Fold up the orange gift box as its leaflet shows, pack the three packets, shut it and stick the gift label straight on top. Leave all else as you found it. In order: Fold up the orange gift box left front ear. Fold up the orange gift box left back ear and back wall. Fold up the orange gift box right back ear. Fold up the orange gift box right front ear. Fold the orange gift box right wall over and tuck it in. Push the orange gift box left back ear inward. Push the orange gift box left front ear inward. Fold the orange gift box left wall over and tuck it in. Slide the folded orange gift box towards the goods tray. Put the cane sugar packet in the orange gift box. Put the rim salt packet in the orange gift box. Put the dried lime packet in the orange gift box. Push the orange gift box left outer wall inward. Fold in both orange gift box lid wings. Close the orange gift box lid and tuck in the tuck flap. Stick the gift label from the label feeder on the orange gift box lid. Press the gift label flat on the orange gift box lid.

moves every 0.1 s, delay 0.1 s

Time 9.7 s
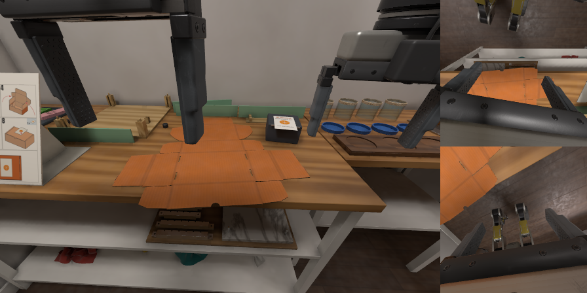C533 R550531304500600500596500473110e599488253 L480518286500600500404500527110e410481281 E516533

hold
R500498500 L500498500
R500491500e500491500 L500491500e500491500
R500483500e500482500 L500483500e500482500
R500476500e500477500 L500477500e500477500
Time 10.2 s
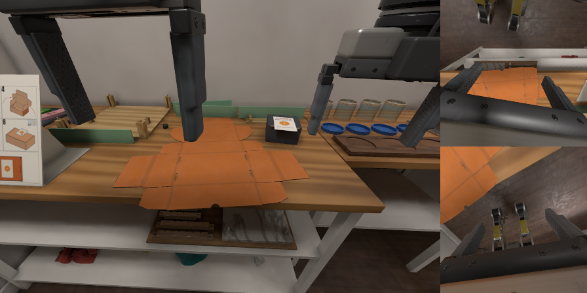C533 R550530304500600500596500473110e599489252 L480517286500600500404500527110e410482281 E516533

R500473500e499477500 L500473500e501477500
R500474500e499477500 L500474500e501477500
R500478500e500478500 L500477500e500478500
R500479500e500479500 L500479500e500478500
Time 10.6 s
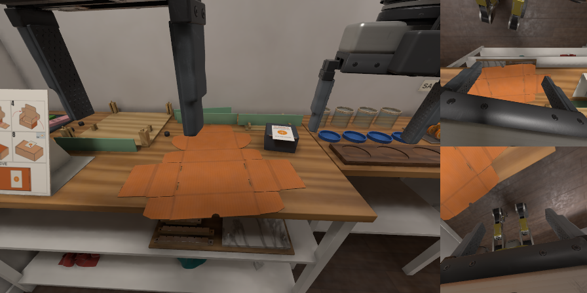C533 R550529304500600500596500473110e599489253 L480516286500600500404500527110e411482281 E516533

R500479500e500479500 L500479500e500479500
R500481500e500479500 L500481500e500479500
R500487500e502481500 L500487500e498481501
hold
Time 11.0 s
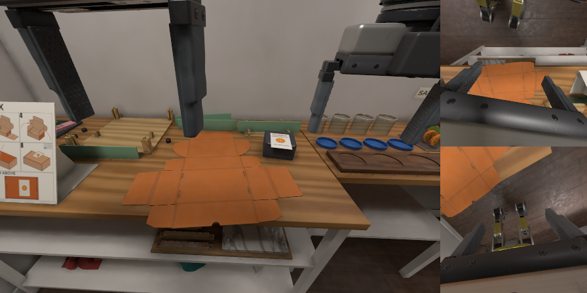C533 R550530304500600500596500473110e599489253 L480517286500600500404500527110e411481281 E516533

L500499500
hold
R500498500
hold
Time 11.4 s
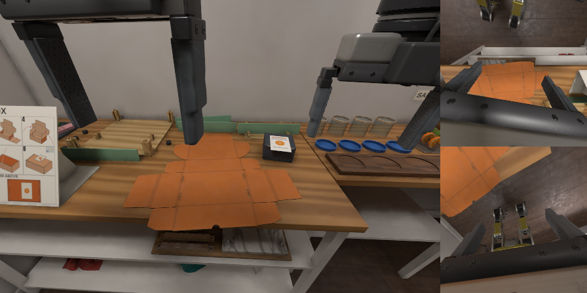C533 R550531304500600500596500473110e599488253 L480518286500600500404500527110e410481281 E516533

E503500
E520497
E550494
E584489
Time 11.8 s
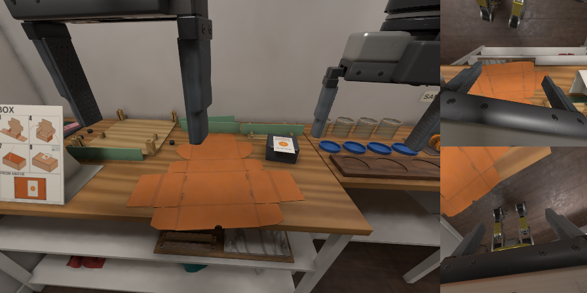C533 R553531302500600500595500469110e600488249 L482518286500600500405500531110e412481285 E518533

E612486
E626484
E624484
E604486
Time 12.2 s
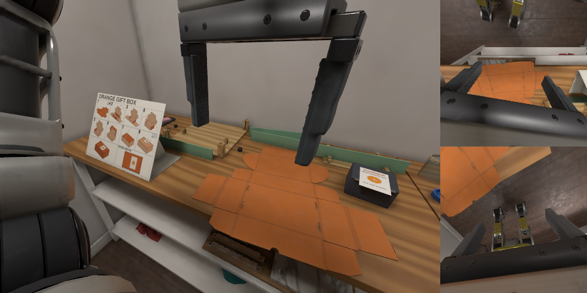C529 R580532271500600500572500430110e599490202 L510519288500600500428500570110e447482317 E544529

E570491
hold
hold
hold
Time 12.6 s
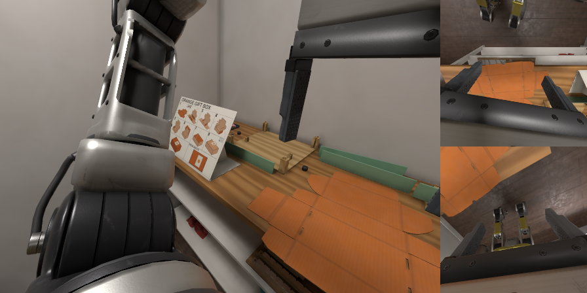C527 R590533245500600500548500412110e587491173 L528520282500600500452500588110e476483329 E561527

hold
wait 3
E489502
E466508
E433516
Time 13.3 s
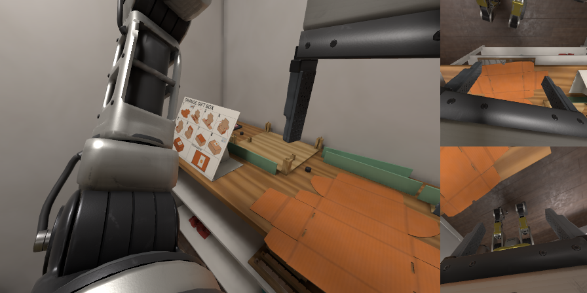C527 R590533244500600500548500412110e587491173 L528520282500600500452500588110e476483329 E562527

E399524
E373531
E357535
E356535
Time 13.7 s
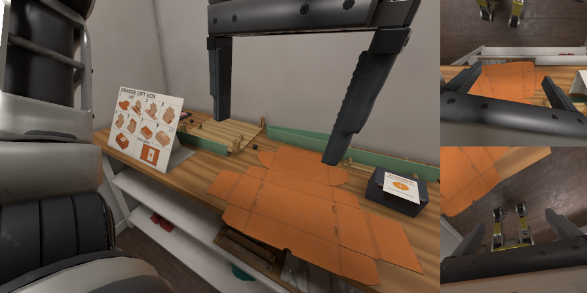C532 R578531275500600500575500434110e601489208 L507518288500600500425500566110e442481315 E541532

E367532
E391526
E425518
hold
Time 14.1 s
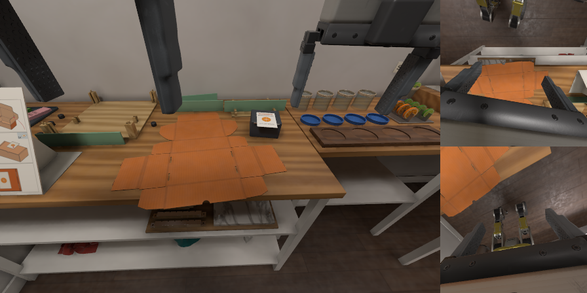C540 R539528311500600500599500486110e595486267 L472515283500600500401500514110e404478270 E508540

hold
hold
hold
hold
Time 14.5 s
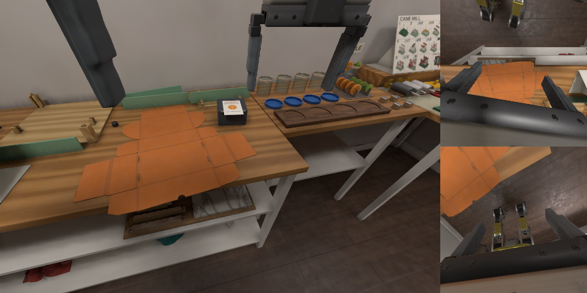C542 R527527316500600500600500500110e589485280 L465514279500600500400500500110e399477256 E500542

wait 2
B504500496
B516500486
B533499472
R501502503 L501501504 B546498460
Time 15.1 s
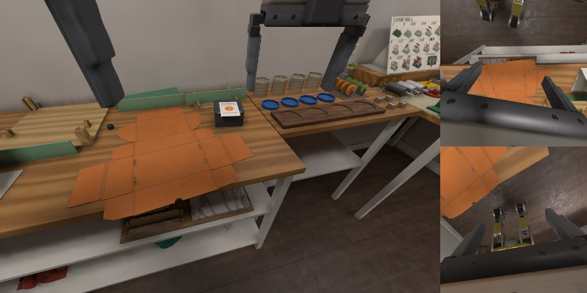C542 R527527316500600500600500500110e588485280 L465514279500600501400500500110e399477254 E500542

B552498455
B550498457
B541499465
R500499499 B525499478
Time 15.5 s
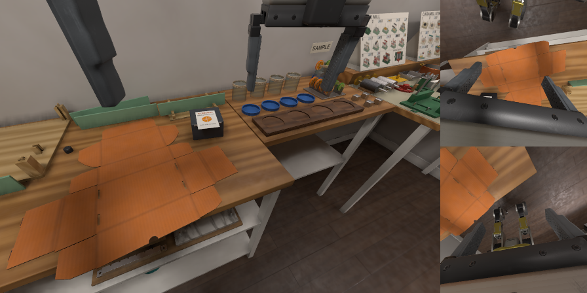C542 R527528316500600500600500500110e588485279 L465514279500600500400500500110e398477252 E500542

B508500494
R499498497 B498500510
B494500526
L499500500 B493500540
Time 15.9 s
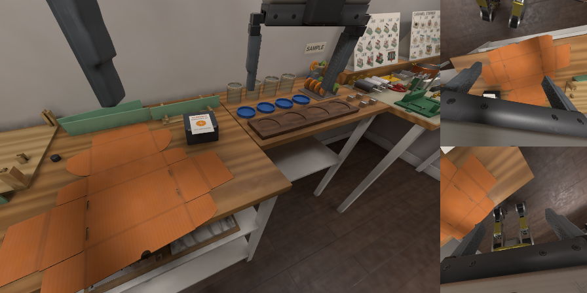C542 R527527316500600500600500500110e589485280 L465514279500600500400500500110e399477258 E500542

R499501501 B493500552
L499500499 B492499562
B491499570
R500500500 B490499574
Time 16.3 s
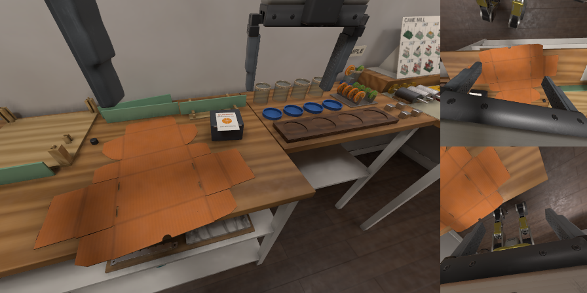C542 R527528316500600500600500500110e590485278 L465514279500600500400500500110e400477259 E500542

L499500499 B490499575
B490499573
B491500568
L501500500 B492500559
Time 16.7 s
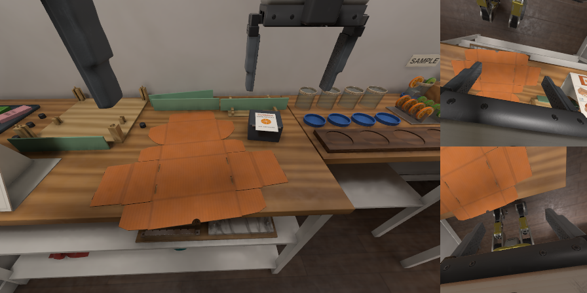C542 R527527316500600500600500500110e590485279 L465514279500600500400500500110e400478259 E500542

B494500548
B496500535
L501500501 B497500520
R501500500
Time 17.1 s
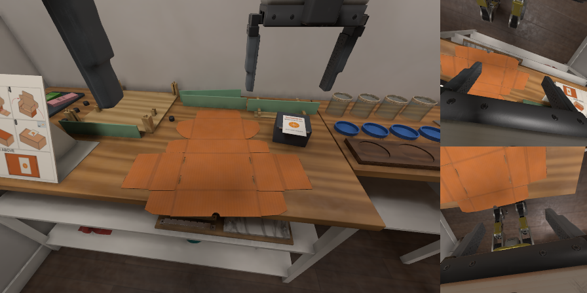C542 R527527316500600500600500500110e589485280 L465514279500600500400500500110e399477257 E500542

R502500500
L501500500
hold
hold
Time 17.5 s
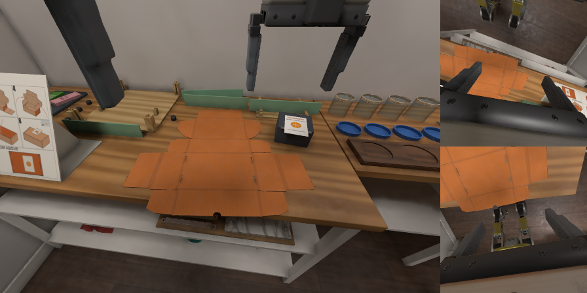C542 R527527316500600500600500500110e589485280 L465514279500600500400500500110e399477256 E500542

hold
hold
R496514509 L498515508500500500460
R492527517 L496530516500500500460
R489537524 L494539523500500500460e493513512
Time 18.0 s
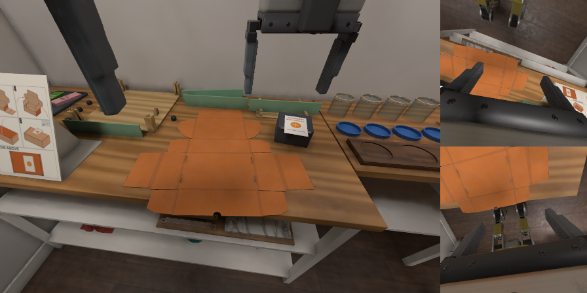C542 R526531319500600500600500500110e588486282 L464518281500600500400500500089e398478258 E500542

R489539525 L494541524e494513512
R489540525 L494544523e494516515
R488540526 L494546524e495517516
R488541527 L494546526e496516516
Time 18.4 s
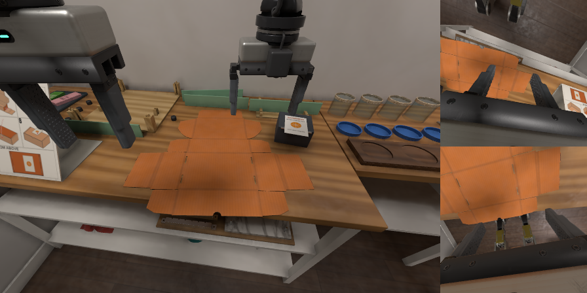C542 R522548329500600500600500500110e583492289 L462536291500600500400500500065e395484263 E500542

R489539525 L494545525e498516517
R490535522 L494543524e499516516
R491529519 L494541522e500516515
R495517511 L495537520e501514514
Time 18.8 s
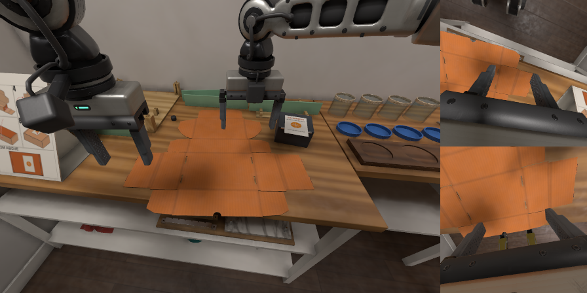C542 R517563339500600499600500500110e576500297 L459555302500600500400500500065e395491270 E500542

R499506504 L496532517e502512513
R500500500 L498519510
L499506504500501500500
hold
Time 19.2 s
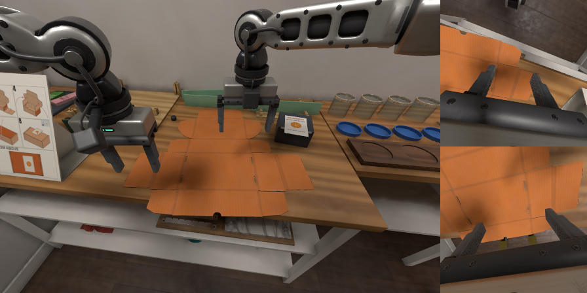C542 R516567341500600500600500500110e574503298 L458567307500600500400500500065e395496275 E500542

hold
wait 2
R500516501 L500510500
R501534501500501500500 L499521500500500499500
R501546502 L499529500
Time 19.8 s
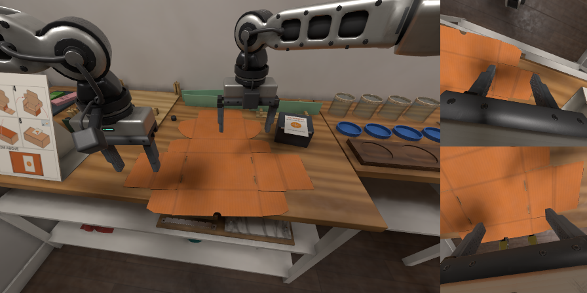C542 R516568341500600500600500500110e574504299 L458568308500600500400500501065e395497276 E500542

R501548502e497520507 L499530500500500498500
R501549501e496520507 L499531500e500511507
R501547501 L499532500500500498500
R501541501500501500500 L500533500e498521509
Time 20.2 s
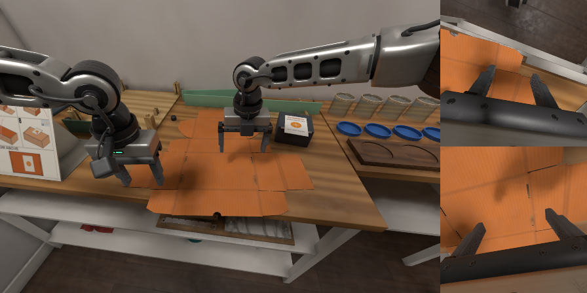C542 R517589342500600500600500499110e573513302 L457580308502600500400502501065e394502279 E500542

R501534501 L499533500500501499500e496525508
R500523501 L499530501e498518507
R500514500 L499526501501500498500
R500509500 L500521500e497516503
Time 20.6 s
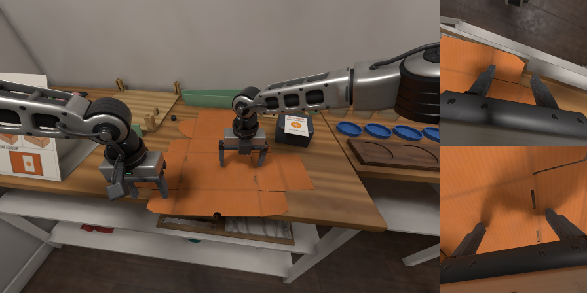C542 R517603342500600500600500498110e571520304 L457594308504600499400504502065e394511282 E500542

R500508500 L499516500500500499500e496519502
R500509500 L500510501
hold
hold
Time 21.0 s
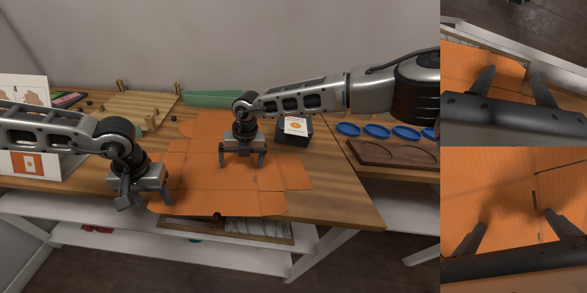C542 R517605343500600500600500498110e571521304 L457601308505600500400505501065e393517284 E500542

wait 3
L499500502
hold
L500500502
hold
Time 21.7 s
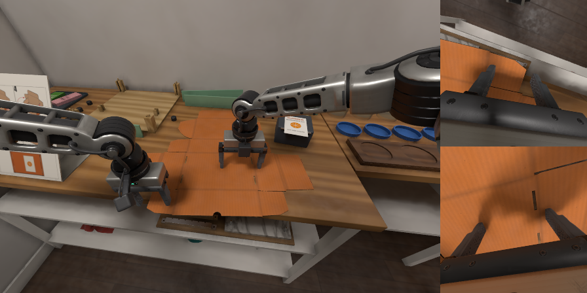C542 R517604343500600500600500498110e571521304 L457601308505600500400505502065e393517284 E500542

hold
L503508510
L506514517
L508511513
L508503505
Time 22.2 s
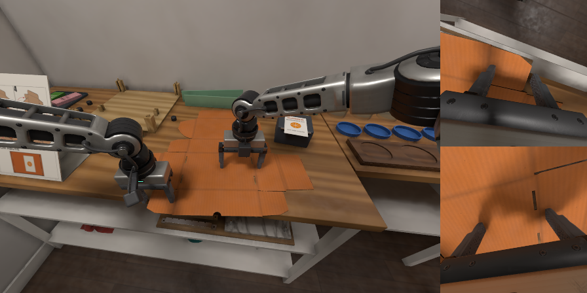C542 R517604343500600500600500498110e571521304 L459605312505600500400505502065e395519286 E500542

L506500502
L503498501
L503492501500500498500
L504487501500500497500
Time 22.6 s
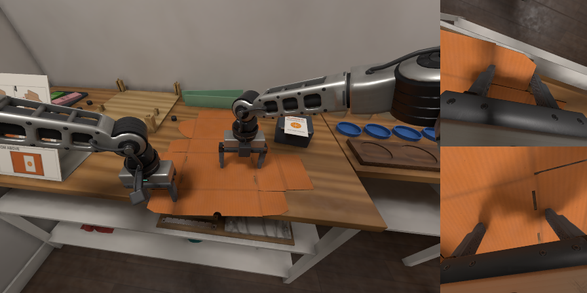C542 R517604343500600500600500498110e571521304 L460604313504600500400504501065e397519288 E500542

L506483501501500496500
L508481501502500495500
L511480501503500494500
L512482501502501493500
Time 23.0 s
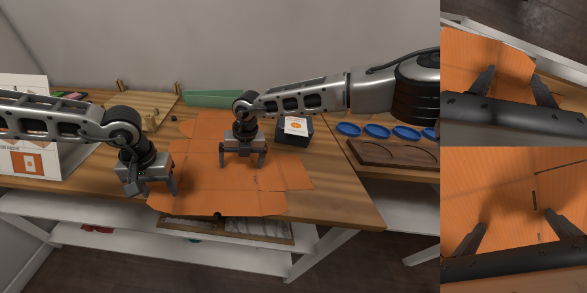C542 R517604343500600500600500498110e571521304 L462597313509600502400509501066e395517286 E500542

L511487501501501493500
L508492501501500493500
L498498499502500492500
L488504497502501490500
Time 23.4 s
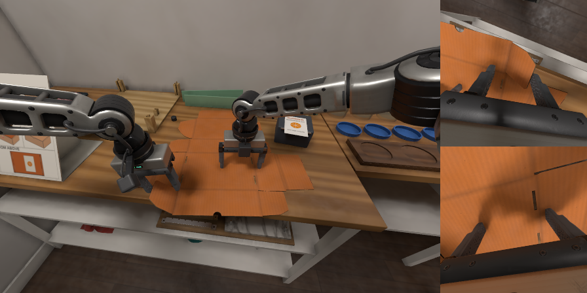C542 R517604343500600500600500498110e571521304 L464591313517599504401517502065e393516283 E500542

L482514495501500489500
L482520495500500490500
L489520495501501492500e487512482
L497516495502501494500
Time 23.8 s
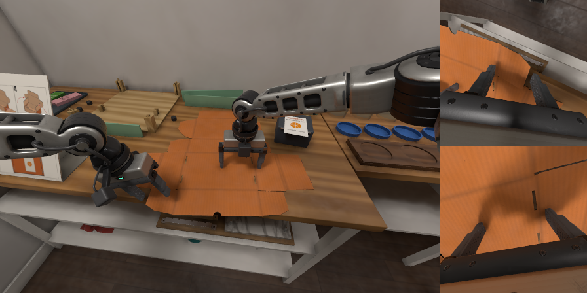C542 R517604343500600500600500498110e571521304 L458597310531595505405531503065e383522273 E500542

L505507495502500494500
L510499495502500492500
L510490498502501489500
L509483500502501487500
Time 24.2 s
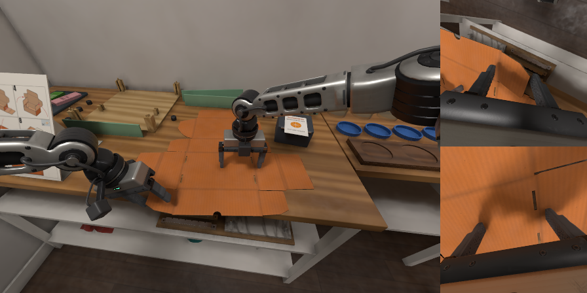C542 R517604343500600500600500498110e571521304 L460599308541591508409541505065e380524269 E500542

L510482501502501486500
L513486501502502487500
L514493501502502488500
L513499502502500488497
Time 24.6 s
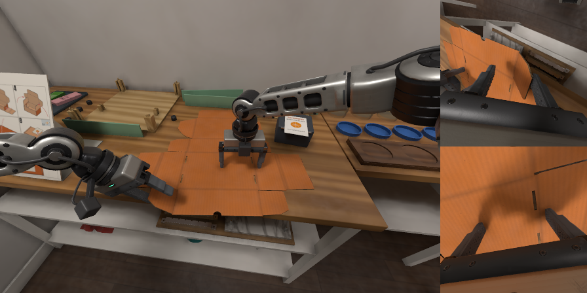C542 R517604343500600500600500498110e571521304 L464592308558581509418557508065e377527262 E500542

L508506503502493488500
L502512504502487490480
L499516503501490494500
L499517503500496497478
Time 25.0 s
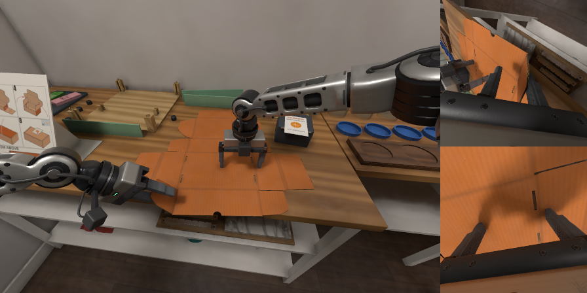C542 R517604343500600500600500498110e571521304 L467595309568571519427569502042e375530259 E500542

L498515503
L497510502500500500489
L497506502
L498503501500500500491
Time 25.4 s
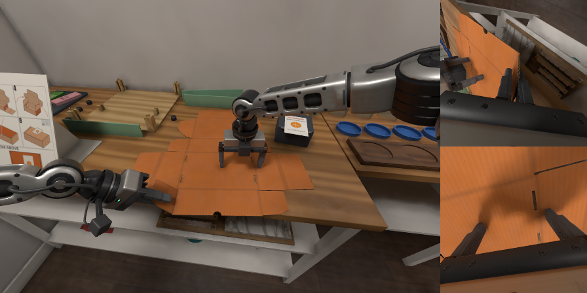C542 R517604343500600500600500498110e571521304 L466600309568570520428570501008e375532259 E500542

hold
hold
hold
L499499502495500501500
L499498502490500501500
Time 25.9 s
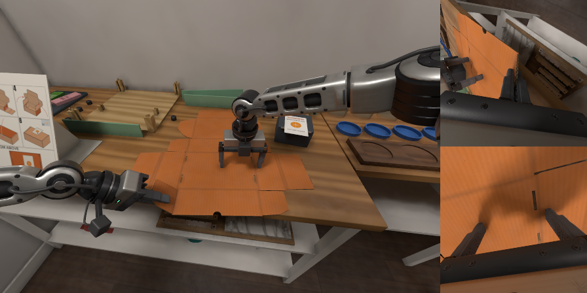C542 R517604343500600500600500498110e571521304 L466600309569570520428570501002e375533259 E500542

L499496504483500499500e505496513
L499494505477499497500e508496518
L499492507470498495500
L499492509465496492500
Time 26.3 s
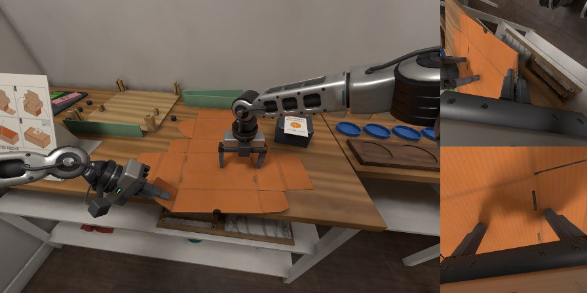C542 R517604343500600500600500498110e571521304 L466598310570571505430570486002e377532264 E500542

L498492511462493488500
L498494511461490487500
L498495511461485486500
L499497511461481486500e507515508
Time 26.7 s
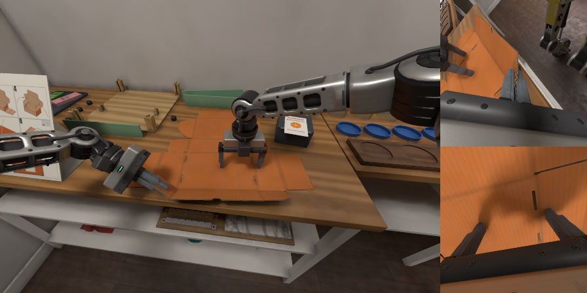C542 R516604343500600500600500498110e571521304 L465594314581554478444562445002e382536272 E500542

L499498511461477488500e502511501
L499499511461475490500
L500499511461472494500
L500500511461470497500
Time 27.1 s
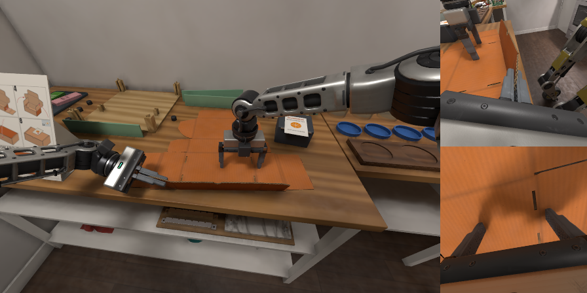C542 R517604343500600500600500498109e571521304 L464593319595526485478527406002e383541272 E500542

L501501512461470502500
L501502511463471506500e490483486
L502502510467472509500
L503502508472474512500
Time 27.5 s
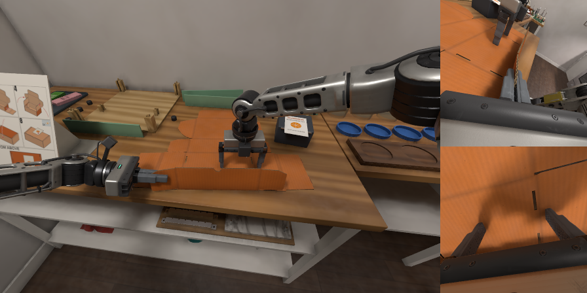C542 R517604343500600500600500498109e571521304 L464593323596526514521473406002e379539266 E500542

L503503507474477514500
L503503506479482512500
L503503505484489509500e510470516
L503503505487492508500e513474518
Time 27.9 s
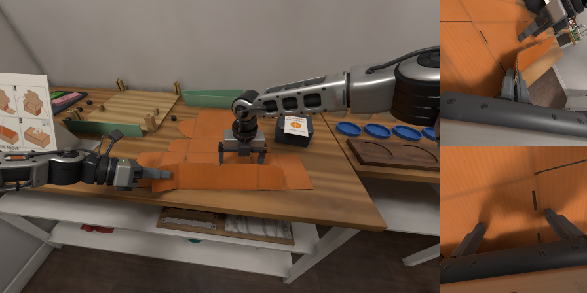C542 R516604343500600500600500498109e571521304 L465593326581550531556450434002e378526266 E500542

L502503505488493508500e515474518
L502503504489493508500e514478515
L502503504489494507500e513484513
L503504504487493509500e515485515
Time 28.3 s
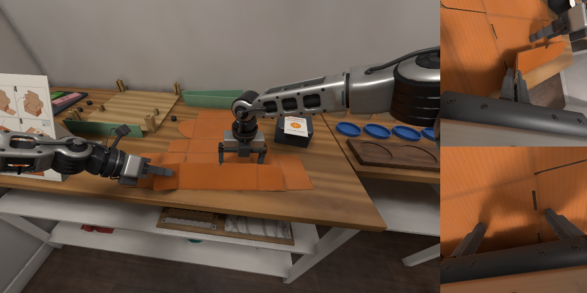C542 R516604343500600500600500498109e571521304 L466594327570564530569447450002e383516272 E500542

L503504505485493511500e520483518
L503505506484493513500e525481521
L503505506483493513500e528482522
L504507506480493515500e531488525
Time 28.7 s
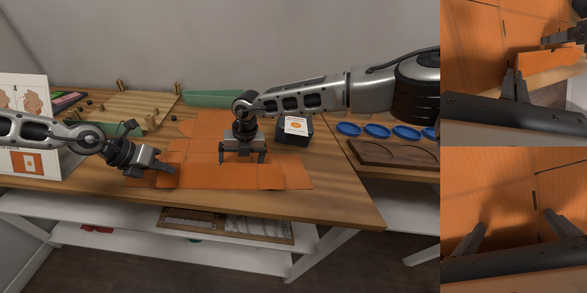C542 R517604343500600500600500498109e571521305 L466594329557578525581451468002e391507278 E500542

R501509499 L504509506475493519500e533499529
L505511506473493521500e533511531
L505511505476495520500e533517530
L503509504484497513500e524515521
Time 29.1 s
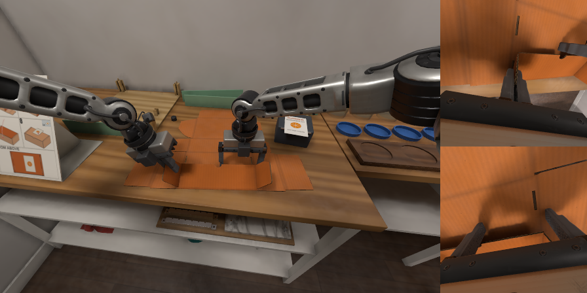C542 R516604343500600500600500498109e571521304 L468596331533594505594468489003e405504289 E500542

L502509503489498505500
L501509503
hold
hold
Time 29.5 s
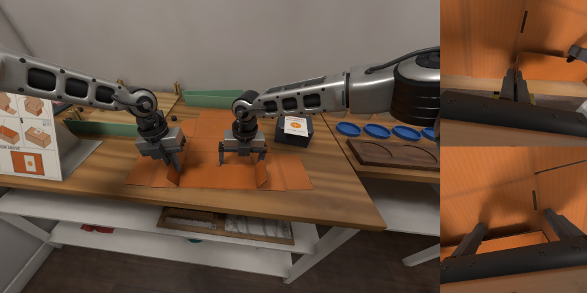C542 R517604343500600501600500497109e571522305 L468596332522598496597478494003e410506293 E500542

L498506501508501492500
L495502497524505481500
L495500494532508473500
L497499493531511474500
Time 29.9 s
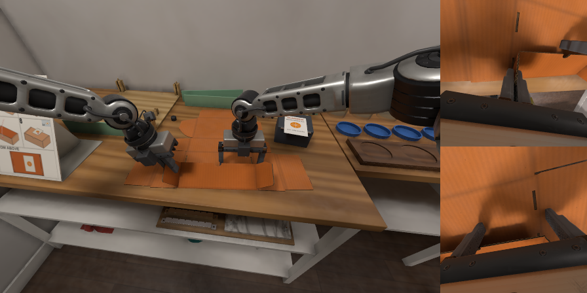C542 R516604343500600501600500497109e571521305 L467594330539591514591464481003e401506287 E500542

L499500493527512476500
L499501495523512481500e462554461
L499501497519510486500e473552466
L500501498517508489500
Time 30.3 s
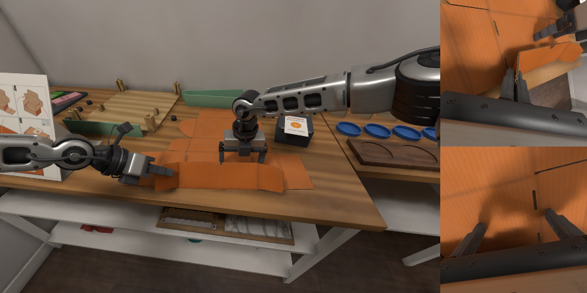C542 R517604343500600501600500498109e571521304 L466593326567566532571453448003e381522269 E500542

L499501498516508489500
L499501498516508489500
L499501497517509490500
L499501497518511490500
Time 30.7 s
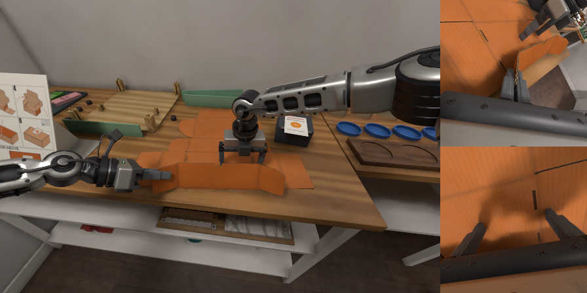C542 R517604343500600501600500499109e571521304 L465592324580549534556459428003e375537258 E500542

L499501497518513490500
L499501496518514491500
L499501496520516491500
L499501495523520491500
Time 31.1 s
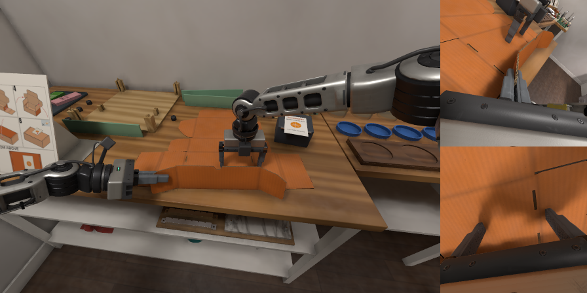C542 R517604343500600501600500499109e571521304 L465592322590533527536476410002e375546254 E500542

L498501495519517493500
L497501497512511495540
L491500498505507496540
L482498499501505497540
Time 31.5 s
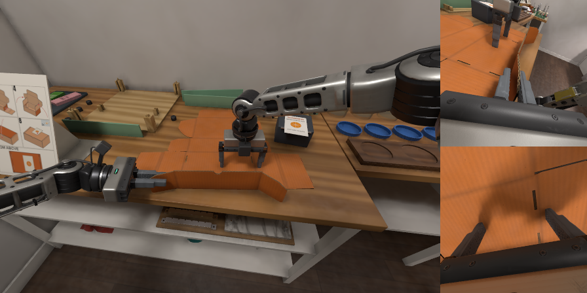C542 R517604343500600501600500499109e571521304 L464592320596524514515496401029e377552255 E500542

L475497499500505499528
L470495500500505502510
L472493507495498507500
L479492515488487512500
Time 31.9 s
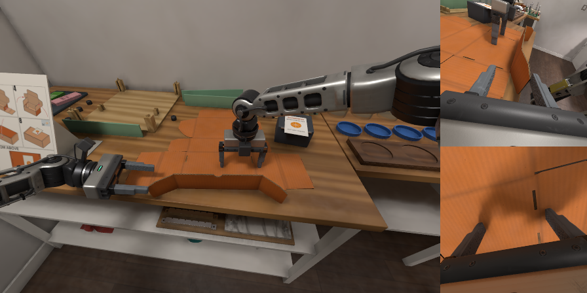C542 R517604343500600501600500499109e571521304 L453590320597525508509496400064e376550254 E500542

L487493521483481515500
L493495525482479516500
L499497529482479516500
L502498530482479516500
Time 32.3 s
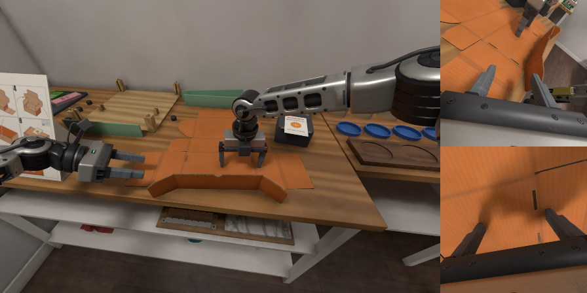C542 R517604343500600501600500499109e571521304 L448588329584549524538479410064e374543252 E500542

L505498531482479516500e509487529
L506499531482479516500
L506501532483478516500
L506504531483478516500
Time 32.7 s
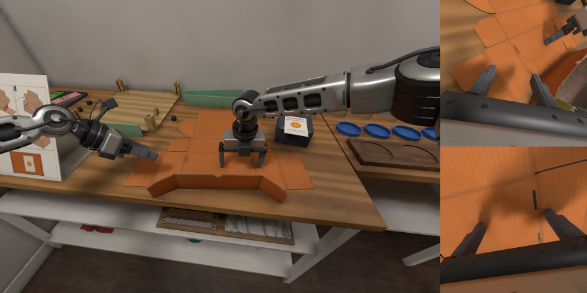C542 R517604343500600501600500499109e571521304 L450587342562573530568471432064e377538263 E500542

L507506530482478516500
L509508528482478516500
L510511527483478516500
L510514525483479516500
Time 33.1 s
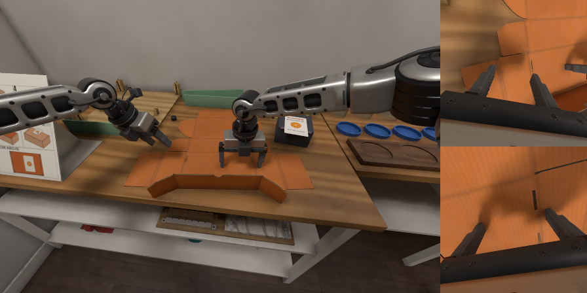C542 R517604343500600501600500499109e571521304 L454589354533591524590476465064e389533282 E500542

L508516522483480515500
L507517519485482514500
L506517515490487510500
L505516512495494505500
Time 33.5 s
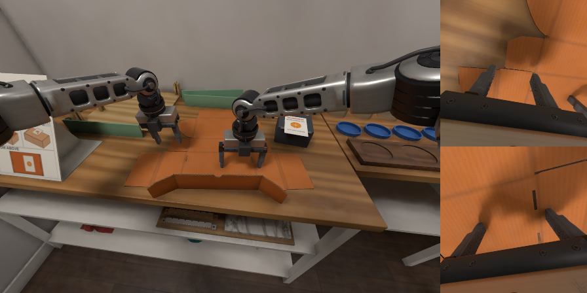C542 R517604343500600501600500499109e571521304 L457596363508599507600492495064e410531298 E500542

L501516509498498502500
L500515507
L500511504
L501505502
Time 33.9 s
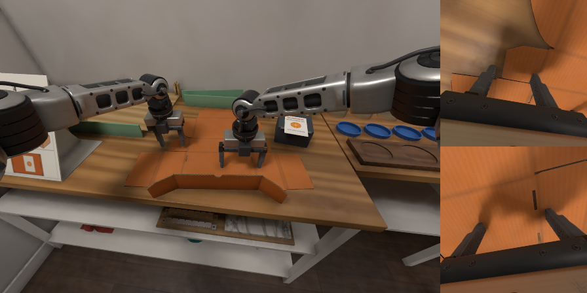C542 R517604343500600501600500499109e571521304 L458602366505600504600495499064e419534302 E500542

L500502501
hold
hold
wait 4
L503506502
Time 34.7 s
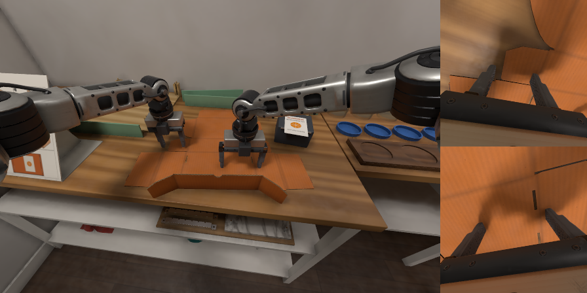C542 R517604343500600501600500499109e571521304 L458602366505600505600495498064e420535302 E500542

L507510504
L509509503
L509504502
L508502501
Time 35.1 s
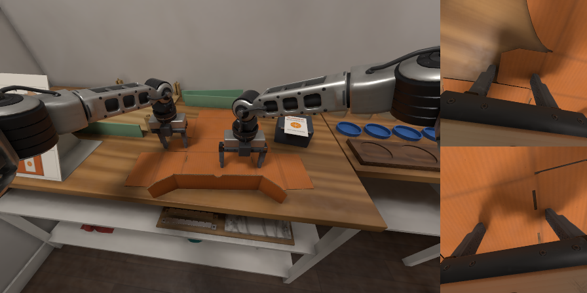C542 R517604343500600501600500499109e571521304 L460604367504600505600496499064e422536303 E500542

L506499501
L503494501500501498500
L504487501500501497500
L507482501501501495500
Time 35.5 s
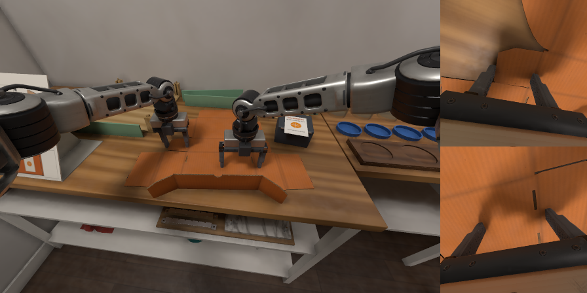C542 R517604343500600501600500499110e571521304 L461603367505600505600495498064e423536303 E500542

L509481501501500494500
L511481501501500494500
L512483500501501494500
L512487500501501494500
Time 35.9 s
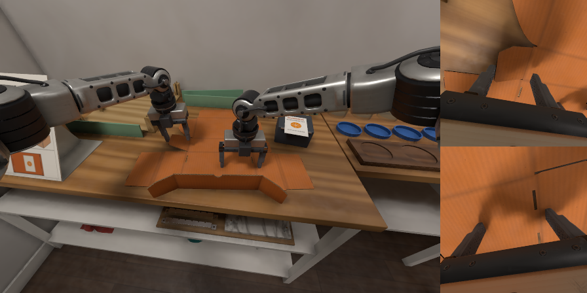C542 R517604343500600501600500498110e571521304 L464595367511599506599489498065e421533302 E500542

L509492501500501494500
L499498502500501492500
L489505504501501490500
L482514506501500489500
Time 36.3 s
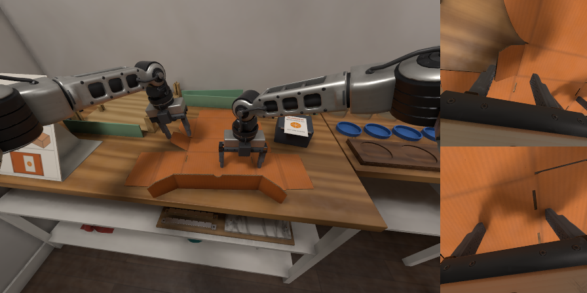C542 R517604343500600501600500498110e571521304 L464592367520598507598480497064e418532302 E500542

L482520506500500490500
L489520505500501492500
L497516505501501494500
L506508506501500493500
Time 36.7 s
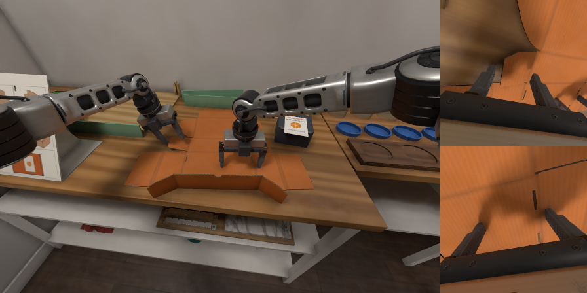C542 R517604343500600501600500498110e571521304 L458599369533594507594467495064e414538299 E500542

L511500505501500491500
L511489503501501489500
L508483502501501488500
L509482501501501487500
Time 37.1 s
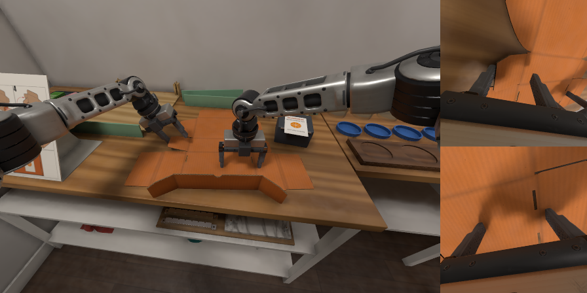C542 R517604343500600501600500498110e571521304 L462597371546589508589455494064e414541299 E500542

L512486500501502487500
L515493501500502488500
L514500502500500488497
L509507502501495489497
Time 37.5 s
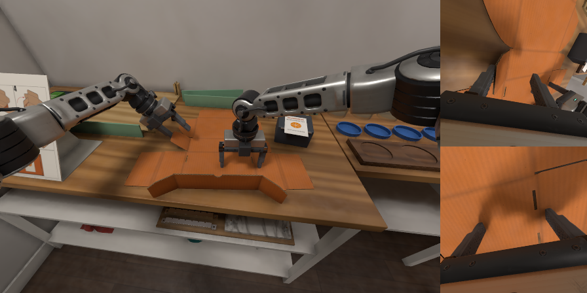C542 R517604343500600501600500498110e571521304 L467592371561579508579440492063e412543298 E500542

L502512503502490490481
L499516503501491494500
L499517503500496497478
L498514502
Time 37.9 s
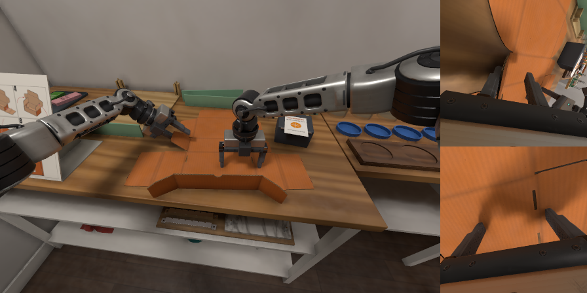C542 R517604343500600501600500498110e571521304 L468597372568571516572431499027e409549295 E500542

L497511501
hold
hold
L500501501
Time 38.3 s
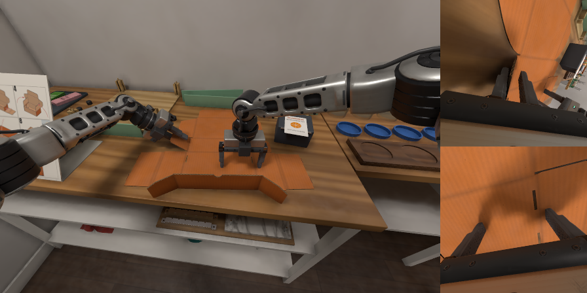C542 R517604343500600501600500498110e571521304 L467601372569571516572430499020e410551294 E500542

L499501501500500500489
hold
hold
hold
L500501501500500500491
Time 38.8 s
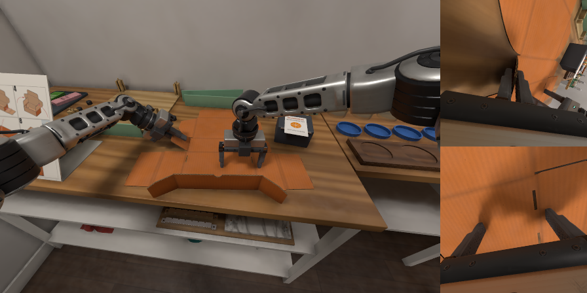C542 R517604343500600501600500498110e571521304 L467601372569571516572430499009e410551294 E500542

hold
hold
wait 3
L499500501503501501500
L499498500507502501500
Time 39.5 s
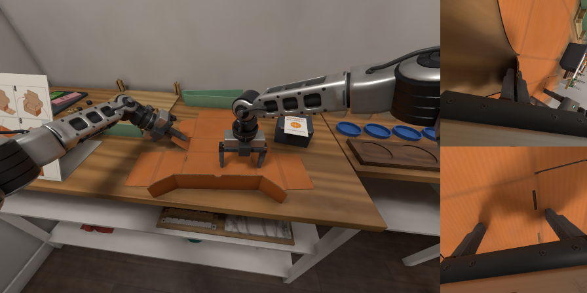C542 R517604343500600501600500498110e571521304 L467600372569570516571430498002e410551294 E500542

L499495498512503499500
L499493496517505498500
L498491494522508496500
L498489492526512495500
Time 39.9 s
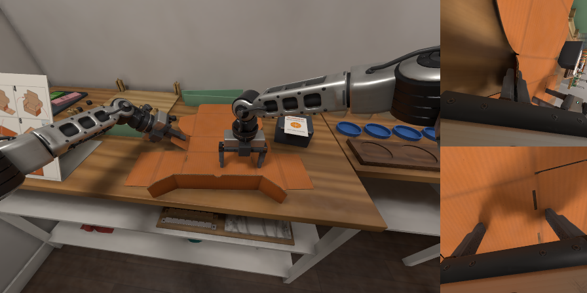C542 R517604343500600501600500498110e571521304 L467599371571566526570430486002e403553290 E500542

L498489489529517493500
L498489487532522492500
L499491486533526493500
L500493485533529494500
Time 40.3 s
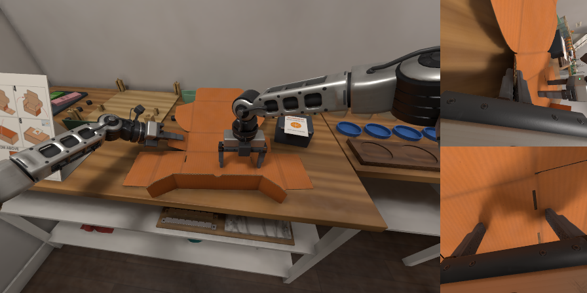C542 R516604343499600500600501499109e571521304 L466595368581545537558437449005e397561280 E500542

L500494486533531496500
L500496487533531498500
L500498490531528499500
L500500493529523500500
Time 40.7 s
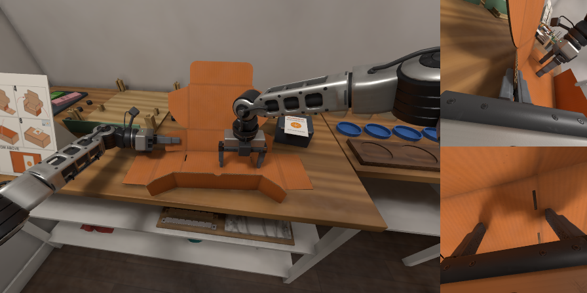C542 R516604343498600501600502498109e572521304 L465593363596522519526466410003e405569282 E500542

L501500494523519501500
L501501495517515503514
L502501497510509504500
L501501500
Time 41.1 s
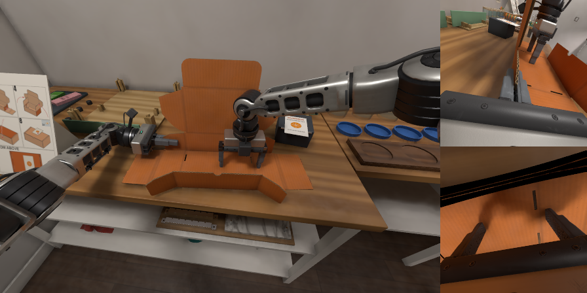C542 R516604343498600501600502498109e572521304 L465593360599515500500498400016e416566291 E500542

L502500500501502502497
L502499500500501501500
L502499500
hold
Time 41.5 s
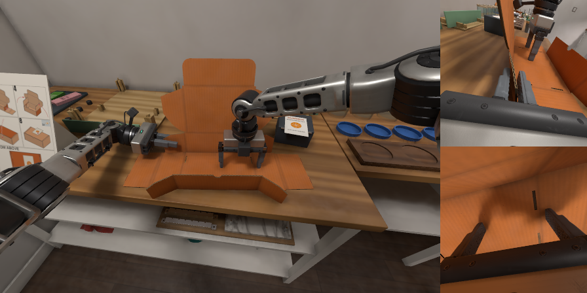C542 R516604343500600500600500498109e571521304 L465593360598517498498502400015e416565292 E500542

L504499497500500500500
L508499494501499500500
L513498494
L518497497
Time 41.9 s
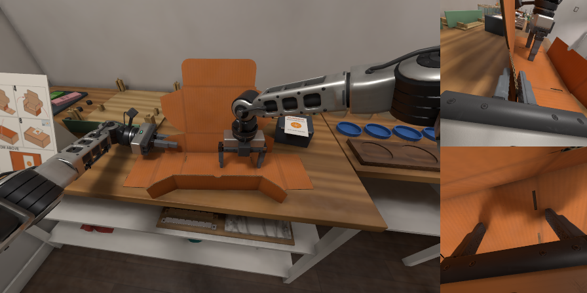C542 R517604343500600500600500498109e571521304 L465593359598518500499502400015e413567289 E500542

L521497499
L521498498
L515499498
L510500499
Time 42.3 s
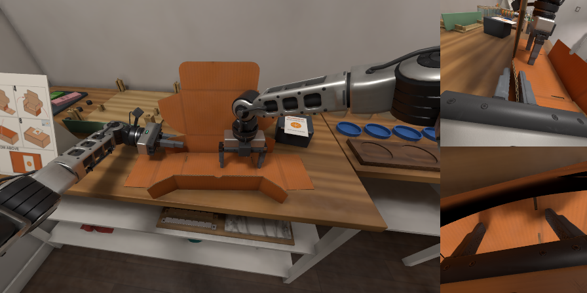C542 R517604343500600500600500498109e571521304 L471592358598517500499503400015e413568288 E500542

L506501503
L503501505499501500493
L502501504499501500485
hold
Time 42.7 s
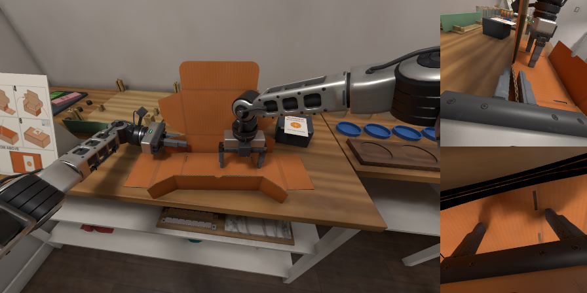C542 R517604343500600500600500498109e571521304 L473592359599517499499503400013e415568289 E500542

hold
hold
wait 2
L501501502501499503500
L501501502501499505500
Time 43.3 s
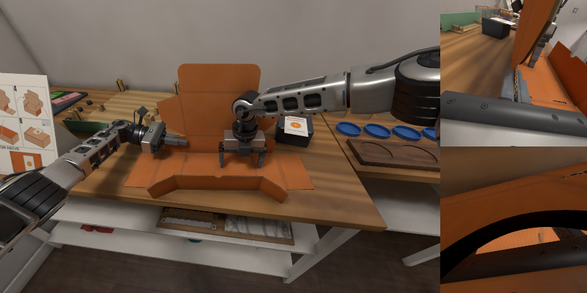C542 R517604343500600500600500498109e571521304 L473592359598517498498502400002e416567290 E500542

hold
L501503502
hold
hold
R500501499
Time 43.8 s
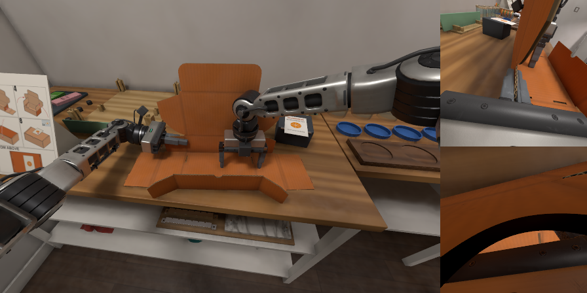C542 R517604343499600500600501498109e571521304 L473591359598518499499502400002e415568289 E500542

R500493499
R501483498
R504475498501501500460
R505474498501504502460
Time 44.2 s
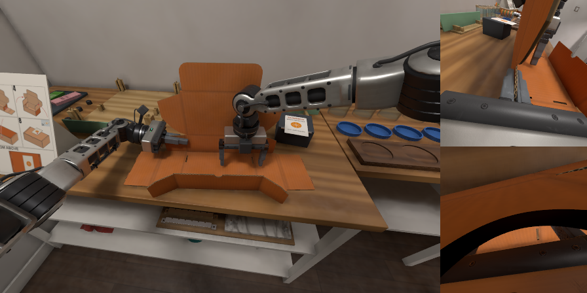C542 R517600342500600500600500498110e572519304 L474591359598518499498502400002e415567289 E500542

R507475498501509503460 L499504501500500504500
R510476497503518506484
R512477497505525509500e528481485
R514479497506529510500
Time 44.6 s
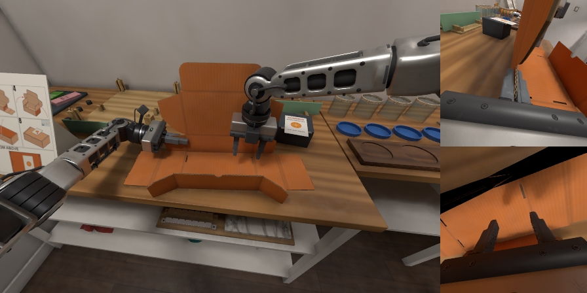C542 R521589341494600505598507479058e579513300 L474591359598518499498502400002e415567289 E500542

R515481498506530510500
R518486500506529510500
R521490502505529510500
R523494504505529510500
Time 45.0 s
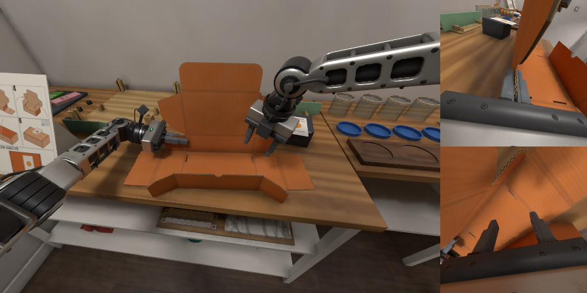C542 R528582340484597519578524443058e592507292 L474591359598518499498502400002e415567289 E500542

R524497506506530510500
R523500508506530510500
R521502511506529510500
R516505516506529510500e512512494
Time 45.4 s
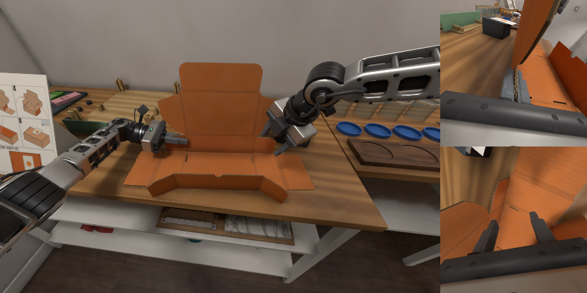C542 R537580343481592535543539419058e602506285 L474591359598518499498502400002e415567289 E500542

R511509519505529510500
R507511520504524509500
R505512520504518506500
R504513517502510503500
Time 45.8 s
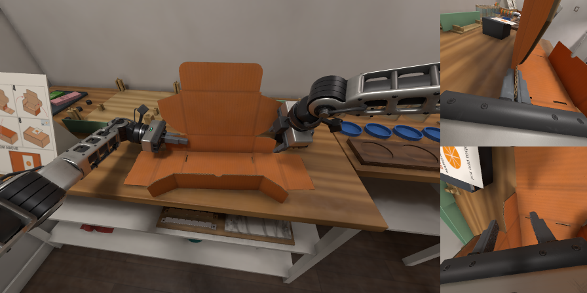C542 R542584351484587547505549413058e605511284 L474591359598518499498502400002e415567289 E500542

R502514514
R501515510
R500516506
R500516502
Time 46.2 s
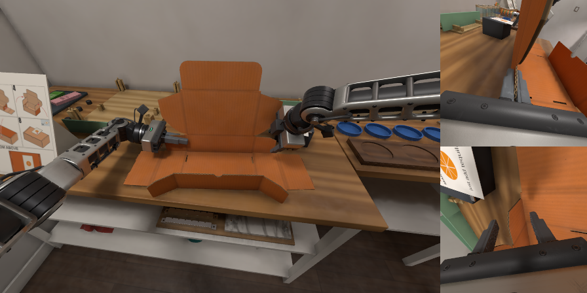C542 R542590356486586549499550413058e603514287 L474591359598518499498502400002e415567289 E500542

R501515498
R501509486
R501504474e512499490
R496501469501500501500e510499491
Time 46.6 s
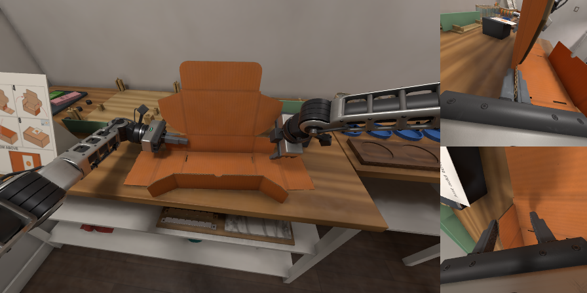C542 R543595353486586549499550413058e603517288 L474591359598518498498502400002e415567289 E500542

R488501470500500502494e505498495
R478500477500499502500 L499504501
R472498485500499501482
R467496496501498501500
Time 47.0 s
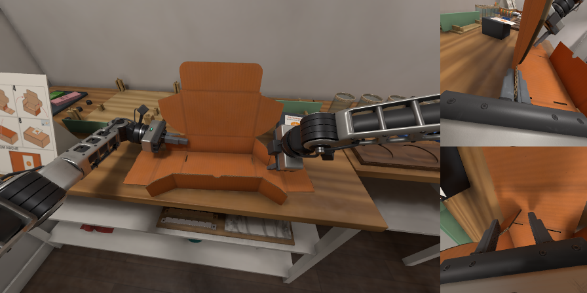C542 R536595342484585550498551414038e605517286 L474591359598518498498502400002e415567289 E500542

R467495504503499501500
R478496505
hold
hold
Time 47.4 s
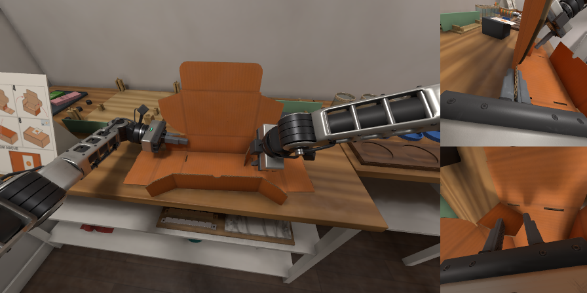C542 R526593342483584552498553415034e598517292 L474591359598518498498502400002e415567289 E500542

R500500501500499501500
R500500501
hold
hold
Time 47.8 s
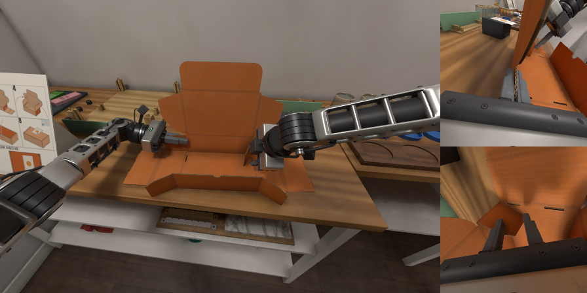C542 R526593342481583552499553415034e598517292 L474591359598518498498502400002e415567289 E500542

hold
hold
R501500501
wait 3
R490500509503501499478
R480500518506501499466
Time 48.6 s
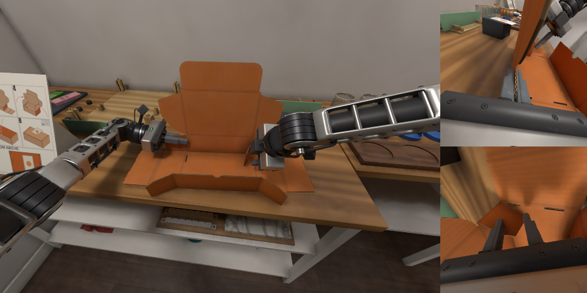C542 R526593343482583552499553415028e598517291 L473591359598518498498502400002e415567289 E500542

R475501520508500499500
R479501520509500499500e479506513
R485501518509501499500e480505511
R490501517508502498500
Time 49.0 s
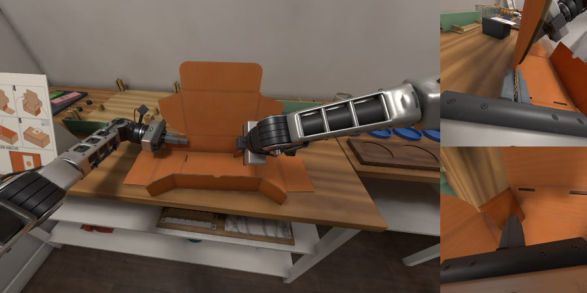C542 R517593351484577562499563422000e589520297 L473591359598518498498502400002e415567289 E500542

R494501514506501499500
R497500509505500499500
R501496499503500500500
R505491488
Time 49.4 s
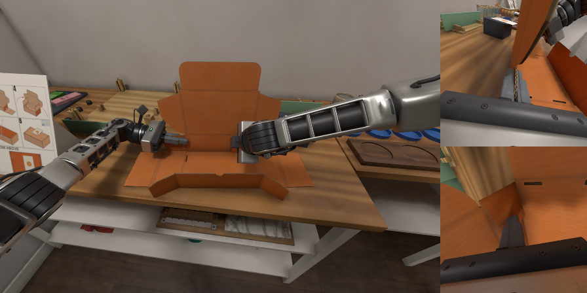C542 R515594356486571569499569428000e585522300 L473591359598518499499502400002e415567289 E500542

R513484482
R518479479499500500500
R523477473491499502500
R526478466482498505500e536475470
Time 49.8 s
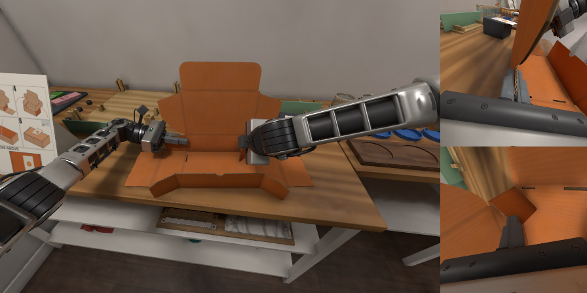C542 R520586348486572567499568427000e591518296 L473591359598518499499502400002e415567289 E500542

R527483461477497507500e537479465
R526490458476497508500e536489464
R526497457476498507500
R525501456477497507500
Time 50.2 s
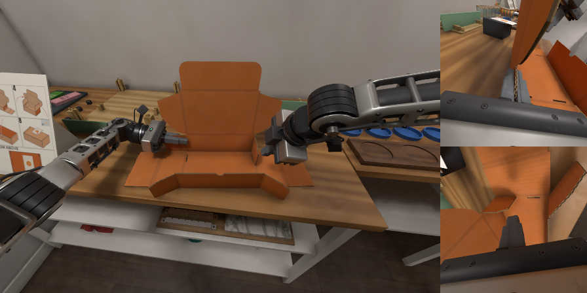C542 R532580331476588541496542409000e607511282 L473591359598518499499502400002e415567289 E500542

R520507454477497507500
R513512454477497507500
R504518460480498506500
R497522470485498505500
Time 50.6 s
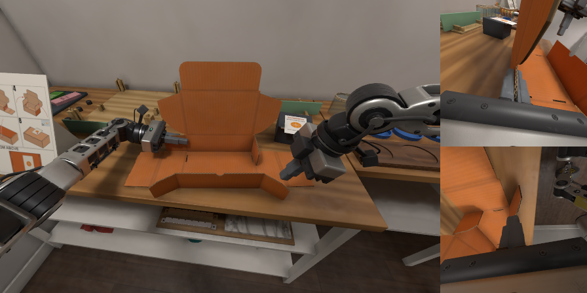C542 R539583312466593511497510401000e617515271 L473591359598518499499502400002e415567289 E500542

R488524483492499503500e495505510
R484523495
R494515504499500500500
R509506510
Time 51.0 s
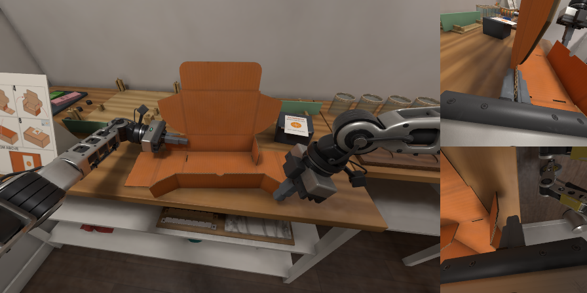C542 R534593306462593501498500400000e616518274 L474591359598518499499502400002e415567289 E500542

R518500521500500500500
R519499528
R512500527
R503501520500500500532
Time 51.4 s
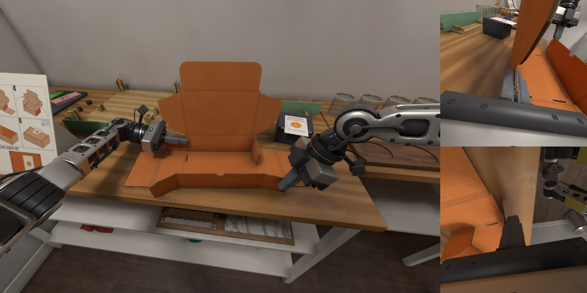C542 R541593316462593500498500400000e617520273 L474591359598518499499502400002e415567289 E500542

R492500514
R484500511500500500540
R475500509500500500536e481493521
R471500507
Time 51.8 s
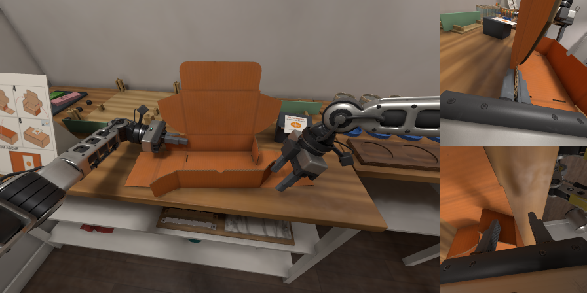C542 R537593321462593500499499400065e613520278 L473591359598518499499502400002e415567289 E500542

R479499504
R492500501
R499500500
hold
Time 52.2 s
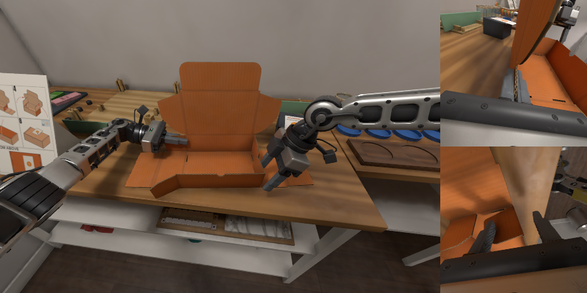C542 R530593323462593500498500400068e607518284 L473591359598518499499502400002e415567289 E500542

hold
hold
R486500502500500500516
R472500504
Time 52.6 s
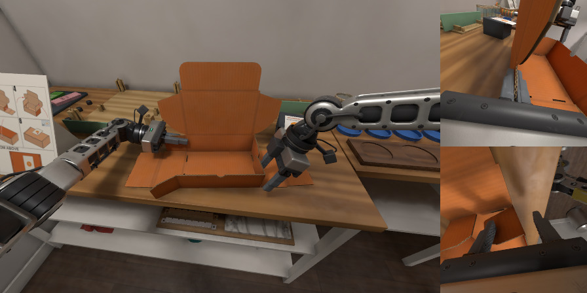C542 R530594323462593500498500400068e607518284 L473591359598518499499502400002e415567289 E500542

R467500502500500500490
R473500499500500500462
R480500495
R486500495501500500490
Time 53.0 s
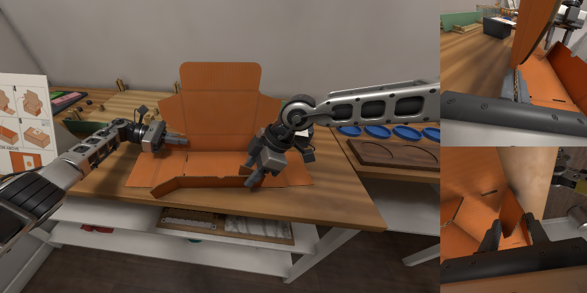C542 R517593323463593500498500400046e599518291 L473591359598518499499502400002e415567289 E500542

R491500496500500500477
R496500497500500500473
hold
R500501499
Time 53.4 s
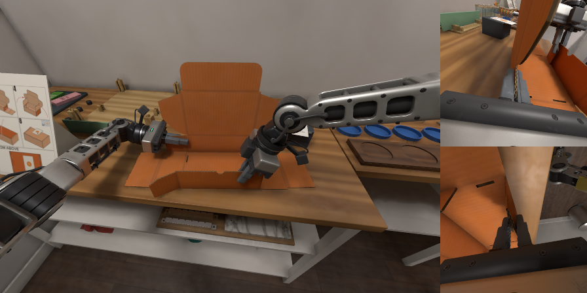C542 R514593322463593501498501400011e596517293 L474591359598518498498502400002e415567289 E500542

R501499502
R503497506499499500528
R505494513
R505492517500500501537
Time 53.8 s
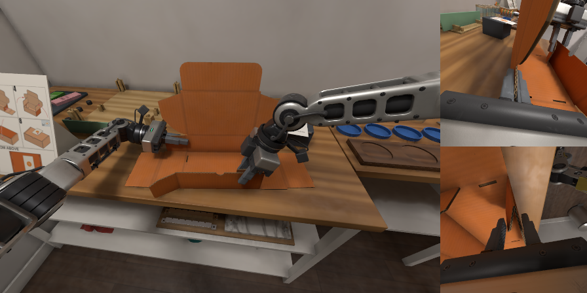C542 R515593324463593501498500400039e596517293 L474591359598518499498502400002e415567289 E500542

R505488513
R507484505500501500500
R514479501499504499500e509487490
R521477501498509498500
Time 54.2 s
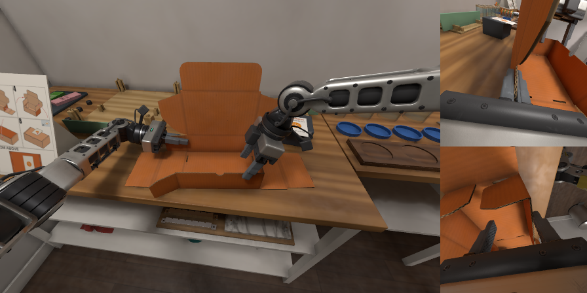C542 R517587328462593501497500400066e597516292 L474591359598518499498502400002e415567289 E500542

R526480503496518497500
R528486505494525496540
R530492508493529495540
R531496512493530494540
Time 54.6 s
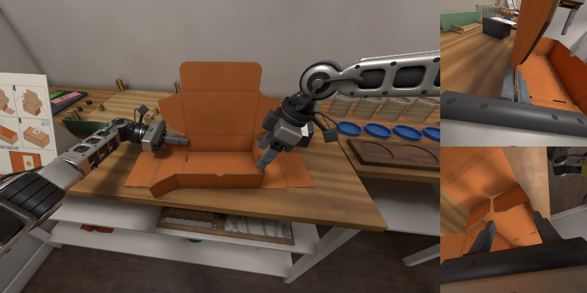C542 R528579329468595505469494405084e602510286 L474591359598518499498502400002e415567289 E500542

R532500513494530494511
R532503513494529494500e502492495
R531507512493529495500e500495498
R529511510493529495500
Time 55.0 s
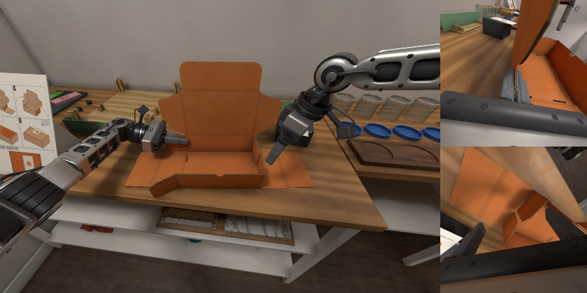C542 R542579335479597508431490428110e605507283 L474591359598518499498502400002e415567289 E500542

R528517507494530495500e503509501
R526521506494529494500e502512503
R521524505494528495500e500515506
R516525504494527495500e497514508
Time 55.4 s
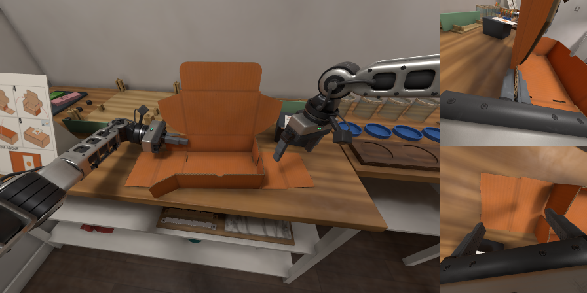C542 R553587338489599505407491465110e605510283 L474591359598518499498502400002e415567289 E500542

R511525503495525495500
R507524502496521496500
R503523502497514497500
R501520502499507499500
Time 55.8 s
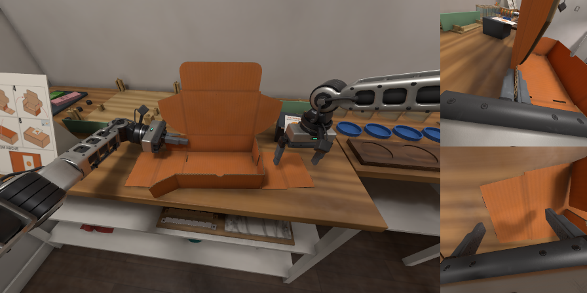C542 R558597339496600501400496498110e603515287 L474591359598518499498502400002e415567289 E500542

R500512501e500508502
R500504500500500500500e501507501
Re501503500
hold
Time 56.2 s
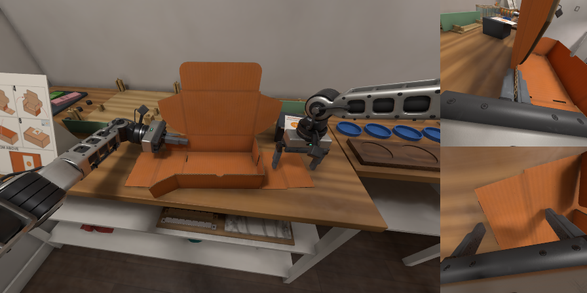C542 R558602339497600500400497502110e602518288 L474591359598518499498502400002e415567289 E500542

R500501501
R499507502500499500500
R496512504500498500500
R493509503
R492503502
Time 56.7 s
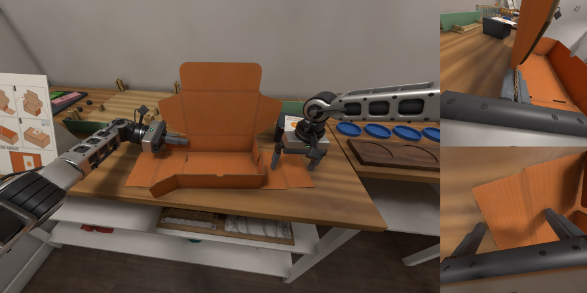C542 R557604340497600500400497500110e601520290 L474591359598518499498502400002e415567289 E500542

R494500500
R495497500
R496489500500500502500
R495480501500500503500
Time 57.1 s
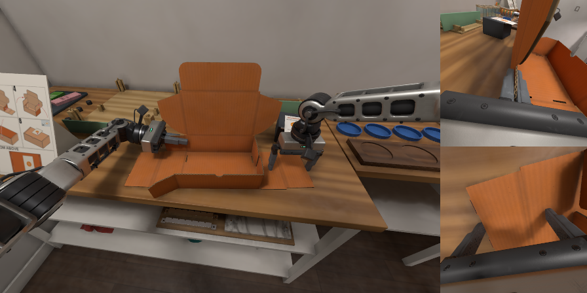C542 R555604340497600500400497500110e600520291 L473591359598518499499502400002e415567289 E500542

R492472501500499504500
R488469501500499505500
R485469500501500506500
R484473500501500506500
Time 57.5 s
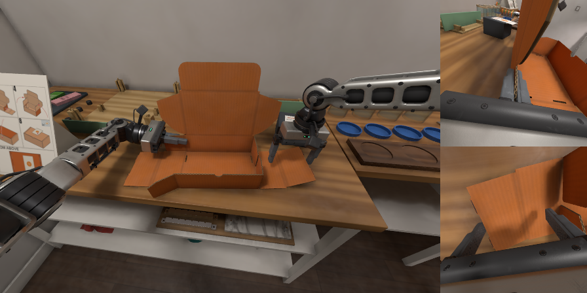C542 R553594340494600499400494500110e601516289 L473591359598519499499502400002e415567289 E500542

R487481500500499505500
R494491501500499504500
R509506501
R522519500500500500500e509506494
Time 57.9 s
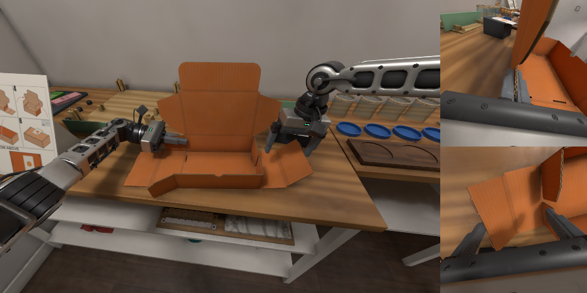C542 R549586340488599500401488500110e602514288 L473591359598519499499502400002e415567289 E500542

R524532500500500496500
R517537500500500494500
R507534500500500494500
R501525500500500495500
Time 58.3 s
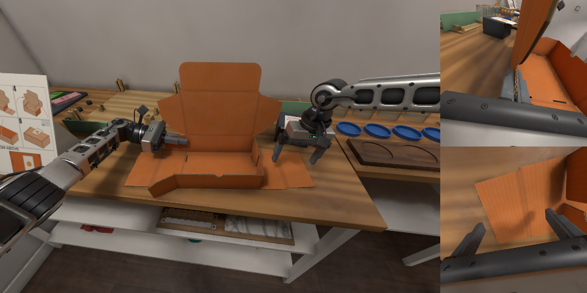C542 R557598340492600500400492500110e604518287 L473591359598519499499502400002e415567289 E500542

R495514500
R492505500
R492499500500500503500
R495496500500500506500
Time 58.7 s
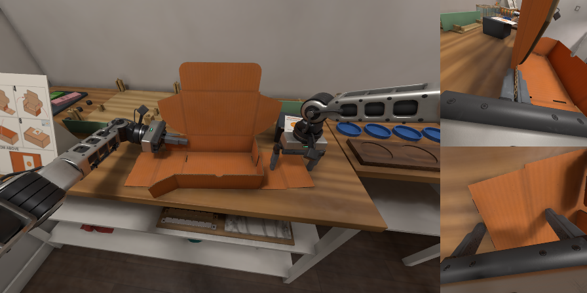C542 R556605340497600500400497500110e600520290 L473591359598519499499502400002e415567289 E500542

R499491500500500512500
R500486500500500518500
R498480500500500517500
R495475500500500512500
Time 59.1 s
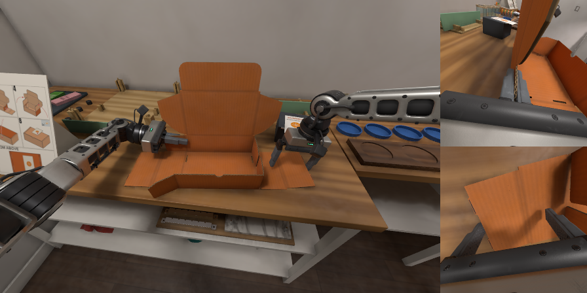C542 R555601340481598500402481500110e606522286 L473591359598519499499502400002e415567289 E500542

R491471500500499511500
R487469500500499512500
R483468501500500511500
R478467501500500510500e500491498
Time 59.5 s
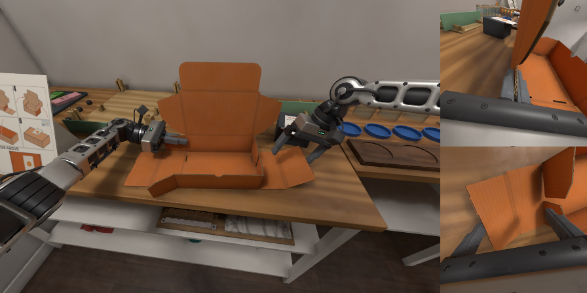C542 R553590340465594500406465500110e611522281 L473591359598519499499502400002e415567289 E500542

R475469500500500508500
R475473500500500506500
R484484500
R494494500
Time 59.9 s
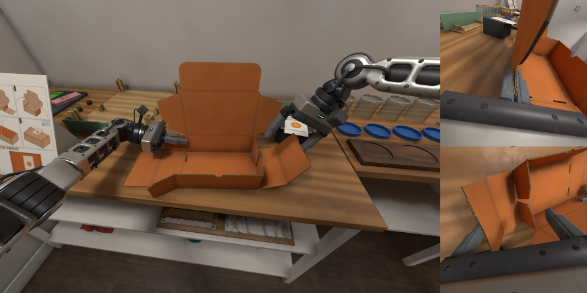C542 R544577340454589500411454501110e610518282 L473591359598519499499502400002e415567289 E500542

hold
hold
R488490493508486501500
R477481485515471501500
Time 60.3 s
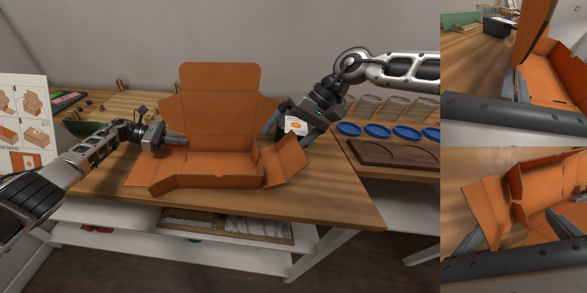C542 R542575340454589500411454500110e609517282 L473591359598519499499502400002e415567289 E500542

R475482480519461498500
R479491479521457494500
R481498481522453492500e491493507
R481502483521450490500e486492511
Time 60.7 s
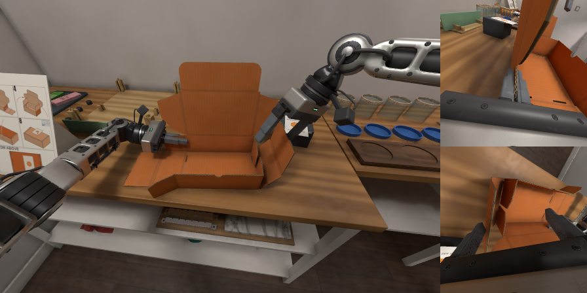C542 R533569333457590500424464446110e608516282 L473591359598519499499502400002e415567289 E500542

R483507486518448489500e483495514
R486510490517447489500e482499515
R494514496517447489500e486501512
R502517502517446489500e490504509
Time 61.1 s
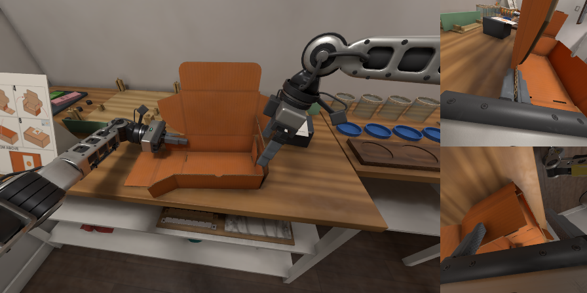C542 R526571327472596500481494402110e602513288 L473591359598519499499502400002e415567289 E500542

R507518508516447489500e492504507
R507518513515447488494
R504516517513447487500
R500514520512447487488
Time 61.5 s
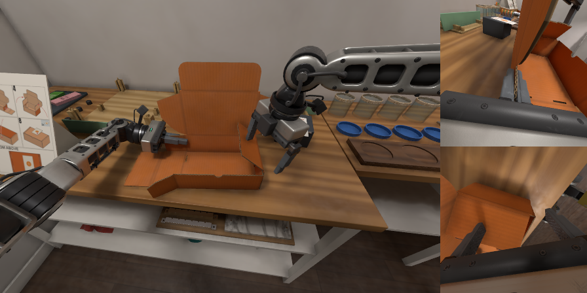C542 R528578330486599508556514418104e598515291 L473591359598518499498502400002e415567289 E500542

R495512521510448486500
R492512519509451485490e480501512
R492515514508464488500e484500509
R496519508508480493493
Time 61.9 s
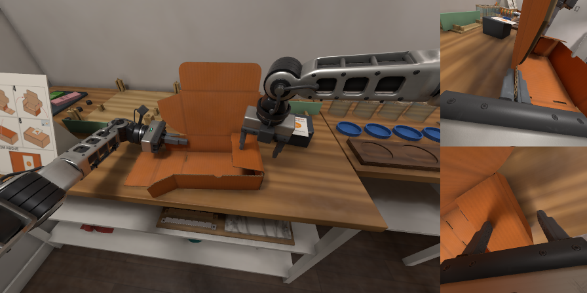C542 R526583338497598518598506481082e591516296 L473591359598518499498502400002e415567289 E500542

R498522503507492497500
R499524501507498498479
R500522500507500500500
R504519500507500500484
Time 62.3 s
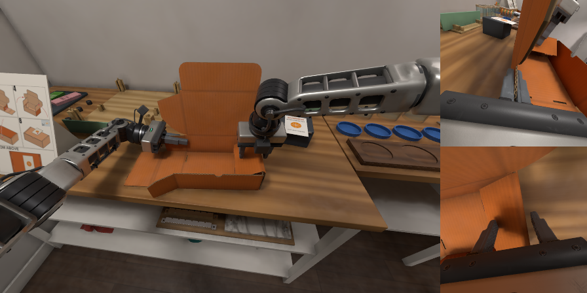C542 R525591340500596528600500500054e589519298 L473591359598518499498502400002e415567289 E500542

R507515499510501500500
R507512497514501500492
R507506494516500500500
R507501492515500500488
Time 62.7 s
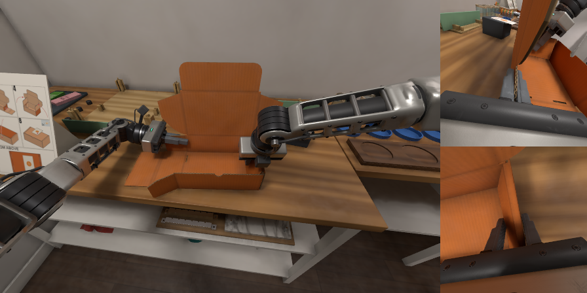C542 R526597340500590543600500500030e591522297 L474591359598518499498502400002e415567289 E500542

R506498492514500499500
R506498492513501498491
R505498495513501499495
R504499499513500499500
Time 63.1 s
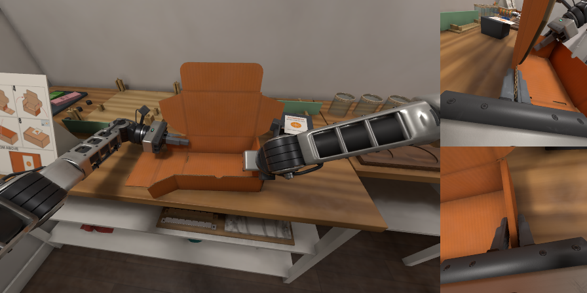C542 R528597337499579561600501500014e594524295 L474591359598518497497501400002e415567289 E500542

R503501506509500499500
R503502510
R503502511499501499500
R503502507496501498500
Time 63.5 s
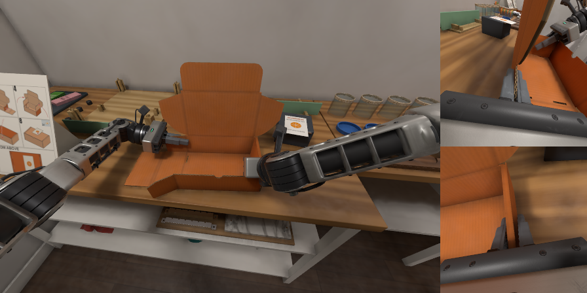C542 R528596338498571571600501501015e594527295 L474591359598519498498501400002e415567289 E500542

R503502506489501498500
R503501507481501498485
R503499507478501499500
R501498504479501500500e495485501
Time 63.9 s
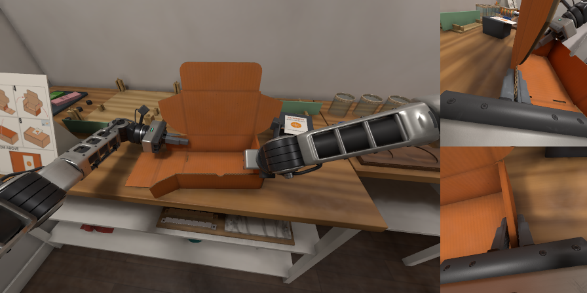C542 R529597340500581559600500500009e594523295 L474591359598519499499502400003e415567289 E500542

R501502502485502500500
hold
hold
hold
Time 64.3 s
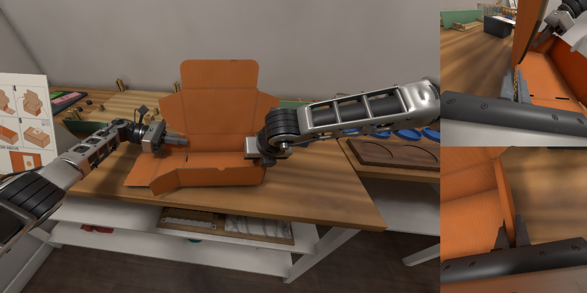C542 R529596341499589546600501502009e593520295 L473591360598519500500500400004e415567289 E500542

R500510501495502499508
R500517501
R501523501
R502526501
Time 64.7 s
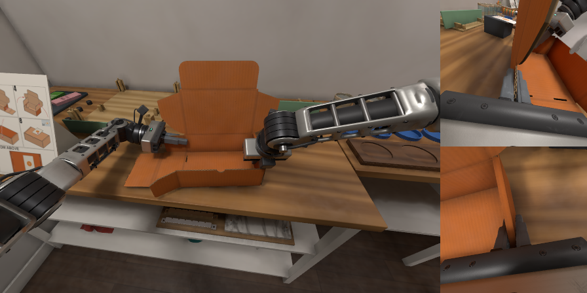C542 R529597341499588547600500503009e593521296 L473591360598519500500501400003e415567289 E500542

R502529502
R502534501
R502527503497503499508
R502523503
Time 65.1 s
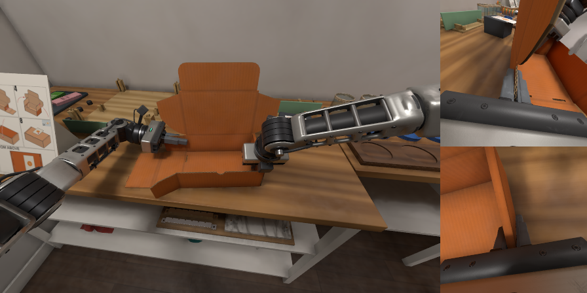C542 R529602341499591542600500502010e592523297 L473591360598519500500502400002e415567290 E500542

R502522504501502499500
hold
hold
R502522504502502499514
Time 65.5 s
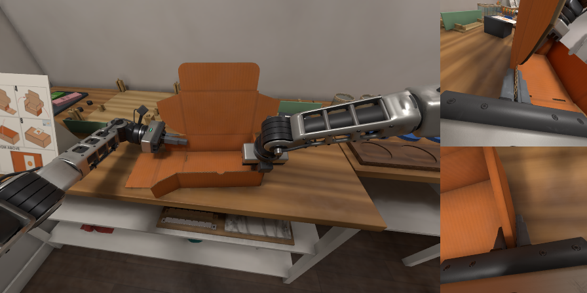C542 R528602341499591541600501502009e592523297 L473591360598520500500502400002e415567290 E500542

hold
R503519504
R503513504502502499500
R503507505
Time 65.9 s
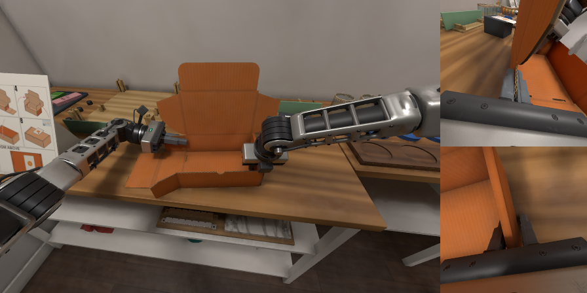C542 R528602341498592540600501502023e592523297 L473591360598520500500502400002e414567290 E500542

R503506505
R502506505
hold
hold
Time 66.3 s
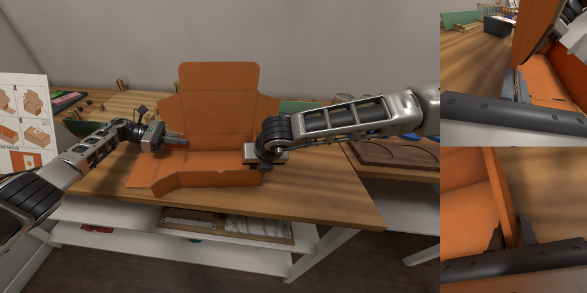C542 R529602341499591541600501501023e592523297 L473591360598520500499502400002e414567289 E500542

R501508504501501499484
R502509504 L503502500500501502520
hold
hold
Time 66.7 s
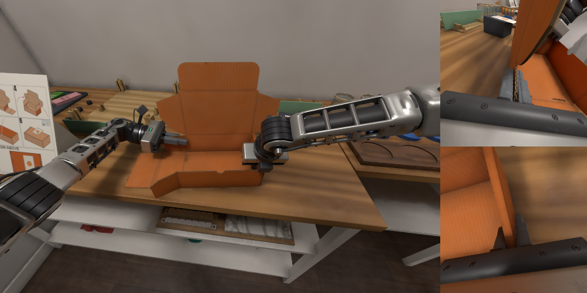C542 R529602341499591541600500501009e592523297 L473591359598520499499502400020e414567289 E500542

R502509503
R502509503501501500497 L498501502500500501500
L490498502499499502500
L480495502498498503500
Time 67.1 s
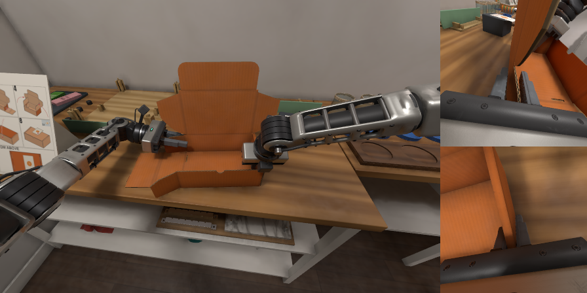C542 R529602341499591541600500501009e592523297 L473591359598522499498502400022e414567289 E500542

L469496501498499505500
L462499501499500507500
L461502502499500508500
L465503504499500509500
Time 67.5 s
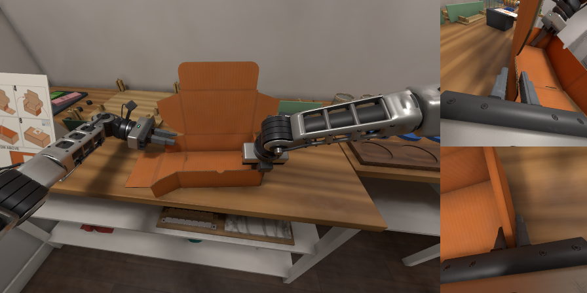C542 R529602341499591541600501501009e592523297 L461590360596528500500500400022e409563289 E500542

L475505508500500509500
L487505512500500509478
L500506514500500510500
L509506514500500510500
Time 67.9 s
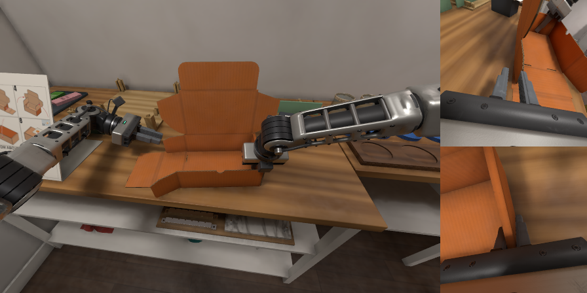C542 R529602341499591541600500501009e592523297 L450591362592540500500500400005e409557292 E500542

L517506508500500510500
L519505500500499510500
L513504493499495508500
L507502489499491506500e466504475
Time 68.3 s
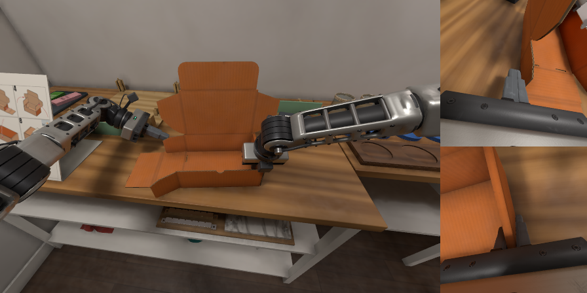C542 R529602341499591541600501501009e592523297 L456593365584553501500500400000e411556293 E500542

L503501483499487509500
L503501478498486512500
L506500476497484514500
L512500476495480515500
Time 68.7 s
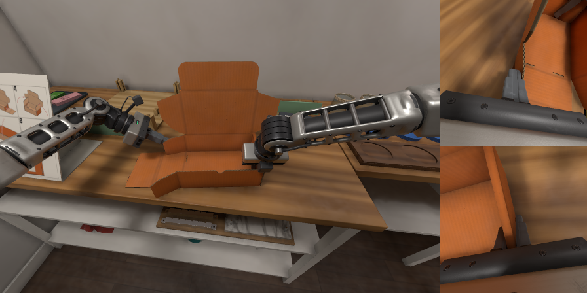C542 R529602341499591541600500501009e592523297 L458593358575565514518500402000e395555282 E500542

L518499476494476515500
L525499480493473512500
L529500485494471509500e507496510
L532501493497470504500e515506515
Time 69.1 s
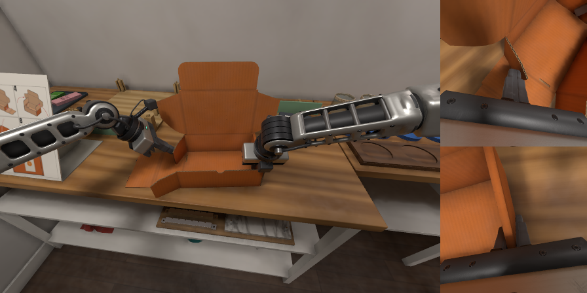C542 R529602341499591541600500501009e592523297 L464593348552580530549500413000e389548278 E500542

L532501501501469499500e520511517
L531501510506470494500e523516516
L529501517509472492500
L522501521511477493500
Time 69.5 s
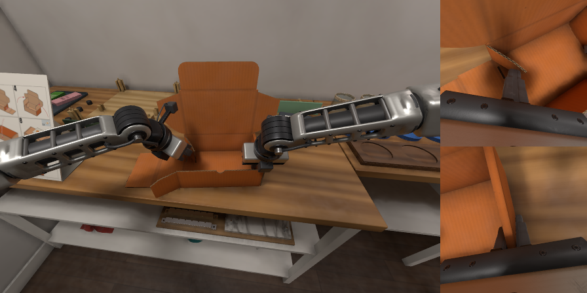C542 R529602341499591541600500501009e592523297 L477593348534580550581501442000e396552284 E500542

L516501523511482494500
L509501520508488496500
L504501515505493498500
L501501509502496499500
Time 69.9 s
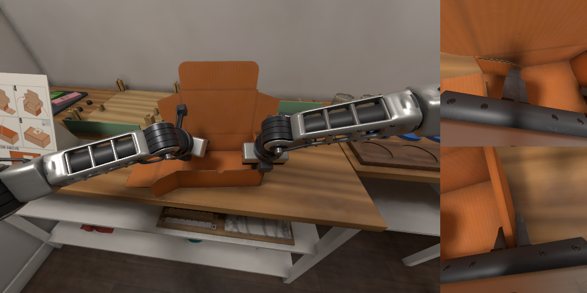C542 R529602341499591541600501501009e592523297 L485593356525569568594500466000e406560288 E500542

L500501504501498500500
hold
hold
L497497493
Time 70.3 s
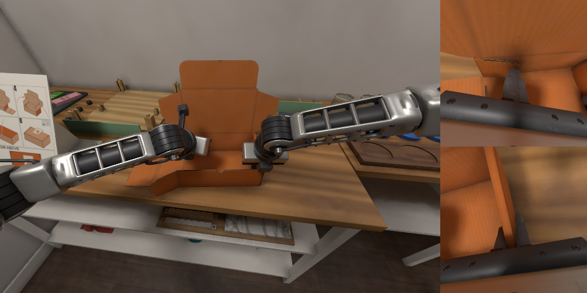C542 R529602341499591541600501500009e592523297 L485593357523567571595500469000e407561289 E500542

L493493484
L487486480
L483482481
L481480481499502500500
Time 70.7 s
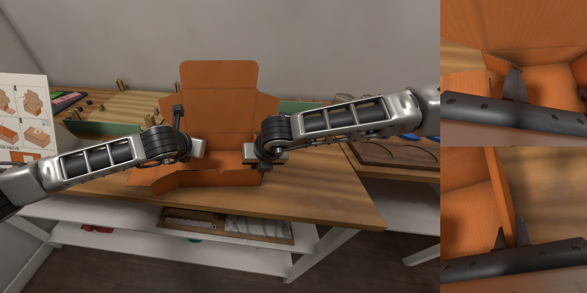C542 R529602341499591541600500500009e592523297 L482590352523567571595500469000e403560286 E500542

L481482480499505501500
L481486478499514501500
L482491476498524502500
L481495474498528503500
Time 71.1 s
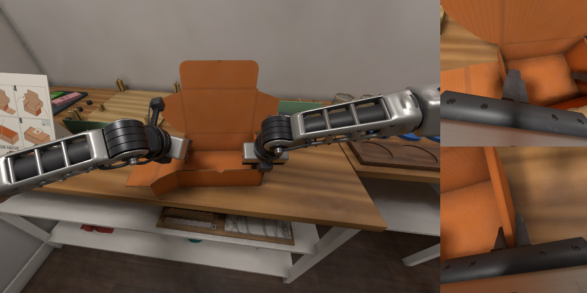C542 R529602341499591541600501500009e591523297 L474582343529567568592501460000e392554279 E500542

L482498473498529503500
L482500472497529502500
L483502472497529502500
L484504472498529502500
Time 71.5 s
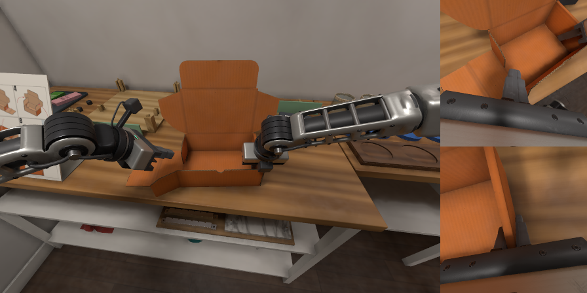C542 R529602341499591541600500500009e592523297 L466580331551571549568502427000e379544264 E500542

L486506471498529502500
L488509471498529502500
L490512471498529502500
L494514474498528502500
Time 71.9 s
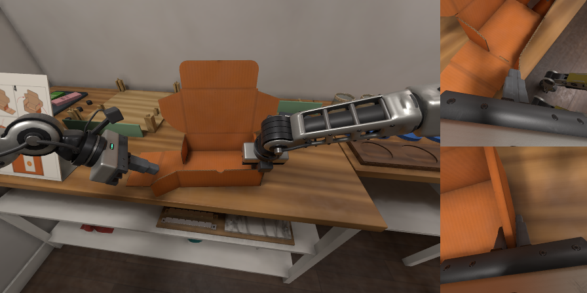C542 R529602341499591541600500500009e592523297 L460582318564573523533502406000e374540254 E500542

L499515479498524502500
L505516485499515502500
L509515490e501501504
L514515496
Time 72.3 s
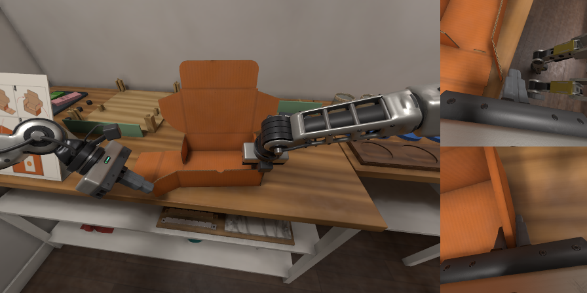C542 R529602341499591541600500500009e592523297 L459588309566575500500500400000e375542255 E500542

L516513502
L507509507500500499500
L494504512500500498500
L485501521500499495500
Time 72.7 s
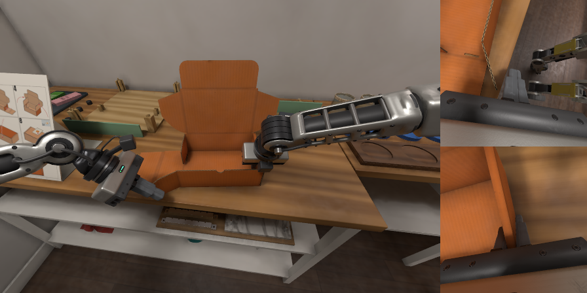C542 R529602341499591541600501500009e592523297 L464593308566575500500500400000e376544258 E500542

L483500528500500494500
L489501527500500496500
L498501521500500499532
L509501515
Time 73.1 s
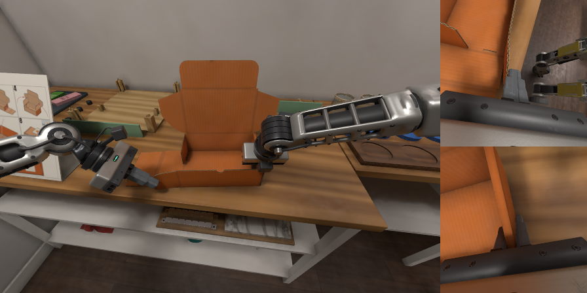C542 R529602341499591541600500500009e592523297 L458593318571571500500500400000e377545260 E500542

L517500512500500500540
L526501509499500500536
L533501507500500500538
L536501506500500502500
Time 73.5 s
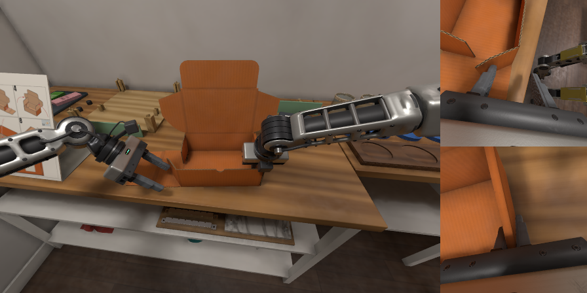C542 R529602341500591541600500500009e592523297 L464593323571571500500500400068e381548267 E500542

L533500505500500503500
L521500503500500503500
hold
hold
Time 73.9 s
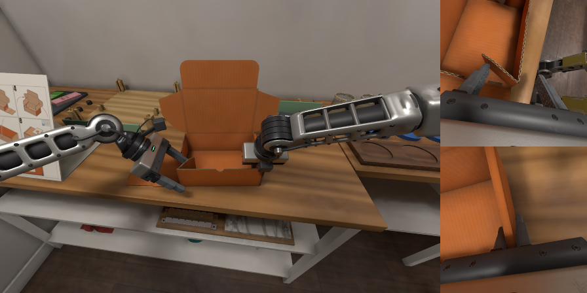C542 R529602341500591541600500500009e591523297 L477593324568573500500500400084e387550275 E500542

hold
L510501500500500501486
L520501498500500503462
L521500496500500504500
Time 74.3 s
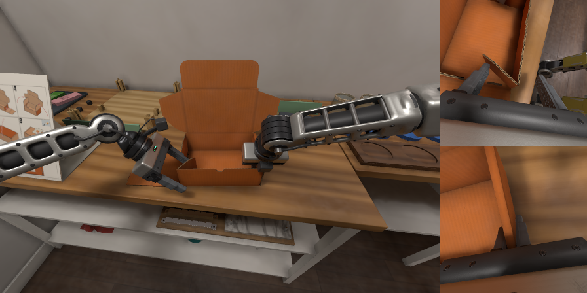C542 R529602341500591541600500500009e592523297 L478593324567574500500500400084e388550276 E500542

L514501496499500503469
L508501497
L505501498500500500486
hold
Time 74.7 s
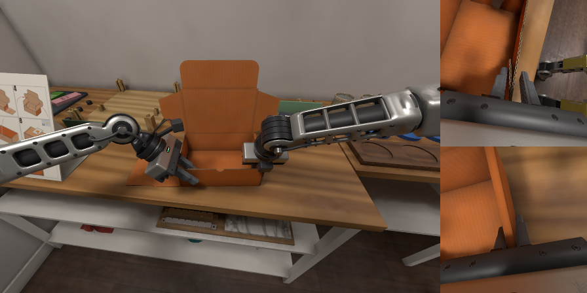C542 R529602341500591541600500500009e592523297 L485593323564577500500500400024e391550280 E500542

L503501498499501500497
hold
L502501498
L501500501
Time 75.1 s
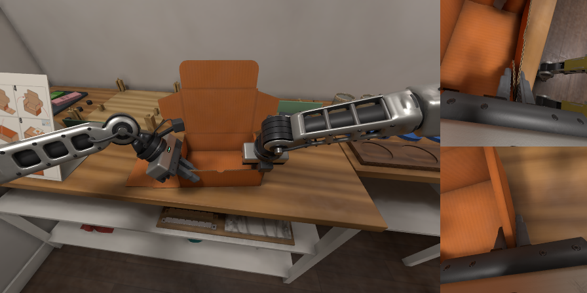C542 R529602341499591541600500501009e592523297 L485593323564577502502501400011e391550280 E500542

L500498505499502500529
L498494512e504495506
L496491517499502499540e505495507
L494487515499501499540e502494504
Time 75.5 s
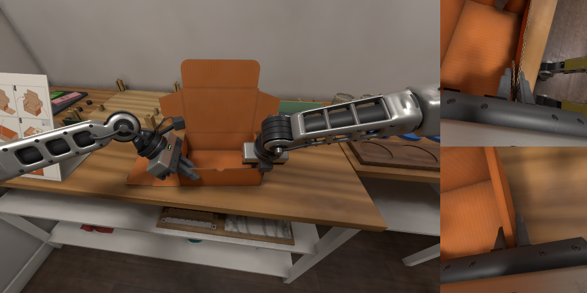C542 R529602341499591541600501500009e592523297 L485592325563577501501500400011e392549281 E500542

L491482509500500499540
L484477504499496501540
L479478501497491503517
L475481503493483506500
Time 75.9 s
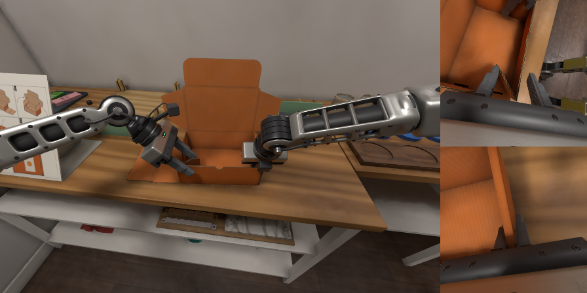C542 R528602341499591541600501499009e591523297 L481586328563577501502499400059e391546281 E500542

L473486507490476508540
L472492511489472510540
L469497513489471510514
L468500514489471510500
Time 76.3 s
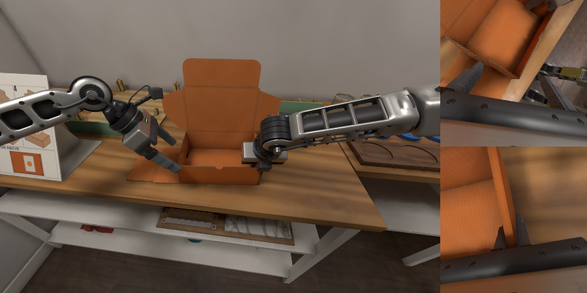C542 R528602341500591541600501499009e591523297 L469579331553584510534489407106e387540278 E500542

L468503514489471510500
L470507512488472510500
L471512511488472510500
L473517509489471511500
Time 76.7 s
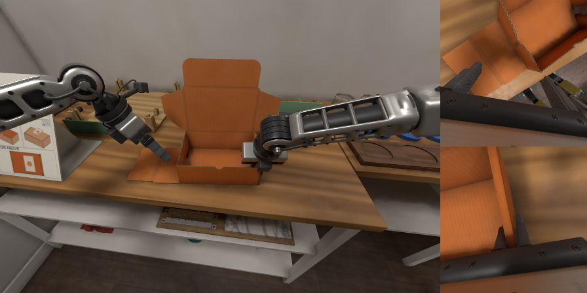C542 R528602341500591541600501499009e591523297 L456580336535593514571483431110e386536277 E500542

L475521507489471511500e506497508
Re499502501 L480524505490473510500e507499509
L485525504490474509500e509501510
L490526503491476508500e511505511
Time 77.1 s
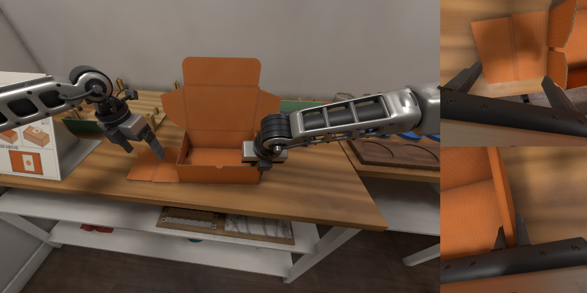C542 R528601341499591541600501499009e591523297 L445588339516598509594488469110e389535280 E500542

L494525503492479507500
L497523503495487505500
L499520502498494503500
L500512502
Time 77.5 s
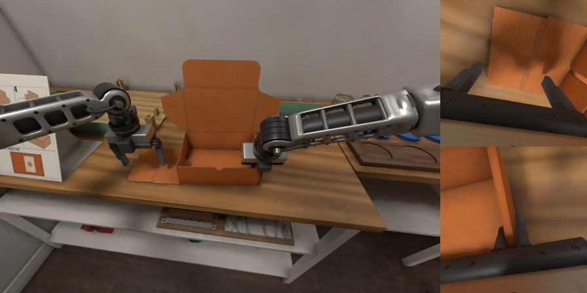C542 R528603341500591541600501499009e591523297 L442599340504600500600496498110e393538285 E500542

hold
hold
R503509500 L501500500
L500500502
L498500509500501500500
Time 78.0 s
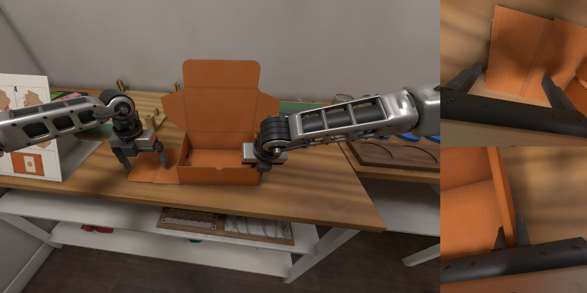C542 R528603341500591541600501499009e591523297 L442602340503600500600497500110e394540285 E500542

L497502516499502500500
L501507513499502500500
L507512505500501500500
L509510501
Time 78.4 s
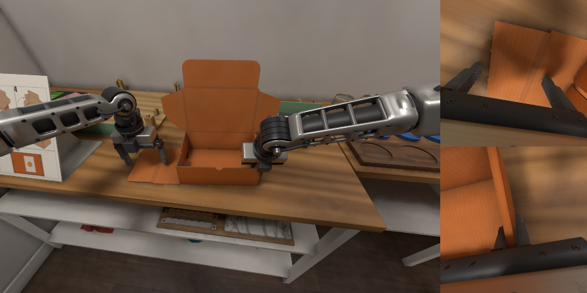C542 R528603341500591541600501499009e591523297 L441603345504600499600496498110e397540288 E500542

L509504500
L508501500
L505498500
L504490501500500498500
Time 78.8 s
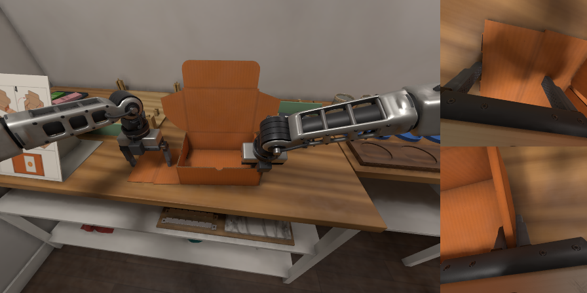C542 R528603341500591541600500499009e591523297 L444605345503600500600497498110e398541289 E500542

L506480501500500497500
L510473500500500496500
L513470500500500495500
L516470500500501494500
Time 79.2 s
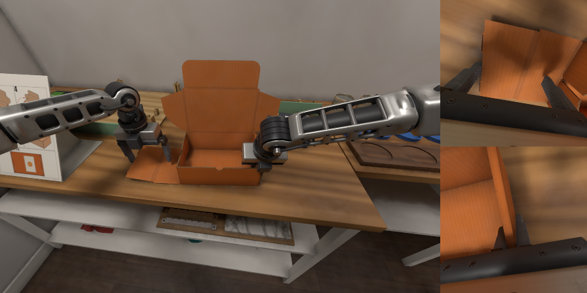C542 R529603341500591541600500499009e591523297 L445598345505600500600495498110e398539289 E500542

L517473500500501494500
L514482500499500495500
L507492500499500496500
L492506501500500498500
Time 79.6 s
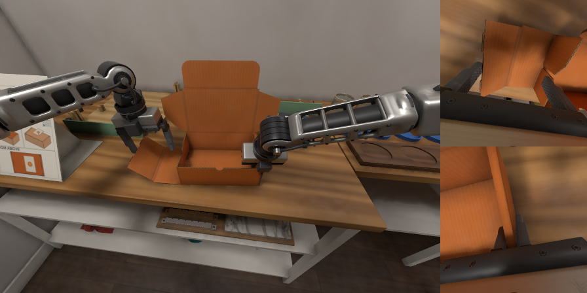C542 R529603341500591541600500499009e591523297 L450587345511599500599489498110e398535289 E500542

L479520501500500501500
L477532501500500504500
L483538501500500506500
L493534501500500506500
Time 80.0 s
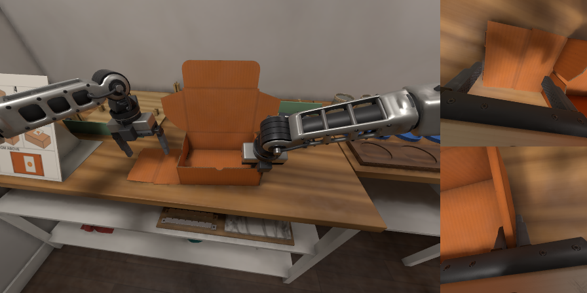C542 R529603341500591541600500499009e591523297 L444594345510599500599490498110e395538287 E500542

L500526501500500505500
L505514501
L508506500
L508500500500500498500
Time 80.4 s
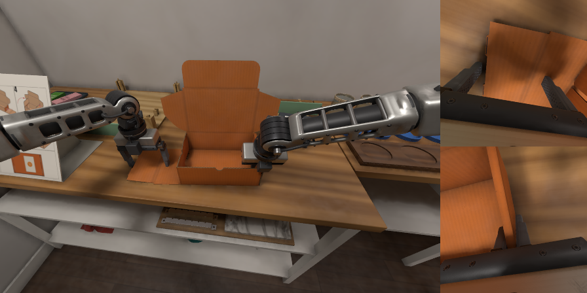C542 R529603341500591541600500499009e591523297 L442605345503600500600497498110e397542288 E500542

L506497500500501494500
L502492501500500487500
L500486501500500482500
L501480501499500484500
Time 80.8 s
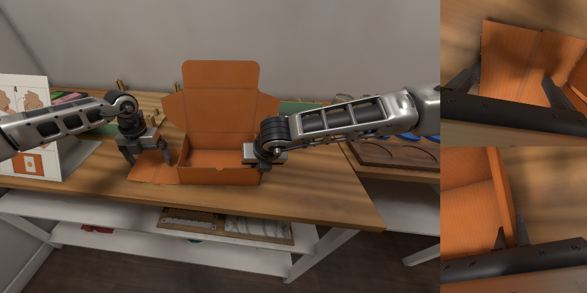C542 R529603341500591541600500499009e591523297 L444603345512599500599488498110e396542287 E500542

L505476501499500488500e492492494
L509472501500500489500
L513469500500500488500
L519468500499501489500
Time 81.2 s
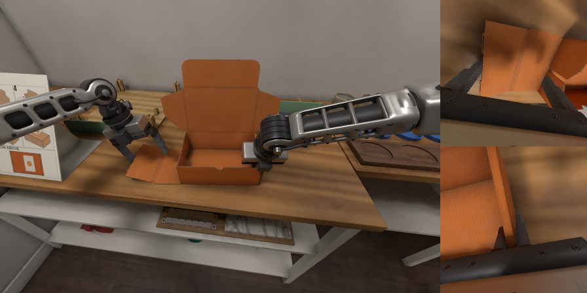C542 R529602341500591541600500499009e591523297 L445593345531595500595469498110e391539283 E500542

L523468500499501490500
L527469500500500491500
L525473500500500494500
L517484500
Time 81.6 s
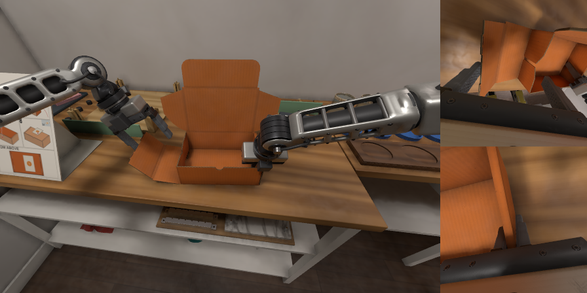C542 R529602341500591541600500499009e591523297 L453579345544590499590456498110e392537284 E500542

hold
L502500501499500499500
L501501501
hold
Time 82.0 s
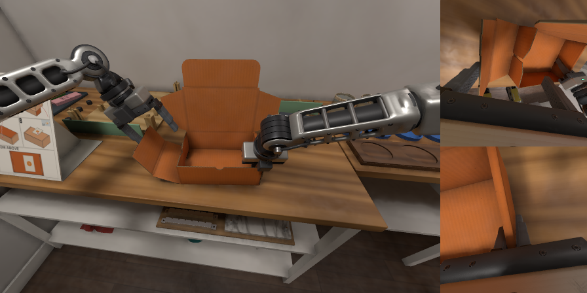C542 R529602341500591541600500499009e591523297 L457575344546589499589454498110e393536285 E500542

hold
L512490493508514499500
L523481486515528500500
L525482481519538502500
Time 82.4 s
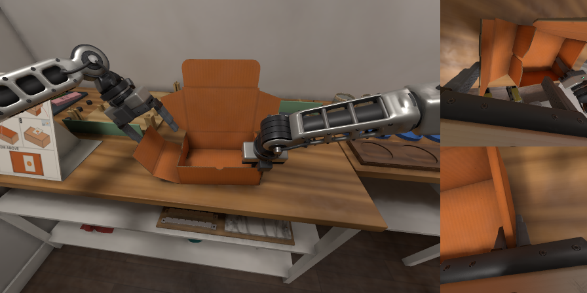C542 R529602341500591541600500499009e591523297 L459574343547588499588453490110e393536285 E500542

L521491480521543505500
L519498481521548508500
L519503483521550510500
L518508486519552511500
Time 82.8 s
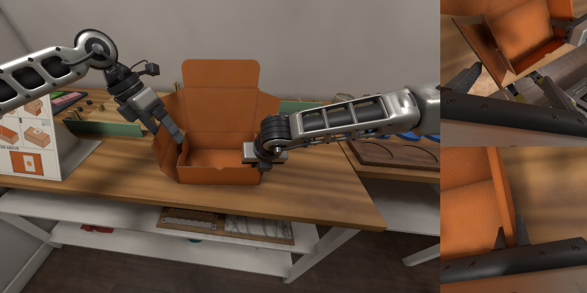C542 R529602341500591541600500499009e591523297 L468568335539592499565472429110e395534287 E500542

L515511491517553511500e516495513
L506514497516554510500
L497517503517554510500
L493519509516553511500
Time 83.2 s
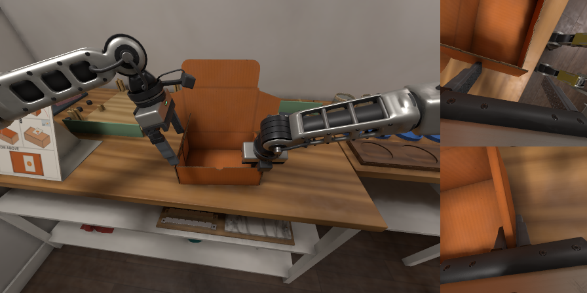C542 R529602341500591541600500500009e591523297 L473572331524597500497501400110e401533292 E500542

L495518513515553512494
L498516518514553512500
L501515521512553513488
L507513522511553514500
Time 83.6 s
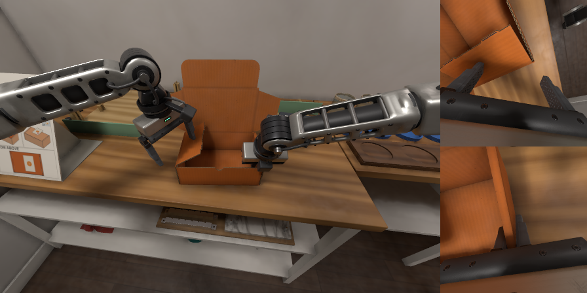C542 R529602341500591541600500500009e591523297 L471580336511599510427515433104e404534294 E500542

L510512520510550514490
L508515514508536511500
L504519508507520508493
L503522504507508504500
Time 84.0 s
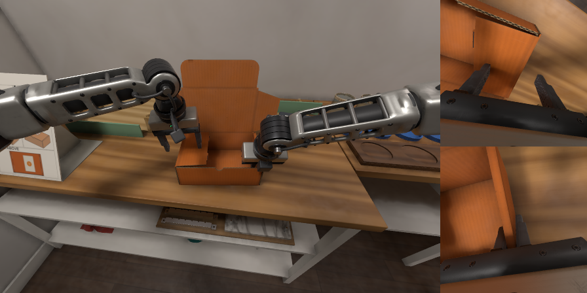C542 R528602341500591541600500500009e591523297 L474585343502598520400503495082e409534297 E500542

L502523502507502501479
L499521501507500500500
L495519501507499500484
L494516501506499500500
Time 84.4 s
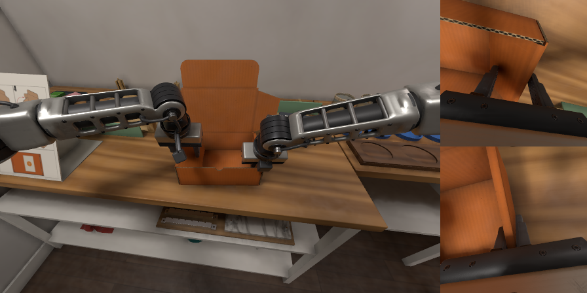C542 R528602341500591541600500500009e591523297 L475593344501595531400500503054e409538297 E500542

L494513502505500500492
L494507503504500500500
L494502503504499500488
L492499503504499501500
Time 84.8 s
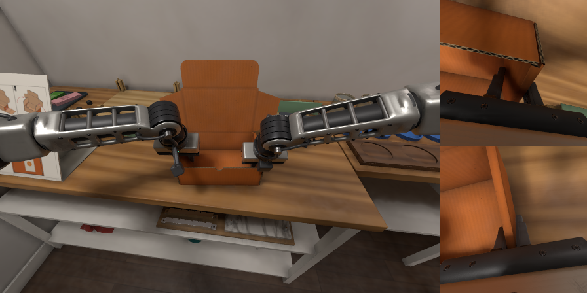C542 R528602341500591541600500500009e591523297 L473598344502592538400500503031e406540295 E500542

L492499504503499501490
L492498504502499502490
L494498503501499502492
L496498503500500502493
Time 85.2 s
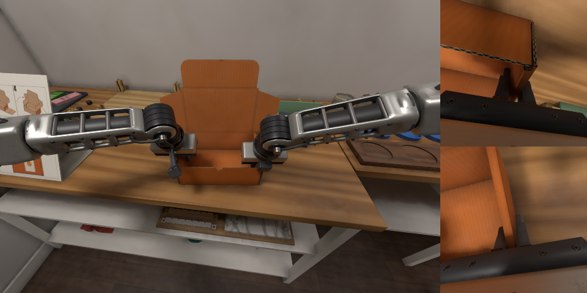C542 R528602341500591541600500500009e591523297 L472597345503591542400502503013e404540293 E500542

L497499503500500501495
L497499502500500500495
hold
hold
L497505502500500500508
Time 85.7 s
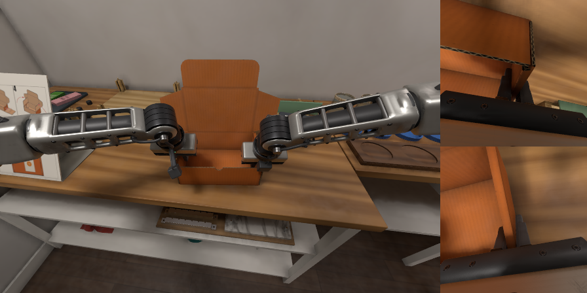C542 R528602341500591541600500499009e591523297 L471597345501591542400500502009e404540294 E500542

L497512502
L497519502
L497525502
L497528501499500500508
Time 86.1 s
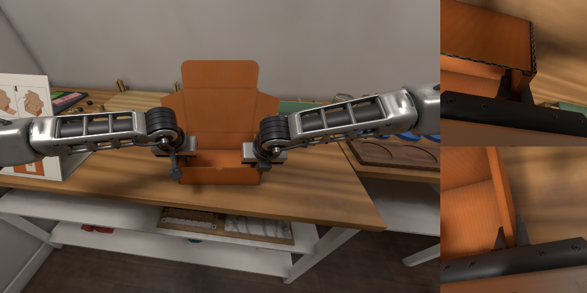C542 R528602342500591541600500499009e590523298 L471599346501590543400500502010e404541294 E500542

L497527501
L497523501
L497523502
L497523502
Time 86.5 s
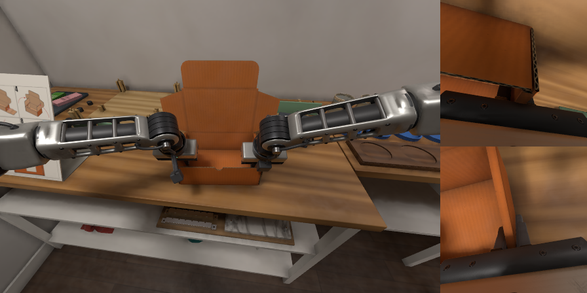C542 R528602342500591541600500499009e590523298 L471602346501591542400500502010e405543294 E500542

hold
hold
L497522502501501500514
hold
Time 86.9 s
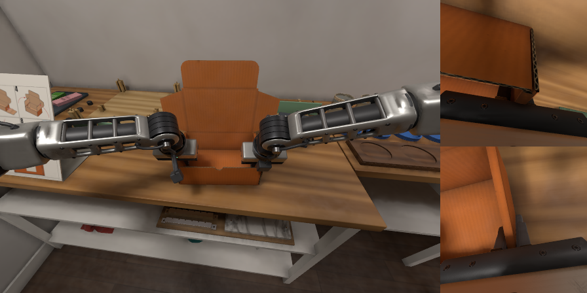C542 R528602342500591541600500499009e590523298 L471602346501591541400500502010e405543294 E500542

hold
L497522503502500501500
L497520503
L497514503
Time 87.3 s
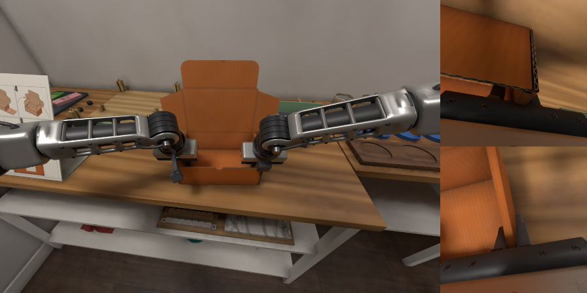C542 R528602342500591541600500499009e590523298 L471603345501592540400501502024e405543294 E500542

L497507503
L497506503
hold
hold
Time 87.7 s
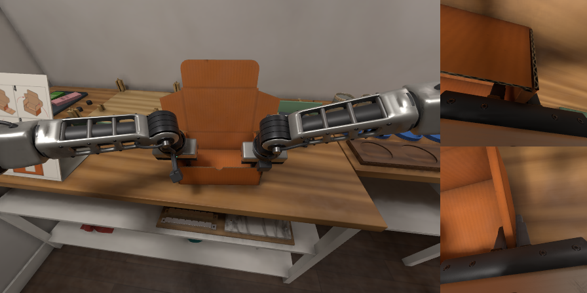C542 R528602342500591541600500499009e591523298 L471602345501591541400500502024e405543294 E500542

hold
R502504500501501500500 L499504501501500500484
R500500500501502500500 L498501500
R493499500 L493500499
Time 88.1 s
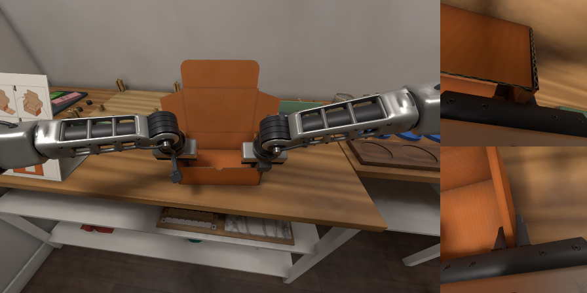C542 R528602341500591541600500499009e590523297 L471602345501591541400500502009e405542294 E500542

R485499499 L485500498
R479499498 L478500496
R475500497501500500500 L474500495501499500497
R470500497 L470501494
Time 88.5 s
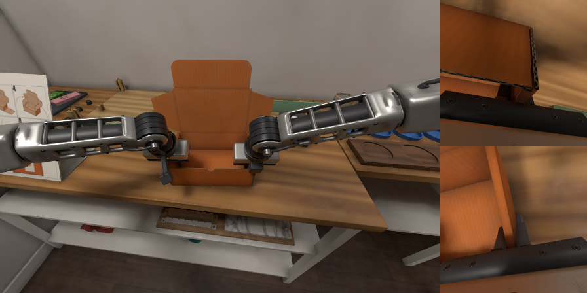C542 R522602340500591542600500499009e586523299 L464602343501591542400500502009e400542290 E500542

R467500496500500500500 L466501493
R464500495 L463501493e475493476
R462500494500500500500 L462501492500499500500e475491474
R461500494 L461501492e476493472
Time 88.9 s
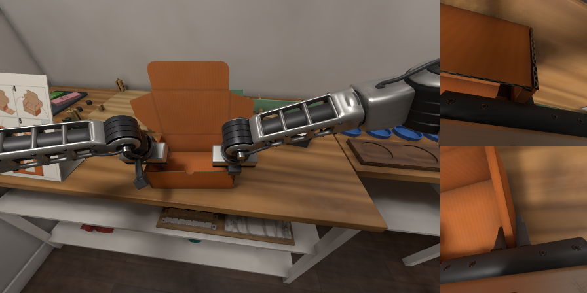C542 R507602338500591542600500499009e575524303 L450602341501591542400500501009e390540281 E500542

R462501494500500500500 L461501492
R463501495 L462501493
R465501496500500500500 L465501494500499501500
R469500496 L468501494
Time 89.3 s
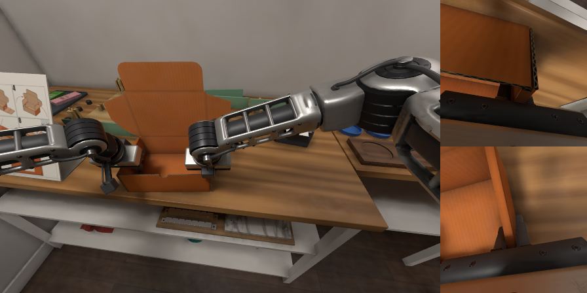C542 R491601335500591542600500500009e560526306 L433601337500591542400500500009e381537269 E500542

R472500496501500500500 L472501495
R477500497501500500500 L477500495
R482500498501500500517 L482501496500499500517
R490499500 L490500498
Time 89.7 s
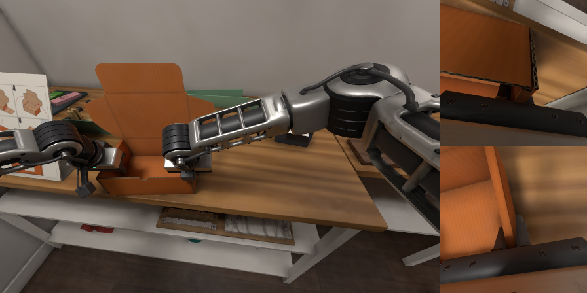C542 R480601333500591542600500501010e549527306 L422601335500591542400500499010e376536260 E500542

R497497499500500500500 L495497499
R500482496 L499482497
R500465492 L501465493
R500457492 L500456489
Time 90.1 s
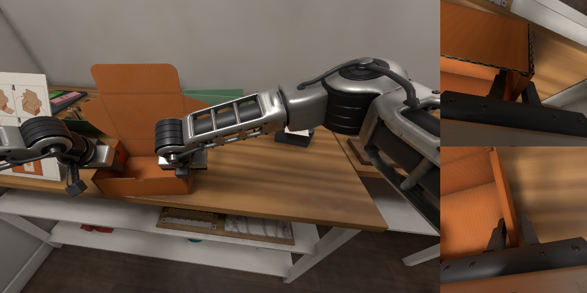C542 R478596332500591542600500501026e547526305 L421596334500591542400500499026e375535257 E500542

R501458493 L500458487
R506463491 L501467488
R511467487 L502474490500498499500
R517473487499499500500 L504478491499489495500
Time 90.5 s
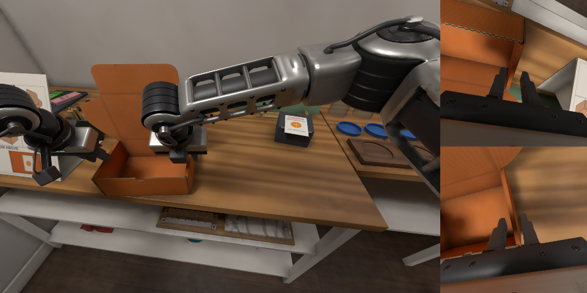C542 R480579329500591542600500501026e550516304 L421580328500591542400500498026e373531252 E500542

R522478489499497500540 L504479491497479491540
R528483491499496500540 L506480490496473488540
R532487492499496499533 L508480490496470487540
R535490494498496499500 L510481491496468487515e503492508
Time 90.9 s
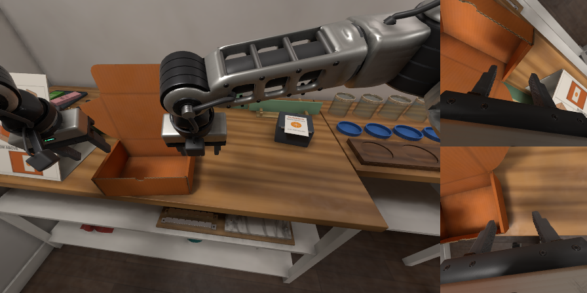C542 R490570324497591541600500505074e561510303 L423571324500592538406513468068e373530252 E500542

R536491495498495499500 L511482491496468488500
R537492495498495500500 L512482490496468488500
R537492495498495500500 L513483490495468489500
R537492495498496500500 L514483490495467489500
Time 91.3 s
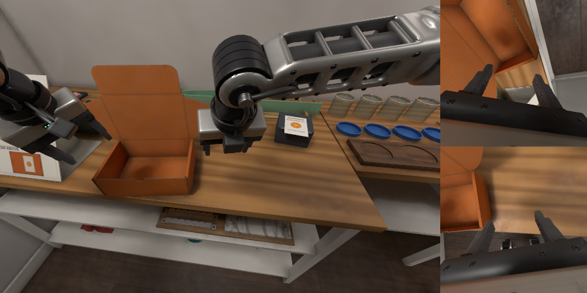C542 R505566322495592539599500513074e578509299 L428564320500594533435525428074e374527255 E500542

R537492495498496499500 L515482491496467490500
R536491495499495499500 L514483490496467490500
R536491494499495499500e536500476 L514483490496467491500e506489512
R535492495498496500500e534501475 L513484491496468491500e508488510
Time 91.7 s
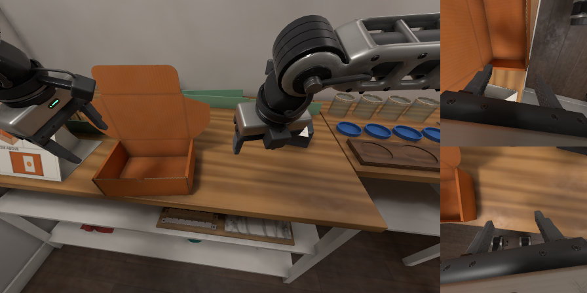C542 R521563319493593537598500520074e595509291 L434556316500596526479526406074e377524261 E500542

R533493495498496500500 L513484491496469492500
R531493496499496499500 L512485491496471493500
R529493496499496499500 L512485492496472494500
R526494496499497500500 L512486493497473494500
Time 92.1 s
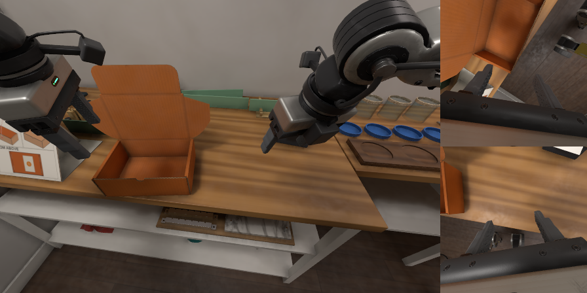C542 R535559317491593534597500526074e608511281 L439549312500598521524520405074e380520266 E500542

R523495497499497500500 L510488493497476495500
R515497498 L506493495498485497500
hold
hold
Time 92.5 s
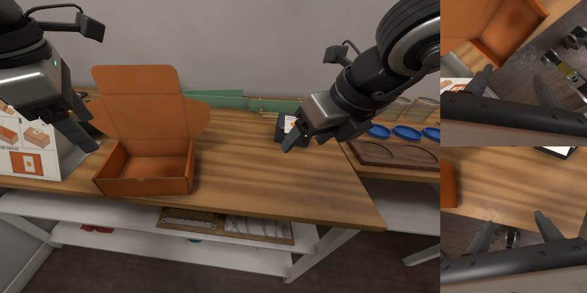C542 R543558316490594533596500529074e615514273 L443545310500598517551515415074e382517270 E500542

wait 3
L500500500
hold
hold
R500498500 L500497500
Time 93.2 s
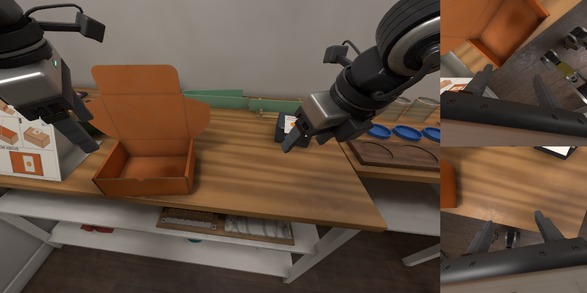C542 R543558316490594533596500529074e616514273 L443545310500598517551515415074e382517270 E500542

R500492500e499490500 L500491500e500489499
R500483500e499480500 L500483500e500480499
R500476500e499475500 L500477500e500475499
R500474499e499476500 L500474500e501476500
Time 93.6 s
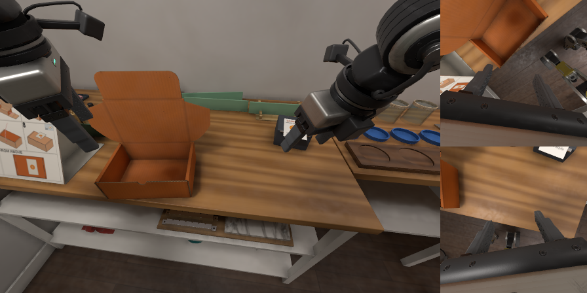C542 R543557316490594533596500529074e615514273 L443545310500598517551515415074e382517270 E500542

R500475500e499478500 L500475500e501478501
R500478500e499479501 L500478500e501479501
R500480500e500479501 L500481500e500479500
R500485500e500481501 L500485500e499481499
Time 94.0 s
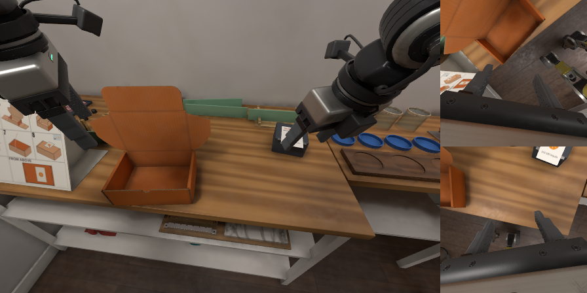C542 R543556316490594533596500529074e615514273 L443544310500598517551515415074e382517270 E500542

Re500489500
hold
hold
hold
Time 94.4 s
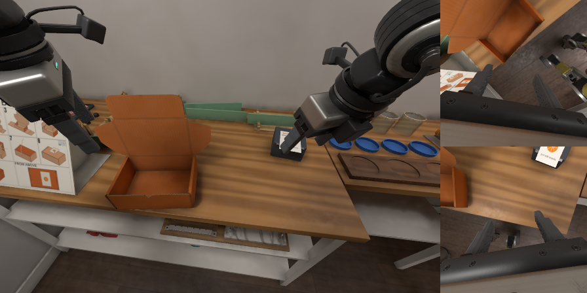C542 R543558316490594533596500529074e615513273 L443546310500599517551515415074e382516269 E500542

hold
hold
B500500497
B500500491
B500500484
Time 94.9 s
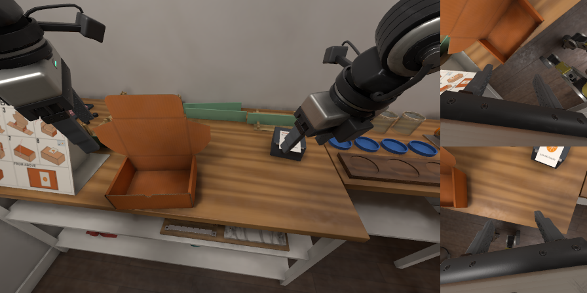C542 R543558316490594533596500529074e615513273 L443545310500598517551515415074e382516269 E500542

B500500478
R501500500 L501500500 B500500472
B500500466
B500500459
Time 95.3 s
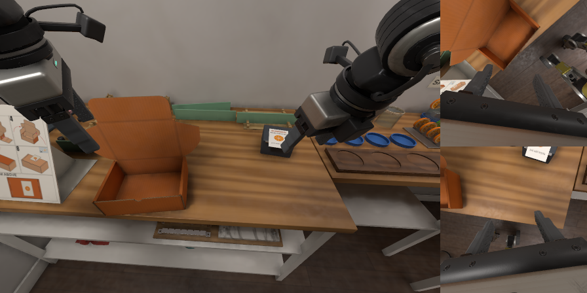C542 R543558316490594533596500529074e615513274 L443545310500598517551515415074e382516268 E500542

B500500454
B500500449
B500500444
B500500438
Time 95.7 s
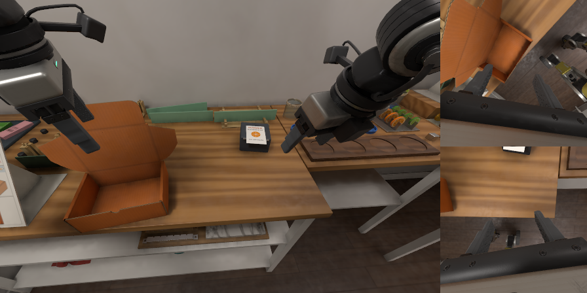C542 R543558316490594533596500529074e615513275 L443545310500599517551515415074e381516267 E500542

R501500500 L501500500 B500500434
B500500430
B500500426
B500500423
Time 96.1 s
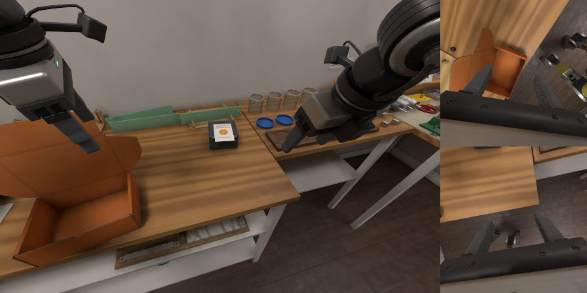C542 R543558316490594533596500529074e614513275 L443545310500599517551515415074e381516267 E500542

B500500420
R500500499 B500500418
L500499501 B500500415
B500500414
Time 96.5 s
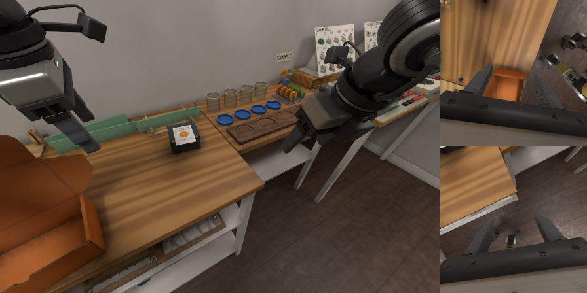C542 R543558316490594533596500529074e614513276 L443545310500599517551515415074e381516266 E500542

B500500413
B500500413
B500500413
B500500413
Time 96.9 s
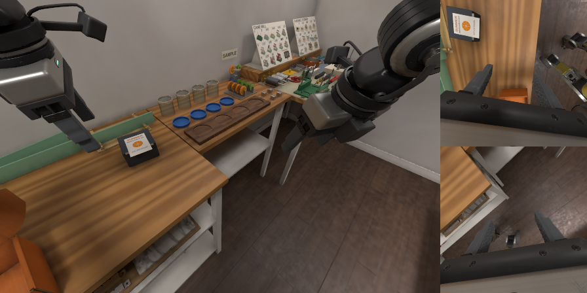C542 R543558316490594533596500529074e614513276 L443545310500599517551515415074e381516266 E500542

B500500414
B500500415
B500500418
B500500420
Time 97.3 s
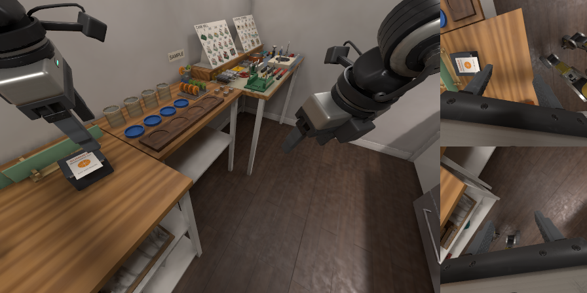C542 R543558316490594533596500529074e614513276 L443545310500599517551515415074e381516266 E500542

L500500499 B500500423
B500500426
B500500430
B500500434
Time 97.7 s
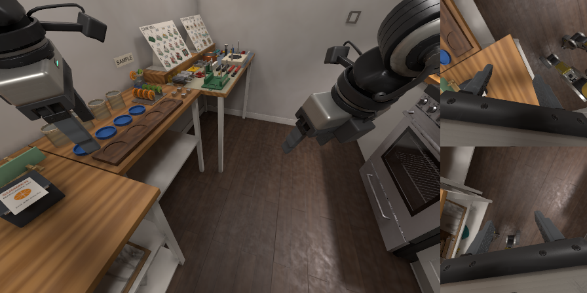C542 R543558316490594533596500529074e614513275 L443545310500599517551515415074e381516267 E500542

B500500438
B500500443
B500500448
B500500454
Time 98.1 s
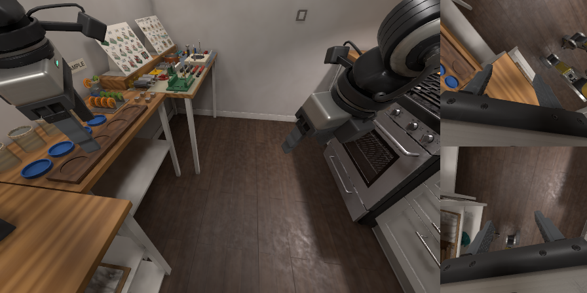C542 R543558316490594533596500529074e615513274 L443545310500599517551515415074e381516268 E500542

L499500500 B500500459
R499500501 B500500465
B500500472
B500500478
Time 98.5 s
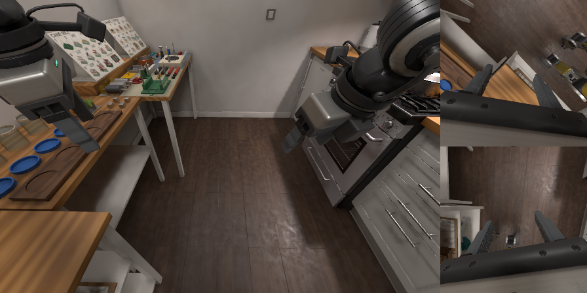C542 R543558316490594533596500529074e615513273 L443545310500598517551515415074e382516269 E500542

B500500484
L499500499 B500500490
hold
R499500500
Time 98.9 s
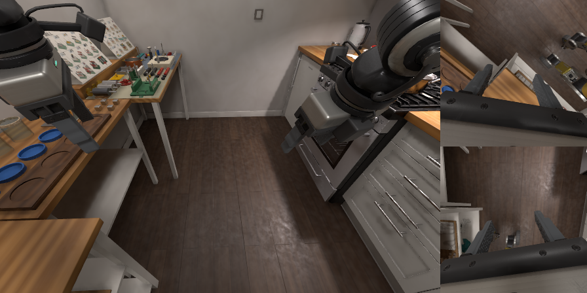C542 R543558316490594533596500529074e615513273 L443545310500598517551515415074e382516269 E500542

hold
hold
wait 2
B496500500
B490500499
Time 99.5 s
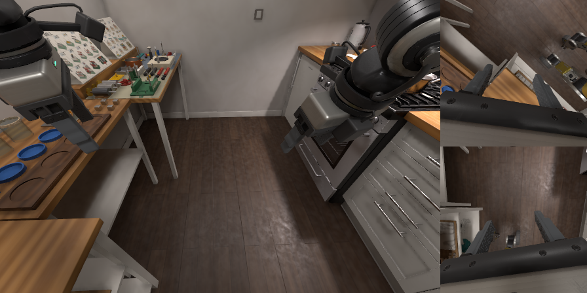C542 R543558316490594533596500529074e615513273 L443545310500598517551515415074e382516269 E500542

B484500499
B478500498
B472500498
B466500497
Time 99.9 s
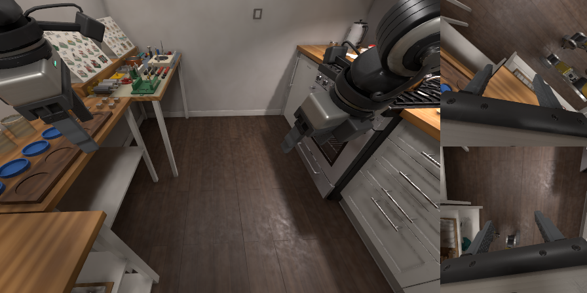C542 R543558316490594533596500529074e615513274 L443545310500599517551515415074e382516271 E500542

B460500497
B455500496
B450500496
B446500496
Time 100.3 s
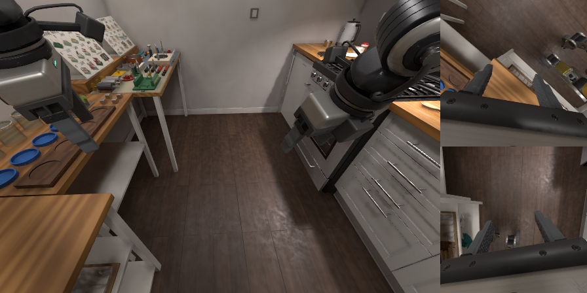C542 R543558316490594533596500529074e615513275 L443545310500599517551515415074e382516272 E500542

B442501496
B438501495
B435500495
B432500495
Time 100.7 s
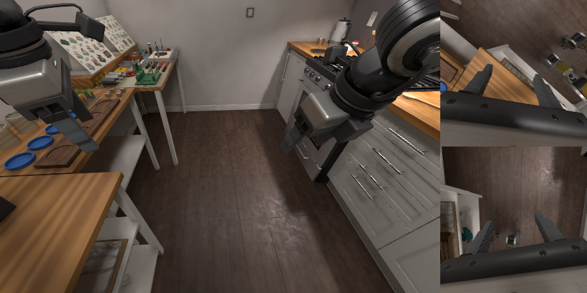C542 R543558316490594533596500529074e615513276 L443545310500599517551515415074e382516273 E500542

B429500494
B427501494
B426500494
B425500494
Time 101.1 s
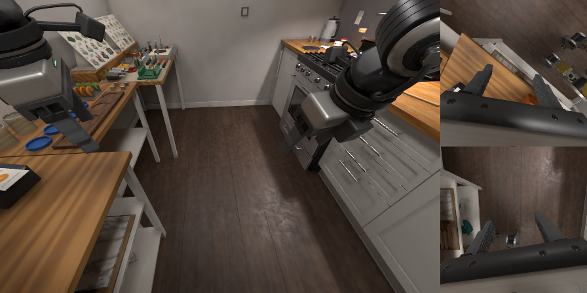C542 R543558316490594533596500529074e615513277 L443545310500598517551515415074e382516273 E500542

B424500494
B424501494
B425501494
B427501494
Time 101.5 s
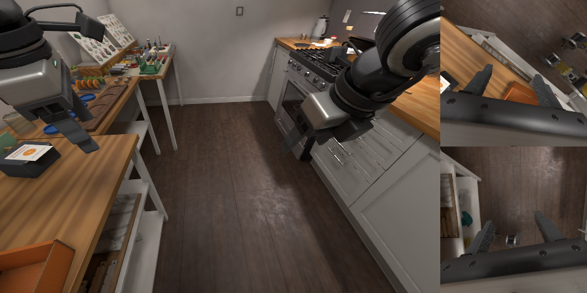C542 R543558316490594533596500529074e615513277 L443545310500598517551515415074e382516273 E500542

B428500495
B430500495
B433500495
B436500495
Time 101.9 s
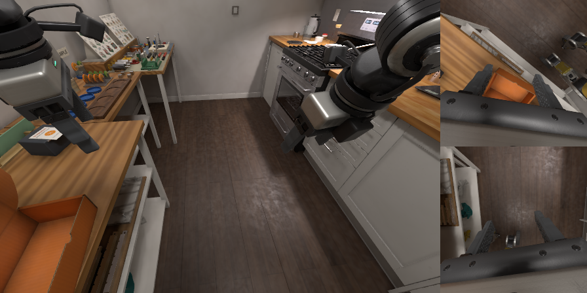C542 R543558316490594533596500529074e615513277 L443545310500598517551515415074e382516273 E500542

B439500495
B443500495
B448501496
B453501497
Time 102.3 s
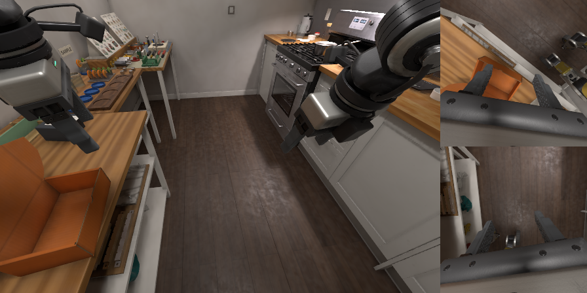C542 R543558316490594533596500529074e615513276 L443545310500598517551515415074e382516272 E500542

B457500497
B462500497
B468500497
B474500498
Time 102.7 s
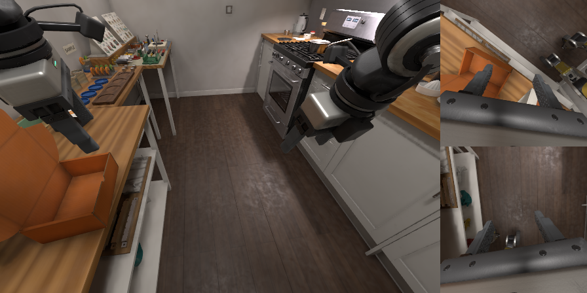C542 R543558316490594533596500529074e615513275 L443545310500598517551515415074e382516271 E500542

B480500498
B486500499
B493500499
B498500502
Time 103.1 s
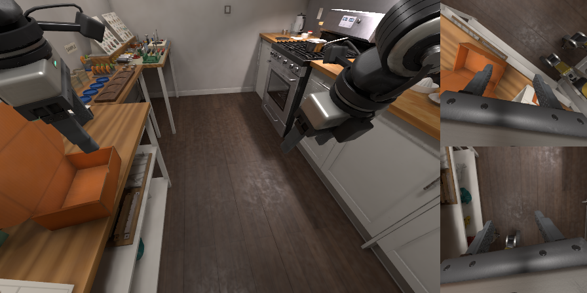C542 R543558316490594533596500529074e615513273 L443545310500598517551515415074e382516270 E500542

B500500510
B500500522
L499500499 B500500534
R499500500 B500500545
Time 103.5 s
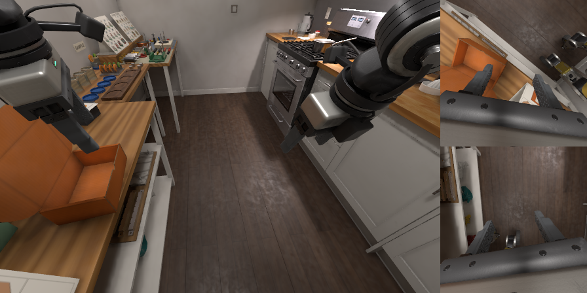C542 R543558316490594533596500529074e616513271 L443545310500598517551515415074e383516271 E500542

B500500555
R499500500 B500500564
L499500499 B500500571
R499500500 B500500575
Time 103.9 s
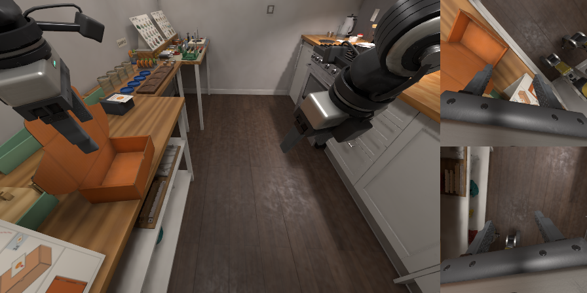C542 R542558316490594533596500529074e617513270 L442545309500598517551515415074e383516272 E500542

B500500578
B499500579
B499500578
B500500575
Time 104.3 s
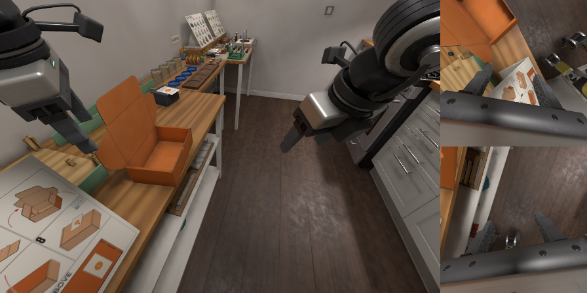C542 R542558316490594533596500529074e617513270 L442545309500598517551515415074e383516272 E500542

B501500570
B500500563
B500500554
B500500545
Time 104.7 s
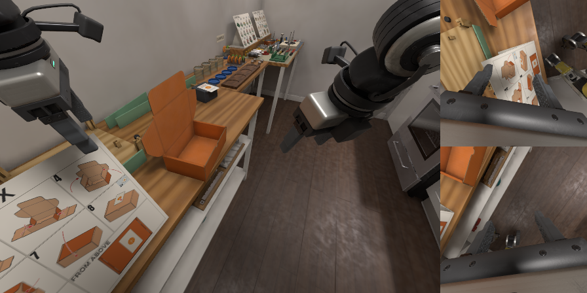C542 R542558316490594533596500529074e616513270 L442545309500598517551515415074e383516271 E500542

B500500534
R501500500 L501500501 B500500522
hold
L501500501
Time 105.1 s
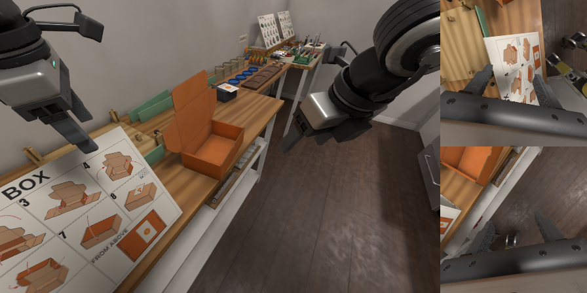C542 R542558316490594533596500529074e616513272 L442545309500598517551515415074e382516270 E500542

R501500500 L501500501
hold
hold
L488500500
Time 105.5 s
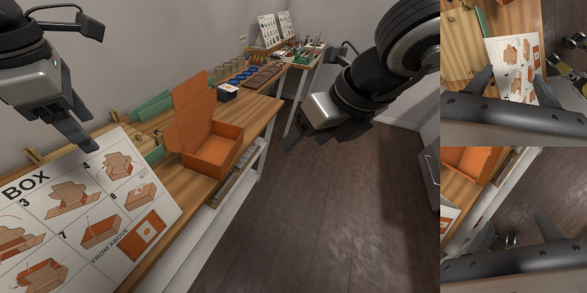C542 R543558316490594533596500529074e615513273 L443545310500598517551515415074e382516270 E500542

L477500500
L470500499500498500500
L470500499501494499500
L470500500502486498500
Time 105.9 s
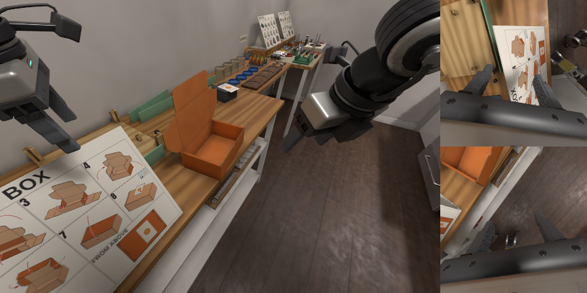C542 R543558316490594533596500529074e616513273 L433545310500598517553515416074e379519264 E500542

L469500500503478497500
L468500499503473497500
L468501499503472497500
L468503499503471496500
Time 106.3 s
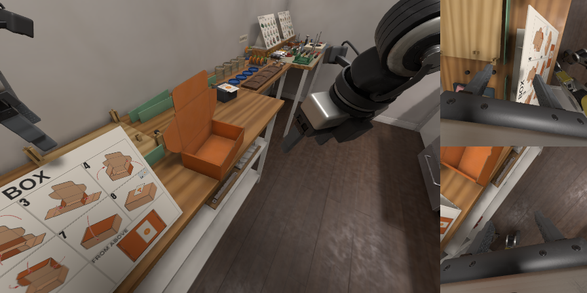C542 R543558316490594533596500529074e615513273 L420545309498598521577515438074e374522254 E500542

L468504498504471496500
L469507496504471495500
L469509495504470495496
L469513494503470495500
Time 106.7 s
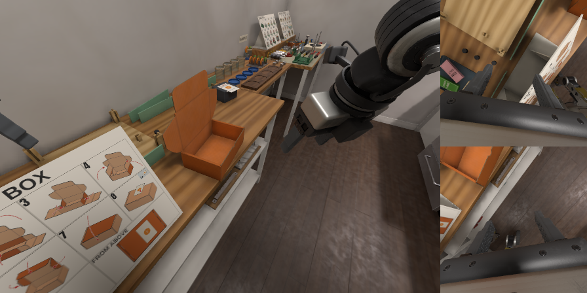C542 R543558316490594533596500529074e615513273 L406548308495597525597511477074e371526244 E500542

L469515493503469494500
L469517492502469494500
L470519491502469494500
L471520491502468494500
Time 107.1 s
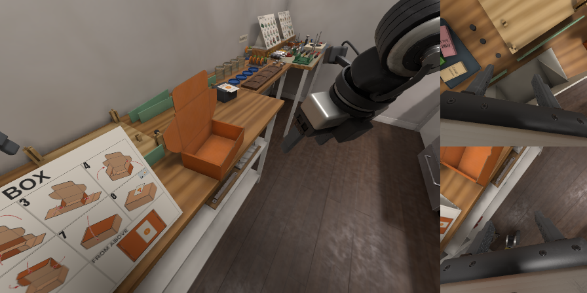C542 R543558316490594533596500529074e615513273 L393554305492596525597502523070e370529232 E500542

Re500500500 L470519491501468495500e501508480
L471519489500468495500
L472519488500468495500
L472519486500468495500
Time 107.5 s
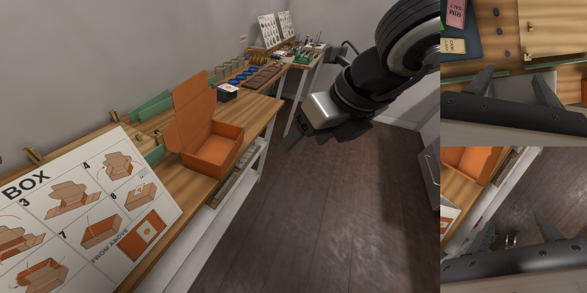C542 R543558316490594533596500529074e615513273 L381562301488597522576494565070e371532223 E500542

L473518484499468496500
L474518482498468497500
L475518480498468497500
L475517479497468498500e503505488
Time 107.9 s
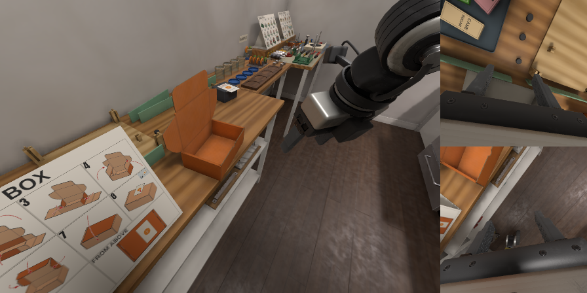C542 R543558316490594533596500529074e615513273 L369570294486598514538492592070e372533217 E500542

L476516478497468498500
L476516479497468499500
L477517479496469501500
L478517479495470502500
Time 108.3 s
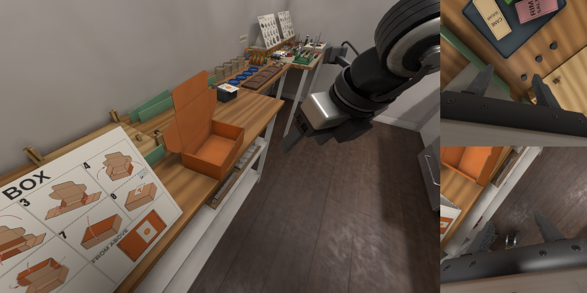C542 R543558316490594533596500529074e615513273 L359578285484599502491496600070e373534212 E500542

L478516480495471502500
L479516482496472503500
L481517484496474504500e500501502
L483518485496475505500e499502504
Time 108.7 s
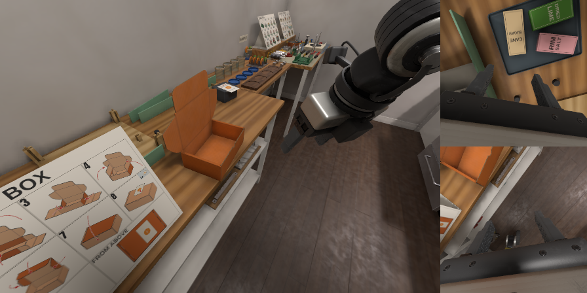C542 R543558316490594533596500529074e615513273 L350585276482598489451501587070e373533212 E500542

L484518487495476506500e498500508
L485518488495477506500
L486518489496479505500
L487519490498485504500
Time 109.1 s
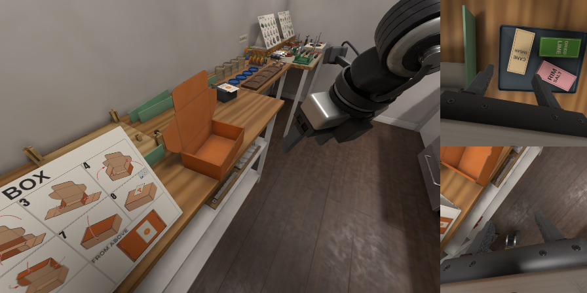C542 R543558316490594533596500529074e615513273 L343592271481595475424501565070e372533214 E500542

L488519491499491502500
L489518492499496501500
L490516493
L494510496
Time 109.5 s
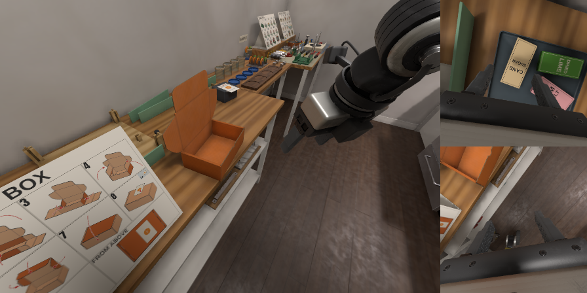C542 R543558316490594533596500529074e615513273 L338600267481594471416500555070e372532217 E500542

hold
L500500500
hold
L499501500500502500503
L493507499500509500500
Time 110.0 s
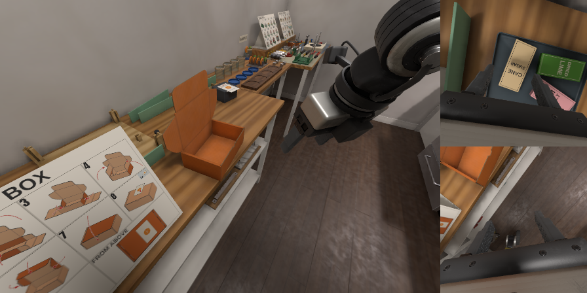C542 R543558316490594533596500529074e615513273 L337602266481594471417500555070e371532217 E500542

L488514498500516500500
L490522499500513500500
L495526499
L498527500e499504510
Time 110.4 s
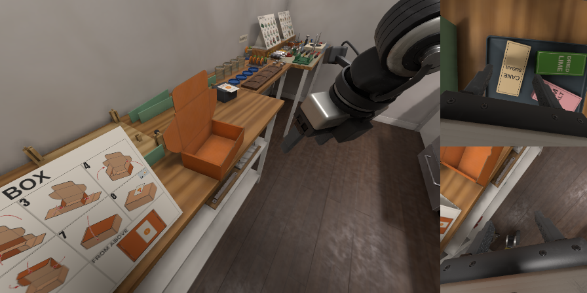C542 R543558316490594533596500529074e615513273 L334608266477594474426500568073e371532217 E500542

L500526501
L500521501
L500515500
L500509499
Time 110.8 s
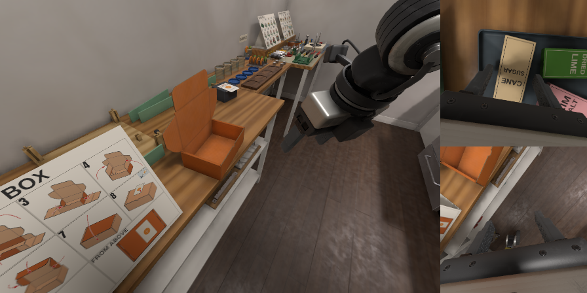C542 R543557316490594533596500529074e615513273 L333618266477594474427500568073e371532221 E500542

L501504500501500500497
hold
L500500500500500500497
hold
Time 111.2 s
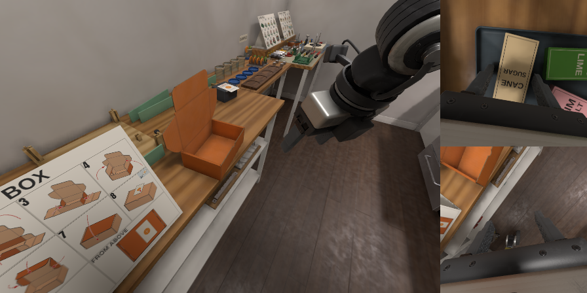C542 R543557316490594533596500529074e615513273 L333620266477594475427500568070e371532222 E500542

L500500500500500500497
hold
L500500500500500500497
hold
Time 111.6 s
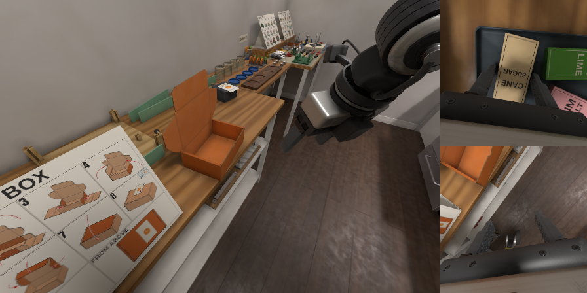C542 R543557316490594533596500529074e615513273 L333620266477594475427500568064e371532222 E500542

L500500500500500500497
hold
L500500500500500500497
hold
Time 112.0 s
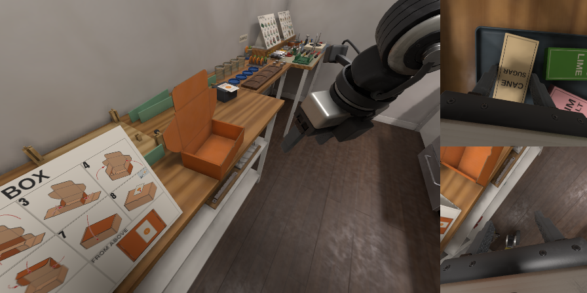C542 R543557316490594533596500529074e615513273 L333620266477594475427500568058e371532222 E500542

L500500500500500500497
hold
L500498500
L500488500
L500477501
L503470503
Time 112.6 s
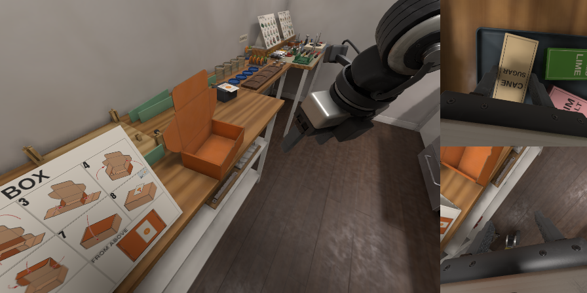C542 R543557316490594533596500529074e615513273 L333619266477594475427500568055e371532221 E500542

L506468504
L508466505
L509465506500501500500e503503491
L512464509501505499500
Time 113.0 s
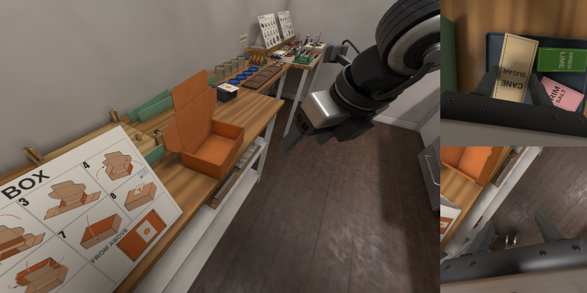C542 R543557316490594533596500529074e615513273 L335605267477594475427500568055e372531216 E500542

L516465512503509497500
L521467516504514496500
L525468520506518495500
L528470525507520495500
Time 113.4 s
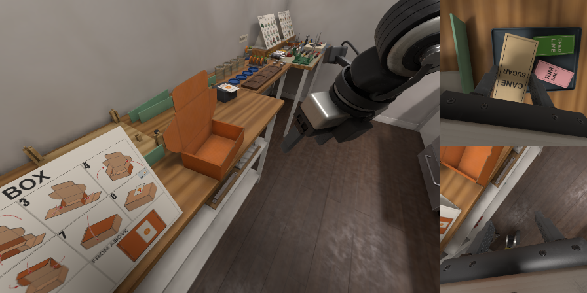C542 R543558316490594533596500529074e615513273 L342591272477596482436499577055e373532212 E500542

L532472528507521495500
L535473531507523496500
L537472533507524497500e497502512
L539471535507525498500e497504516
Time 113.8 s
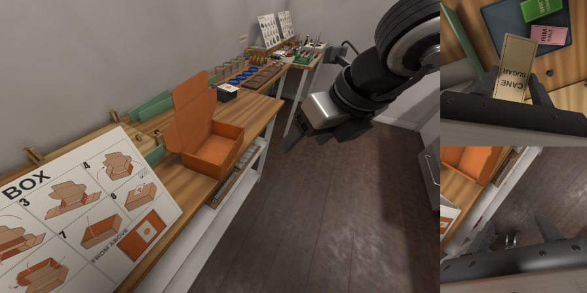C542 R543558316490594533596500529074e615513273 L355578284481598499463494593055e372532213 E500542

L540470535508525498500
L543470534508527499500
L543472530507526501500
L529481519505516501500
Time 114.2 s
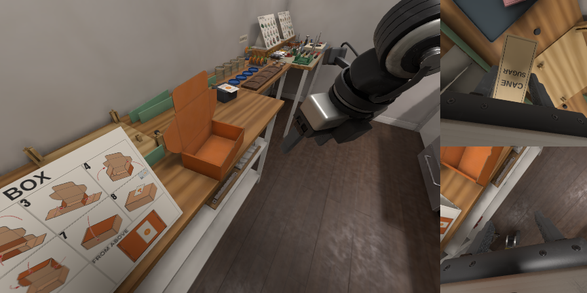C542 R543558316490594533596500529074e615513273 L372566298486598516499484599055e371533221 E500542

L511493507502506500500
hold
hold
hold
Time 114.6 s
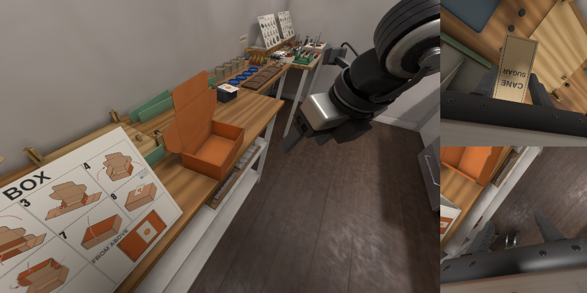C542 R543558316490594533596500529074e616513273 L380561303487597522515479597055e370532225 E500542

hold
L522487509503511501500
L544475518505523503500
L556469522506528505500
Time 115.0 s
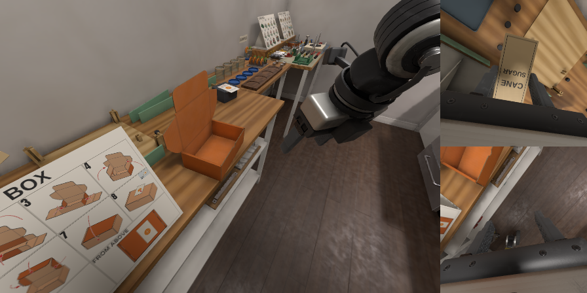C542 R543558316490594533596500529074e616513273 L386558306489596526525477594055e371532226 E500542

L556470521505528505500
L557473520505529505500
L558478520504529506500
L560485520503528507500
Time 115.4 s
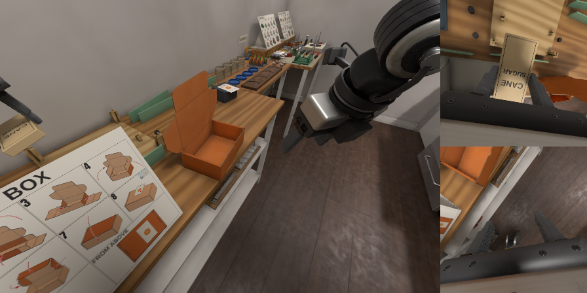C542 R543558316490594533596500529074e616513273 L410546314495593537563474574055e371526241 E500542

L562492520502528507500e516482547
L563497520502528507500
L562499520501528507500
L562502521500529507500
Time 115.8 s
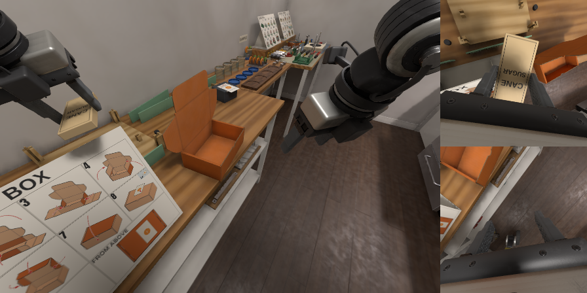C542 R543558316490594533596500529074e615513273 L436543323501592540589481541055e377519262 E500542

L561506523500529507500
L558512526500528506500e536495542
L554518529499528506500e538498538
L550522531499528506500e538503534
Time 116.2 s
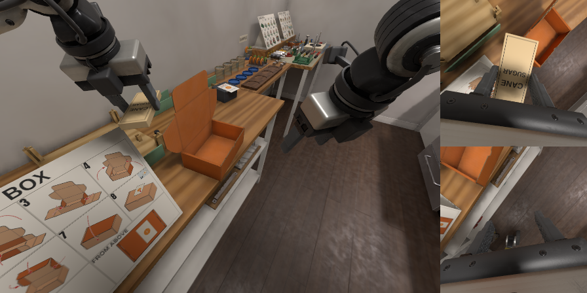C542 R543558316490594533596500529074e615513273 L461546333508592537600492500055e392515282 E500542

L548524532500527505500e539507531
L547525531500524504500e540509528
L545525530500520504500
L541524530500512502500
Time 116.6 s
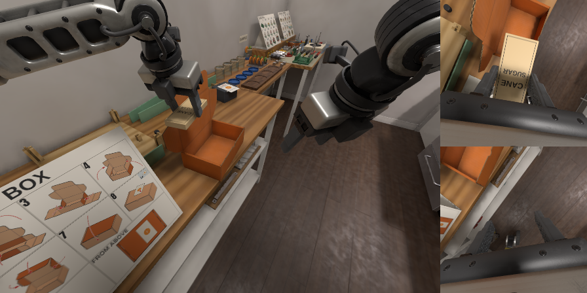C542 R543558316490594533596500529074e615513273 L482556346514594532593499464055e409517295 E500542

L536525529
L529527529
L521529529
L511533529
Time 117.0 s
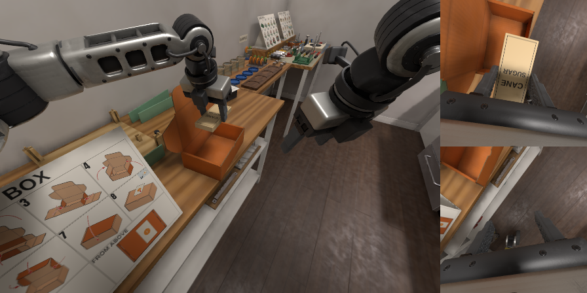C542 R543558316490594533596500529074e615513273 L497567358515594530590500457055e426522303 E500542

L504535529
L498536528
L496535526
L495535524
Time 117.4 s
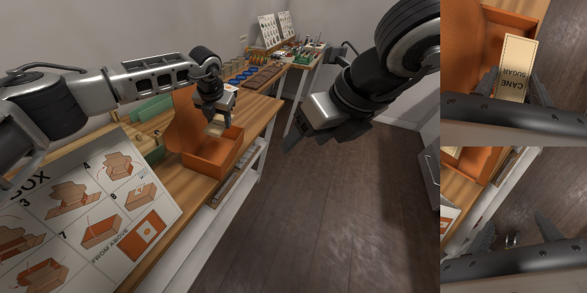C542 R543558316490594533596500529074e615513273 L500582369515594530590500457055e436530305 E500542

L495534522
L496533519
L496530516
L497518509
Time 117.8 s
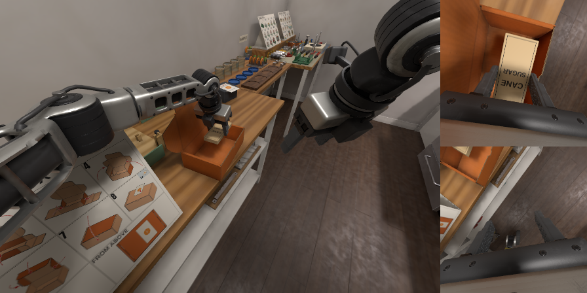C542 R543558316490594533596500529074e615513273 L499596378515594530590499457055e443538306 E500542

L498506503
hold
hold
L500515502
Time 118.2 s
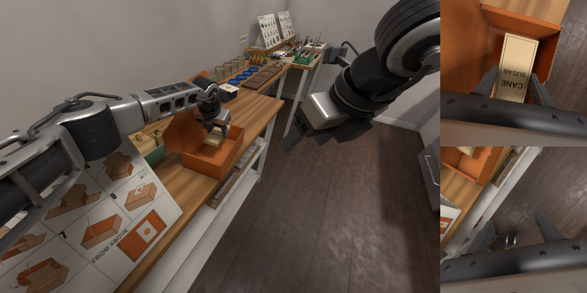C542 R543558316490594533596500529074e615513273 L498599379515594531590500457055e446540305 E500542

L500531503
L500540502
L500537502
L500531501
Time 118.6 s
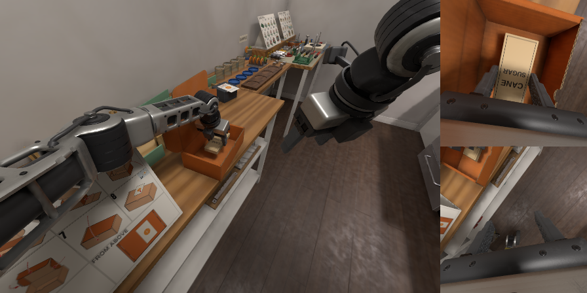C542 R543558316490594533596500529074e615513273 L498612380515594531590500457055e450546304 E500542

L500523501500500500519
L500513501
hold
hold
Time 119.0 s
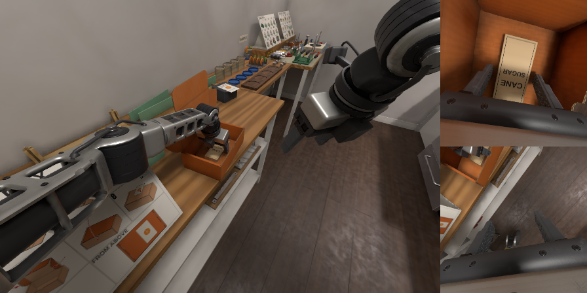C542 R543558316490594533596500529074e615513273 L498620381515594531590500457074e456551302 E500542

L501496500
L501480499
L501461497
L500450494
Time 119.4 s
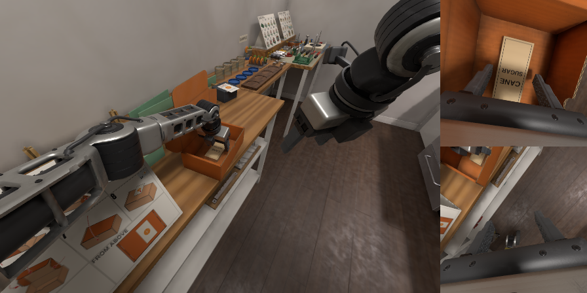C542 R543558316490594533596500529074e615513273 L498615380515594531590500457074e454549303 E500542

L500449490
L501450485500497500500
L501451481499495500500
L501452476498494500500
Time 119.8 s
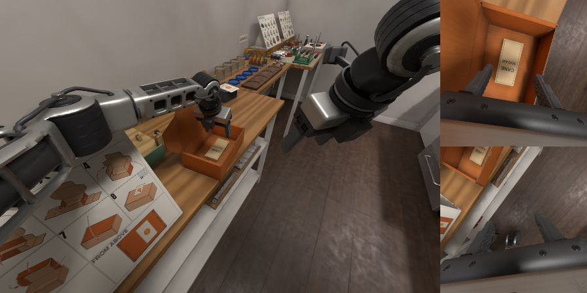C542 R543558316490594533596500529074e615513273 L499593375514594532592500460074e442538305 E500542

L500452472498493500500
L497454469499493500500
L492457468498493500500
L484461468498493500500
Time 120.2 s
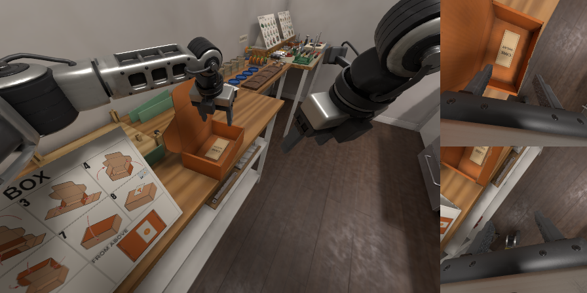C542 R543558316490594533596500529074e615513273 L498574363511594532595499469074e434527305 E500542

L475465468498492501500
L465469468498492501500
L458472468499492500497
L453474468499492500500
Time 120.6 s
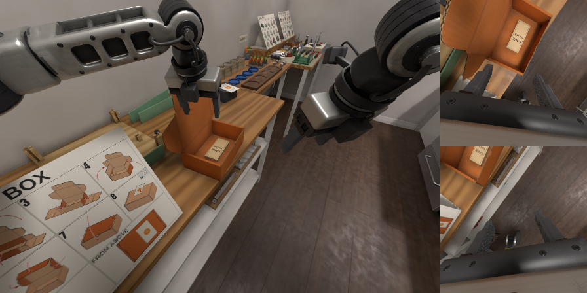C542 R543558316490594533596500529074e615513273 L486559350507595531598500480074e421519301 E500542

L451475467498492500500e457486474
L450475467498492500500e458489471
L449476468498492500500e460494469
L447480470499492500500e461499466
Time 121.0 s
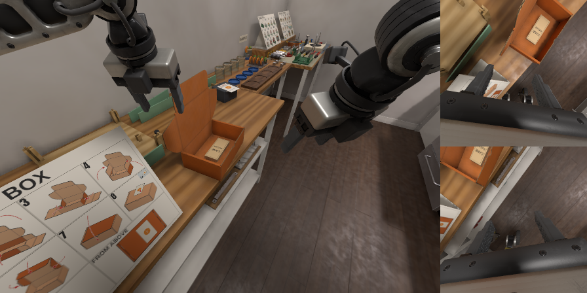C542 R543558316490594533596500529074e615513273 L465548336503595531600499492071e402514290 E500542

L448486474499493501500e465500465
L467493484499495501500e478502477
L488498494
L499500501499500500500
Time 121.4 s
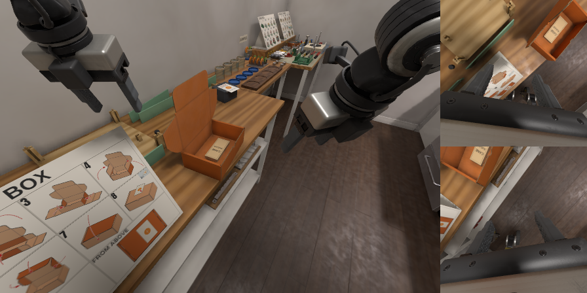C542 R543558316490594533596500529074e616513273 L448543327500595531600500501071e389514278 E500542

hold
L500500500
L496500498
L475500492500497500500
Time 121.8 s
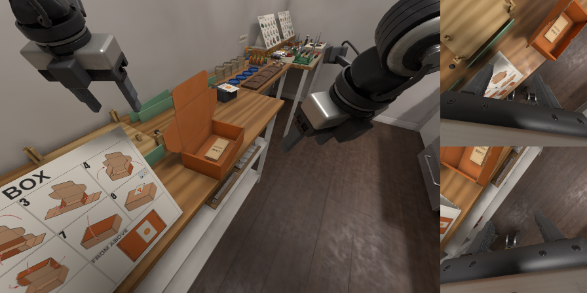C542 R543558316490594533596500529074e615513273 L448543327500595530600500500071e388514277 E500542

L451499485500493500500
L438500480500492500500
L437501479499492501500
L440506480499492501500
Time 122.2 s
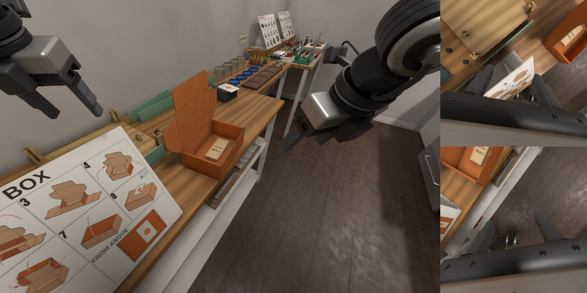C542 R543558316490594533596500529074e616513273 L428543321498595530600500509071e379518265 E500542

L441511480500492501500
L442518480500492500500
L443524481500491500500
L445528481500491501500
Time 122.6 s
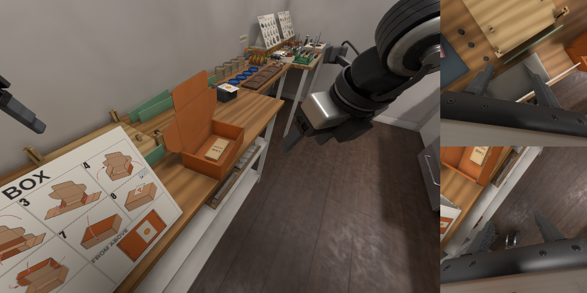C542 R543558316490594533596500529074e616513273 L403548312494595529598500521071e371526244 E500542

L445529481501492501500
Re500499500 L445529483501492501500e502513459
L445528487501492501500
L447527492501492501500
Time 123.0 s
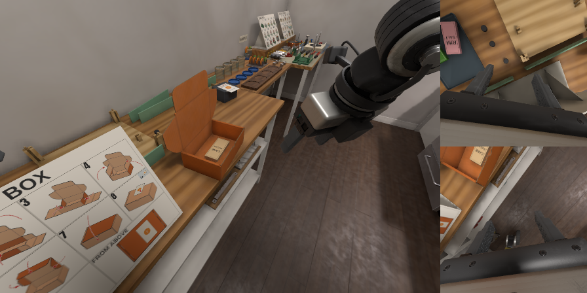C542 R543558316490594533596500529074e615513273 L379561305490595529594500533071e370532224 E500542

L447527494500492501500
L448526497500493500500
L449524499501493500500
L451524500501493501500e500502502
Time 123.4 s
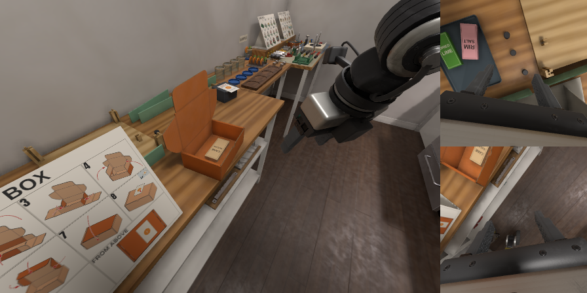C542 R543558316490594533596500529074e615513273 L357572302487595528590500543071e372533216 E500542

L453523501501493501500e499502506
L455522501501494501500e498499510
L458522500501494501500e499499509
L463523497501494501500
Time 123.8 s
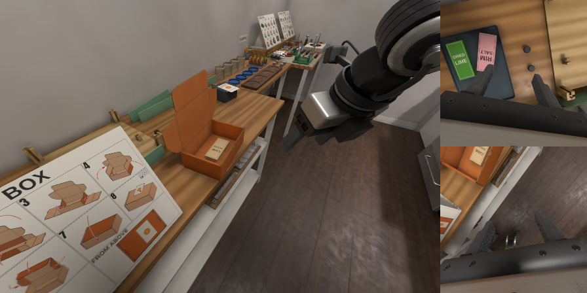C542 R543558316490594533596500529074e615513273 L337582302483595528586500551071e371533218 E500542

L467525495502495501500
L471527493501497500500
L474528491
L478529490
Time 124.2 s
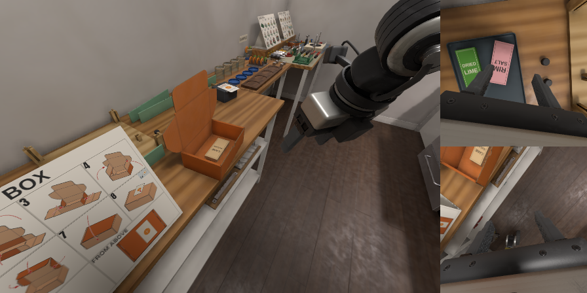C542 R543558316490594533596500529074e615513273 L323593299481594528583500556071e371533222 E500542

L482527489
L490517492
L497506497
hold
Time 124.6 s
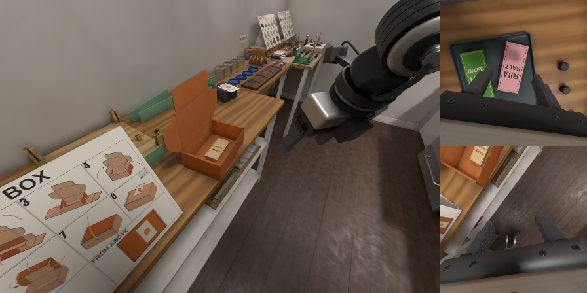C542 R543558316490594533596500529074e616513273 L317602296481594528583500556071e370533225 E500542

hold
hold
L500507501
L499515502
L499522502
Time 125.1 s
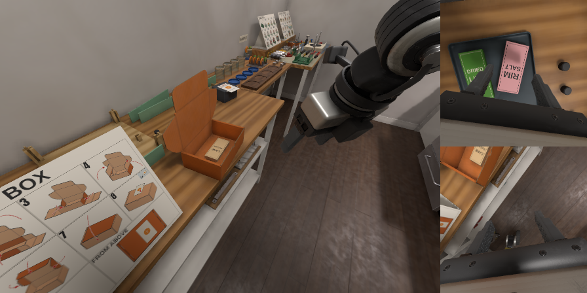C542 R543558316490594533596500529074e615513273 L317604296481594528583500556071e370533225 E500542

L500525501
L500527500
L500526500
L500521500
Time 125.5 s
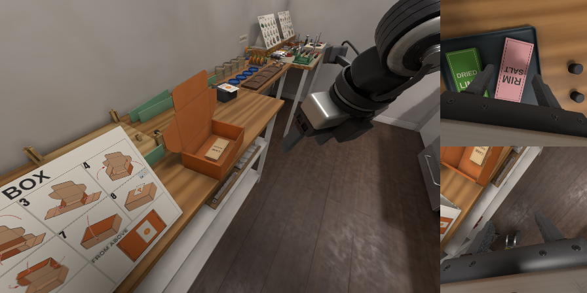C542 R543558316490594533596500529074e615513273 L317615296481594528583500556071e370533230 E500542

L500515500
L500508500
L500504500500500501497
hold
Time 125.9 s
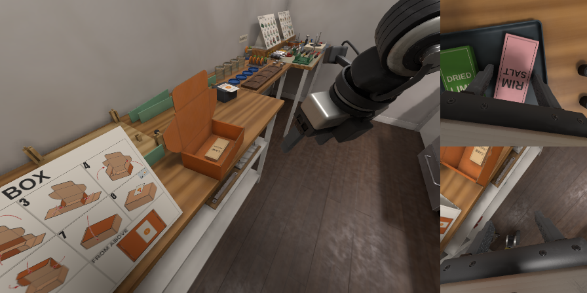C542 R543558316490594533596500529074e615513273 L317621296481594528583500556071e370534234 E500542

hold
L500500500500499500497
L500500500
L500500500500500500497
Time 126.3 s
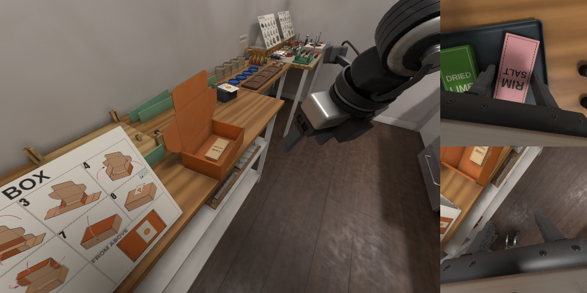C542 R543558316490594533596500529074e615513273 L317621296480594528582500557065e370534234 E500542

hold
L500500500500500500497
hold
L500500500500500500497
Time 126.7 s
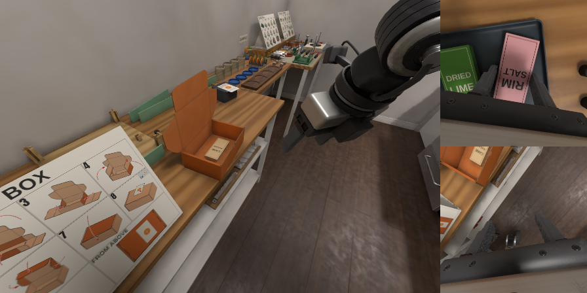C542 R543558316490594533596500529074e615513273 L317621296480594528582500557059e370534234 E500542

hold
L500500500500500500497
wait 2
L500498500
L500488500
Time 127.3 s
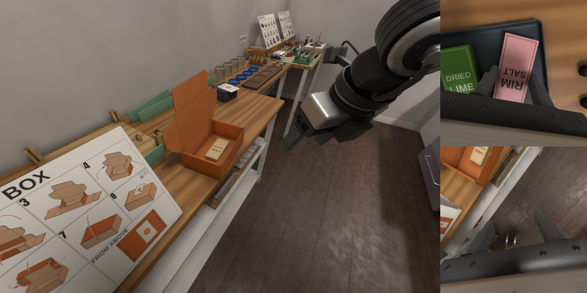C542 R543558316490594533596500529074e615513273 L317621296480594528582500557055e370534234 E500542

L501476501
L503469502
L505467504
L508465505
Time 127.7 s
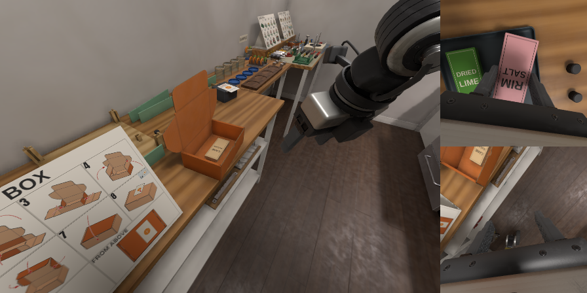C542 R543558316490594533596500529074e615513273 L318611297480594528582500557055e370533229 E500542

L510464506
L514464507500502499500
L519465507501504499500
L526467507501506499500
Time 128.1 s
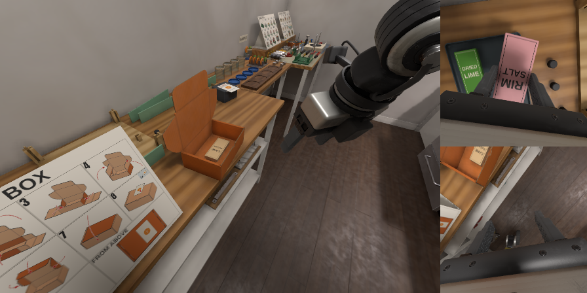C542 R543558316490594533596500529074e615513273 L323596299481594528583500555055e370532224 E500542

L531469505501507499500e502503488
L538472504500508499500e502503487
L544473503501508499500e503503485
L548474502501509499500e503503486
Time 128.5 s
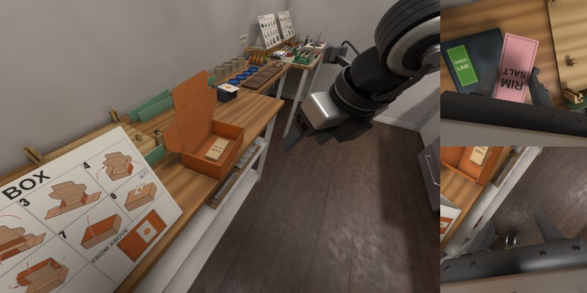C542 R543558316490594533596500529074e615513273 L337583301485594531589499546055e371533218 E500542

L551473502501509498500
L554473502501510498500
L557472503501510499500
L558471505501510499500
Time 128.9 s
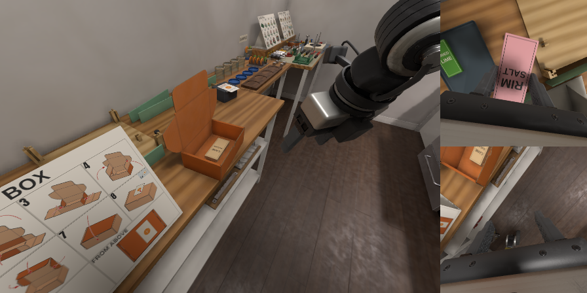C542 R543558316490594533596500529074e615513273 L359571302491593534594497534055e372533213 E500542

L555472506500510499500e497500511
L536482504500507499500e498502510
L514494502
hold
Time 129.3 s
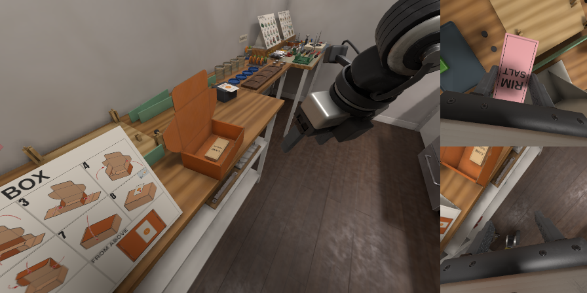C542 R542558316490594533596500529074e615513272 L377562303494593536597497523055e372533215 E500542

hold
hold
hold
L524487507500505499500
L548474514501509499500
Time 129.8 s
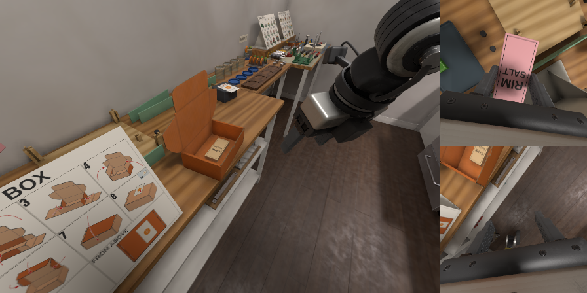C542 R543558316490594533596500529074e615513273 L377562304495593536597496523055e372533216 E500542

L559468519501510500500
L558469520501510501500
L557472520500511500500
L558476520500511500500
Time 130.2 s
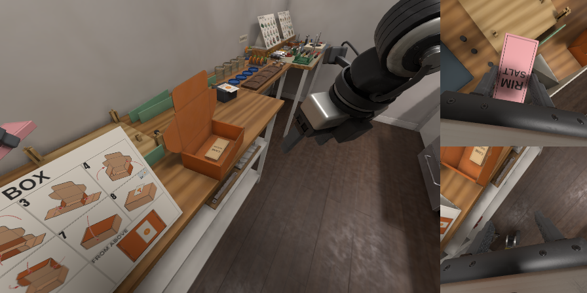C542 R543558316490594533596500529074e615513273 L399550311500593537599496510055e370529231 E500542

L560483521500511500500
L562490521500511501500e514482552
L563496520500511501500
L564498520500510501500
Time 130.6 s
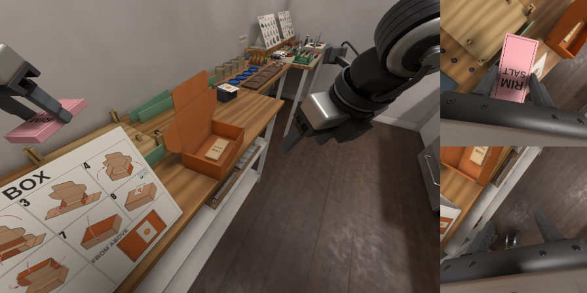C542 R543558316490594533596500529074e615513273 L424543319505593536600497493055e374523254 E500542

L564502521500510500500
L562506523500511500500
L559511526500511501500e537492544
L556516529500511501500e539496540
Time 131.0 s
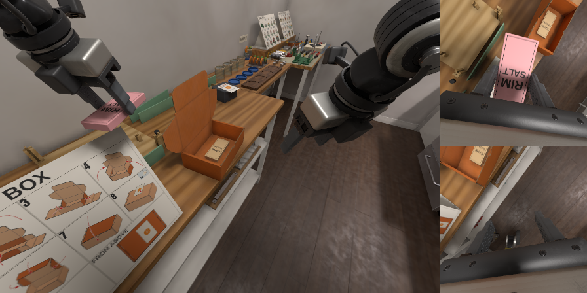C542 R543558316490594533596500529074e615513273 L451544328509593535598498478055e386517276 E500542

L552521531500510501500e539502536
L549525532500510500500e541506533
L547525532500509500500
L545525531500508501500
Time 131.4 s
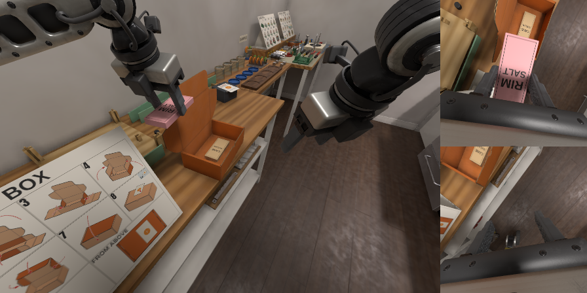C542 R543558316490594533596500529074e615513273 L474552341513594532593499464055e404517292 E500542

L543525530
L539525529
L530527529
L521529529
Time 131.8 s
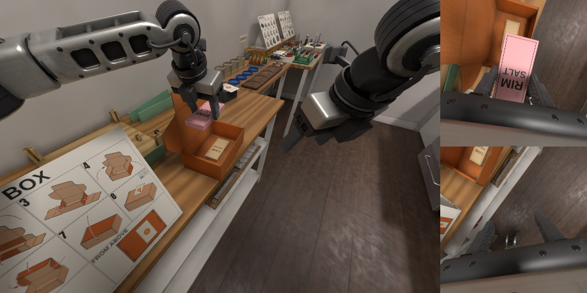C542 R543558316490594533596500529074e615513273 L492563353514594530591500458055e422521302 E500542

L512532530
L505535529
L500536528
L497536527
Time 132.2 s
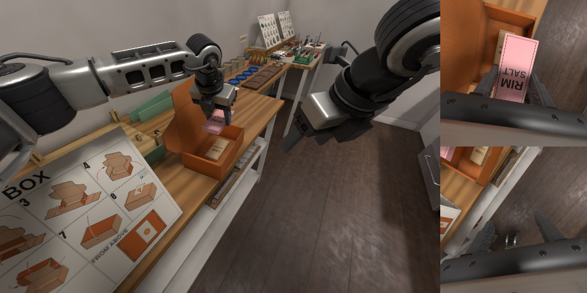C542 R543558316490594533596500529074e615513273 L500576365514594530591500458055e434528305 E500542

L496536525
L495535522
L495533519
L495530516
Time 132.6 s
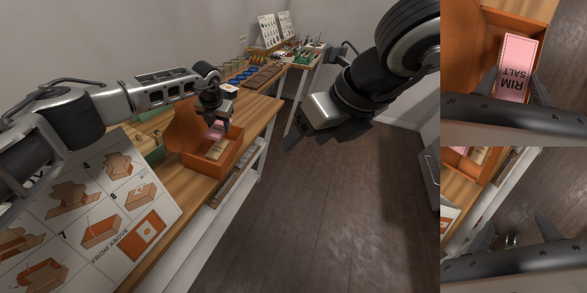C542 R543558316490594533596500529074e615513273 L499591375514594530591500458055e442536306 E500542

L497519509
L498507503
hold
hold
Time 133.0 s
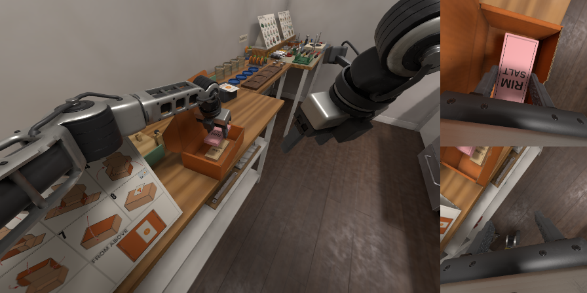C542 R543558316490594533596500529074e615513272 L498599379514594531591500458055e446540305 E500542

L499519503
L500537504
L500543503
L500534503500500500519
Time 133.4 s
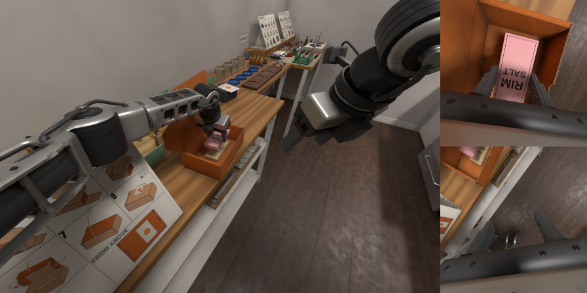C542 R543558316490594533596500529074e615513273 L498607380514594531591500458055e449544305 E500542

L500519501
L500506500
hold
L500497500
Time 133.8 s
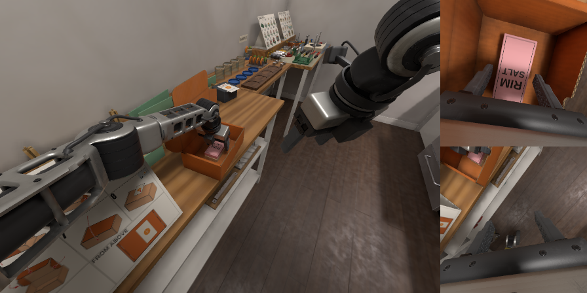C542 R543558316490594533596500529074e615513273 L498616381515594531591500457074e454549303 E500542

L501479498
L501459496
L500449491
L501449486
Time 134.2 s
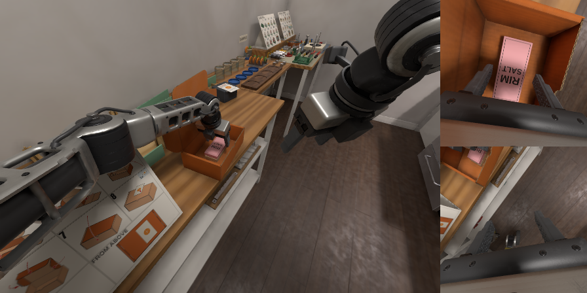C542 R543558316490594533596500529074e615513273 L498608380514594531591500458074e449545304 E500542

L501450481499497500500
L501451476498493500500
L500452472498491500500
L499453469498491500500
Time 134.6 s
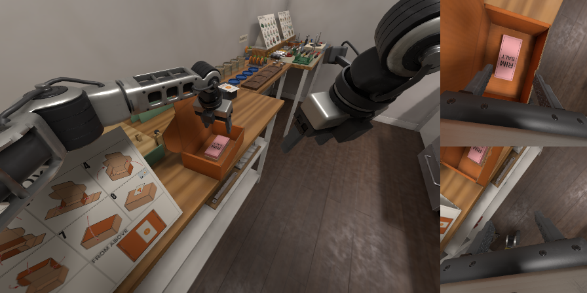C542 R543558316490594533596500529074e615513273 L499587372513594531592500462074e439533306 E500542

L493455467497490500500
L485459467497490500500
L474464467498490500500
L465468467498490500500
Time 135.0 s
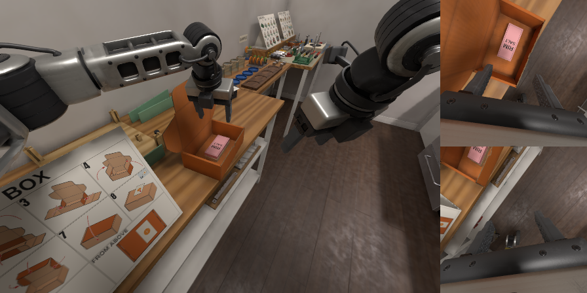C542 R543558316490594533596500529074e615513273 L495568359509595530597499475074e430523304 E500542

L457471467497489500500
L453473467497489500497
L451474467497489500500
L449474466498489500500e458488472
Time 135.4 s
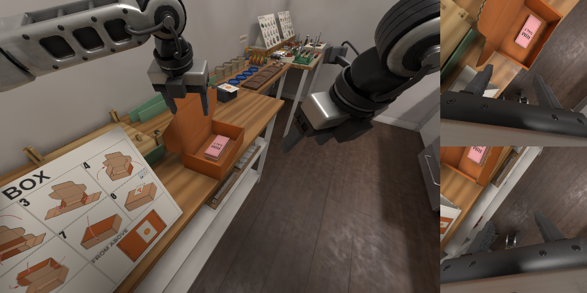C542 R543558316490594533596500529074e615513273 L478555345504596529600499490071e413517297 E500542

L447476467498489500500
L445479469498489501500
L442486472498489501500
L444492476498489500500
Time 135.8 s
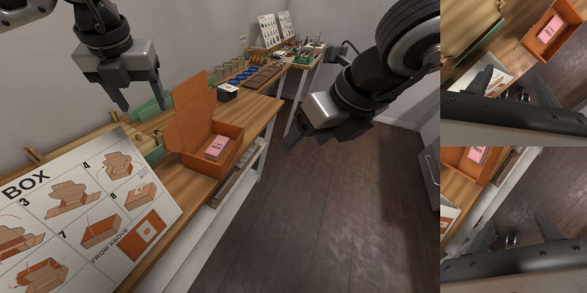C542 R543558316490594533596500529074e615513273 L456544331499596528600499506071e395513285 E500542

L463496486499493500500
L486499495
hold
hold
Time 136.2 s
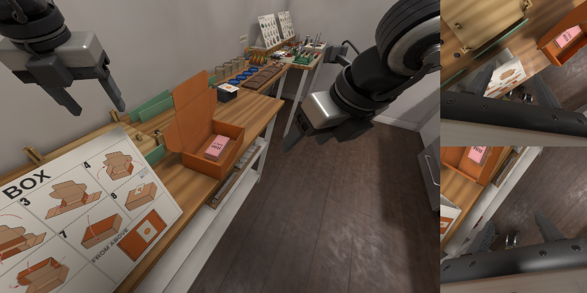C542 R543557316490594533596500529074e616513273 L441542325497596527599499516071e386515274 E500542

hold
hold
L474500492499495500500
L447500484499490501500
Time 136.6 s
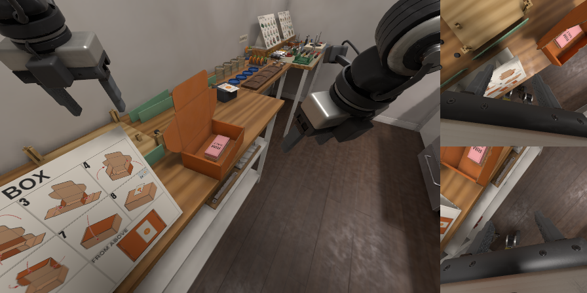C542 R543558316490594533596500529074e615513273 L441542325496596527599499516071e386515274 E500542

L434503479500488501500
L436507479500489500500
L439514480500489501500
L441520480500489501500
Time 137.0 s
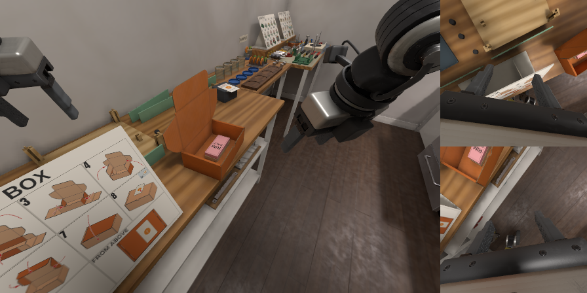C542 R543557316490594533596500529074e616513273 L417544317492596525595500531071e375521257 E500542

L442526479500489501500
L443529479500489501500
L443530480500488501500
L443529481500488501500
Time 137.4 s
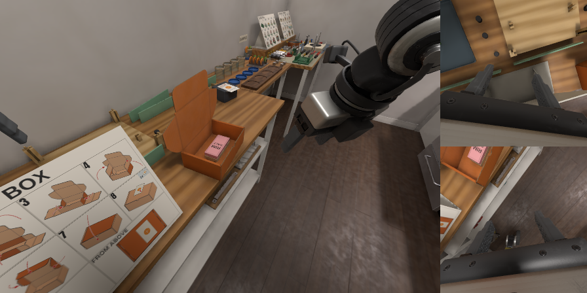C542 R543558316490594533596500529074e615513273 L392554308487596524589500546071e370529235 E500542

Re500499500 L443527481501489502500e503510463
L443525482501489502500e504510469
L443523483501490501500e504506477
L444523484501490501500e504503482
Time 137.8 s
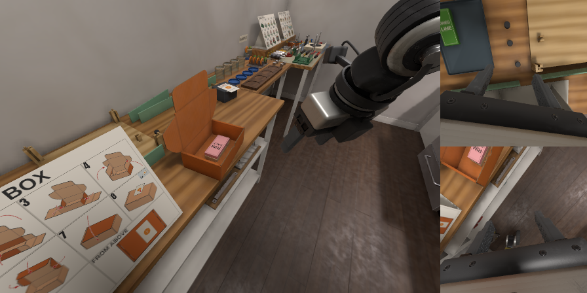C542 R543558316490594533596500529074e615513273 L368566300482596522580501560071e371533219 E500542

L446521485502490502500e503502487
L448520485502490502500e503502489
L450520485501491501500e501501496
L452519487502491501500e500500500
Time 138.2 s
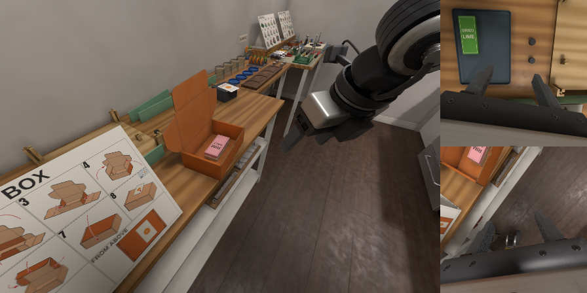C542 R543557316490594533596500529074e615513273 L344575293477595521570501571071e372534213 E500542

L453519487502491502500e500502501
L456519487502492502500
L460521487501492501500
L465523487501493501500
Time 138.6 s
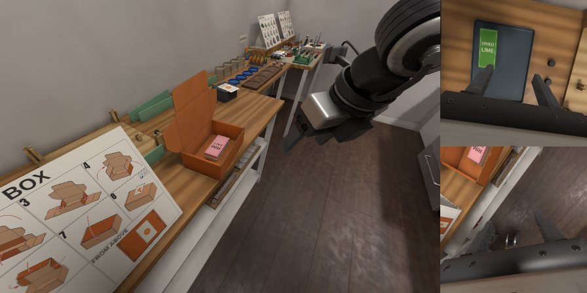C542 R543558316490594533596500529074e615513273 L324584288474594520561500580071e372535213 E500542

L470526487501495501500
L473528487
L477529487
L482528488
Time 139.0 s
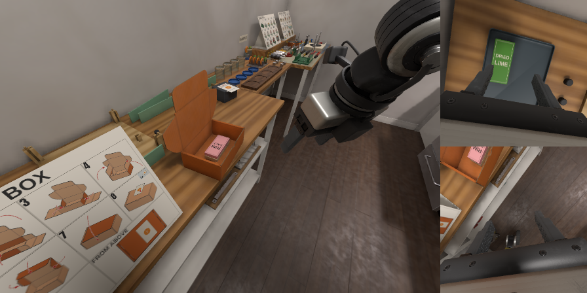C542 R543558316490594533596500529074e615513273 L311595282472594519555500584071e372534216 E500542

L490518492
hold
L500500500
hold
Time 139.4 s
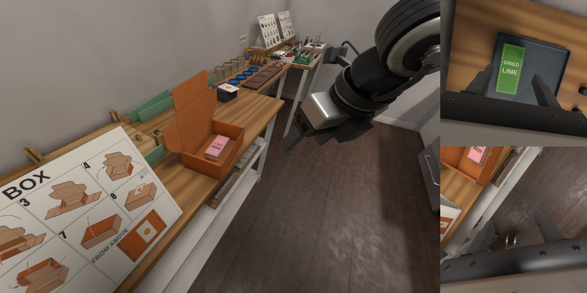C542 R543558316490594533596500529074e615513273 L306602279471594519555500584071e371534219 E500542

L500501500500500500497
L500507499500499500500
L501514498500498500497
L500521499
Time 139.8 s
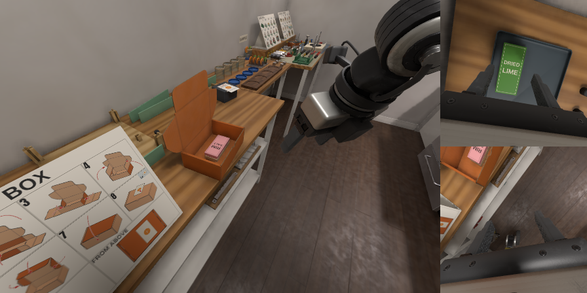C542 R543558316490594533596500529074e615513273 L306604278471594518554500584066e371534219 E500542

L500525500
L500527500
L500526499
L500521500
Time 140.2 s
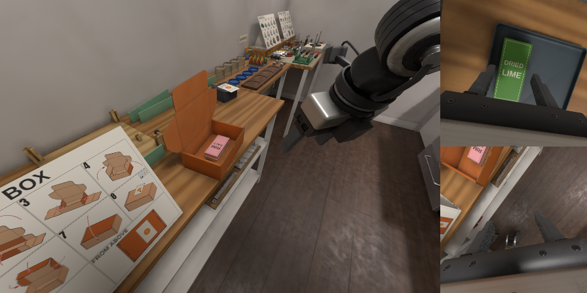C542 R543558316490594533596500529074e615513273 L306615278471594518553500585066e371534223 E500542

L500515500
L500508500
L500504500500500500497
hold
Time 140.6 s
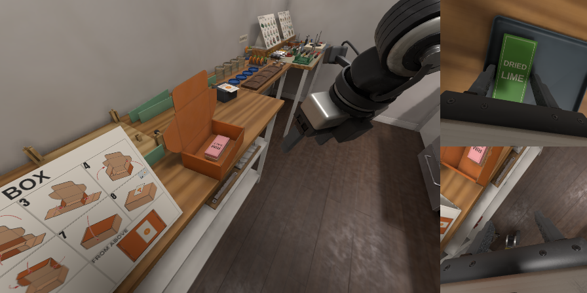C542 R543558316490594533596500529074e615513272 L306621278471594518553500585066e370534227 E500542

hold
L501500500500500500497
hold
L500500500500500500497
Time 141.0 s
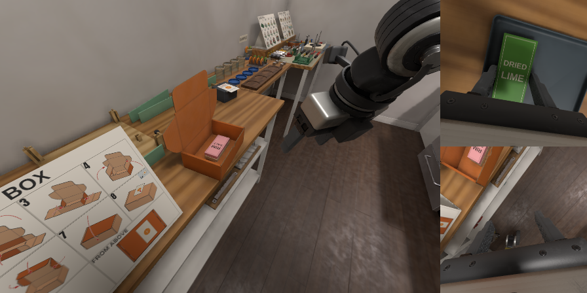C542 R543558316490594533596500529074e615513273 L306621278471594518553500585060e370534227 E500542

hold
L500500500500500500497
hold
hold
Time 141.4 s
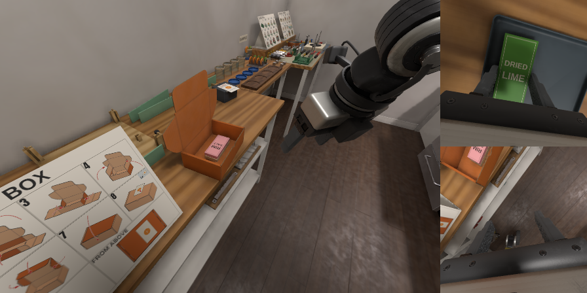C542 R543558316490594533596500529074e615513273 L306621278471594518553500585055e370534227 E500542

L500498500
L500488501
L501477501500500500497
L503470502
L506467503
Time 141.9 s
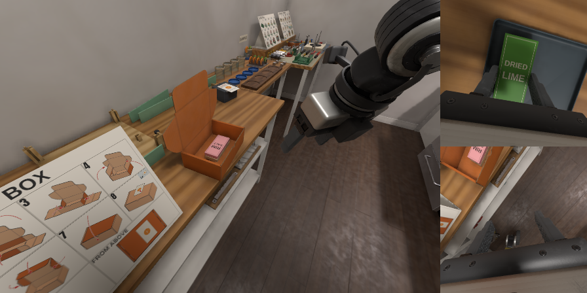C542 R543558316490594533596500529074e615513272 L306616278471594518553500585055e371534224 E500542

L508466505
L509465506
L513465508500502499500
L519466509500504499500
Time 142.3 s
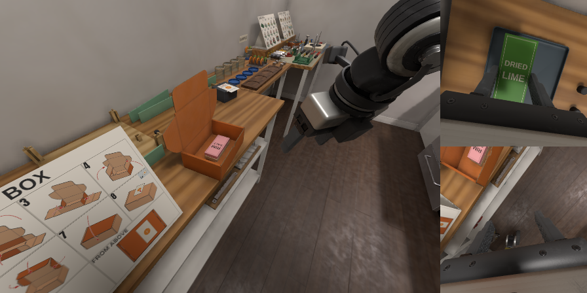C542 R543558316490594533596500529074e615513273 L309602280471594518553500585055e371533217 E500542

L525469511500507499500
L531472513500509498500e503502490
L537475514500510498500e502502491
L542477515500511498500e502503493
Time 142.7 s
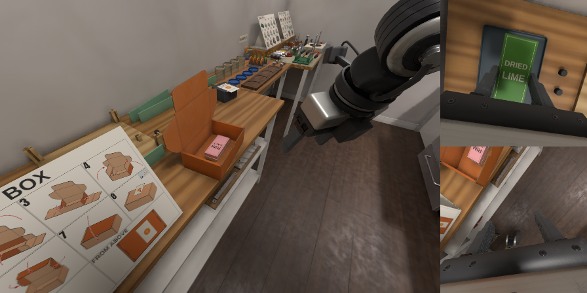C542 R543558316490594533596500529074e615513273 L319588284474594521561499580055e372532212 E500542

L547479515500511498500
L550479516500512498500
L552479516500513498500
L554478518501513498500
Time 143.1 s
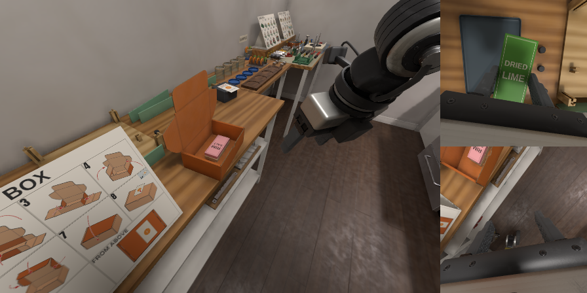C542 R543558316490594533596500529074e615513273 L339579291480595524573498568055e373533209 E500542

L557476519501513498500
L559476519500513498500e496501514
L559475519500514498500e495502520
L555475519501514499500
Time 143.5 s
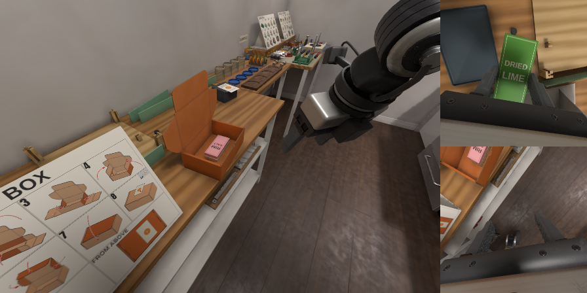C542 R543558316490594533596500529074e615513273 L362568298487595528584496553055e373532212 E500542

L535484512501509499500
L513495504
hold
hold
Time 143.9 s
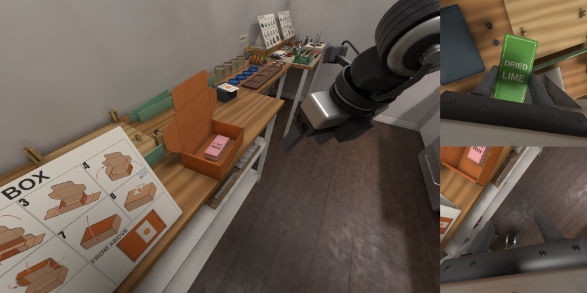C542 R542558316490594533596500529074e615513272 L377561303491595531591495542055e371532218 E500542

hold
L500500500
L513493505500503500500
L535482513500509500500
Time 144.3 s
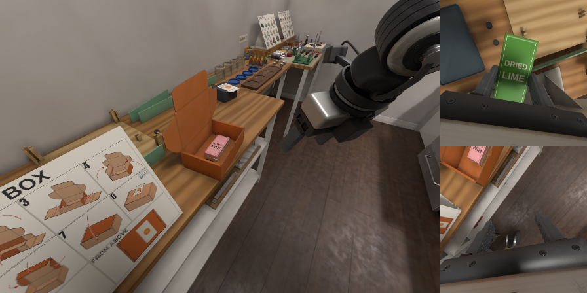C542 R543558316490594533596500529074e615513273 L378561303492595531591494542055e371532218 E500542

L553473519501513500500
L558469521501514500500
L558471520501514500500
L558475520500514500500
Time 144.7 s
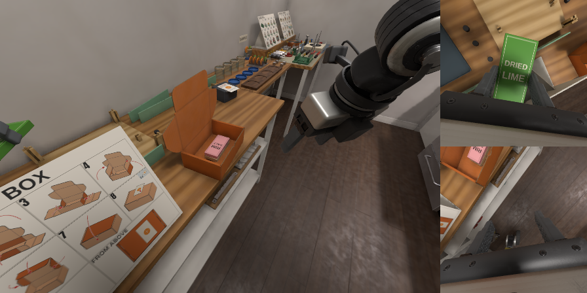C542 R543558316490594533596500529074e615513273 L399550311497594533597494524055e370529232 E500542

L560480520500514501500e510484552
L562487521501514501500
L563493520501515501500
L563498520501515500500
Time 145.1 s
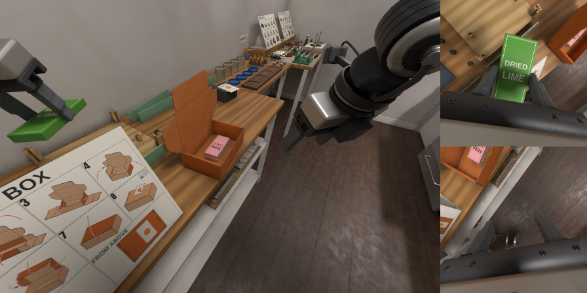C542 R543558316490594533596500529074e615513273 L425543320503594533600496504055e374523255 E500542

L563501521501514500500
L563504523501514501500e533489547
L561509525500514501500
L557514528501514501500
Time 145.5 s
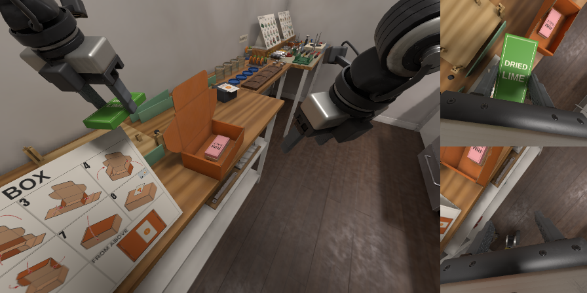C542 R543558316490594533596500529074e615513273 L452544329508594533598497483055e386518276 E500542

L553520530501514501500
L550524531501514501500
L548525531501512501500
L546525531501509500500
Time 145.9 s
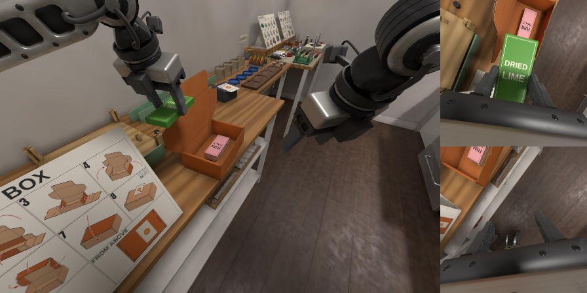C542 R543558316490594533596500529074e615513273 L474552341513594531593499463055e403519292 E500542

L543525530501505500500
L540524529501502500500
L534526529
L526528529
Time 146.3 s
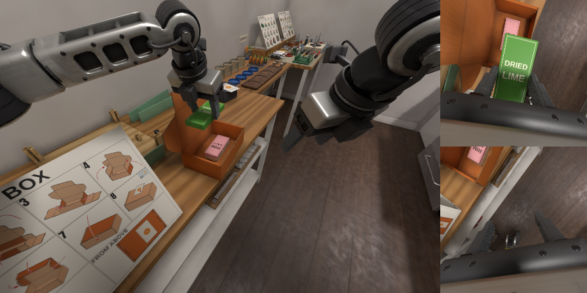C542 R543558316490594533596500529074e615513273 L493562353514594530590500457055e420523301 E500542

L516531529
L507534529
L501536529
L498537528
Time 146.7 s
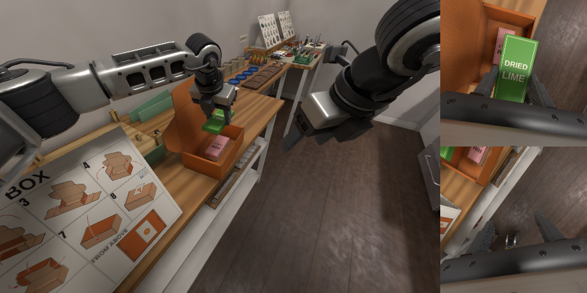C542 R543558316490594533596500529074e615513273 L500576365515594530590500457055e433529305 E500542

L496536525
L495535523
L495534521
L496533518
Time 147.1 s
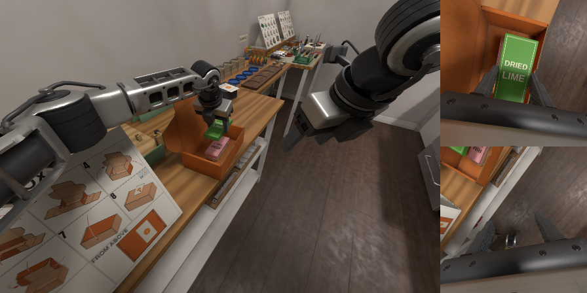C542 R543558316490594533596500529074e615513273 L499591375515594530590500457055e441536306 E500542

L496525512
L498512506
L499502502
hold
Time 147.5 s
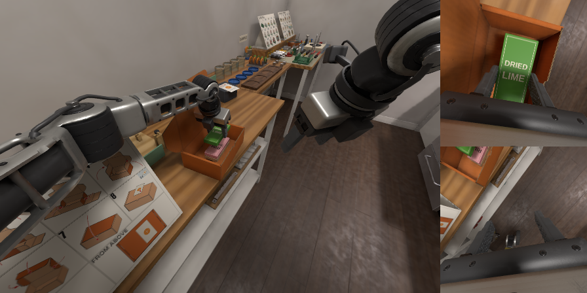C542 R543558316490594533596500529074e615513272 L498599379515594531590500457055e446541305 E500542

hold
L500515502
L500529504
L500533503
L500525502501500500519
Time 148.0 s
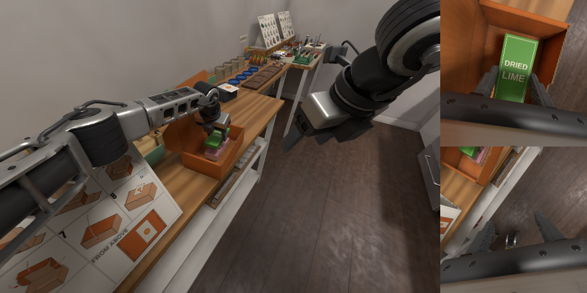C542 R543558316490594533596500529074e615513273 L498605380515594531590500457055e449544305 E500542

L500514501
L500505501500500500500
hold
L500497499
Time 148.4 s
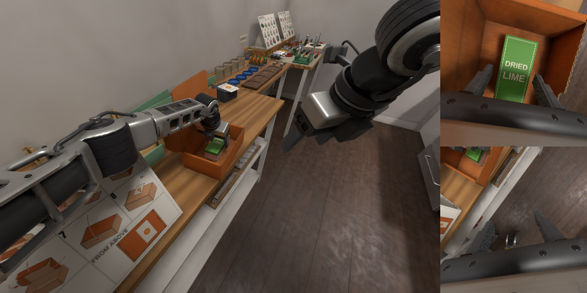C542 R543558316490594533596500529074e615513273 L498612381515594531590500457074e452548304 E500542

L500479497
L500459495
L499450487
L496453478500501500500
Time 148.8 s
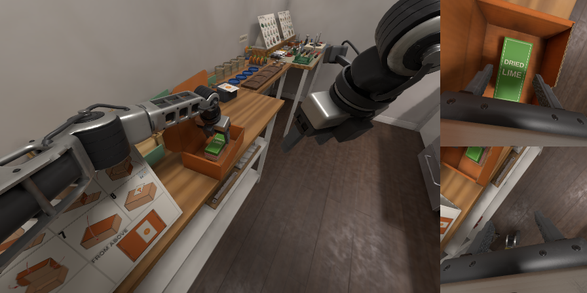C542 R543558316490594533596500529074e615513272 L498604380515594531590500457074e447543305 E500542

L489461467498506503500
L483468457497512506510
L478472451497515507500
L476473448496516507500
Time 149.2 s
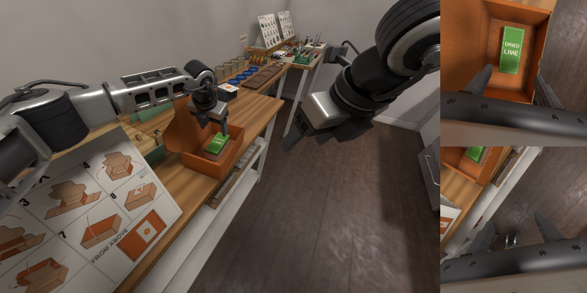C542 R543558316490594533596500529074e615513272 L494586367513595529586503450084e431535305 E500542

L475474447496517507500
L476475447496517508500e467482487
L476475448496516508500e471480486
L476476450496516508500
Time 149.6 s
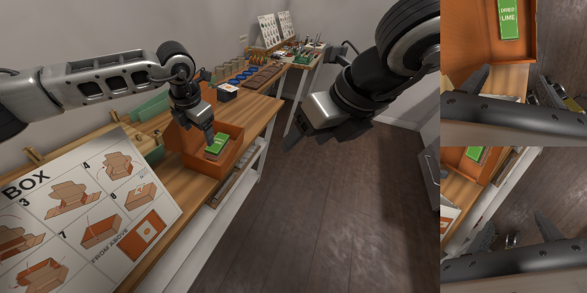C542 R543558316490594533596500529074e615513272 L484575345509597522572509431084e415528300 E500542

L477478452496515507500
L480478456496514506500
L482480460496513506500
L484484465497511505500
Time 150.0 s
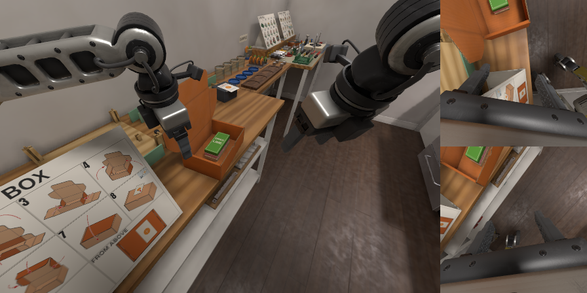C542 R543557316490594533596500529074e615513273 L474565325504598517554513417084e404521293 E500542

L490490479498507503500
hold
hold
hold
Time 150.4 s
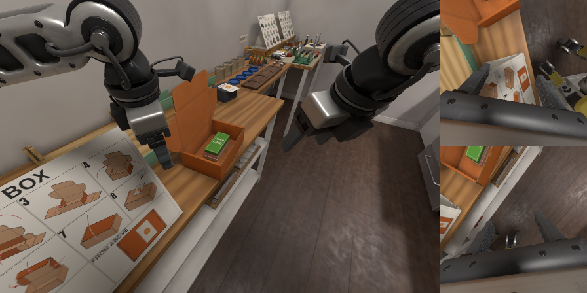C542 R543557316490594533596500529074e615513273 L470560315500599515544513411084e400519290 E500542

hold
hold
B500500497
B500500489
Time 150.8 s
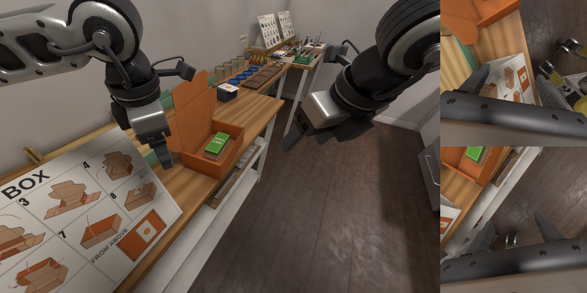C542 R543557316490594533596500529074e615513273 L470560315500599514544513411084e401519290 E500542

B500500477
R501500500 B500500465
L501500500 B500500454
R501500500 B500500444
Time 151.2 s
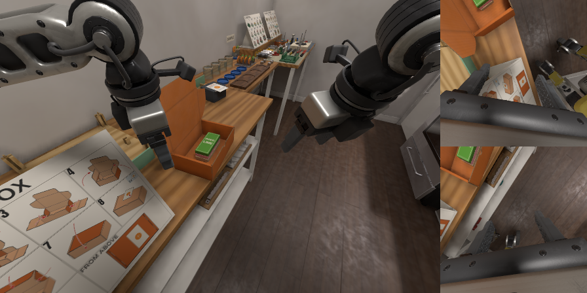C542 R543557316490594533596500529074e615513274 L470560315500599514544512411084e400519289 E500542

R501500499 L501500500 B500500436
B500500430
B500500425
B500500421
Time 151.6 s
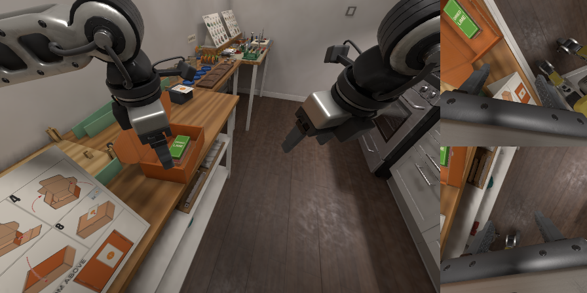C542 R543557316490594533596500529074e614513275 L470560315500599514544512411084e399519288 E500542

B500500420
B500500421
B500500425
R500500500 B500500429
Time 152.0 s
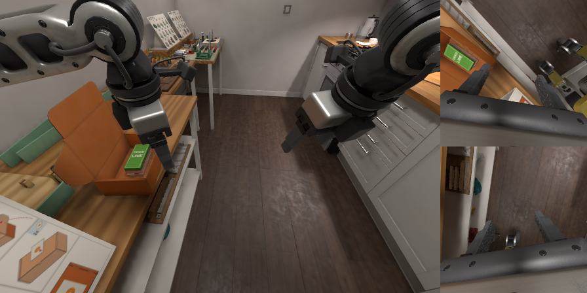C542 R543557316490594533596500529074e614513275 L470560315500599514544512411084e399519288 E500542

B500500436
B500500444
B500500454
B500500464
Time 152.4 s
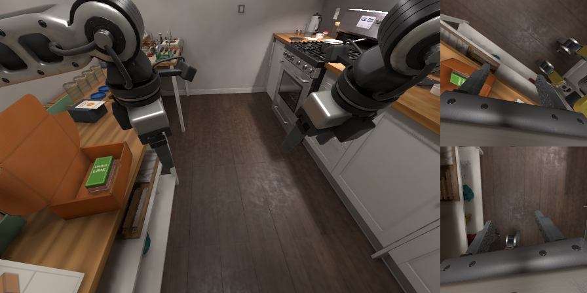C542 R543557316490594533596500529074e615513274 L470560315500599514544512411084e400519289 E500542

R499500500 B500500476
L499500500 B500500488
R498500501 B502500497
L499500499 B507500501
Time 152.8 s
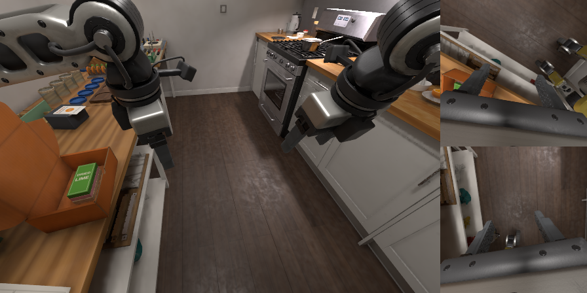C542 R543557316490594533596500529074e615513272 L470560315500599514544513411084e401519290 E500542

B514500501
B521500500
B528500500
B534500500
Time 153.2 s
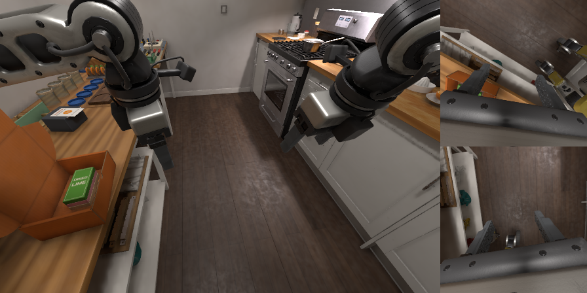C542 R542557316490594533596500529074e615513271 L470560315500599514544513411084e401519289 E500542

B540500500
B545500500
B550500500
B555500500
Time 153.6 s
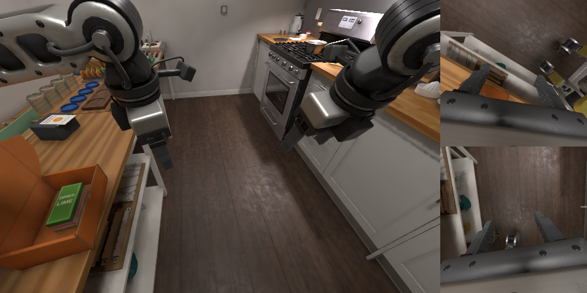C542 R542557316490594533596500529074e615513270 L470560315500599514544513411084e401519288 E500542

B560500500
B564500500
B567500500
B569500500
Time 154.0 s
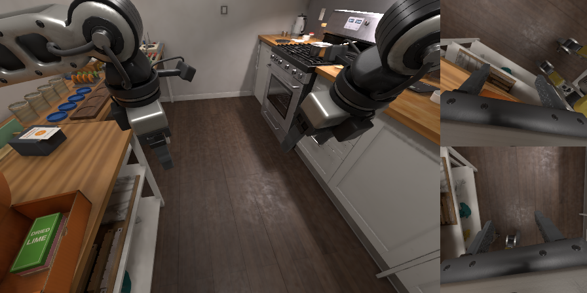C542 R542557316490594533596500529074e615513269 L470560315500599514544513411084e401519287 E500542

B572500500
B574500500
B574500500
B574500500
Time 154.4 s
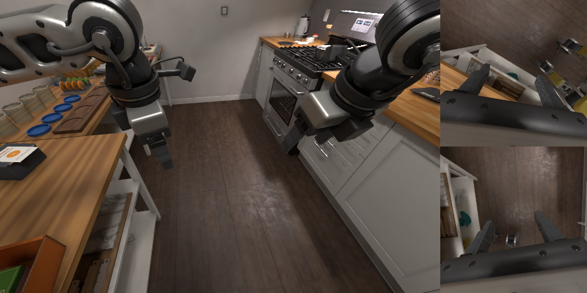C542 R542557316490594533596500529074e615513269 L470560315500599514544512411084e401519286 E500542

B574500500
B574500500
B572500500
B570500500
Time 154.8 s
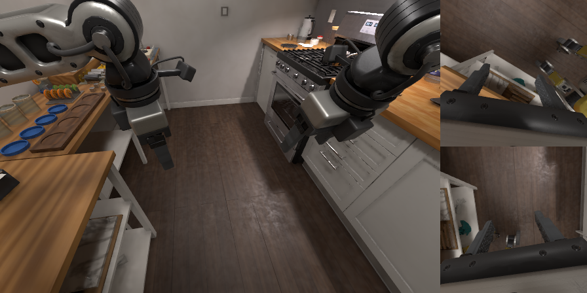C542 R542557316490594533596500529074e615513269 L470560315500599514544512411084e401519286 E500542

B567500500
B564500500
B560500500
B556500500
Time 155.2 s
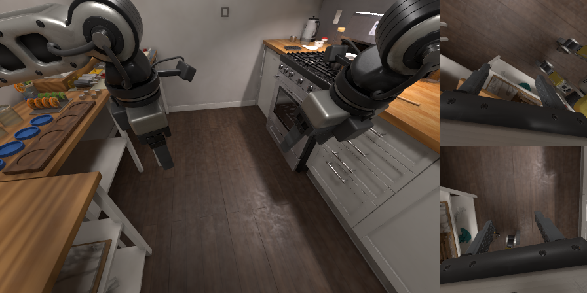C542 R542557316490594533596500529074e615513269 L470560315500599514544512411084e401519287 E500542

B551500500
B546500501
B541500501
B535500500
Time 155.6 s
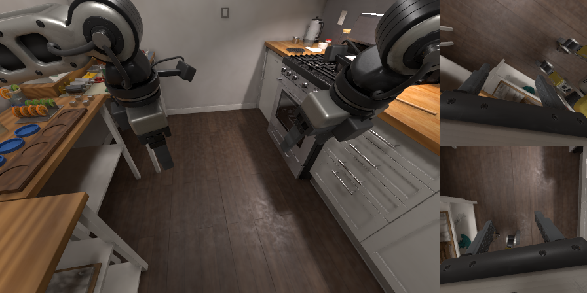C542 R542557316490594533596500529074e615513270 L470560315500599514544512411084e401519288 E500542

B528500499
B521500500
B515500500
B508500500
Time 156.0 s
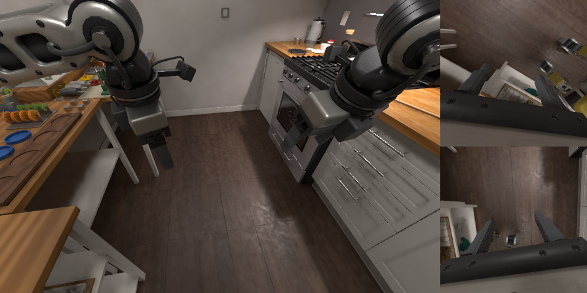C542 R542557316490594533596500529074e615513272 L470560315500599514544512411084e401519289 E500542

B503500501
B500500505
B500500511
B500500517
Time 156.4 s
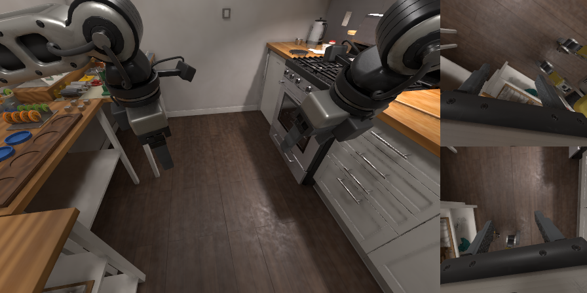C542 R542557316490594533596500529074e615513272 L470560315500599514544513411084e401519291 E500542

B500500523
L499500500 B500500528
B500500534
B500500540
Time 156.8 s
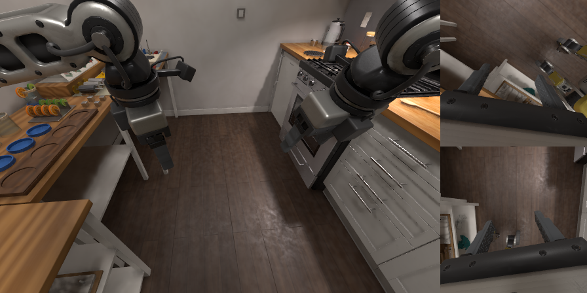C542 R542557316490594533596500529074e616513271 L470560315500599514544513411084e401519292 E500542

B500500545
B500500550
R499500500 B500500555
B500500560
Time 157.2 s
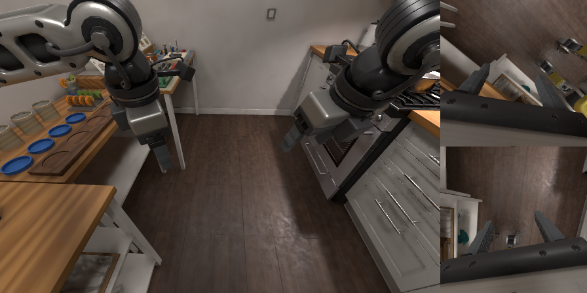C542 R542557316490594533596500529074e616513270 L470560315500599514544513411084e402519292 E500542

L499500500 B500500564
B500500568
B500500572
B500500575
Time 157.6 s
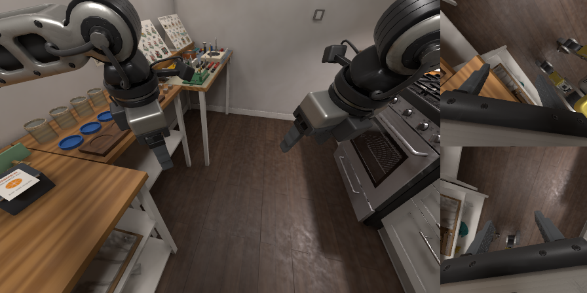C542 R542557316490594533596500529074e616513270 L470560315500599514544512411084e402519293 E500542

B500500578
B500500581
L500500500500499500500 B500500583
B500500584
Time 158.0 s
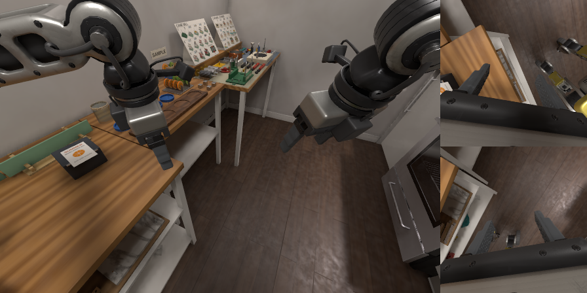C542 R542557316490594533596500529074e617513269 L470560315500599514544512411084e402519293 E500542

B500500586
B500500587
B500500588
B500500588
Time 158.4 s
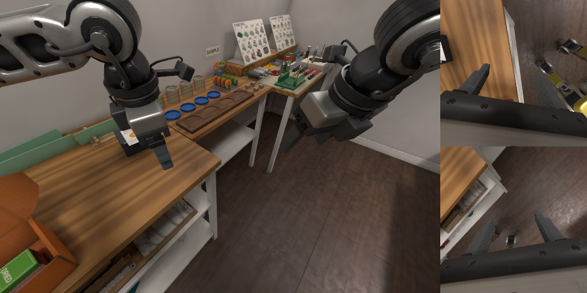C542 R542557316490594533596500529074e617513269 L470560315500599514545512412084e403519293 E500542

B500500588
B500500587
B500500585
B500500584
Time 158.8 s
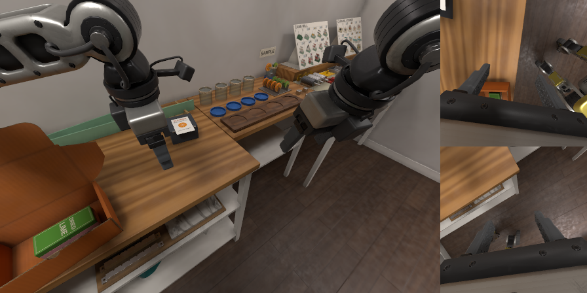C542 R542557316490594533596500529074e617513269 L470560315500599514545512412084e403519293 E500542

R500500500 B500500582
B500500580
B500500577
B500500575
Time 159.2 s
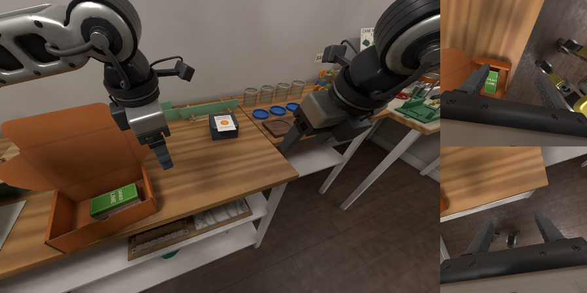C542 R542557316490594533596500529074e617513270 L470560315500599514545512412084e402519293 E500542

B500500571
B500500567
B500500563
B500500559
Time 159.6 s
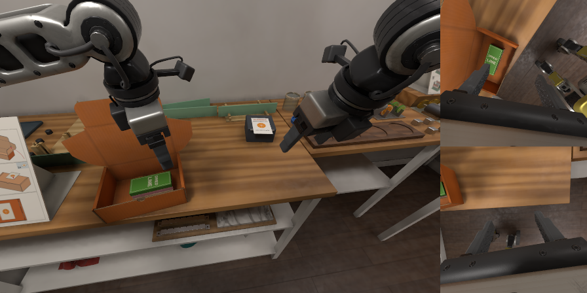C542 R542557316490594533596500529074e616513270 L470560315500599514545512412084e402519292 E500542

B500500554
B500500549
B500500544
R501500500 B500500538
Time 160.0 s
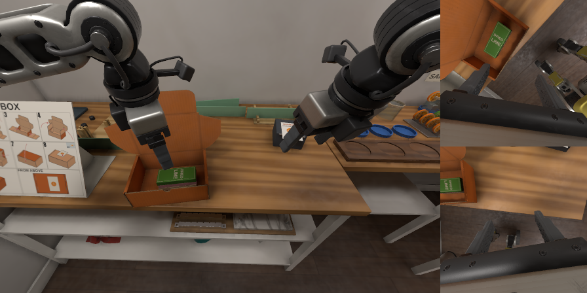C542 R542557316490594533596500529074e616513271 L470560315500599514545512412084e401519292 E500542

L501500500 B500500532
B500500527
B500500522
B500500516
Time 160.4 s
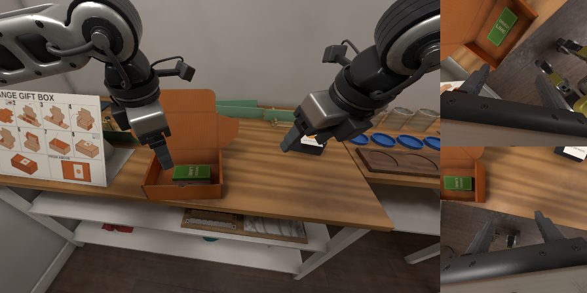C542 R542557316490594533596500529074e616513272 L470560315500599514545512412084e401519291 E500542

R501500499 L501500500500501501500 B500500509
hold
L500500500500500500500
hold
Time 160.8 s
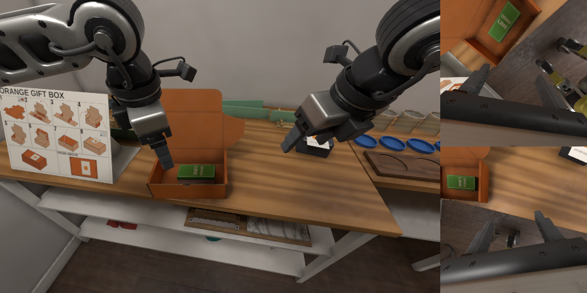C542 R543557316490594533596500529074e615513272 L470560315500599514544513411084e401518291 E500542

L500500500
hold
hold
hold
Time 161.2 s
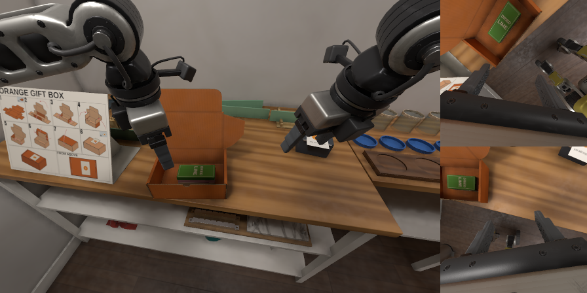C542 R543557316490594533596500529074e615513272 L470560315500599514545513411084e401519290 E500542

hold
R500503500 L500503500
R500509500e500509500 L500509500e500509500
R500518500e500518500 L500518500e500518500
R500524500e500523500 L500524500e500523500
R500526500e500524500 L500526500e500524500
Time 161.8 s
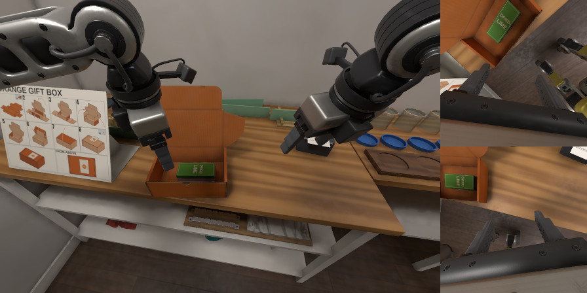C542 R543558316490594533596500529074e615513273 L470561315500599514545513411084e401519291 E500542

R500525500e500524500 L500525500e500524500
R500523500e500523500 L500523500e500523500
R500521500e500522500 L500521500e500522500
R500516500e500520500 L500516500e500519500
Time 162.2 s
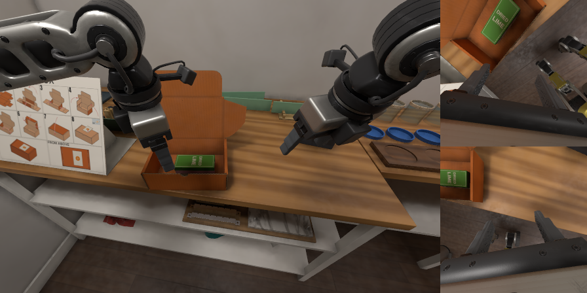C542 R543559316490594533596500529074e616513272 L470562315500599514545513411084e401519291 E500542

R500509500e500512500 L500509500e500512500
L500502500
R500500500
hold
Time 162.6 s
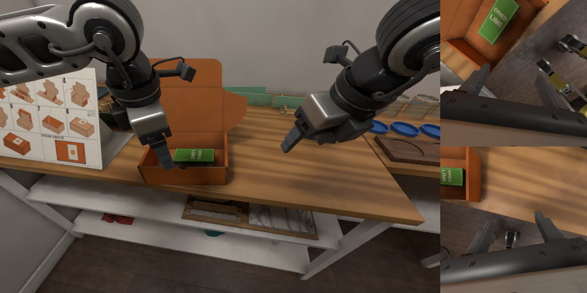C542 R543558316490594533596500529074e615513272 L470561315500599514545513411084e401519291 E500542

hold
L487506510499505499500
L473511520498510497500
L464514525497513496500
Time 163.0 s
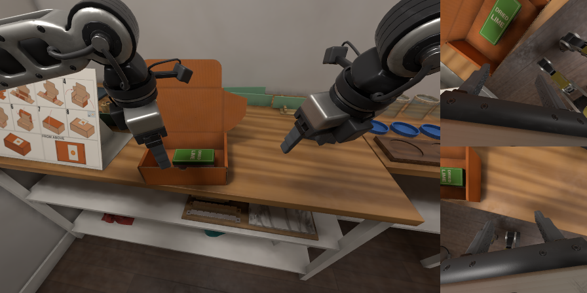C542 R543558316490594533596500529074e615513273 L466562318502599513540511409084e399520290 E500542

L463514527497514496500
L462515528497515496500
L460517530497516496500
L461519529497516496500
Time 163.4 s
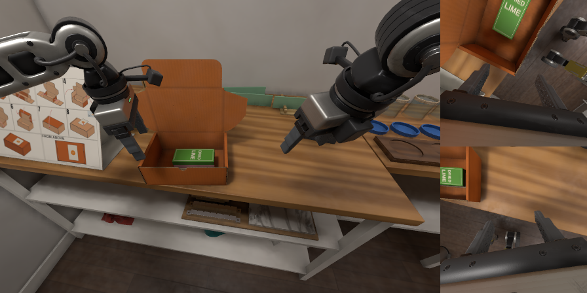C542 R543558316490594533596500529074e615513273 L451568329510599507521505402084e390527282 E500542

L466522528498516496500
L479530523498513496500
L491538518498509497500
L500542512499505499500
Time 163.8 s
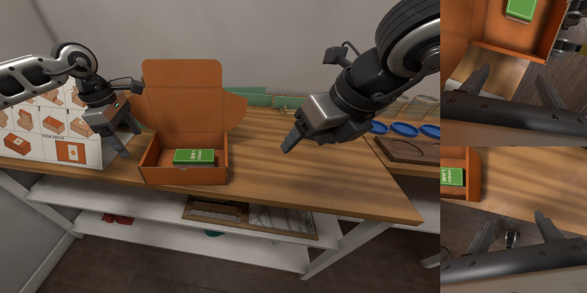C542 R543558316490594533596500529074e616513273 L439580340517599500501500400084e388532280 E500542

L504540507
L505535503
R500500501 L505529501501500500500
R502499506499502501500 L507518500
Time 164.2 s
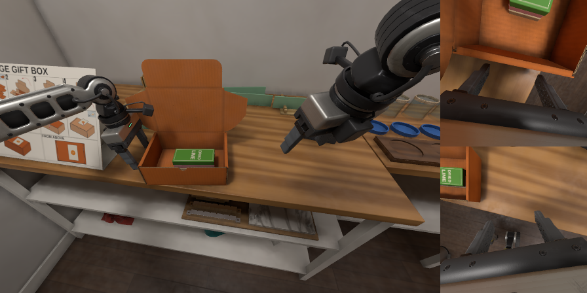C542 R543558316490594533596500529074e616513273 L440596343518598499498499400084e391538283 E500542

R504499511498505502500 L511507500
R506498514495510504500 L514501500
R507498514491516506500 L516500499e506497507
R506498515490520508500 L521500499
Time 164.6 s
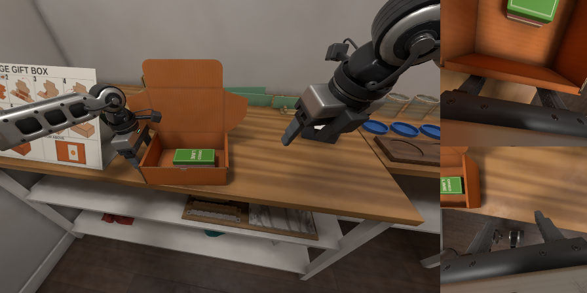C542 R545557321489595529598506518074e615514273 L444599343517598500499500400084e393541284 E500542

R506498516489521508500 L527500500
R507498517489522508500 L531499500
R507498518489522509500e496498505 L532500500
R508498518488523509500 L531500499
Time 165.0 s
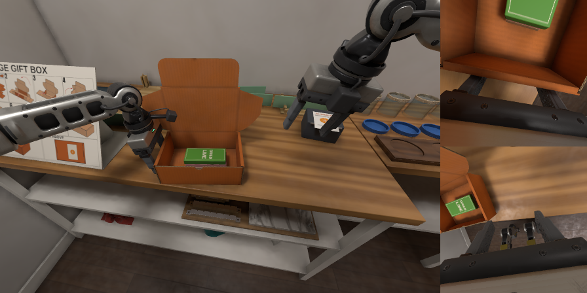C542 R547556328485597517597518485074e613514276 L456598343517599500499500400084e397540288 E500542

R508497518488524509470 L528500499
R507498519488524509500 L523500500
R507498519488524509500 L517499500
R507498519488524510500 L506496499
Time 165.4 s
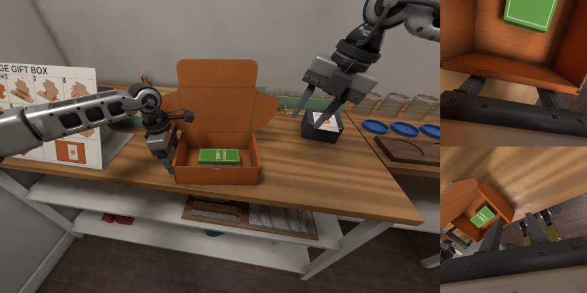C542 R550555336475597506583524449044e611514278 L467599343517598500499500400084e404540293 E500542

R506498519488525510500 L495490498
R504498519488525509500 L488476496500500498500
R502498519487524509500 L485463495500500496500
R501498519488524509500 L482455495500500492500
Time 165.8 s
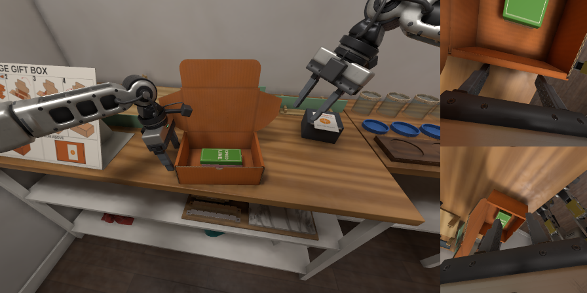C542 R552554344463593500555522419044e609516282 L464591341519598500499500400084e402538292 E500542

R501499518488524509500 L481454496499500488460
R500499518489523509500e493499507 L480453502499500487500
R498499518489521509500e493501506 L480454509499500486500
R497498517490520508500e493503507 L482456519500500486500
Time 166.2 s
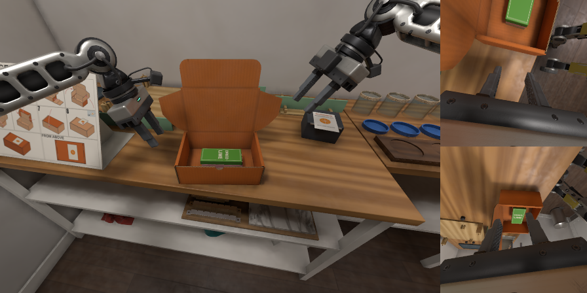C542 R553553351450587498522511403044e606517285 L456571341535594499499500400044e394533286 E500542

R497499516491518507500e494502505 L484460527500500486500
R497500515494512505500e492501507 L488467532500500487500
R498500513497506502500e491501507 L493476535500500488500
R497499512 L499486535500500493500
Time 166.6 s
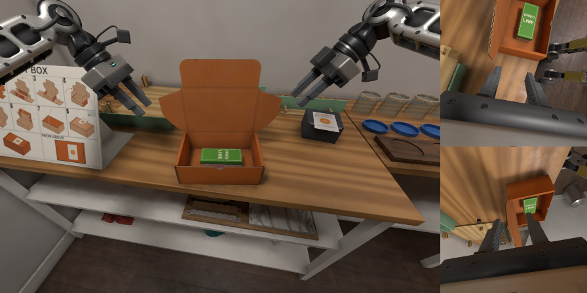C542 R551553358443582500499500400044e602517288 L450556353553585499499500400044e395530287 E500542

R498499511 L502493532500500497500
L502498520
R500500502
hold
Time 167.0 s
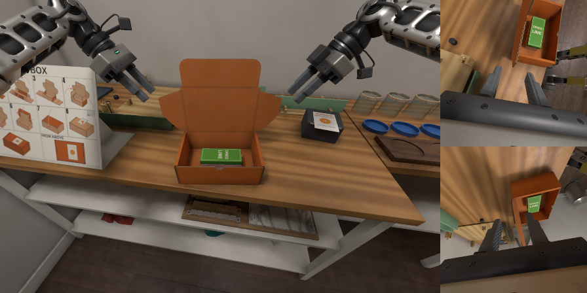C542 R551553361443582501499500400044e598517291 L451553363558582498498500400044e406527295 E500542

hold
R493509502 L505509500
R486518503 L510518500500499500500
R481525503500499500500 L515525500
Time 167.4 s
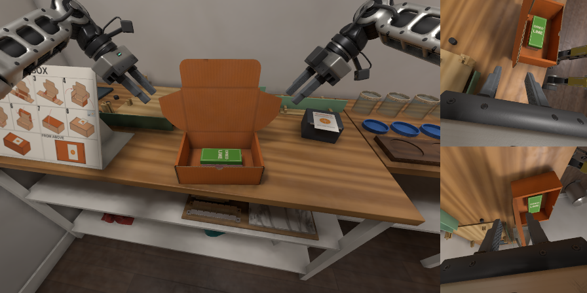C542 R549555362443582501499500400044e598518292 L452555363557582499498500400044e406527295 E500542

R481525501500499500496 L517526500500499500496
R484523500 L516523499
R487518500500500500490 L513518499500500500490
R491512500 L508512500
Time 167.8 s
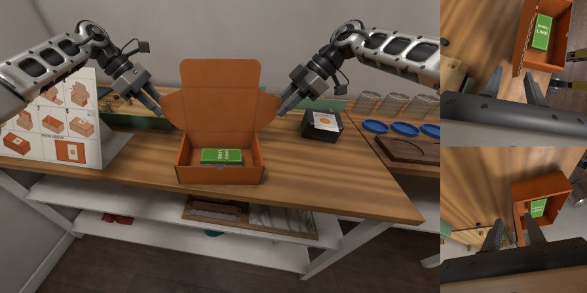C542 R542565362443582500500500400030e596522294 L458565363557582500499500400030e406533295 E500542

R496507500 L505506500
R499502500 L502502500
hold
R499499500500500500470 L500500500500500500470
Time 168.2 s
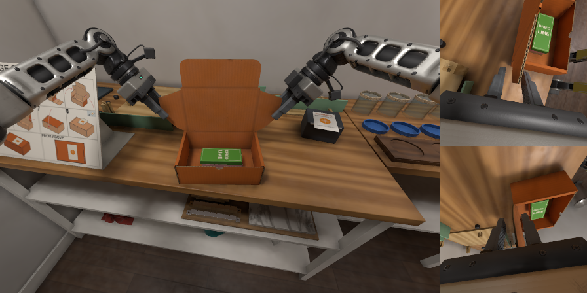C542 R540568362443582500500500400030e595524294 L460567363557582500499500400030e407535295 E500542

R500500500
L500500500
hold
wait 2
R500500498500508500500 L500500498500492500500
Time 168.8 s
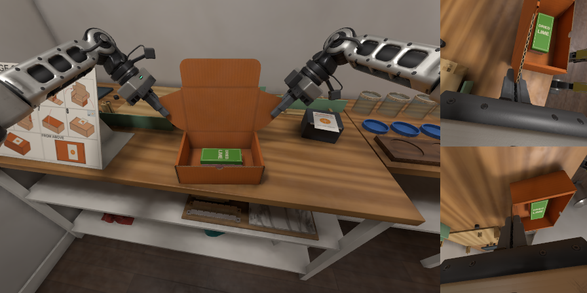C542 R540567362443582500500500400002e595524294 L460567363557582499499500400002e407535296 E500542

R499500495500517500500 L500500495500484500500
R498500491501525500500 L502500491500475500500
R497500491500530500500 L503500490500470500500
R495500492500534500500e519483480 L506500491500466500500
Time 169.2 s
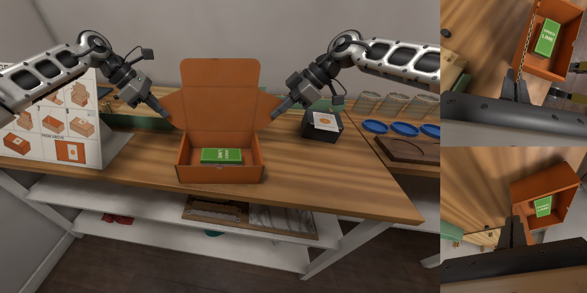C542 R539567360444582512478500402002e602522289 L461567361556582512520500402002e399536290 E500542

R493500493500536500500e510476485 L508500493499465500500
R490500494500535500500e501475492 L509500495499465500500
R489500496500534500500 L510500496499465500500
R488500499499534500500 L512500498499466500500
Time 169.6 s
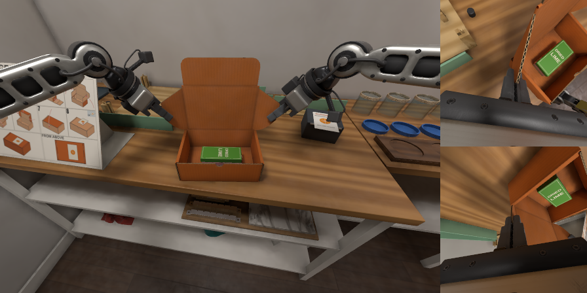C542 R537567357457582538434500425002e608514283 L463568358544582537565500424002e392534284 E500542

R487500501499534500500 L513500500499467500500e514490514
R487501503501533500500 L513501503500468500500e520490518
R486501504502531500500 L513501504501469500500
R487502505503529501500 L513502504503471499500
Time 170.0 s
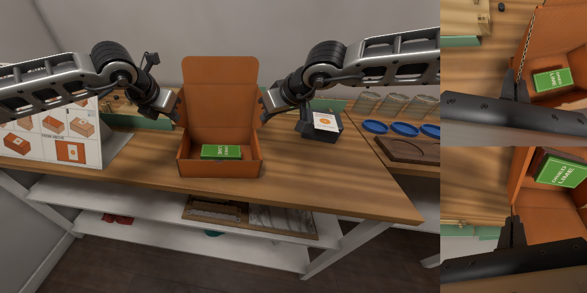C542 R531568357480582554406500465002e599504286 L469568358521582554593500463002e397530289 E500542

R488503506504527501500 L512503504504473499500
R491504504507522501500 L510504503507479498500
R493506502510515501500 L507506502510485498500
R497508500513508501500 L503508500513492499500
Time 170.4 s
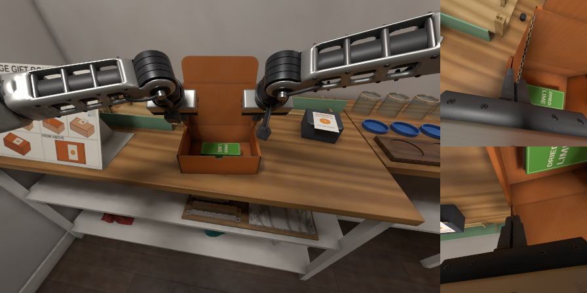C542 R526568359501577563400500502002e586502293 L473569359499577563600500501002e407530296 E500542

R499510498515503500500e494506505 L501509498515497499500
R500511496517501500500e496509505 L500511496517500500500
R500512495518500500500e496513507 L499512495518500500500
R500512496516500500500 L499511495516500500500
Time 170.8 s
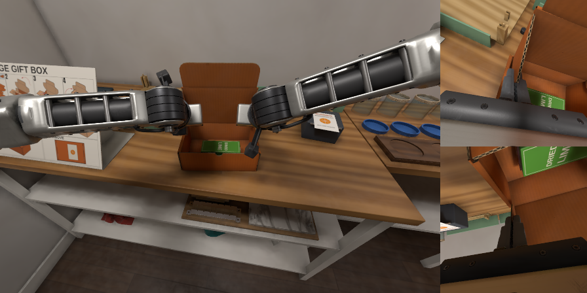C542 R526572358506562579400498509002e584504296 L474572358496561579600497507002e407534296 E500542

R501510496513499500500 L501509495513501500500e503491502
R501508497510499499500 L500507496510501501500e507469506
R501505498505499500500 L500504498505501501500e507473505
R500502499501500500500 Le503487502
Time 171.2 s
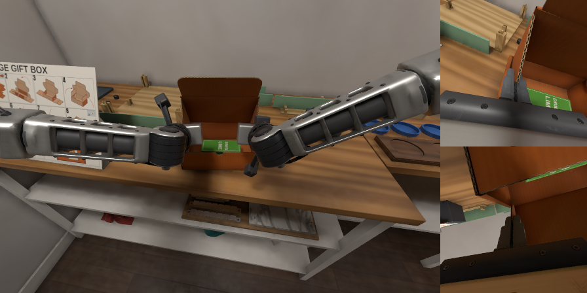C542 R526575356505543590400497507002e582510298 L474576356496543590600496506002e408532296 E500542

hold
hold
L500500500499500500513
hold
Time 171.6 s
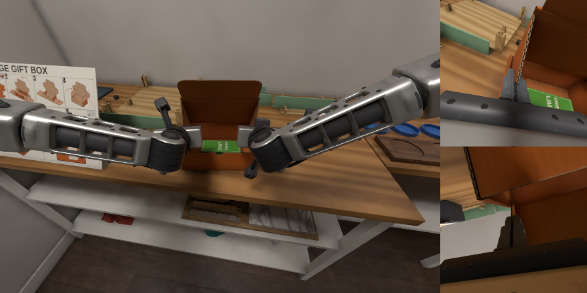C542 R526576356505542591400497507002e582511299 L474576356497542591600497505002e409529297 E500542

hold
hold
L500501498500501500500e501496500
L501504490500504502500e505482501
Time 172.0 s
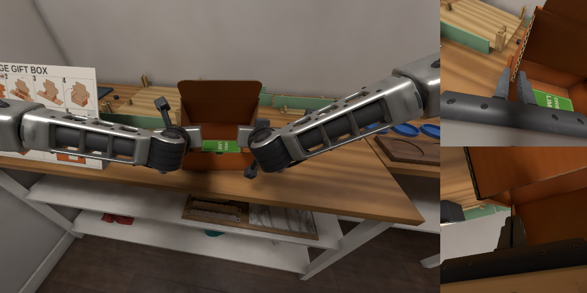C542 R526576356505542591400497507002e582511299 L474576356497543590600497505015e408529297 E500542

L501507480498506503500e508469501
L500506473492504502500e503471498
L496503472485501501500
L487499475478500501500
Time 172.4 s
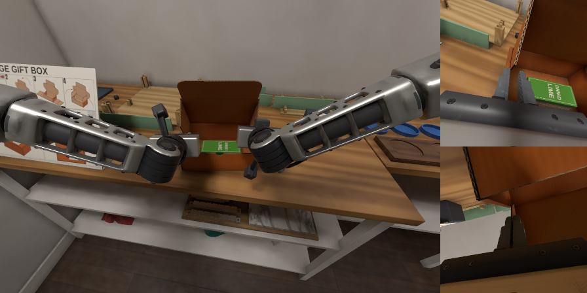C542 R526576356504542591400497506002e582511299 L474578349501546589600499499015e410519296 E500542

L477494481474500501500
L467489487472500500500
L465483494475503501500
L473474503483514504500e477482470
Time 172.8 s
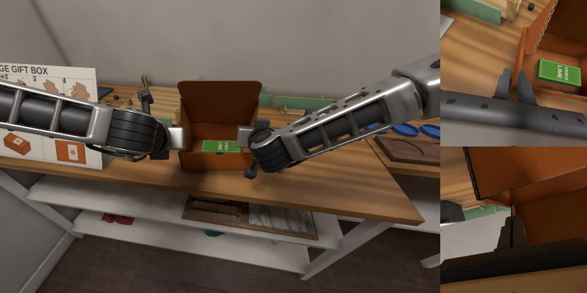C542 R526576356504542591400497506002e582511299 L465576340500574567600501499015e399511287 E500542

L484467512490524507500
L491466519494528508500
L495468523494529508500
L499470526494529509500
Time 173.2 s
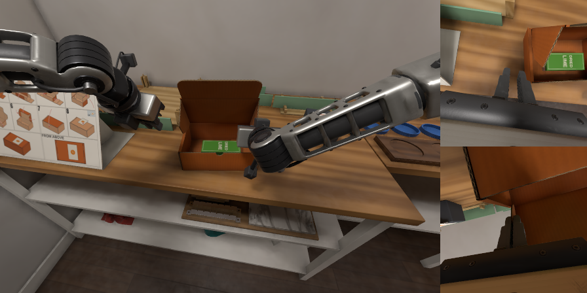C542 R526576356504542591400497507002e582511299 L457563344510585551595507471015e392505277 E500542

L504472528495529509540
L509475528495529509540
L513477528495529508540
L519479525495529508513
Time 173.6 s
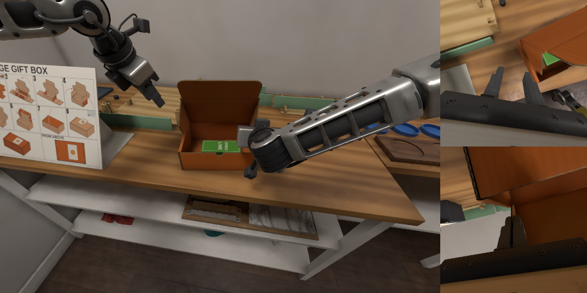C542 R526576356505542591400497507002e582511299 L458551356518591538574513434051e398503283 E500542

L525483521495529508500
L532486516495529508500
L535488511496529508500
L537491505496528508500
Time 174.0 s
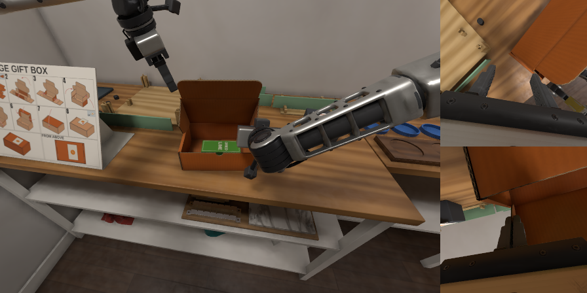C542 R526576356505542591400497507002e582511299 L469543365520595522539513409064e416502294 E500542

L536494501496524507500
L536496497497518505500
L534496495499511503500
L532497495
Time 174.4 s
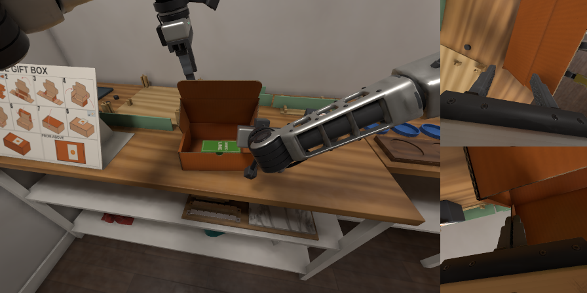C542 R526576356505542591400497506002e582511299 L484541365516598509503509400064e438503300 E500542

L527498495500501501500
L515502493
L505506490
L499509488
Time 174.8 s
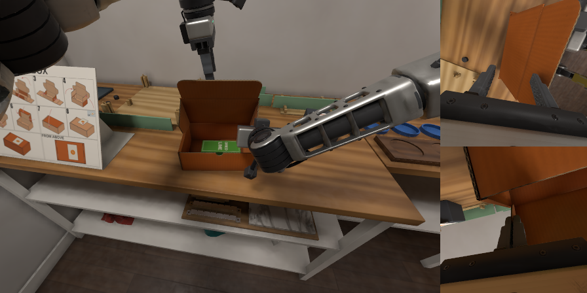C542 R526576356504542591400497506002e581511299 L495540362515599508499509400064e446502300 E500542

L499513487
L499517488498500503500e490500499
L499522489496500505500e499502501
L499524491496500506500
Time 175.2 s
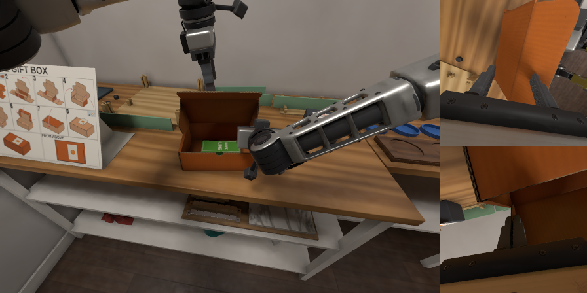C542 R526576356504541591400497506002e582512299 L495544357514599508499508400064e440502300 E500542

L499525493496500506500
L499524496497500506500
L500524499497500506500
L500523502497500505500
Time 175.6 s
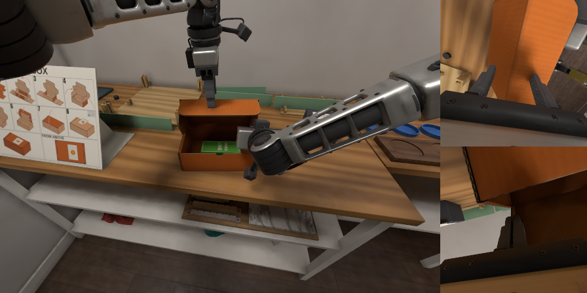C542 R525576356504541591400496506002e581512299 L495553355506600503499503400064e442504301 E500542

L500521505498500504500
L499519507502500502497
L499516507506500501500
L499512506508500500500
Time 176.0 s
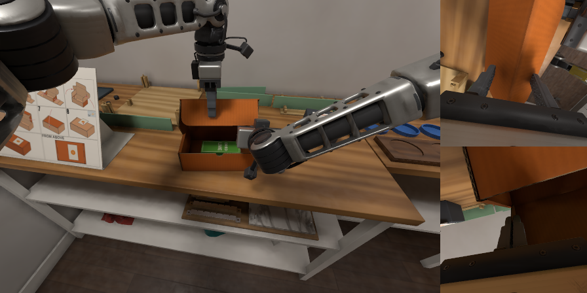C542 R526576356504542591400496506002e582511299 L495560356500600501499501400062e446508303 E500542

L500508506507500500500
L500505504
L500503503502500500500
hold
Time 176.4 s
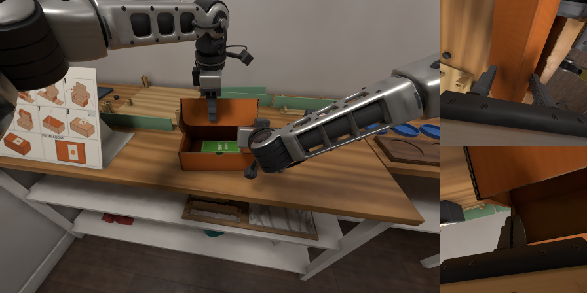C542 R526576356504542591400497506002e582511299 L495563358500600509499509400061e443508302 E500542

hold
L499502501501499500483
hold
L500501502
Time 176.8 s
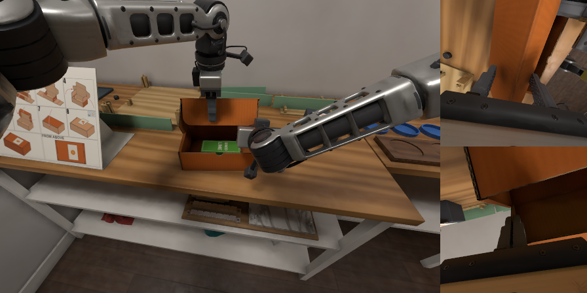C542 R526576356505542591400497507002e582511299 L495563358500600510499510400056e443508302 E500542

hold
R500501500500500500513
hold
hold
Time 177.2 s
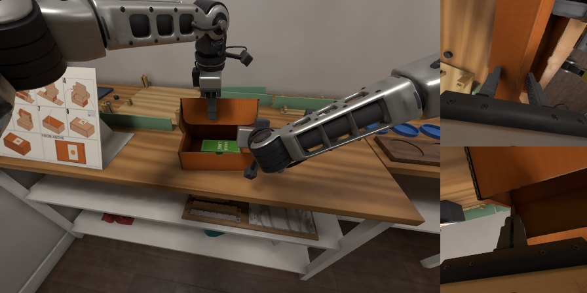C542 R526576356505542591400497507015e582511299 L495563358500599511500511401045e443508302 E500542

hold
R500501497500499500500
R500505489500496498500
R500507481498494497500
R500506474491496498500e505493495
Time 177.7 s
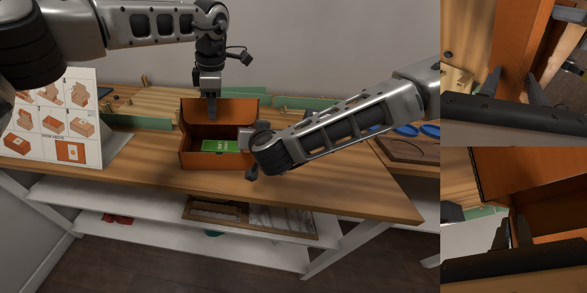C542 R526577354503542591400498504015e582512299 L495563358500599511500511401045e443508302 E500542

R503502472485499499500e510485491
R511498475479500500500e520478482 L500502498502500500500
R523494480475500500500e535480473 L500504496505500500503
R533489486473500500500e545489467 L500506494508500500500
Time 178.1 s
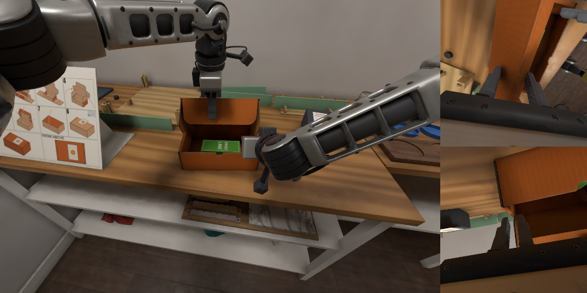C542 R528578343501559581400501501015e587506294 L495563358500599512500512401045e442507302 E500542

R540485491472500500500e544495465 L500509493511500500497
R542482496472500501500 L500512491514500500500
R536482498476500501500 L499514490516500500500
R520489499486500500500 L499515490517500500500
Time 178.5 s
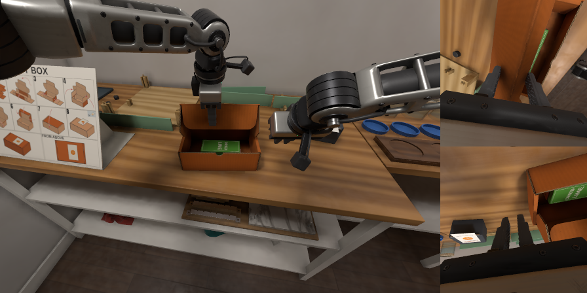C542 R543572339501586552400500501015e605503280 L495566355500596528500528404046e435504300 E500542

L499516491517500500500e494489494
L499517492517500500500
R500501500500500500500 L500516493516500500500
L500515494514500500500
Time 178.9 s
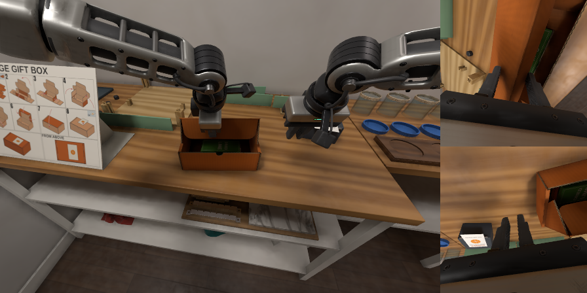C542 R549569338500591541400500501015e607502278 L495572351500586552499552414046e432499298 E500542

L500514496513500500500
L499513497511500500500
L500510498509500500500
L500507499505500500500
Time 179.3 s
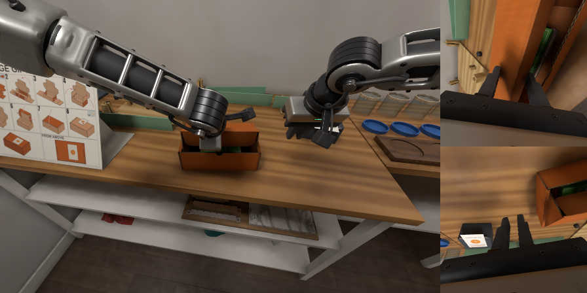C542 R549569338500591541400500501015e607502277 L495577349501573568500568427046e434500299 E500542

L500504499502500500500
hold
hold
R508483504504502505511 L499500499489500501500
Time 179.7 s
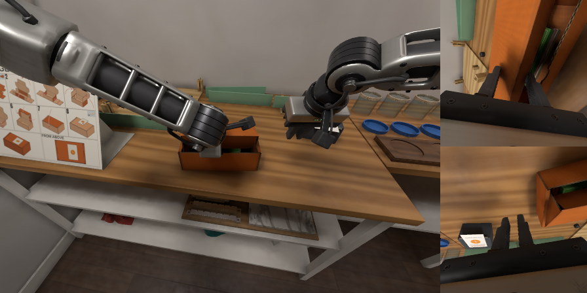C542 R549569338500591541400500501015e607502277 L495579349501569572500572431047e435501299 E500542

R516466509508504510500 L499498497478500501500
R521456514511504513500 L499495494473500500500
R519456519512504514500e521507472 L500496491472500500511
R517457524512505514500e514506480 L500500489471500500500
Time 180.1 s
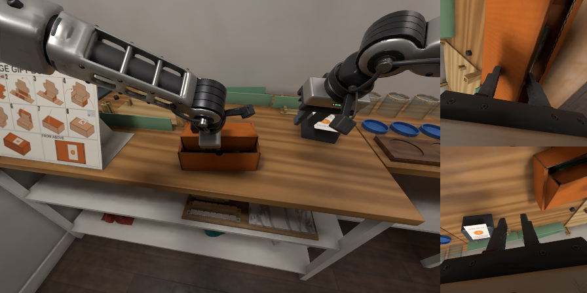C542 R554558342491586550401488504026e614504269 L495578347500585553499553415047e432500298 E500542

R515459527512505514500e509505486 L500503489471500500500
R514462527511505513500 L500508491474500500500
R512467524510505512500 L500510494479501500500
R507480515506503507500 L500511496483501500500
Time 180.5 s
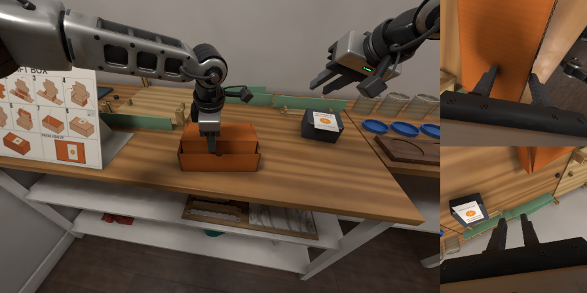C542 R561540352479574564406467507026e619506262 L495578343500599516499516401058e433506301 E500542

L500511497487500500500
R500499501 L500511498491500501500
L500510499495500501500
L500508499
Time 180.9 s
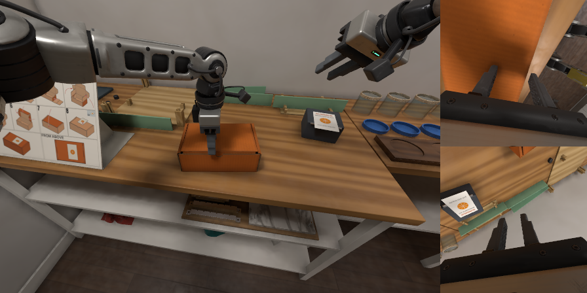C542 R562535356476569569408461508026e620507262 L495582342501600496498496400058e437512303 E500542

L500505500
L500504500
R500501500 L500501500
L501491501
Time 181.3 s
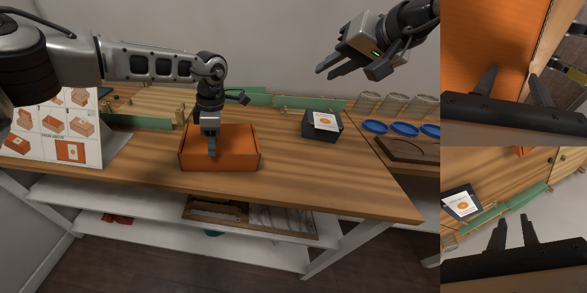C542 R562535356477569569408461508026e619507262 L495584342500600495499495400058e437514304 E500542

L503478504501500500500
L506465511502500500500e510483496
L508459517502500500526
L511458522502500500500
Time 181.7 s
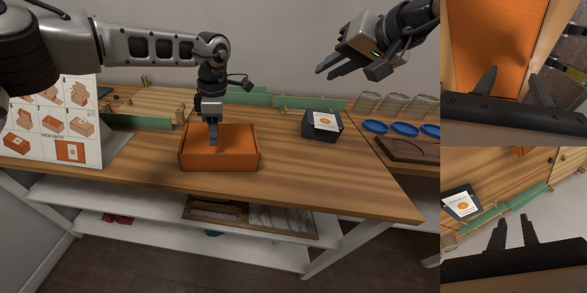C542 R562535356477569569408461508026e620507262 L496573345500600496498496400058e439510303 E500542

L512460524502500500500
L512464524502500501500
L511470520502500501500
L506482512
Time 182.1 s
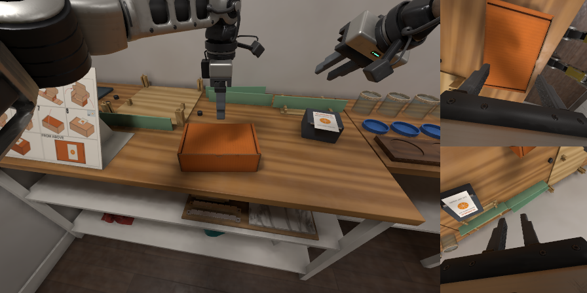C542 R562535356477569569408461508026e619507262 L502557355500600499498499400084e452506302 E500542

L501494505501499500500
hold
hold
L500500500
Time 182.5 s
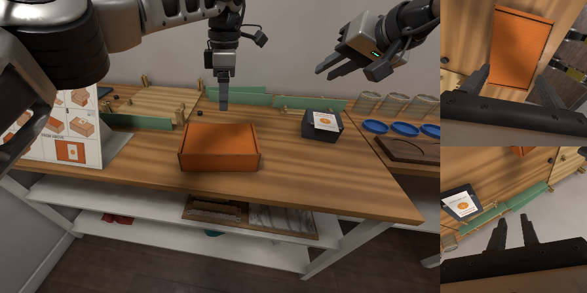C542 R562535356477569569408461508026e620507262 L502554357500600500499500400084e458507301 E500542

R498501500500499501500
R492502499500497503500
R484503498500494506500
R476503497501492510500
R469503495501490514500
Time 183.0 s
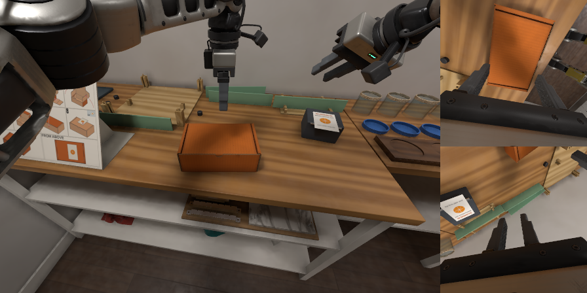C542 R559536356470568568410457504026e620508262 L502554357500600500499500400084e458507301 E500542

R464501493502488517500
R461497493503488521500
R462492493504489524500
R466487494505492527500
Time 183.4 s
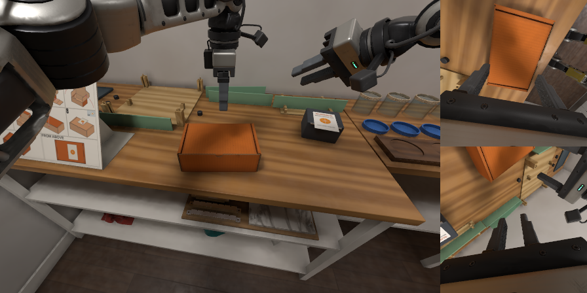C542 R544536353445555562424436489026e621513263 L502554357500600500499500400084e458507301 E500542

R473481497506496529500e504517500
R484478501506500531500e504516498
R496477507506506531500
R509481513505512530500
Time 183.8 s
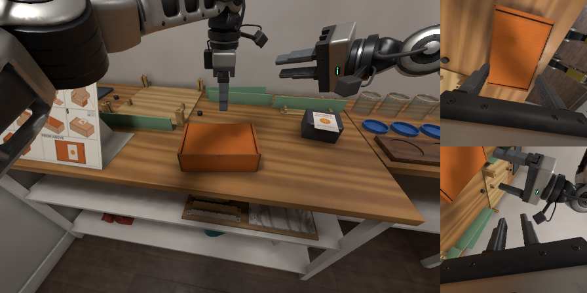C542 R533529352424522561457412478026e622520264 L502554357500600500499500400084e458507301 E500542

R522486517503517528500e504522497
R535496520500522526500e504521495
R546508521497526522500e504517493
R552520519493529518500e502516492
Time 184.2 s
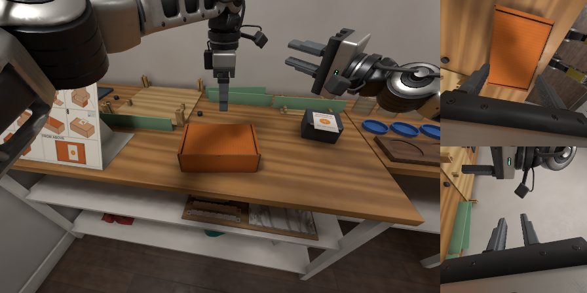C542 R541524359439490578490402480026e624528262 L502554357500600500499500400084e457507301 E500542

R556530515490530513500e503514492
R556540509487529509500e503514491
R554545502485528506500e503513491
R549548495483526503500e502509493
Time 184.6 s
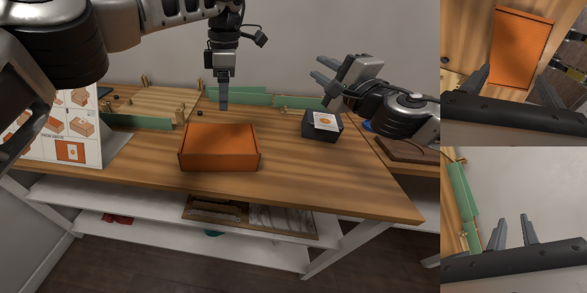C542 R564535365478493597505400494026e625534259 L502554357500600500499500400084e458507301 E500542

R544548489483523501500e502506493
R537544486483519499500e502507493
R530538484484515499500
R524531485487512499500
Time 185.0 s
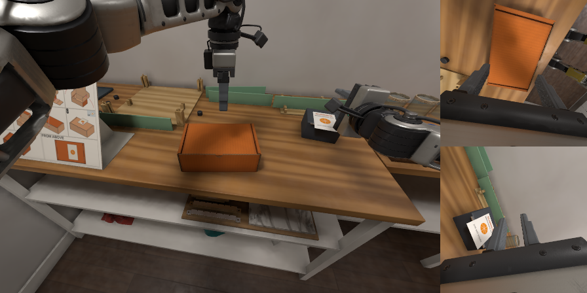C542 R583555361512518598509402517026e626538255 L502554357500600500499500400084e458507301 E500542

R517522487490509498500
R510514491493506499500
R504507496
hold
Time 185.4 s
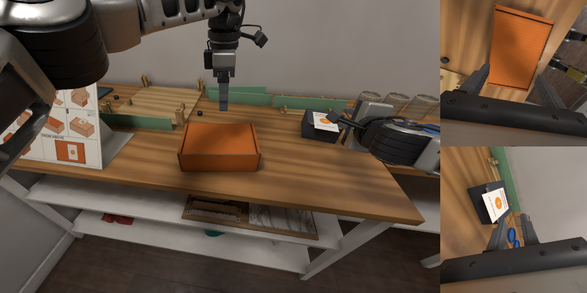C542 R591565356525532591511405530026e626538254 L502554357500600500499500400084e458507301 E500542

hold
hold
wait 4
R499508503505500498500
R499517506510500496500
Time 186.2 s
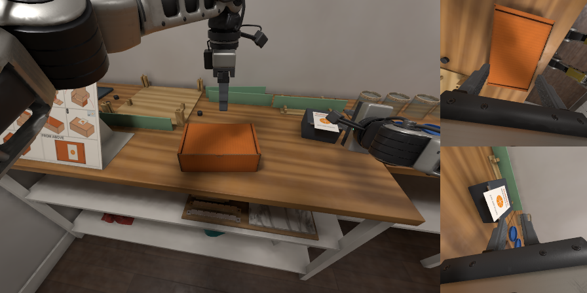C542 R591566355526533591511406531026e626538254 L502554357500600500499500400084e458507301 E500542

R498523507512500495500
R498523508513500495500
R498523509514500496500
R499522510513500496500
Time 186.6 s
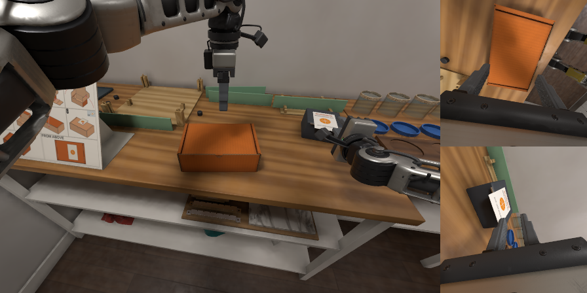C542 R590574358527516595505401515026e624545257 L502554357500600500499500400084e458507301 E500542

R500519511510499496500
R501516513506499498500
R502512515
R503508516
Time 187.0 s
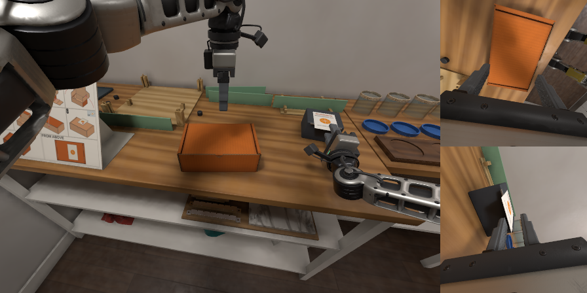C542 R590583363527500596500400500026e620553262 L502554357500600500499500400084e458507301 E500542

R503503514
R503500512
R502500507
hold
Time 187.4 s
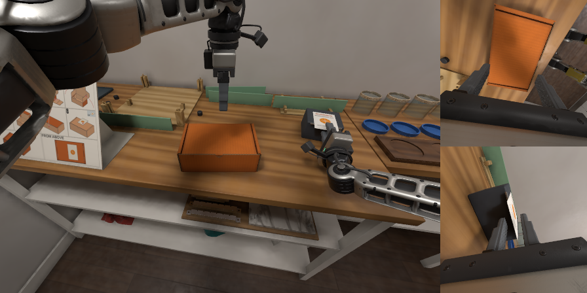C542 R591585369527500596500400500026e618555265 L502554357500600500499500400084e458507301 E500542

R501500500
R500500500500501499474
hold
R500500500500500500500
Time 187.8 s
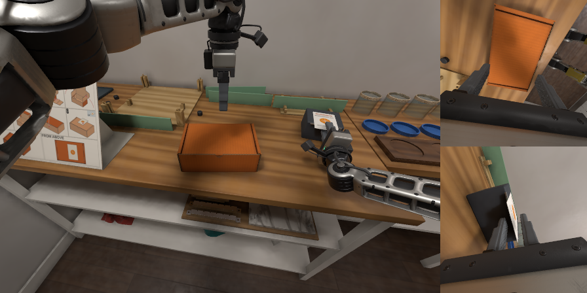C542 R592585370527500596500400500011e618555265 L502554357500600500499500400084e458507301 E500542

hold
hold
hold
hold
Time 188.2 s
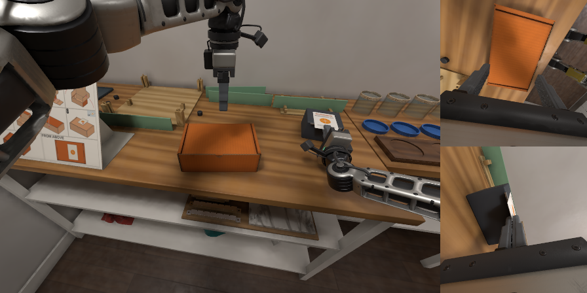C542 R592585370527500596500400500000e618555265 L502554357500600500499500400084e458507301 E500542

R500498499
R500495498
R499489496
R498484494
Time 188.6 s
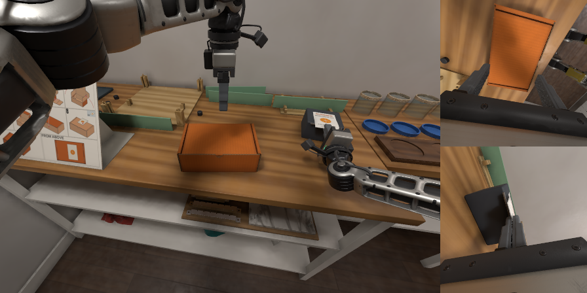C542 R592583369527500596500400500000e618554265 L502554357500600500499500400084e458507301 E500542

R498479493
R498476492
R498477492
R498482494
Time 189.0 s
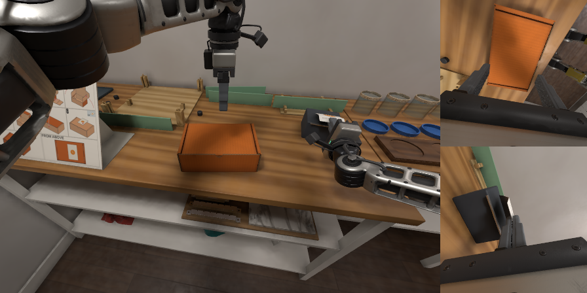C542 R591574366527500596500400500000e620551262 L502554357500600500499500400084e458507301 E500542

R499490497
hold
hold
hold
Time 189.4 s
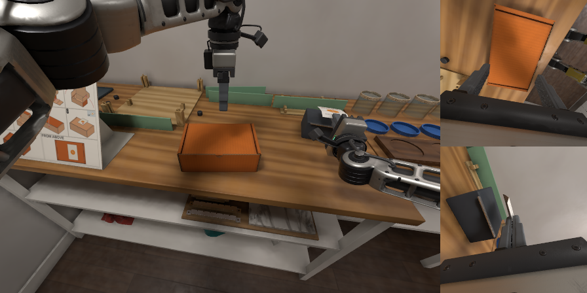C542 R590571365527500596500400500000e622549261 L502554357500600500499500400084e458507301 E500542

R482497502500499500500
R465494503499498500500
R456494498498496501500
R456496489497494500500
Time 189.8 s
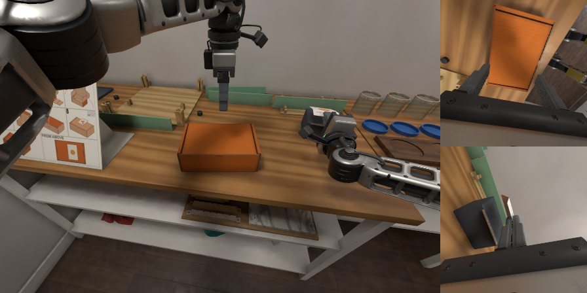C542 R581569366525501597500400501000e620551264 L502554357500600500499500400084e458507301 E500542

R455499478497493500500e494502509
R452501472497493501500
R446502476497493501500
R441502482497492501500
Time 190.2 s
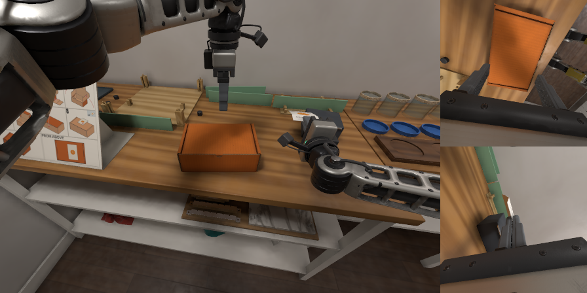C542 R561569356516506599501400505000e617553269 L502554357500600500499500400084e458507301 E500542

R438502487497492500500
R437501488497492500500e467515529
R438501489497493501500e463513530
R441501489497493501500e461512527
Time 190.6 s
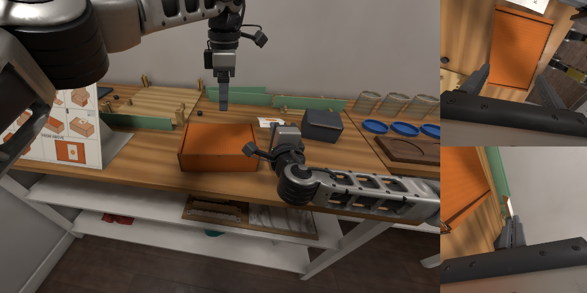C542 R535569350504510599500400510000e605560279 L502554357500600500499500400084e458507301 E500542

R445501490497493500500e462511522
R450500491498494500500e463510518
R456501492e463509515
R463501494e465508512
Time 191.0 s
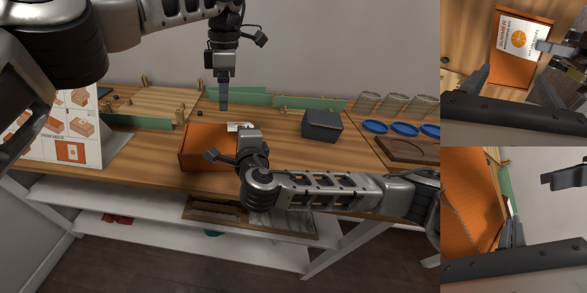C542 R512569346496513599500401513000e589565289 L502554357500600500499500400084e458507301 E500542

R478501496
R492500498
R500500500
hold
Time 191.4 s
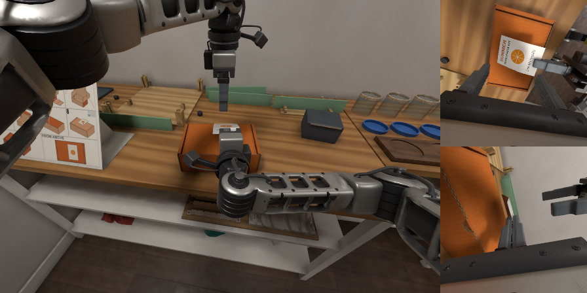C542 R504570345496514599500401514000e579567292 L502554357500600500499500400084e457507301 E500542

hold
hold
R501500500
hold
R501500500
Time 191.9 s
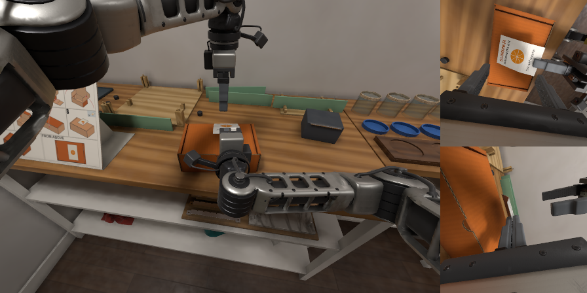C542 R505570345495513599500401513000e579567292 L502554357500600500499500400084e457507301 E500542

hold
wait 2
R499505500 L502509504502500498460
R499510499 L504518508504500497460
R499513499 L503523510505500496460
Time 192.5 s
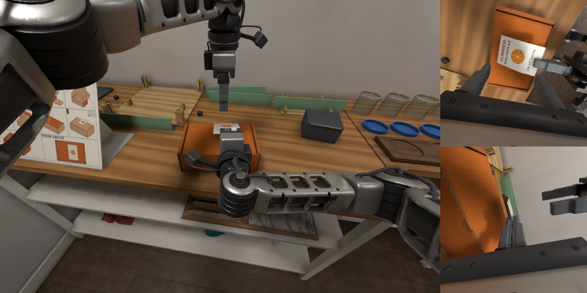C542 R505571345495513599500401513000e579567292 L503555357501600501499501400066e457507301 E500542

R500513499 L504523510505500496460
R500511500 L503523509505500496474
R500510500 L503523508505501497500
R500509500 L501523508505501497500
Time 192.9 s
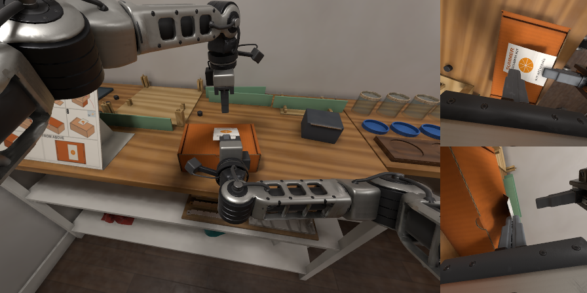C542 R504576345495513599500401513000e579570291 L504565361506599508499508400000e453511303 E500542

R500508500 L501523507505500496500
R500506500 L501523507505500496500
R500504500 L500523506505500496500
R500502500 L500520503
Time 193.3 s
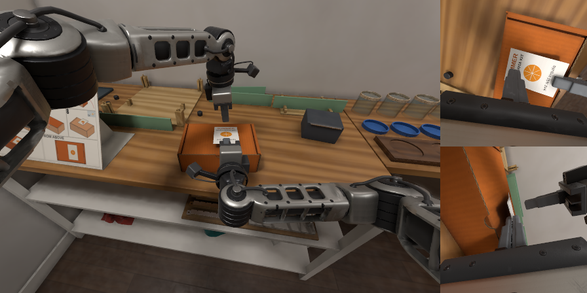C542 R505579345495513599500401513000e579571290 L505575364511598515499515401000e449515304 E500542

R500501500 L500516501
R500501500 L500511500
L500509500
L500507500
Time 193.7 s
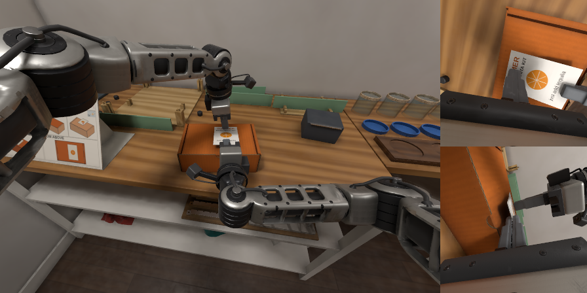C542 R504580345495513599500401513000e579571289 L505582365513598518499518402000e447518305 E500542

L500505500
L500505500
R500500500499500500514
R500499500 L500505500
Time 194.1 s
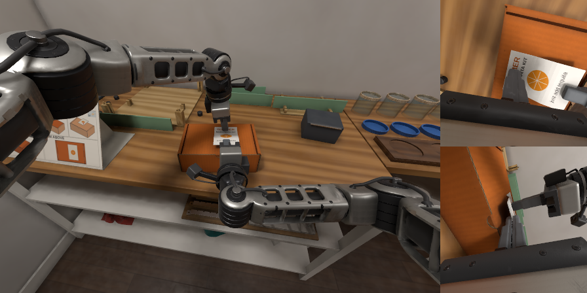C542 R505580345495513599500401513000e579571290 L505583365514597518499518402000e447519305 E500542

R500498500500500500500
R500499499
R500499496
R500500492
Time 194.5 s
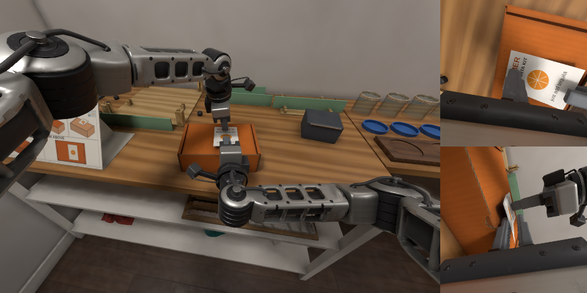C542 R504579345495514599500401514014e579571290 L505583365514597518499518402000e447519305 E500542

R501500489
R501500485e500501500
R501499481
R501497477 L500501500
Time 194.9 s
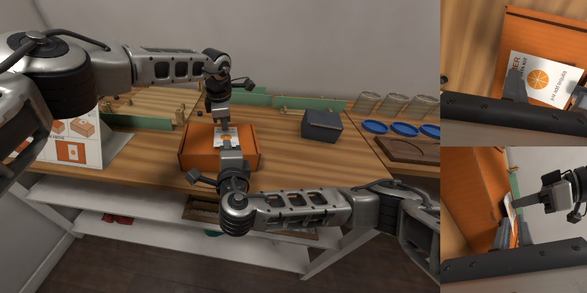C542 R505579340495514599500401514014e579572289 L505583366514597518499518402000e447519305 E500542

R501495472500500500526 L500496498499500501528
R501489470 L500491489495499504500
R501483470500500500540 L501489478490499507500
R501481474500501500536e491511495 L501495469488499508500
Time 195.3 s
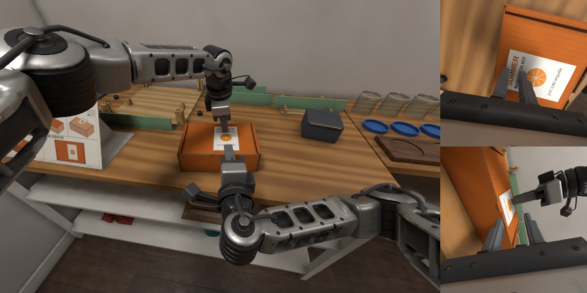C542 R505576328495514599500401514040e579574288 L505581363511598515500515401028e448518305 E500542

R501483481e491515491 L500502466488500508500
R501489490e495510493 L499508474493500506500
L500510487
R500500500 L500510496499500500500
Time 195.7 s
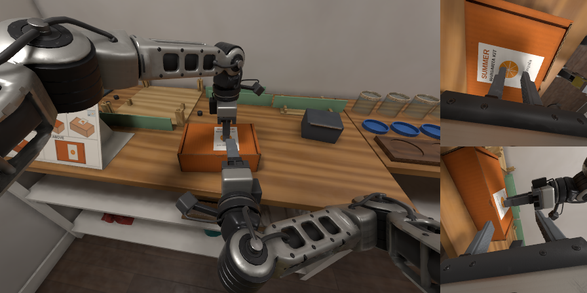C542 R506569320496514599500401514076e575578285 L505582351500600500499500400028e450516304 E500542

L499508499
L500504500
L500501500
L500489500
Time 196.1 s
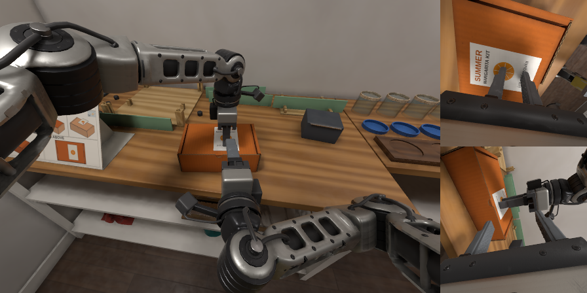C542 R506569320496514599500401514076e575579285 L505584350500600500499500400028e450517305 E500542

L500475501500500500540e502485497
L502461504500500500540
L505455507500500500535
L506453509
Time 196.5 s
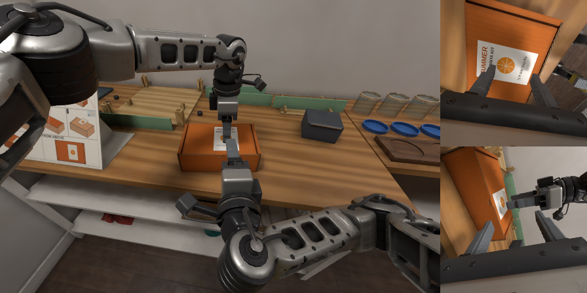C542 R506569320496514599500401514076e575579285 L505575351500600500499500400068e451512303 E500542

L506456508
L504473504
L501491501
hold
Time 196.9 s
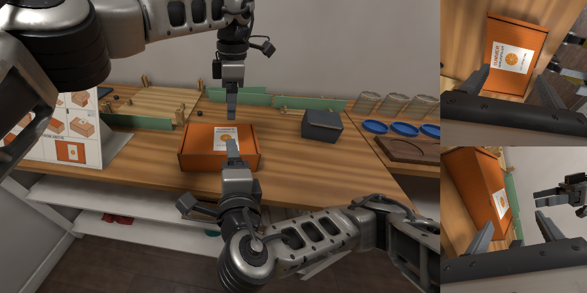C542 R506569320496514599500401514076e575579285 L507558354500600500499500400084e458507301 E500542

hold
hold
hold
hold
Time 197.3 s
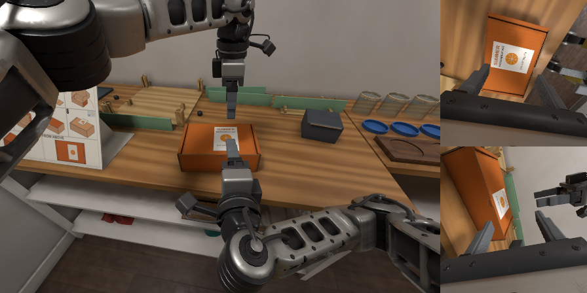C542 R506569320496514599500401514076e575579285 L507558354500600500499500400084e458507301 E500542

hold
hold
hold
hold
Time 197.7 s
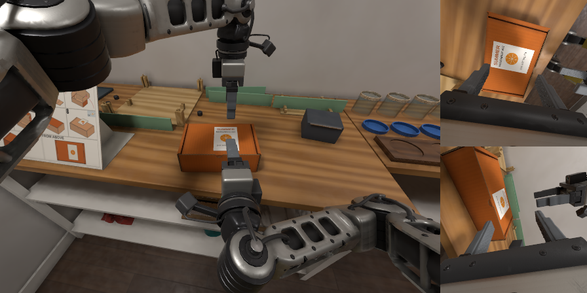C542 R506570320496514599500401514076e575579285 L507558354500600500499500400084e458507301 E500542

done
